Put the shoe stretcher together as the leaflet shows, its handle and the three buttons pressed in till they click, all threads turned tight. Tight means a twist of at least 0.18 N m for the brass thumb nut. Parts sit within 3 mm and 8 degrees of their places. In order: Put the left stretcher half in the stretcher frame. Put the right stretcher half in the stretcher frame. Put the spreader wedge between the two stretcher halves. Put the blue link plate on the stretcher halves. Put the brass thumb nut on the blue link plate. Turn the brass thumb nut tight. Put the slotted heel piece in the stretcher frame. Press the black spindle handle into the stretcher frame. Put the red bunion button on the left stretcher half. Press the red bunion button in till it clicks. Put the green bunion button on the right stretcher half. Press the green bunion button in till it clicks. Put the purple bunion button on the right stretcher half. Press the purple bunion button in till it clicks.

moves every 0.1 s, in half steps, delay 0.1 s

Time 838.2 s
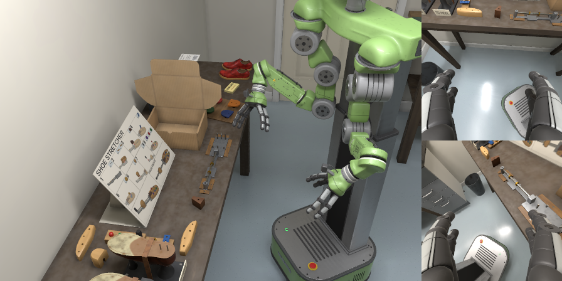C540 R527776602474568432423528557126t518426647i518574647m482574647r482426647e609767622 L575776497435575511517501599126t518574647i518426647m482426647r482574647e626756561

hold
B500501497
B500504491
B501509481
L501500498 B501514472
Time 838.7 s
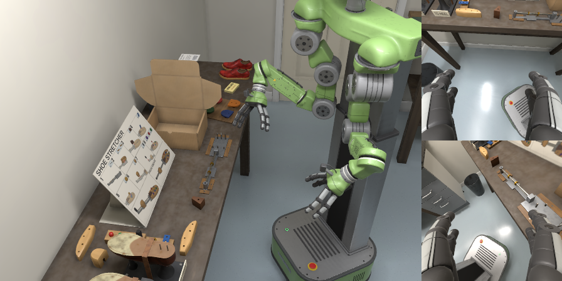C540 R528776604472568433425528560126t518426647i518574647m482574647r482426647e610767621 L572776497435575513520501598126t518574647i518426647m482426647r482574647e625756560

B501519462
B502522454
B503526446
B503529439
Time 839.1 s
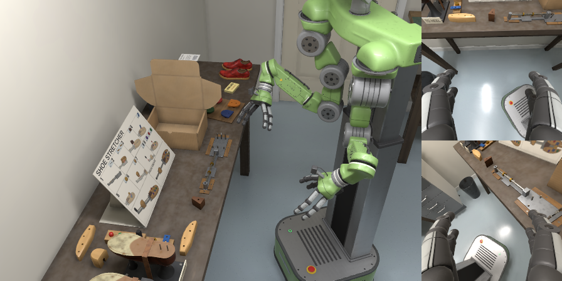C540 R534776607462568437434528570126t518426647i518574647m482574647r482426647e616767613 L562776495437575522534501594126t518574647i518426647m482426647r482574647e623756551

B503532433
B503534427
B504537422
B504538420
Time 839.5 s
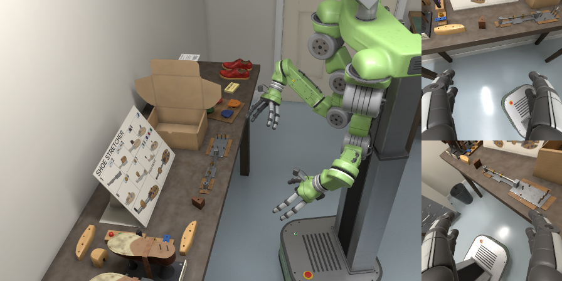C540 R541776611451568446449528581126t518426647i518574647m482574647r482426647e625767600 L548776496443575533551501586126t518574647i518426647m482426647r482574647e618756537

B505539418
B505539417
B505540416
B505539417
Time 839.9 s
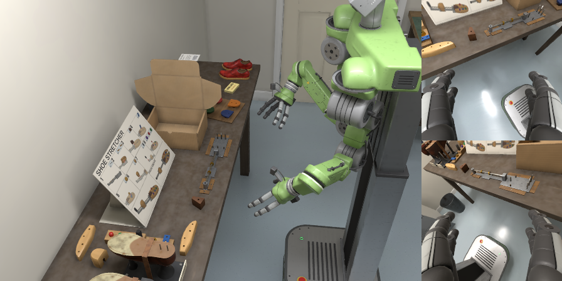C540 R553776613438568461473528592126t518426647i518574647m482574647r482426647e630767583 L528776501454575548573501569126t518574647i518426647m482426647r482574647e609756524

B504538420
B504536424
B504534429
B504531434
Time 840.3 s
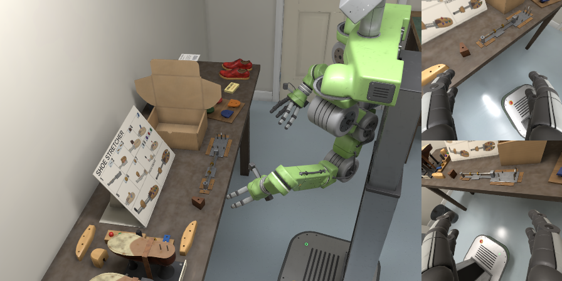C540 R562775613432568474491528596126t518426647i518574647m482574647r482426647e631767566 L516776508464575556585501553126t518574647i518426647m482426647r482574647e597756513

B502528441
B502525448
B502522455
B501517464
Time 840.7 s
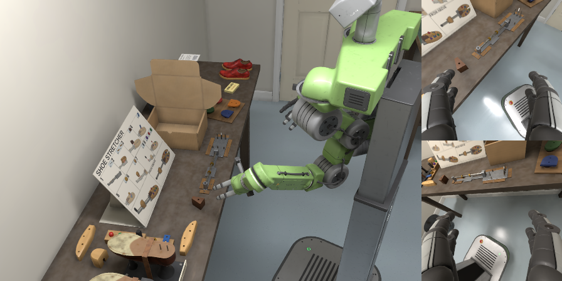C540 R569776612429568485507528596126t518426647i518574647m482574647r482426647e630767555 L506776515474575561592500539126t518574647i518426647m482426647r482574647e588756508

B500512474
B500508483
hold
R503500502
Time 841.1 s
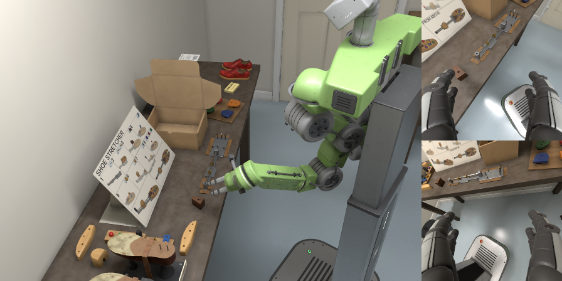C540 R571776611428568489512528595126t518426647i518574647m482574647r482426647e629767551 L503776518477575562594500534126t518574647i518426647m482426647r482574647e585756506

hold
hold
hold
hold
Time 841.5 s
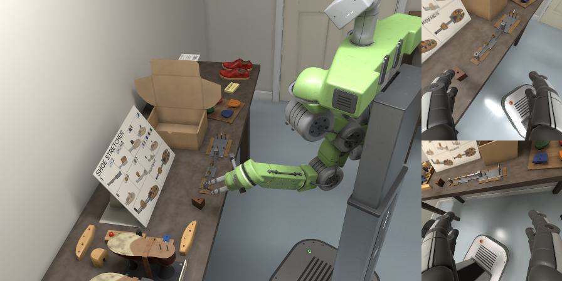C540 R572776612428568489512528595126t518426647i518574647m482574647r482426647e629767551 L504776518477575562594501534126t518574647i518426647m482426647r482574647e585756506

L482502484499502502500t500498500i500502500m500502500r500498500
L464504469495504504500t500492500i500508500m500508500r500492500
L448510462486508509500t500488500i500512500m500512500r500488500
L443512463477512515500t500489500i500511500m500511500r500489500
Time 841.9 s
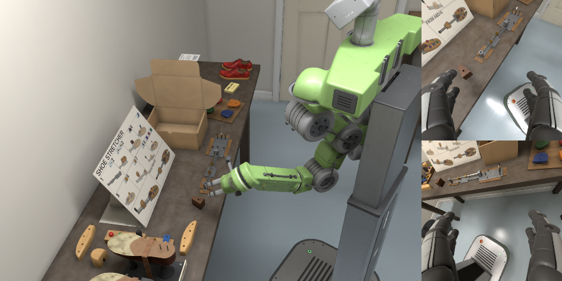C540 R571776612428568489512528595126t518426647i518574647m482574647r482426647e629767551 L496777512476578558595507530111t518564647i518436647m482436647r482564647e578757503

L444516464471514516500t500492500i500511500m500511500r500489500
L449516468469516512500t500494500i500511500m500511500r500489500
L452518468469516509500t500495500i500511500m500511500r500489500
L450520466467516508500t500495500i500511500m500511500r500489500
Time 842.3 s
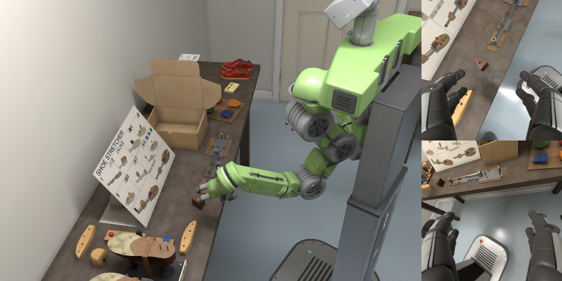C540 R571776611428568489512528595126t518426647i518574647m482574647r482426647e629767551 L484782504476587543597520515090t518555647i518450647m482450647r482550647e567760499

L450522464468516507500t500493500i500511500m500511500r500489500
L449520461468518504500t500492500i500511500m500511500r500489500
L450520454468518499500t500491500i500511500m500511500r500489500
L449520448468518497500t500491500i500505500m500505500r500495500
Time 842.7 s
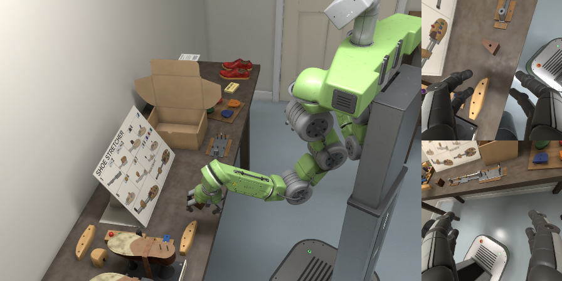C540 R571776611428568489512528595126t518426647i518574647m482574647r482426647e629767551 L474787495480595525598522497067t518545647i518463647m482463647r482537647e555762496

Re500502500 L446516438470518493500t500491500i500505500m500505500r500495500e435480487
L447514434473518490500t500491500e432476485
L456508438480512493500t500495499i500510498m500510498r500490498e440480484
Re500502500 L467506447487508493500t500480495i500532490m500532490r500468490e456480485
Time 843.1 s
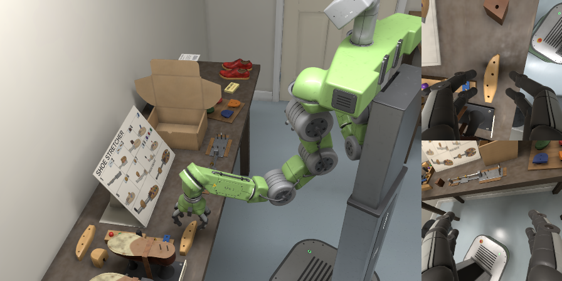C540 R571776612428568489512528595126t518426647i518574647m482574647r482426647e629767551 L464790483488599512598514484053t518536647i518467646m482467646r482533646e541758492

L481506464t500496499i500504499m500504499r500496499
L494510481t500503501i500489502m500489502r500511502
hold
hold
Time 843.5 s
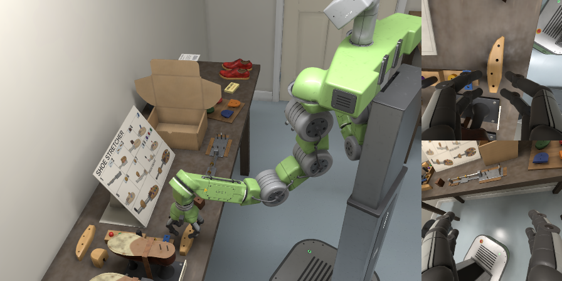C540 R571776611428568489512528595126t518426647i518574647m482574647r482426647e629767551 L461791477490599510598512482050t518533646i518468646m482468646r482532646e538756490

L502498501
hold
hold
hold
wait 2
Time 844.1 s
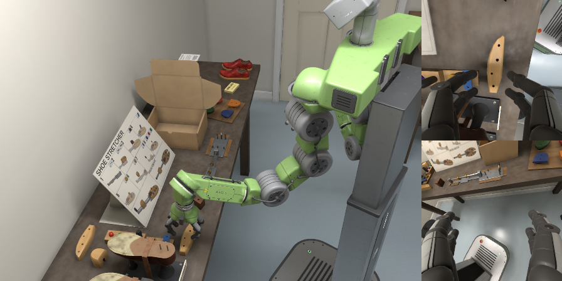C540 R571776611428568489512528595126t518426647i518574647m482574647r482426647e629767551 L461792477489599509598512482052t518534646i518466646m482466646r482534646e538756491

hold
L503518500
L502540501
L503552502
L503550502t500497500i500502500m500502500r500498500
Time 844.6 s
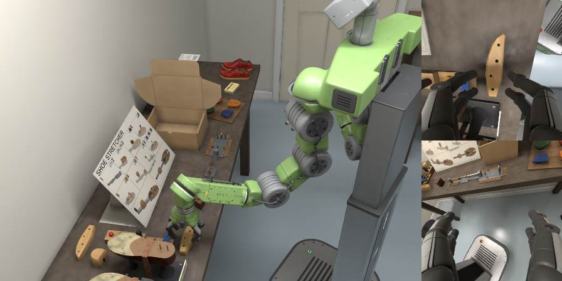C540 R571776611428568489512528595126t518426647i518574647m482574647r482426647e629767551 L461799478490599509598512482052t518534646i518466646m482466646r482534646e539759491

L503540500i500504500m500504500r500496500
L503528500t500493499i500510499m500510499r500490499
L503514500t500499500i500501500m500501500r500499500
hold
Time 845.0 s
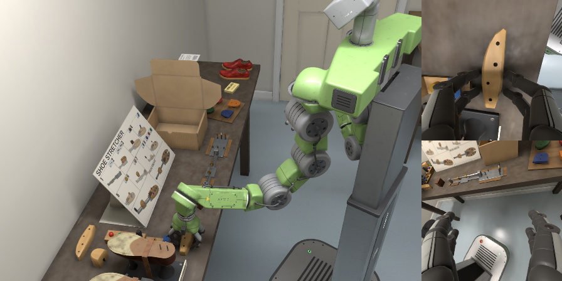C540 R571776611428568489512528595126t518426647i518574647m482574647r482426647e629767551 L462805478489599509598512482041t518529646i518472646m482472646r482528646e540762491

Li500497501m500497501r500503501
Lt500497500i500503500m500503500r500497500
Lt500491500i500509500m500509500r500491500
Lt500499500i500502500m500502500r500498500
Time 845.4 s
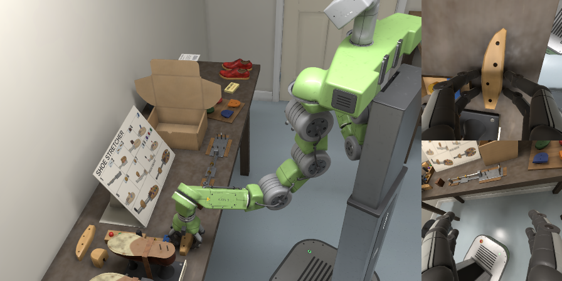C540 R571776611428568489512528595126t518426647i518574647m482574647r482426647e629767551 L462805478489599509598512482038t518527646i518473646m482473646r482527646e540762491

Lt500496499i500507499m500507499r500493499
Lt500492497i500512496m500511496r500489496
Lt500489497i500516495m500515495r500485495
L502498501m500513496r500487496
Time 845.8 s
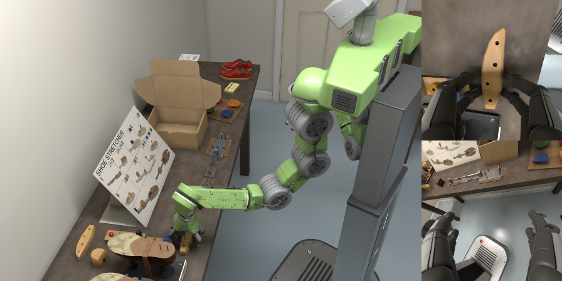C540 R571776611428568489512528595126t518426647i518574647m482574647r482426647e629767551 L462805478489599509598512482034t518525646i518476646m482477645r482523645e540762491

Li500514496
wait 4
L504496501
hold
hold
L502498501
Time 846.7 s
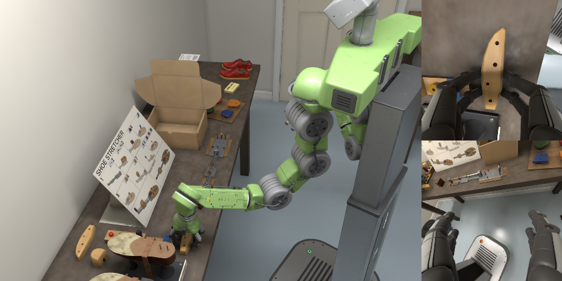C540 R571776611428568489512528595126t518426647i518574647m482574647r482426647e629767551 L462805478489599509598512482034t518525646i518476646m482477645r482523645e541762491

hold
L502494501t500488496i500517494m500515495r500485495
L500474507t500484495i500522492m500521493r500479493
L498452520499500502500t500483494i500523491m500521492r500478492
L492440549499500504500
L489442576500500507500m500521492
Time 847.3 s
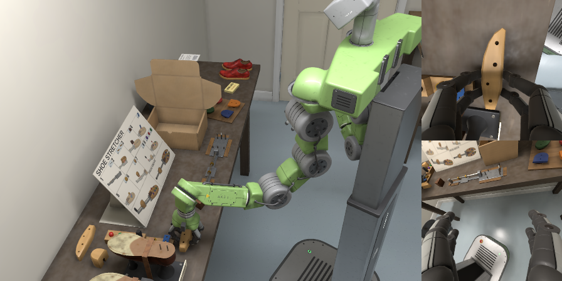C540 R571776611428568489512528595126t518426647i518574647m482574647r482426647e629767551 L461797483488599509597514482033t519524646i518476646m482477645r482523645e540759493

L490450596500500510500
L494460604500500510500
L497466606503500510500
L501472607506500509500
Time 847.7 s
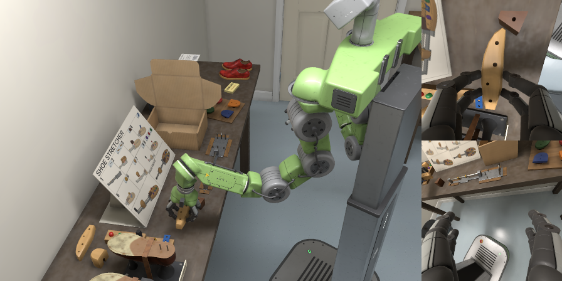C540 R571776612428568489512528595126t518426647i518574647m482574647r482426647e629767551 L458788504481598508596520482033t519524646i518476646m482477645r482523645e541757498

L506474608507502510500e508504523
Re501498498 L510476609507502510500e506508522
L516478608507502507500
L518478607508502506500
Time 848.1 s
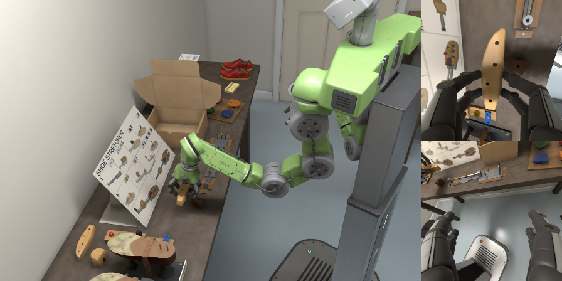C540 R571775612428569489512528595126t518426647i518574647m482574647r482426647e629767551 L459783527474596512594528482033t519524646i518476645m482477645r482523645e542758503

L524480606508502506500
L528480604509502504500
L532480605510502503500
L534482603509502501500
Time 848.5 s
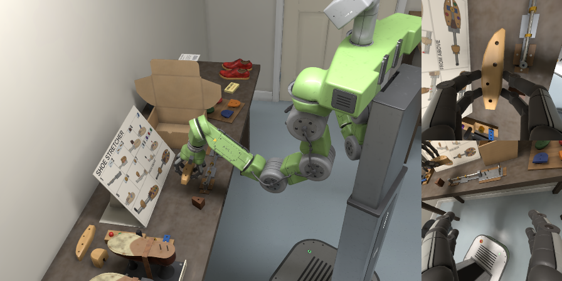C540 R571776612428568489512528595126t518426647i518574647m482574647r482426647e629767551 L463780547472594517593531483033t519524646i518476645m482477645r482523645e543756508

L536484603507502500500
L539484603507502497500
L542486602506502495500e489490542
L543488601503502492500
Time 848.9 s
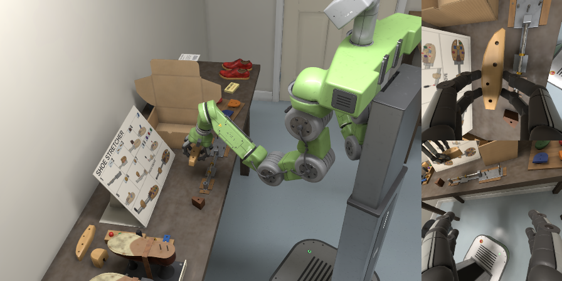C540 R571776612428568489512528595126t518426647i518574647m482574647r482426647e629767551 L471777570472594522593531483033t519524646i518476645m482477645r482523645e542754516

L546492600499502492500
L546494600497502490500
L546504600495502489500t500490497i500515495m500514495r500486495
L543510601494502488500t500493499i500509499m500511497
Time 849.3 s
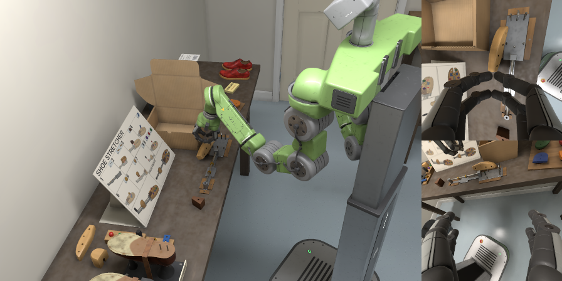C540 R571776612428568489512528595126t518426647i518574647m482574647r482426647e629767551 L480776591479596520595525482000t518509641i518496638m482494639r482506640e539748528

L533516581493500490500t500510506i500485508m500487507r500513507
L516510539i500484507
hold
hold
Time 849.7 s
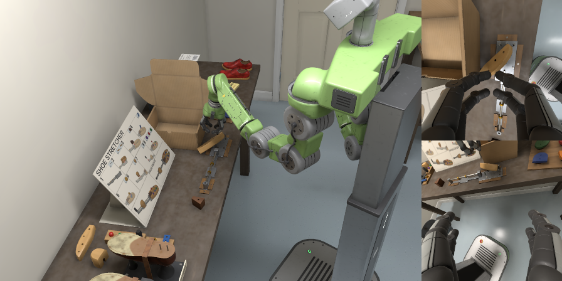C540 R571776612428568489512528595126t518426647i518574647m482574647r482426647e629767551 L485779605484598516596519480017t519517646i518485645m482484646r482516646e537744536

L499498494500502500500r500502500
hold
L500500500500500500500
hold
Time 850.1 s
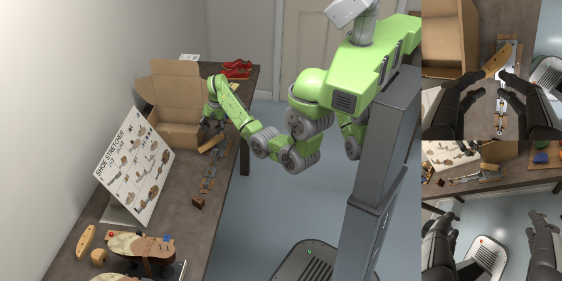C540 R571776612428568489512528595126t518426647i518574647m482574647r482426647e629767551 L485779605485598516596518480022t519519647i518481646m482481647r482519646e537744536

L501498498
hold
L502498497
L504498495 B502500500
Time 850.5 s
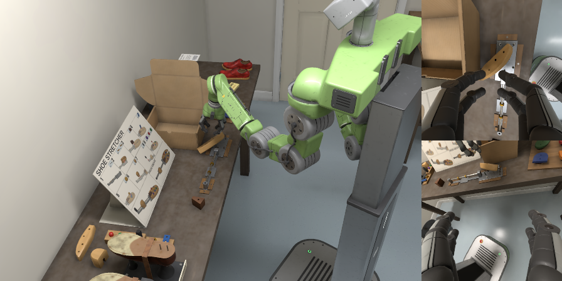C540 R571776612428568489512528595126t518426647i518574647m482574647r482426647e629767551 L485779605484597516596519480022t519519647i518481646m482481647r482519646e537744536

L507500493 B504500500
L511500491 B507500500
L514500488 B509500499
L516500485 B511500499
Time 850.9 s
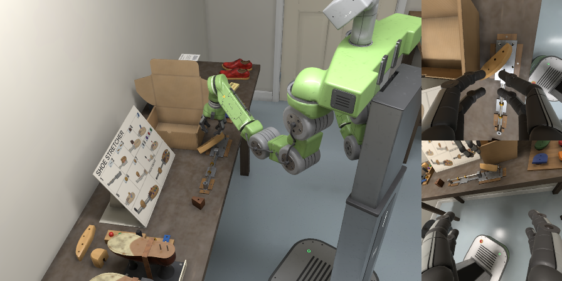C540 R570776613428568489512528595126t518426647i518574647m482574647r482426647e627767553 L485779604484597516596519480022t519519647i518481646m482481647r482519646e537745536

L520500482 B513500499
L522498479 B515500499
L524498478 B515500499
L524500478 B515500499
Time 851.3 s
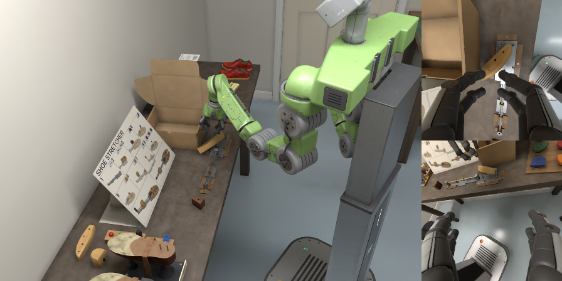C540 R566776617428568489512528595126t518426647i518574647m482574647r482426647e623767556 L485779605484597516596519480022t519519647i518481646m482481647r482519646e535747536

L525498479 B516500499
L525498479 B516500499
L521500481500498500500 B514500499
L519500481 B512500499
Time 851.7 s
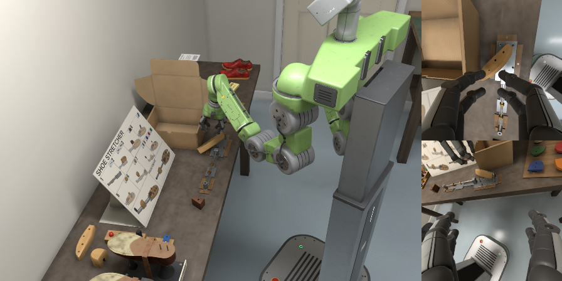C540 R561776621428568489512528595126t518426647i518574647m482574647r482426647e618767560 L485779605484597516596519479022t519519647i518481646m482481647r482519646e534748535

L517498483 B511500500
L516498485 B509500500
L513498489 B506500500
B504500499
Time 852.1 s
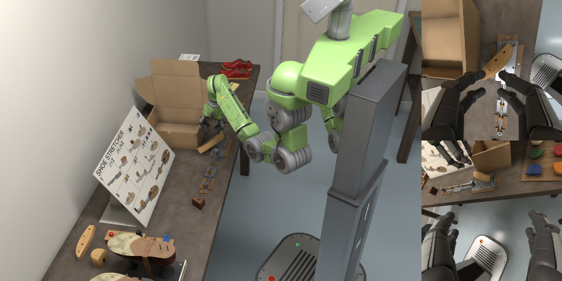C540 R557776623428568489512528595126t518426647i518574647m482574647r482426647e615767562 L485779605484597516596519480022t519519647i518481646m482481647r482519646e533749535

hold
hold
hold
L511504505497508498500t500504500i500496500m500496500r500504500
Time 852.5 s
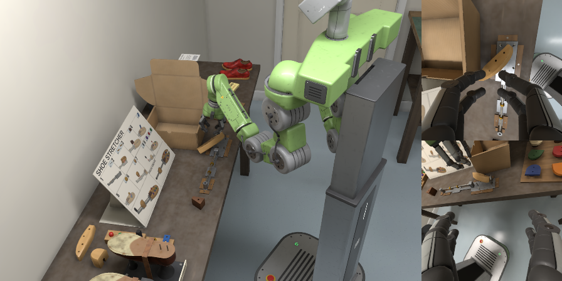C540 R557776624428568490513528595126t518426647i518574647m482574647r482426647e614767563 L485779605484597516596519480022t519519647i518481646m482481647r482519646e533749535

L518510513494516495500t500510500i500490500m500491500r500510500
L520512520490524493500t500514500i500486500m500486500r500514500
L519514519490530490500t500511500i500488500m500488500r500512500
L515514516489534487500
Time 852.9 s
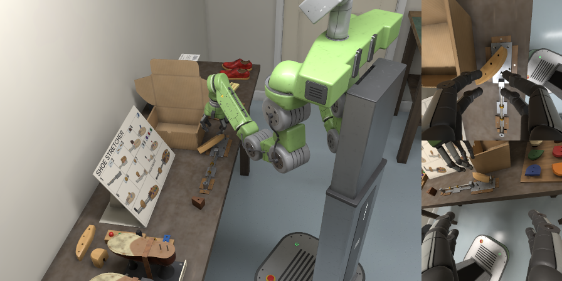C540 R557776624428568490513528595126t518426647i518574647m482574647r482426647e614767563 L489781609492599512592512464048t519532647i518469646m482469647r482531647e531747539

L512512514489534487500
L509512511489532487500
L506512509491532486500
L501512508491532486500
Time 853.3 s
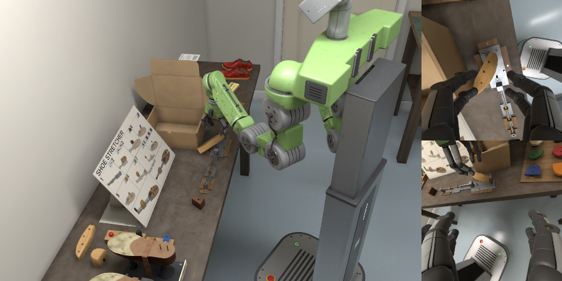C540 R557776624428568490513528595126t518426647i518574647m482574647r482426647e614767563 L491784611503600504581500442052t519534647i518466646m482466647r482534646e527743545

L497512508492532484500
L495512506490532483500
L495512504490532483500e472468532
Re501498498 L495512504491530481500e472462532
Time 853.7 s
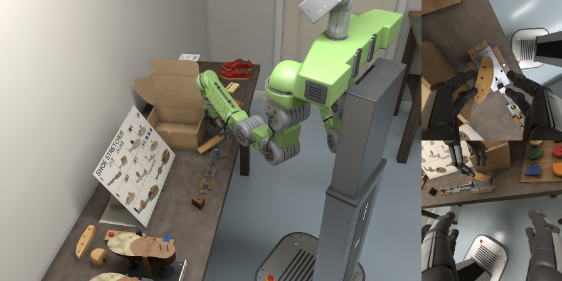C540 R557776624428568490513528595126t518426647i518574647m482574647r482426647e614767562 L491787613514599496567488427053t519534647i518466646m482466647r482534646e522738552

L492512501493528483500e469464532
Re500502500 L492512501495524484500e472466529
L493508500495520486500
L494510498497512490500
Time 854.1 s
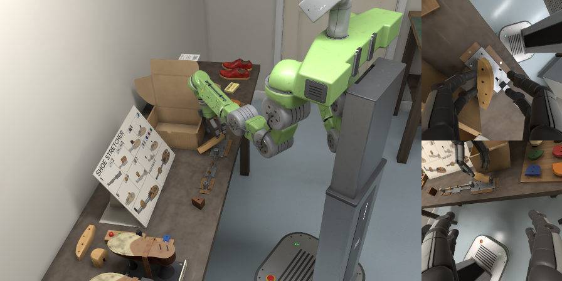C540 R557776624428568490513528595126t518426647i518574647m482574647r482426647e614767562 L489790613525596487549476416053t519534647i518466646m482466647r482534646e516731558

L495512496498506496500
L500508497
L501502498500500500500
L501498498
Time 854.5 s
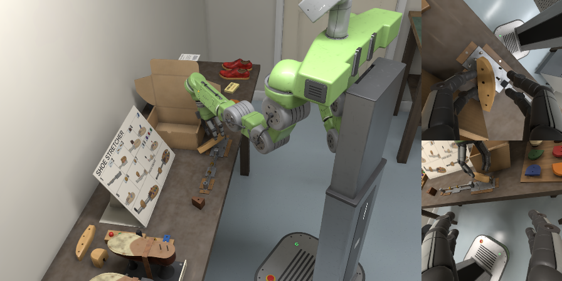C540 R557776624428568490513528595126t518426647i518574647m482574647r482426647e614767562 L488792613528595484545473415053t519534647i518466646m482466647r482534646e515731559

hold
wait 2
L500500497
hold
hold
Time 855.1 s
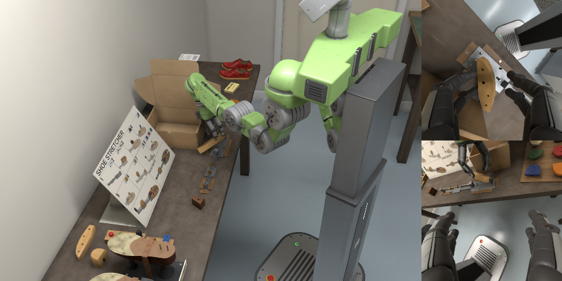C540 R557776624428568490513528595126t518426647i518574647m482574647r482426647e614767562 L488792613528595484545473415053t519534647i518466646m482466647r482534646e515731559

L500498497
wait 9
L504502498
L504504498501500498500m500499500
L504508498
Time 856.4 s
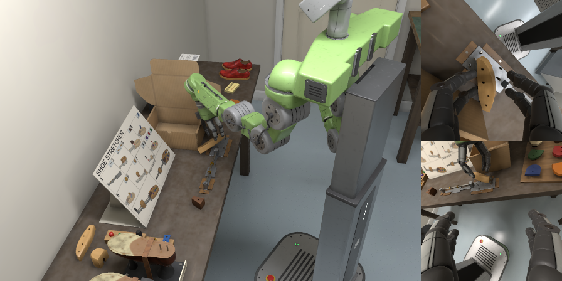C540 R557776624428568490513528595126t518426647i518574647m482574647r482426647e614767562 L488793613528595485545473415053t519534647i518466646m482465647r482534646e515731559

L501510498
L502512497
L501510496m500501500
L501510496
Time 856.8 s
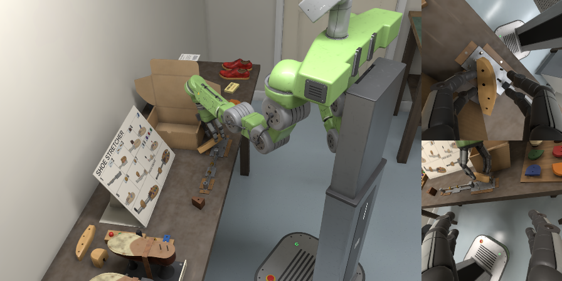C540 R557776624428568490513528595126t518426647i518574647m482574647r482426647e614767562 L489795613529595485545473415053t519534647i518466646m482465647r482534646e515733559

L501510498
L501510498
L501510498
L500510497
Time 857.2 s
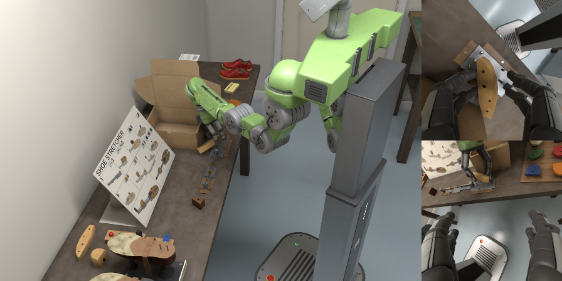C540 R557776624428568490513528595126t518426647i518574647m482574647r482426647e614767562 L488798613529595485545473415053t519534647i518466646m482466647r482534646e515734559

L500510497
L501508498
L502508497
L502508497
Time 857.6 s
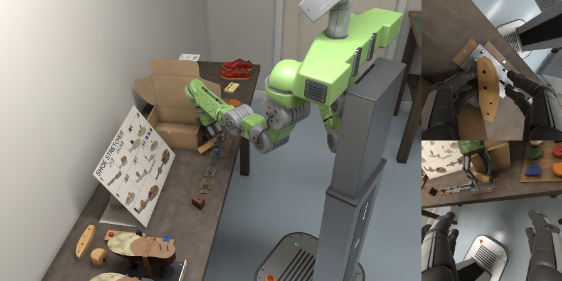C540 R557776624428568490513528595126t518426647i518574647m482574647r482426647e614767562 L488800613529595485545473415053t519534647i518466646m482466647r482534646e515735559

L501508496
hold
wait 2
Lt500495500i500505500m500505500r500495500
Lt500489500i500510500m500511500r500490500
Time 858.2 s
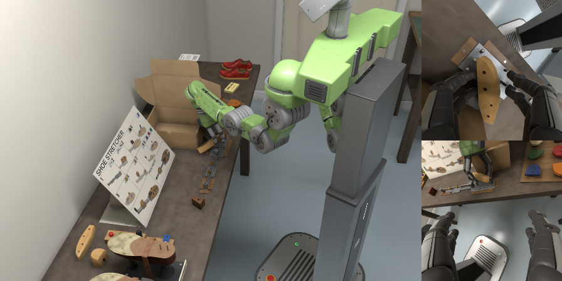C540 R557776624428568490513528595126t518426647i518574647m482574647r482426647e614767562 L488801612529595485545473415052t519534647i518466646m482466647r482534646e515736559

Lt500488500i500512500m500512500r500488500
Lt500489500i500512500r500488500
Lt500494500i500505500m500497500r500501500
Lt500498499i500502499m500505498r500496498
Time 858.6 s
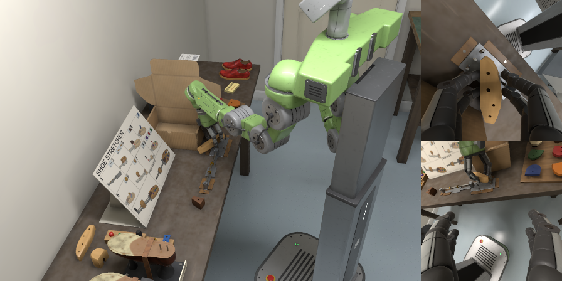C540 R557776624428568490513528595126t518426647i518574647m482574647r482426647e614767562 L488801612529595485545473415028t519521647i518477647m482474647r482526648e515736559

Lt500495497i500508497m500512496r500489496
Lt500491496i500515495m500519495r500483495
Lt500490496i500516494m500519494r500482494
Li500515495r500482495
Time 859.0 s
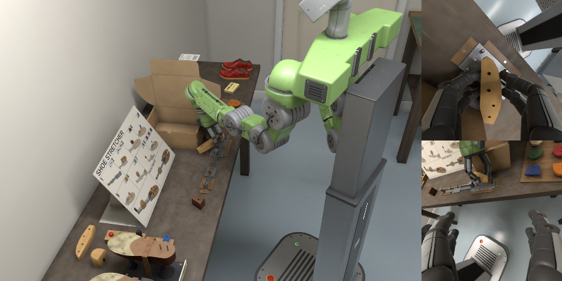C540 R557776624428568490513528595126t518426647i518574647m482574647r482426647e614767562 L488801612529595485545473415026t519520646i518478646m482476646r482525646e515736559

Lm500517495
Li500514496
hold
R493492500503496502500t500505500i500495500m500495500r500505500 L501490498t500486494i500520492m500524491r500475491
R475478504509486504500t500510500i500490500m500490500r500510500 L501470498t500484494i500523491m500527490r500473490
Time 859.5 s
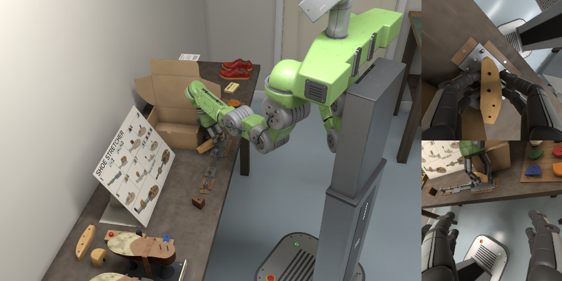C540 R556775624428568489512527596126t518428647i518572647m482572647r482428647e614767563 L488800612529595485545473415025t519519646i518478646m482476646r482525646e515735559

R461466506516472509500t500511500i500489500m500489500r500511500 L504454501501494498500
R457462508524458515500t500509500i500489500m500489500r500511500 L512444504506484492500i500523491
R460460508530448520500t500507500i500489500m500489500r500511500 L514438505511470485500r500473490
R465462507535446523500t500505500i500489500m500489500r500511500 L511430508515456476500e490474470
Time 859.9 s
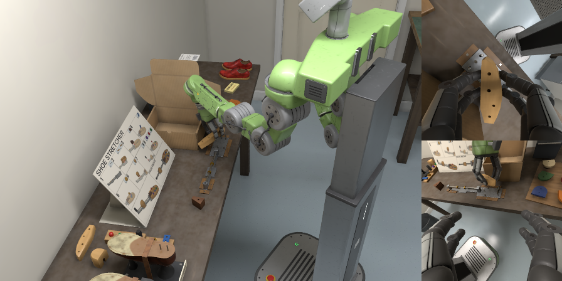C540 R547767626425563477477508597098t518442647i518556647m482556647r482444647e613769576 L491787614536593495556474421024t519519646i518479646m482476646r482525646e515730556

R469464505534448527500t500505500i500489500m500489500r500511500 L509426509517446470500
R472468504533450529500t500506500i500489500m500489500r500511500 L506424509516444465500
R472470504535452530500t500508500i500489500m500489500r500511500 L505426511514446461500e483484465
R474470506537454534500t500509500i500489500m500489500r500511500e484504550 L503426512513448458500e484496468
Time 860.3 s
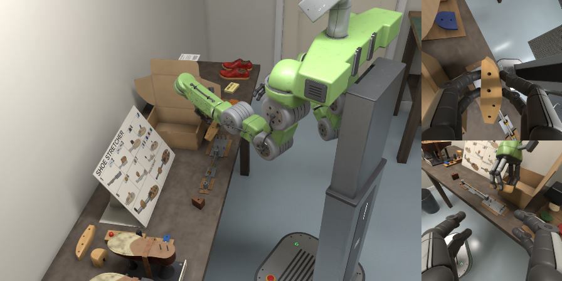C540 R540760627423554464446476580076t518450647i518542647m482542647r482458647e610770588 L492772618555580524575465444024t519519646i518479646m482476646r482525646e512725548

R475470507536456536500t500509500i500496500m500496500r500504500e484502545 L503426512511450454500e487502471
R476468505536456539500t500509500i500495500m500495500r500505500e485498541 L501424513509454450500e487502473
R476470502535458540500t500508500i500496500m500496500r500504500e491502523 L501428513507458446500e486506478
R475470504535462543500t500500499i500497499m500497499r500503499e487498535 L501428516507462443500e490510480
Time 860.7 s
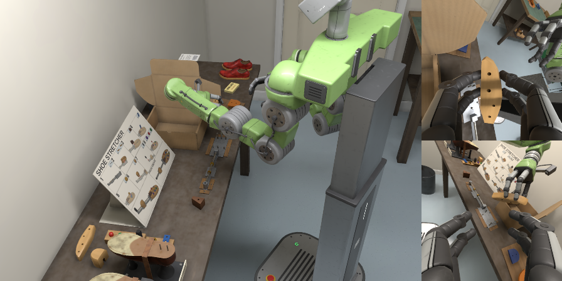C540 R535753627423542453437441551059t518461647i518536647m482536647r482464647e607770596 L493755622568555549573440467024t519519646i518479646m482476646r482525646e510726542

R476472505536464546500t500506499i500488498m500488498r500512498e485500534 L502430514506466440500e493514483
R476472505536466546500t500504500i500499500m500499500r500501500e485502534 L501430516507470439500e495510486
R475470504536470549500t500507499i500492499m500492499r500508499e484500533 L500428517506476438500
R474470506537472551500t500501501i500505501m500505501r500495501e491500516 L501430518505482439500e498518496
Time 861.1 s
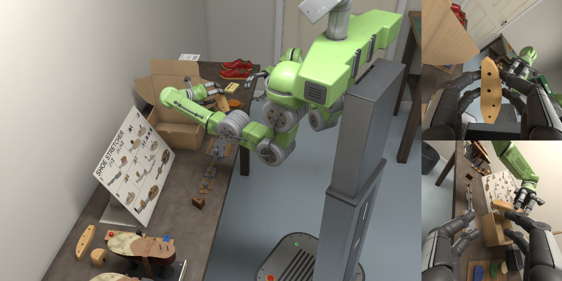C540 R530748628423531444451416522049t518465646i518531646m482531646r482469646e603770603 L493742625573525564550417476024t519519646i518479646m482476646r482525646e509728539

R474470506536474553500t500500501 L501434518506486445500
R472468504536476553500t500499500 L503444517505492456500
R470468503536480553500i500502500m500502500r500498500 L504456515501496471500
R469468505536482556500 L504472508501498486500
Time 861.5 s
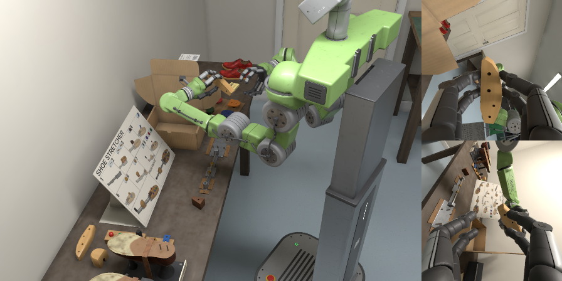C540 R522740630425514435491401489053t518465646i518535647m482535647r482465647e600768609 L493728630572499569522405476024t519519646i518479646m482476646r482525646e509729540

R465466507533486553500 L503486502
R462464505528490547500
R465468504520494537500
R470476503514496522500
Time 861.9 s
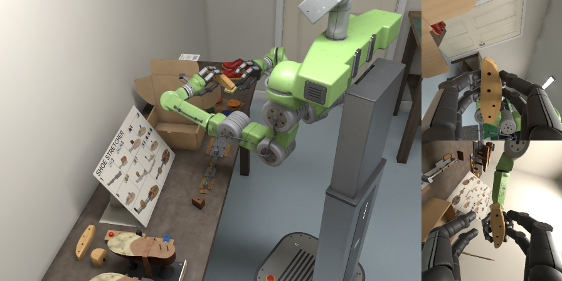C540 R515734631427504431521406473054t518465646i518535647m482535647r482465647e595767614 L493727630572498570521405476024t519519646i518479646m482476646r482525646e510729540

R480482503507500510500
hold
hold
R502498497
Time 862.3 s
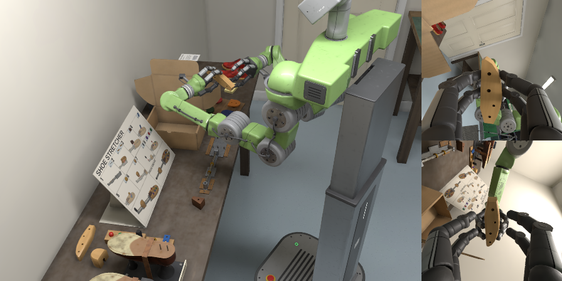C540 R513732632427502431525408470054t518465646i518535647m482535647r482465647e593766616 L493727630572498570521405476024t519519646i518479646m482476646r482525646e510729540

hold
hold
hold
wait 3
R491498486499498502500
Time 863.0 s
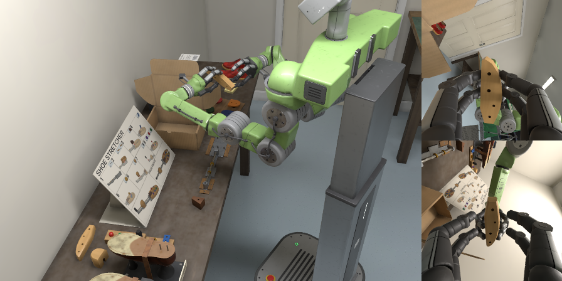C540 R513732631427502432525408470054t518465646i518535647m482535647r482465647e593766615 L493727630572498570521405476024t519519646i518479646m482476646r482525646e510729540

R477500474
R471500469
R471498472t500502500i500497500m500497500r500503500
R478498476t500503500i500495499m500495499r500505499
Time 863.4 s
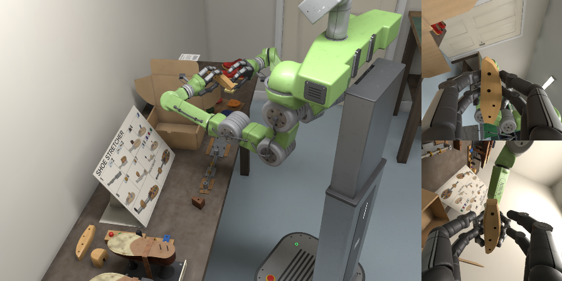C540 R507732626428502431526408471053t518465646i518534647m482534647r482466647e592766613 L493727630572498570521405476024t519519646i518479646m482476646r482525646e510729540

R486500482t500507499i500490498m500490498r500510498
R494500488t500501500i500498500m500498500r500502500
Ri500502501m500502501r500498501
Ri500504501r500496501
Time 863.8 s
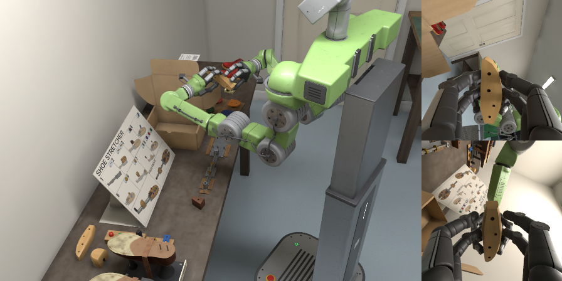C540 R505732624428502431526408471046t518468646i518530647m482530647r482470647e591767612 L493727630572498570521405476024t519519646i518479646m482476646r482525646e510729540

R503498500t500502500i500498500m500498500r500502500
Rt500508500i500491500m500491500r500509500
Rt500511500i500488500m500488500r500512500
Rt500502500i500499500m500498500r500501500
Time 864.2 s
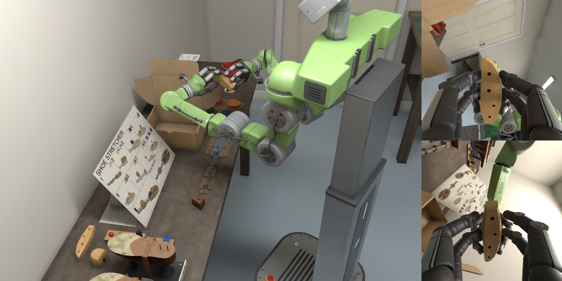C540 R505732624428502431526408471032t518475646i518524647m482525647r482474647e591767612 L493727630572498570521405476024t519519646i518479646m482476646r482525646e510729540

Rt500500499i500497498m500495498r500505498
Rt500503499i500492497m500489496r500512496
Rt500508497i500487495m500484494r500517494
Rm500485495r500516495
hold
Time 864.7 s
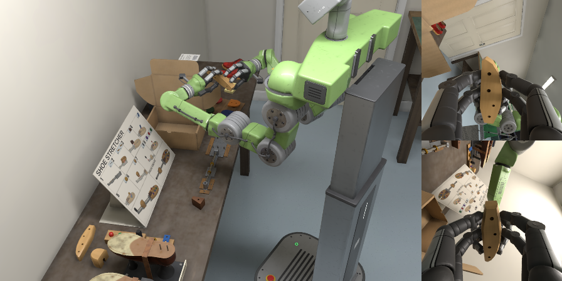C540 R505732624428502431526408471026t518479645i518521645m482524646r482474646e591767612 L493727630572498570521405476024t519519646i518479646m482476646r482525646e510729540

Rt500504499i500490497r500516495
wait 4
R502498497
hold
hold
Lt500492497i500512496m500514496r500486496
Lt500499500i500501500m500501500r500499500
Lt500501500i500499500m500499500r500501500
Lt500501500i500499500m500499500r500501500
Lt500502500i500498500m500499500r500502500
Lt500502500i500498500m500498500r500502500
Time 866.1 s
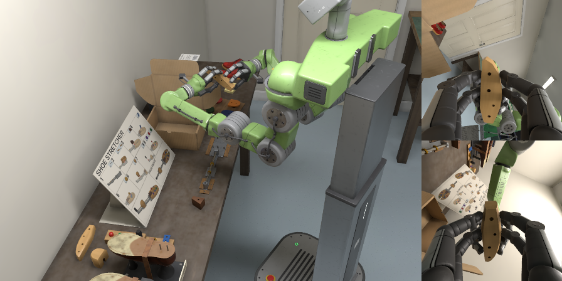C540 R505732624428502431526408471026t518478645i518520645m482524646r482474646e592767612 L493727630572498570521405476029t519521646i518476646m482474647r482527647e510729540

Lt500510500i500492500m500492500r500508500
Lt500510500i500492500r500507500
Lt500508500m500496500r500503500
hold
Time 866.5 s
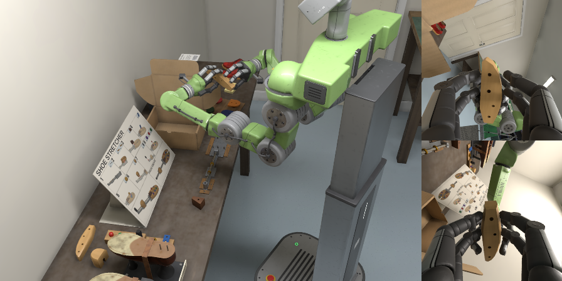C540 R505732624428502431526408471026t518478645i518520645m482524646r482474646e592767612 L493727630572498570521405476046t519531646i518469646m482467647r482533647e510729540

L496500492t500502500i500498500m500499500r500501500
L486500482r500501500
L477498474
L472498470
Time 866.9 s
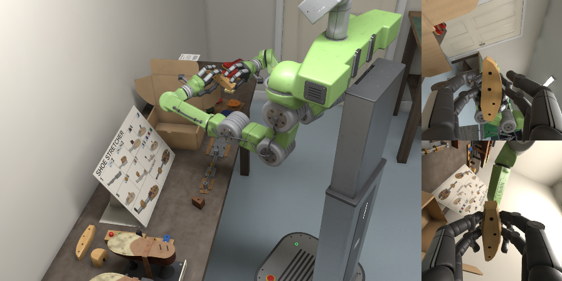C540 R505732624428502431526408471026t518478645i518520645m482524646r482474646e592767612 L491727628572498570521405476050t519533646i518467646m482466647r482534647e508729539

Re499498502 L474500471e482506494
Rr500517495 L479500475e484508495
Re499498502 L486500482e490508497
L494498491
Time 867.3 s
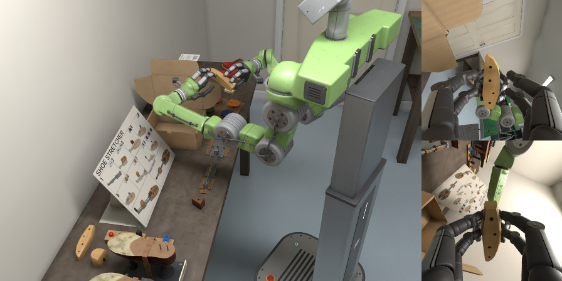C540 R505732624428502431526408471026t518478645i518520645m482524646r482474646e592766612 L485728622572498570521405476051t519533646i518467646m482466647r482534647e506730537

hold
hold
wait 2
L504498498
hold
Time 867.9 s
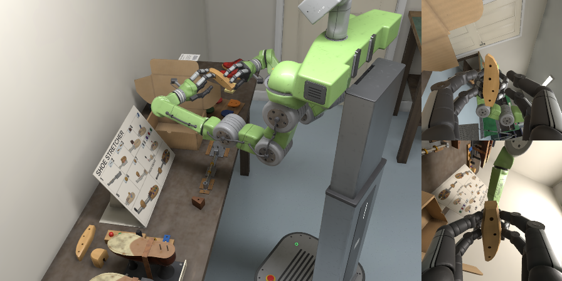C540 R505732624428502431526408471026t518478645i518520645m482524646r482474646e592766612 L485727622572498570521405476051t519533646i518467646m482466647r482534647e505730537

hold
hold
R492522497498500496500t500509497i500483494m500479492r500524491 L480502490496498505500t500503501i500497501m500498500r500502500
R482548497496500492500t500511496i500481493m500477491r500526490 L455506480489498515500
R472572494495500486500 L437510471480494530500t500502500i500498500
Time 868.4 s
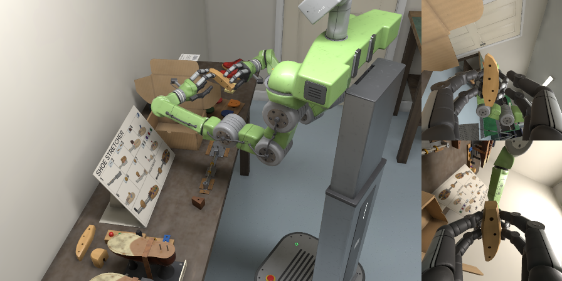C540 R503737624428502431523407473025t518479645i518519645m482523645r482474646e592767611 L481728621571504570525405479055t519536647i518465647m482465647r482535647e503728537

R466588493494502481500 L431512469470492545500
R468590487490512473500 L437508471465490551500
R471582482487524466500 L447506474464490553500
R480566480488534462500r500527490 L455506477463488555500
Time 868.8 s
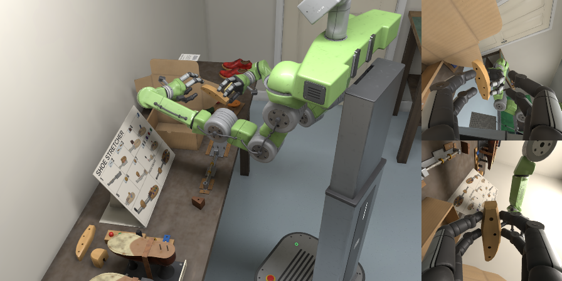C540 R496753622425510434507403477024t518479645i518519645m482523645r482474646e593769606 L468732616561537570552415500056t519536647i518464646m482464647r482535647e497720537

R485552479490542456500 L458506479464488556500
R489540482492544453500 L458506479464488556500
R487534483494544451500 L457508481466488554500
R486532485496544450500 L456510483466488554500
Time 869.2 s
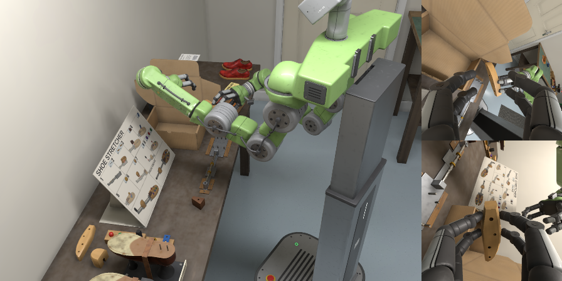C540 R492766618416536459465407489024t518479645i518519645m482523645r482474646e599771597 L456735610529577557582449527056t519536647i518464646m482464647r482535647e499717539

R488530486499542450500 L456512483466488554500e512514528
R489528487502538450500 L452512480464488556500e512526531
R489528487503536448500 L450514481466490554500e511536533
R488528489506534445500 L446516478470490548500
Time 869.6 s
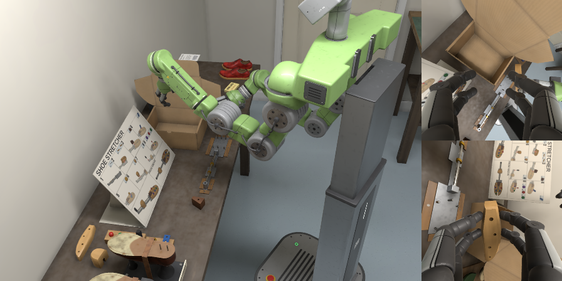C540 R490773616425562480436423501024t518479645i518519645m482523645r482474646e595769595 L446738606496592539590487541056t519536647i518464646m482464647r482535647e502721545

R488530489507530443500 L445516477476492540500
R487530488508528441500 L454512479486494527500
R488530486509524440500 L466510485492498514500
R488532486512520439500 L481504491
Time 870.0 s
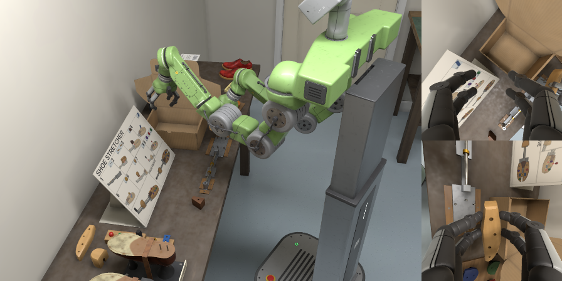C540 R487782614459591499410460515024t518479645i518519645m482523645r482474646e578761596 L433741601472593524588515545056t519536647i518464646m482464647r482536647e501727547

R488534489512516442500 L495500496
R493538493511512451500
R497540493509508464500 L506500499
R501536496506504482500
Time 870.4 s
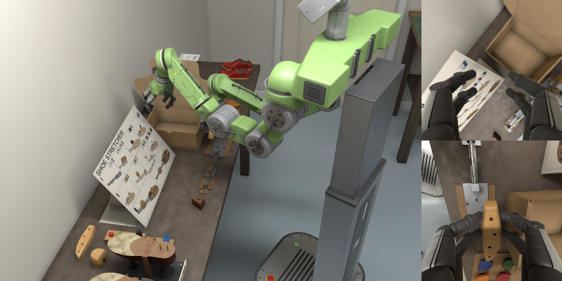C540 R486789613492599508403490522024t518479645i518519645m482523645r482474646e562752595 L432741601471593523588516545056t519536647i518464646m482464647r482536647e501727547

R504528498
R506514499
hold
hold
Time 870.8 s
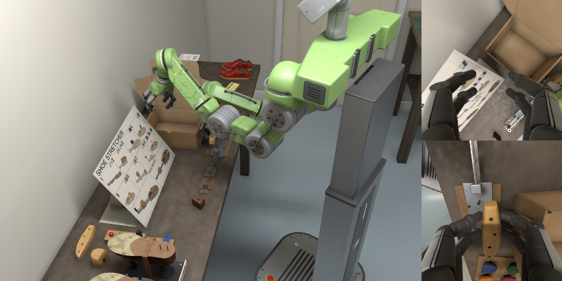C540 R486794612497599510403494523024t518479645i518519645m482523645r482474646e562753595 L432741600471593523588516545056t519536647i518464646m482464647r482536647e501727547

R502500501
hold
hold
hold
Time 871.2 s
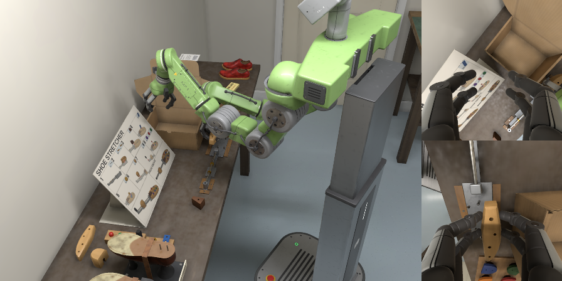C540 R486794612496599510403494522024t518479645i518519645m482523645r482474646e562753595 L432741601471593523588516545056t519536647i518464646m482464647r482536647e501727547

hold
hold
R504496501 L504498501
hold
hold
R503498500
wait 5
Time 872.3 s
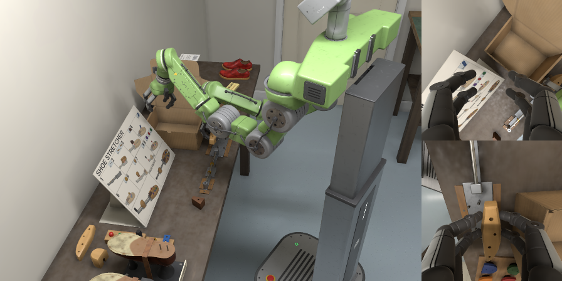C540 R486794613496599510403494522024t518479645i518519645m482523645r482474646e562753595 L432741601471593523588516545056t519536647i518464646m482464647r482536647e501727547

hold
R501500498500502500500
R501502498501504498500
R501504498501504498500
R501506498
R501508498
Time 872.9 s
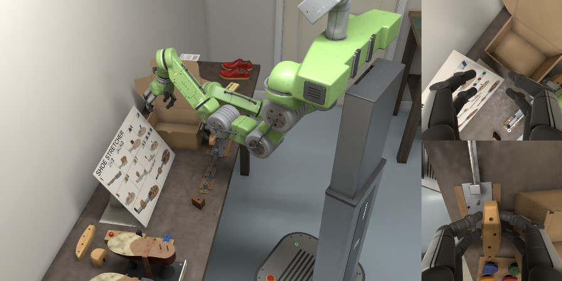C540 R486795612498599511403495525024t518479645i518519645m482523645r482474646e562753595 L432741601471593523588516545056t519536647i518464646m482464647r482536647e501727547

R503510500
R503510500
R503508500
R501508498
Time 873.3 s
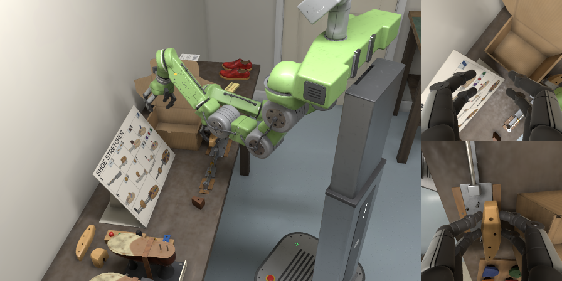C540 R486798612498599511403495525024t518479645i518519645m482523645r482474646e562753595 L432741601471593523588516545056t519536647i518464646m482464647r482536647e501727547

R503508500
R503510500
R503510500
R503508500
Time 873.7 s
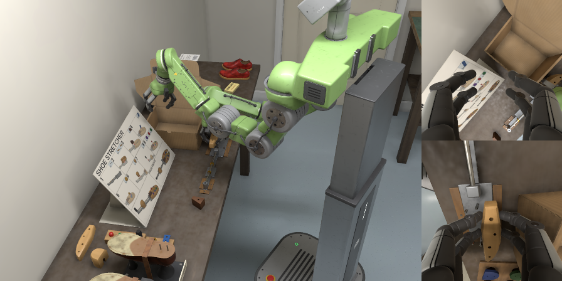C540 R486800612498599511403495525024t518479645i518519645m482523645r482474646e562754595 L432741601471593523588516545056t519536647i518464646m482464647r482536647e501727547

R503508500
R503508500
R503508500
R503508500
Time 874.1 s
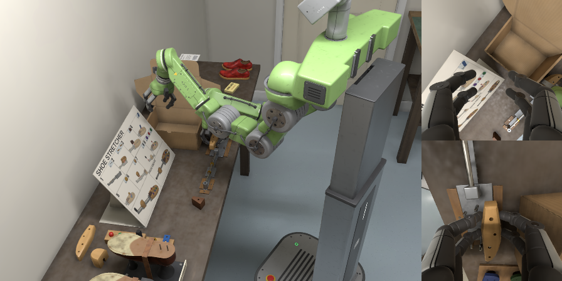C540 R486802612497599511403495525024t518479645i518519645m482523645r482474646e563755594 L432741601471593523588516545056t519536647i518464646m482464647r482536647e501727547

R501510498
R501508498
hold
hold
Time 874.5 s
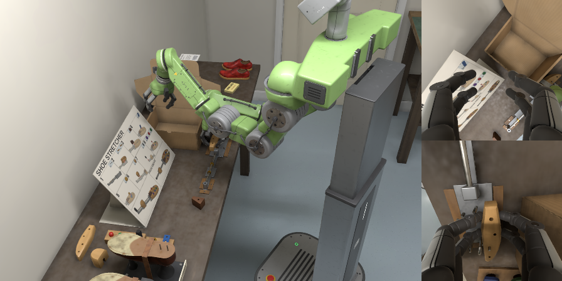C540 R486804612497599511403495525024t518479645i518519645m482523645r482474646e563755594 L432741601471593523588516545056t519536647i518464646m482464647r482536647e501727547

R503502500t500508497i500485495m500482494r500522492
R503504500t500503499i500494498m500493498r500509498
Rt500499500i500501500m500501500r500499500
Rt500499500i500501500m500501500
Rt500498500i500501500m500501500r500499500
Rt500498500i500501500m500501500r500499500
Ri500501500r500499500
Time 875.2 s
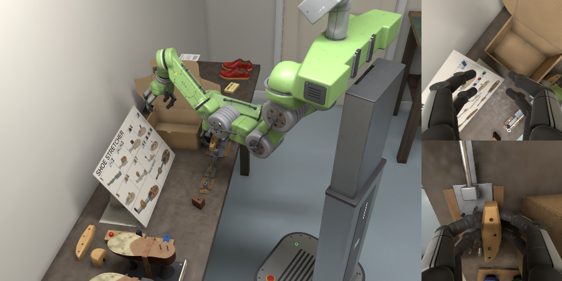C540 R486805612498599511403495525029t518476645i518522645m482526646r482472646e563755594 L432741601471593523588516545056t519536647i518464646m482464647r482536647e501727547

hold
R503494500 L504498495
R501476498r500501500 L500500473499500502500
R506458499 L498502444
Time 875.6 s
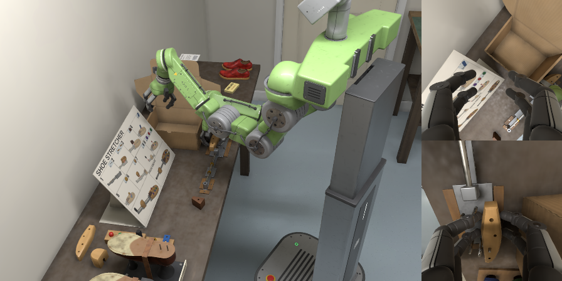C540 R486803612497599511403495525031t518476645i518522645m482526646r482472646e563755594 L432741599471593523588516545056t519536647i518464646m482464647r482536647e501727546

R519454504e503498500 L495506415497502500500
R539462511501504498500t500498501i500504501m500501500e516508505 L494510396494504501500
R562470530503510500500t500497501i500505501r500499500 L491514390490504503500
R580476550502516501500t500497501m500502501e525508506 L491514390488506503500e515508449
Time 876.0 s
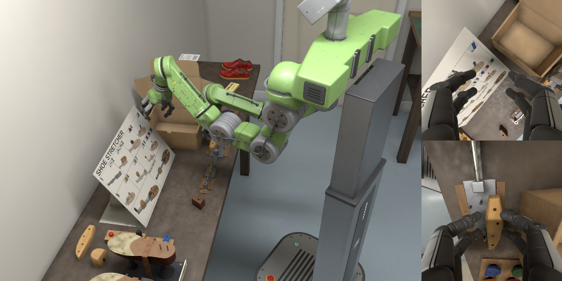C540 R493795615497599512404494527035t518474645i518525646m482527646r482472646e567756595 L430744579470593521588519542056t519536647i518464646m482464647r482536647e503732536

R588484566503524502500t500498501i500503501e526510512 L493516391486506502500e518502449
R586486575505528504500e526512509 L494514392486506502500e518500451
R587490578505530506500 L493516391485508504500
R583490580505530506500 L491516390485508504500
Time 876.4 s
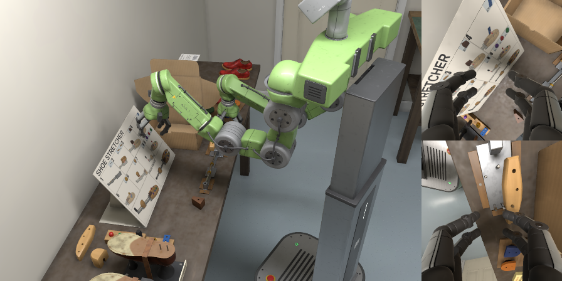C540 R508792628498599514410492542040t518472646i518528647m482528647r482471646e579761598 L429747558469594515590524537056t519536647i518464646m482464647r482536647e507733525

R582490582505530506500e526506509 L491518390483508503500e510508463
R581490583505530506500 L491516390483508503500
R581492583505532506500 L491516390483508503500
R579492585507532507500 L491516390483508503500
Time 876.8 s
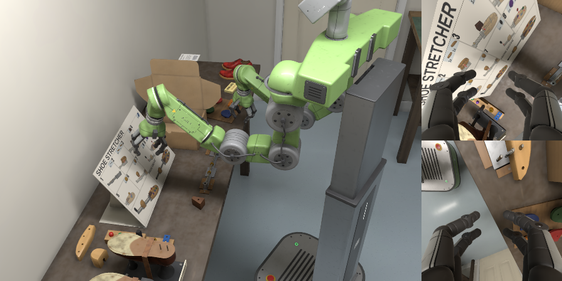C540 R525790646495598518422485560040t518472646i518528647m482529647r482471646e588763601 L427750534468594506591529528056t519536647i518464646m482464647r482536647e509735517

R578490584506532509500 L493516391483508503500
R579492582506532509500 L491516390486508502500
R579492582507534510500e516504509 L491514390486508502500e490524466
R583492580507534510500e513502507 L491514390486506502500e487524466
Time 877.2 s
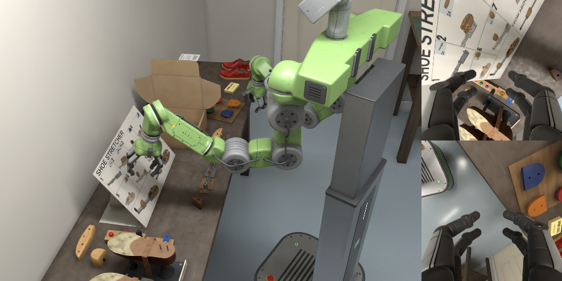C540 R540788664493597522439478576040t518472646i518528647m482529647r482471646e594764603 L425754511467594498592533519056t519536647i518464646m482464647r482536647e509740510

R585492577506534512500e513500507 L493514391489504502500e487518466
R584492576506534512500e513498507 L492512395492504501500e489512465
R587494571506532512500e513496507 L495508412494502501500e488508469
R589494567507528510500e524486508 L496506430
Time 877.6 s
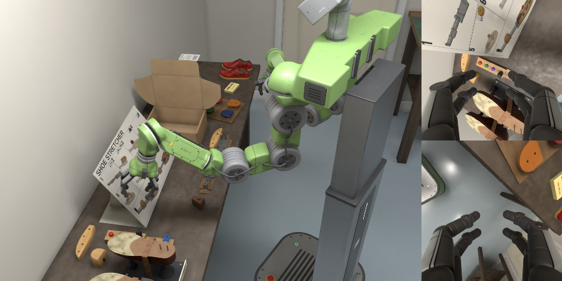C540 R557787680491596528462471588040t518472646i518528647m482529647r482471646e599764606 L423757488466594493593535513056t519536647i518464646m482464647r482536647e506742502

R581496559504520508500 L498502454497500500500
R568496549504514505500 L500500473
R549500535503508502500
R530496524
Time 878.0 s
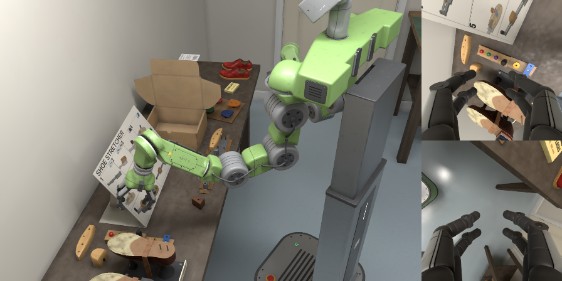C540 R574786693490594532477467591040t518472646i518528647m482529647r482471646e603762609 L422758479466594492593535512056t519536647i518464646m482464647r482536647e506742499

R515498511
R506498502500500500500
hold
hold
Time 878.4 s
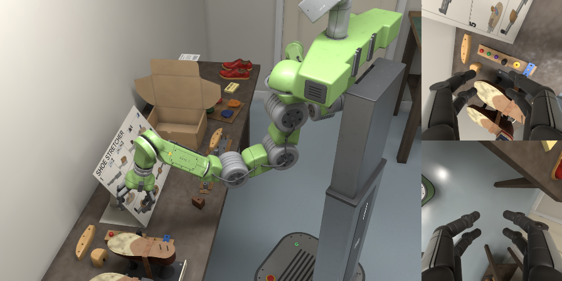C540 R576786695490594532477467591040t518472646i518528647m482529647r482471646e603762610 L422758480466594492593535512056t519536647i518464646m482464647r482536647e506742499

R501500498
hold
R500502500
L500500500
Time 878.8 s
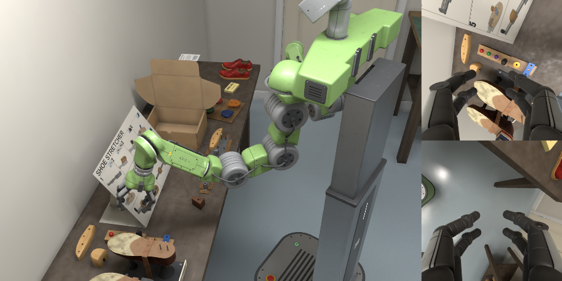C540 R575786695490594532477467591040t518472646i518528647m482529647r482471646e603762610 L422758480466594492593535512056t519536647i518464646m482464647r482536647e506742499

hold
R501500498
hold
hold
B500502499
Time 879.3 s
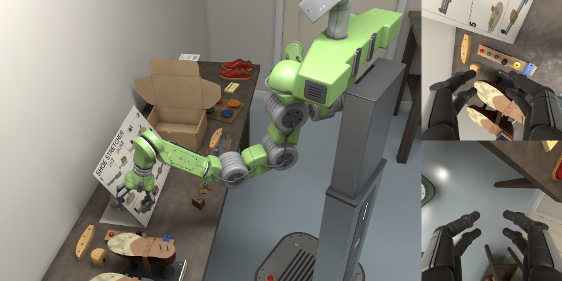C540 R575786694490594532477467591040t518472646i518528647m482529647r482471646e603762609 L422758480466594492593535512056t519536647i518464646m482464647r482536647e506742499

B499510495
B498521489
B496532482
B495542477
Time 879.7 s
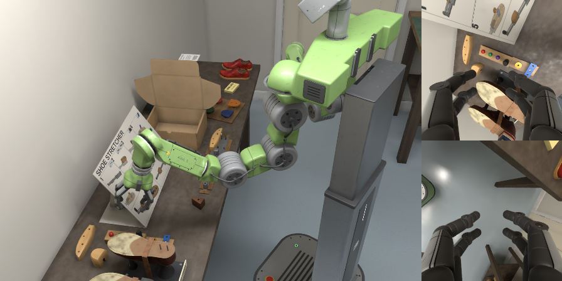C540 R577787690491594532480467592040t518472646i518528647m482529647r482471646e601762603 L417758480465593493593535509056t519536647i518464646m482464647r482536647e500742496

B494550474
B494556471
B494559468
B494561467
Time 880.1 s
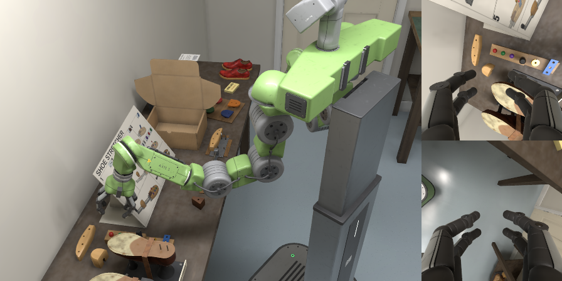C540 R576786672493594533486467593040t518472646i518528647m482529647r482471646e594762583 L402758474465594496594535503056t519536647i518464646m482464647r482536647e485742484

B494560467
B495557469
B495553472
B495546476
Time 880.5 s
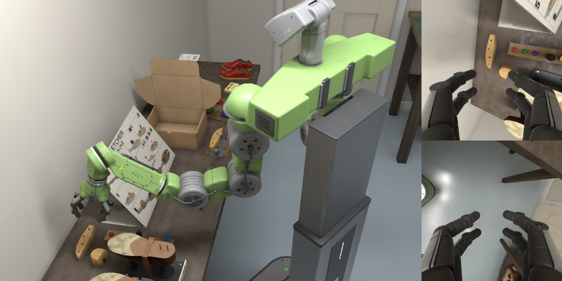C540 R575786653496594533495467594040t518472646i518528647m482529647r482471646e585762562 L383759472465594499594535494056t519536647i518464646m482464647r482536647e467742474

B496537480
B497527485
B498516491
hold
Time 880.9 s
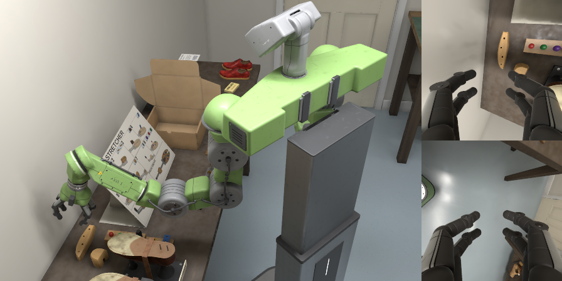C540 R573786641498594534500466594040t518472646i518528647m482529647r482471646e579762552 L371759471465594501593535489056t519536647i518464646m482464647r482536647e458742470

hold
hold
hold
R498496496
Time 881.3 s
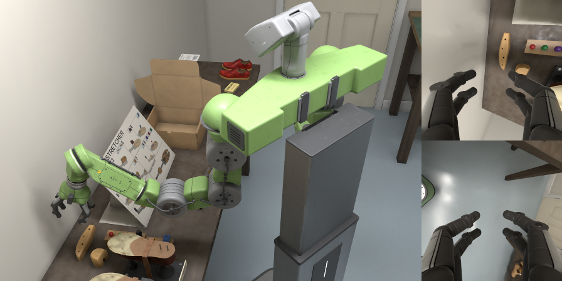C540 R574786642498594533501467594040t518472646i518528647m482529647r482471646e579762552 L372758472465594501593535489056t519536647i518464646m482464647r482536647e458742470

hold
hold
hold
L504496501
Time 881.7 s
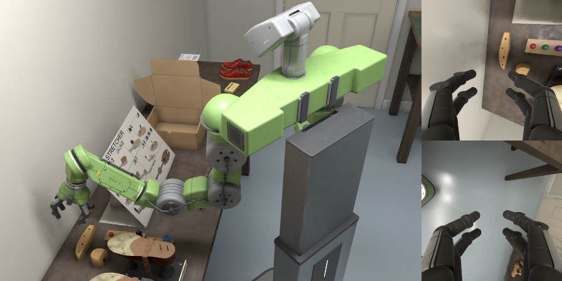C540 R574786641498594533500467594040t518472646i518528647m482529647r482471646e579762552 L371759471465594501593535489056t519536647i518464646m482464647r482536647e458742470

hold
L503498500
L499512502501502496500
L494532505498504489500
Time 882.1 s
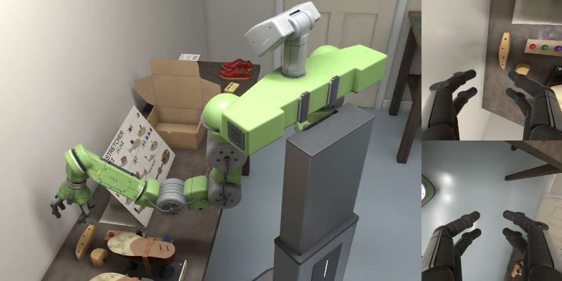C540 R574786641498594533500467594040t518472646i518528647m482529647r482471646e579762552 L371758472465594501593535489056t519536647i518464646m482464647r482536647e457742470

L490548507497506480500
L490556510496508472500
L494560515496510468500
L496566522497510466500
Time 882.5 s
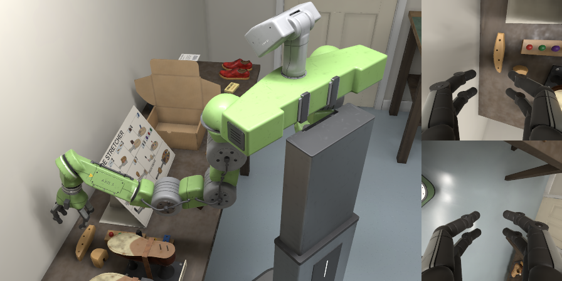C540 R574786641498594533500467594040t518472646i518528647m482529647r482471646e579762552 L370771474484599500597515482056t519536647i518464646m482464647r482536647e450739471

L500572534498510472500
L500574547500508480500
L502568551500504490500
L502556546
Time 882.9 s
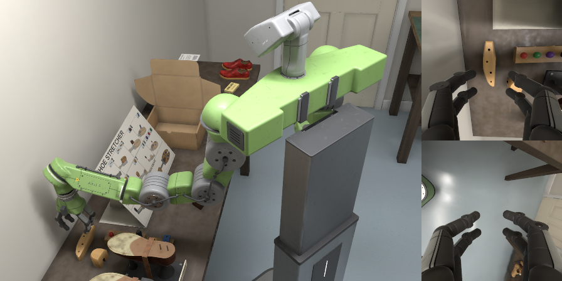C540 R574786641498594533500467594040t518472646i518528647m482529647r482471646e579762552 L369787483501600500597499477056t519536647i518464646m482464647r482536647e444738475

L500540530500500503500
L502528514
L502516504
hold
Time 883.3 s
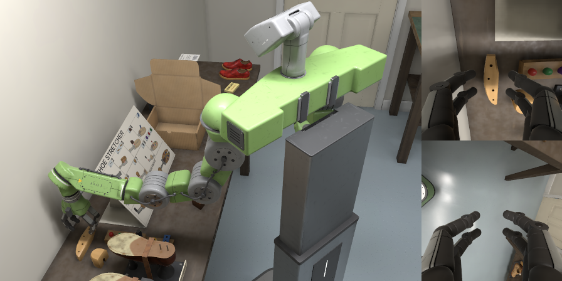C540 R574786641498594533500467594040t518472646i518528647m482529647r482471646e579762552 L369794488501600500597499477056t519536647i518464646m482464647r482536647e445741477

hold
hold
hold
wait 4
L501502498
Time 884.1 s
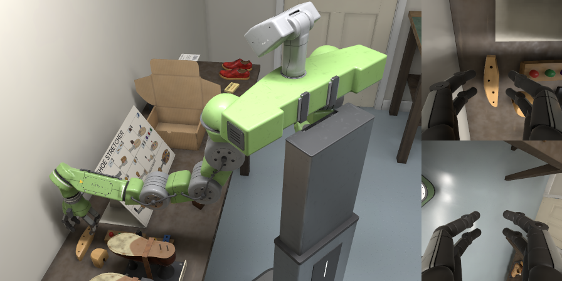C540 R574786641498594533500467594040t518472646i518528647m482529647r482471646e579762552 L369794488500600500597500477056t519536647i518464646m482464647r482536647e445741477

L500514500
L502530501
L502538501
L503538500500502503500t500497500i500503500m500503500r500497500
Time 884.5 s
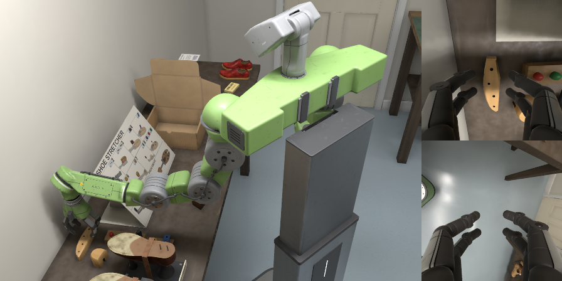C540 R574786641498594533500467594040t518472646i518528647m482529647r482471646e579762552 L369801488500600500597500477056t519536647i518464646m482464647r482535647e445742477

L503528500t500498500
L503520500t500494499i500509499m500509499r500491499
Lt500497500i500503500m500503500r500497500
L503502500t500495499i500506499m500506499r500494499
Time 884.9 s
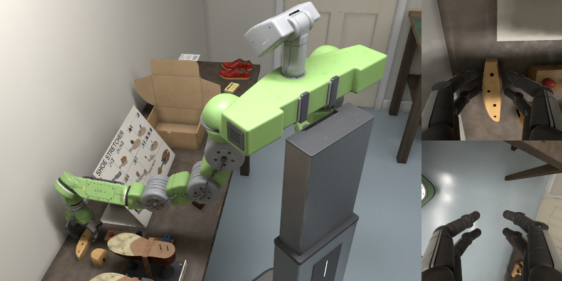C540 R574786641498594533500467594040t518472646i518528647m482529647r482471646e579762552 L369804488499600500597501476045t519531646i518470646m482470646r482529646e446744477

Lt500500501i500499500m500499500r500502500
Lt500496500i500504500m500505500r500495500
Lt500491501i500509501m500509501r500491501
Lt500498500i500502500m500503500r500497500
Lt500497499i500506499m500506498r500493498
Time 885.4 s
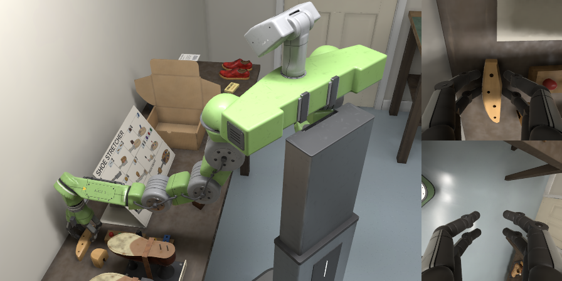C540 R574786641498594533500467594040t518472646i518528647m482529647r482471646e579762552 L369804488499600500597501476032t519524647i518476647m482474647r482526647e446744477

Lt500495497i500510496m500512495r500487495
Lt500491497i500513496m500515495r500484495
Lt500494498r500485495
Lm500514496r500484495
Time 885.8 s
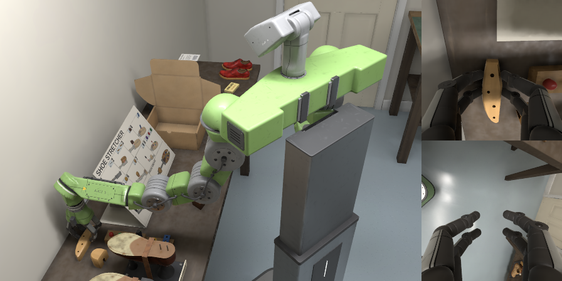C540 R574786641498594533500467594040t518472646i518528647m482529647r482471646e579762552 L369805488499600500597501476026t519521645i518479645m482476646r482525646e446744477

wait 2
L503474492t500490497i500517494m500521493r500477492e497498498
L504450481t500489496i500519493m500523492r500475491e500496493
L508430459498500506500
L510424438497500510500t500489496
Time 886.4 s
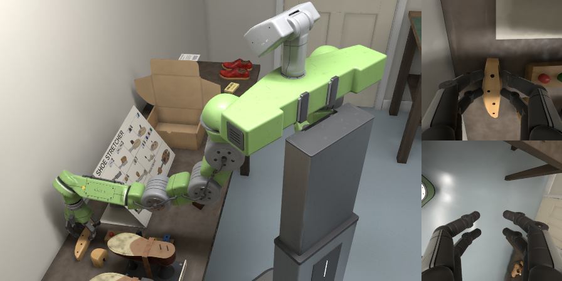C540 R574786641498594533500467594040t518472646i518528647m482529647r482471646e579762552 L369796484498600499597502476025t519521645i518481645m482478646r482524646e447744475

L512424425497500515500
L514426419495500516500
L515430415494500518500
L515434415493498520500
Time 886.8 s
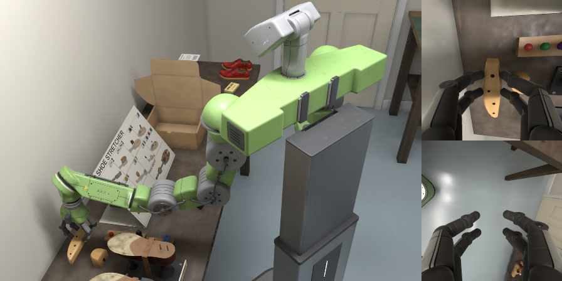C540 R574786641498594533500467594040t518472646i518528647m482529647r482471646e579762552 L372781467485599497596514476025t519521645i518481645m482478646r482524646e453745469

L513436413493498520500
L515438412494500518500
L513438411494500515500
Re500498500 L513442413494500515500e505502469
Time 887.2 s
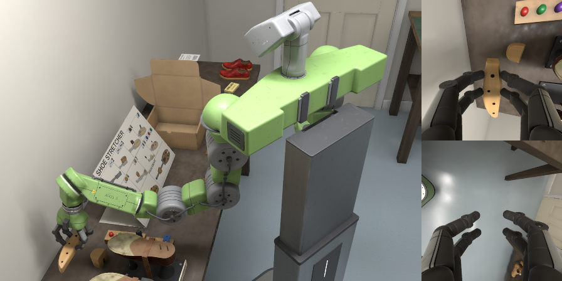C540 R574786641498594533500467594040t518472646i518528647m482529647r482471646e579762552 L374769451473596493594524476025t519521645i518481645m482478646r482524646e458745463

L512450422496500512500
L511460434497500508500
L507470453
L507482470499500502500
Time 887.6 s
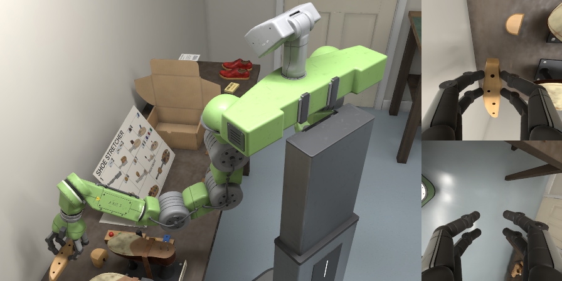C540 R574786641498594533500467594040t518472646i518528647m482529647r482471646e579762552 L376760435466594491592531475025t519521645i518481645m482478646r482524646e458744457

L503490485
L504494495
hold
hold
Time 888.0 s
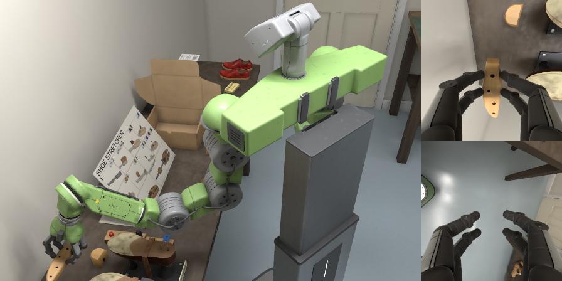C540 R574786641498594533500467594040t518472646i518528647m482529647r482471646e579762552 L376758433466593491592531475025t519521645i518481645m482478646r482524646e458744456

hold
B499494499
B497484497
B495471495
B493461492
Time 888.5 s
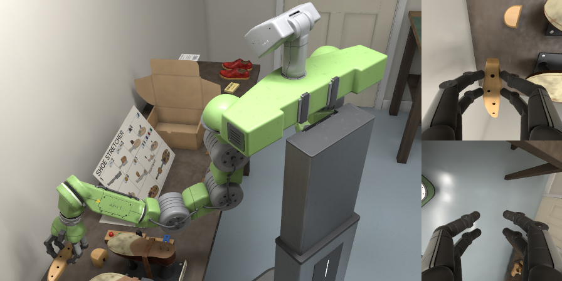C540 R577785642499594534501466594040t518472646i518528647m482529647r482471646e585762555 L378759435466594491592531474025t519521645i518481645m482478646r482524646e464744460

B492451490
B490444489
B489438489
B489435488
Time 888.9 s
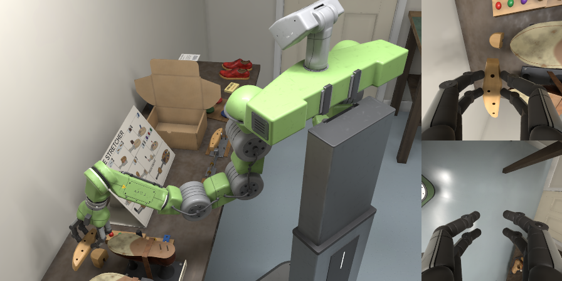C540 R603786653499594533504467594040t518472646i518528647m482529647r482471646e608762564 L398758451465593492591531472025t519521645i518481645m482478646r482524646e484744473

B489435488
B489437488
B489440488
B490446489
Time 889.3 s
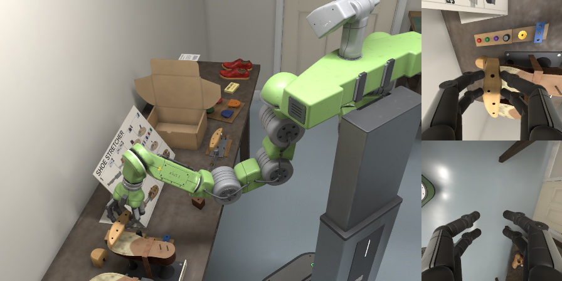C540 R633786663501594533507467594040t518472646i518528647m482529647r482471646e635762575 L421758469465593493590531468025t519521645i518481645m482478646r482524646e507744488

B492454491
B494463493
B496474495
B497487498
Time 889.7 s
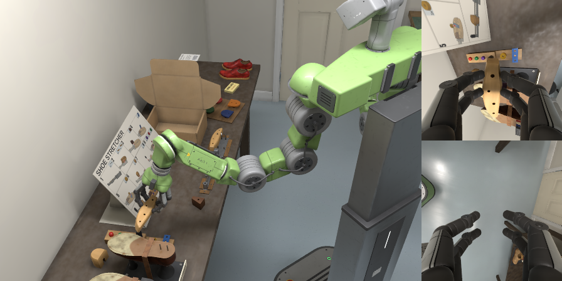C540 R655786670501594533510467594040t518472646i518528647m482529647r482471646e652762581 L439757481465593494589531466025t519521645i518481645m482478646r482524646e522744497

hold
hold
hold
hold
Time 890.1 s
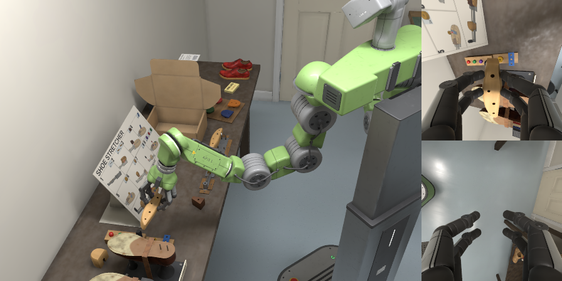C540 R656786670502594533509467594040t518472646i518528647m482529647r482471646e653762581 L439758481465594494589531466025t519521645i518481645m482478646r482524646e523744497

hold
hold
hold
hold
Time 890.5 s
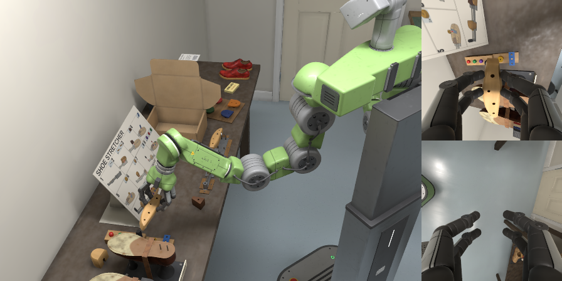C540 R656786670501594533510467594040t518472646i518528647m482529647r482471646e653762581 L439758482465593494589531466025t519521645i518481645m482478646r482524646e523744497

hold
hold
L512504521500504500500
L523510546499514502500
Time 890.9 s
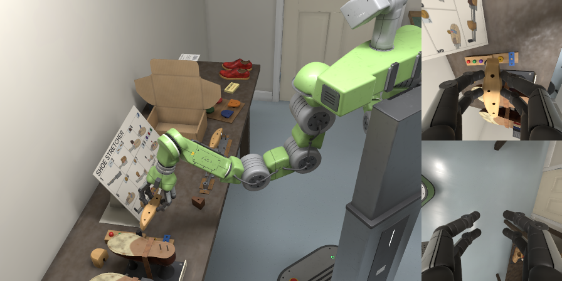C540 R656786670502594533509467594040t518472646i518528647m482529647r482471646e653762581 L440759483465593494588531465025t519521645i518481645m482478646r482524646e524744498

L530518561499534502500
L530524561499552502500
L526526556499562502500
L524526552499564502500
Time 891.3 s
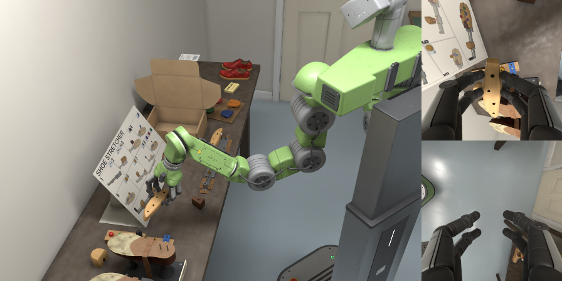C540 R656786670501594533510467594040t518472646i518528647m482529647r482471646e653762581 L444763495463593503575531442025t519521645i518481645m482478646r482524646e530749501

L527522552496566502500
L530520554496566502500
L531518560496566502500
L533518563494566501500e512514514
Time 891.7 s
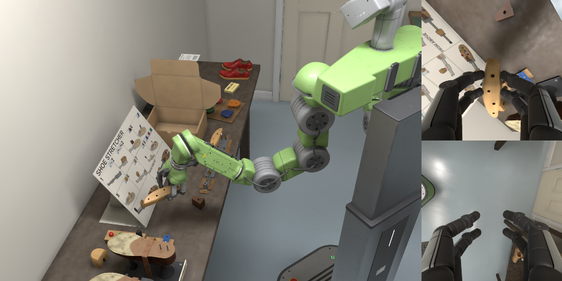C540 R656786670502594533510467594040t518472646i518528647m482529647r482471646e653762581 L450768507467593517540530413025t519521645i518481645m482478646r482524646e535752503

L538518567493564503500
L540518571493564503500
L542516575492566501500e517496517
Re500496497 L542516578492566501500e520486520
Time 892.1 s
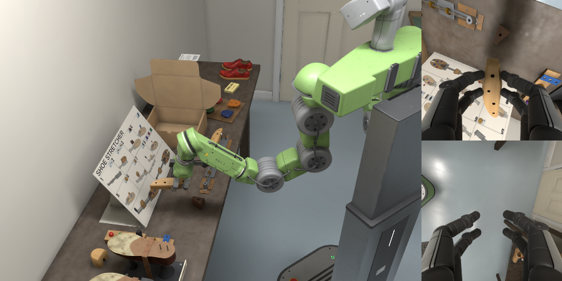C540 R656786670502594533510467594040t518472646i518528647m482529647r482471646e653762581 L457772522476594526494525403025t519521645i518481645m482478646r482524646e538754506

L544516582492564501500
L547518586490564503500
L549516590489564502500
L549516592489564502500
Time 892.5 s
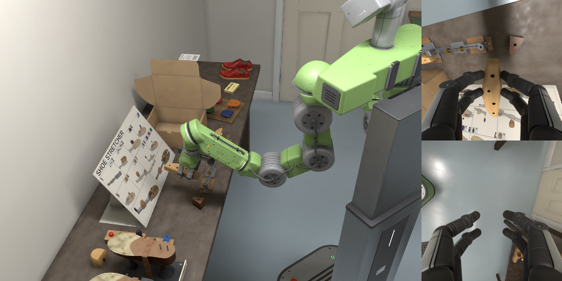C540 R656786670502594533510467594040t518472646i518528647m482529647r482471646e653762581 L468776543489596527445517418025t519521645i518481645m482478646r482524646e541753511

L549516595488562503500
L549516595488562503500
L549516595488560503500
L549516595488558503500
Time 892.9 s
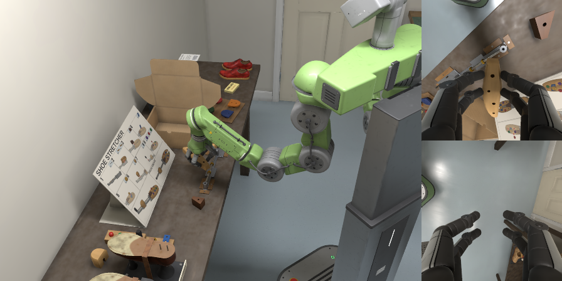C540 R656786670502594533510467594040t518472646i518528647m482529647r482471646e653762581 L478780563498598520414508450025t519521645i518481645m482478646r482524646e541753519

L550516598488556503500
L550516598486556502500
L547516598486554502500
L547518598488550503500
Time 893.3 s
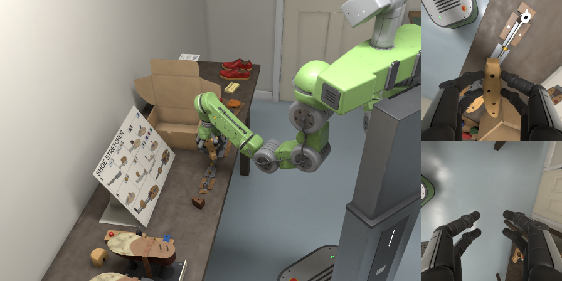C540 R656786670502594533510467594040t518472646i518528647m482529647r482471646e653762581 L489784584502600509401503488025t519521645i518481645m482478646r482524646e540752531

L544520596489548505500
L541520594490542503500
L534518582493532503500
L526516566498520503500
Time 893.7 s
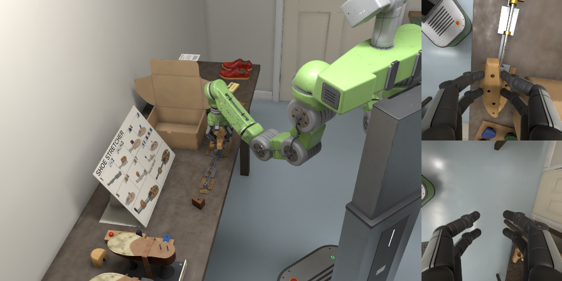C540 R656786670502594533510467594040t518472646i518528647m482529647r482471646e653762580 L497789604502600499402502519025t519521645i518481645m482478646r482524646e539750545

L515516541500510503500
L506514519503502502500
L501508506
hold
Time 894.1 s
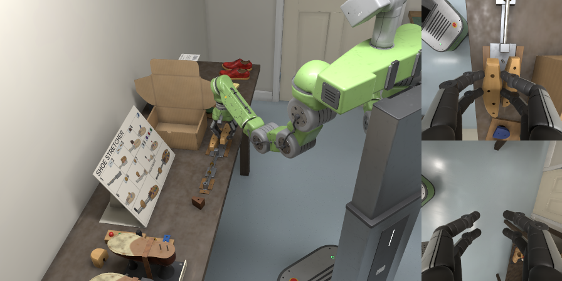C540 R656786670501594533510467594040t518472646i518528647m482529647r482471646e653762580 L499792611500600499403500523025t519521645i518481645m482478646r482524646e540750549

L498498496
hold
hold
hold
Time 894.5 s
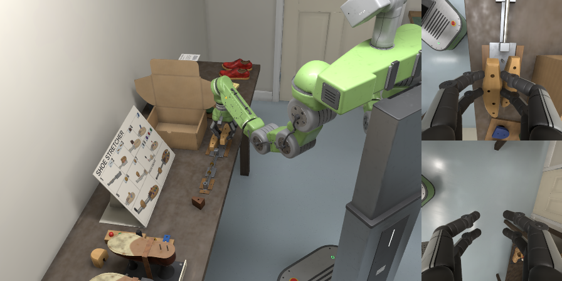C540 R656786670501594533510467594040t518472646i518528647m482529647r482471646e653762580 L499792610500600500403500523025t519521645i518481645m482478646r482524646e540751548

hold
L501498496
hold
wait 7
L501498496506498499500
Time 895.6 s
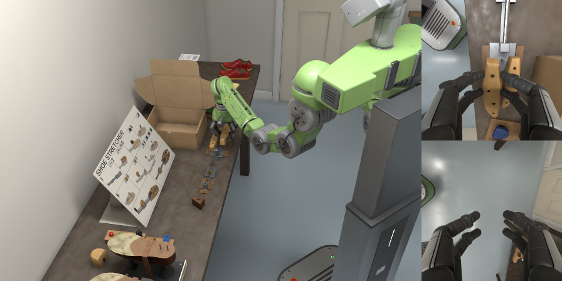C540 R656786670501594533510467594040t518472646i518528647m482529647r482471646e653762580 L499792610500600500403500523025t519521645i518481645m482478646r482524646e540751548

L501500496511496498500
L501500496514496498500
L501500496513496499500
L502500494508496499500
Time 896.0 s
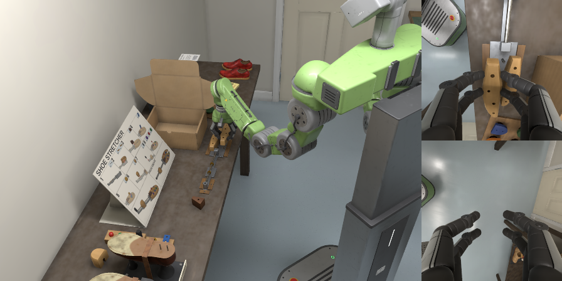C540 R656786670501594533510467594040t518472646i518528647m482529647r482471646e653762580 L499793610501600507402499520025t519521645i518481645m482478646r482524646e541754544

L501500496506498499500
hold
hold
hold
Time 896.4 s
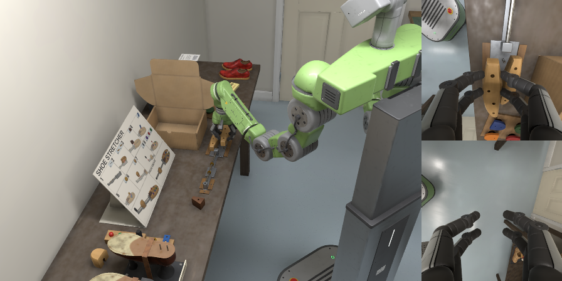C540 R656786670501594533510467594040t518472646i518528647m482529647r482471646e653762580 L499793610501599511402499519025t519521645i518481645m482478646r482524646e541754543

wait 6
L501502498501498498500
L501504498
L500508497
L500508497502500501500
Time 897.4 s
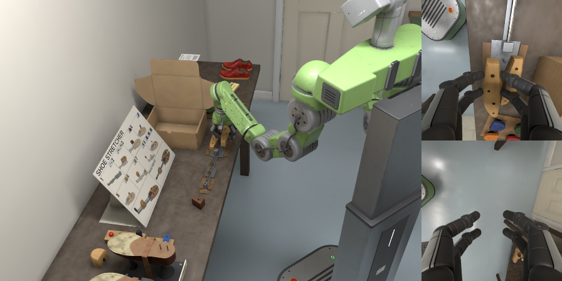C540 R656786670501594533510467594040t518472646i518528647m482529647r482471646e653762580 L499794610502599511402500518025t519521645i518481645m482478646r482524646e541755543

L501510498
L501510498
L501508498
L501508498
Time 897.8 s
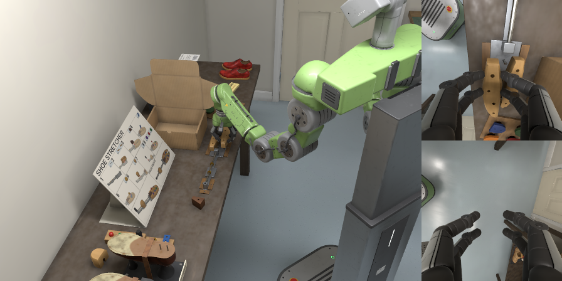C540 R656786670501594533510467594040t518472646i518528647m482529647r482471646e653762580 L499797610501599511402499518025t519521645i518481645m482478646r482524646e542756543

L500510497
L501510496
L501510498
L501508498
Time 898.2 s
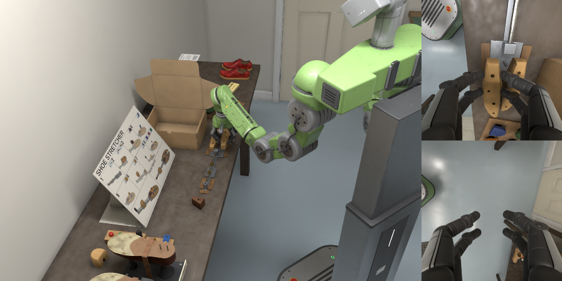C540 R656786670501594533510467594040t518472646i518528647m482529647r482471646e653762580 L499799610501599511402499518025t519521645i518481645m482478646r482524646e542756542

L500508497
L500508497
hold
hold
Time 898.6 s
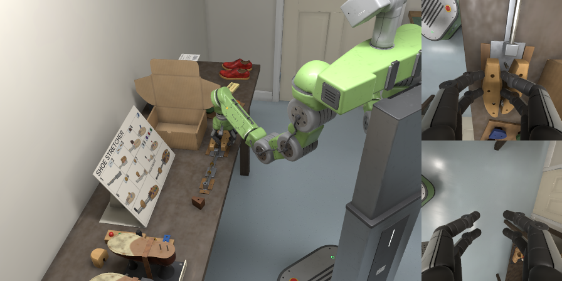C540 R656786670501594533510467594040t518472646i518528647m482529647r482471646e653762580 L499801610501599511402499518025t519521645i518481645m482478646r482524646e542757542

hold
Lt500494498i500510497m500512496r500486496
Lt500499500i500501500m500501500r500499500
Lt500501500i500499500m500499500r500501500
Lt500502500i500499500m500499500r500501500
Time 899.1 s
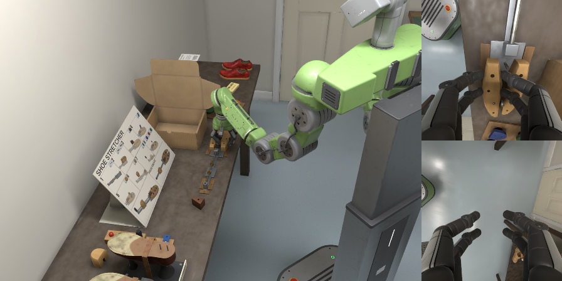C540 R656786670501594533510467594040t518472646i518528647m482529647r482471646e653762580 L499801610501599512402499518025t519521645i518480645m482477646r482524646e542757542

Lt500506500i500493500m500494500r500505500
Lt500506501i500492501m500494501
Lt500505501i500493501
Lr500502500
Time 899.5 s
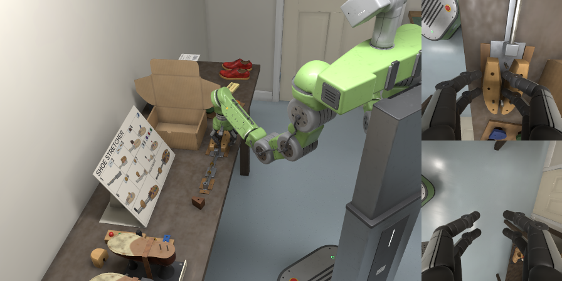C540 R656786670501594533510467594040t518472646i518528647m482529647r482471646e653762580 L499801610501599512402499518041t519528646i518472646m482471647r482529646e542757542

Li500498501
Lm500499500
Li500499500
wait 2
L502482497
L500466493
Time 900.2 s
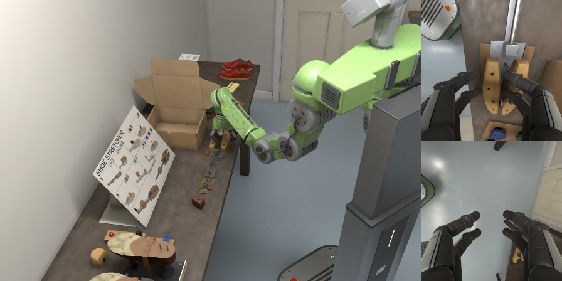C540 R656786670501594533510467594040t518472646i518528647m482529647r482471646e653762580 L499798610501599512402499518042t519529646i518471646m482471647r482529646e542757542

L493462473503496502500
L486466448506492505500
L480472429508480506500
L473474421508470506500m500501500
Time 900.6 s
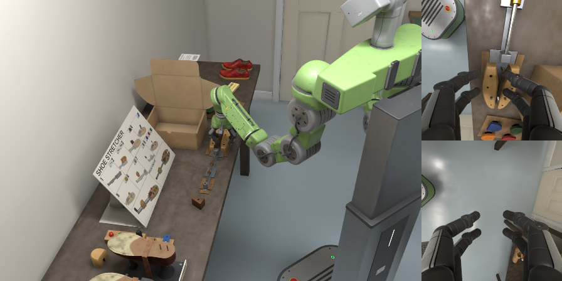C540 R656786670501594533510467594040t518472646i518528647m482529647r482471646e653762580 L496792601497599515401495511042t519529646i518471646m482471647r482529646e544758535

L469480423506466505500
L468486428505464504500
L469492433506464502500
L470494436504464501500
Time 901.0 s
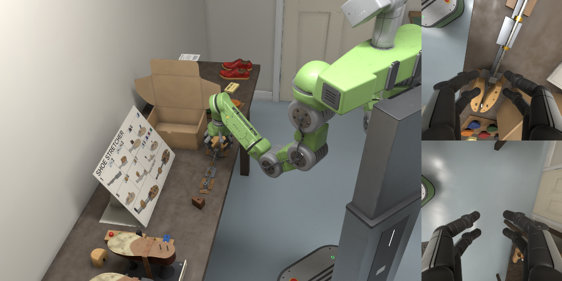C540 R656786670501594533510467594040t518472646i518528647m482529647r482471646e653762581 L490789586490598519401493485042t519529646i518471646m482471647r482529646e547761526

L470496436502462501500
L468498435502462501500
L469500433503464500500
L469502433503464500500
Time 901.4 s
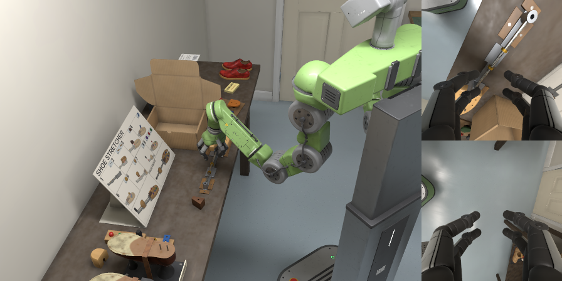C540 R656786670501594533510467594040t518472646i518528647m482529647r482471646e653762581 L483789572485597518409493459042t519529646i518471646m482471647r482529646e549762520

L471502432501462498500
L469502430500462497500
L470502429500464497500
L471504424501464496500e495504484
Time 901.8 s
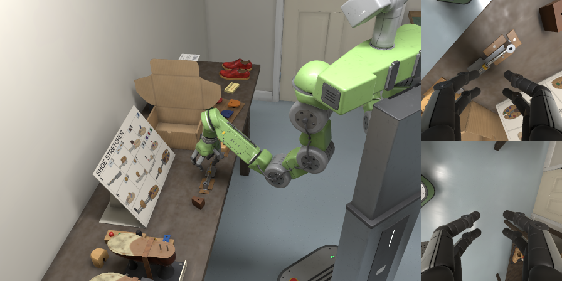C540 R656786670501594533510467594040t518472646i518528647m482529647r482471646e653762581 L476790555482597514426496433042t519529646i518471646m482471647r482529646e549762516

L471504417499464494500e493502483
L471504414499464494500e490498483
L473502408499466492500e487496483
L477502406499470492500
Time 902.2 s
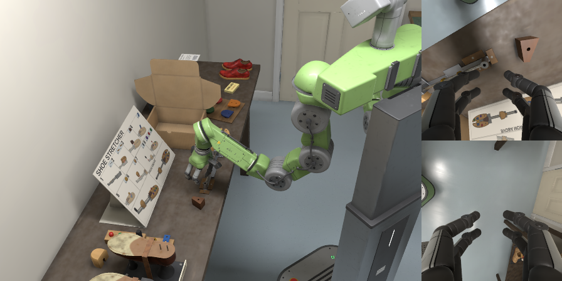C540 R656786670501594533510467594040t518472646i518528647m482529647r482471646e653762581 L471791539484598510443499418042t519529646i518471646m482471647r482529646e547762512

L481500417497478493500
L489500433497488493500
L495504456
L498510479
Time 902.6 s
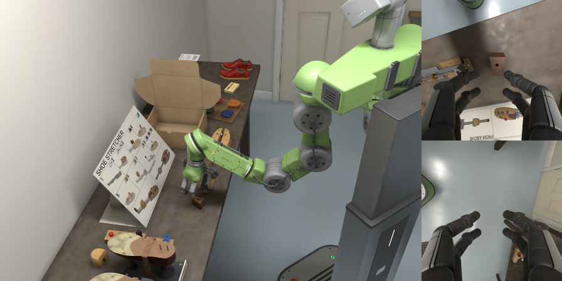C540 R656786670501594533510467594040t518472646i518528647m482529647r482471646e653762581 L468791525488599508452501413042t519529646i518471646m482471647r482529646e545761509

L500508493
hold
hold
hold
hold
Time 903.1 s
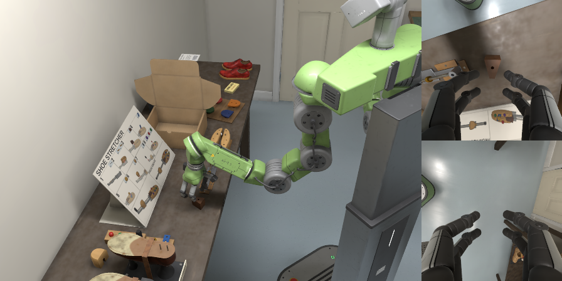C540 R656786670501594533510467594040t518472646i518528647m482529647r482471646e653762581 L468792524488599507451501413042t519529646i518471646m482471647r482529646e545761509

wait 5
L501518498
L500536497t500498500i500502500m500503500r500498500
L501536498t500499500
L501526498499500502500t500495499i500508498m500508498r500492498
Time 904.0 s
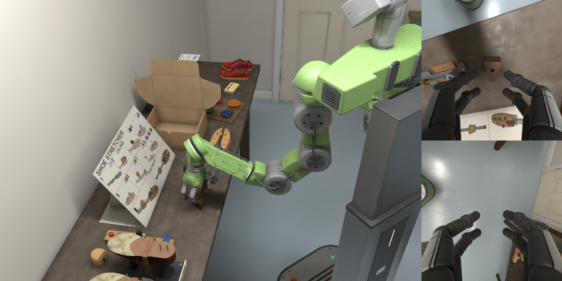C540 R656786670501594533510467594040t518472646i518528647m482529647r482471646e653762581 L468798524488599507451501413040t519528646i518472646m482473647r482528646e546763509

L501514498t500497500i500503500m500502500r500497500
Lt500497500i500505499m500505499r500495499
Lt500500501i500499501m500498501r500501501
Lt500499500i500503500m500503500r500497500
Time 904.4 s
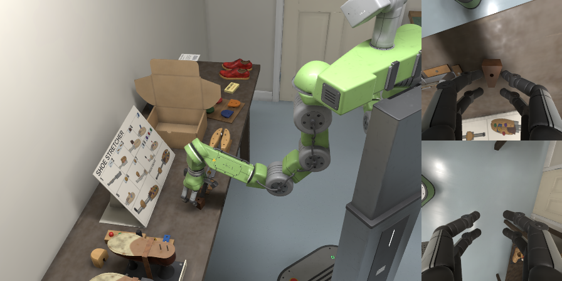C540 R656786670501594533510467594040t518472646i518528647m482529647r482471646e653762581 L468800524487599507451500413032t519524646i518476646m482477646r482524646e547764509

Lt500494499i500508499m500509498r500492499
Lt500496501i500503501m500504501r500497501
Lt500492501i500503501m500503501r500497501
Lt500502501i500498501m500502501r500498501
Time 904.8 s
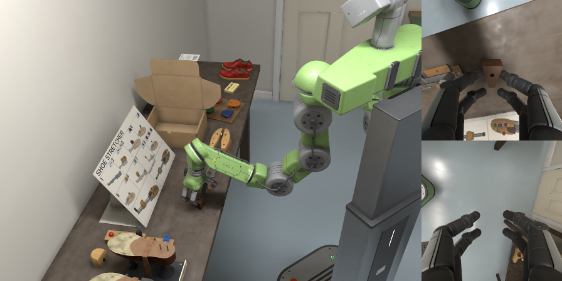C540 R656786670501594533510467594040t518472646i518528647m482529647r482471646e653762581 L468800524487599507451500413024t519520647i518480647m482482646r482519646e547764509

Lm500504500r500496500
Lt500498499i500502499m500501500r500499500
Lt500491498i500509498m500506498r500494498
Lt500487496i500515495m500511495r500489495
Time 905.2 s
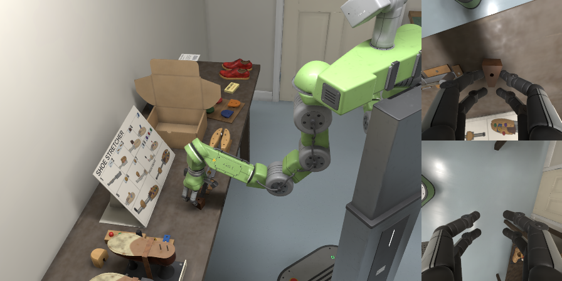C540 R656786670501594533510467594040t518472646i518528647m482529647r482471646e653762581 L468800524487599507451500413023t519519647i518480646m482486646r482516646e547764509

Lt500487496i500518494m500514494r500486494
hold
Lt500488496i500518493r500494498
hold
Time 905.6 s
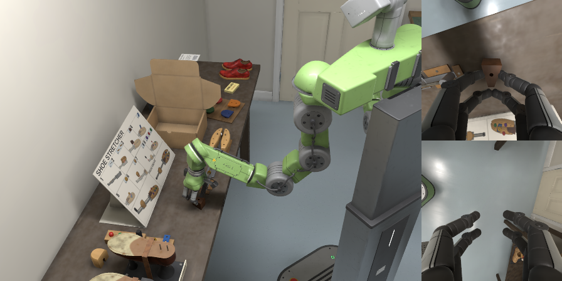C540 R656786670501594533510467594040t518472646i518528647m482529647r482471646e653762581 L468800524487599507451500413020t519517647i518481646m482495642r482507642e547764509

hold
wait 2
L502500501
hold
hold
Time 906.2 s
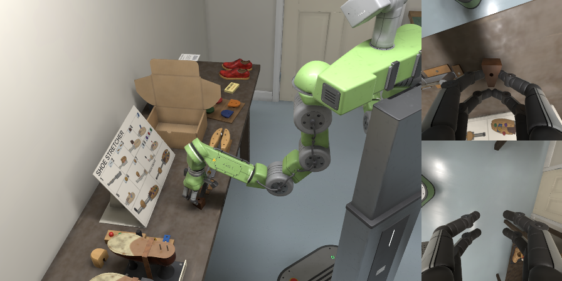C540 R656786670501594533510467594040t518472646i518528647m482529647r482471646e653762581 L468800524487599507451500413020t519517647i518481646m482494642r482507643e547764509

hold
L502474501t500486494i500520492m500508497r500493497
L500450510500502500500t500485494i500521492r500492496
L497438538501506506500m500508496
L496440566503512510500
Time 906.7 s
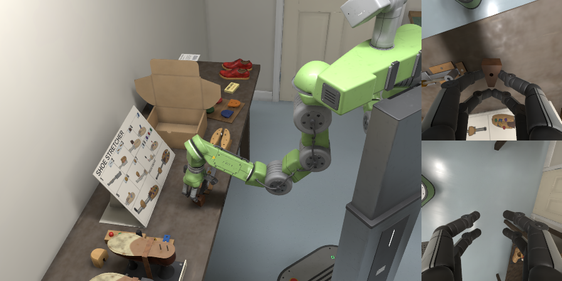C540 R656786670501594533510467594040t518472646i518528647m482529647r482471646e653762581 L467792528486599507450499414020t519517647i518481646m482495643r482507642e545761510

L498454580505520514500
L503470581505530514500
L506480576503536512500
L510484571503536510500
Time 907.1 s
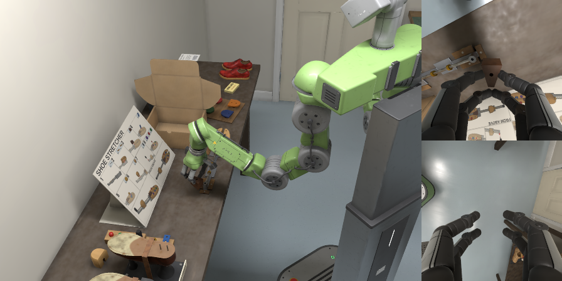C540 R656786670501594533510467594040t518472646i518528647m482529647r482471646e653762581 L467785543479597512437496423020t519517647i518481646m482495642r482507642e544760514

L512490565501536508500
L513490564503536507500
L517490562501538506500
L520492561499538504500
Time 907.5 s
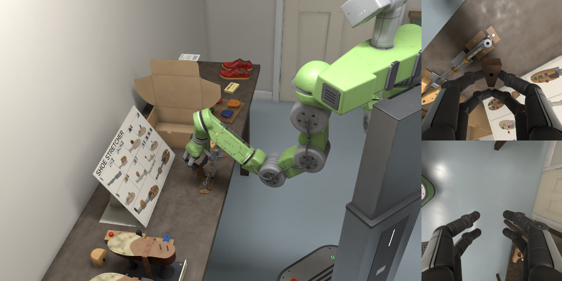C540 R656786670501594533510467594040t518472646i518528647m482529647r482471646e653762581 L469783558478596518419492442020t519517647i518481646m482495642r482507642e543760518

L521492560498538503500
L522494558497538500500
L525496560498538499500
L527498562497536498500
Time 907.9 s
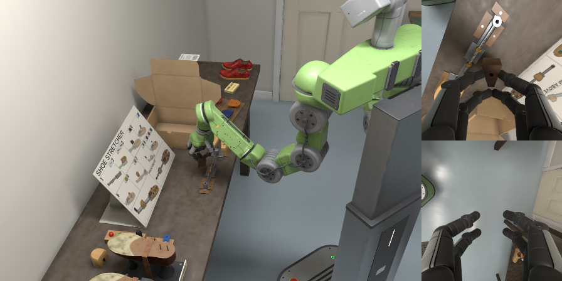C540 R656786670501594533510467594040t518472646i518528647m482529647r482471646e653762581 L474781573483596522405490470020t519517647i518481646m482495642r482507642e541759523

L530500561494536498500
Re499498502 L530500564494536498500e486494537
L533504566494536495500
L536508570493536493500
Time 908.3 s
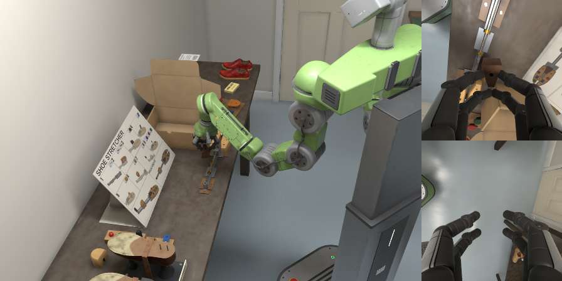C540 R656786670501594533510467594040t518472646i518528647m482529647r482471646e653762580 L479782585490597521401491493020t519517647i518481646m482495642r482507642e539757530

L539512575493534493500
L542516578491532491500
L538520570492522494500
L532520558494512495500
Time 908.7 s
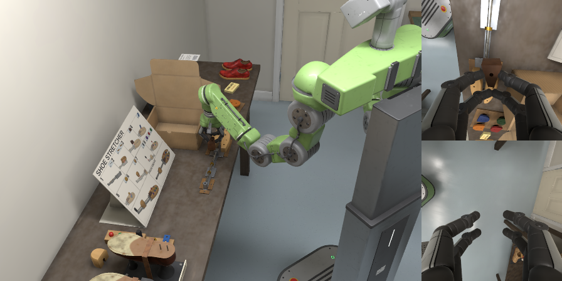C540 R656786670501594533510467594040t518472646i518528647m482529647r482471646e653762580 L488785601500599516402497518020t519517647i518481646m482495642r482507642e536753540

L521520535498506496500
L511516515500502497500
L503510502
hold
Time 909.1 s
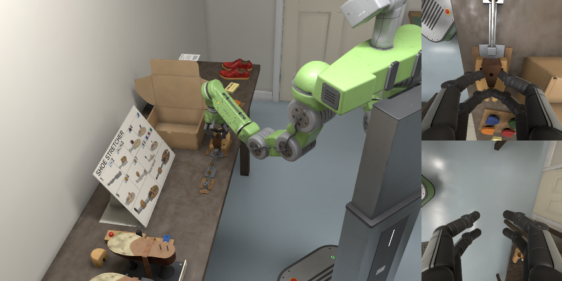C540 R656786670501594533510467594040t518472646i518528647m482529647r482471646e653762580 L492790608503599513402500522020t519517647i518481646m482495642r482507642e536752544

hold
hold
hold
hold
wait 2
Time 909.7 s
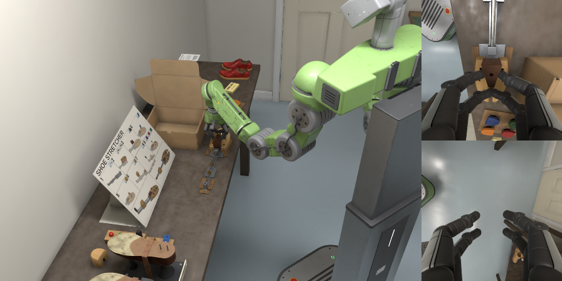C540 R656786670501594533510467594040t518472646i518528647m482529647r482471646e653762580 L491790608503599514402500522020t519517647i518481646m482495642r482507642e537752543

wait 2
L501502498
L501504498
L501506498500502503500
L501508498
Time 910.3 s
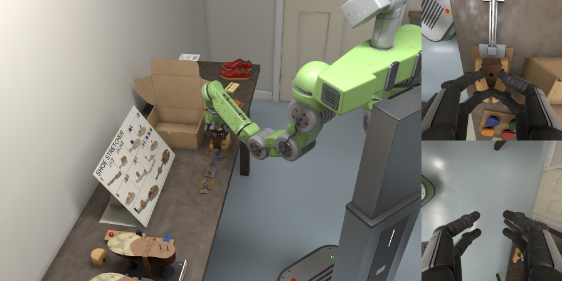C540 R656786670501594533510467594040t518472646i518528647m482529647r482471646e653762580 L491791608503599514402500522020t519517647i518481646m482495642r482507642e537753543

L501508498500500500500
L501508498
L500508497
L500510497
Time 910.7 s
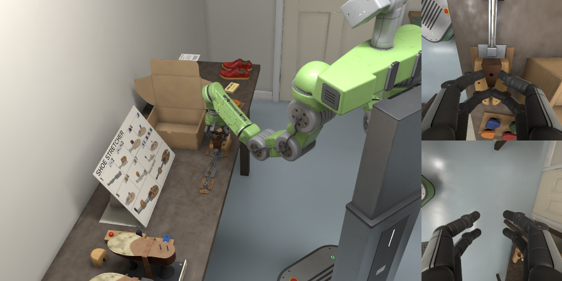C540 R656786670501594533510467594040t518472646i518528647m482529647r482471646e653762580 L492793608503599513402500522020t519517647i518481646m482495642r482507642e537754543

L500508497
L501508498
L501508498
L501510498
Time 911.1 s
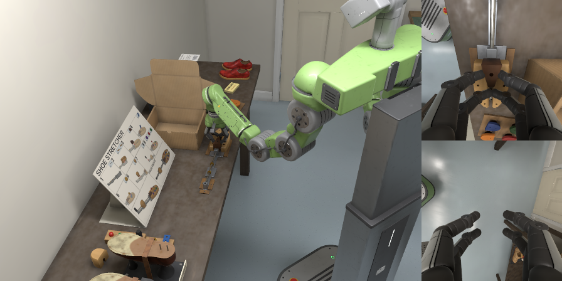C540 R656786670501594533510467594040t518472646i518528647m482529647r482471646e653762580 L492796608503599514402500522020t519517647i518481646m482495642r482507642e537754543

L500510497
L501508498
L501508498
L501508498
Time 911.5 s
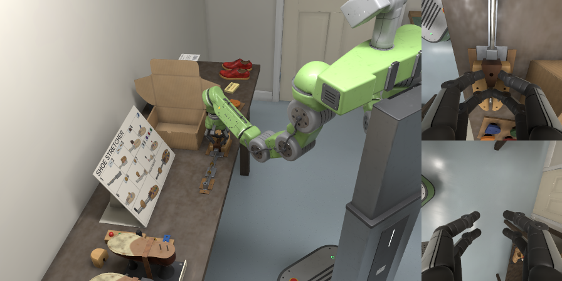C540 R656786670501594533510467594040t518472646i518528647m482529647r482471646e653762580 L492798608503599513403500522020t519517647i518481646m482495642r482507642e538755542

hold
hold
L501502498t500488495i500517494m500506497r500494497
Lt500496498i500507498m500502499r500498499
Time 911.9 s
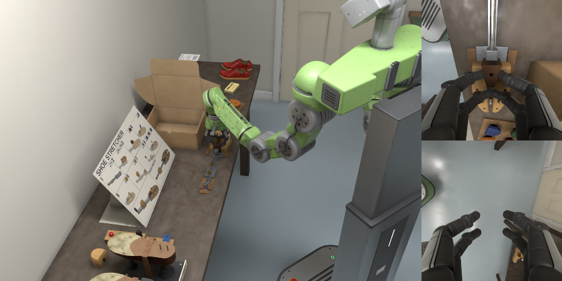C540 R656786670501594533510467594040t518472646i518528647m482529647r482471646e653762580 L491798609502599514402499522020t519517646i518481646m482495642r482507642e538755542

Lt500501500i500499500m500499500r500501500
Lt500501500m500499500r500501500
L500502497t500502500i500498500m500498500r500502500
Lt500502500i500498500m500498500r500502500
Lt500505500i500495500m500493501r500507501
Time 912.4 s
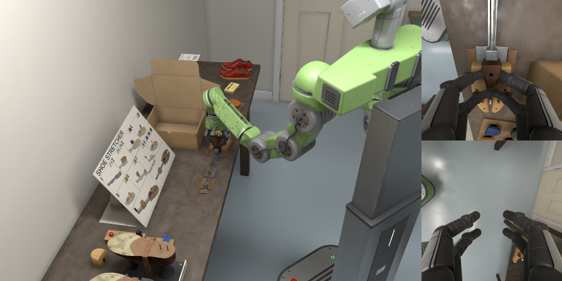C540 R656786670501594533510467594040t518472646i518528647m482529647r482471646e653762580 L491798609502599513402499522023t519519646i518479646m482493643r482509643e538755542

L502502497t500507500i500493500m500488502r500511502
Lt500507501i500492501m500487503r500511503
Lt499506501i500491501r500508503
Li500492501m500494502r500505502
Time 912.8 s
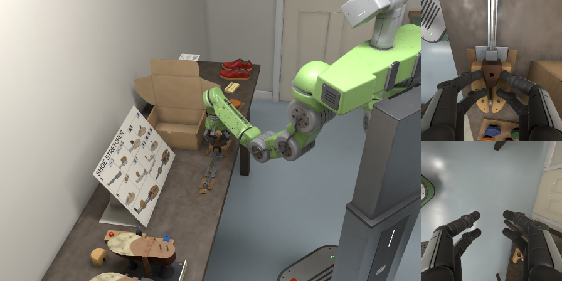C540 R656786670501594533510467594040t518472646i518528647m482529647r482471646e653762580 L491798608502599513402499522035t519525646i518475646m482480646r482521646e538755542

L501498498
L500482497i500495501r500502500
L499464492t500499500i500497501m500499500
L490454473t500497500i500503500
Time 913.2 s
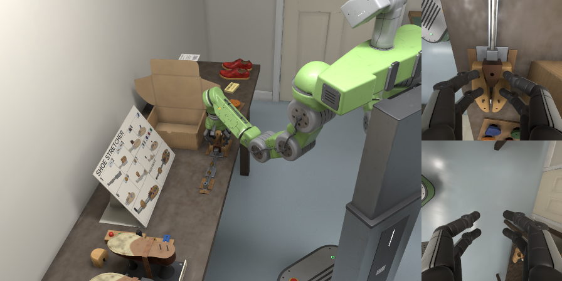C540 R656786670501594533510467594040t518472646i518528647m482529647r482471646e653762580 L491796608503599513402500522043t518527647i518469647m482477647r482523646e537754542

L484458451i500507500
L478468435
L476482428
L475492435i500502500
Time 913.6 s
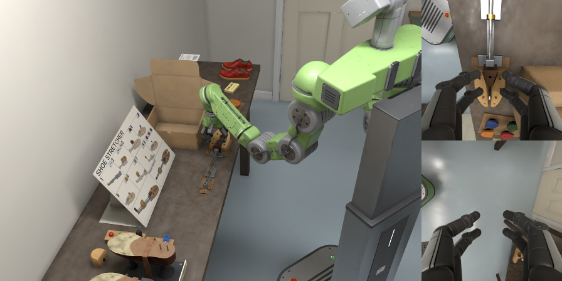C540 R656786670501594533510467594040t518472646i518528647m482529647r482471646e653762580 L487788596502599514402499522034t518524647i518475647m482476646r482524646e537754536

L479496448
L487498463
L493498475
L497498488
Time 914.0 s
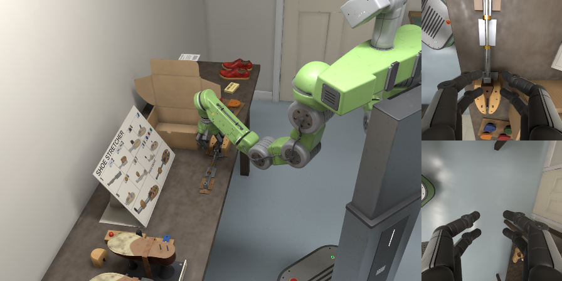C540 R656786670501594533510467594040t518472646i518528647m482529647r482471646e653762580 L484788588503599514402500522033t518524647i518476647m482476646r482524646e537755532

hold
hold
Lm500499500r500501500
Lt501508503i500492503m500491503r500509503
Lt501525504i500475504m500475504r500525504
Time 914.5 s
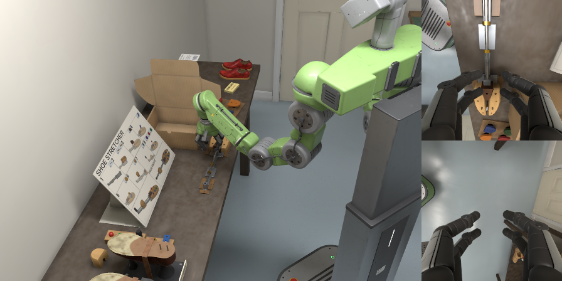C540 R656786670501594533510467594040t518472646i518528647m482529647r482471646e653762580 L484788587503599513402500522033t518525647i518475647m482476647r482524647e537755532

Lt500535502i500460501m500460502r500540502
Lt500537497i500460497m500460497r500540497
Lt500526496
hold
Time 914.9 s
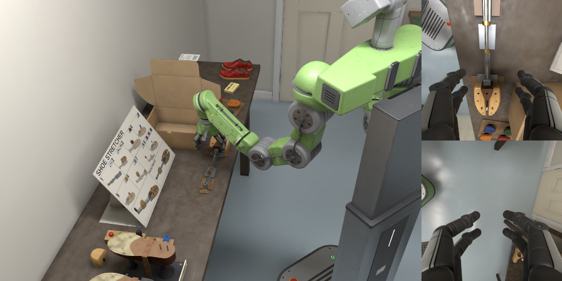C540 R656786670501594533510467594040t518472646i518528647m482529647r482471646e653762580 L484788587503599513402500522124t519569648i518430648m482430648r482570648e537755532

hold
hold
L492492474500496500500t500493500i500502500m500503500r500497500
L482486447502490501500t500487500i500508500m500509500r500491500e504492474
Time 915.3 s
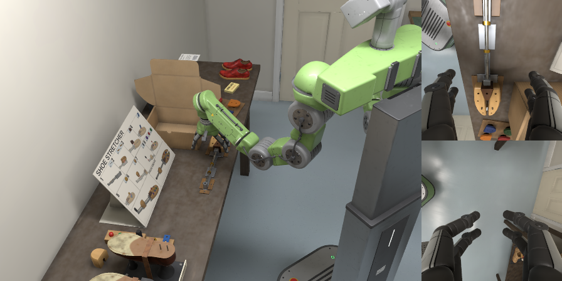C540 R656786670501594533510467594040t518472646i518528647m482529647r482471646e653762580 L483787586503599514402500521126t519572647i518427647m482428647r482573647e537755532

Re500500503 L473484418503474502500i500511500m500511500r500488500
L467482402505458504500t500492499i500510499m500511499r500489499
L465486398506446505500t500495499i500510499m500510499r500489499
L466486404506438505500t500495500i500510500m500511500r500489500
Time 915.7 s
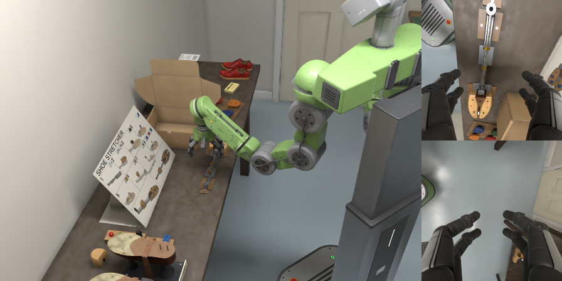C540 R656786670501594533510467594040t518472646i518528647m482529647r482471646e653762580 L476784567496598517400497494102t519559647i518441647m482442647r482558646e540755522

L469490410508434503500t500495500i500511500m500512500r500488500
L471492417508434503500t500494500i500512500m500513498r500487497
L473494421508434503500t500492500i500511496m500512493r500488493
L474494424508434503500t500492500i500512491m500513487r500487487
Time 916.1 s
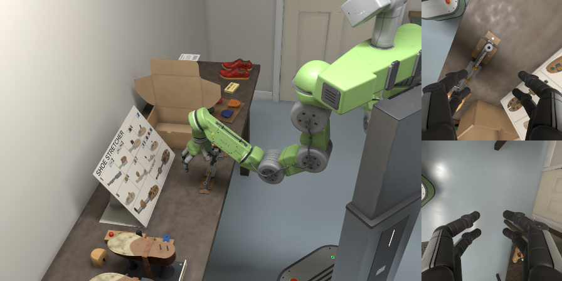C540 R656786670501594533510467594040t518472646i518528647m482529647r482471646e653762581 L471783551486597519412496453083t519553647i518453647m482456645r482543645e544757514

L474496427509434501500t500492499i500513485m500512487r500488488
L476498428510434500500t500491494i500511488m500511491r500489491
L476498431510434500500t500491491i500510493m500509496r500492496
L478498432508434499500t500490488i500503498m500502499r500498499
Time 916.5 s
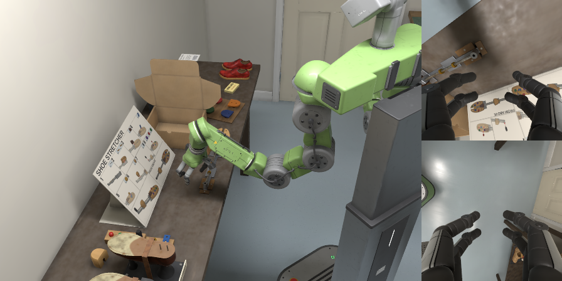C540 R656786670501594533510467594040t518472646i518528647m482529647r482471646e653762581 L464782534476596516449502414052t518539641i518471631m482473631r482527631e546758510

L477498434508434499500t500489490i500504500m500503500r500497500
Re500502500 L478500435510434497500t500491493i500503500r500498500e501484488
L477502436511436495500t500493497
L477502436511436495500t500503501i500505498m500505498r500496498
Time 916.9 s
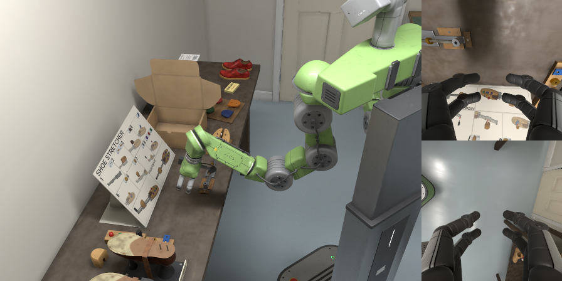C540 R656786670501594533510467594040t518472646i518528647m482529647r482471646e653762581 L460782522473595511489509401038t518528631i518474631m482475631r482525631e546755507

L477502436509434494500t500498500i500501500m500500499r500499500
L477504436509434494500m500499500r500501500
L479506438510434493500t500496499
L479506438509436491500i500499500
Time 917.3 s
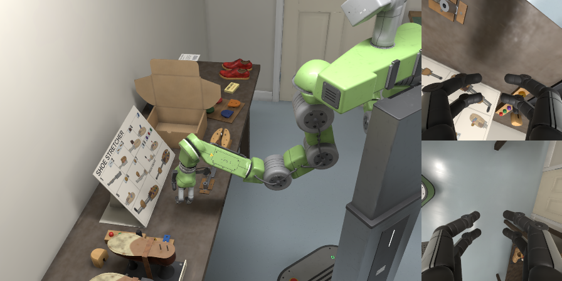C540 R656786670501594533510467594040t518472646i518528647m482529647r482471646e653762581 L455783508473596505537515408034t518526631i518476631m482476630r482524630e542753505

L476506438508436489500
L476510438508436489500
L477510436509434487500
L475514435508436486500
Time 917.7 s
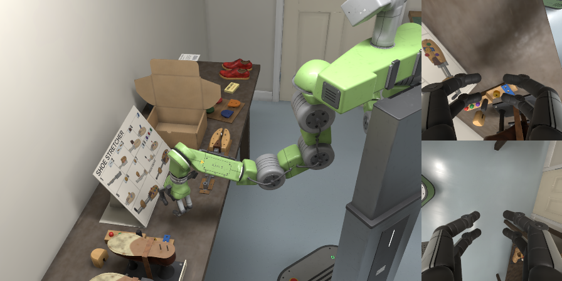C540 R656786670501594533510467594040t518472646i518528647m482529647r482471646e653762581 L450785495480598501576516437033t518525631i518475631m482476630r482525630e534748502

L475520432506436482500
L475528432504440481500
L476538438503458482500
L482546450502476484500
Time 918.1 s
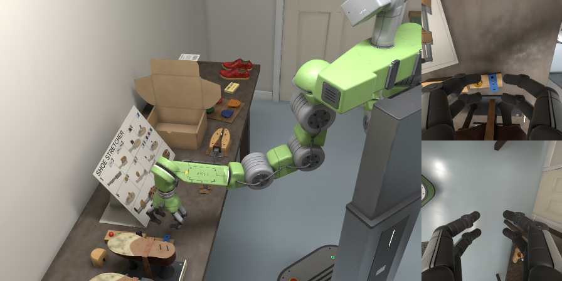C540 R656786670501594533510467594040t518472646i518528647m482529647r482471646e653762581 L444792480496600500598504479033t518525631i518475631m482476630r482525630e522741496

L491542471501490491500
L498530489
L504516498
L503502500499500502500
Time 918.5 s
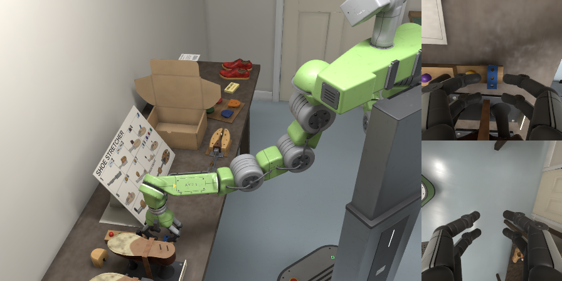C540 R656786670502594533509467594040t518472646i518528647m482529647r482471646e653762581 L443799476500600501599500484033t518525631i518475631m482476630r482525630e518741493

hold
hold
hold
hold
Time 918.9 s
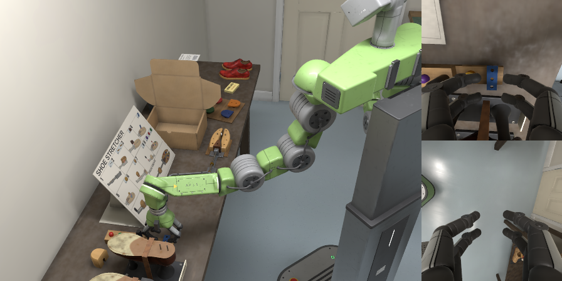C540 R656786670502594533510467594040t518472646i518528647m482529647r482471646e653762581 L443799476500600500599500484033t518525631i518475631m482476630r482525630e518741494

hold
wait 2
Re501510506 L504516501e502516501
L503532502t500498500i500502500m500502500r500498500
L503534502t500498499i500503499m500503499r500497499
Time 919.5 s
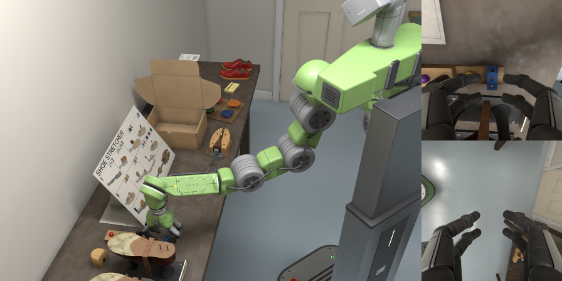C540 R656786670501594533510467594040t518472646i518528647m482529647r482471646e653763581 L443802476500600500599500484033t518525631i518475631m482476630r482525630e518743494

L502520501t500498500i500502500m500502500r500498500
L504514501t500499499i500502499m500502499r500498499
Lt500497499i500505498m500505499r500496499
Lt500500501i500499500m500500501r500500501
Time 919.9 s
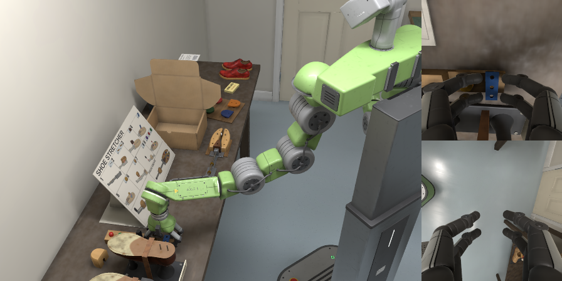C540 R656786670502594533510467594040t518472646i518528647m482529647r482471646e653763581 L443806476500600500599500484028t518522630i518478630m482478630r482522630e518744494

Lt500499501i500501501m500501501r500499501
Lt500494500i500506501m500506501r500494501
Lt500492500i500508501r500492501
Lt500498499i500503499m500503499r500497499
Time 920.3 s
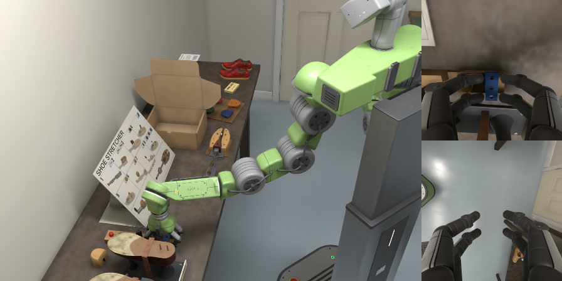C540 R656786670502594533510467594040t518472646i518528647m482529647r482471646e653763581 L443806476500600500599500484020t518518631i518482631m482483631r482518631e518744494

Lt500499498i500504497m500504497r500496497
Lt500499498
Lt500497499i500504498m500505498r500495498
hold
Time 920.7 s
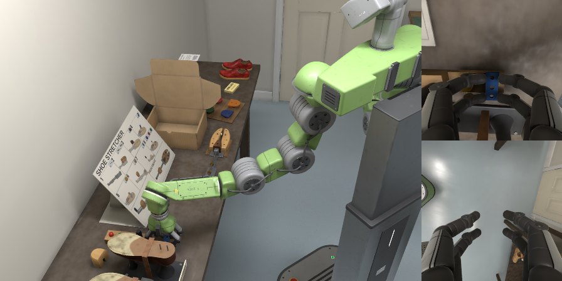C540 R656786670501594533510467594040t518472646i518528647m482529647r482471646e653763581 L443806476500600500599500484017t518517630i518484630m482484630r482517630e518744494

hold
L503478502t500496498i500506497m500507497r500493497
L508456513500500503500t500495498i500507497m500508497r500492497
L518444540499502509500r500492496
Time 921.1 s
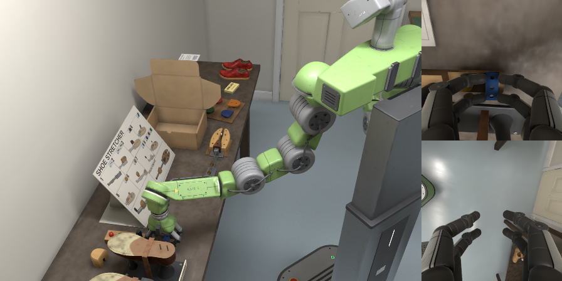C540 R656786670502594533510467594040t518472646i518528647m482529647r482471646e653763581 L443803477499600500599501484017t518517630i518484630m482484630r482516630e519744494

L532450572498508513500m500508496
L539458593498516516500
L542468599499522519500
L542478602500528517500
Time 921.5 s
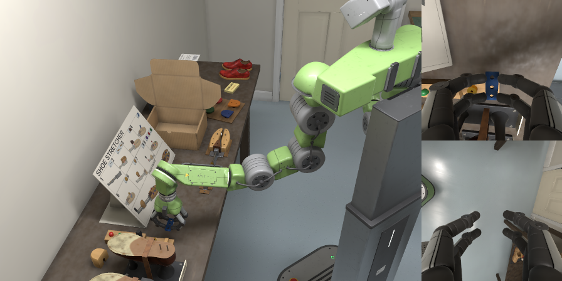C540 R656786670502594533510467594040t518472646i518528647m482529647r482471646e653763581 L450793495487599499596512474017t518516630i518484630m482484630r482516630e533748502

L541482604499534514500
L541486604499536514500
L539488603501536513500e549522521
L540490601500538510500
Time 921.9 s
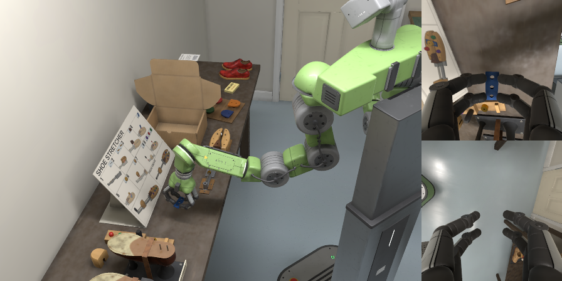C540 R656786670502594533510467594040t518472646i518528647m482529647r482471646e653764581 L458790517476597502584522451016t518516630i518484630m482484630r482516630e546752508

L540492601499538509500
L539492600500538507500
L539496600501540506500
L537496599500540503500
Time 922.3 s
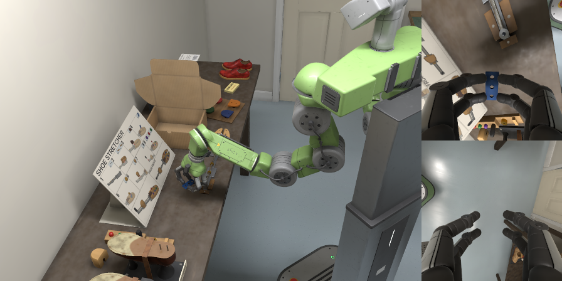C540 R656786670502594533510467594040t518472646i518528647m482529647r482471646e653764582 L465788536472596507569525432016t518516630i518484630m482484630r482516630e552754511

L537498599499540502500
L537498599497538500500
L537498599498538499500
L536498597497540498500
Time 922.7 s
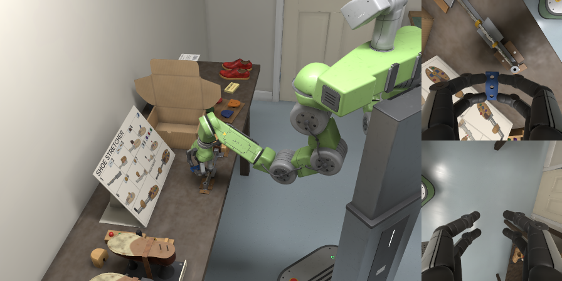C540 R656786670502594533510467594040t518472646i518528647m482529647r482471646e653764582 L472788558474596513547524415016t518516630i518484630m482484630r482516630e552754515

L537500596495540496500
L537500596494538495500
L536502597495538494500
L536504597493538493500
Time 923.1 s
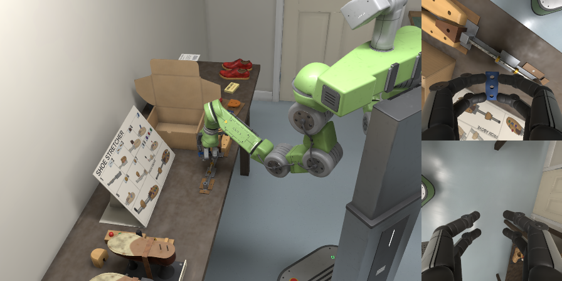C540 R656786670501594533510467594040t518472646i518528647m482529647r482471646e653764582 L480788579481597515521519404016t518516630i518484630m482484630r482516630e547751524

Re500498500 L536504597490536493500e471486563
L537504599489536492500
L538508601489534492500
L536512600487532491500
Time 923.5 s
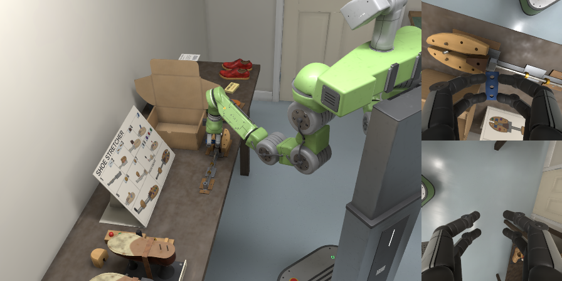C540 R656786670501594533510467594040t518472646i518528647m482529647r482471646e653764581 L488790603491599510493509401016t518516630i518484630m482484630r482516630e541746538

L536516597487528491500
L532520585490520490500
L527524569491510491500
L513524539494504495500
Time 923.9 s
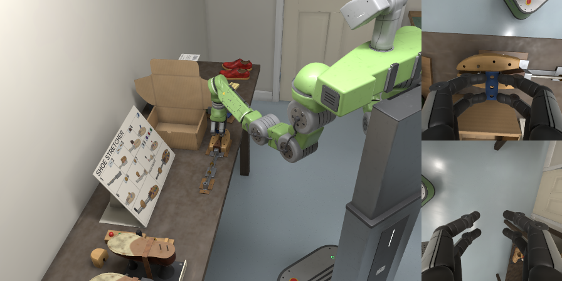C540 R656786670501594533510467594040t518472646i518528647m482529647r482471646e653764581 L495795621499600501478501402016t518516630i518484630m482484630r482516630e537738555

L504524515
L500516500
hold
hold
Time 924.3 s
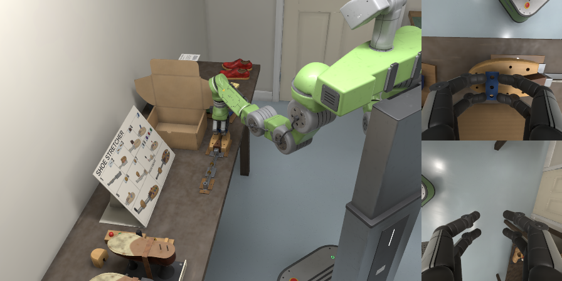C540 R656786670501594533510467594040t518472646i518528647m482529647r482471646e653764581 L496798624500600500478499403016t518516630i518484630m482484630r482516630e536737558

hold
hold
hold
hold
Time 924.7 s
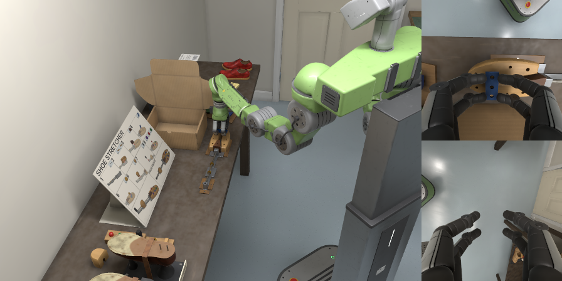C540 R656786670501594533510467594040t518472646i518528647m482529647r482471646e653764581 L496798624500600500478500402016t518516630i518484630m482484630r482516630e536737558

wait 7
L500500497
L500502497502500501500
L501504496
L501506496
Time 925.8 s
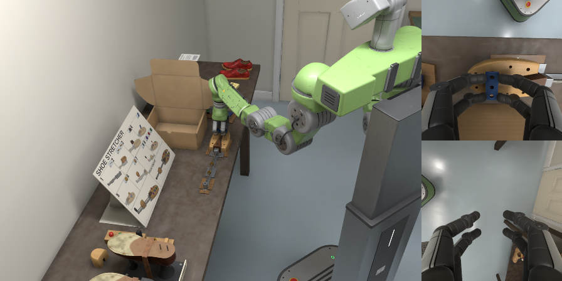C540 R656786670501594533510467594040t518472646i518528647m482529647r482471646e653764581 L495799623499600500478500402016t518516630i518484630m482484630r482516630e537738557

L501508498
L501508498
L500508497
L500508497
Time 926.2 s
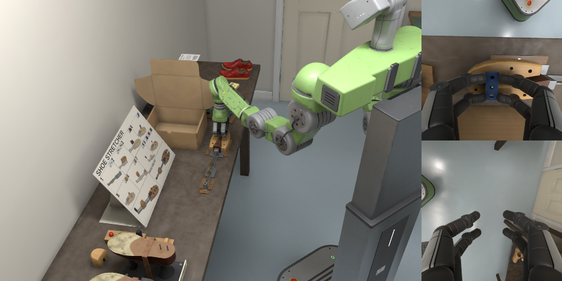C540 R656786670501594533510467594040t518472646i518528647m482529647r482471646e653764581 L496801624499600500478500402016t518516630i518484630m482484630r482516630e537739557

L500508497
L501508498
L501506498
hold
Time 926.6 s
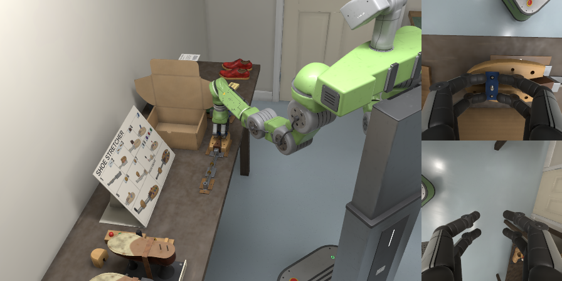C540 R656786670501594533510467594040t518472646i518528647m482529647r482471646e653764581 L495803624499600500478500402016t518516630i518484630m482484630r482516630e536739557

hold
L502502497t500497499i500504499m500505498r500495498
L502504497t500499500i500501500m500501500r500499500
Lt500501500i500499500m500499500r500501500
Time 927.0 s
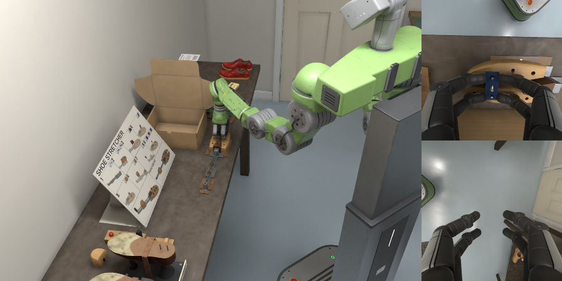C540 R656786670501594533510467594040t518472646i518528647m482529647r482471646e653764581 L495803624499600501478500402017t518516630i518484630m482484630r482516630e537739557

L500504497499500502500t500502500i500498500m500498500r500502500
Lt500503500i500497500m500497500r500503500
Lt500503500i500497500m500497500r500504500
Lt500505500i500494500m500494500r500505500
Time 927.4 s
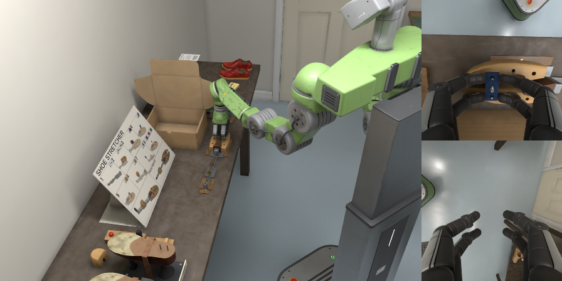C540 R656786670501594533510467594040t518472646i518528647m482529647r482471646e653764581 L495804624498600500478500402021t518519630i518482630m482482630r482519630e537739557

Lt500505501i500493501m500493500
Lt500505501i500494501
L501496496i500495501
L499478492502500501500m500500501
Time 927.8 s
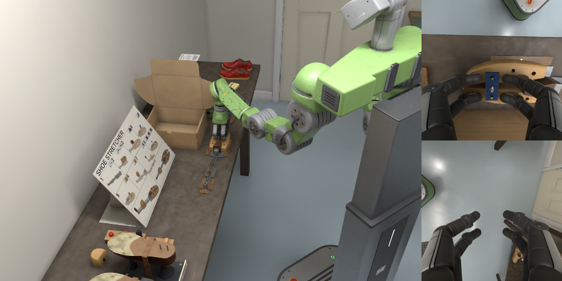C540 R656786670501594533510467594040t518472646i518528647m482529647r482471646e653764581 L495803623498600500478500402033t518524630i518476630m482475630r482523630e537739557

L495456484503498502500t500500501i500499501m500502500
L481446454508494503500t500498500i500502500
L469450423513486507500t500496500m500503500r500498500
L460462402516470509500t500495500i500505500m500505500r500495500
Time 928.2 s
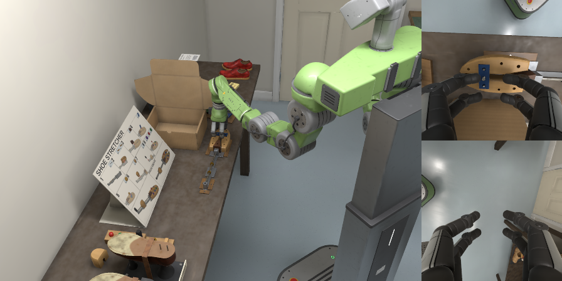C540 R656786670501594533510467594040t518472646i518528647m482529647r482471646e653764581 L491793613494600507485506401030t518522631i518476631m482478630r482522630e539742548

L456472397516454509500t500496500i500505500m500505500
Re499498502 L455480395515442506500t500497500i500505500m500505500r500495500e518532424
L455484395516436505500t500498500i500505500m500504500r500496500e519528430
L457488399515434503500t500497500i500505500e520520435
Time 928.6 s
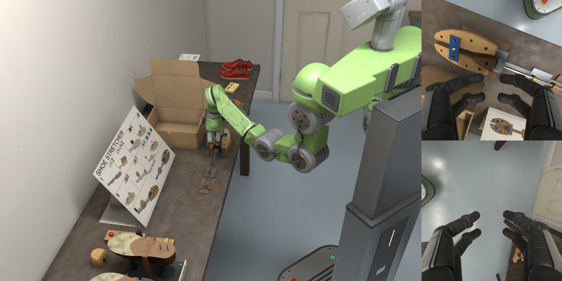C540 R656786670501594533510467594040t518472646i518528647m482529647r482471646e653763581 L482789593486598514520517404021t518518631i518481631m482483631r482517630e543749531

L457490402516434502500t500501500i500501500m500501500r500499500e518512444
L458492405514434501500t500499498i500504498m500504498r500496498e517510453
L461494405513434499500t500499499i500501500m500501500r500500501e514510461
L461494407513434499500i500502499m500502499r500498499
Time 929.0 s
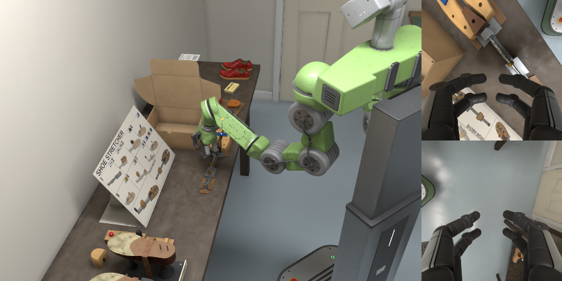C540 R656786670501594533510467594040t518472646i518528647m482529647r482471646e653763581 L473787571477596516567528431016t518517630i518485630m482486630r482514630e547751521

L460496409512434497500t500497499i500505498m500504498r500496498
L460496409512432497500t500499501i500500501m500499501r500501501
L461500410511432495500i500498501
L463500411511434495500
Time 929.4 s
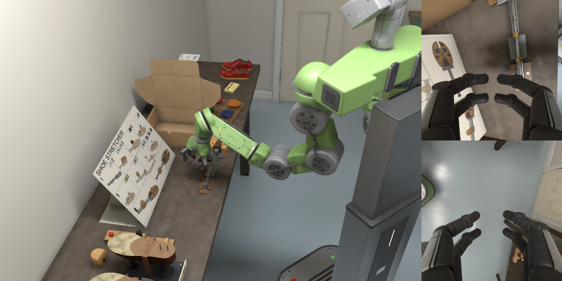C540 R656786670501594533510467594040t518472646i518528647m482529647r482471646e653763581 L464787552473595513592530474014t518516631i518485630m482486630r482514631e548751515

L462500413511434495500
L460500412512434494500m500499500r500501500
L460500412510434493500
L461502410509434491500
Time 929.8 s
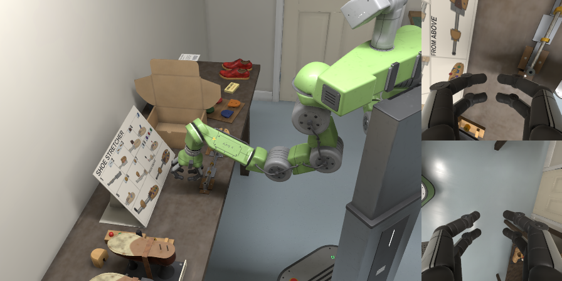C540 R656786670501594533510467594040t518472646i518528647m482529647r482471646e653763581 L457787536473596508595526517016t518516631i518484630m482485631r482515631e545749512

L460502412509434491500
L460504412509434491500
L459506411507434490500
L460508409508434489500e447482481
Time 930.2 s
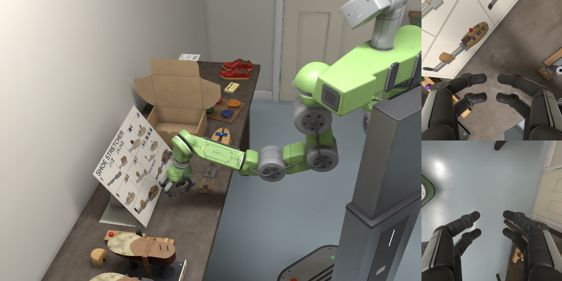C540 R656786670501594533510467594040t518472646i518528647m482529647r482471646e653763581 L448788517477597503578516561016t518516631i518484630m482485631r482516631e537745508

L460508409508434489500e442480478
L458510405508436486500e436474473
L454514403506436485500
L456520401505440484500
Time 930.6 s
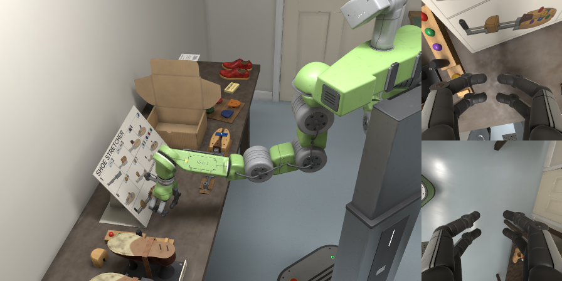C540 R656786670501594533510467594040t518472646i518528647m482529647r482471646e653763581 L440791497488599500542505591016t518516631i518484630m482485631r482516631e523739502

L456526404502448484500
L464532420501466486500
L473536438500484490500
L486534465501496496500
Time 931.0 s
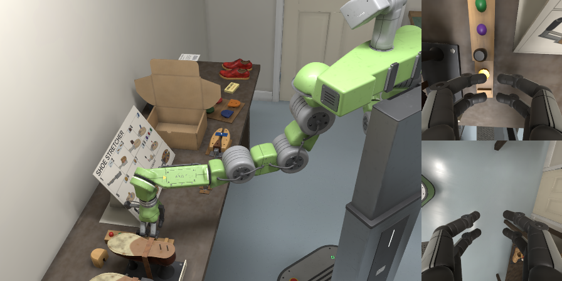C540 R656786670501594533510467594040t518472646i518528647m482529647r482471646e653763581 L432798479500600500516500599016t518516631i518484630m482485631r482516631e508731494

L497528488
L501516498
hold
L502498501
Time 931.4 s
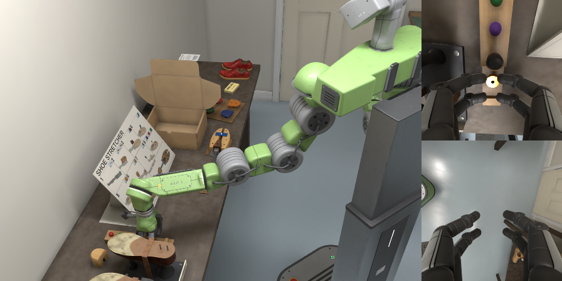C540 R656786670501594533510467594040t518472646i518528647m482529647r482471646e653763581 L431802478500600500516500599016t518516631i518484630m482485631r482516631e507732493

hold
L502498501500500500500
hold
L503498500
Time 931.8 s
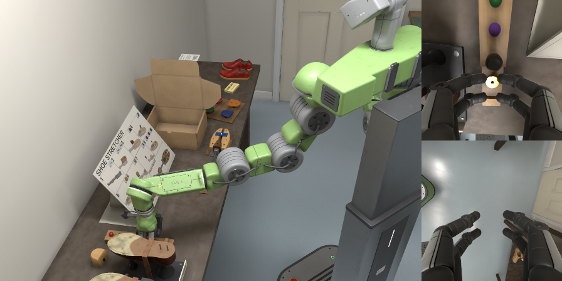C540 R656786670502594533510467594040t518472646i518528647m482529647r482471646e653763581 L431802478500600500516500599016t518516631i518484630m482485631r482516631e507732493

hold
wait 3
L503514500
L502528501t500499500r500499500
L504530501500502500500i500501500m500501500
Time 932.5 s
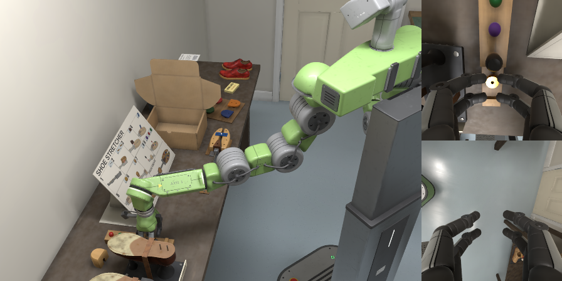C540 R656786670502594533510467594040t518472646i518528647m482529647r482471646e653763581 L431805478500600500516500599016t518516631i518484630m482485631r482516631e506733493

L503520500
L503510500
hold
hold
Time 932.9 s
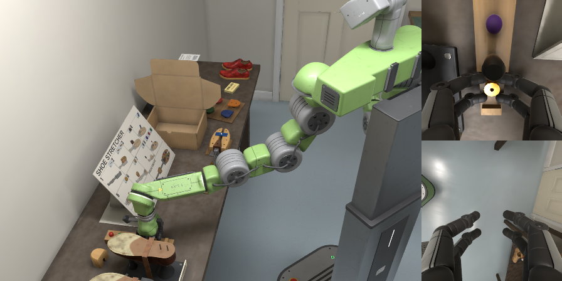C540 R656786670502594533510467594040t518472646i518528647m482529647r482471646e653763581 L431808478500600500517500599014t518515631i518485630m482485630r482515631e506734493

Lt500498500i500502500m500503500r500497500
Lt500495500i500505500m500505500r500495500
Lr500495500
Lt500496500i500505500m500505500r500495500
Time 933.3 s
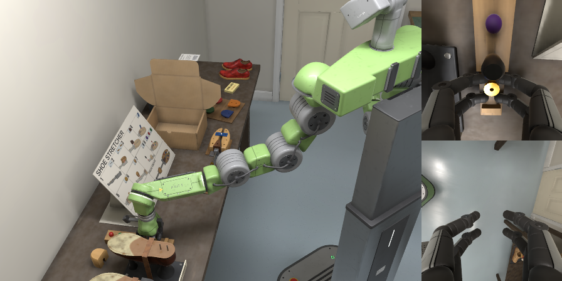C540 R656786670502594533510467594040t518472646i518528647m482529647r482471646e653763581 L431808478500600500517500599005t518510631i518489630m482490630r482510631e506734493

Lt500497500i500505500m500505500r500495500
Lt500497500i500505500m500505500r500495500
Lt500496500i500505500m500504500r500496500
Lt500500499i500501500m500501500r500499500
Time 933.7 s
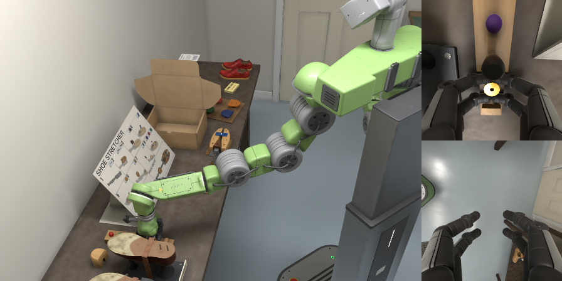C540 R656786670502594533510467594040t518472646i518528647m482529647r482471646e653763581 L431808478500600500517500599000t519507631i518493631m482493631r482507631e506734493

Lt500497498i500506497m500506497r500494497
Lt500494495i500510493m500511493r500489493
Lt500492495i500513492m500514492r500486492
Lm500513492r500487492
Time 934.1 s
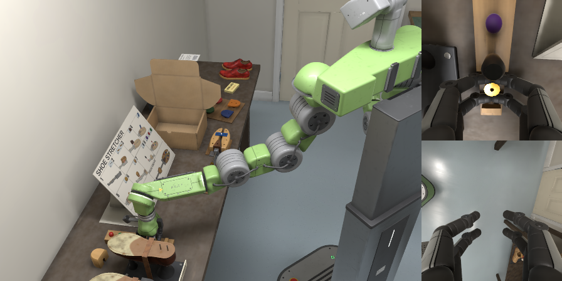C540 R656786670502594533510467594040t518472646i518528647m482529647r482471646e653763581 L431808478500600500517500599000t519506630i518495630m482494630r482506630e506734493

Li500511493
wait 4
L504500501
hold
hold
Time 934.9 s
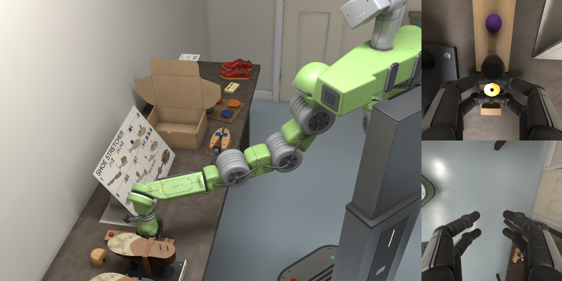C540 R656786670502594533510467594040t518472646i518528647m482529647r482471646e653763581 L432808478500600500517500599000t519506630i518495630m482494630r482506630e506734493

hold
L503476502
L507454507499500502500
L516442532499500509500
L533448561499502512500e560526533
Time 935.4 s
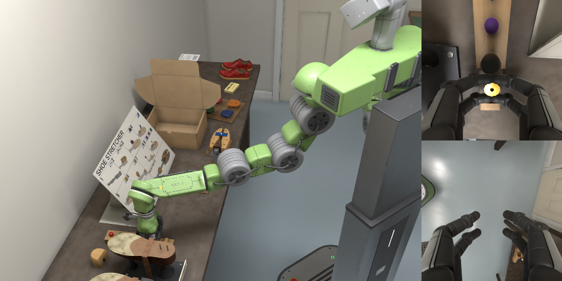C540 R656786670502594533509467594040t518472646i518528647m482529647r482471646e653763581 L432803479499600500517501599000t519506630i518495630m482494630r482506630e510734495

L543456583499504514500
L547466596500508517500
L549476600500510517500
L549480600501510516500
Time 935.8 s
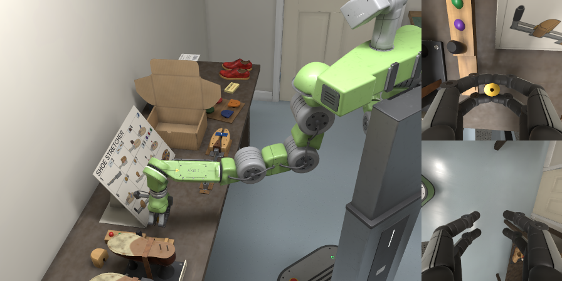C540 R656786670502594533510467594040t518472646i518528647m482529647r482471646e653763581 L441794500485599499521504598000t519506630i518495630m482494630r482506630e527741504

L549484600505512514500
L549486602506514512500
L549488602505514511500
L549490602506514509500e549516518
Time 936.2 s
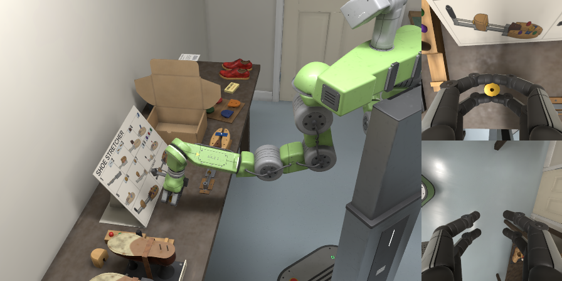C540 R656786670502594533510467594040t518472646i518528647m482529647r482471646e653763581 L451791521476597503530505595000t519506630i518495630m482494630r482506630e541744509

L549494602505514506500
L548494601506514505500
L546494600506516502500
L546496600507516500500
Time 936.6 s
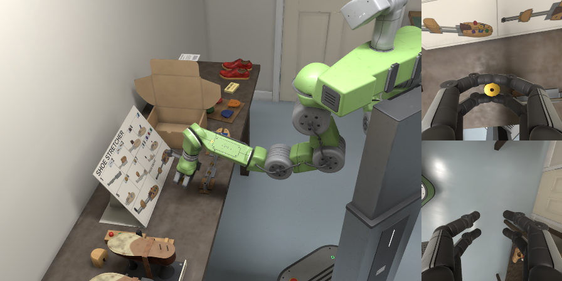C540 R656786670501594533510467594040t518472646i518528647m482529647r482471646e653763581 L459790541472596508538503593000t519506630i518495630m482494630r482506630e549746513

L546496600507516497500
L548498601505516496500
L548498601502516494500
L546500600500514493500
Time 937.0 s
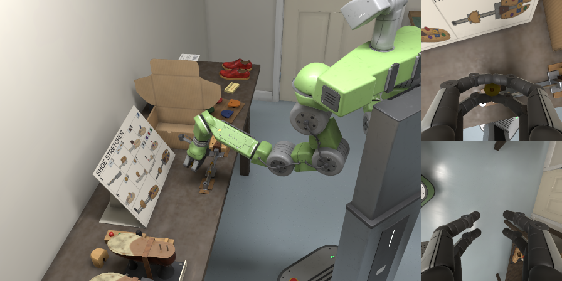C540 R656786670501594533510467594040t518472646i518528647m482529647r482471646e653763581 L470790565476596514549500587000t519506630i518495630m482494630r482506630e550745517

L546498600501514491500
L546502600500516490500
Re500498500 L546502600495516489500e476488554
L544502599494514488500
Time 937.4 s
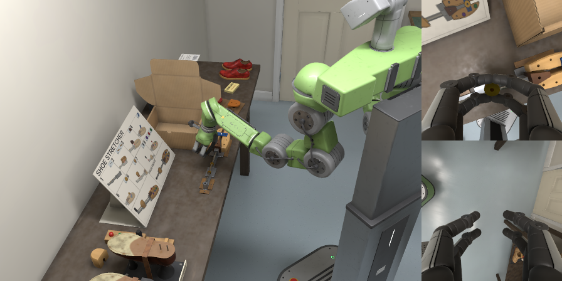C540 R656786670501594533510467594040t518472646i518528647m482529647r482471646e653763581 L480790587484598514558498581000t519506630i518495630m482494630r482506630e546742526

L545504602494512488500
L546506600491512489500
L544510599489512487500
L542512595488510489500
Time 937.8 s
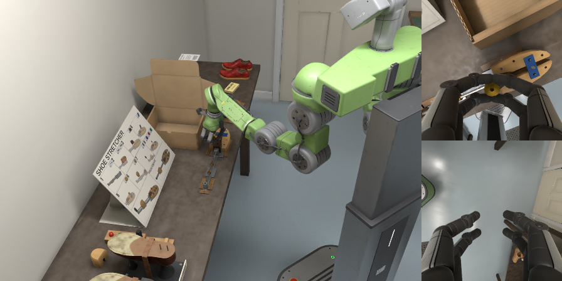C540 R656786670502594533510467594040t518472646i518528647m482529647r482471646e653763581 L488792606492599509564498577000t519506630i518495630m482494630r482506630e540736542

L538518584488508489500
L531522567490504493500
L518522540495502496500
L508522516
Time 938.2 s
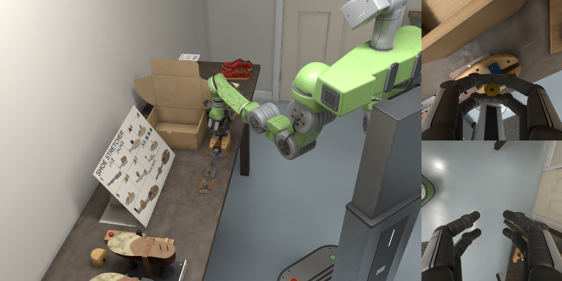C540 R656786670501594533510467594040t518472646i518528647m482529647r482471646e653763581 L495796623499600500568501573000t519506630i518495630m482494630r482506630e536729557

L503512500501500498500
L501504496
hold
L500500497502500501500
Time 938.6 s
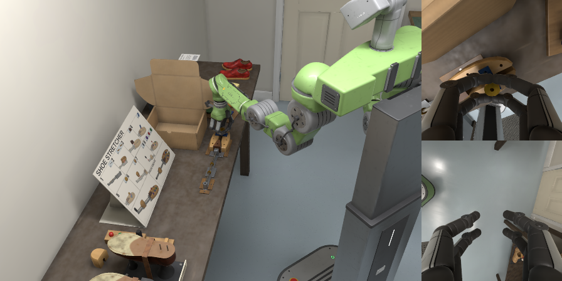C540 R656786670501594533510467594040t518472646i518528647m482529647r482471646e653763581 L496799624500600500568500573000t519506630i518495630m482494630r482506630e536730558

hold
L500498497
hold
hold
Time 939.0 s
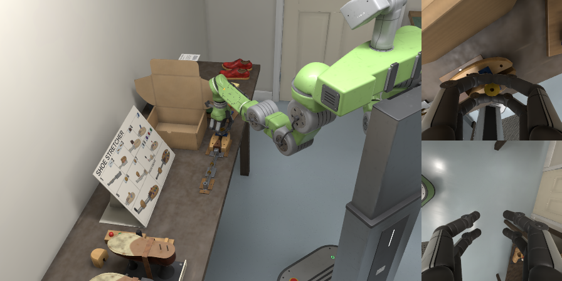C540 R656786670501594533510467594040t518472646i518528647m482529647r482471646e653763581 L496799624500600500568500573000t519506630i518495630m482494630r482506630e536730558

hold
L498498496
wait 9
L498502496
L498506496500500497500
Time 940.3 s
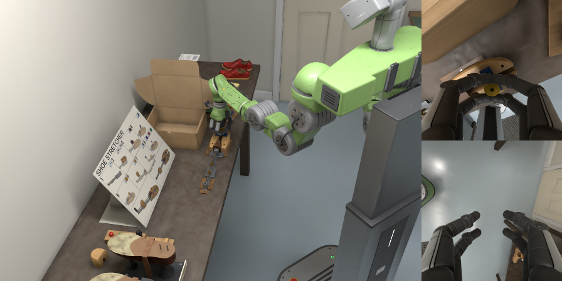C540 R656786670501594533510467594040t518472646i518528647m482529647r482471646e653763581 L495799623500600500568500573000t519506630i518495630m482494630r482506630e536730557

L498508496
L498506499
L501506498
L501506498
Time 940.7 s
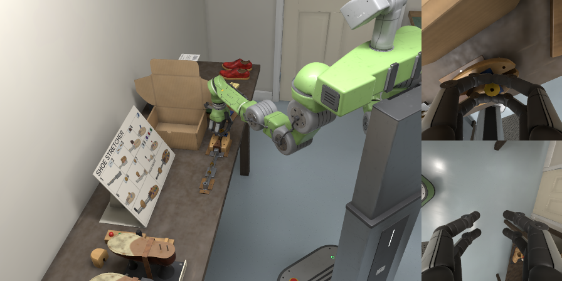C540 R656786670501594533510467594040t518472646i518528647m482529647r482471646e653763581 L495801623501600500568499573000t519506630i518495630m482494630r482506630e535730558

hold
hold
Lt500494496i500509494m500511493r500489493
Lt500495497i500508495m500509494r500491494
L501498498503512502500
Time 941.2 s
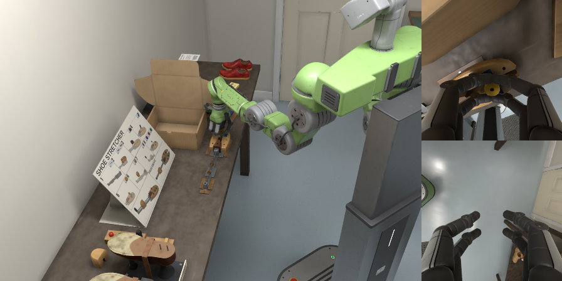C540 R656786670501594533510467594040t518472646i518528647m482529647r482471646e653763581 L495801623501600500568499573000t519506630i518495630m482495631r482506631e535730558

L501498498506540505500
L501498498506570505500
L502498497504598505500
L502498497501614506500r500490494
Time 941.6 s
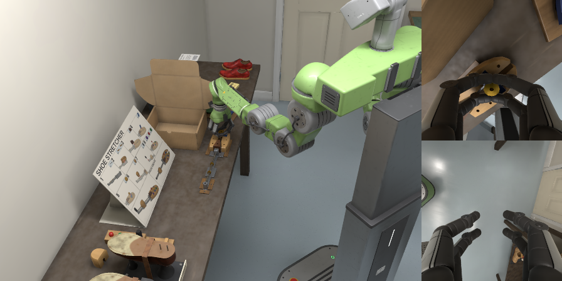C540 R656786670501594533510467594040t518472646i518528647m482529647r482471646e653763581 L495801624499600504594500535000t519506630i518495630m482495631r482506631e537734556

L501500498498618503500t500494496i500510494m500511493r500489493
L500500497494620501500t500493496i500511493m500512492r500488492
L500498497494620501500r500487492
L501498498494620501500
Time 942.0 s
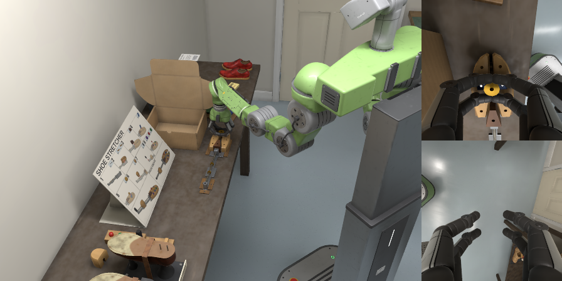C540 R656786670501594533510467594040t518472646i518528647m482529647r482471646e653763581 L495801623500600502587501451000t519506630i518495630m482494631r482506631e536735557

L501498498496620499500m500513492
L501498498498618499500
L500498497500620500500
L501498498500620500500i500512493
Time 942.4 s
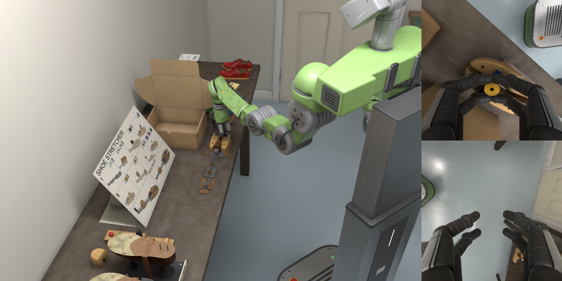C540 R656786670501594533510467594040t518472646i518528647m482529647r482471646e653763581 L495801623500600500508500400000t519506630i518495630m482495631r482506631e536737558

L501498498500620500500
L500498497500620500500
L500498497500620500500
L501498498500620500500
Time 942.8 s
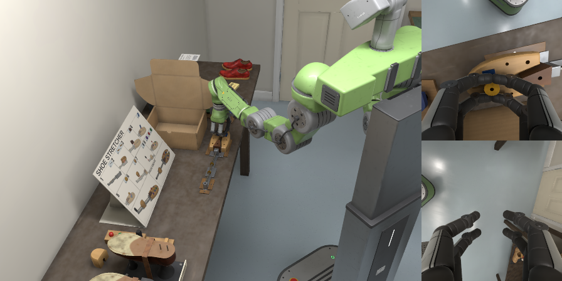C540 R656786670501594533510467594040t518472646i518528647m482529647r482471646e653763581 L495801623500600500437500422000t519506630i518495630m482495631r482506631e536739558

L501498498500620500500
L500498497500620500500
L500498497500620500500
L500498497500620500500
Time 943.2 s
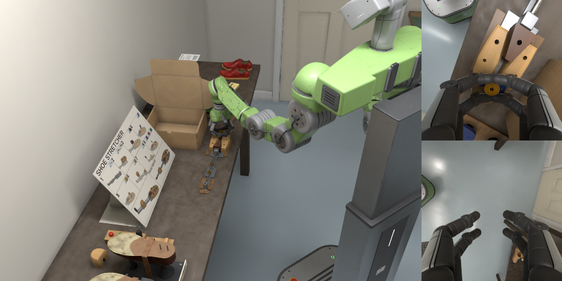C540 R656786670501594533510467594040t518472646i518528647m482529647r482471646e653763581 L495801623500600500400500509000t519506630i518495630m482495631r482506631e536741558

L501498498500618500500
L501498498501618498500t500493495
L501498498501620498500
L500498497502612501500
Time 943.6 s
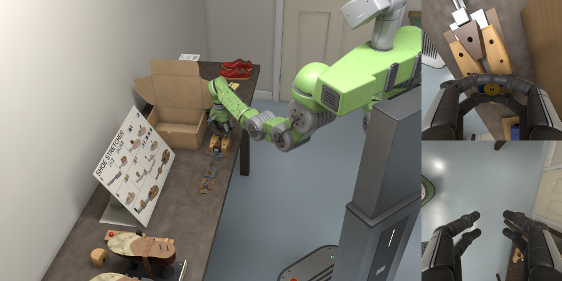C540 R656786670501594533510467594040t518472646i518528647m482529647r482471646e653763581 L495801623500600500434500575000t519506630i518495630m482495631r482506631e536743558

L501498498502592501500
L501498498500564500500
L501498498500532500500
L501498498500510500500t500494496i500510494m500511493r500488493
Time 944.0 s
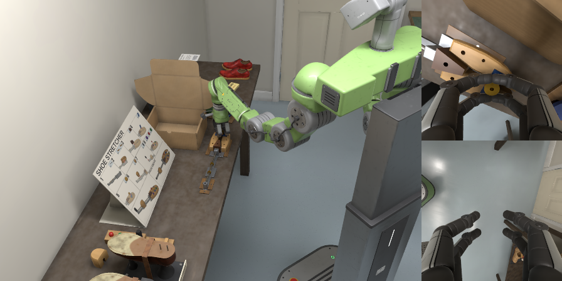C540 R656786670501594533510467594040t518472646i518528647m482529647r482471646e653763581 L495801623500600500478500597000t519506630i518495630m482495631r482506631e536744558

Lt500495497i500508495m500509494r500490494
hold
L501498498500504500500t500496498i500507496m500507495r500492495
L501496498500510500500t500504500i500498499m500498498r500501498
L500496497500514500500t500513501i500486500m500487500r500513500
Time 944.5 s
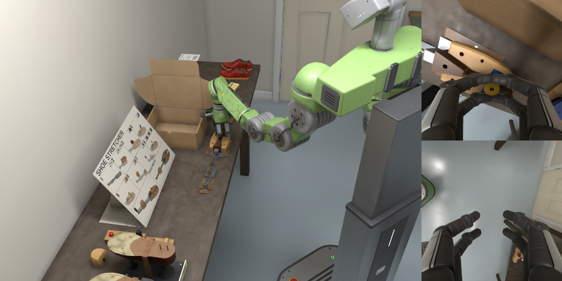C540 R656786670501594533510467594040t518472646i518528647m482529647r482471646e653763581 L495801623500600500481500598000t519507630i518494630m482494630r482506630e536744558

L500496497500516500500t500517502i500482500m500483500r500517500
L502498497500500500500i500484501m500485501
L502498497500466500500t500506499i500492500r500508500
L500496497500430500500m500497500
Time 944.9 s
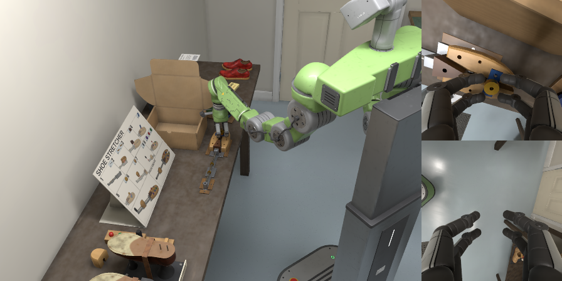C540 R656786670501594533510467594040t518472646i518528647m482529647r482471646e653763581 L495801623500600500477500597031t519523632i518477631m482477631r482522631e536743558

L500494497500402500500t500500499
L500498497500388500500
L501498498500382500500
L501498498500380500500
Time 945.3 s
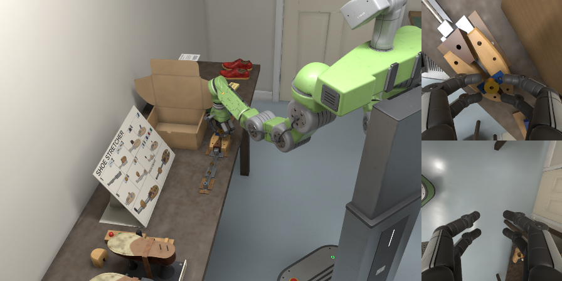C540 R656786670501594533510467594040t518472646i518528647m482529647r482471646e653763581 L495800623500600500416500554031t519524631i518476630m482477630r482523630e536741558

L500498503500380500500
L499498504500380500500
L496498505500380500500
L493498503500380500500
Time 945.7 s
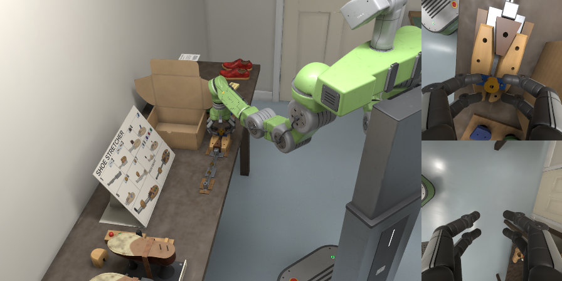C540 R656786670501594533510467594040t518472646i518528647m482529647r482471646e653763581 L495800625500600500402500480031t519523631i518476630m482477630r482523630e535738559

L488498499500380500500e490484510
L488498496500382500500e491488506
L487498493500382500500
L489498487500380500500
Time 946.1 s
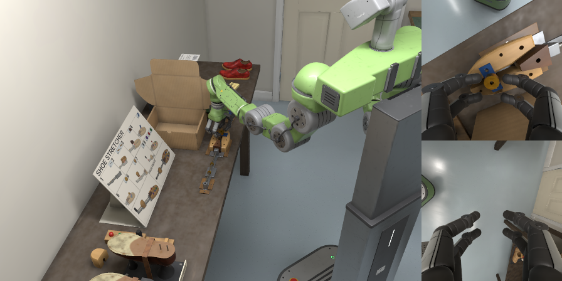C540 R656786670501594533510467594040t518472646i518528647m482529647r482471646e653763581 L492800625500600500462500408031t519523631i518476630m482477630r482523630e534735559

L490498483500380500500
L494500481500380500500
L501498481500380500500
L510498483500380500500
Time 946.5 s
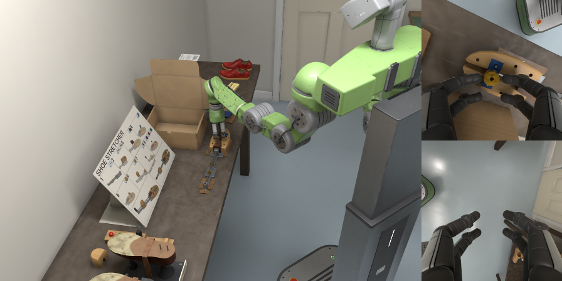C540 R656786670501594533510467594040t518472646i518528647m482529647r482471646e653763581 L491800621500600500547500412031t519523631i518476630m482477630r482523630e534732557

L513498485500382500500
L517500487500380500500e510500490
L517498490500380500500
L519498494500380500500
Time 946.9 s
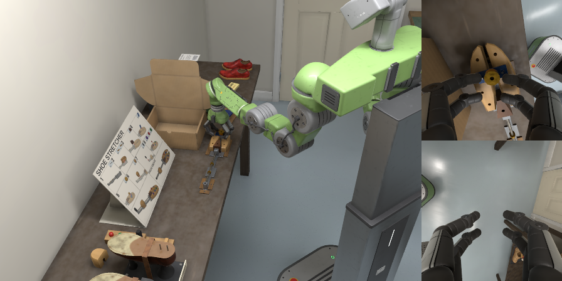C540 R656786670501594533510467594040t518472646i518528647m482529647r482471646e653763581 L494800619500600500598500479031t519523631i518476630m482477630r482523630e536732554

L518498499500380500500e510496500
L518500503499380502500t500495500i500505500m500505500r500495500e508502503
L515500506500382500500e505504506
L514500508500390500500t500496500m500505500r500495500e503498510
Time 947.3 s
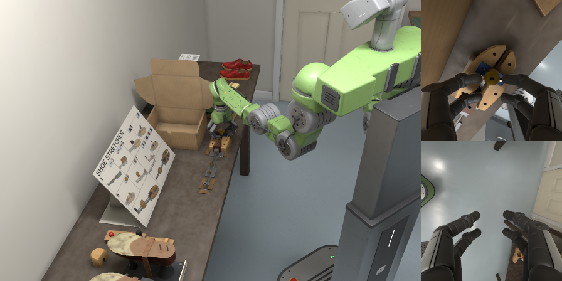C540 R656786670501594533510467594040t518472646i518528647m482529647r482471646e653763581 L497800620500600500585500552026t519521631i518479630m482479630r482521631e538731554

L510502507500408500500t500497500i500505500m500505500r500495500e500494510
L505500504500448500500t500501500i500500501
L501500496500508500500t500500499i500503499m500503499r500497499
L495500489500560500500t500497497i500507496m500505496r500495496
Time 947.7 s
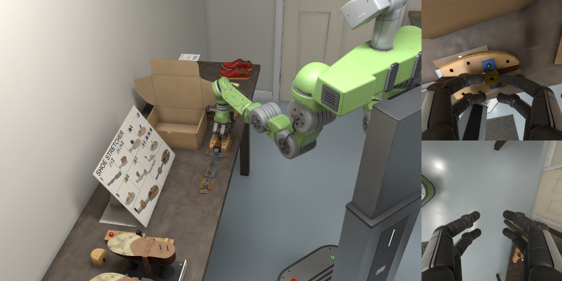C540 R656786670501594533510467594040t518472646i518528647m482529647r482471646e653763581 L499801621500600500552500585023t519519630i518481631m482485630r482516630e539731555

L489500487501594498500t500495497i500511494m500508495r500492495
L487500488501612498500m500506497
L484498491500618500500t500494498i500511496m500506498r500494498
L484498495500618500500t500493498m500504500r500496500
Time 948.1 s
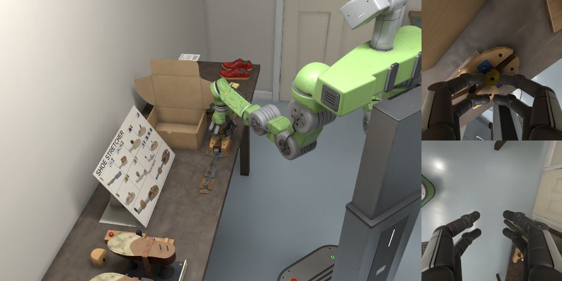C540 R656786670501594533510467594040t518472646i518528647m482529647r482471646e653763581 L497801619500600500593500537019t519518629i518483629m482491626r482509626e538734554

L483498500500618500500i500511496
L483500503500616500500
L485500507500616500500t500495498i500510496m500500501r500500501
L487500508500618500500t500496499i500507497m500498501r500502501
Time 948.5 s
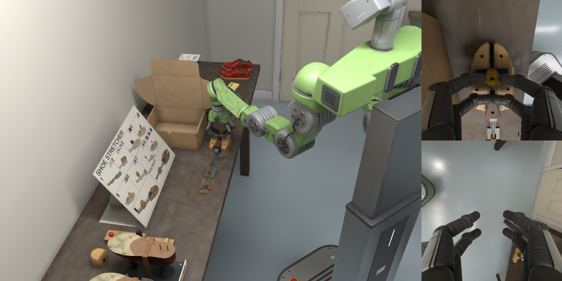C540 R656786670501594533510467594040t518472646i518528647m482529647r482471646e653763581 L493801620500600500584499445019t519518630i518483630m482493627r482507627e535735556

L489500512500618500500t500497499i500506498m500497501r500504501
L492500514500618500500t500498499i500505498m500496501r500504501
L497500515502618501500i500504499m500496502r500504502
L501500516502618501500t500498500
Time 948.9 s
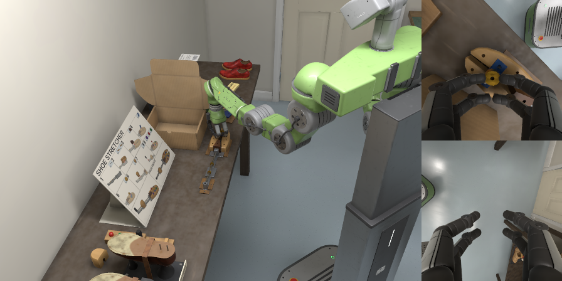C540 R656786670501594533510467594040t518472646i518528647m482529647r482471646e653763581 L491801623500600500512500401020t519518630i518483631m482489629r482511628e533735559

L504500515500616500500t500497499i500505498m500499500r500500501
Re499498502 L508500513500616500500t500495499i500507497m500502499r500498499e499508514
L511500513500618500500t500494498i500509496m500504498r500496498
L513500509500618500500i500510496m500505498r500496498
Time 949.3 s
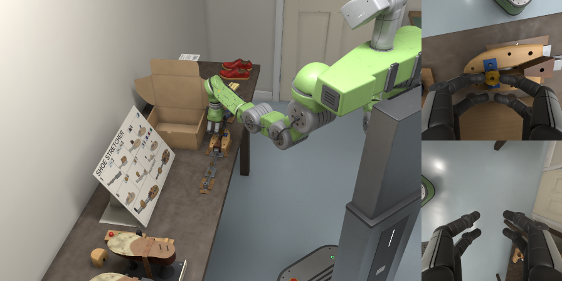C540 R656786670501594533510467594040t518472646i518528647m482529647r482471646e653763581 L491801626500600500442500418019t519518630i518483631m482489629r482511629e533736561

L517498507501618498500m500503499
L518500503501618498500t500496499i500508497m500499500r500500499
L518500499503618500500t500497499i500506497m500497501r500502501
L518500496502618501500t500498499i500505498m500496502r500504502
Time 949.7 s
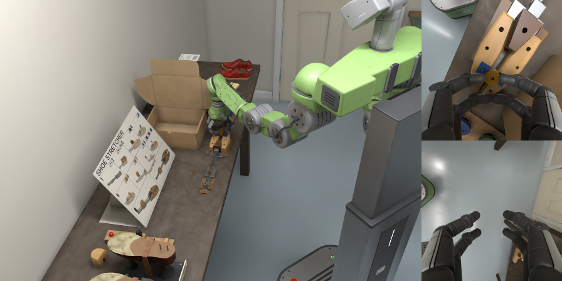C540 R656786670501594533510467594040t518472646i518528647m482529647r482471646e653763581 L495801628501600499400500490019t519518631i518483631m482492628r482508627e535738561

L517500493500618500500i500504498
L515500489500618500500t500498499m500497501r500503501
L513500485501618498500
L511500485501608498500i500506498m500500499r500500499
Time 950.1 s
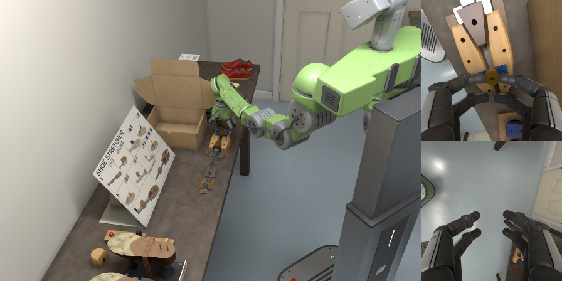C540 R656786670501594533510467594040t518472646i518528647m482529647r482471646e653763581 L499801626500600500435500576020t519518631i518482631m482487629r482512629e537743559

L506500485500590500500t500496498i500508496m500503498r500497498
L504500488500564500500t500493497i500511495m500507497r500494497
L502500494500532500500i500512494m500507497r500494497
Lt500492497i500513494m500506498r500494498
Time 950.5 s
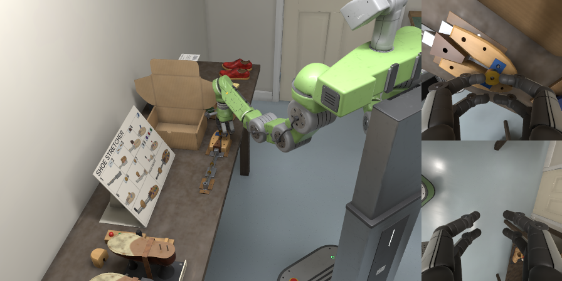C540 R656786670501594533510467594040t518472646i518528647m482529647r482471646e653763581 L500801624500600500478500598019t519518630i518483630m482493627r482508626e538745558

Re499498502 Lt500494498i500511495m500502500r500498500e498506503
Lt500495498i500509496m500499501r500501501
Lt500496499i500508497m500497502r500503502
Lt500497499i500507498m500497502r500503502
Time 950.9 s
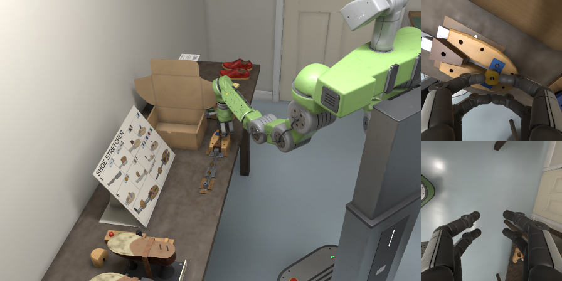C540 R656786670501594533510467594040t518472646i518528647m482529647r482471646e653763581 L500801624500600500478500598019t519517631i518483631m482492628r482508628e538746558

L500500497500502500500t500498500i500504499m500499501r500501501
L501500496500510500500t500500499i500501500m500502499r500498499
L500500497500498500500t500501500i500500499m500501499r500499499
L499498502500466500500t500502500i500499500m500500499r500500499
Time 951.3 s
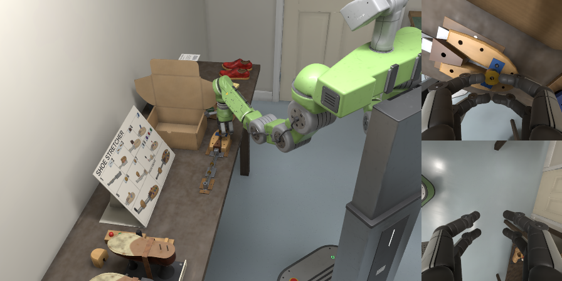C540 R656786670501594533510467594040t518472646i518528647m482529647r482471646e653763581 L500801624500600500480500598021t519519631i518482631m482492628r482508628e538746558

L497498508500432500500t500502500i500498500m500498500r500502500
L492496511500404500500t500502500i500497500m500497500r500503500
L489496512500388500500t500507500i500492499m500488501r500512501
L486496509500382500500t500506499m500487502r500512502
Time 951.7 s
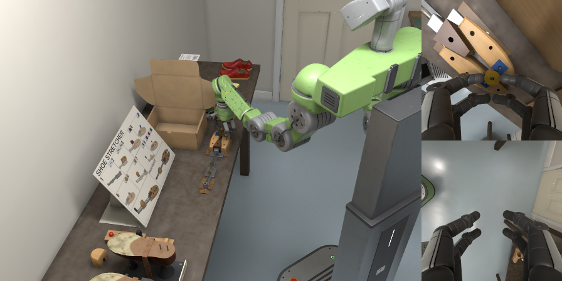C540 R656786670501594533510467594040t518472646i518528647m482529647r482471646e653763581 L498800627500600499426500567029t519522631i518478631m482488628r482512628e537742560

L485498504500382500500t500502500i500497500r500510502
L483496503502382501500t500498500i500501500
L482498497502382501500i500503500m500497501r500503501
L482498494500380500500i500502500
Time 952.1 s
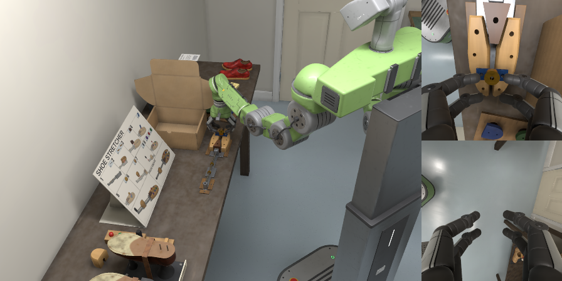C540 R656786670501594533510467594040t518472646i518528647m482529647r482471646e653763581 L495800628500600500401500487033t519524631i518475631m482478630r482522630e534738562

L484498491500382500500
L487498488500382500500
L490500483500382500500
L491498481500382500500
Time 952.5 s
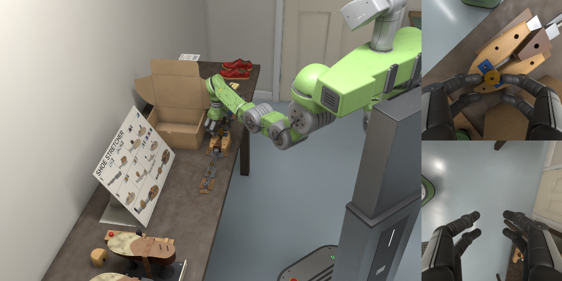C540 R656786670501594533510467594040t518472646i518528647m482529647r482471646e653763581 L491800626500600500445500416031t519524631i518476631m482477630r482523630e533735561

L494498481500382500500
L498498479500382500500
L502500480499380502500
L507500480499382502500
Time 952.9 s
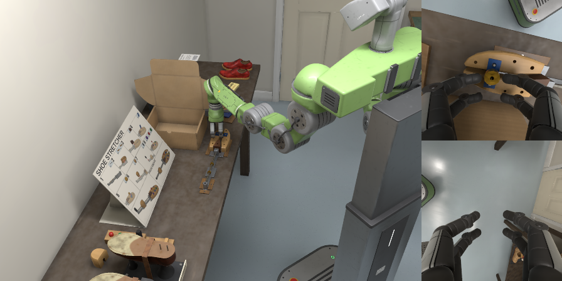C540 R656786670501594533510467594040t518472646i518528647m482529647r482471646e653763581 L491800622500600500518500402031t519524631i518476631m482477630r482523630e534734558

L512498484500382500500
L513498485500382500500
L514498488500382500500
L517498490500380500500
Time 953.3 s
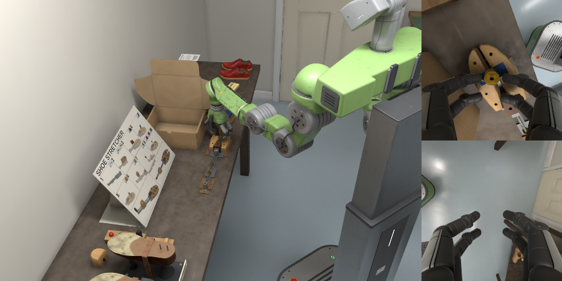C540 R656786670501594533510467594040t518472646i518528647m482529647r482471646e653763581 L493800619500600500591500459031t519524631i518476631m482477630r482523630e536731555

L519498494500380500500
L518498499500382500500
L518500503500382500500t499495500i500505500m500505500r500495500
L517500507500382500500
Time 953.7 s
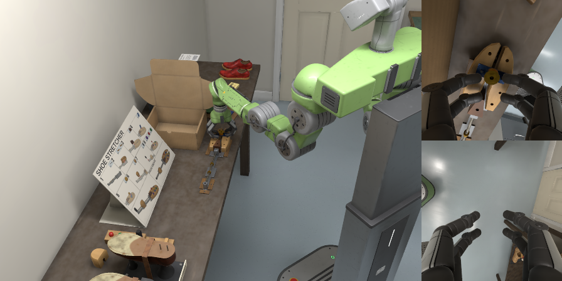C540 R656786670501594533510467594040t518472646i518528647m482529647r482471646e653763581 L497800619500600500594500533031t519523631i518476631m482477630r482523630e538728554

L514500508500390500500t500496500i500505500m500505500
L509500509500408500500t500497500i500502500m500505500r500495500
L505502504500450500500i500499500
L501500496500508500500t500501499i500502499m500501499r500499499
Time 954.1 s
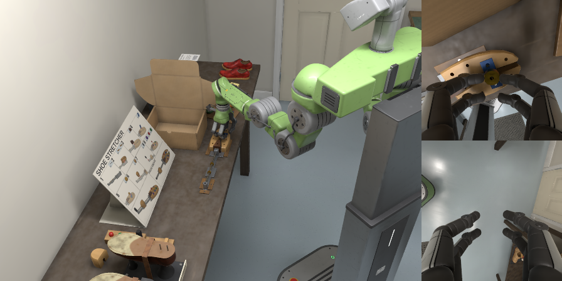C540 R656786670501594533510467594040t518472646i518528647m482529647r482471646e653763581 L499801621500600500549500587022t518518631i518481631m482483630r482517630e538724556

L495500489500560500500t500499498i500507497m500504498r500497498
L489500487500596500500t500496497i500511495m500507496r500493496
L487498488500612500500i500511495m500508496r500493496
L484498491501616498500t500493497i500512495m500507497r500493497
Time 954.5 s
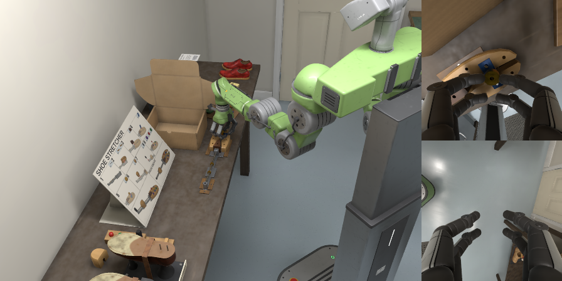C540 R656786670501594533510467594040t518472646i518528647m482529647r482471646e653763581 L498801620500600499583500555020t518518630i518482630m482489628r482512627e538727555

L484498495501618498500m500505499r500495499
L484498498500618500500t500492497
L483498503502618501500i500512495
L484498505500618500500t500494497i500511496m500500501r500500501
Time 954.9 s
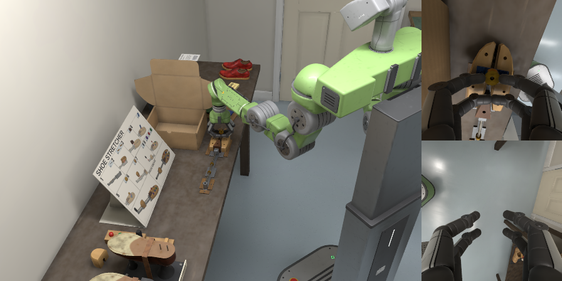C540 R656786670501594533510467594040t518472646i518528647m482529647r482471646e653763581 L493801619500600500593500464019t518517630i518482630m482493627r482507626e536730555

L486498509500618500500t500496498i500509497m500498501r500502501
L489500512500618500500t500497499i500507498m500497502r500503502
L493500513500618500500t500497499i500505498m500496502r500504502
L497500515500618500500t500498499m500496502r500504502
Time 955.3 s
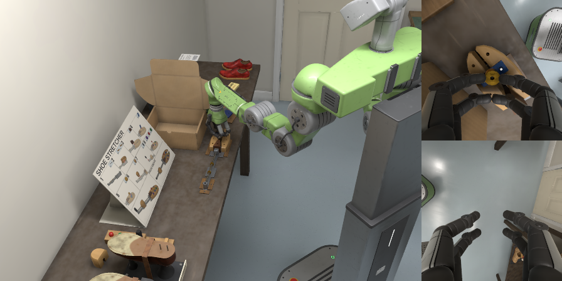C540 R656786670501594533510467594040t518472646i518528647m482529647r482471646e653763581 L491801622500600499543499410020t518518631i518483631m482491628r482509628e533731558

L501500516501618498500i500504498
L504500515501616498500i500504499m500498501r500502501
L508500513502618501500m500499500
L512498511502618501500t500496498i500506497m500501499r500499499
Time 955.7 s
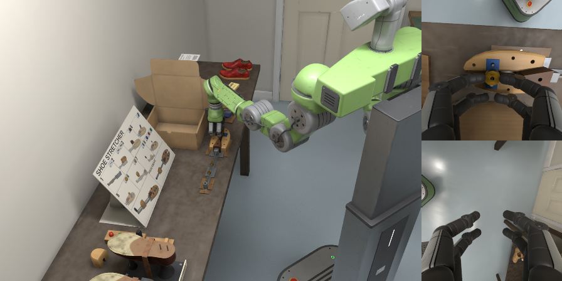C540 R656786670501594533510467594040t518472646i518528647m482529647r482471646e653763581 L491801626500600500451500413020t518519630i518482631m482488630r482513630e533732561

L514498508500618500500t500494498i500509496m500504498r500496498
L515500506500616500500t500493497i500512494m500507496r500493496
L518498503500616500500t500493497
L518498499501618498500t500494497i500511495m500502499r500498499
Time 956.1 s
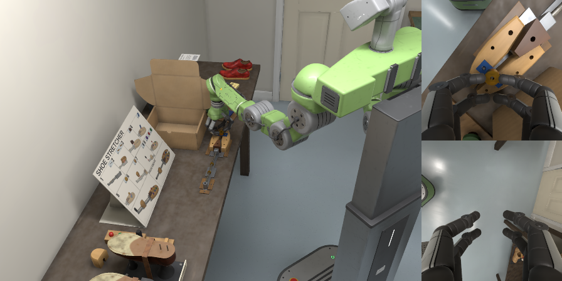C540 R656786670501594533510467594040t518472646i518528647m482529647r482471646e653763581 L494801628500600499405500470019t518518630i518483631m482493627r482508627e534734562

L518500496501618498500t500495498i500508496m500498501r500502501
L517500493503616500500t500497498i500507497m500496502r500503502
L515500489502616501500t500498499i500506498m500496502r500504502
L513500485500618500500i500505498m500496502r500504502
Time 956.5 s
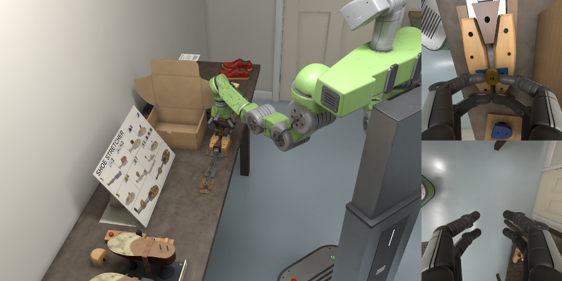C540 R656786670501594533510467594040t518472646i518528647m482529647r482471646e653763581 L498801627500600500420500561020t518518630i518483631m482490628r482510628e537739560

L511500485500610500500i500504498
L506498485500590500500
L504498488500564500500t500496499i500506498m500501500r500499500
L502498494501532498500t500495497i500509496m500504498r500496498
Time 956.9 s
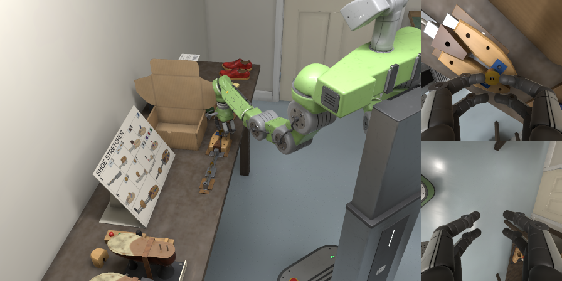C540 R656786670501594533510467594040t518472646i518528647m482529647r482471646e653763581 L499801625500600500470500595020t518519631i518483631m482488629r482512629e538743558

Lt500494497i500510495m500505497r500495497
L500500497500500500500m500504498r500497498
Lt500495498i500509496m500501500r500499500
Lt501496498i500508497m500498501r500501501
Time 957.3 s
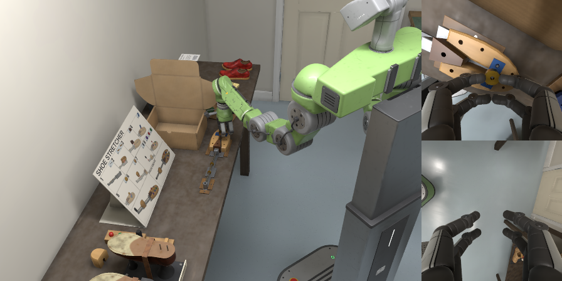C540 R656786670501594533510467594040t518472646i518528647m482529647r482471646e653763581 L500801624500600500478500598019t518518630i518483631m482493627r482508627e538743557

L501500498500502500500t500498499i500504498m500499500
L500498497500508500500t499500500i500501500m500500499r500500499
L500498497500498500500t500501500i500499500m500500499r500500499
L499498502500468500500t500502500i500499500m500499500r500502500
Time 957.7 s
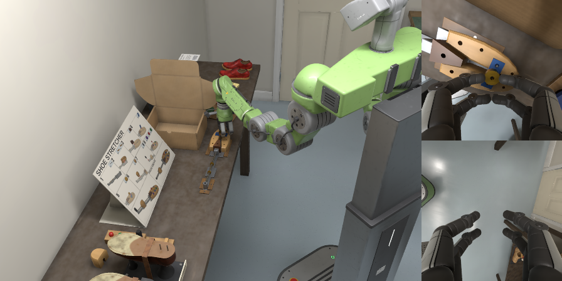C540 R656786670501594533510467594040t518472646i518528647m482529647r482471646e653763581 L499801624500600500477500597022t518519631i518482631m482492627r482509627e538743557

L497498508500432500500t500502499i500498499m500497500r500503500
L493496513500404500500t500503499i500497499m500497500r500503500
L489496512500388500500t500505500i500494500m500489502r500510502
L487498508500382500500t500503501m500489503r500511503
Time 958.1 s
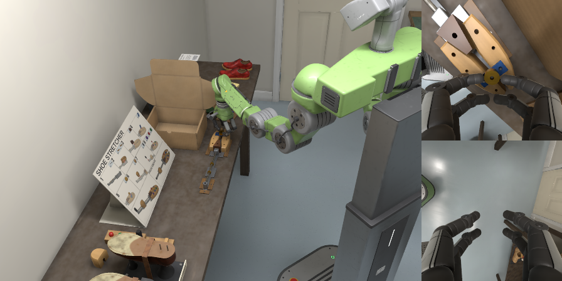C540 R656786670501594533510467594040t518472646i518528647m482529647r482471646e653763581 L498801627500600499426500567029t518523630i518478630m482487627r482513627e537738560

L484496505500382500500i500498501m500490503r500509503
L483496503500382500500r500505502
L484498498502380501500i500501500m500497501r500503501
L483500493502380501500
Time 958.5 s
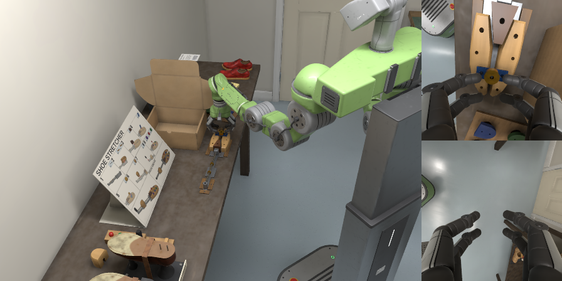C540 R656786670501594533510467594040t518472646i518528647m482529647r482471646e653763581 L495800628500600500401500487032t518524631i518476631m482478630r482522630e534733562

L483498490500382500500
L485498487500382500500
L489498485500382500500e494492495
L493498483500382500500e497498493
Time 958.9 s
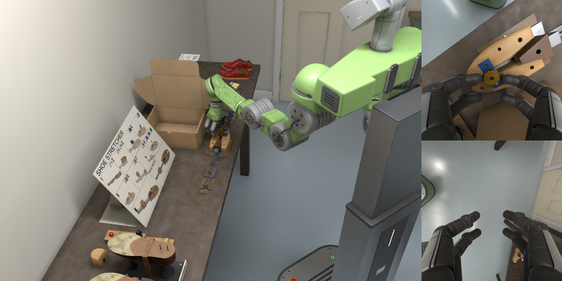C540 R656786670501594533510467594040t518472646i518528647m482529647r482471646e653763581 L491800625500600500455500411032t518524631i518477631m482477630r482523630e533731561

L496498482500382500500
L498498479500382500500
L504500478500382500500e504508488
L507498480500382500500
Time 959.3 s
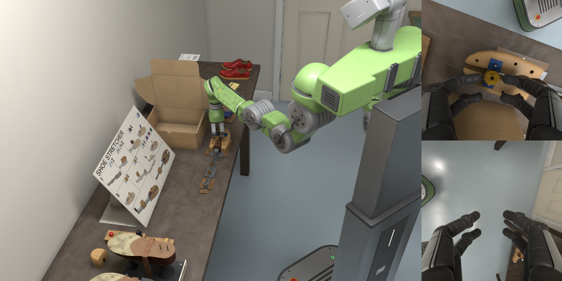C540 R656786670501594533510467594040t518472646i518528647m482529647r482471646e653762581 L491800622500600500528500404032t518524631i518477631m482477630r482523630e534731558

L510498483500380500500e508508489
L512498484500380500500e509506491
Re499500502 L517500487498382499500e509500491
L517498493500382500500e509504494
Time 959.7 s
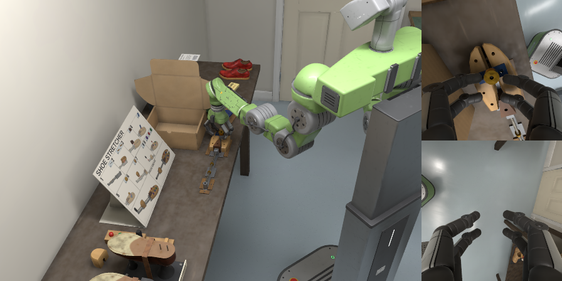C540 R656786670501594533510467594040t518472646i518528647m482529647r482471646e653762581 L493800619500600500591500459032t518524631i518477631m482477630r482523630e536732555

L518500496500382500500e510504497
L518500499500382500500e508504499
L518498503500382500500t501494499i500505499m500505500r500495500e508500503
Re499502502 L516500505500380500500e505492506
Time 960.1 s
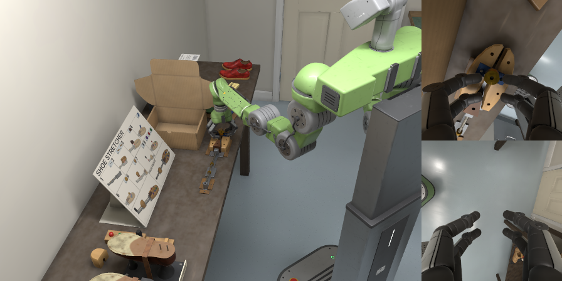C540 R656786670501594533510467594040t518472646i518528647m482529647r482471646e653762581 L498801620500600500585500552026t518521631i518479631m482479630r482521631e538733554

L514500508500390500500t500495500i500505500r500495500e503496510
L510500507500408500500t500497500i500505500m500505500r500495500e500500510
L505502504500448500500t500501500i500499500
L500500497500508500500t500501499i500503499m500503499r500497499
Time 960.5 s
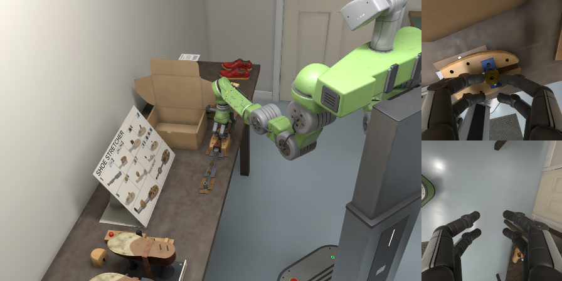C540 R656786670501594533510467594040t518472646i518528647m482529647r482471646e653763581 L499801621500600500548500588022t519519630i518481631m482484630r482516630e539732555

L494500491500562500500t500498498i500507497m500505497r500495497
L489500487500596500500t500495497i500511495m500507495r500492495
L487500488500610500500r500494496
L484500491500616500500t500493498i500512495m500506498r500494498
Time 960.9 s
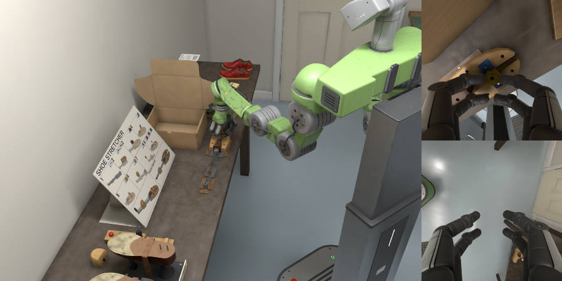C540 R656786670501594533510467594040t518472646i518528647m482529647r482471646e653763581 L497801619500600500589500546020t519518629i518483630m482490626r482509626e538734554

L484498495500618500500
L484500498500620500500
L483500503500618500500m500501500
L484500505500618500500t500495498i500510496m500499501r500501501
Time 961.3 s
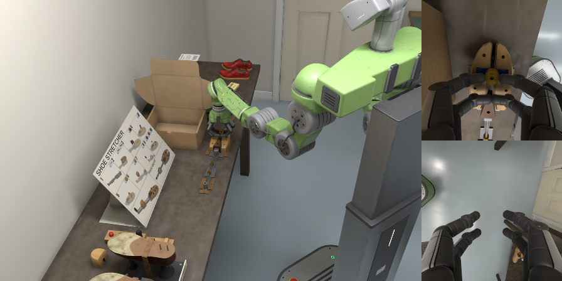C540 R656786670501594533510467594040t518472646i518528647m482529647r482471646e653763581 L493801619500600500593500463019t519518630i518482631m482493626r482507626e536736555

L487500508500618500500t500496499i500508497m500497502r500503502
L489500512500618500500t500497499i500506497m500496502r500504502
L493500513500618500500t500498499i500505498m500496502r500504502
Re499498502 L497500515500616500500e491506519
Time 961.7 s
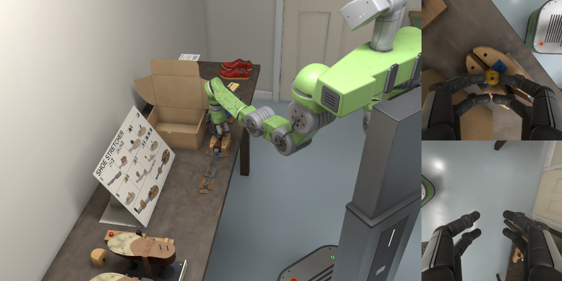C540 R656786670501594533510467594040t518472646i518528647m482529647r482471646e653763581 L491801622500600500533500406020t519518630i518482631m482489628r482510628e534736558

L501500516500618500500t500499499i500504498m500497501r500503501
L504500515500618500500t500498499i500505498m500499500r500501500
L508500513502618501500t500496498i500507497m500502499r500498499
L512500511502618501500t500496499
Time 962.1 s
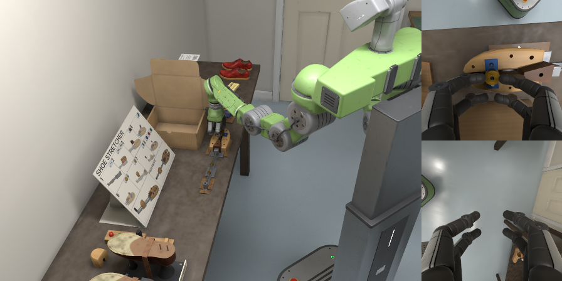C540 R656786670501594533510467594040t518472646i518528647m482529647r482471646e653763581 L492801626500600500442500419020t519518630i518483631m482488628r482511629e533737561

L513500509500618500500
L515500506500618500500i500508497m500502500
L518500503500618500500t500495498i500509496m500502499r500498499
L518500499500616500500i500510496m500502499r500497499
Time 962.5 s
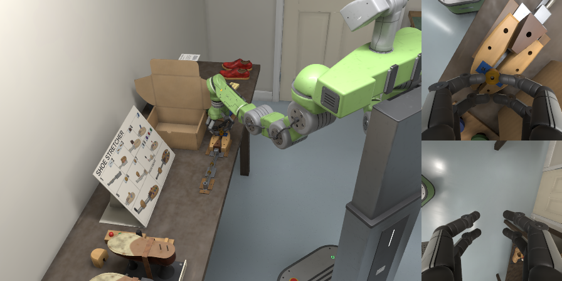C540 R656786670501594533510467594040t518472646i518528647m482529647r482471646e653763581 L495801628500600499400500491019t519518630i518483631m482491628r482509628e534739562

L518500496501616498500t500494497i500510495m500503498r500497498
L517500493501618498500t500495498i500509496m500501500r500499500
L515500489501618498500t500496498i500507497m500498501r500502501
L513500485501618498500t500497499i500506498m500496502r500503502
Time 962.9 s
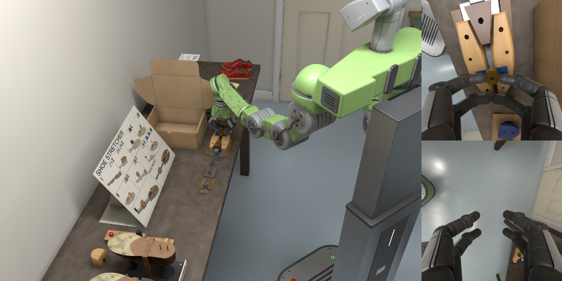C540 R656786670501594533510467594040t518472646i518528647m482529647r482471646e653763581 L498801627500600500428501569019t519518630i518483631m482491627r482508628e536742560

L511500485500608500500t500498499i500505498m500496502r500504502
L508500486500590500500i500504498
L504500488501564498500m500498501r500503501
L500500493501532498500r500501500
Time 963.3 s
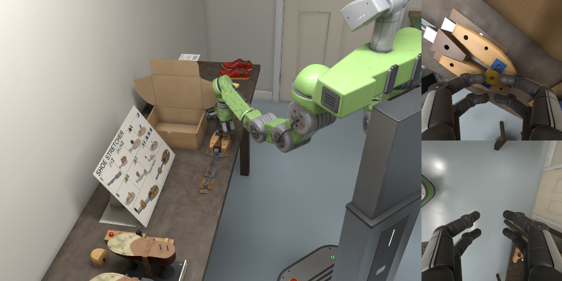C540 R656786670501594533510467594040t518472646i518528647m482529647r482471646e653763581 L500801625500600500474500597020t519518630i518483631m482488629r482512629e538746558

Lt500497499i500506498m500501500r500499500
Lt500495498i500509496m500504498r500495498
Lt500493496i500512494m500507496r500493496
L501500498500502500500t500496498i500507497m500503498r500497498
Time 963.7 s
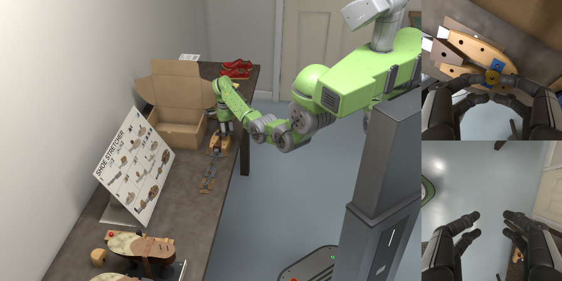C540 R656786670501594533510467594040t518472646i518528647m482529647r482471646e653763581 L500801624500600500478500598019t519518630i518483631m482491627r482508628e538746558

L501500496500508500500t500499500i500501500m500497502r500503502
L501498498500498500500t500501500i500499500m500494503r500506503
L499498502500468500500t500502500i500498500m500494502r500506502
L497498508500432500500t500503500i500497500m500495501r500505501
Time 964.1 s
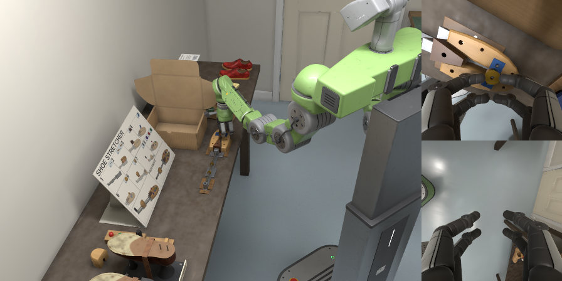C540 R656786670501594533510467594040t518472646i518528647m482529647r482471646e653763581 L500801625500600499465501594023t519520630i518481631m482487629r482513629e538746558

L492496511500404500500t500503500i500497500m500496500r500504500
L489496512500388500500t500505500i500495500m500492500r500509500
L486496509502382501500t500503500i500497500m500492501r500508501
L485498504502382501500
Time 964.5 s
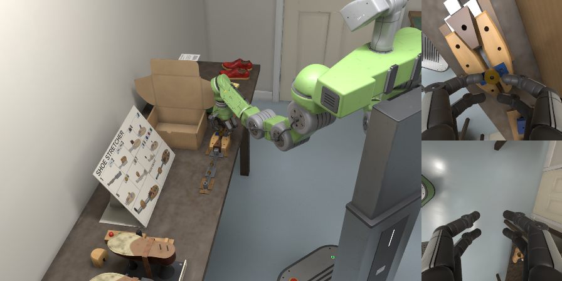C540 R656786670501594533510467594040t518472646i518528647m482529647r482471646e653763581 L497801627500600500413500549031t519524630i518477631m482480630r482520630e536741561

L484498501500382500500r500503501
L483496500500382500500t500499500
L482498494500382500500
L483498490500382500500r500501500
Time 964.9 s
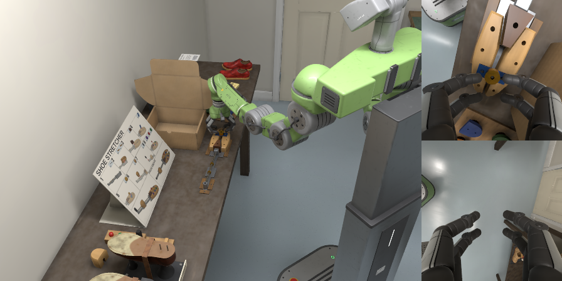C540 R656786670501594533510467594040t518472646i518528647m482529647r482471646e653763581 L494800628500600500406500466031t519524630i518477631m482477630r482523631e534737562

L485498487500382500500
L489498485500382500500
L493500483500382500500
L497498480499382502500
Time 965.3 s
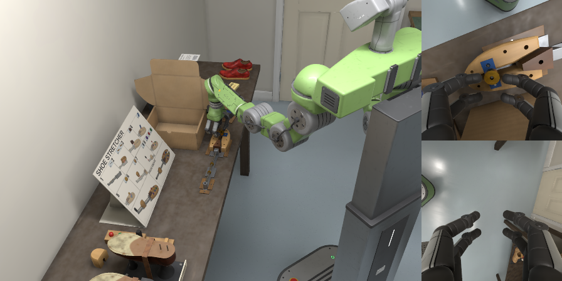C540 R656786670501594533510467594040t518472646i518528647m482529647r482471646e653763581 L491800625500600500475500403031t519523630i518477631m482477630r482523631e533734560

L498498479499380502500
L502498480500380500500
L507498480500382500500
L510500483500382500500
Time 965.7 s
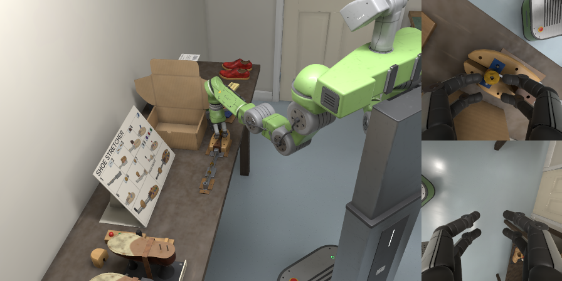C540 R656786670501594533510467594040t518472646i518528647m482529647r482471646e653763581 L491800621500600500548500413031t519523630i518477631m482477630r482523631e534733557

L513500485500382500500
L517498487500382500500
L516498492500382500500
L516498495500382500500
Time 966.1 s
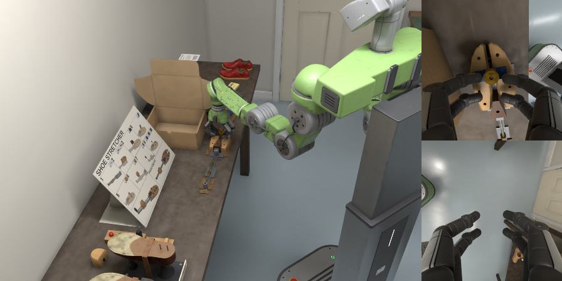C540 R656786670501594533510467594040t518472646i518528647m482529647r482471646e653763581 L495800619500600500600500491031t519523630i518477631m482477630r482524631e536730555

L518500499500382500500
L518498503500382500500t500495500i500505500m500505500r500495500
L517500507500382500500
L514500508500390500500i500505500m500505500r500495500
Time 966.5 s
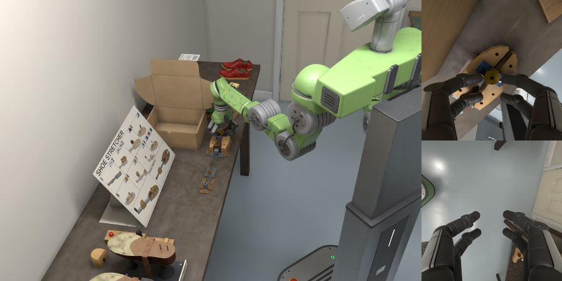C540 R656786670501594533510467594040t518472646i518528647m482529647r482471646e653763581 L498801620500600500579500561024t519519630i518480631m482480630r482520631e538726555

L510500507500408500500t500498500i500505500m500505500r500495500
L505500504500448500500t500502500i500501499m500501500r500499500
L501500496500508500500t500500499i500504497m500503498r500497498
L495500489500562500500t500497498i500508496m500506497r500494496
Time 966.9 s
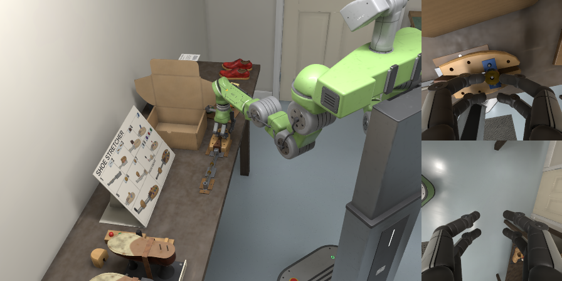C540 R656786670501594533510467594040t518472646i518528647m482529647r482471646e653763581 L499801621500600500557500582021t519519630i518482630m482485629r482516630e538725556

L489500487500596500500t500495497i500510495m500508495r500491495
L485498489500612500500t500497499i500508497m500505498r500495498
L484498491500616500500t500494498i500511496m500505499r500495499
L484498495501616498500t500493498i500512496m500504500r500496500
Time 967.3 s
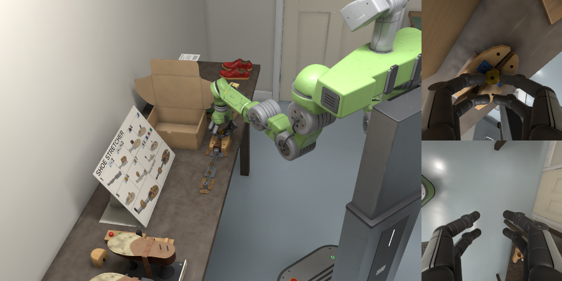C540 R656786670501594533510467594040t518472646i518528647m482529647r482471646e653763581 L496801619500600500599500516020t519518630i518483630m482492626r482508626e537728554

L484500498501618498500t500492497i500513494m500504499r500496499
L485500504500618500500i500513494
L485500507500618500500t500494498i500511496m500499501r500501501
L489500509500618500500t500495499i500509497m500497502r500503502
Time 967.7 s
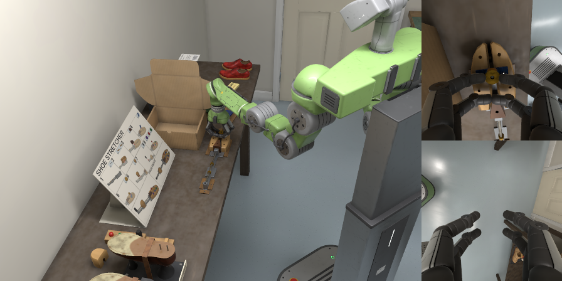C540 R656786670501594533510467594040t518472646i518528647m482529647r482471646e653763581 L492801620500600500583499444019t519518631i518483631m482493627r482507627e535730556

L492500511500618500500t500496498i500507497m500496502r500504502
L495502514500618500500t500497498i500506497
L498502516500618500500m500497501r500503501
L501500516502618501500t500498499i500505498r500503501
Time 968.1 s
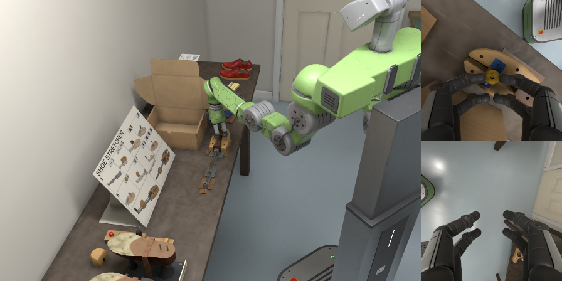C540 R656786670501594533510467594040t518472646i518528647m482529647r482471646e653763581 L491801623501600500513500401020t519518630i518483631m482489628r482511628e533731559

L505500514502618501500m500498501
L509500511500616500500t500497499i500506497m500500501r500499500
L512500511500616500500t500496498i500508496m500502499r500497499
L516500509500618500500
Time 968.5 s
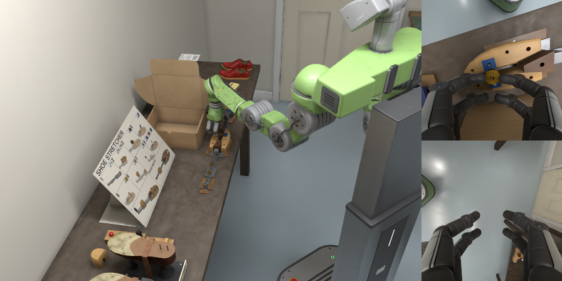C540 R656786670501594533510467594040t518472646i518528647m482529647r482471646e653763581 L492801627500600500434500425020t519518630i518483631m482489629r482511629e533733561

L518500506500618500500
L518500503500618500500t499495498i500509496m500502499r500498499
L518500499501618498500t499494498i500510496m500503499r500498499
L518500496503618500500m500502499
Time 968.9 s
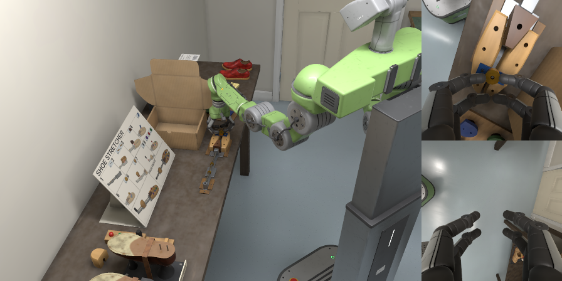C540 R656786670501594533510467594040t518472646i518528647m482529647r482471646e653763581 L496801628500600500401500512019t518518631i518483631m482492628r482509628e535736562

L517500493502618501500t500495498i500509496m500500501r500501500
L515500489500616500500t500496498i500507496m500498501r500502501
L513500485500616500500t500497499i500506497m500497502r500503502
L511500485501608498500t500498499m500497501r500503502
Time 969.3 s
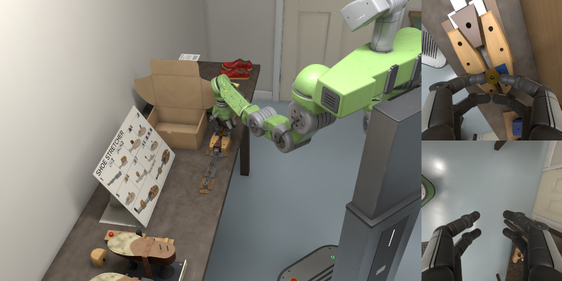C540 R656786670501594533510467594040t518472646i518528647m482529647r482471646e653763581 L499800626500600500443500582020t518518631i518482631m482490629r482511629e537740559

L508502486501592498500i500506498m500497501
L504504488500564500500i500505499r500502501
L500502493500532500500
Lt500497499i500506498m500501499r500499499e494526505
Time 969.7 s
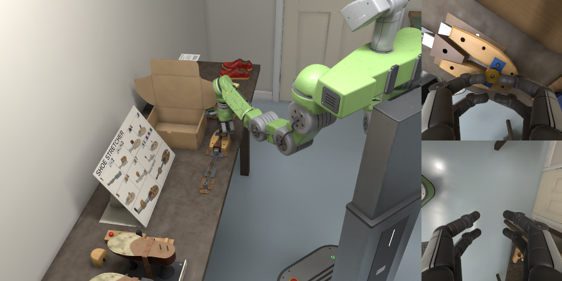C540 R656786670501594533510467594040t518472646i518528647m482529647r482471646e653763581 L500800624500600500478500598019t518518630i518483631m482488629r482512630e538743557

Lt500496499i500508497m500504499r500496498
Lt500495498i500509496m500504498
L497502498500502500500t500497499i500505498m500501499r500499499
L498502496500508500500t500500499i500501500m500498501r500502501
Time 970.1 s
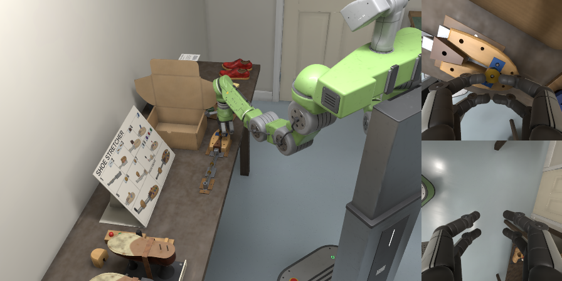C540 R656786670501594533510467594040t518472646i518528647m482529647r482471646e653763581 L500800624500600500480500598019t518518630i518483631m482491628r482510628e538743558

L497502498498498499500t500501500i500499500m500496501r500504501
L498502503500468497500t500502500i500498500m500496501r500504501
L495500506501434498500t500503500i500497500m500496500r500504500
L493496510502408501500t500504500i500497500m500496500r500504500
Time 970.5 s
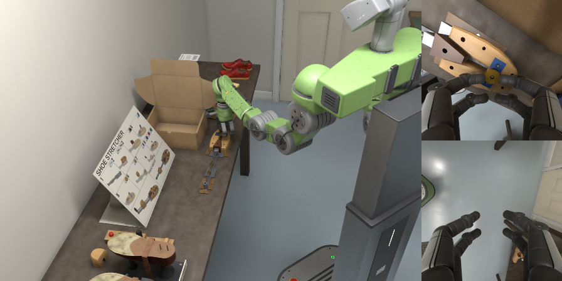C540 R656786670501594533510467594040t518472646i518528647m482529647r482471646e653763581 L499801625501600500459501591023t518520630i518481631m482487629r482514629e538742558

L490494510500394500500t500506500i500494500m500491501r500509501
L489496509500388500500t500503500i500496500
L485498507500388500500m500494501r500506501
L485498504500388500500t500499501m500497501
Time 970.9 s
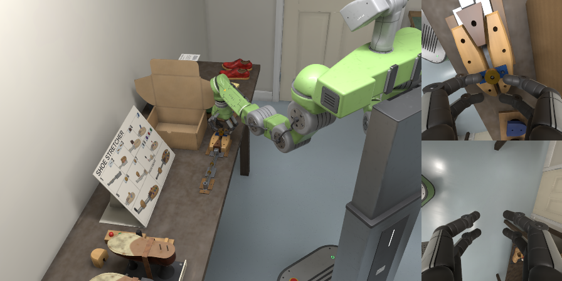C540 R656786670501594533510467594040t518472646i518528647m482529647r482471646e653763581 L496801628501600500403501525032t518524630i518477631m482478630r482522630e536737561

L483498500500388500500
L484498495499388502500
L483498493499388502500m500499500
L485498489502388501500
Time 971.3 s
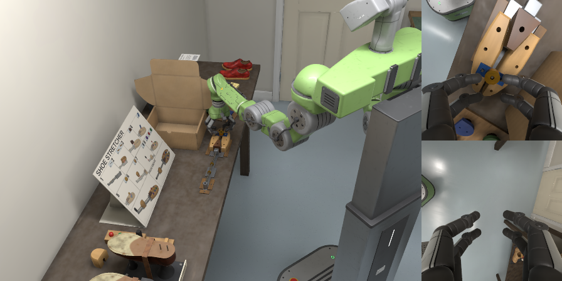C540 R656786670501594533510467594040t518472646i518528647m482529647r482471646e653763581 L493800628500600499410500456031t518523631i518476631m482477631r482523630e534732562

L488498486502388501500e494494495
L490498483500388500500e495498494
Re499500502 L493498483500388500500e496492492
L497500480500388500500
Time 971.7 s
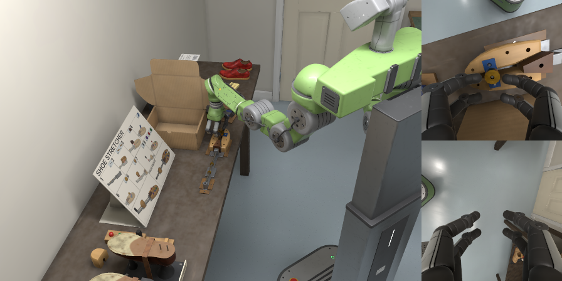C540 R656786670501594533510467594040t518472646i518528647m482529647r482471646e653763581 L491800624500600500481500402031t518523631i518476631m482476630r482523630e533731560

L500500480500388500500e501502488
L504498481500388500500e504510488
L507498480500388500500t500495499i500505500m500505500r500496500
L510498483500388500500e507504487
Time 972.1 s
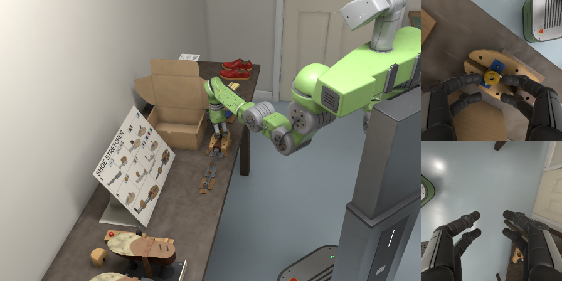C540 R656786670501594533510467594040t518472646i518528647m482529647r482471646e653763581 L491800621500600500550500413029t518522631i518477631m482477630r482522630e534731557

L511502485500394500500t500496500i500505500m500505500r500495500e507508490
L510502490500412500500t500497500i500505500m500505500r500496500
L507502493500452500500i500499500m500504500r500496500
L501500498500506500500t500502500i500501500m500501500r500500501
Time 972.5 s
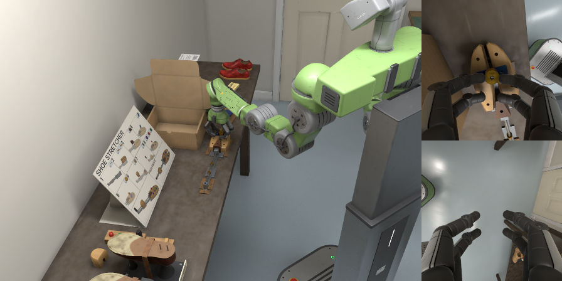C540 R656786670501594533510467594040t518472646i518528647m482529647r482471646e653763581 L493801619500600500590500457020t518517630i518481631m482484630r482516630e536732555

L493500503500554500500t500500499i500505498m500503498r500497499
L490500507500586500500t500499499i500507498m500503498r500496498
L491500509500594500500t500497499i500507498m500505498r500495498
L495500506500582500500i500507498
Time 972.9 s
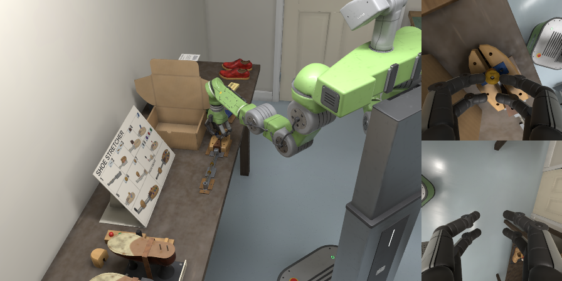C540 R656786670501594533510467594040t518472646i518528647m482529647r482471646e653763581 L491800621500600500558500418020t518519630i518483630m482487629r482513629e534733557

L498502503500558500500t500498500i500504499m500501500r500499500
L500502500500530500500t500501500i500500499m500498501r500502501
Lt500502500i500499500m500496501r500503501
Lt500503500i500498500m500496500r500504500
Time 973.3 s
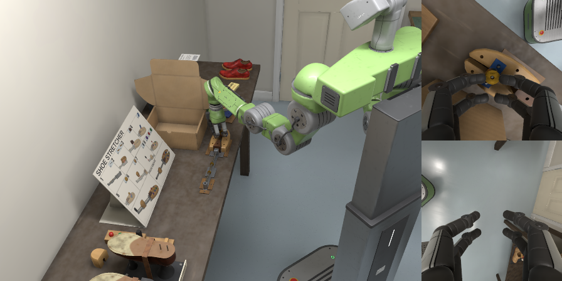C540 R656786670501594533510467594040t518472646i518528647m482529647r482471646e653763581 L491801622500600500534500406021t518520630i518482630m482486629r482514629e534733557

Lt500503500i500497500m500496500r500504500
Lt500503500i500496500m500496500r500504500
Li500496500r500503500
Lm500496500r500504500
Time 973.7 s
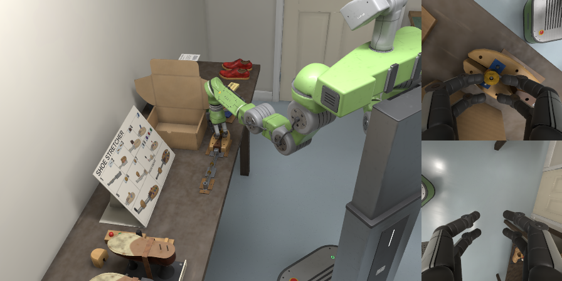C540 R656786670501594533510467594040t518472646i518528647m482529647r482471646e653763581 L491801622500600500534500406028t518523630i518479630m482482629r482518629e534733557

Li500499501m500496501r500504501
hold
L501498498499500504500m500498501r500502501
L501500498495500514500
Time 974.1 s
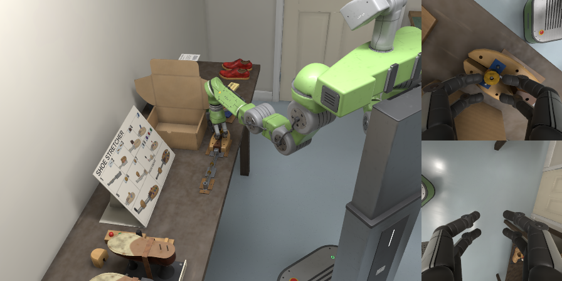C540 R656786670501594533510467594040t518472646i518528647m482529647r482471646e653763581 L491801622498600499534500406030t518523630i518477631m482478630r482522630e534733557

L501500498494500518500
L501500498496500512500
hold
L500498497
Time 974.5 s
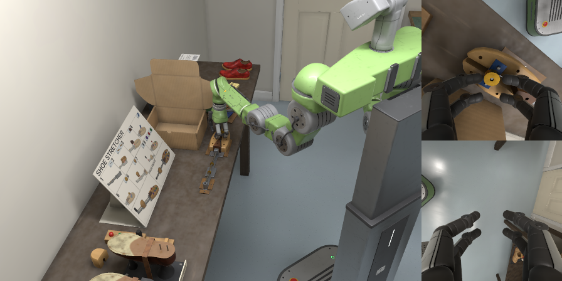C540 R656786670501594533510467594040t518472646i518528647m482529647r482471646e653763581 L491801622491600497534500406030t518523630i518477631m482478630r482522630e537735558

hold
hold
L501498496503500490500i500499500m500498500r500502500
L501496496507496480500
L502496494506474485500
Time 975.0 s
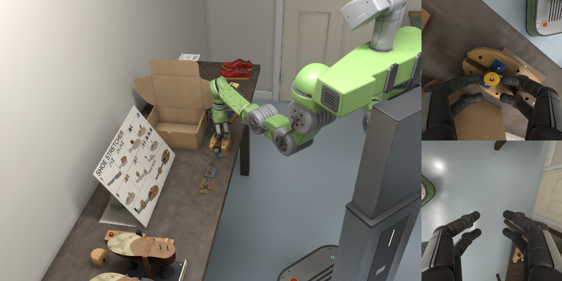C540 R656786670501594533510467594040t518472646i518528647m482529647r482471646e653763581 L491801622497600499535500406030t518523630i518477631m482477630r482523630e535733558

L505496489502448494500
L508496486501422498500e504502491
L511496485500406500500
L514498488500398500500
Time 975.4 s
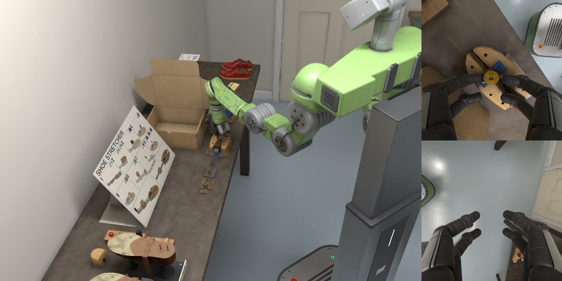C540 R656786670501594533510467594040t518472646i518528647m482529647r482471646e653763581 L492800620500600500570500429031t518523630i518477631m482476630r482524630e535733555

L516498492500396500500
L515500493500394500500e509504494
L515498496500394500500e510506497
L516498499500396500500e507506500
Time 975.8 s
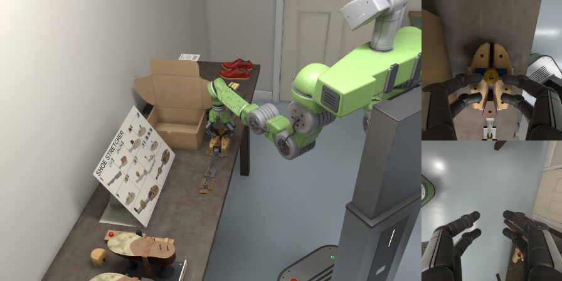C540 R656786670501594533510467594040t518472646i518528647m482529647r482471646e653763581 L496800619500600500600500507031t518523630i518477631m482476630r482524630e537733554

L516498502500396500500t500497500i500503500m500502500r500497500e508500503
Re499502502 L516502505500394500500t500495500i500505500m500505500r500495500e505494506
L514500508500398500500i500505500e503494510
L510500507500412500500i500505500m500505500r500495500e500500510
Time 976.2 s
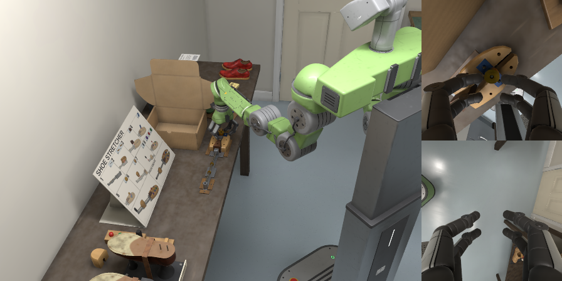C540 R656786670501594533510467594040t518472646i518528647m482529647r482471646e653763581 L499801620500600500568500573022t518519630i518481631m482480630r482520630e539732554

L505500506500436500500t500498501i500504500m500505500r500495500e499500509
L500500500500486500500t500502500i500502499m500501499r500499499
L497500493500538500500t500500499i500505497m500503498r500497498
L494500488500576500500
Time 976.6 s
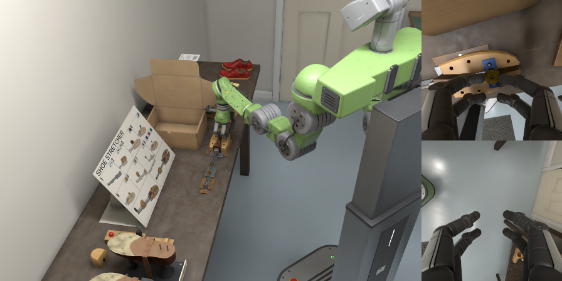C540 R656786670501594533510467594040t518472646i518528647m482529647r482471646e653764581 L499801621500600500557500582021t518519630i518483630m482484629r482516629e539733555

L489500487500596500500t500497499i500506498m500504499r500496499
L488500489500604500500
L486502492500606500500
L485502497500606500500t500497499i500506498
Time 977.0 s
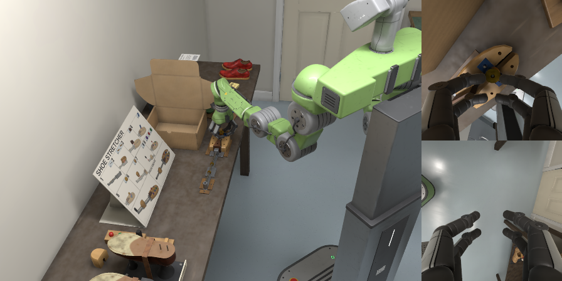C540 R656786670501594533510467594040t518472646i518528647m482529647r482471646e653764581 L496800619500600500597500525019t518518630i518483630m482487628r482513628e538736553

L486502499498606499500r500499500
L486502502498606499500i500508497m500501500
L488502506500606500500t500496499i500509496m500502499r500498499
L491502509500608500500t500496498i500510496m500503499r500497499
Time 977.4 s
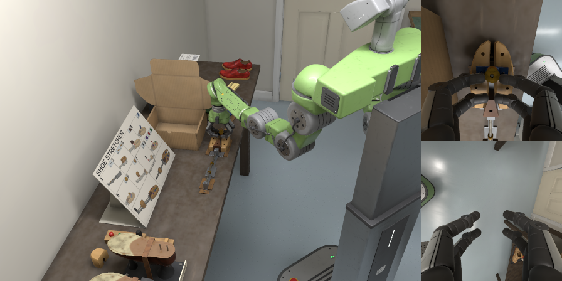C540 R656786670501594533510467594040t518472646i518528647m482529647r482471646e653764581 L493800619500600500591500459020t518518630i518483630m482488628r482512628e536737555

L494502508500604500500i500508497m500501499r500499499
L495502506500590500500m500501500r500499500
L501502506500570500500t500497499i500507497
L505502504498542499500t500499500i500503499
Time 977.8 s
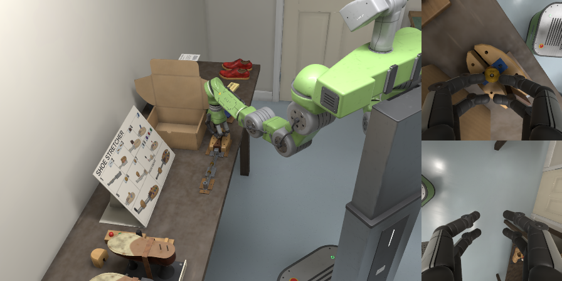C540 R656786670501594533509467594040t518472646i518528647m482529647r482471646e653764581 L490800621500600500546500411020t518518630i518482631m482490627r482510628e534737557

Lt500501500i500500501m500499500r500501500
Lt500502500i500499500m500498500r500502500
Lt500503500i500498500m500497500r500503500
L505502496t500503500i500498500m500497500r500503500
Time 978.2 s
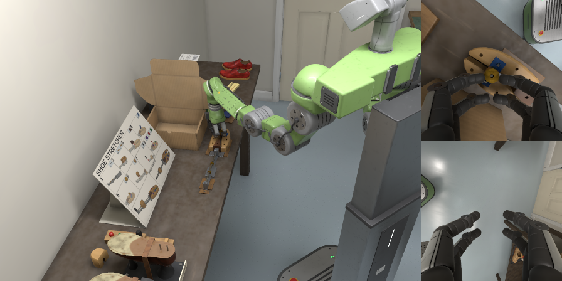C540 R657786670501594533510467594040t518472646i518528647m482529647r482471646e653764581 L491801622501600500534500406023t518519630i518480631m482488628r482511628e534737557

Lt500505500i500496500m500493501r500507501
Lt500503500i500495500m500492502r500508502
Lm500493502r500508502
Li500499500m500495502
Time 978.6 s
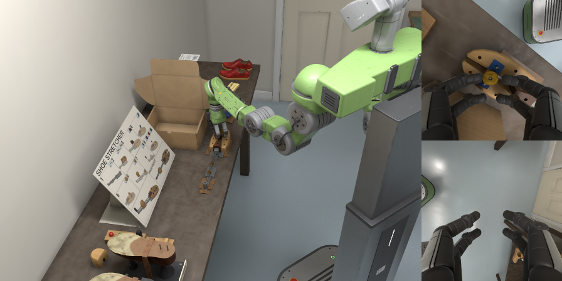C540 R656786670501594533510467594040t518472646i518528647m482529647r482471646e653764581 L491801622501600500534499406031t518523630i518476631m482481629r482518629e534737557

L500498497500500503500i500502500r500503501
L501498498497500510500t500499501
L501500498494500518500
L501500498495500516500
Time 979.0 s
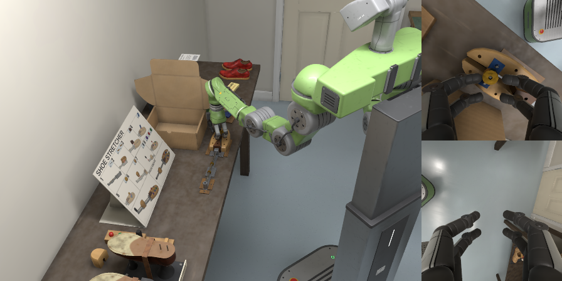C540 R656786670501594533510467594040t518472646i518528647m482529647r482471646e653764581 L491801622496600498534500406030t518523631i518477631m482478630r482522630e536738558

hold
L500498497
hold
hold
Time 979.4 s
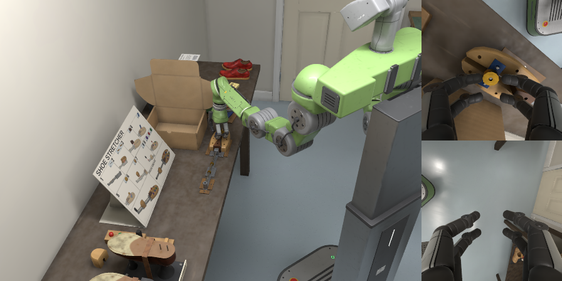C540 R656786670501594533510467594040t518472646i518528647m482529647r482471646e653764581 L491801622490599497534500406029t518522631i518477631m482478630r482522630e537739557

hold
L500498500
Lt500497499i500503500m500502500r500498500
L498498499t500495499i500505500m500505500r500495500
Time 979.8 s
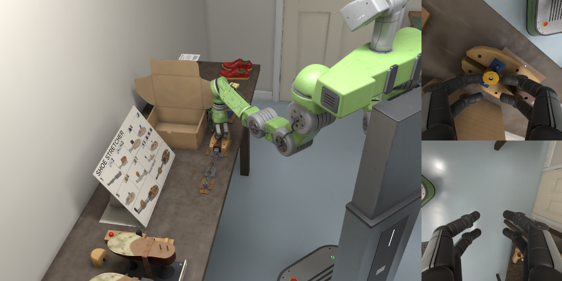C540 R656786670501594533510467594040t518472646i518528647m482529647r482471646e653764581 L491801622490599497534500406029t518522631i518478631m482478630r482522630e537738558

Lt500495500i500505500
Li500502500m500505500r500495500
Lt500502500i500499500m500505500r500495500
Lm500505500r500495500
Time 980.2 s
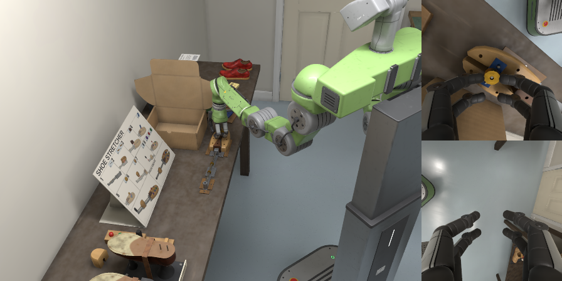C540 R656786670501594533510467594040t518472646i518528647m482529647r482471646e653764581 L491801622490599497534500406023t518519631i518480631m482484630r482516630e537738558

Lm500505500r500495500
Lm500505500r500495500
Lm500505500r500495500
Lm500505500r500495500
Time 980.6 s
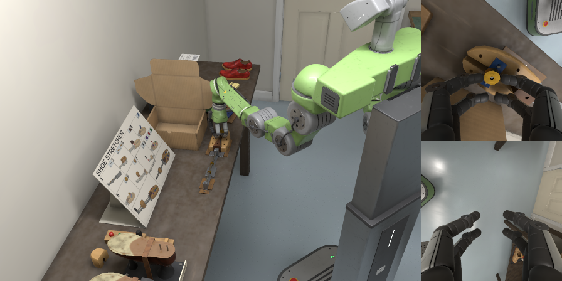C540 R656786670501594533510467594040t518472646i518528647m482529647r482471646e653764581 L490801622490599497534500406025t518521631i518479631m482489630r482511630e537738558

Lm500505500r500495500
Lt500497500i500501499m500501500r500499500
Lt500489496i500513494m500510493r500490493
Lt500483491i500524486m500520484r500480484
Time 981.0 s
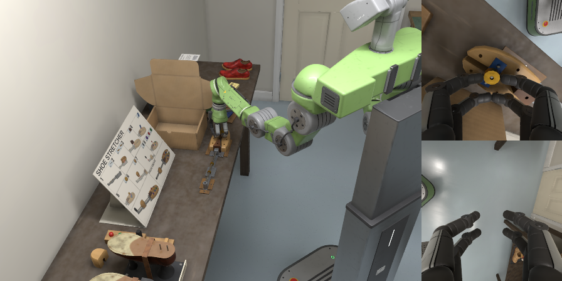C540 R656786670501594533510467594040t518472646i518528647m482529647r482471646e653764581 L491801622490599497534500406021t518518630i518481630m482494630r482506630e537738558

Lt500480487i500529480m500525478r500475478
Lm500525479r500475479
Lt501480487i500529480m500525480r500475480
hold
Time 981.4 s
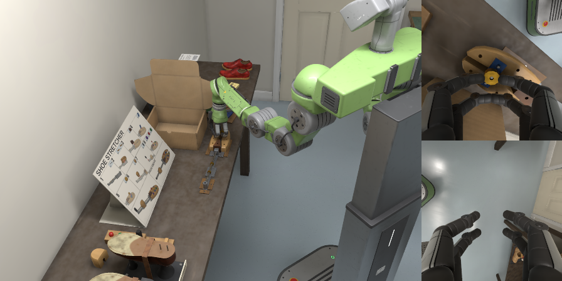C540 R656786670501594533510467594040t518472646i518528647m482529647r482471646e653764581 L491801622490599497534500406020t517517630i518481630m482495629r482505628e537738558

hold
hold
hold
L502500501500514500500e499506502
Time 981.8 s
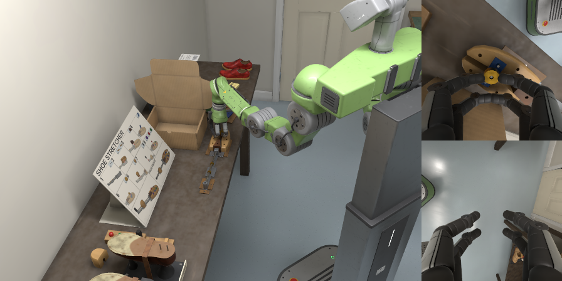C540 R656786670501594533510467594040t518472646i518528647m482529647r482471646e653764581 L490801622490599496534500406019t519517631i518481630m482495629r482505629e537738558

Re499496502 L500500503500530500500
L501500506500536500500
L500500503500536500500
L500500503501536498500e500510497
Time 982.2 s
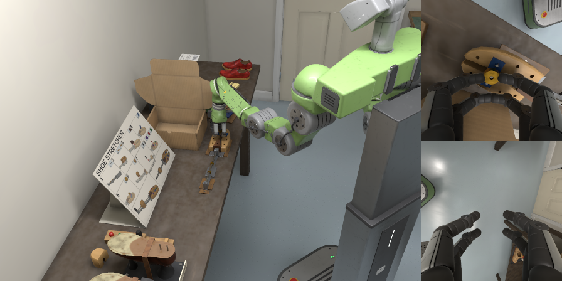C540 R656786670501594533510467594040t518472646i518528647m482529647r482471646e653763581 L490801623490599499511500401018t519516631i518482630m482495629r482505629e537739558

L500500503501538498500
L502500504500538500500
L502500504500538500500
L503500502500536500500
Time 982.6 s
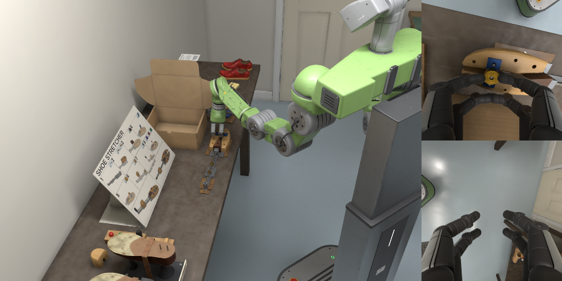C540 R656786670501594533510467594040t518472646i518528647m482529647r482471646e653764581 L490801624490600501488500401018t519516631i518482630m482495629r482505629e537741557

L503500502500536500500
L503500502500538500500
L503500502500536500500i501529481
L503500500500524500500
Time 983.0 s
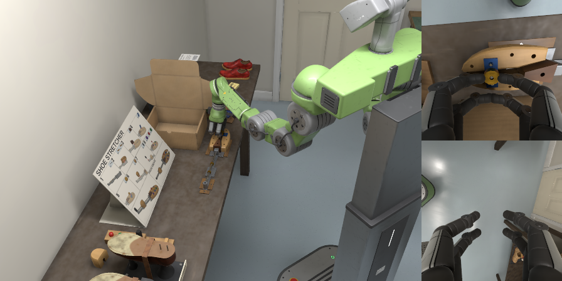C540 R656786670501594533510467594040t518472646i518528647m482529647r482471646e653764581 L490801626491600504463500407018t519516631i518482630m482495629r482505629e537742557

hold
L502500497
hold
Lt499485490i501523487m500520486r500480486
Lt500494497i500509497m500508496r500492496
Lt500501500i500500501m500501500r500499500
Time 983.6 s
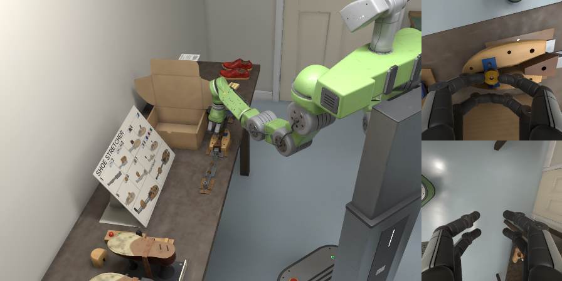C540 R656786670501594533510467594040t518472646i518528647m482529647r482471646e653764581 L491801626492600504457500410018t519516631i518482631m482495629r482505629e537742557

Li500499500m500499500r500501500
Lt500502499i500498499m500499499r500502499
Lt500502500i500498499m500498499r500502499
Lt500505500i500495500m500493500r500506500
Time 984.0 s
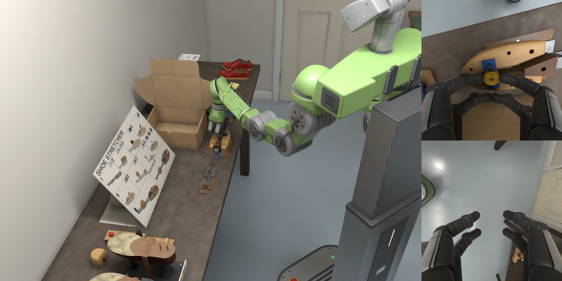C540 R656786670501594533510467594040t518472646i518528647m482529647r482471646e653764581 L491801626492600504456500410023t519519630i518480631m482493630r482507629e537742557

Lt500507500i500492500m500486501r500514501
Lt499504500i500495500m500487501r500513501
Lt499500500i500499500
Li500502500
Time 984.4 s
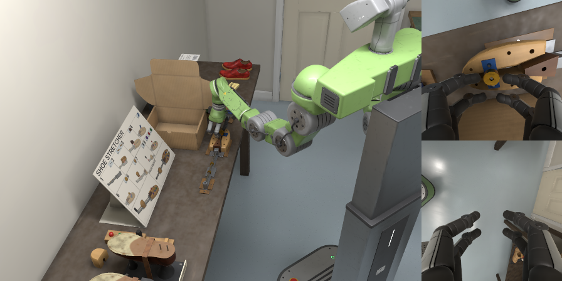C540 R656786670501594533510467594040t518472646i518528647m482529647r482471646e653764581 L491801626492600504456500410035t519524631i518473631m482480631r482520630e537742557

Li500504500r500502500
Lm500499500
hold
hold
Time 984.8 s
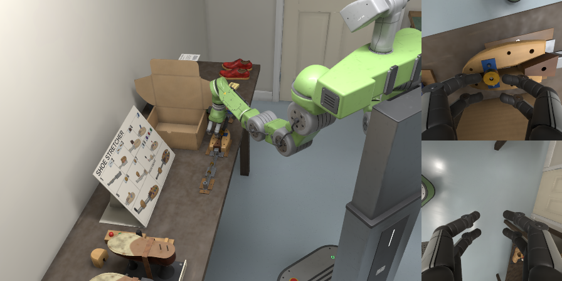C540 R656786670501594533510467594040t518472646i518528647m482529647r482471646e653764581 L491801626491600504456500410030t518523631i518477631m482478631r482522630e537742557

L501482496
L501468488500498500500
L500458466502492501500
L499458440502484501500
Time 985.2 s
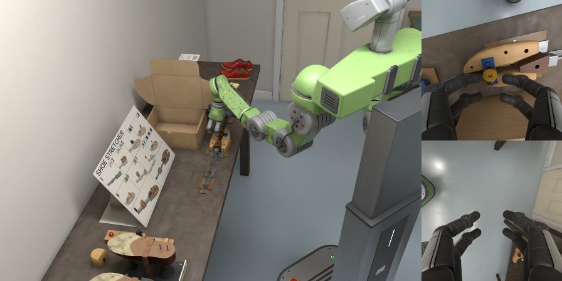C540 R656786670501594533510467594040t518472646i518528647m482529647r482471646e653764581 L491795621491599505460500409030t518523631i518477631m482477631r482522630e537742555

L493456421503466502500e513518448
L483456414506448502500e509518450
Re499500502 L475462415506438502500e506508450
L472468420506434502500
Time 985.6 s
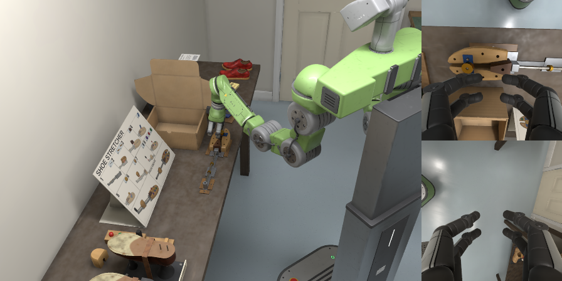C540 R656786670501594533510467594040t518472646i518528647m482529647r482471646e653763581 L488787606487599505490504401030t518523631i518477631m482477631r482522630e540745543

L472472426508434503500
L470472429509434501500
L467474429510436503500
L466474431510436503500
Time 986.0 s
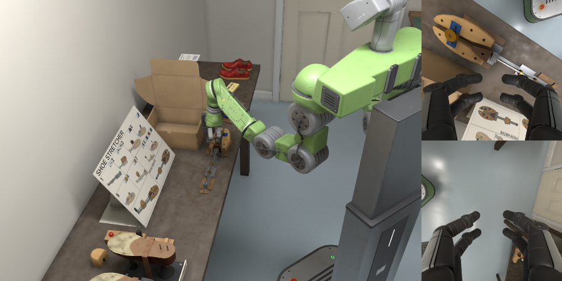C540 R656786670501594533510467594040t518472646i518528647m482529647r482471646e653763581 L481781589482598505542512410030t518523631i518477631m482477631r482522630e542745534

L465478433510438503500
L464478434510438503500
L463480436510436503500
L463480436512436504500
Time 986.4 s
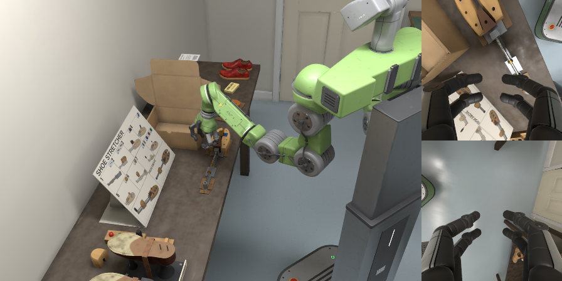C540 R656786670501594533510467594040t518472646i518528647m482529647r482471646e653763581 L474777577479598505573519435030t518523631i518477631m482477631r482522630e542743528

L461480437515438503500
L461480437515438503500e492498480
L460480436515438503500e490498483
L460480436515438503500
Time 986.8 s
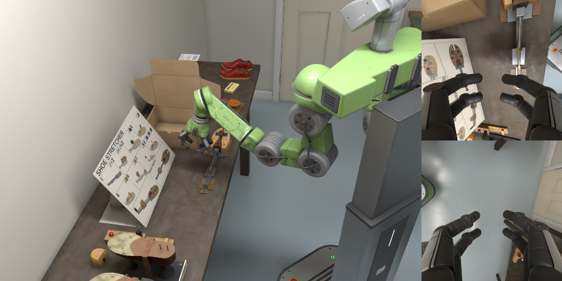C540 R656786670501594533510467594040t518472646i518528647m482529647r482471646e653764581 L465773564475597505594526477030t518523631i518477631m482477631r482522630e541742523

L460480439516438502500
L460480439518438503500
L460478436518440503500
L459480433518440503500
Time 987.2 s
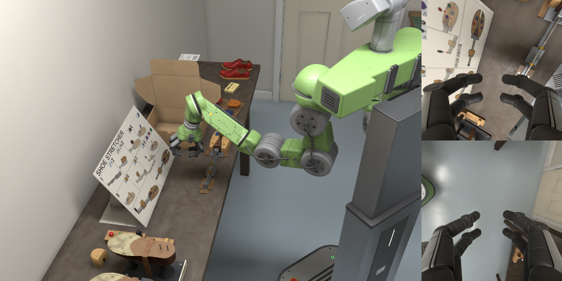C540 R656786670501594533510467594040t518472646i518528647m482529647r482471646e653764581 L457769551471596505593527523030t518523631i518477631m482477631r482522630e539740519

L458478432519438504500
L454476430519438504500
L454472424519442504500
L454472420518446503500
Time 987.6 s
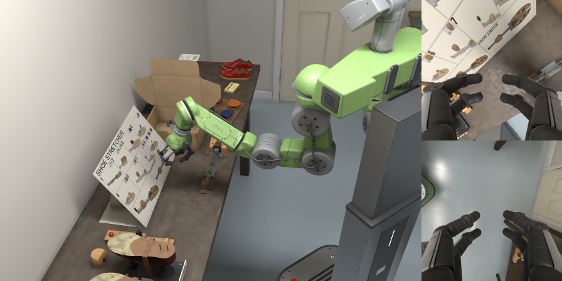C540 R656786670501594533510467594040t518472646i518528647m482529647r482471646e653764581 L447764536467594505573522565030t518523631i518477631m482477631r482522630e535736515

L460476426513458502500e474488478
L465478435510472503500e477492484
L478486452506486502500e482494487
L488490469e489496492
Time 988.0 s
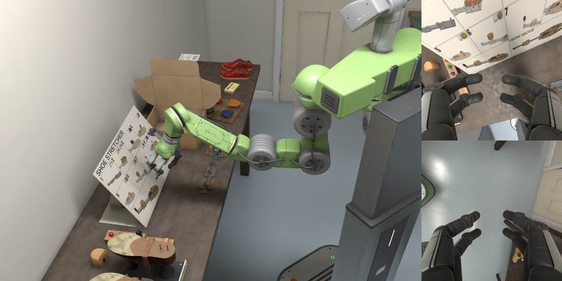C540 R656786670501594533510467594040t518472646i518528647m482529647r482471646e653764582 L440760523465594505556517581030t518523631i518477631m482477631r482522630e531734511

L496496485
L499496494
hold
hold
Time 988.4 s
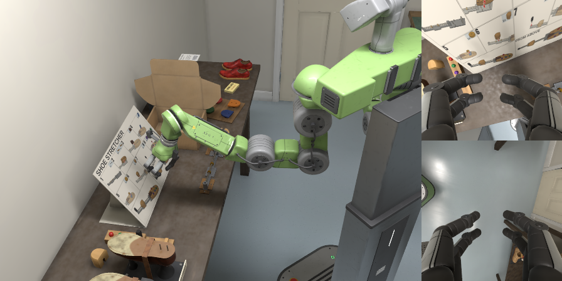C540 R656786670501594533510467594040t518472646i518528647m482529647r482471646e653764582 L439759521465593505556517581030t518523631i518477631m482477631r482522630e530734510

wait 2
L503498500
L504500501
hold
L503498500
hold
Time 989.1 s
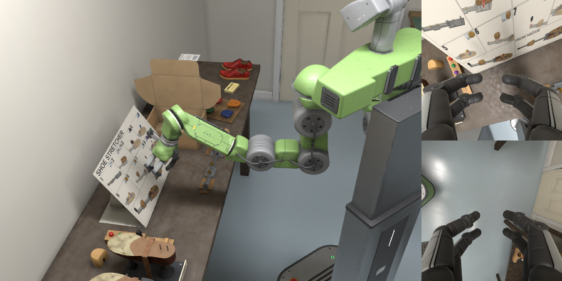C540 R656786670501594533510467594040t518472646i518528647m482529647r482471646e653764582 L439759521465593505556517581030t518523631i518477631m482477631r482522630e530734510

hold
B497503505
B490511519
B481520535
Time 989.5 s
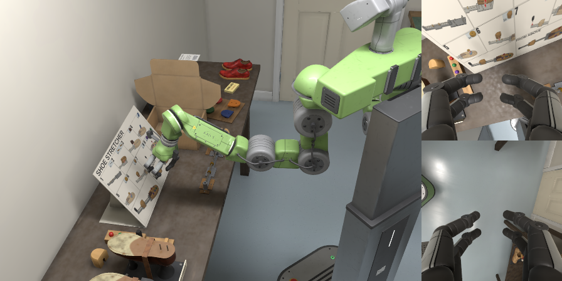C540 R650787669500595533506467594040t518472646i518528647m482529647r482471646e651764580 L439759513464593503553518583030t518523631i518477631m482477631r482522630e530734506

B477524543
B479522539
B488513523
B499508508
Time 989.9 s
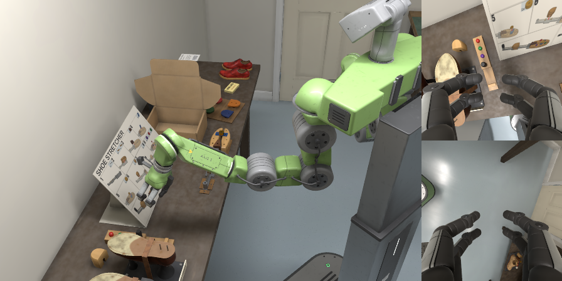C540 R632784657498594534498466594040t518472646i518528647m482528647r482471646e641764571 L436760482465594501545516588030t518523631i518477631m482477631r482522630e528734485

B511512505
B521523510
B529533516
B534542520
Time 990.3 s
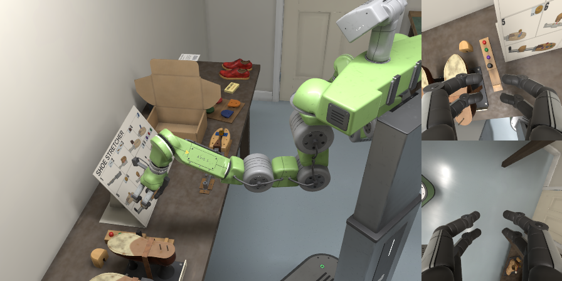C540 R615787662495594533495467594040t518472646i518528647m482529647r482471646e628764573 L425758481464593498542518589030t518523631i518477631m482477631r482522630e517734483

B536549522
B537551522
B535547521
B531539518
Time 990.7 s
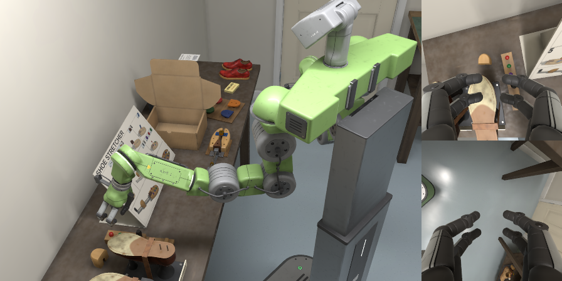C540 R581785658495594533489466594040t518472646i518528647m482529647r482471646e598764572 L400760466465594497537517591030t518523631i518477631m482477631r482522630e493734475

B524531515
B516520510
B507509505
hold
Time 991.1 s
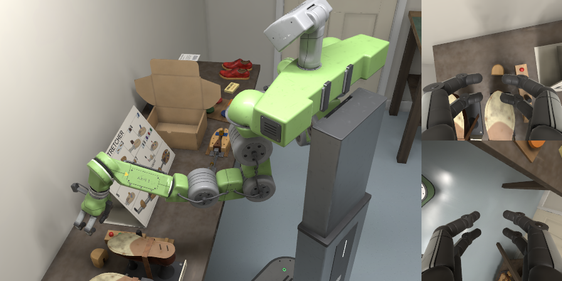C540 R564786657494594533486467593040t518472646i518528647m482529647r482471646e584764571 L390760460465594496534517592030t518523631i518477631m482477631r482522630e483734471

hold
hold
hold
hold
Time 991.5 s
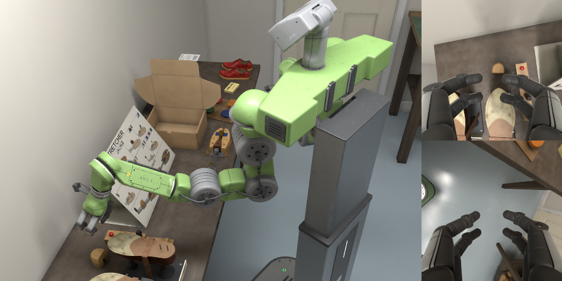C540 R566786658493594533486467593040t518472646i518528647m482529647r482471646e584764571 L392759460465593496534517592030t518523631i518477631m482477631r482522630e483734471

hold
hold
hold
hold
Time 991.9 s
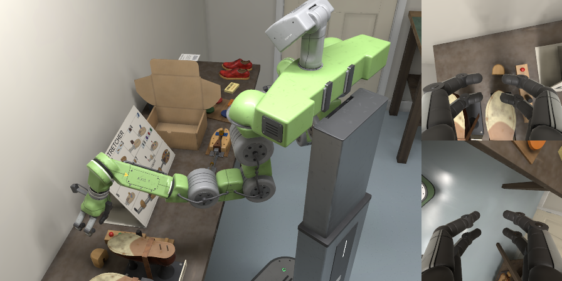C540 R565786657493594533486467593040t518472646i518528647m482529647r482471646e584764571 L391759460465593496534517592030t518523631i518477631m482477631r482522630e482734471

hold
Lt500501502i500499502m500499502r500502502
Lt500510510i500489510m500489510r500511510
Lt500528517i500471517m500471517r500529517
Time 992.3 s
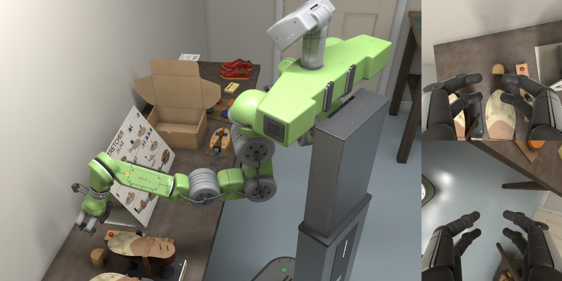C540 R565786657493594533486467593040t518472646i518528647m482529647r482471646e584764571 L391759460465593496534517592044t518530638i518470638m482470638r482530638e482734471

Lt500540513i500457513m500457513r500543513
Lt500537505i500462505m500462505r500538505
Lt500523499
hold
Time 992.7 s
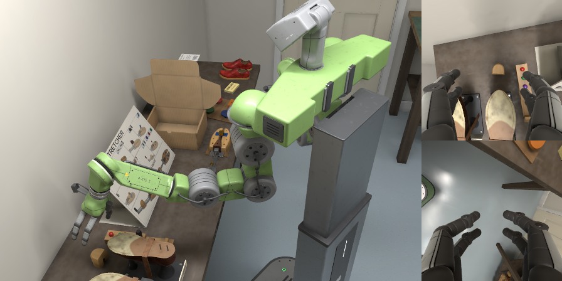C540 R565786657493594533486467593040t518472646i518528647m482529647r482471646e584764571 L391759460465593496534517592126t518571647i518428647m482428647r482571647e482734471

hold
Li500499500r500501500
Re502488494 L501506498500500497500t500491500i500505500m500505500r500495500
L501520498500500493500t500487500i500511500m500510500r500489500
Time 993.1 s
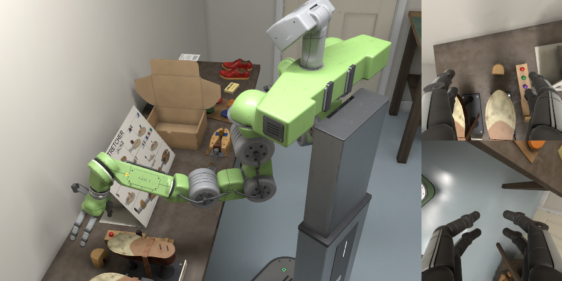C540 R565786657493594533486467593040t518472646i518528647m482529647r482471646e584763570 L391760460466594496534517592126t518571647i518427647m482428647r482572647e482733471

L501534498501500488500t500489500i500511500m500511500r500488500
L501546498500500480500t500493499i500510499m500510499r500489499
L500546500499498474500t500495500i500511500m500510500r500489500
L499548502500498473500t500495500i500511500m500511500r500489500
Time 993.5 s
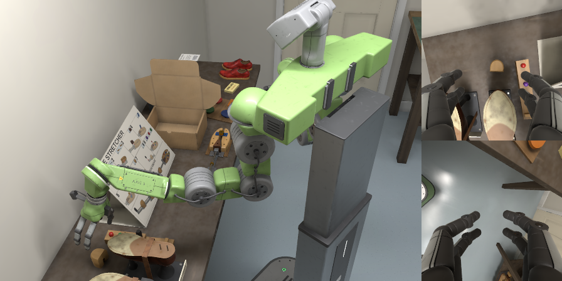C540 R565786657493594533486467593040t518472646i518528647m482529647r482471646e584762570 L391770460481598495536511593097t518557647i518444647m482444647r482555647e478731471

L500548500500500473500t500495500i500512500m500511500r500488500
L500546497498500472500t500493500i500511500m500511500r500489500
L501544498498498472500t500493500i500504500m500504500r500495500
L500540500499498474500t500492500i500505500m500504500r500496500
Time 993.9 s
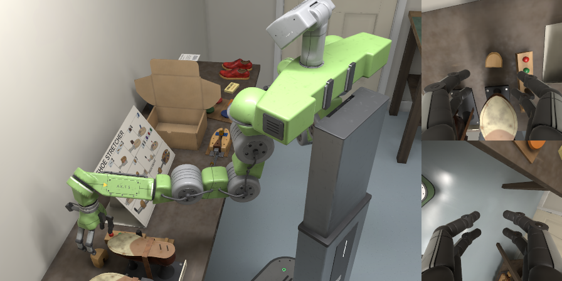C540 R565786657493594533486467593040t518472646i518528647m482529647r482471646e584762570 L391779459500600495537505593080t518550647i518455647m482454647r482544647e468727471

L500538500500500480500t500492500m500504500
L501536498499500484500t500496500i500513499m500513499r500487499
L503532500500500490500t500502500i500501500m500501500r500499500
L503522500t500498500m500499500
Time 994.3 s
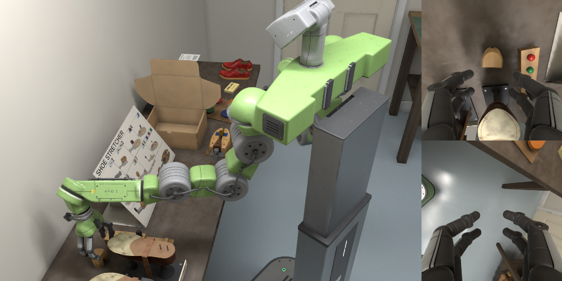C540 R565786657493594533486467593040t518472646i518528647m482529647r482471646e584762570 L391788460513599495537500593068t518545647i518461647m482460647r482538646e461725470

L503514500
Lt500497500
hold
hold
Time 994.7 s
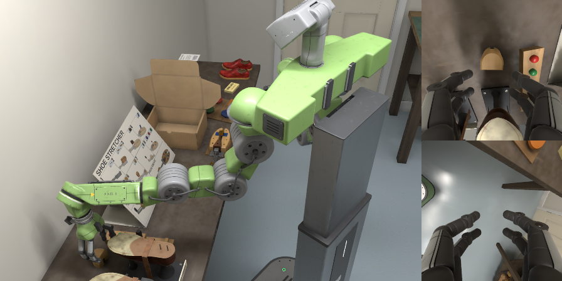C540 R565786657493594533486467593040t518472646i518528647m482529647r482471646e584762570 L391789459513599495537500593068t518542647i518458647m482458647r482542647e460726470

hold
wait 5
L503516500500498500500
L503532500
L501542498500498500500
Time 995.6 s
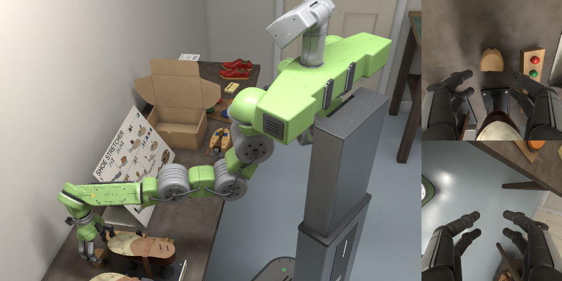C540 R565786657493594533486467593040t518472646i518528647m482529647r482471646e584762570 L392793459513599495536500593068t518542647i518458647m482458647r482542647e460728470

L500540500500498500500t500497500i500503500m500503500r500497500
L501532498t500498500
L503522500t500494499i500510499m500510499r500490499
L503510500t500499500i500501500m500501500r500499500
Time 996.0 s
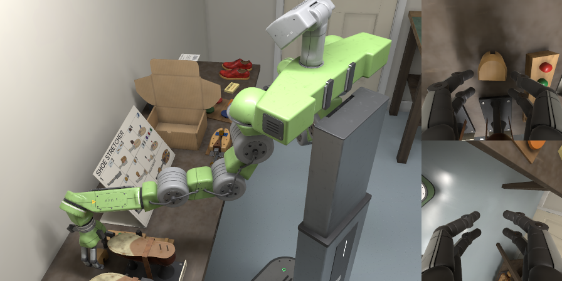C540 R565786657493594533486467593040t518472646i518528647m482529647r482471646e584762570 L391800459513599495535500594058t518538646i518464646m482464646r482536646e460730470

Lt500494499i500507499m500507499r500493499
Lt500500501i500498500m500498500r500502500
Lt500498500i500502500m500502500r500498500
Lt500494501i500506501m500506501r500494501
Lt500488500i500512500m500512500r500489500
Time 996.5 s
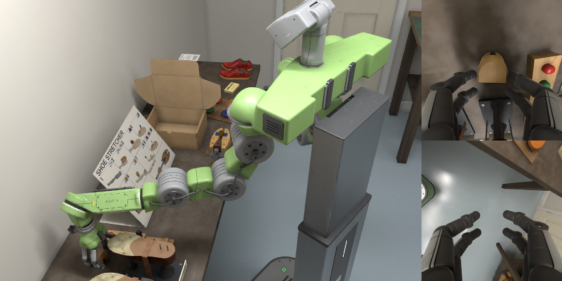C540 R565786657493594533486467593040t518472646i518528647m482529647r482471646e584762570 L391800459513599495535500594049t518533647i518468647m482469647r482531647e460731470

Lt500492500i500507500m500507500r500493500
Lt500497499i500506499m500503499r500497499
Lt500493497i500514496m500507497r500493497
L503500500500498500500t500490496i500518494m500511496r500488496
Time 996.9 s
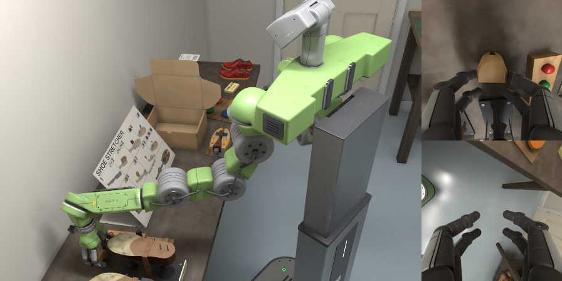C540 R565786657493594533486467593040t518472646i518528647m482529647r482471646e584762570 L391800459513599495535500594047t518532647i518469647m482476645r482525645e460731470

Lt500489497i500517495r500490497
L503498500500500500500t500485497i500519495m500509498r500491498
Li500518496m500505499r500495499
hold
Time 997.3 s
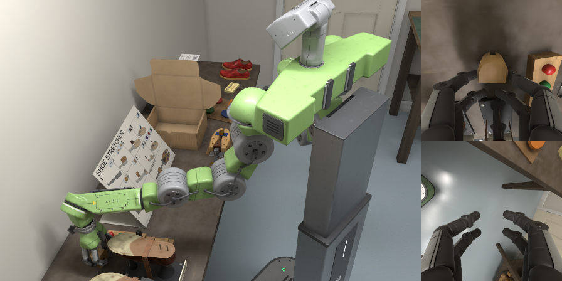C540 R565786657493594533486467593040t518472646i518528647m482529647r482471646e584762570 L391801459513599495535500594046t518531646i518469646m482487642r482513642e460731470

L502492501t500484496i500522494m500503499r500497499
L503470500t500482495i500526492m500506498r500495498e500494500
L501444498r500495498e502486501
Re500500500 L501426498500500503500e504474501
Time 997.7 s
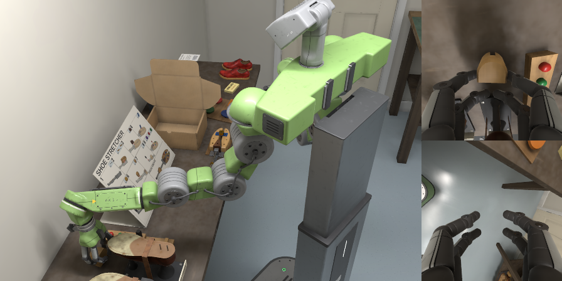C540 R565786657493594533486467593040t518472646i518528647m482529647r482471646e584762570 L391795459513599495535500594045t518531646i518469646m482492641r482509641e460729470

L503416500499500504500
L503414502498500506500
L505416506499500509500
L508414516501500513500
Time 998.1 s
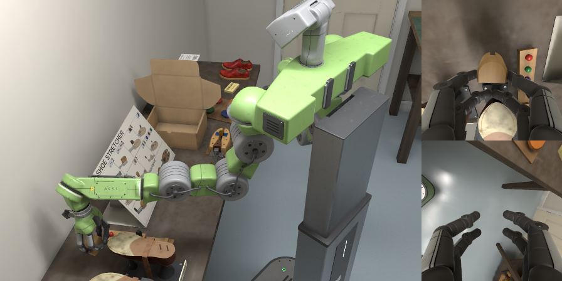C540 R565786657493594533486467593040t518472646i518528647m482529647r482471646e584762570 L391776460506600494535503594045t518531646i518469646m482493640r482508640e463723471

L516408526500500517500
L528412547499500522500
L541420567500500524500e566506528
L552440582504500522500
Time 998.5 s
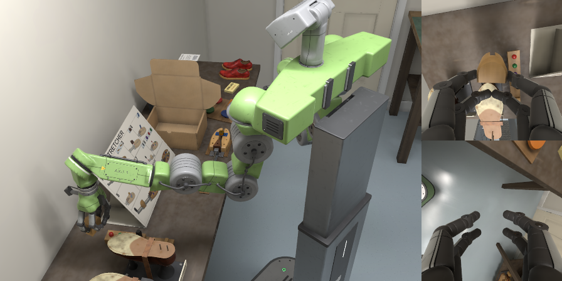C540 R565786657493594533486467593040t518472646i518528647m482529647r482471646e584762570 L397758471490599494534509594045t518531646i518469646m482493640r482508640e474720475

L557458588506500519500
L555472587508500513500
L551486579507500507500
L547494568508502503500
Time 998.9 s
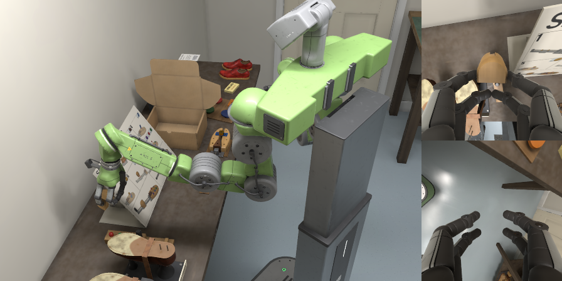C540 R565786658493594533486467593040t518472646i518528647m482529647r482471646e584763570 L407753489480598498533509594045t518531647i518469646m482493640r482508640e487727480

L545498565507504500500
L547500564504512501500
L549504568500522500500
L553506570496540499500
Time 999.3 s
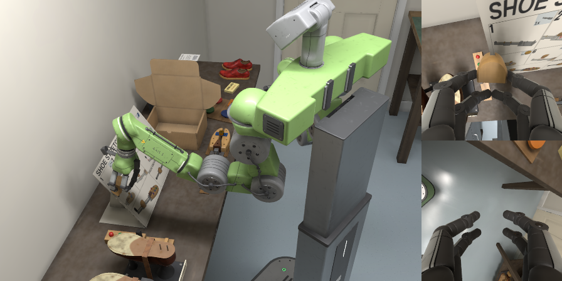C540 R565786657493594533486467593040t518472646i518528647m482529647r482471646e584763570 L415753501479598501541508591045t518531647i518469646m482493640r482508640e493731484

L552506568490556500500
L547508561484564501500
L543508553483566503500
L539508548483566503500
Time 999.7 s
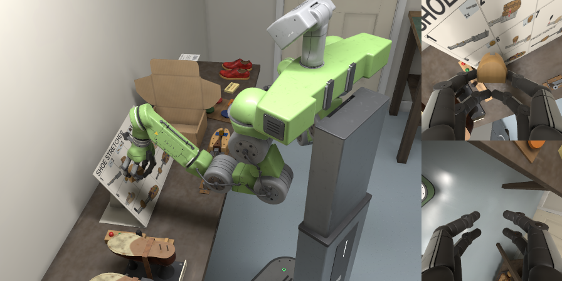C540 R565786658493594533486467593040t518472646i518528647m482529647r482471646e584763570 L426754516477597501579518559045t518531647i518469646m482493640r482508640e498734487

L537508541484566501500
L533508539486566502500
L533508536485566504500
L533508536485566504500
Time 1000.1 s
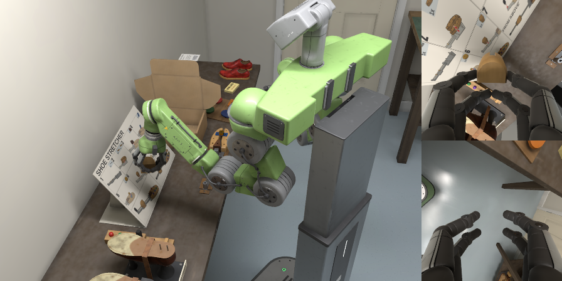C540 R565786657493594533486467593040t518472646i518528647m482529647r482471646e584763570 L433756525475597500596525512045t518531647i518469646m482493640r482508640e501738489

L531508535485566504500
L531508532486566505500
L531508532486566505500e517510500
L529508531486566505500
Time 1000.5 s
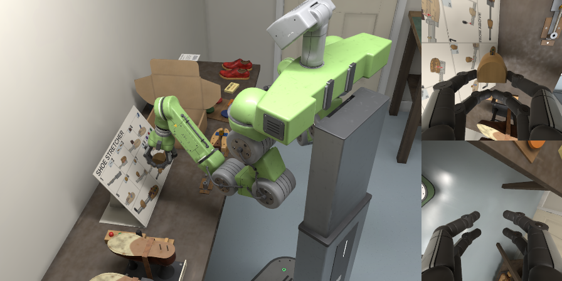C540 R565786658493594533486467593040t518472646i518528647m482529647r482471646e584763570 L439758533472596502589527464045t518531647i518469646m482493640r482508640e505741489

L529508528486566505500e513510499
L529510528486566505500e514508498
L529510528486566505500e514504498
L529510528488566503500e511506498
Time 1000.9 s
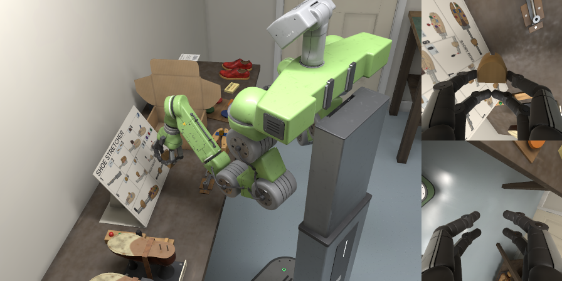C540 R565786658493594533486467593040t518472646i518528647m482529647r482471646e584763570 L444760538471595506565524428045t518531647i518469646m482493640r482508640e508743489

L527510527488566503500e510508497
Re499500502 L527510527489566505500e508510499
L527510527489568505500e510506497
L528510526489568505500e508506499
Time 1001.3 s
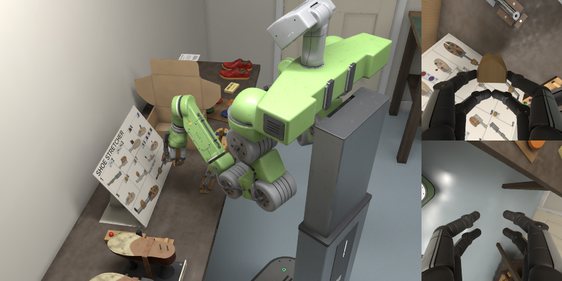C540 R565786658493594533486467593040t518472646i518528647m482529647r482471646e584763570 L451763546472595512516517403045t518531647i518469646m482493640r482508640e510745489

L528510526489568505500e508504499
Re499498502 L528512526489568505500e504506501
L527512527489566505500
L527512527492566504500
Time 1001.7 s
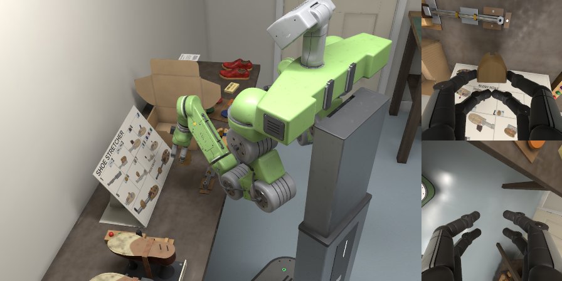C540 R565786658493594533486467593040t518472646i518528647m482529647r482471646e584763570 L457766552476596517468509406045t518531646i518469646m482493640r482508640e511746489

L528512526492568504500
L528514526490568503500
L528514526490568503500e500498507
L528516526492568501500e499500509
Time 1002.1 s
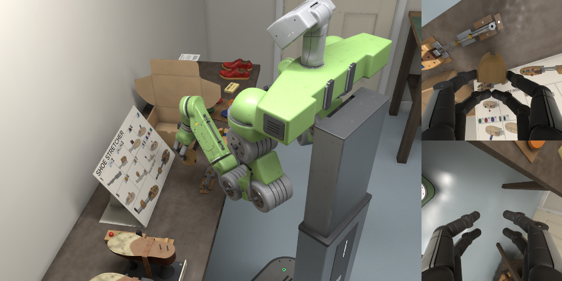C540 R565786658493594533486467593040t518472646i518528647m482529647r482471646e584762570 L462769557482596520431502428045t518531646i518469646m482493640r482508640e511748490

Re499498502 L530514527493568503500e495508514
L532518528493568503500e497504515
L532518528493568503500
L533522529493566500500
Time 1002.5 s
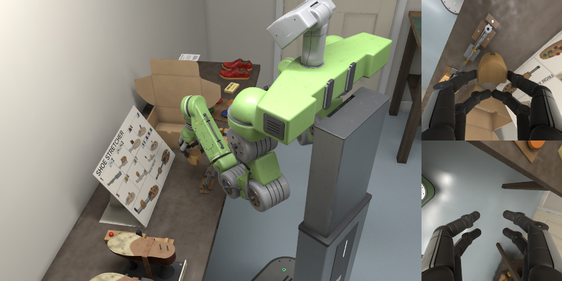C540 R565786658493594533486467593040t518472646i518528647m482529647r482471646e584762570 L469773565492597521403498476045t518531646i518469646m482493640r482508640e510748493

L536524531493566500500
L545532537491566499500
L549542541491560499500
L547550537492538497500
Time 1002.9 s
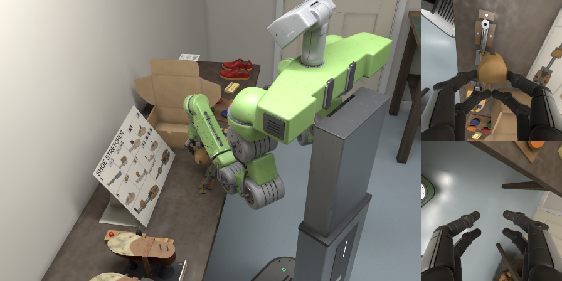C540 R565786658493594533486467593040t518472646i518528647m482529647r482471646e584762570 L478780572501599516401498517045t518531646i518469646m482493640r482508640e509750499

L540552529495516496500
L525546516
L511532505
L503516500
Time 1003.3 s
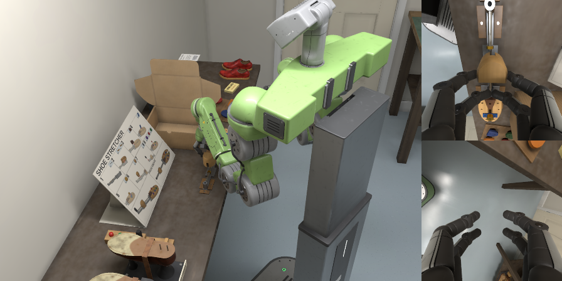C540 R565786658493594533486467593040t518472646i518528647m482529647r482471646e584762570 L483790577504599514403500524045t518531646i518469646m482493640r482508640e510753501

hold
L500498497
hold
L500498497499500502500
hold
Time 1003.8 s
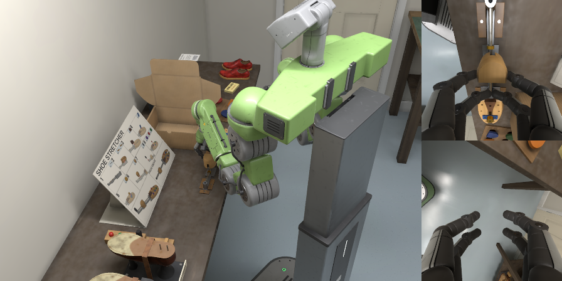C540 R565786658493594533486467593040t518472646i518528647m482529647r482471646e584762570 L483790577504599514403500523045t518531646i518469646m482493640r482508640e510754501

hold
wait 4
L501500496
L504502495500498500500
L505506494
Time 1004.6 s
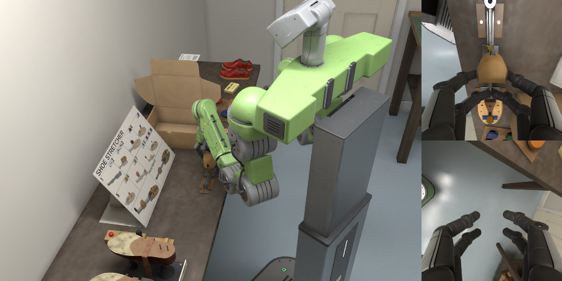C540 R565786658493594533486467593040t518472646i518528647m482529647r482471646e584762570 L483790576503599513403500523045t518531646i518469646m482493640r482508640e510754501

L502508494
L501508496
L500508497
L501510498
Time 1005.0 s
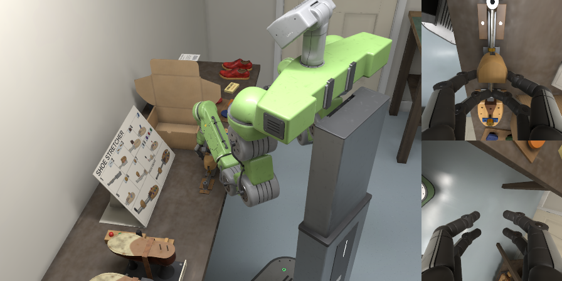C540 R565786658493594533486467593040t518472646i518528647m482529647r482471646e584762570 L484792576503599513403500523045t518531646i518469646m482493640r482508640e510755500

L500512497
L500510497
L500508497
L500510497
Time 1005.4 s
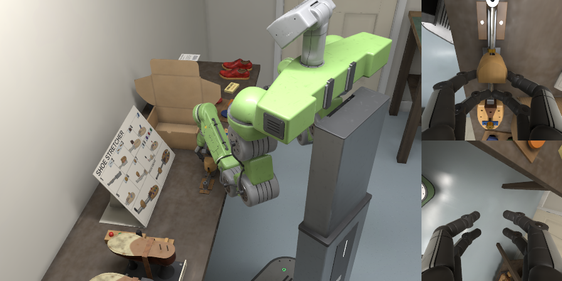C540 R565786658493594533486467593040t518472646i518528647m482529647r482471646e584762570 L484795576503599513403500523045t518530647i518469646m482493640r482508640e511756500

L500510497
L500510497
L500510497
L500510497
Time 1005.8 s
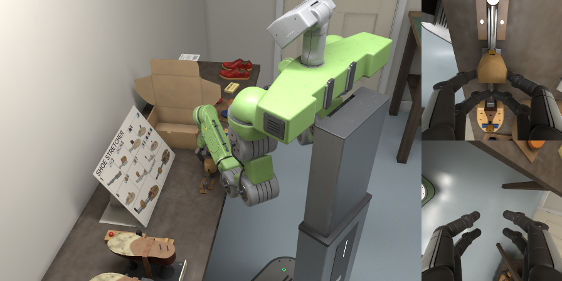C540 R565786658493594533486467593040t518472646i518528647m482529647r482471646e584762570 L484797576503599513403500522045t518530646i518469646m482493640r482508640e511757499

L500510497
L500508497
hold
L500500497
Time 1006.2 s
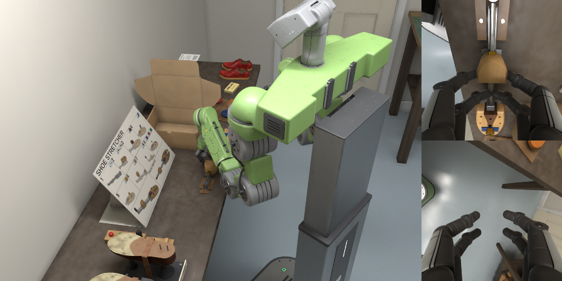C540 R565786658493594533486467593040t518472646i518528647m482529647r482471646e584762570 L484799576503599513403500522045t518530646i518469646m482493640r482508640e511758499

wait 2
L500502497t500490498i500515497
Lt500499500i500502500
L500502497t500501500i500499500m500499500r500501500
Lt500502500i500499500m500498500r500502500
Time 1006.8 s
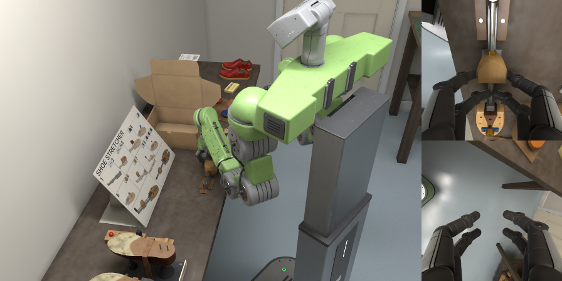C540 R565786658493594533486467593040t518472646i518528647m482529647r482471646e584762570 L484799576503599513403500522048t518531647i518468647m482493640r482508640e511758499

Lt500502500i500499500m500497501r500503501
Lt500502500i500498500m500497501r500503501
Lt500507500i500493500m500485504r500515504
Lt500508500i500490500m500476505r500524505
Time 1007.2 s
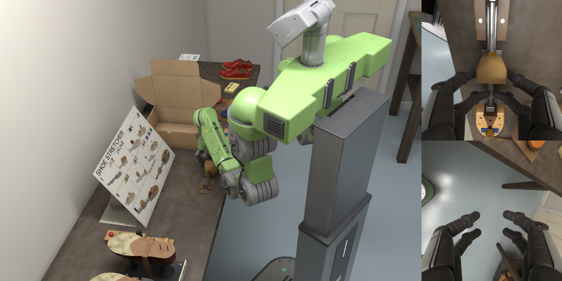C540 R565786658493594533486467593040t518472646i518528647m482529647r482471646e584762570 L484800576503599513403500523053t518534647i518465647m482489641r482511641e511758499

Lt500505500i500494500m500477504r500522504
Lt501500500i500499500m500484502r500515502
L500500497t500498500i500503500r500508501
L498500496
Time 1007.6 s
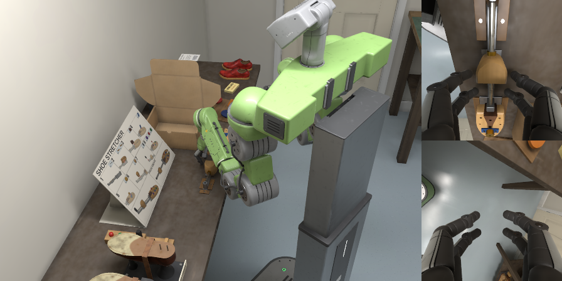C540 R565786658493594533486467593040t518472646i518528647m482529647r482471646e584762570 L484800576503599513403500523064t519539647i518459647m482464646r482536646e511758499

Lm500498500
Lr500501500
Lr500501500
hold
L501488498
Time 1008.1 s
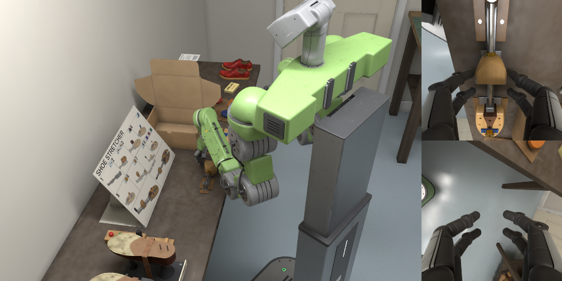C540 R565786658493594533486467593040t518472646i518528647m482529647r482471646e584762570 L484800576503599513403500523061t518538647i518461647m482462646r482538646e511758499

L501472498
L500456497
L500448497
L500454497
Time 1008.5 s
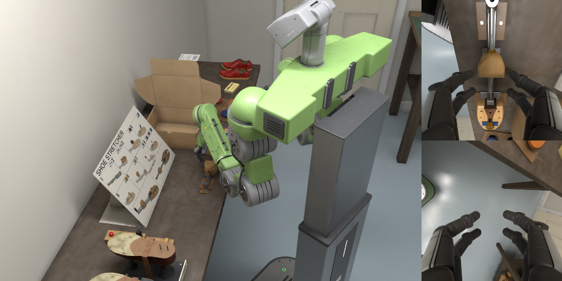C540 R565786658493594533486467593040t518472646i518528647m482529647r482471646e584762570 L484792576503599514403500523061t518538647i518461647m482462646r482538646e510755500

L500468497
L500480497
hold
hold
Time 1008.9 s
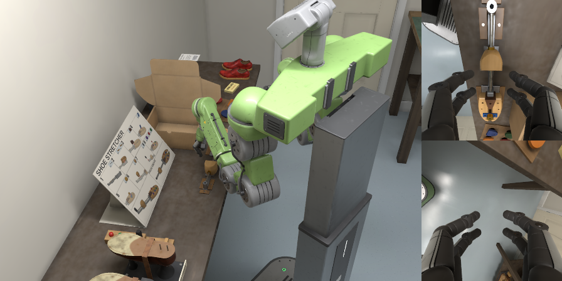C540 R565786658493594533486467593040t518472646i518528647m482529647r482471646e584762570 L484787576503599513403500523061t518538647i518461647m482462646r482538646e510752501

hold
Lt500502501i500499501m500498501r500502501
Lt500511502i500490502m500489502r500511502
Lt500522502i500478502m500477502r500523502
Lt500527500i500471499m500470500r500530500
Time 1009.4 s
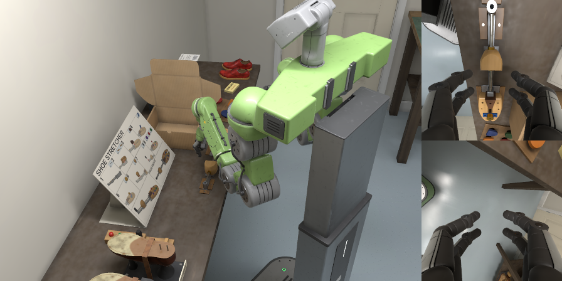C540 R565786658493594533486467593040t518472646i518528647m482529647r482471646e584762570 L484787576503599513403500523084t518550649i518451649m482451649r482549649e510752501

Lt500523498i500475497m500475498r500525498
Lt500514497
hold
hold
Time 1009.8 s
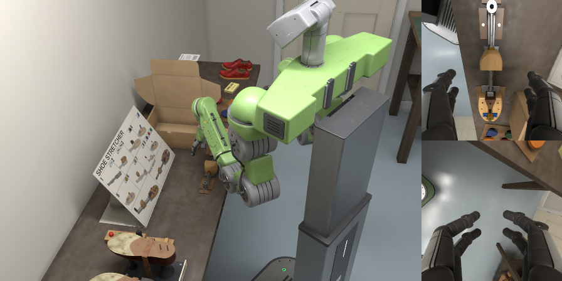C540 R565786658493594533486467593040t518472646i518528647m482529647r482471646e584762570 L484787576503599513403500523126t518574646i518426646m482426647r482574647e510752501

hold
hold
L485502479500496500500t500491501i500506501m500505500r500494500
L467506461500492500500t500486501i500512501m500511500r500489500
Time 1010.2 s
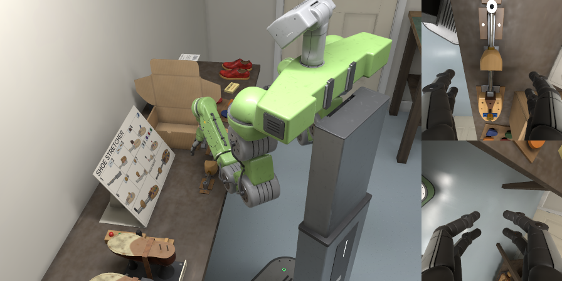C540 R565786658493594533486467593040t518472646i518528647m482529647r482471646e584762570 L483787575503599513402500522126t518572647i518427647m482428647r482572647e510752500

L448512450498482499500i500512500m500511500r500490499
L437516447497472498500t500493499i500510499m500510499r500490499
L433518446494462498500t500495499i500509499m500510499r500490499e489506485
L434516447494456498500t500496500i500511500m500511500r500489500e488504489
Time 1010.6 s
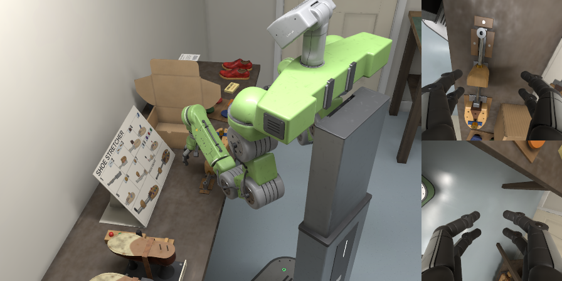C540 R565786657493594533486467593040t518472646i518528647m482529647r482471646e584762570 L469791562502599511400502499097t518557646i518444647m482444646r482556646e508754495

L437512447491450499500t500495500i500512500m500512500r500488500e487500491
L438508443491446499500t500493500i500512498m500512497r500488497e487498491
L440502439492442501500t500492500i500512493m500512493r500488493
L444498437492440501500t500492500i500512487m500513487r500487487
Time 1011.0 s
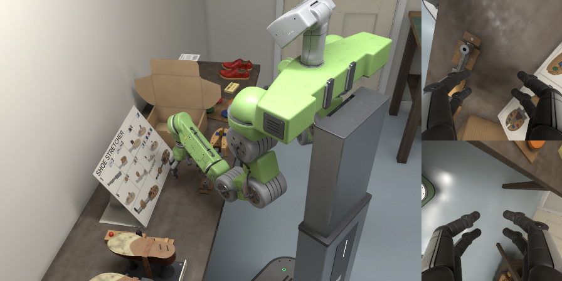C540 R565786658493594533486467593040t518472646i518528647m482529647r482471646e584762570 L455793550500600506409502459072t518549647i518461642m482460642r482540642e506753493

L448494435490438503500t500492497i500512486m500512487r500488487
L451490435492436504500t500491493i500510491m500511491r500489491
L455486435492436504500t500491490i500510496m500510496r500490496
L459484433492436504500t500488487i500506499m500506499r500494499
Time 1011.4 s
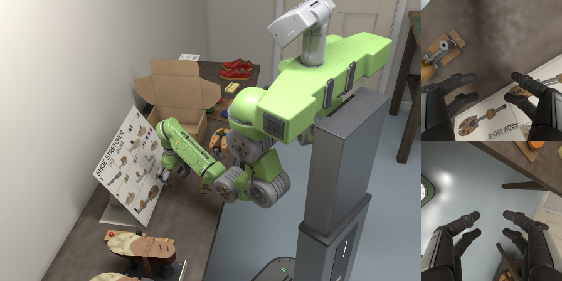C540 R565786658493594533486467593040t518472646i518528647m482529647r482471646e584762570 L446791538497600500433498426050t518538640i518473631m482473631r482527631e505750490

L462482433493436507500t500489491i500505500m500505500r500495500
L466480431493436507500t500492495i500504500m500504500r500496500
L468476432493438507500t500494499
L469476430491436509500t500495500
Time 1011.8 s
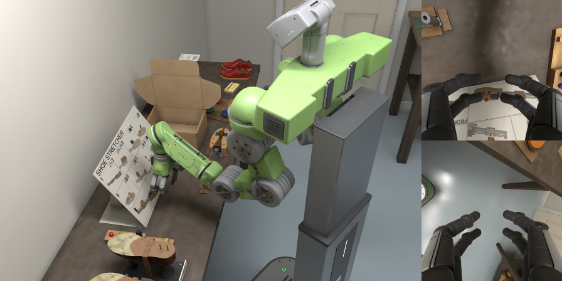C540 R565786658493594533486467593040t518472646i518528647m482529647r482471646e584762570 L439787524494600493474492404032t518526631i518478631m482479631r482522630e504746487

L472476430493436510500t500496500r500501500
L473474431493436513500t500495498i500504498m500504498r500496498
L476476431493438513500t500498500i500501500m500500501r500499500
L476476431493438513500t500498499i500504499m500504499r500496499
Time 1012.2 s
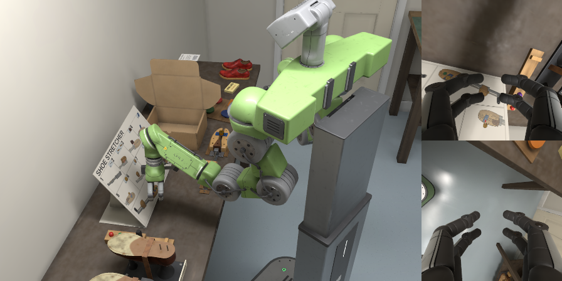C540 R565786657493594533486467593040t518472646i518528647m482529647r482471646e584762570 L432781507492598484526487404025t518521630i518480630m482480630r482520630e504742485

L477476429493436513500t500500501i500498501m500498501r500501501e493490493
L476476431494436515500r500502501e490498493
L478480432495438516500e489504495
L478484432495438516500e490500493
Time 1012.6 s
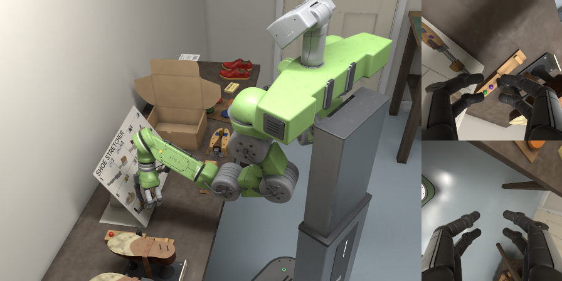C540 R565786658493594533486467593040t518472646i518528647m482529647r482471646e584762570 L428777494491597477563488424026t518521631i518479631m482479631r482521631e502741483

L478490432495438516500e487498493
L475498432494440518500e487502493
L471516437494442518500
L470532443495448516500
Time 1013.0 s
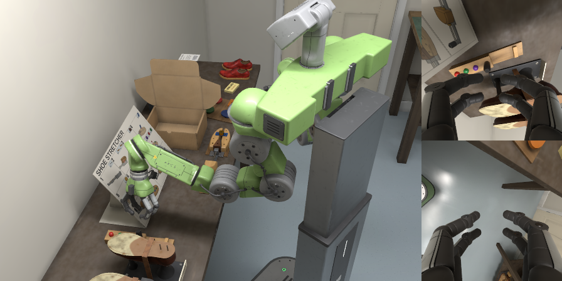C540 R565786657493594533486467593040t518472646i518528647m482529647r482471646e584762570 L422777480491595470591496459026t518521631i518479631m482479631r482521631e499741481

L474550461497468510500
L482560477498488506500
L491552491499498502500
L498534499
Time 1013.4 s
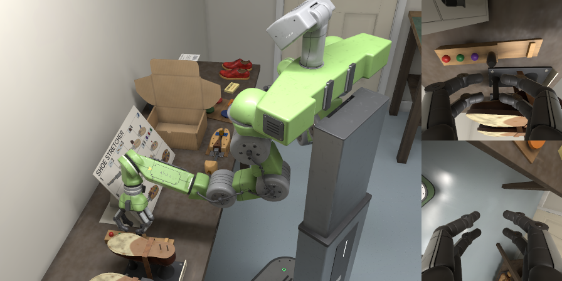C540 R565786657493594533486467593040t518472646i518528647m482529647r482471646e584762570 L418788474492594467597499474026t518521631i518479631m482479631r482521631e497746481

L502516501
hold
hold
L501498498
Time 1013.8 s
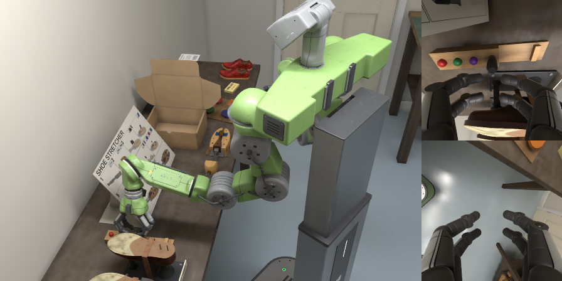C540 R565786657493594533486467593040t518472646i518528647m482529647r482471646e584762570 L418790474491594467596500473026t518521631i518479631m482479631r482521631e498747481

hold
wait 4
L502520501
L502538504t500499500
L503540502500500503500t500496498i500505498m500505498r500495498
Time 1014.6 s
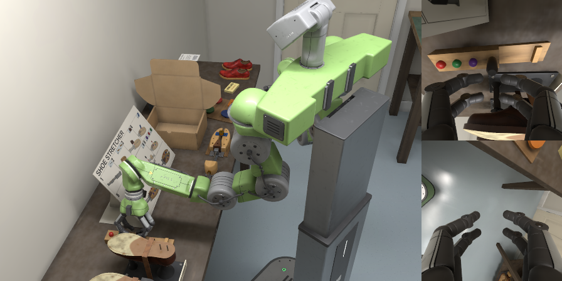C540 R565786657493594533486467593040t518472646i518528647m482529647r482471646e584762570 L418794475492594467596499473026t518521631i518479631m482479631r482521631e498748481

L502528501t500499500i500502500m500501500r500498500
L501514498t500497499i500506498m500506498r500494498
L501504498500500500500t500501501i500499501m500499501r500501501
hold
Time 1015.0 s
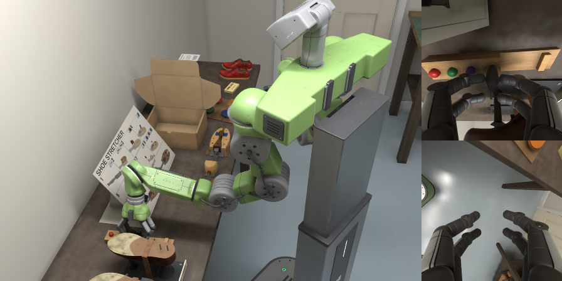C540 R565786657493594533486467593040t518472646i518528647m482529647r482471646e584762570 L418798475490594467596501474020t518518630i518483630m482483630r482517629e499750481

Li500499501m500502501r500499501
Lm500505500r500495500
Lr500495500
Lm500505500r500495500
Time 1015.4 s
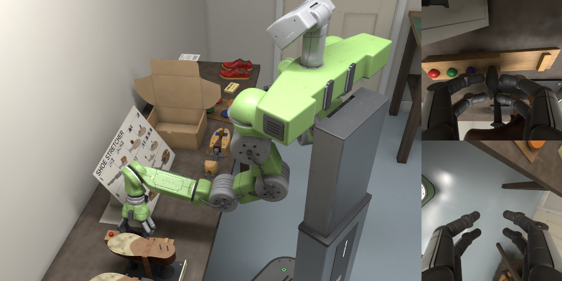C540 R565786657493594533486467593040t518472646i518528647m482529647r482471646e584762570 L418798475490594467596500474022t518519631i518482631m482486630r482514630e499750481

Lm500505500r500495500
Lm500505500r500495500
Lm500505500r500495500
Lm500505500r500495500
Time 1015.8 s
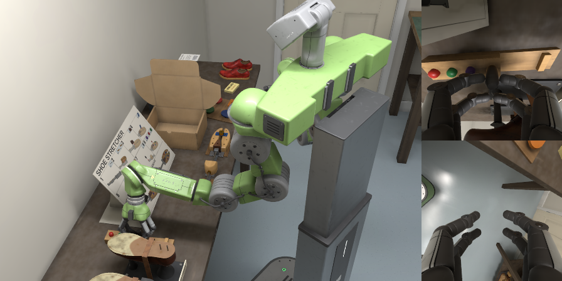C540 R565786657493594533486467593040t518472646i518528647m482529647r482471646e584762570 L418798475490594467596501474022t518519631i518482631m482491631r482509631e499750481

Lm500505500r500495500
Lt500493498i500507498m500505497r500495497
Lt500495500i500502500m500503500r500497500
Lt500498500m500501499r500499499
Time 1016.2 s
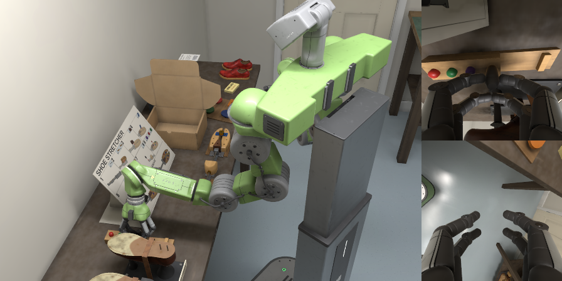C540 R565786657493594533486467593040t518472646i518528647m482529647r482471646e584762570 L418798475490594467596501474018t518516631i518483631m482494631r482507631e499750481

Lt500495498i500507497m500507496r500493496
Lt500491495i500514493m500514491r500486491
Lt500489493i500517490m500517488r500483488
Lm500516489r500484489
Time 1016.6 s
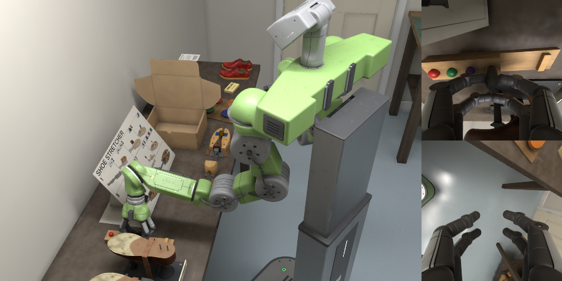C540 R565786657493594533486467593040t518472646i518528647m482529647r482471646e584762570 L418798475490594467596500474015t518515630i518484630m482494630r482506630e499750481

Lt500489494i500517491m500517489r500483489
hold
hold
L501476498t501484490i500524484m500524481r500476481
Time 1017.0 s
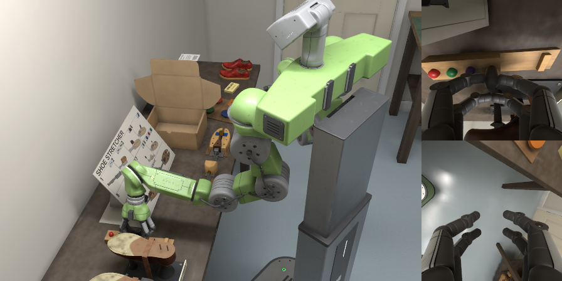C540 R565786657493594533486467593040t518472646i518528647m482529647r482471646e584762570 L418798475490594467596501474015t518515630i518484630m482494631r482506631e499750481

L503450500t501481488i500528480m500528477r500472477
L507430510t500481487i500529479m500528476r500472476
L517426525
L526436549
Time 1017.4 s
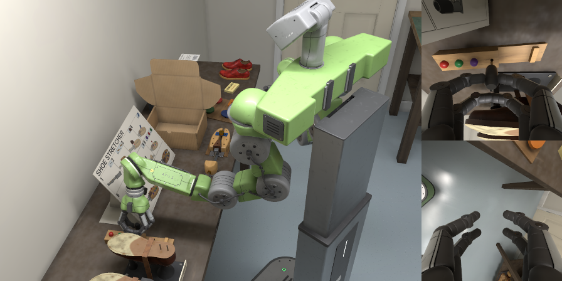C540 R565786657493594533486467593040t518472646i518528647m482529647r482471646e584762570 L420786478490594467596501473015t518514630i518484630m482495630r482505630e499745481

L534454572
Re500498500 L539478590500500500500e508482520
L537496599500502500500e506494522
L538508601502510501500e508498523
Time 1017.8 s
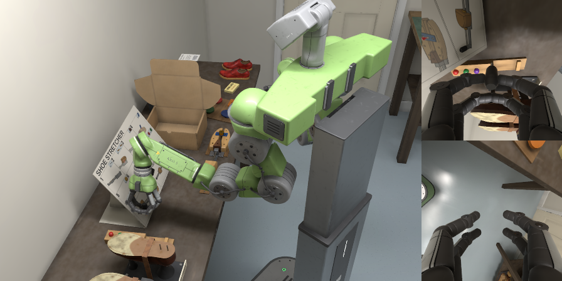C540 R565786657493594533486467593040t518472646i518528647m482529647r482471646e584762570 L427780495489594467596501473015t517514630i518484630m482495630r482505630e501741485

L540516601503518500500e512502521
Re500498500 L542522595501526498500e514512518
L544522589501534498500e517512515
L546520580503538500500
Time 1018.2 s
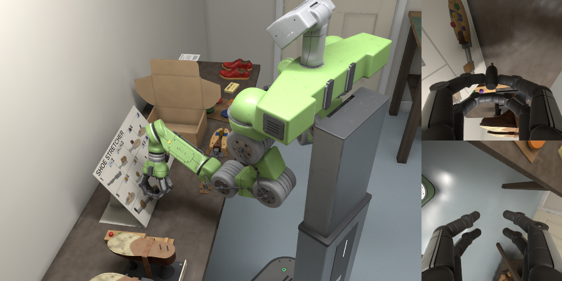C540 R565786658493594533486467593040t518472646i518528647m482529647r482471646e584762570 L435784516483594469590501456015t517514630i518484630m482495630r482505630e504742489

L548520570501538498500
L553518560500538500500
L556516556500538500500
L562514550501538498500
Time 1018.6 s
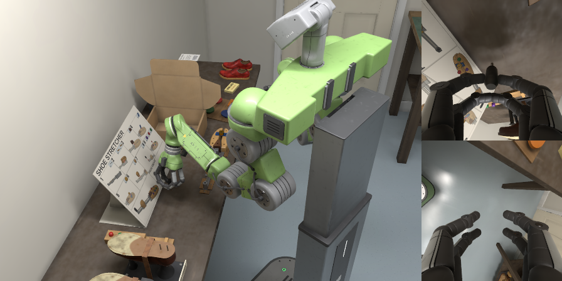C540 R565786658493594533486467593040t518472646i518528647m482529647r482471646e584762570 L445788531475594475574501433015t517514630i518484630m482495630r482505630e510745489

L569510548501538498500
L580506543501536498500
L586502535500532497500
L583500526500524497500
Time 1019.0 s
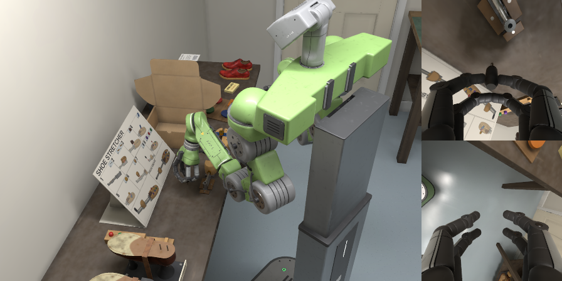C540 R565786658493594533486467593040t518472646i518528647m482529647r482471646e584762570 L463789541470594482552500414015t517514630i518484630m482495630r482505630e516746485

L571498517501514498500
L547502507501506498500
L526506502
hold
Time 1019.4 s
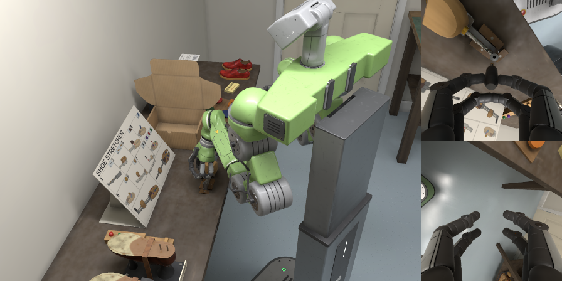C540 R565786658493594533486467593040t518472646i518528647m482529647r482471646e584762570 L472790543469594484548501412015t517514630i518484630m482495630r482505630e518746483

L501502498
L500500497
hold
hold
hold
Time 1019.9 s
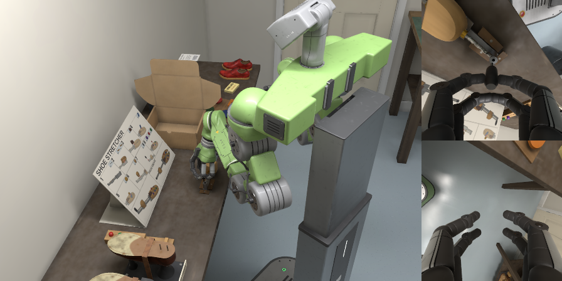C540 R565786658493594533486467593040t518472646i518528647m482529647r482471646e584762570 L472790543470594484548500412015t517514630i518484630m482495630r482505630e518746483

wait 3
L502500497
L505502496503498500500
L505502496
L505502496503500500500
L502500497t501481487i499529479
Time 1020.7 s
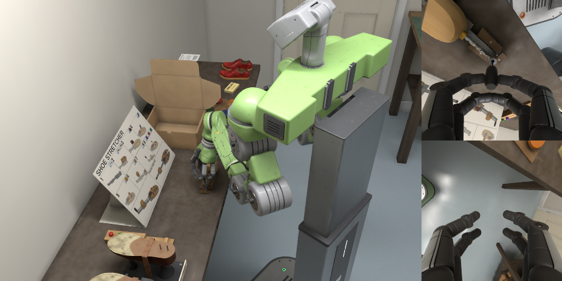C540 R565786658493594533486467593040t518472646i518528647m482529647r482471646e584762570 L473791543470594485549502413015t517514630i518484630m482495630r482505630e518746481

Li499529479
Li499529479
Li499529479
Li499529478
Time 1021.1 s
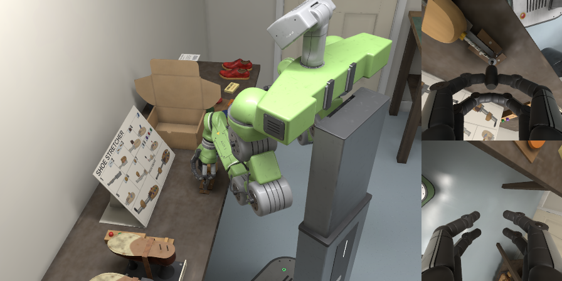C540 R565786658493594533486467593040t518472646i518528647m482529647r482471646e584762570 L473791543470594485548502412015t519514630i518483630m482495630r482505630e519746481

Li499529478
Li499529478
Li499529478
Li499530478
Li499530478
L501500498498498503500i499529478
L501500498494498505500i499529478
L501504498i499530478
L501508498i499530478
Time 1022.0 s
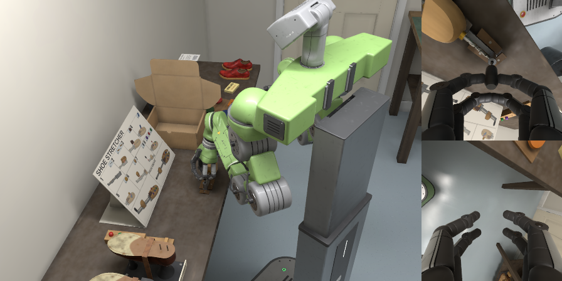C540 R565786658493594533486467593040t518472646i518528647m482529647r482471646e584762570 L473791543468593483549500413015t519514630i518483630m482495630r482505630e518746482

L501510496i499530478
L500508497i499529478
L501508498i499529478
L501508498
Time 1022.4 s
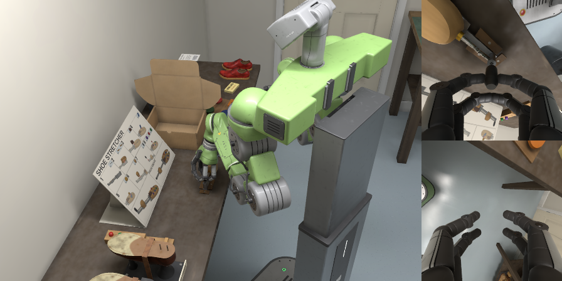C540 R565786658493594533486467593040t518472646i518528647m482529647r482471646e584762570 L473793543468593482549500413015t519514630i518483630m482495630r482505630e518747482

L501510498
L500510497
L500508497
L501506498
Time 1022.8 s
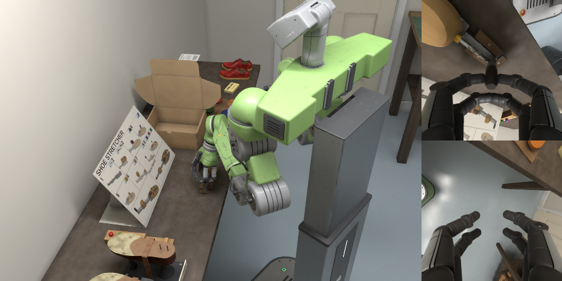C540 R565786658493594533486467593040t518472646i518528647m482529647r482471646e584762570 L473795543468593482549500413015t519514630i518483630m482495630r482505630e518747482

L501504498
hold
hold
L501500498
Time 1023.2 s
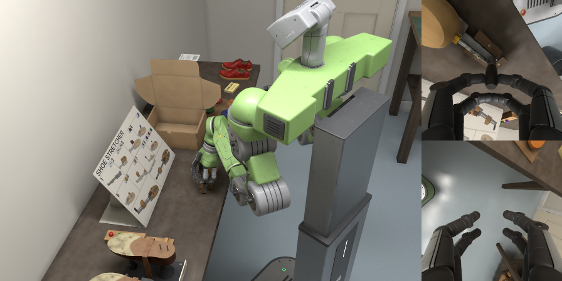C540 R565786658493594533486467593040t518472646i518528647m482529647r482471646e584762570 L473796543468593482549500413015t519514630i518483630m482495630r482505630e518748482

hold
hold
L500508497
L500516497
L501520498
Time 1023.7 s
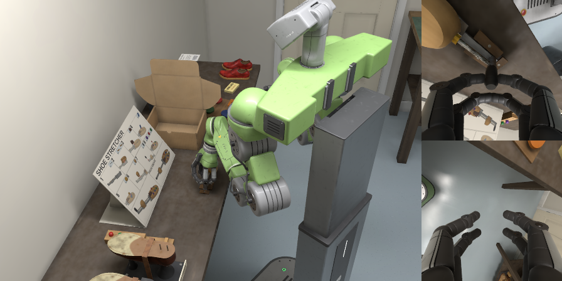C540 R565786657493594533486467593040t518472646i518528647m482529647r482471646e584762570 L473797543468593483549501413015t519514630i518483630m482495630r482505630e518748482

L501524498t500481488i499529479
L501524498
Lt500480488i500529481
hold
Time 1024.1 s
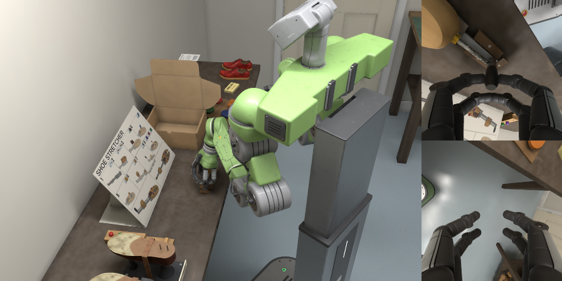C540 R565786657493594533486467593040t518472646i518528647m482529647r482471646e584762570 L473797543469594484549501413015t519515629i518483629m482495630r482505630e518748482

hold
L501514498t500489495i500516493m500516490r500484490
L501504498t500501500i500501500m500501500r500499500
L501500498i500500501m500499500r500501500
L501496498t500502500i500499500m500499499
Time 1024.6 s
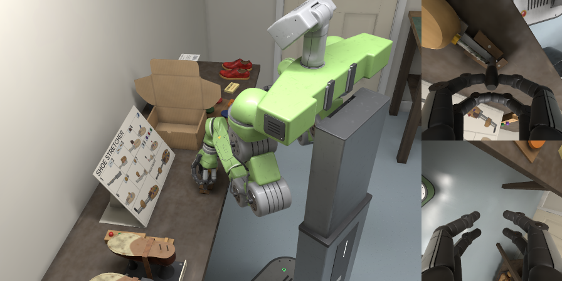C540 R565786658493594533486467593040t518472646i518528647m482529647r482471646e584762570 L473797543469593483549500413018t519517630i518483630m482493632r482507631e518748482

Lt500502500i500498500m500499499r500501499
Lt500502499i500497499m500498499r500502499
Lt500508501i500492500m500489499r500512499
Li500492501m500485500r500515500
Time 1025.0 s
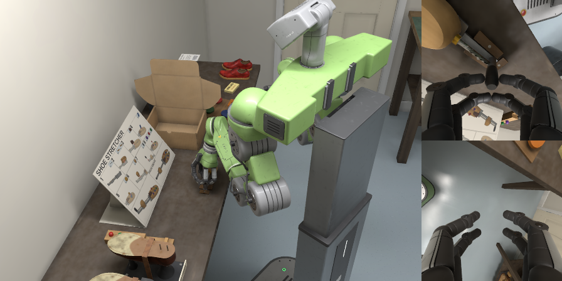C540 R565786658493594533486467593040t518472646i518528647m482529647r482471646e584762570 L473797543468593483549500413025t519520629i518479630m482490630r482510630e519748482

Lt500504501i500495501
Lt500499500i500499500
Li500502500r500503500
Re500498500 L501494498e499506502
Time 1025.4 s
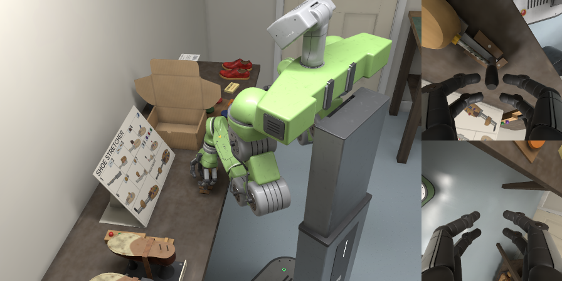C540 R565786658493594533486467593040t518472646i518528647m482529647r482471646e584762570 L473797543468593482549500413032t519523630i518476630m482478631r482523631e519748482

L501478498
L497462498
L482460497
L461466496498500499500t500497500i500502500m500503500r500497500
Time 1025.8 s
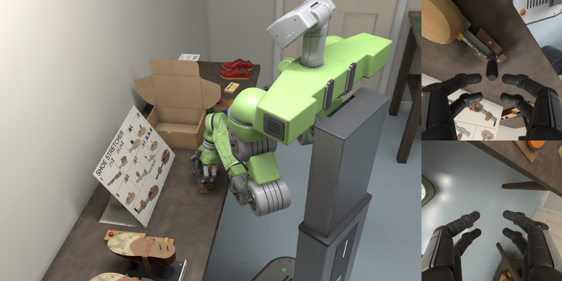C540 R565786657493594533486467593040t518472646i518528647m482529647r482471646e584761570 L472791543468593483549501413031t519523630i518476630m482477631r482523631e518746483

L435468487497502498500t500498499i500503499m500504498r500497498
L414464475496504495500t500492497i500512495m500513494r500487495
L405462461496506495500t500498500i500503500m500501500r500498500
L407462447496508495500t500495498i500509497m500509497r500491497
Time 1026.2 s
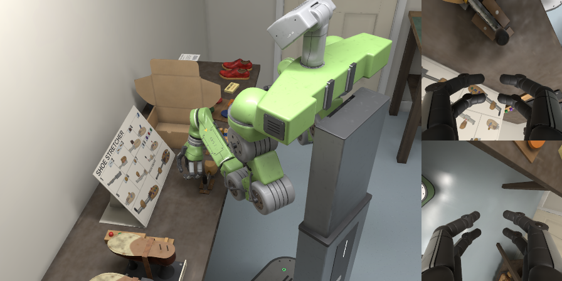C540 R565786658493594533486467593040t518472646i518528647m482529647r482471646e584761570 L455783538471594481547497412017t519517629i518484628m482486628r482515628e513745487

L413464437497510493500t500502502i500497503m500495503r500504503
L416466432499512494500m500496502r500504502
Re500498500 L420468427501512496500e470506500
L423470422501514496500
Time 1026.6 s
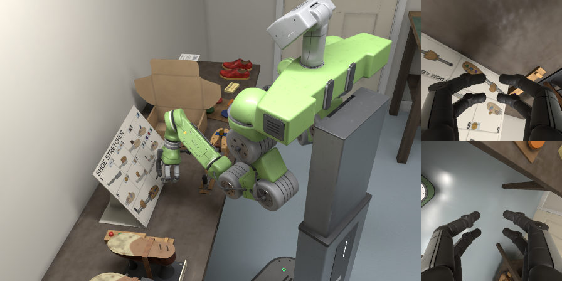C540 R565786658493594533486467593040t518472646i518528647m482529647r482471646e584761570 L437776525475595483539494408021t519519630i518482630m482482630r482518630e508744488

L427472417502514494500
L429472414502514494500
L432474413501514496500
L435476413502514497500
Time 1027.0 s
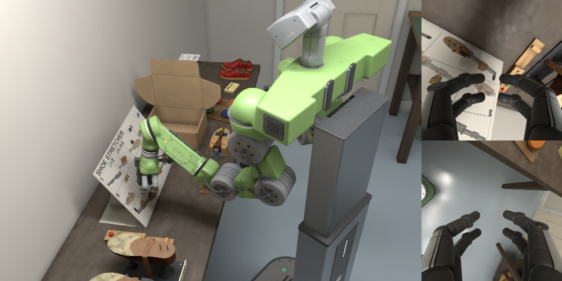C540 R565786658493594533486467593040t518472646i518528647m482529647r482471646e584761570 L422771507478597487529494404022t519519631i518481631m482481630r482519630e500743486

L437480413504514498500
L442482413504514498500
L446484418503514500500
L449486424504514501500
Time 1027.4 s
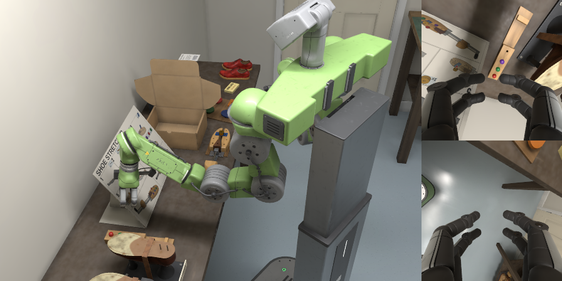C540 R565786657493594533486467593040t518472646i518528647m482529647r482471646e584761570 L410767489479598493519497402022t519519631i518481631m482481630r482519630e490741482

L451488425503516502500
L449492421502518504500
L443500422504522505500
L440508429504526508500
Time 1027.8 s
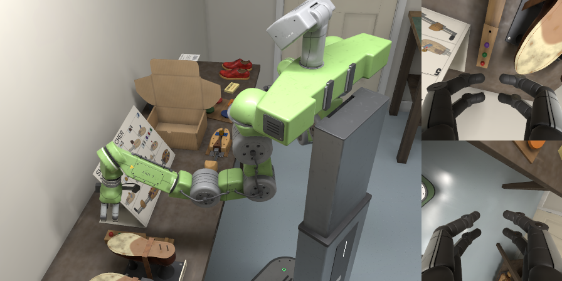C540 R565786657493594533486467593040t518472646i518528647m482529647r482471646e584761570 L398766473477597499505500400022t519519631i518481631m482481630r482519630e481740475

L447524461503526512500
L458542499501524513500
L475560541501520513500
L489570566499514512500
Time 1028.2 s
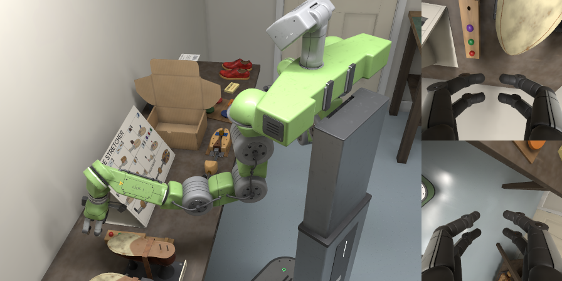C540 R565786657493594533486467593040t518472646i518528647m482529647r482471646e584761570 L388776473470595506486501401022t519519631i518481631m482481630r482519630e477745473

L498570568499506509500
L502566558
L502562541500500503500
L503560527500502503500
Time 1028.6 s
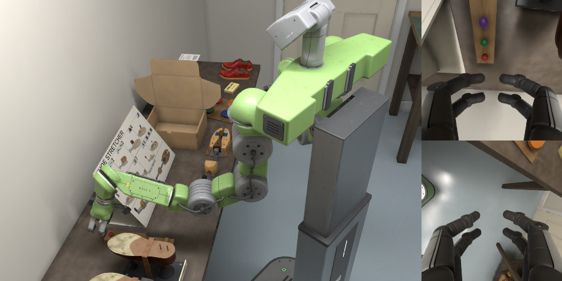C540 R565786658493594533486467593040t518472646i518528647m482529647r482471646e584761570 L387789483467594505485500401022t519519631i518481631m482481630r482519630e481752477

L502548514
L503532507
L502516501
hold
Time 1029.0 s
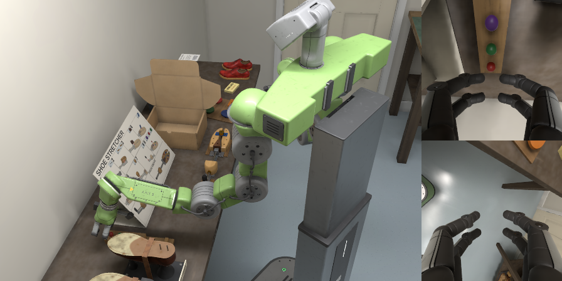C540 R565786657493594533486467593040t518472646i518528647m482529647r482471646e584761570 L387797485467594505484500401022t519519631i518481631m482481630r482519630e483755478

hold
hold
hold
hold
L503498500
hold
hold
L503498500
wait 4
L502514501
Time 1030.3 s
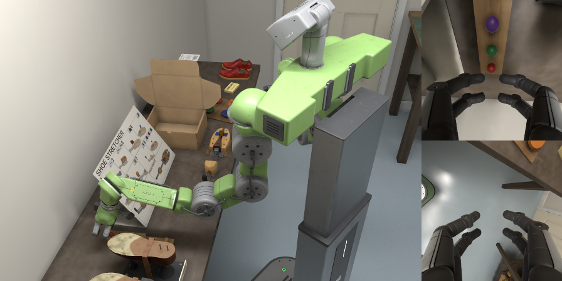C540 R565786657493594533486467593040t518472646i518528647m482529647r482471646e584761570 L388796485467594505484500401022t519519631i518481631m482481630r482519630e484755478

L500528503502498501500t500498500
L502530501i500501500m500501500r500499500
L500520500t500499500
L501510498499500502500
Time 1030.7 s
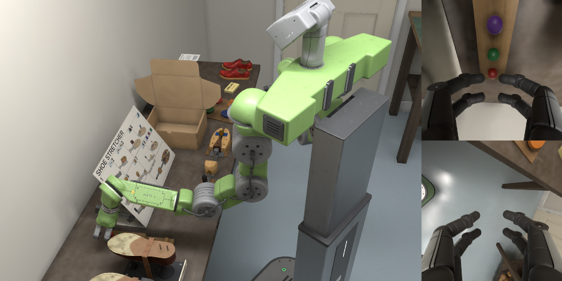C540 R565786657493594533486467593040t518472646i518528647m482529647r482471646e584761570 L387802485466594506485501401020t519517631i518482631m482482630r482518630e484757478

hold
hold
Lt500498500i500503500m500502500r500498500
Lt500496500i500505500m500505500r500495500
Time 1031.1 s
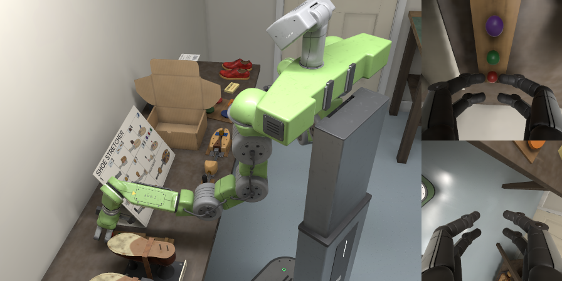C540 R565786657493594533486467593040t518472646i518528647m482529647r482471646e584761570 L387802485466594505485500401019t519517631i518483631m482483630r482518630e485757478

Lt500496500i500505500
Lt500499500i500502500m500505500r500495500
Lt500502499i500500499m500505500r500495500
Lm500505500r500495500
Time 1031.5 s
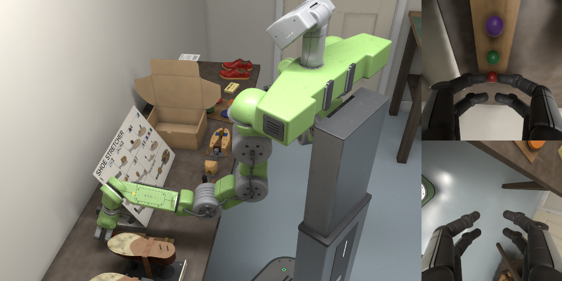C540 R565786657493594533486467593040t518472646i518528647m482529647r482471646e584761570 L387802485466594505485500401015t519516631i518485631m482489630r482512630e485757478

Lt500501500m500505500r500495500
Lm500505500r500495500
Lm500505500r500495500
Lt500495498i500506498m500504497r500496497
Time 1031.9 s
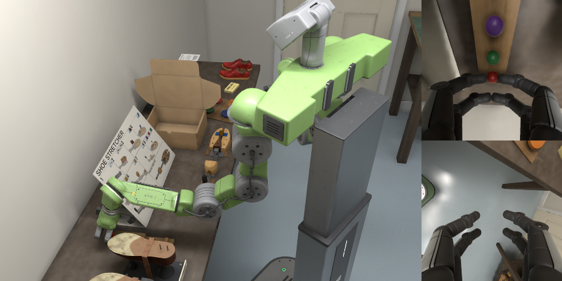C540 R565786657493594533486467593040t518472646i518528647m482529647r482471646e584761570 L387802485466594505485500401016t519517631i518485630m482494631r482507631e485757478

Lt500491496i500511495m500510493r500490493
Lt500489494i500515492m500513490r500487490
Lt500490495r500487492
Li500515492m500513492
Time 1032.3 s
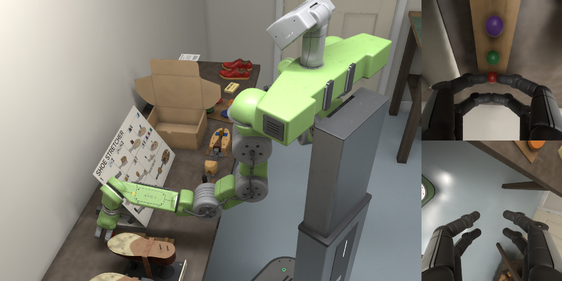C540 R565786657493594533486467593040t518472646i518528647m482529647r482471646e584761570 L387802485466594505485500401012t519514630i518486630m482494630r482506630e485757478

hold
hold
L501474498
L502450497
L501432488
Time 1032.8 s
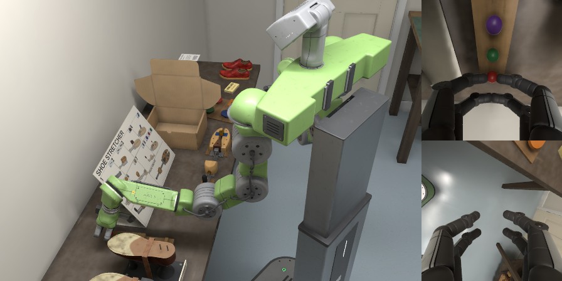C540 R565786657493594533486467593040t518472646i518528647m482529647r482471646e584761570 L387797485466594505485500401012t519514630i518486630m482494630r482506630e484756478

L501426478501500498500
L503422465
L510422455500500497500
L528428461499500494500
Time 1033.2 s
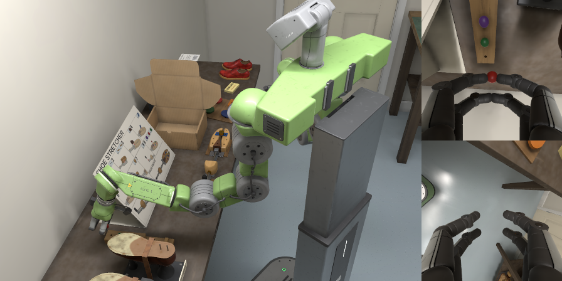C540 R565786657493594533486467593040t518472646i518528647m482529647r482471646e584761570 L388782479466594505485500401012t519514630i518486630m482494630r482506630e482750476

L545436478500500493500
L562454510500500493500
L569468538
L568480557498500496500
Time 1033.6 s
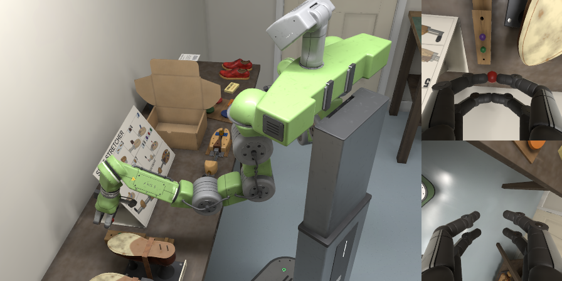C540 R565786657493594533486467593040t518472646i518528647m482529647r482471646e584761570 L399771480470595505485501401012t519514630i518486630m482494630r482506630e487747476

L565486564
L564492571500500497500
L567494578500500497500
L568494587500500497500
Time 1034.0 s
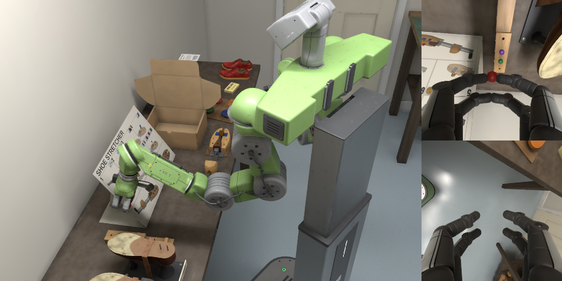C540 R565786657493594533486467593040t518472646i518528647m482529647r482471646e584761570 L414769496471595504485499401012t519514630i518486630m482494630r482506630e497747480

L569496589500500497500
L568498594500498497500
L565500594498498499500
L564500596
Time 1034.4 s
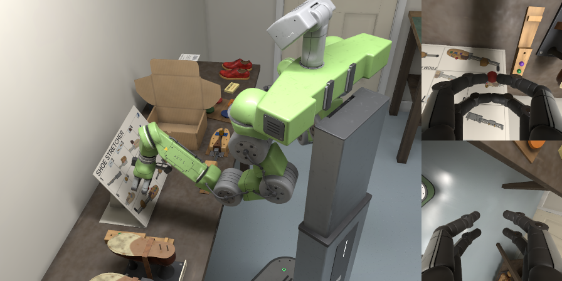C540 R565786657493594533486467593040t518472646i518528647m482529647r482471646e584761570 L426768514471596502487498401012t519514630i518486630m482494630r482506630e505745483

L562500595
L562502595500500500500
L562504595
L561506596500500500500t500491496i500516491
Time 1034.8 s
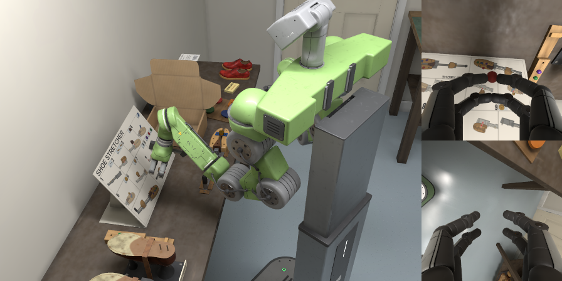C540 R565786658493594533486467593040t518472646i518528647m482529647r482471646e584761570 L440769537470595501487497401011t519514630i518486630m482494630r482506630e509743487

L558504597502500501500
L557504596500500503500
L557506596
L557508596502500501500
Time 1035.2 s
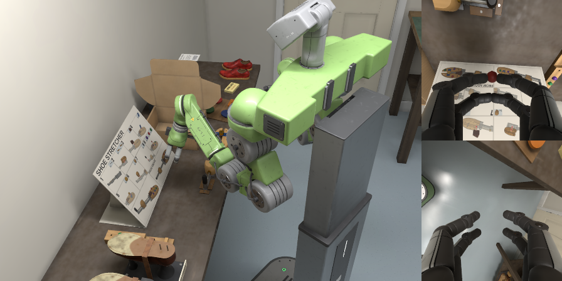C540 R565786658493594533486467593040t518472646i518528647m482529647r482471646e584761570 L452770557468595500487496401011t519514631i518487631m482494630r482506630e508740495

L554510596503500502500
L552512595
L552514595
L551516596504500501500
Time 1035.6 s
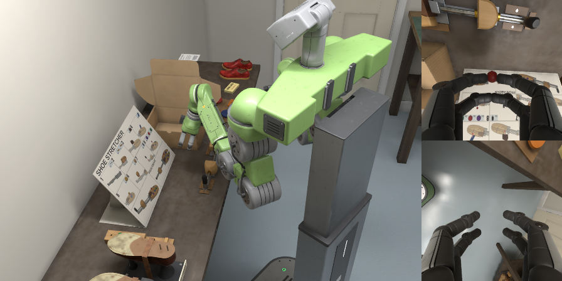C540 R565786658493594533486467593040t518472646i518528647m482529647r482471646e584761570 L462772576467595500488496401011t519514631i518487631m482494630r482506630e508738507

L549518595
L548522594504500501500
L546526593504500501500
L543534591506502502500
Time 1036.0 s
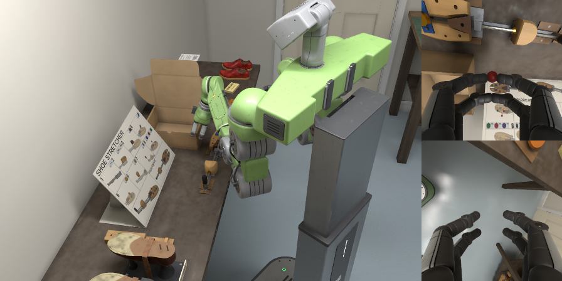C540 R565786658493594533486467593040t518472646i518528647m482529647r482471646e584761569 L473778599466594501489497401011t519514631i518487631m482494630r482506630e510734522

L538538587
L534544576504500501500
L527548564
L519556546
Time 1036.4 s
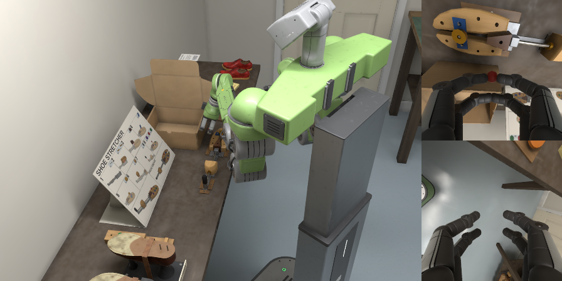C540 R565786658493594533486467593040t518472646i518528647m482529647r482471646e584761569 L479787614465594502489498401011t519514631i518487631m482494630r482506630e512731535

L512558531504502501500
L504548515
L500532503i500516490
L497516498
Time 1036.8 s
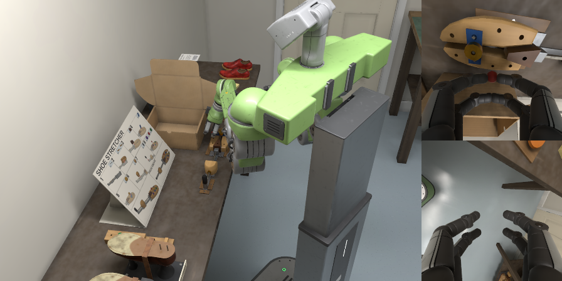C540 R565786658493594533486467593040t518472646i518528647m482529647r482471646e584761569 L481796619465594504488499401011t519514631i518487631m482494630r482506630e513732539

L498506496
hold
hold
hold
hold
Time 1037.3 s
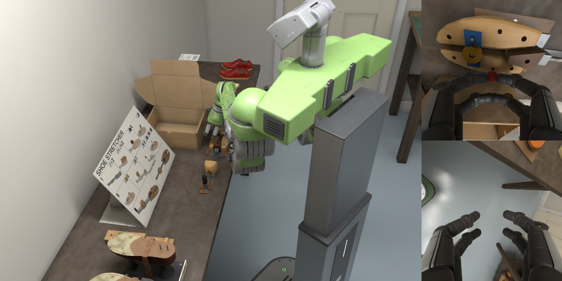C540 R565786658493594533486467593040t518472646i518528647m482529647r482471646e584761569 L481797618465594504488500401011t519514631i518487631m482494630r482506630e512733539

L498498496
L496498495
hold
hold
hold
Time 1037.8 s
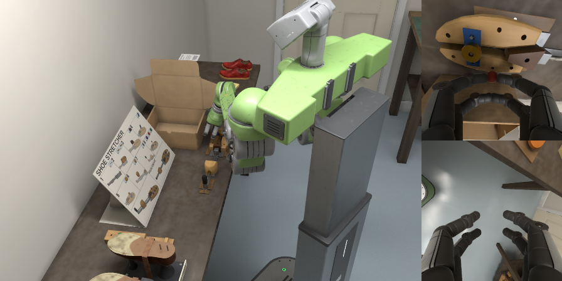C540 R565786658493594533486467593040t518472646i518528647m482529647r482471646e584761569 L480797618465594504488500401011t519514631i518487631m482494630r482506630e512733539

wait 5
L502500497
L504502495501502498500
L504506495i501516489
L502506497
L501506498
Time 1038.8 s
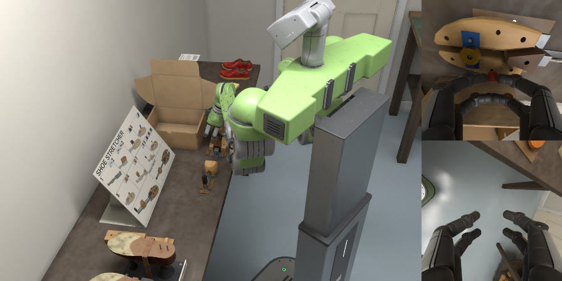C540 R565786658493594533486467593040t518472646i518528647m482529647r482471646e584761569 L481799618466594505487500401011t519514631i518487631m482494630r482506630e512734538

L500506497
L500508497
L500506497
L500504497
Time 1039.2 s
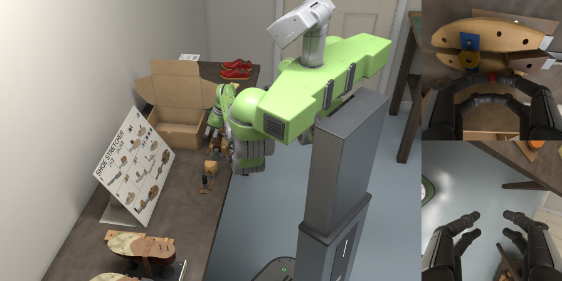C540 R565786658493594533486467593040t518472646i518528647m482529647r482471646e584761569 L481800618466594505487500401011t519514631i518487631m482494630r482506630e512734539

hold
hold
hold
L501500496t500495498i500510494m500508496r500492496
L501502496t500499500i500501500m500501500r500499500
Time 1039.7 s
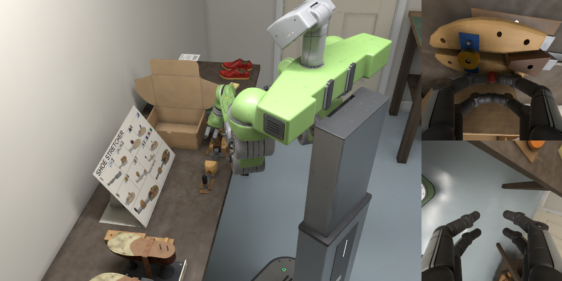C540 R565786658493594533486467593040t518472646i518528647m482529647r482471646e584761569 L481801618466594505487500401012t519514631i518487631m482494630r482506630e512735539

L501500498t500501500i500499500m500499500r500501500
L500496497t500502500i500498500m500498500r500502500
L500490497t500502499i500498499m500498499r500502499
L500486497500500497500t500503499i500498499m500497499r500503499
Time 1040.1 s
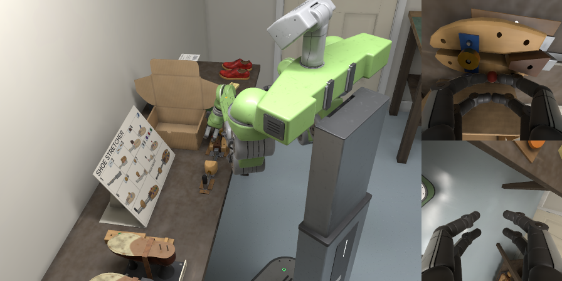C540 R565786658493594533486467593040t518472646i518528647m482529647r482471646e584761569 L481800618466594505487500401017t519516630i518484630m482492630r482508630e512734539

L500484497498500486500t500504500i500496500m500491500r500509500
L498484496498500476500t500502501i500497501
L495490496497500470500t500499500i500500501
L498498496496500472500i500501500m500497501r500503501
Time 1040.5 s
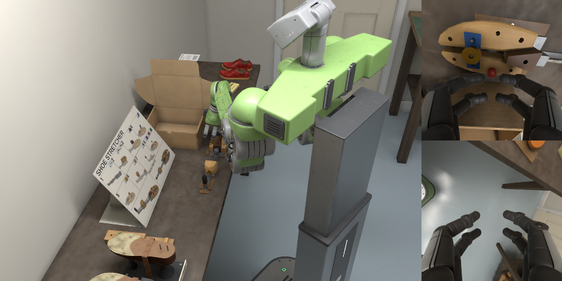C540 R565786658493594533486467593040t518472646i518528647m482529647r482471646e584761569 L481798618482598503487500401021t519518631i518482631m482484630r482516630e508731540

L500500497497500480500
L500500497
hold
Lt500497500i500503500m500503500r500497500
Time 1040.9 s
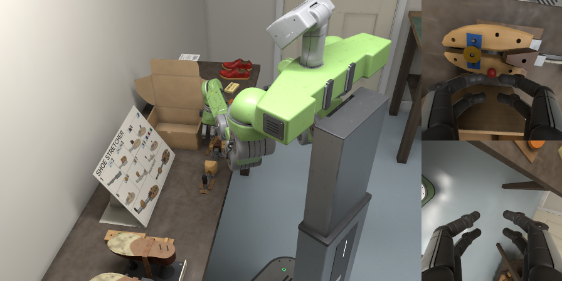C540 R565786658493594533486467593040t518472646i518528647m482529647r482471646e584761569 L481799618488599502487500401019t519517630i518482631m482483631r482517631e506728542

Lt500495501i500505500m500505500r500495500
Li500505500m500505500r500495500
L500498497t500496500i500505500m500505500r500495500
Lt500497500i500505500m500505500r500495500
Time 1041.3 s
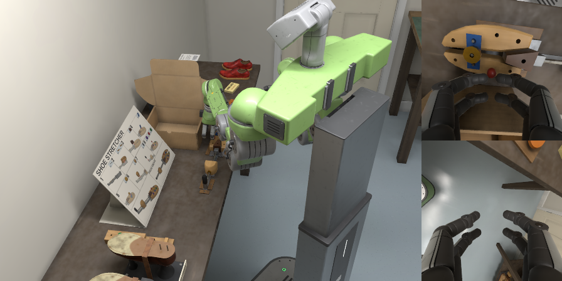C540 R565786658493594533486467593040t518472646i518528647m482529647r482471646e584761569 L481798618488599502487500401008t519512631i518488631m482489631r482511631e506728542

Lt500496500i500505500m500505500r500495500
Lt500496500i500505500m500505500r500495500
Lt500496500i500505500m500505500r500495500
Lt500496500i500504500
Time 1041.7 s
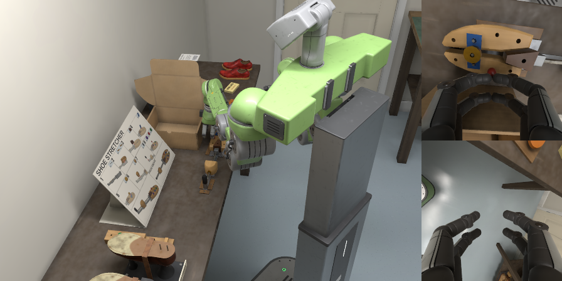C540 R565786658493594533486467593040t518472646i518528647m482529647r482471646e584761569 L481798618488599502487500401000t519507631i518493631m482493632r482507632e506728542

L500502497t500497497i500506496m500506496r500494496
L500506497t500493495i500511493m500512492r500488492
L501508496t500498498i500505497m500506497r500495497
L501508496i500504499m500505498
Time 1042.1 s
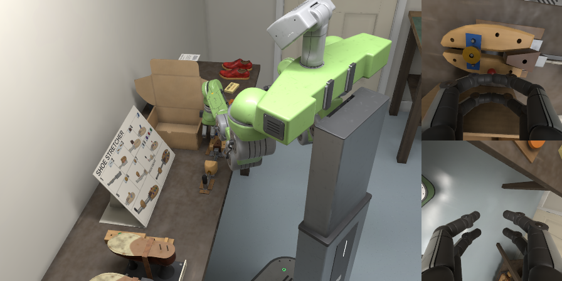C540 R565786658493594533486467593040t518472646i518528647m482529647r482471646e584761569 L481799618488599502487500401000t519506630i518495630m482494631r482506631e506729542

L501512496t500494496i500510494m500511493r500489493
L501516496t499484488i500524481m500525479r500475479
L501522496t499476480i500533467m500534464r500466464
L499526494t500476479i500534465m500535461r500465462
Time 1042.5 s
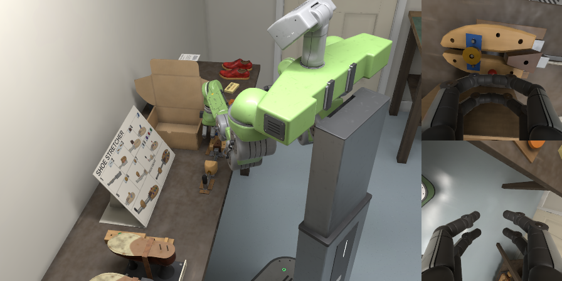C540 R565786657493594533486467593040t518472646i518528647m482529647r482471646e584761569 L481800618488599503487501401000t518505628i518496628m482495630r482505630e505729542

L499530494i500534466m500535462
L499534494i500534467r500465463
L500534493t500476481
hold
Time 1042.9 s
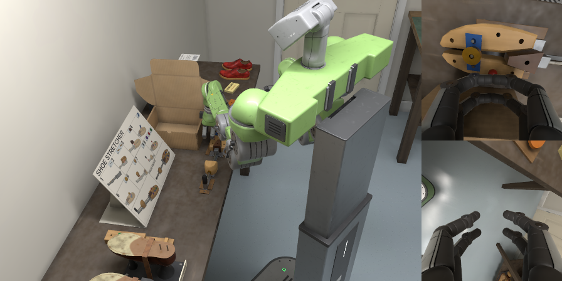C540 R565786657493594533486466593040t518472646i518528647m482529647r482471646e584761570 L481800618489599503487502401000t519505628i518495628m482495630r482505630e505729543

hold
L500508493
L501484496i500533468m500535463
L502456504t500485487i500526478m500527475r500474475
L505430511t500501497i500505494m500506493r500494493
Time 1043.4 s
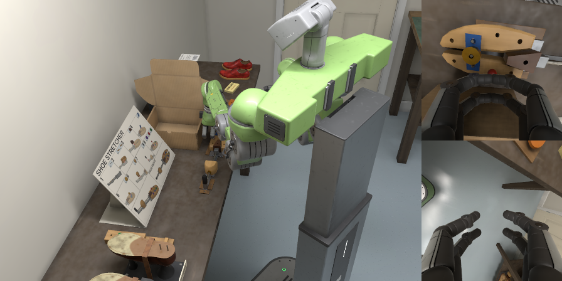C540 R565787658493594532486467593040t518472646i518528647m482529647r482471646e584761570 L481797619489599502487500401000t519504629i518495629m482495630r482505630e505727542

L504418508t500514503i500488501m500488500r500512500
L500418497t500514503i500485502m500486501r500514501e498470506
L485420469t500510502e492490484
L469430438
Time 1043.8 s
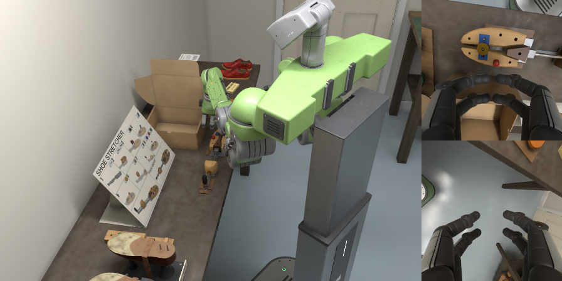C540 R566786658493594533486467593040t518472646i518528647m482529647r482471646e584761569 L481780618488599502487501401019t519518631i518483630m482483630r482516630e505722541

L459444413
L455458398
L453470394
L454478393
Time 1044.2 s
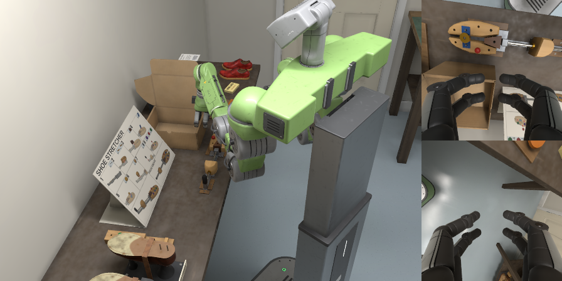C540 R565786658493594533486467593040t518472646i518528647m482529647r482471646e584761569 L473771602488599503487501401022t519519631i518481631m482481631r482519630e504725526

L454484393
L453486394e495518432
Re498502503 L452490393e493530438
Re499498502 L452494393e495536442
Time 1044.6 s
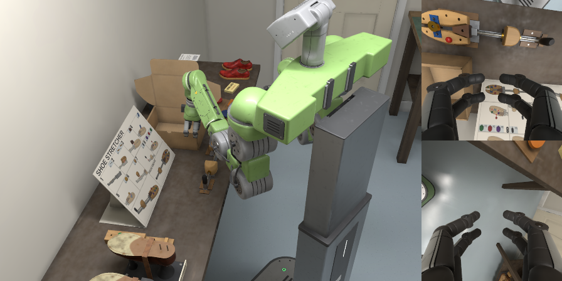C540 R565786658493594532486467593040t518472646i518528647m482529647r482471646e584761569 L464767580488599503487501401022t519519631i518481631m482481631r482519630e503730510

Re500494500 L451496390e496532445
Re500494500 L451498390e497526446
Re500496500 L450500392e499520450
L449502394
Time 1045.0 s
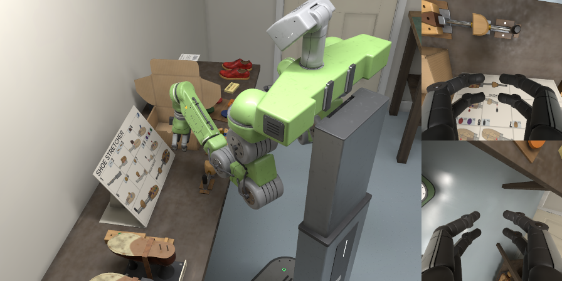C540 R565786658493594533486467593040t518472646i518528647m482529647r482471646e584760569 L454766558488599503487501401022t519519631i518481631m482481631r482519630e503736498

L449504394
L449506394
L449508396
L448510395498502499500
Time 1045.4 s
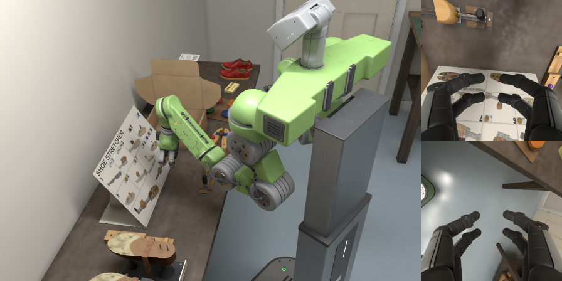C540 R565786658493594533486467593040t518472646i518528647m482529647r482471646e584760569 L443767536488599503487501401022t519519631i518481631m482481631r482519630e504738489

L446512397498510499500
L445512398498520499500
L444514403500538497500
L447516407501554496500
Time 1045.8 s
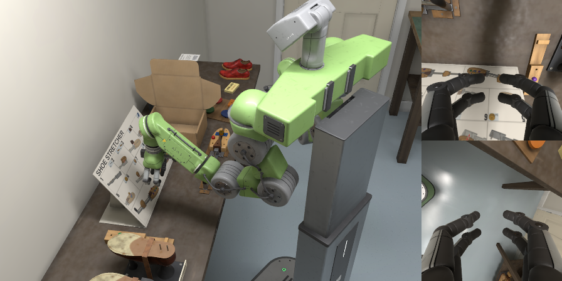C540 R565786658493594533486467593040t518472646i518528647m482529647r482471646e584760569 L430770512491599504472502404022t519519631i518481631m482481631r482519630e501741484

L452516420504564495500e463500483
L458514435505566496500e465492484
L463514446507566497500e463490486
Re499510504 L467514454507568497500e465486487
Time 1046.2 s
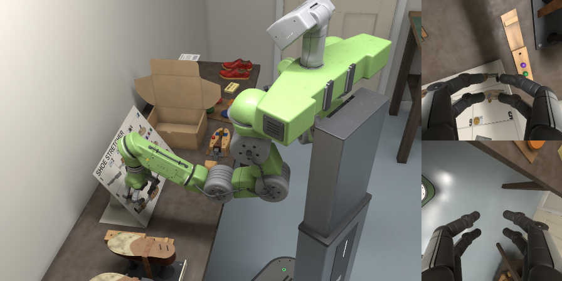C540 R565786657493594533486467593040t518472646i518528647m482529647r482471646e584760569 L421773498499599511431507428022t519519631i518481631m482481631r482519630e493740480

L471514459507568500500e465484487
L473514466509566501500e468488487
L474514468512566504500e468486487
Re499504504 L476516472513566502500e468482487
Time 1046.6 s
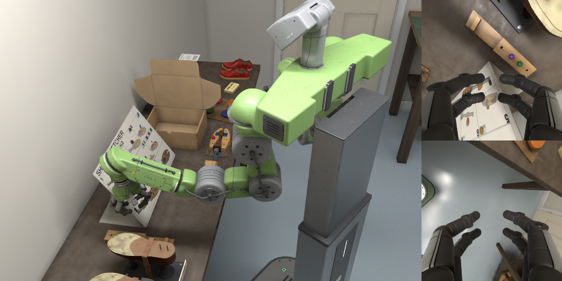C540 R565786657493594533486467593040t518472646i518528647m482529647r482471646e584760569 L415777491506598518406511469022t519519631i518481631m482481631r482519630e485736477

L476516475514568505500e465484487
L478518479515568506500e465486487
Re500498500 L477518484517566507500e464484489
L478522486517564507500
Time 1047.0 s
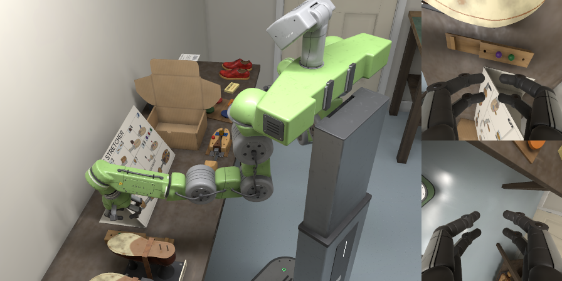C540 R565786657493594533486467593040t518472646i518528647m482529647r482471646e584761569 L411780487513596523401510513022t519519631i518481631m482481631r482519630e478732474

L477528491517560507500
L478536496517552507500
L482548504511534505500
L485556511505516504500
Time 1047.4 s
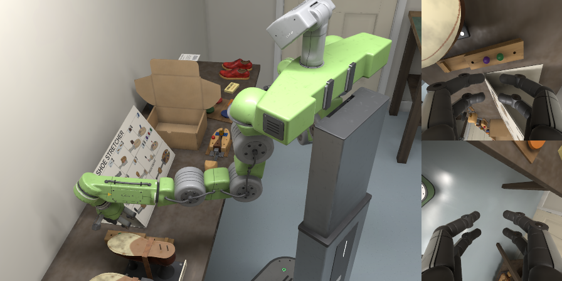C540 R565786657493594533486467593040t518472646i518528647m482529647r482471646e584761569 L405789486520594529415502553022t519519631i518481631m482481631r482519630e470736473

L493550510
L499534504500500503500
L502516501
hold
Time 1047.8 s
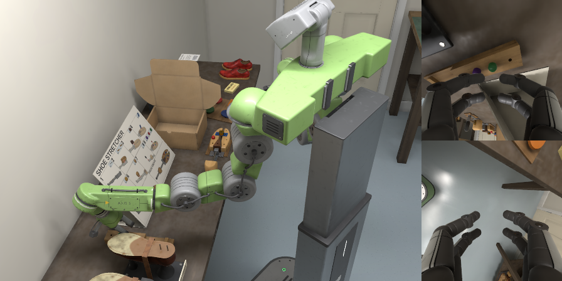C540 R565786657493594533486467593040t518472646i518528647m482529647r482471646e584761569 L404797487520594529416500555022t519519631i518481631m482481631r482519630e469740473

hold
hold
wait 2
L504498501
hold
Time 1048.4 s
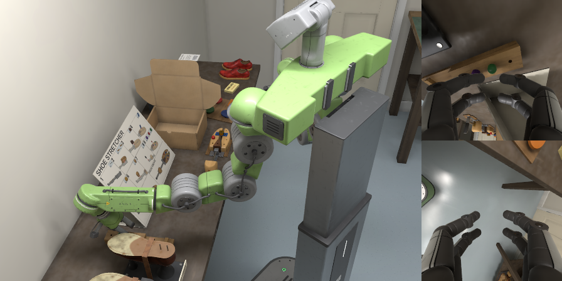C540 R565786657493594533486467593040t518472646i518528647m482529647r482471646e584761569 L404797487519594529416500555022t519519631i518481631m482481631r482519630e469740473

L504498501
hold
hold
hold
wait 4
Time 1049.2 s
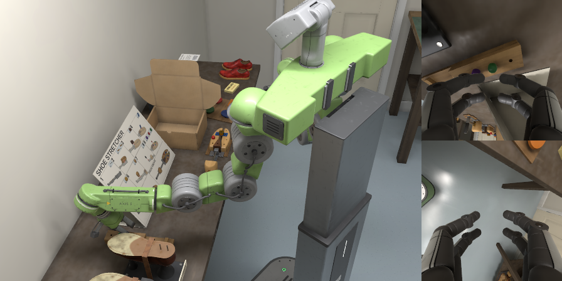C540 R565786657493594533486467593040t518472646i518528647m482529647r482471646e584761569 L404797487519594529416500555022t519519631i518481631m482481631r482519630e469740473

hold
L502512501
L502526501499500502500t500499500
L503526500t500498500i500501500m500501500r500499500
L503518500
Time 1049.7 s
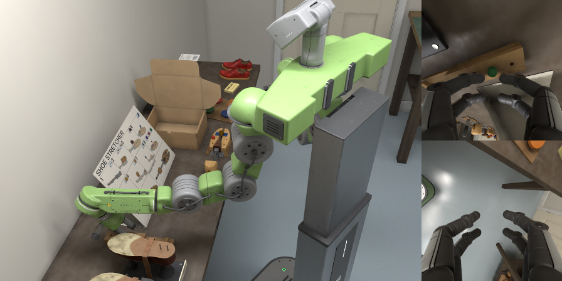C540 R565786657493594533486467593040t518472646i518528647m482529647r482471646e584761569 L404801488519594528416500555021t519518631i518481631m482482631r482518630e469743474

L501508498
Li500501500
hold
Lt500498500i500503500m500503500r500498500
Lt500496500i500505500m500505500r500495500
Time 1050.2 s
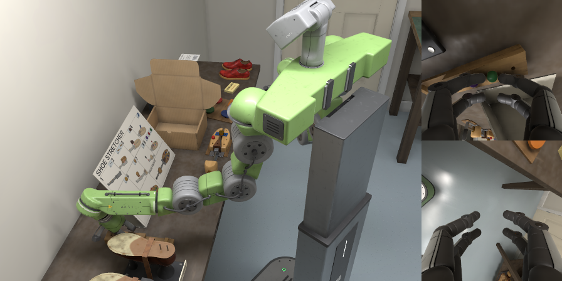C540 R565786657493594533486467593040t518472646i518528647m482529647r482471646e584761569 L404802488519594529416500555017t519516631i518484631m482484631r482517630e469743474

Lt500496500i500505500m500505500
Lt500501500i500501500m500505500r500495500
Li500500499m500505500r500495500
Lm500505500r500495500
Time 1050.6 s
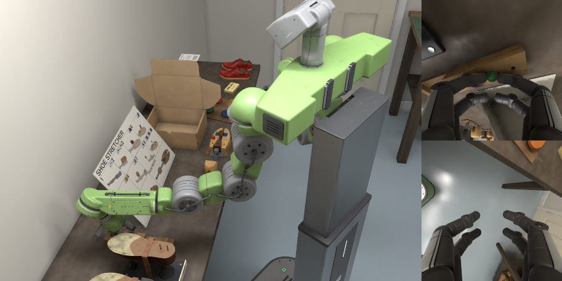C540 R565786657493594533486467593040t518472646i518528647m482529647r482471646e584761569 L404802488519594528416500555015t519516631i518485631m482489631r482512630e469743474

Lm500505500r500495500
Lm500505500r500495500
Lt500499500m500502500r500498500
Lt500495498i500505498m500504497r500496497
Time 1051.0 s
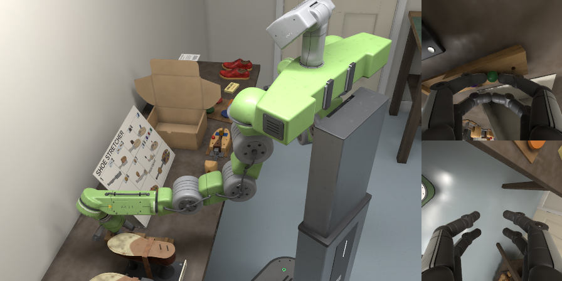C540 R565786657493594533486467593040t518472646i518528647m482529647r482471646e584761569 L404802488519594528416500555016t519516631i518485630m482493631r482507631e469743474

Lt500492496i500511495m500509493r500491494
Lt500492495i500512493m500511492r500490492
Lt500491496i500513494m500511494r500489494
Lm500511494
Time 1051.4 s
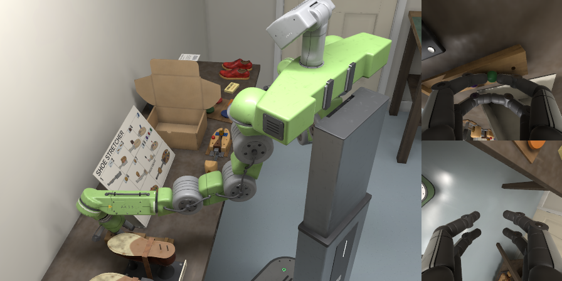C540 R565786657493594533486467593040t518472646i518528647m482529647r482471646e584761569 L404802488519594529416500555012t519514630i518486630m482494629r482506629e469743474

hold
Li500513493m500511493
hold
L503496500
L503474500
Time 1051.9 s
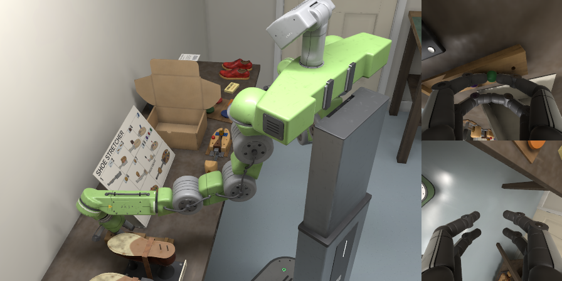C540 R565786657493594533486467593040t518472646i518528647m482529647r482471646e584761569 L404802488519594528416500555011t519513630i518486631m482494630r482506630e469743474

L507450497
L520436490
L533434485502500501500i500514492m500512493r500489493
L549442486t500491495i500515491m500513492r500487492
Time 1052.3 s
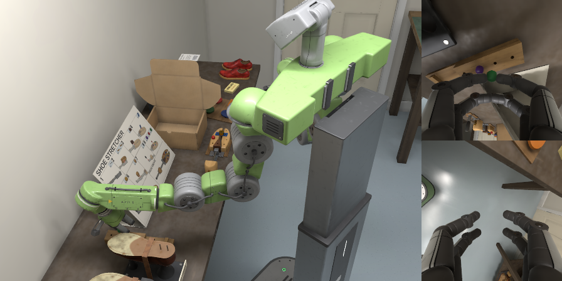C540 R565786657493594533486467593040t518472646i518528647m482529647r482471646e584761569 L407791486517594529416499554011t519513630i518486631m482494630r482506630e473738473

L561454495502498501500
L566466511
L566474531500496500500
L566480553502494501500
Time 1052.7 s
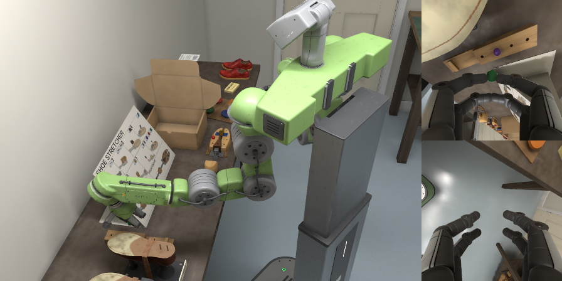C540 R565786657493594533486467593040t518472646i518528647m482529647r482471646e584761569 L421782490515594529415497552011t519513630i518486631m482494630r482506630e486736474

L561484569502492501500e563512519
L556486583502490501500e553518519
Re500502503 L553488593503490500500e545524520
L549488600504490498500
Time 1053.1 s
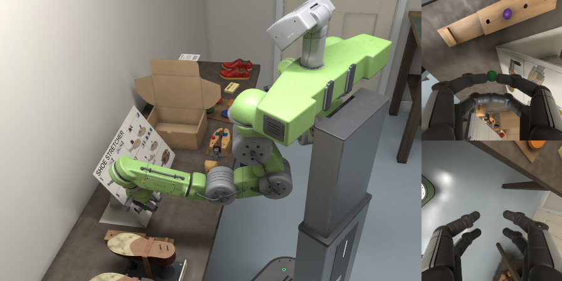C540 R565786658493594533486467593040t518472646i518528647m482529647r482471646e584762570 L432779508511594531411495546011t519513630i518486631m482494630r482506630e498740478

L544490603504490498500
L540490605506490499500
L540490605506490499500
L537490606503490500500
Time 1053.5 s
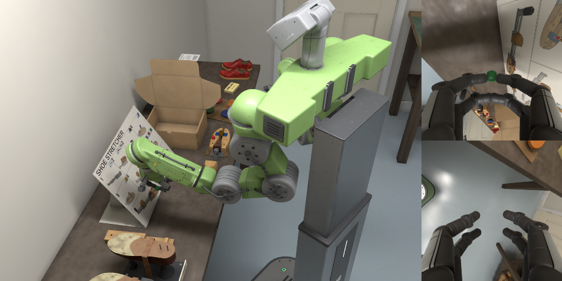C540 R565786657493594533486467593040t518472646i518528647m482529647r482471646e584762570 L439777528509594534408494540011t519513630i518486631m482494630r482506630e503742482

L535492605503490500500
L534492606504490498500
L534490606504490498500
L532490605504490498500
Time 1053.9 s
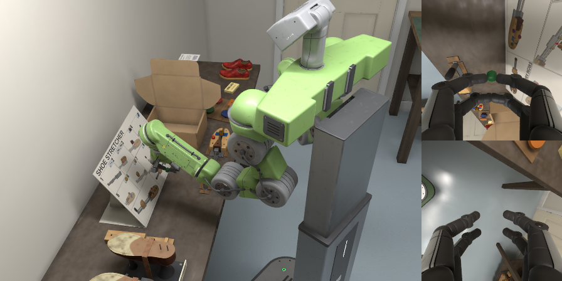C540 R565786658493594533486467593040t518472646i518528647m482529647r482471646e584762570 L446776550507593535406495533011t519513630i518486631m482494630r482506630e503742488

L534494603504490498500
L535494605503488500500
L535494605503488500500
L537494606501490498500
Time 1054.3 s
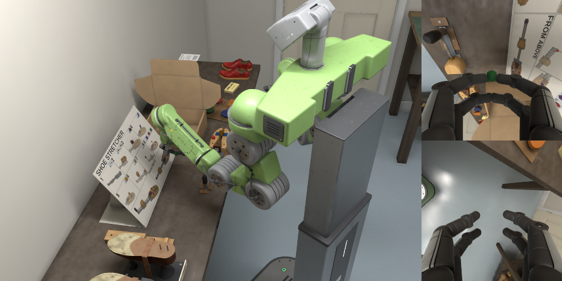C540 R565786658493594533486467593040t518472646i518528647m482529647r482471646e584762570 L454774576505593537403496525011t519513630i518486631m482494630r482506630e500741497

L536496603501490498500
L539498603501490498500
L542500602501490498500
L544500599501490498500i500516490m500513491
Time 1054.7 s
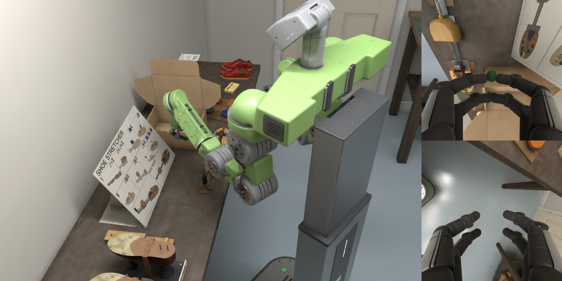C540 R565786658493594533486467593040t518472646i518528647m482529647r482471646e584762570 L461774595504593536402497519011t519513630i518486631m482494630r482506630e498738510

L547502598503488500500
L551506596503488500500
L555508594500488500500
L560514588498490499500
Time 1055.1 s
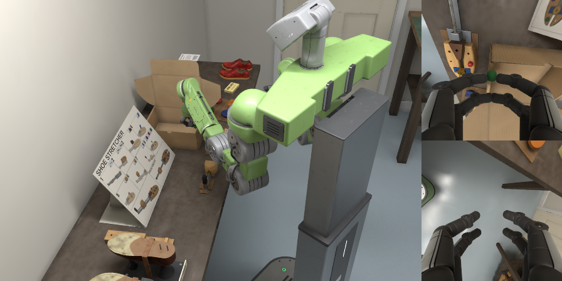C540 R565786658493594533486467593040t518472646i518528647m482529647r482471646e584762570 L473776619502593536400498509011t519513630i518486630m482494630r482506630e500734524

L566518583501490498500
L571526569501490498500
L575532557500490500500
L578542542498492499500
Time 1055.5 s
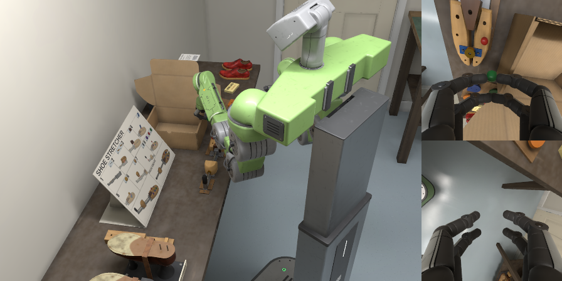C540 R565786658493594533486467593040t518472646i518528647m482529647r482471646e584762570 L488782634500594535400499503011t519513630i518486630m482494630r482506630e505730535

L579552528498494499500
L566558511
L550556499
L527546493
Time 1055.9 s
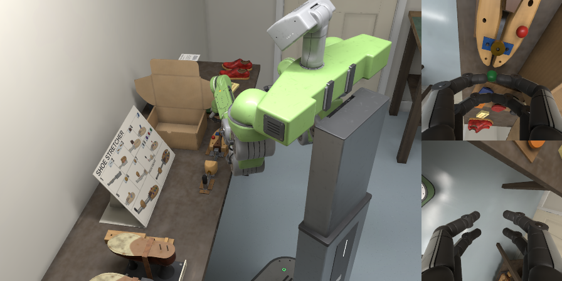C540 R565786658493594533486467593040t518472646i518528647m482529647r482471646e584762569 L500793637500594534400500501011t519513630i518486630m482494630r482506630e511733538

L509532494
L500514497
L500506497t499492496i501516490
hold
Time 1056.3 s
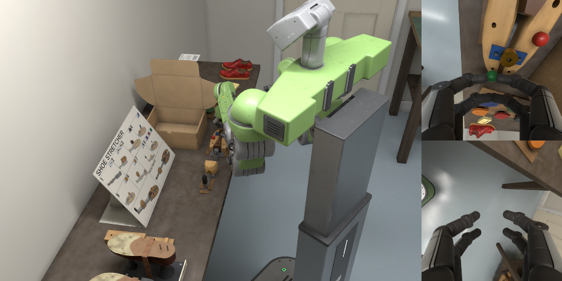C540 R565786658493594533486467593040t518472646i518528647m482529647r482471646e584762570 L501797636500594534400500501011t519513630i518486630m482494630r482506630e512735538

hold
hold
hold
L499496494
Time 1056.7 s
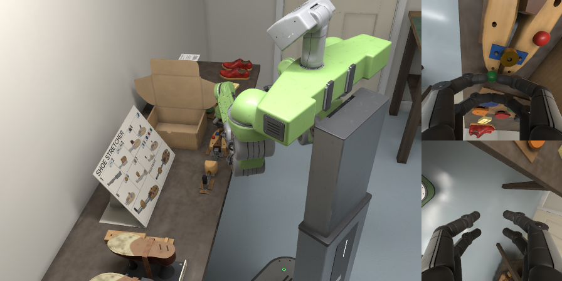C540 R565786658493594533486467593040t518472646i518528647m482529647r482471646e584762570 L501797636500594534400500501011t518513631i518486630m482494630r482506630e512735538

L497496493
hold
hold
hold
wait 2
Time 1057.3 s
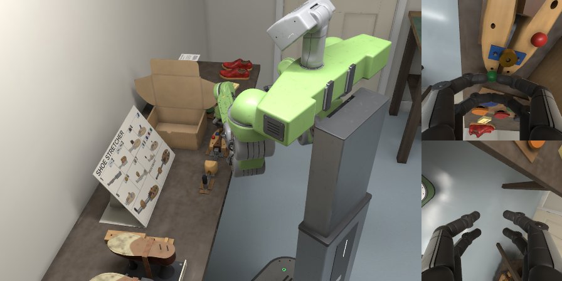C540 R565786658493594533486467593040t518472646i518528647m482529647r482471646e584762570 L501797636500594534400500501011t518513631i518486630m482494630r482506630e512735537

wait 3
L500500497
L500504497
L501506496
L501506496500498500500
L500506497
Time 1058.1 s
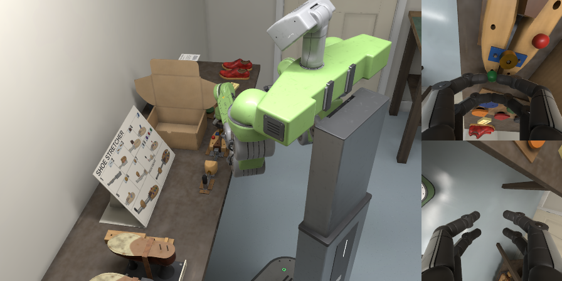C540 R565786658493594533486467593040t518472646i518528647m482529647r482471646e584762570 L501799636500594534400500500011t518513631i518486630m482494630r482506630e512736537

L500506497
L500506497
L500506497
L500506497
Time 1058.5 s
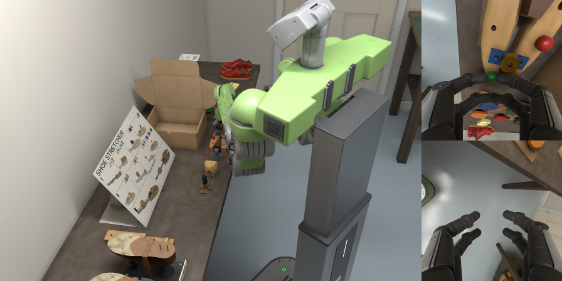C540 R565786658493594533486467593040t518472646i518528647m482529647r482471646e584762570 L501800636500594534400500500011t518513631i518486630m482494630r482506630e512736538

hold
hold
Lt501493496i499512493m500511493r500490493
L500502497t500497499i500505498m500504498r500496498
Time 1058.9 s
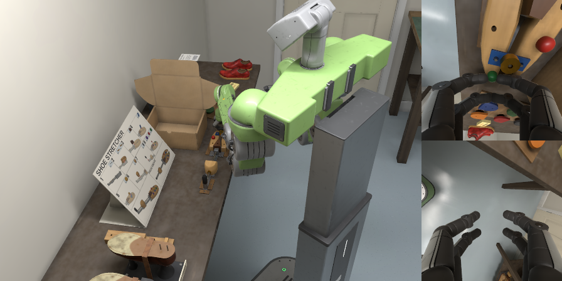C540 R565786658493594533486467593040t518472646i518528647m482529647r482471646e584762570 L501801636500594534400500500011t518514631i518487630m482494630r482506630e512736538

Lt500501500i500499500m500499500r500501500
L501498496
L501492496t500502500i500498500m500498500r500502500
L501486498499500502500t500502500i500498500m500498500r500502500
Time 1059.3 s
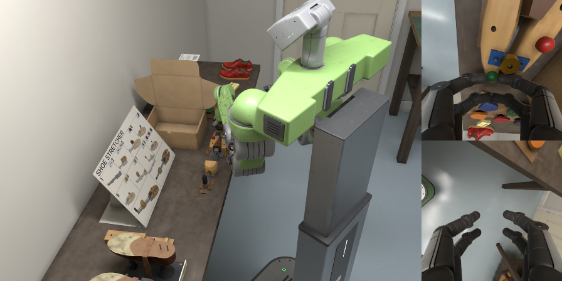C540 R565786658493594533486467593040t518472646i518528647m482529647r482471646e584762570 L501800636500594534400500500015t518516631i518485630m482492630r482508630e512736538

L500484500490500500500t500505499i500495500m500494500r500506500
L501486498483500500500t500502499i500496500m500491500r500509500
L500490500477500501500i500499500m500492500
L501498498477500501500t500499500i500501501
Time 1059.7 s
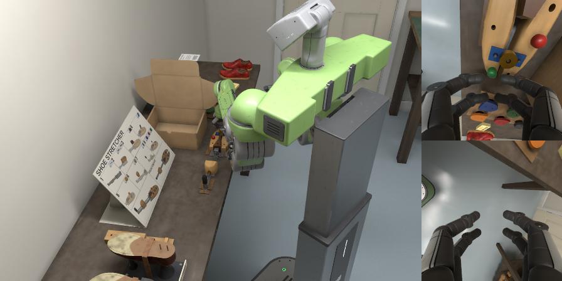C540 R565786658493594533486467593040t518472646i518528647m482529647r482471646e584762570 L501798636500597524400500500022t518519630i518481630m482485630r482515630e511728545

L500496497486500499500
hold
hold
Lt501496500i500503500m500503500r500498500
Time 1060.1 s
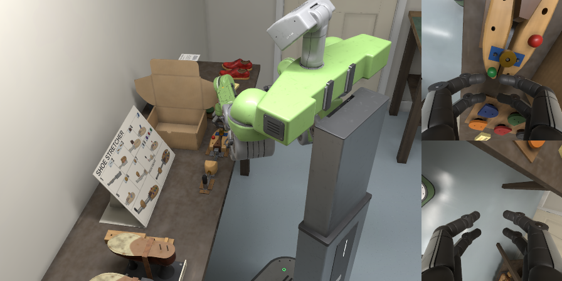C540 R565786658493594533486467593040t518472646i518528647m482529647r482471646e584762569 L501798636500599517400500500020t518518631i518482631m482483630r482517630e511724549

Lt501494500i500505500m500505500r500495500
Lt500494500i500505500
Lt500496500i500505500m500505500r500495500
Lt500497500i500505500m500505500r500495500
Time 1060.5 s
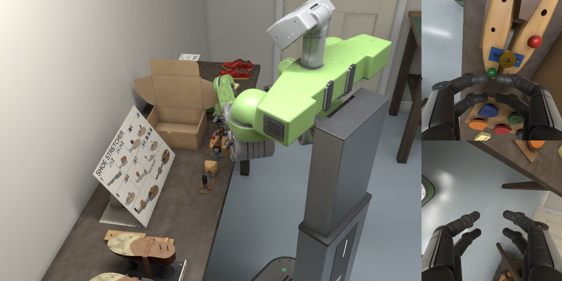C540 R565786658493594533486467593040t518472646i518528647m482529647r482471646e584762570 L501798636500599517400500500008t518512631i518488631m482488630r482512630e511724549

Lt500497500i500505500m500505500r500495500
L501498496t500497500i500505500m500505500r500495500
Lt500496500i500505500m500505500r500495500
Lt500496500
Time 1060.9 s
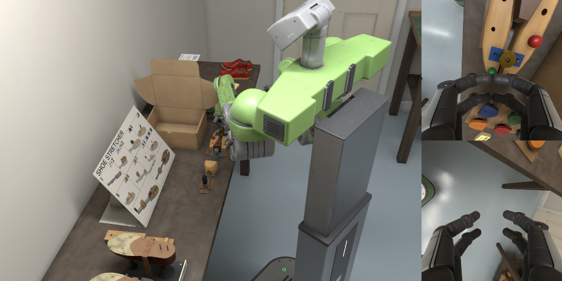C540 R565786658493594533486467593040t518472646i518528647m482529647r482471646e584762569 L501798636500598517400500500000t519508631i518493631m482493631r482507631e511724549

L500502497t500498498i500505497m500505497r500496497
L500506497t500494496i500510494m500510494r500490494
L501508496t500498498i500505497m500505497r500496497
L501508496t500494496i500510494m500511494r500489494
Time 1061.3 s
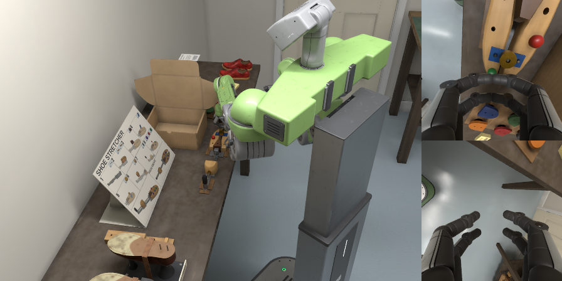C540 R565786658493594533486467593040t518472646i518528647m482529647r482471646e584762569 L501799636500598517400500500000t519507630i518495630m482494630r482506630e511724549

L501512496t500484488i500524481m500524480r500476481
L501518496t500476479i500533466m500534465r500466465
L499522494t500475478i500535463m500534462r500466463
L499526494i500534466m500534463
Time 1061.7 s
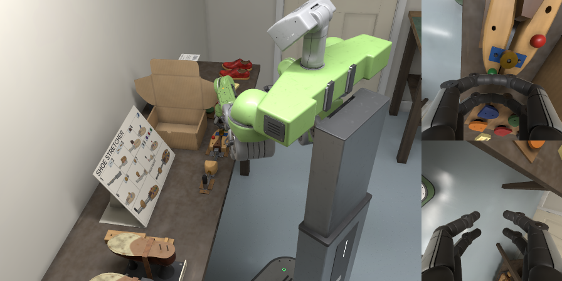C540 R565786657493594533486467593040t518472646i518528647m482529647r482471646e584761570 L501800636500598518400500500000t519505628i518495628m482495630r482505629e511723550

L499530494t499477480
L499534494
hold
Lt501476481i500534468
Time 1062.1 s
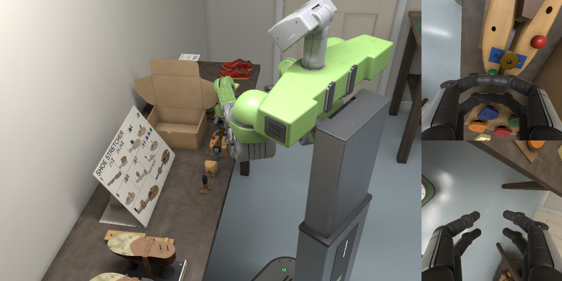C540 R566786657493594533486466593040t518472646i518528647m482529647r482471646e584761570 L501800636499598518400499500000t518506627i518496627m482495630r482505629e511723551

hold
L499534494
hold
L500530493t499476481
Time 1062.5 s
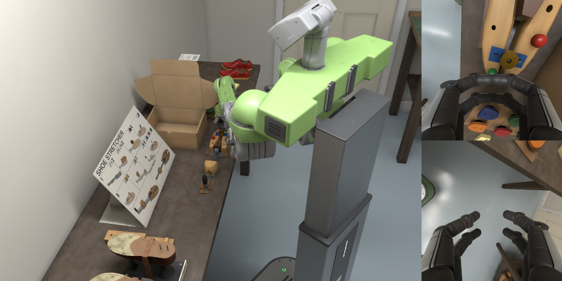C540 R566786657493594533486467593040t518472646i518528647m482529647r482471646e584762570 L501800636499598517400499500000t519506627i518495628m482495630r482505629e511723551

L500510493
L497486493m500534464r500466465
L484454495t500484488i500525479m500526476r500474477e495500486
Re500496500 L466426493t501500496i500505494m500505493r500494493e485502487
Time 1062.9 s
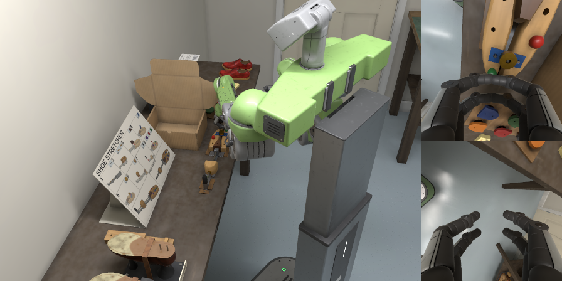C540 R565787658493594532486467593040t518472646i518528647m482529647r482471646e584762570 L500797636500599517400500500000t517505629i518496629m482495630r482505630e510723549

L447424474t501512501i500487500m500488500r500512500e476508478
L435438453t500513501i500485501m500486501r500514501
L431452438498494499500t500510503i500487503
L433466429496486499500t500504501i500493502r500506502
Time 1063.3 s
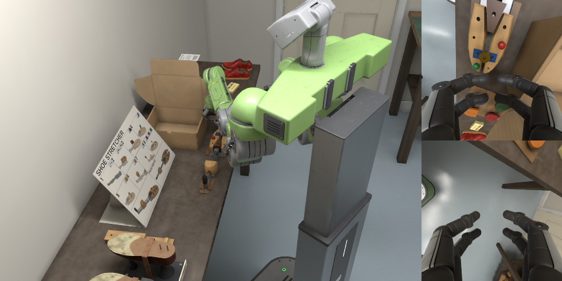C540 R565786657493594533486467593040t518472646i518528647m482529647r482471646e584761569 L486782626500598517400500497020t518518630i518483630m482483630r482518630e505726542

L438476423494478498500
L442480416492472497500
L445482408492466497500
L446484401492462497500
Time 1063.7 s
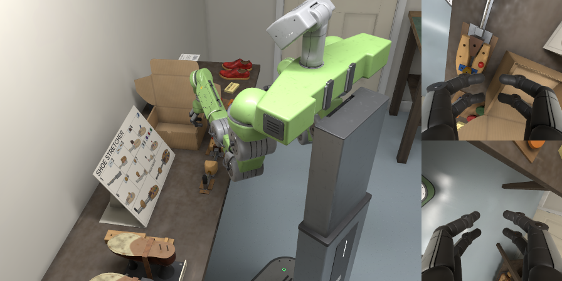C540 R565786658493594532486467593040t518472646i518528647m482529647r482471646e584761569 L474778608498599513403501476022t518519630i518481631m482481630r482519631e501728530

L446488397492460497500
L449490396491458499500
L452492396491456499500
L454494397491454499500
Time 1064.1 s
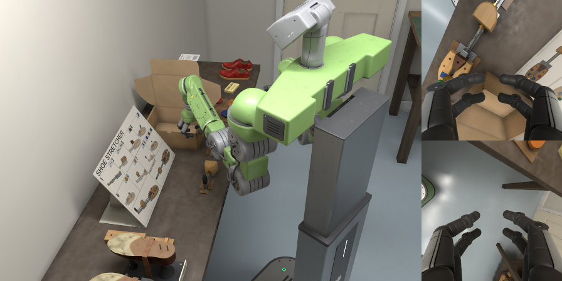C540 R565786658493594533486467593040t518472646i518528647m482529647r482471646e584761569 L463776587496600508415501448022t518519630i518481631m482481630r482519631e501730516

L455496395491454499500e499508447
L456496394490454500500
L456496394492452501500
L456496394492450501500
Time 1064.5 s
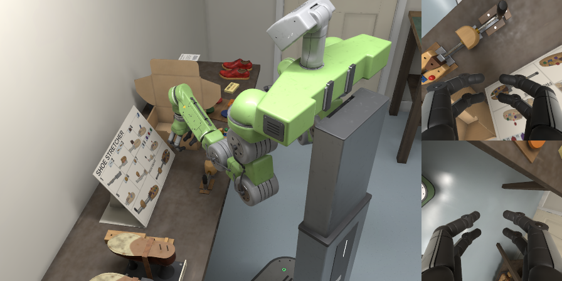C540 R565786658493594533486467593040t518472646i518528647m482529647r482471646e584761570 L455775568494600503434498425022t518519630i518481631m482481630r482519631e501730504

L457500392492450501500
L457500392492450504500
L459500393492450504500
L459500393492448504500
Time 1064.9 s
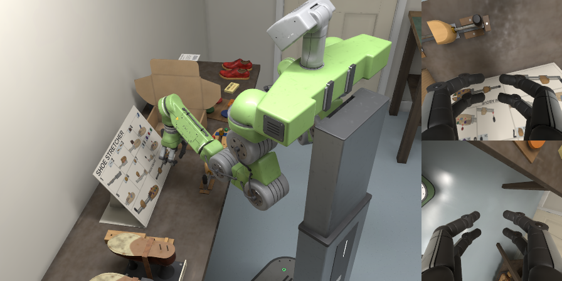C540 R565786658493594533486467593040t518472646i518528647m482529647r482471646e584761570 L446774546493600496464494407022t518519630i518481631m482481630r482519631e502734495

L459502393493448507500
L457504392494446508500
L459504393494446508500
L458504395493444510500
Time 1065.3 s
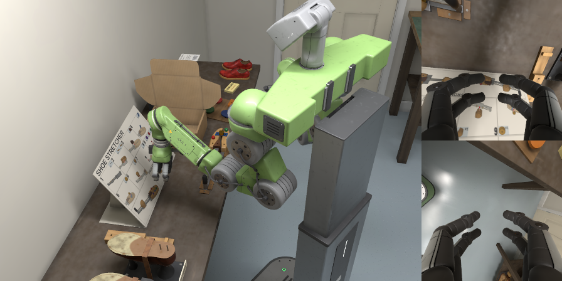C540 R565786657493594533486467593040t518472646i518528647m482529647r482471646e584761570 L437774521490599488507489401022t518519630i518481631m482481630r482519631e504737488

L456504397493444513500
L455504395495444514500
L454506397495442514500
L452508399495440516500
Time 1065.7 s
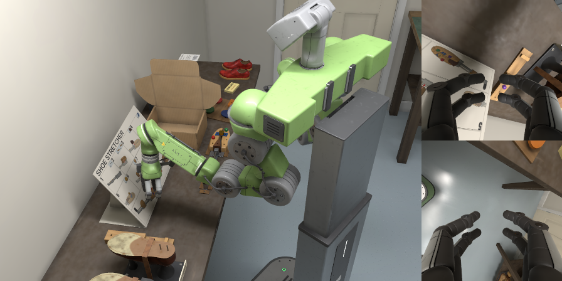C540 R565786657493594533486467593040t518472646i518528647m482529647r482471646e584761570 L427775499488597481548489413022t518519630i518481631m482481630r482519631e503738484

L449510404494438518500
L447512410496440519500
L446518424496444519500
L449526441497452518500
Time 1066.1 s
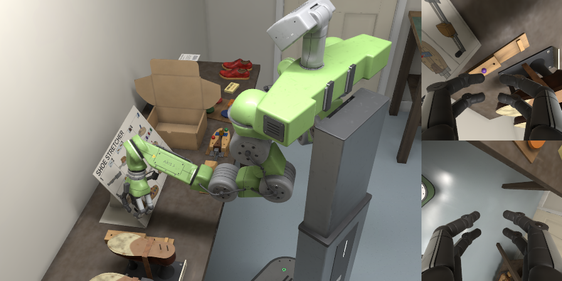C540 R565786657493594533486467593040t518472646i518528647m482529647r482471646e584761570 L417778483486595473578494437022t518519630i518481631m482481630r482519631e498740482

L452536460498464516500
L456548475499474512500
L467558491500486507500
L480560500
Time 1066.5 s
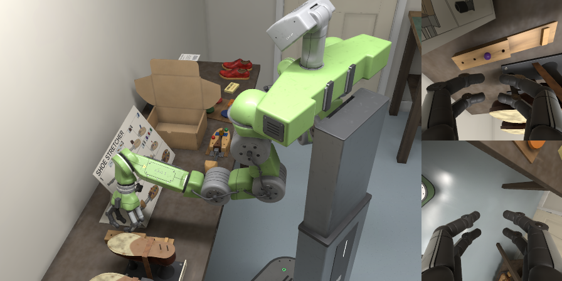C540 R565786657493594533486467593040t518472646i518528647m482529647r482471646e584761570 L408789476485594470589500455022t518519630i518481631m482481630r482519631e492744482

L492550504
L498536503
L502520501
hold
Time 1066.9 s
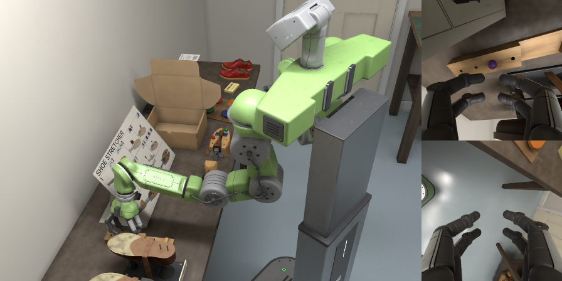C540 R565786657493594533486467593040t518472646i518528647m482529647r482471646e584761570 L407796477484594470589500455022t518519630i518481631m482481630r482519631e492747482

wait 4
L503500500
hold
hold
L502498501
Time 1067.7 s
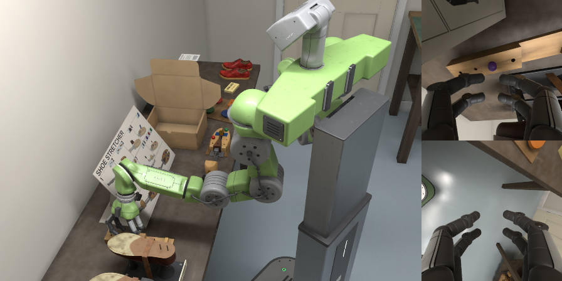C540 R565786657493594533486467593040t518472646i518528647m482529647r482471646e584761570 L407796477484594470589500455022t518519630i518481631m482481630r482519631e492747482

hold
hold
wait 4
Re502488494 L502516497e502494501
L502532497t500499500r500499500e503500500
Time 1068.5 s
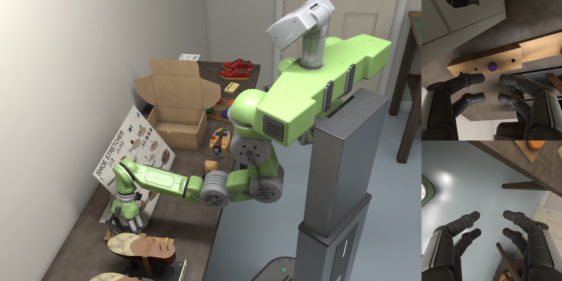C540 R565786657493594533486467593040t518472646i518528647m482529647r482471646e584760569 L407797477484594470589500455022t518519630i518481631m482481630r482519631e492746482

L502534497i500502500m500501500e502506501
L501526498e500510500
L501510498e499504502
Le499502502
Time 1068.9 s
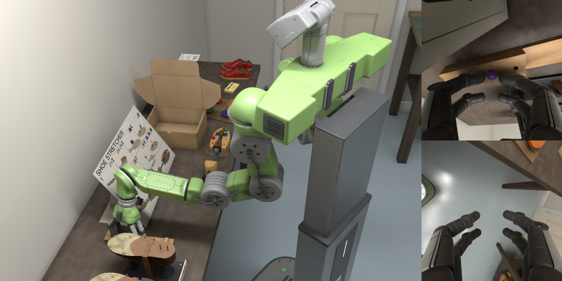C540 R565786657493594533486467593040t518472646i518528647m482529647r482471646e584760569 L407802477484594470589500455019t518518630i518483630m482482630r482518631e493748482

Lt500498500i500502500m500502500r500497500
L501500498498500499500t500496500i500505500m500505500r500495500
Lr500495500
Lt500499500i500502500m500505500r500495500
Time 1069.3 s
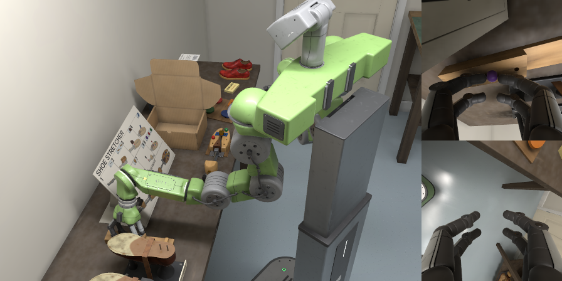C540 R565786657493594533486467593040t518472646i518528647m482529647r482471646e584760569 L407802477485594469589500455015t518515630i518485630m482485630r482515631e492748482

Lt500502500i500499500m500505500r500495500
Lm500505500r500495500
Lm500505500r500495500
Lm500505500r500495499
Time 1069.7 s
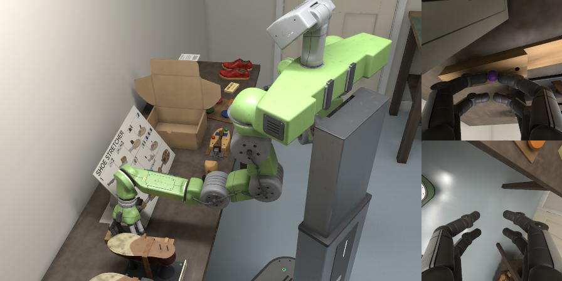C540 R565786657493594533486467593040t518472646i518528647m482529647r482471646e584760569 L407803477485594469589499455016t518517630i518485630m482491630r482509631e492748482

Lt500499500m500502500r500498499
Lt500496499i500505498m500504497r500496497
Lt500494498i500507497m500506496r500494496
hold
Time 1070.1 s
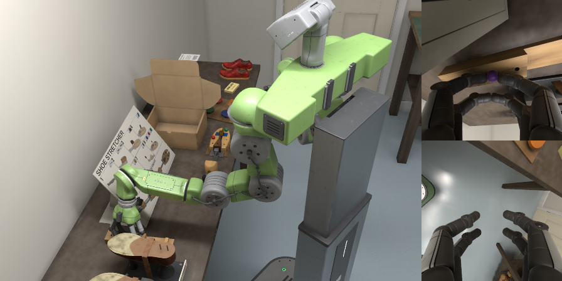C540 R565786657493594533486467593040t518472646i518528647m482529647r482471646e584760569 L407803477485594469589499455013t518514630i518486630m482494629r482506630e492748482

Li500507497r500494497
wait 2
L503476500
L503452500
L501434498
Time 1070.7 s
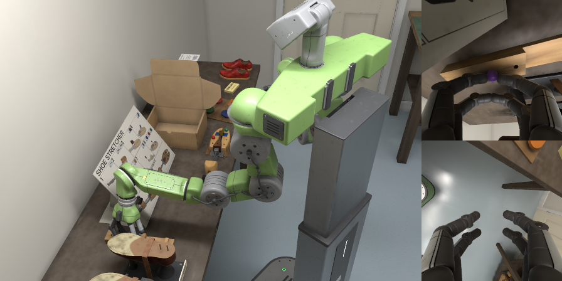C540 R565786657493594533486467593040t518472646i518528647m482529647r482471646e584760569 L407796477485594469589500455012t518514630i518486630m482494629r482506630e493746482

L501430498
L500424500
L499422502t500496498
L498418506500502500500t500495498i500507497m500506497r500493497
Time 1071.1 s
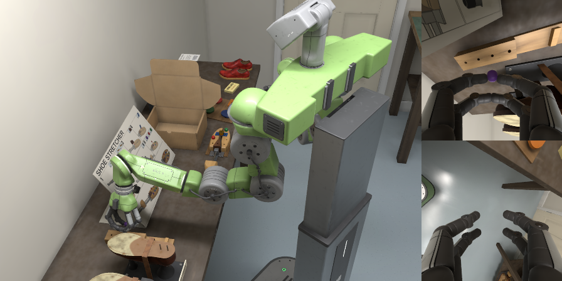C540 R565786657493594533486467593040t518472646i518528647m482529647r482471646e584760569 L407780477484594469589500454012t518514630i518486630m482494629r482506630e491740482

L499414512501506498500r500494497
L503418520500514497500
L508424530500522497500i500508496m500507496r500493496
L512430548500536497500t500494497i500510495m500508495r500491495
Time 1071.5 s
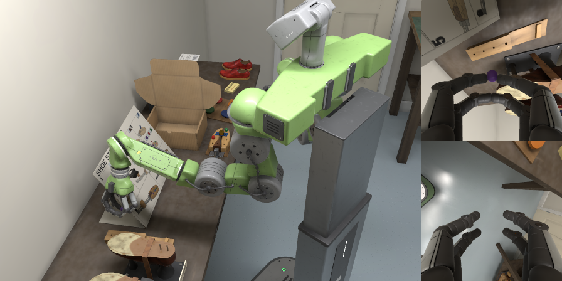C540 R565786657493594533486467593040t518472646i518528647m482529647r482471646e584760569 L407766482483594471584499446012t518514630i518486630m482494630r482505630e489732484

L518438567500550497500t500495497i500508496m500507496r500493496
L524452582500560497500t500494497i500510495m500508495r500491495
L530466588501566496500t500493496i500511494m500510494r500490494
L533476593502568497500t500492496i500513494m500511494r500489493
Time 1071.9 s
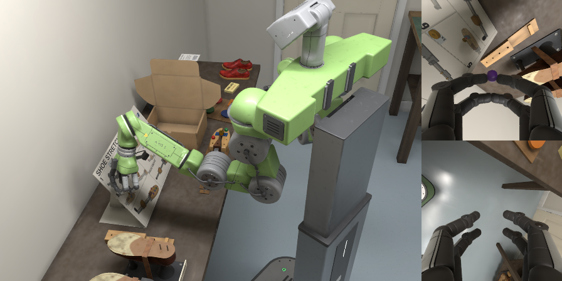C540 R565786657493594533486467593040t518472646i518528647m482529647r482471646e584760569 L412754501473594481550497413012t518514630i518486630m482494630r482505630e492730487

L535488595502566497500t500491495i500514493m500513492r500488492
L538494597502566497500i500515492r500487492
L543500598502568497500
L546504600501568498500
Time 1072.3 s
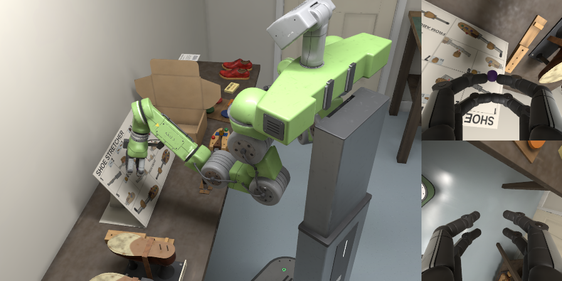C540 R565786657493594533486467593040t518472646i518528647m482529647r482471646e584760569 L420753523469595497502497400011t518514630i518486630m482494630r482505630e496732490

L549508600501566498500
L548510597502564497500
L549512595502562497500
L552516595502562497500
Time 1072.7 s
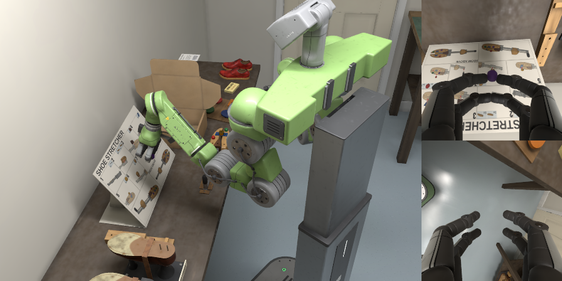C540 R565786658493594533486467593040t518472646i518528647m482529647r482471646e584760569 L429755542471595509462498407011t518514630i518486630m482494630r482505630e499735494

L554516596504562498500
L555518592503560500500
L559522589503560500500
L561524589504560498500
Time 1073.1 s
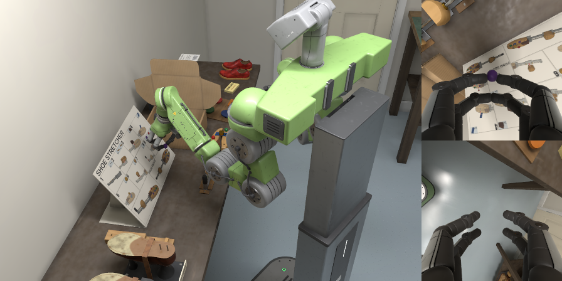C540 R565786658493594533486467593040t518472646i518528647m482529647r482471646e584760569 L441760562479595521426499433011t518514630i518486630m482494630r482505630e499737499

L563524587504558498500
L562526585503556500500
L563528583503556500500
L567530581501554498500
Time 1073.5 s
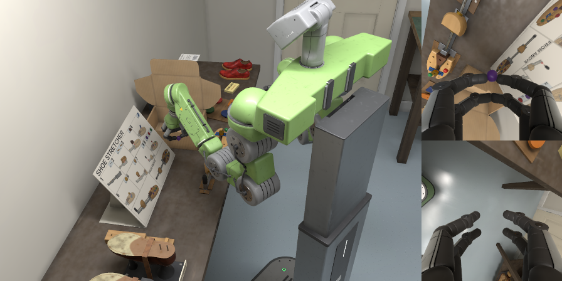C540 R565786658493594533486467593040t518472646i518528647m482529647r482471646e584760569 L454765582490595529405500469011t518514630i518486630m482494630r482505630e500739506

L570532578502554497500
L572534574504552498500
L574536571503550500500
L577540568503550500500
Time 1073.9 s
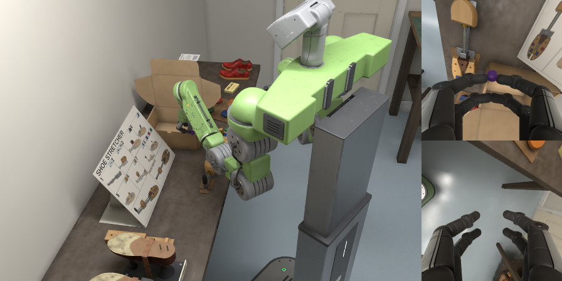C540 R565786658493594533486467593040t518472646i518528647m482529647r482471646e584760569 L469773598503595531400501507011t518514630i518486630m482494630r482505630e501741515

L577542564504548498500
L579544558506544499500
L583546553504540501500
L584552544503534500500
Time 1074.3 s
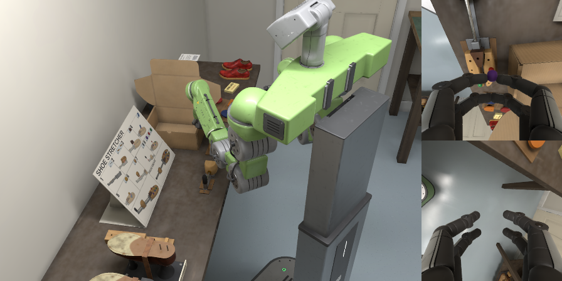C540 R565786658493594533486467593040t518472646i518528647m482529647r482471646e584760569 L489784613514595529410501543011t518514630i518486630m482494630r482505630e504742523

L583554536503526500500
L572556523503514500500
L558552512503506500500
L532542503
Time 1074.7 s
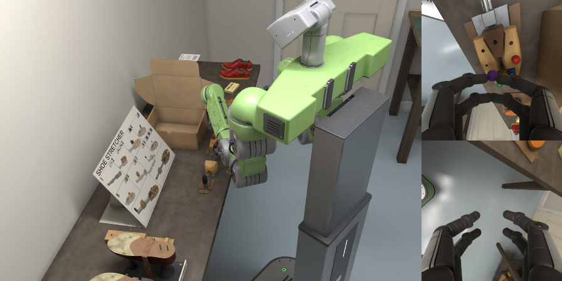C540 R565786658493594533486467593040t518472646i518528647m482529647r482471646e584760569 L502794618518594528414501551011t518514630i518486630m482494630r482505630e509745526

L511530498t500493496i499513493m500511493r500489493
L502516497t500495498i499508496m500507496r500493496
Lt501496498i499507496m500506497r500494497
Li499507496
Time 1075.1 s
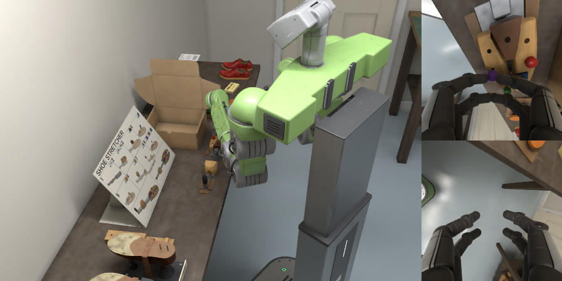C540 R565786658493594533486467593040t518472646i518528647m482529647r482471646e584760569 L504798619518594529414500551012t518514630i518486630m482494630r482505630e510747525

hold
hold
hold
hold
L499498494
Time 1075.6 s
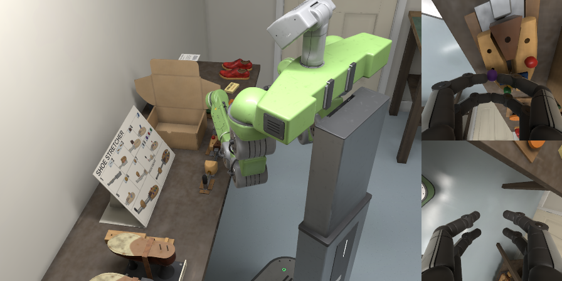C540 R565786658493594533486467593040t518472646i518528647m482529647r482471646e584760569 L504798619518594529414500551012t519514630i518486630m482494630r482505630e510747525

hold
hold
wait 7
L500498500502498501500
L499500502
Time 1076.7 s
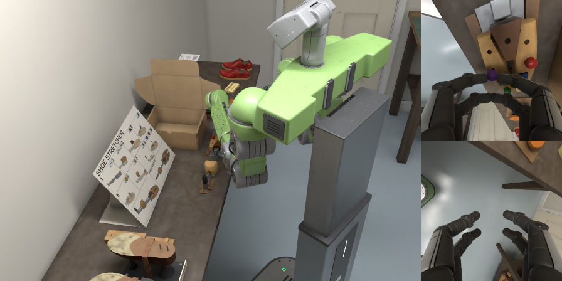C540 R565786658493594533486467593040t518472646i518528647m482529647r482471646e584760569 L504798618517594529414500551012t519514630i518486630m482494630r482505630e510747525

L500504500
L500506497501498498500
L500506497
L500506497500500500500
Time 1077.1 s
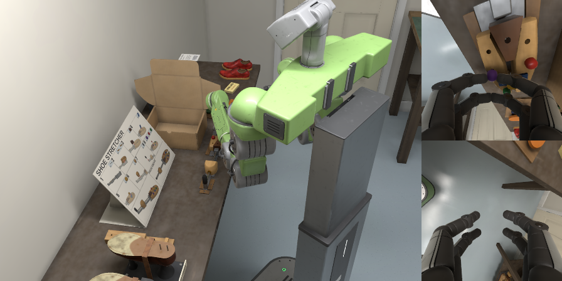C540 R565786658493594533486467593040t518472646i518528647m482529647r482471646e584760569 L504799619517594530413500550012t519514630i518486630m482494630r482505630e510748525

L500506497
L500504497
hold
hold
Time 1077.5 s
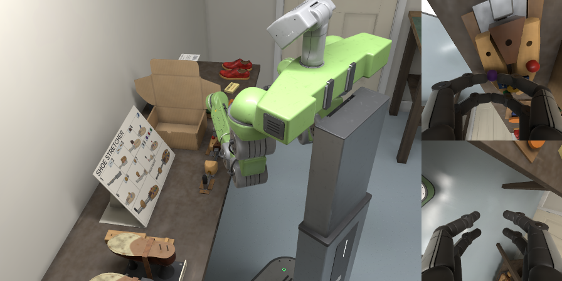C540 R565786658493594533486467593040t518472646i518528647m482529647r482471646e584760569 L504801619517594529414500550012t519514630i518486630m482494630r482505630e510748525

hold
L500500497t500498499i500504498m500503498r500497498
L500502497t500499500i500501500m500501500r500499500
L500500497t500501500i500499500m500499500r500501500
L501494496t500502500i500499500m500499500r500502500
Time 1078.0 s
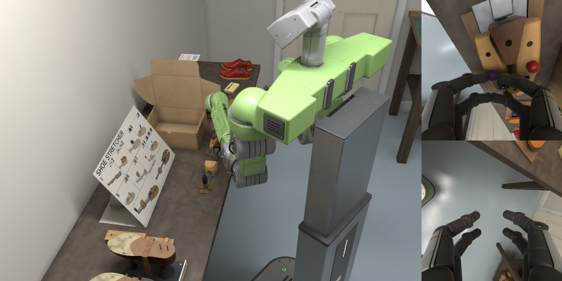C540 R565786658493594533486467593040t518472646i518528647m482529647r482471646e584760569 L504801619517594530413500550014t519515631i518485631m482493631r482506631e510748525

L501490496t500503500i500498500m500498500
L500484497499500502500i500497500m500497500r500503500
L500484497490500507500t500503500i500496500m500491500r500508500
L501486496479500512500t500501500i500498500r500509500
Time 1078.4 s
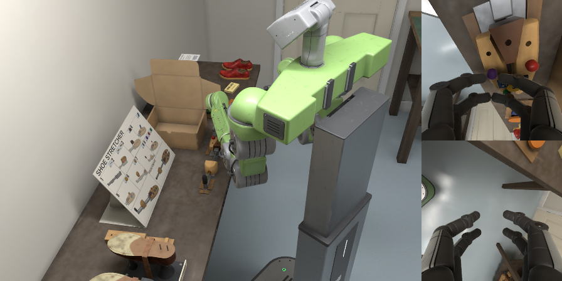C540 R565786658493594533486467593040t518472646i518528647m482529647r482471646e584760569 L503799618515595527413500550020t519518631i518482631m482489630r482510631e510746526

L500492497475500514500i500501500
L501498498475500514500t499499500i500501500r500504500
L501500498485500511500
Lm500499500
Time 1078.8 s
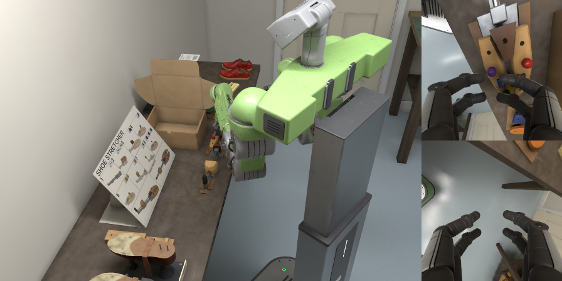C540 R565786658493594533486467593040t518472646i518528647m482529647r482471646e584760569 L503798618507599512413500550020t518518631i518482631m482483631r482517631e511739535

hold
Lt500496500i500503500m500503500r500497500
Lt500495500i500505500m500505500r500495500
Lt500495500i500505500m500505500r500495500
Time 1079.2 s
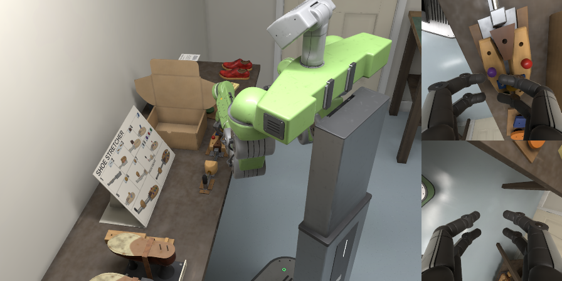C540 R565786657493594533486467593040t518472646i518528647m482529647r482471646e584760569 L503798618506599511413499550016t518516631i518484631m482484631r482516631e512739535

Lt500496500i500505500m500505500r500495500
Li500505500m500505500r500495500
Lt500497500i500505500m500505500r500495500
Lt500497500i500505500m500505500r500495500
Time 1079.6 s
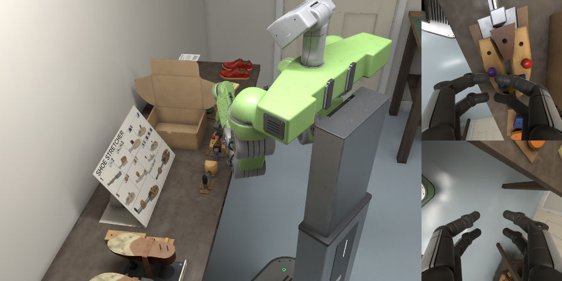C540 R565786658493594533486467593040t518472646i518528647m482529647r482471646e584760569 L503798618506599511413499550004t518510631i518490631m482491631r482509631e512739535

Lt500496500i500506500m500505500r500495500
Lt500496500
L500502497t500500499i500502499m500502499r500498499
L500506497t500498498i500504497m500505497r500495497
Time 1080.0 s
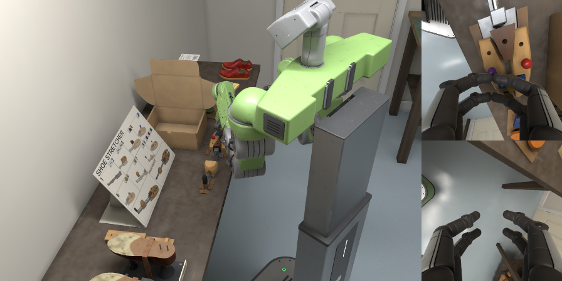C540 R565786658493594533486467593040t518472646i518528647m482529647r482471646e584760569 L503798618506599511413499550000t518507631i518494632m482493632r482507632e512739535

L500508497i500505497
L500508497i500504498
L501512496t500493496i500510494m500511493r500489493
L501516496t500483488i500524481m500525480r500475480
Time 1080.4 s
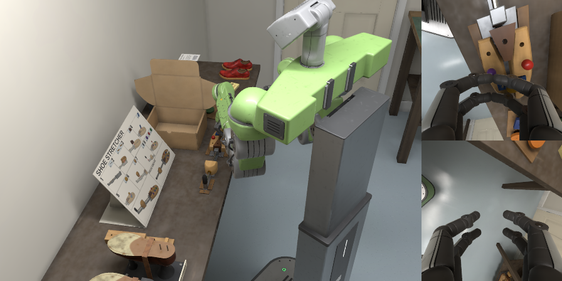C540 R565786658493594533486467593040t518472646i518528647m482529647r482471646e584760569 L503799618505599511413499550000t518507630i518495630m482494631r482506631e511740535

L501520496t500476480i500533467m500534465r500466465
L501524496t501476479i500534465m500535461r500465461
L501530496t501476480i500534466m500534463r500465463
L501534496
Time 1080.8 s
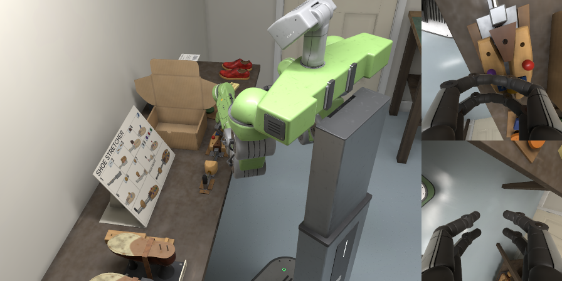C540 R565786657493594533486467593040t518472646i518528647m482529647r482471646e584760569 L503800618505599512413499550000t519505628i518495628m482495630r482505630e511739535

Li500534467
hold
Lt499477481
hold
hold
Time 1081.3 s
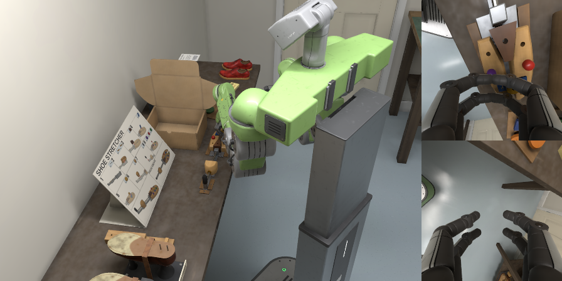C540 R566786657493594533486467593040t518472646i518528647m482529647r482471646e584760569 L503800618505599511413498550000t518505628i518495628m482495630r482505630e511739536

L499516494
L500500493t501477482i500534468m500534464r500466464
L501480491t501487491i500523482m500524479r500476479
L501460488503500500500t500510503i500495501m500496499r500504499
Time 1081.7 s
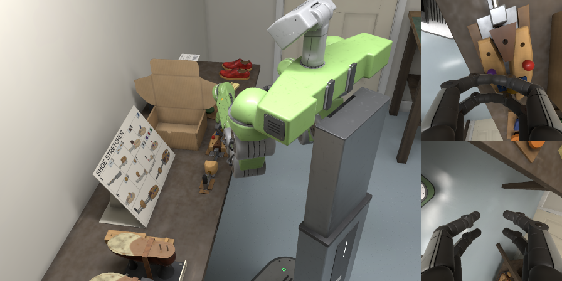C540 R565787658493594532486467593040t518472646i518528647m482529647r482471646e584760569 L503799618505599510413500550000t519505629i518496629m482495630r482505630e512739535

L504436481510500503500t500528506i500472506m500472505r500528505
L505428469518500506500t500528506i500468506m500470506r500530505
L507426463521500508500
L504428464523498509500m500489501r500511501
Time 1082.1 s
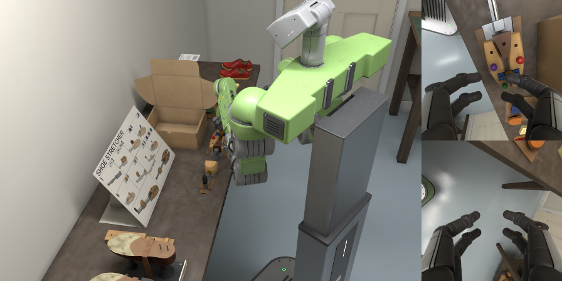C540 R565786657493594533486467593040t518472646i518528647m482529647r482471646e584760569 L504783612501597524414489549052t519534635i518467635m482467635r482533635e514742525

L503432468521498508500
L502440470518498506500
L503450475514500505500
L502460477509500504500
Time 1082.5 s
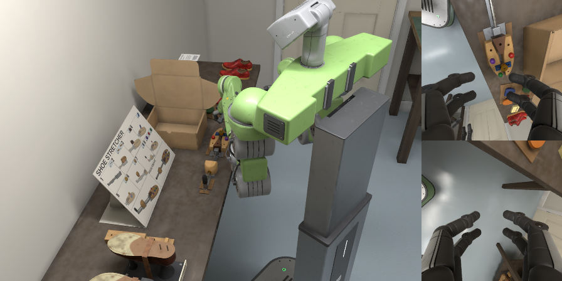C540 R565786658493594532486467593040t518472646i518528647m482529647r482471646e584760569 L505771607496593536414478546055t519535635i518465635m482465635r482535635e516744515

L503472482
L501482488502500501500
L500492493
hold
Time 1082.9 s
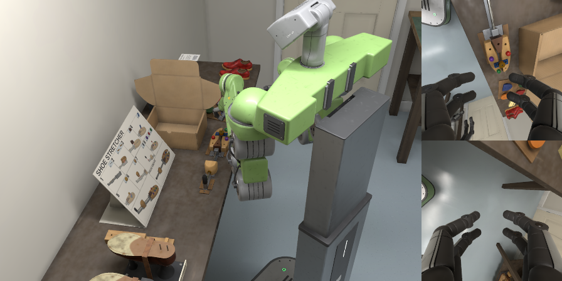C540 R565786658493594533486467593040t518472646i518528647m482529647r482471646e584760569 L505768605495593537414477546055t519535635i518464635m482465635r482535635e516744513

hold
L500498497
hold
hold
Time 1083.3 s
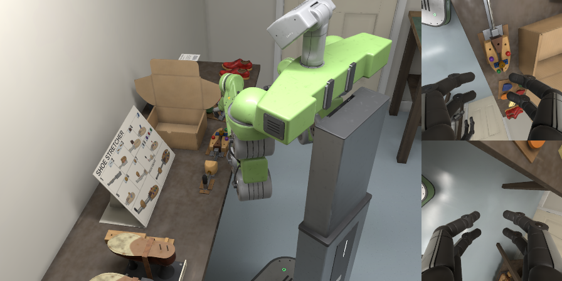C540 R565786658493594533486467593040t518472646i518528647m482529647r482471646e584760569 L505768605495593537414477546055t519535635i518464635m482465635r482535635e516744513

hold
hold
hold
hold
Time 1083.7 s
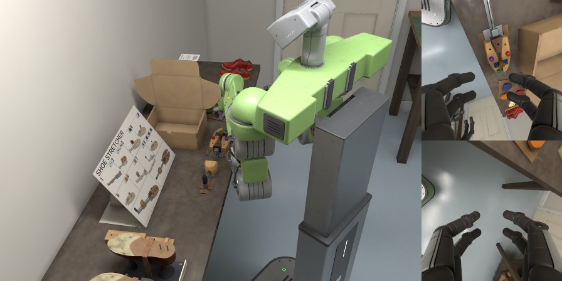C540 R565786658493594533486467593040t518472646i518528647m482529647r482471646e584760569 L505768605495593537414477546055t519535635i518464635m482465635r482535635e516744513

done
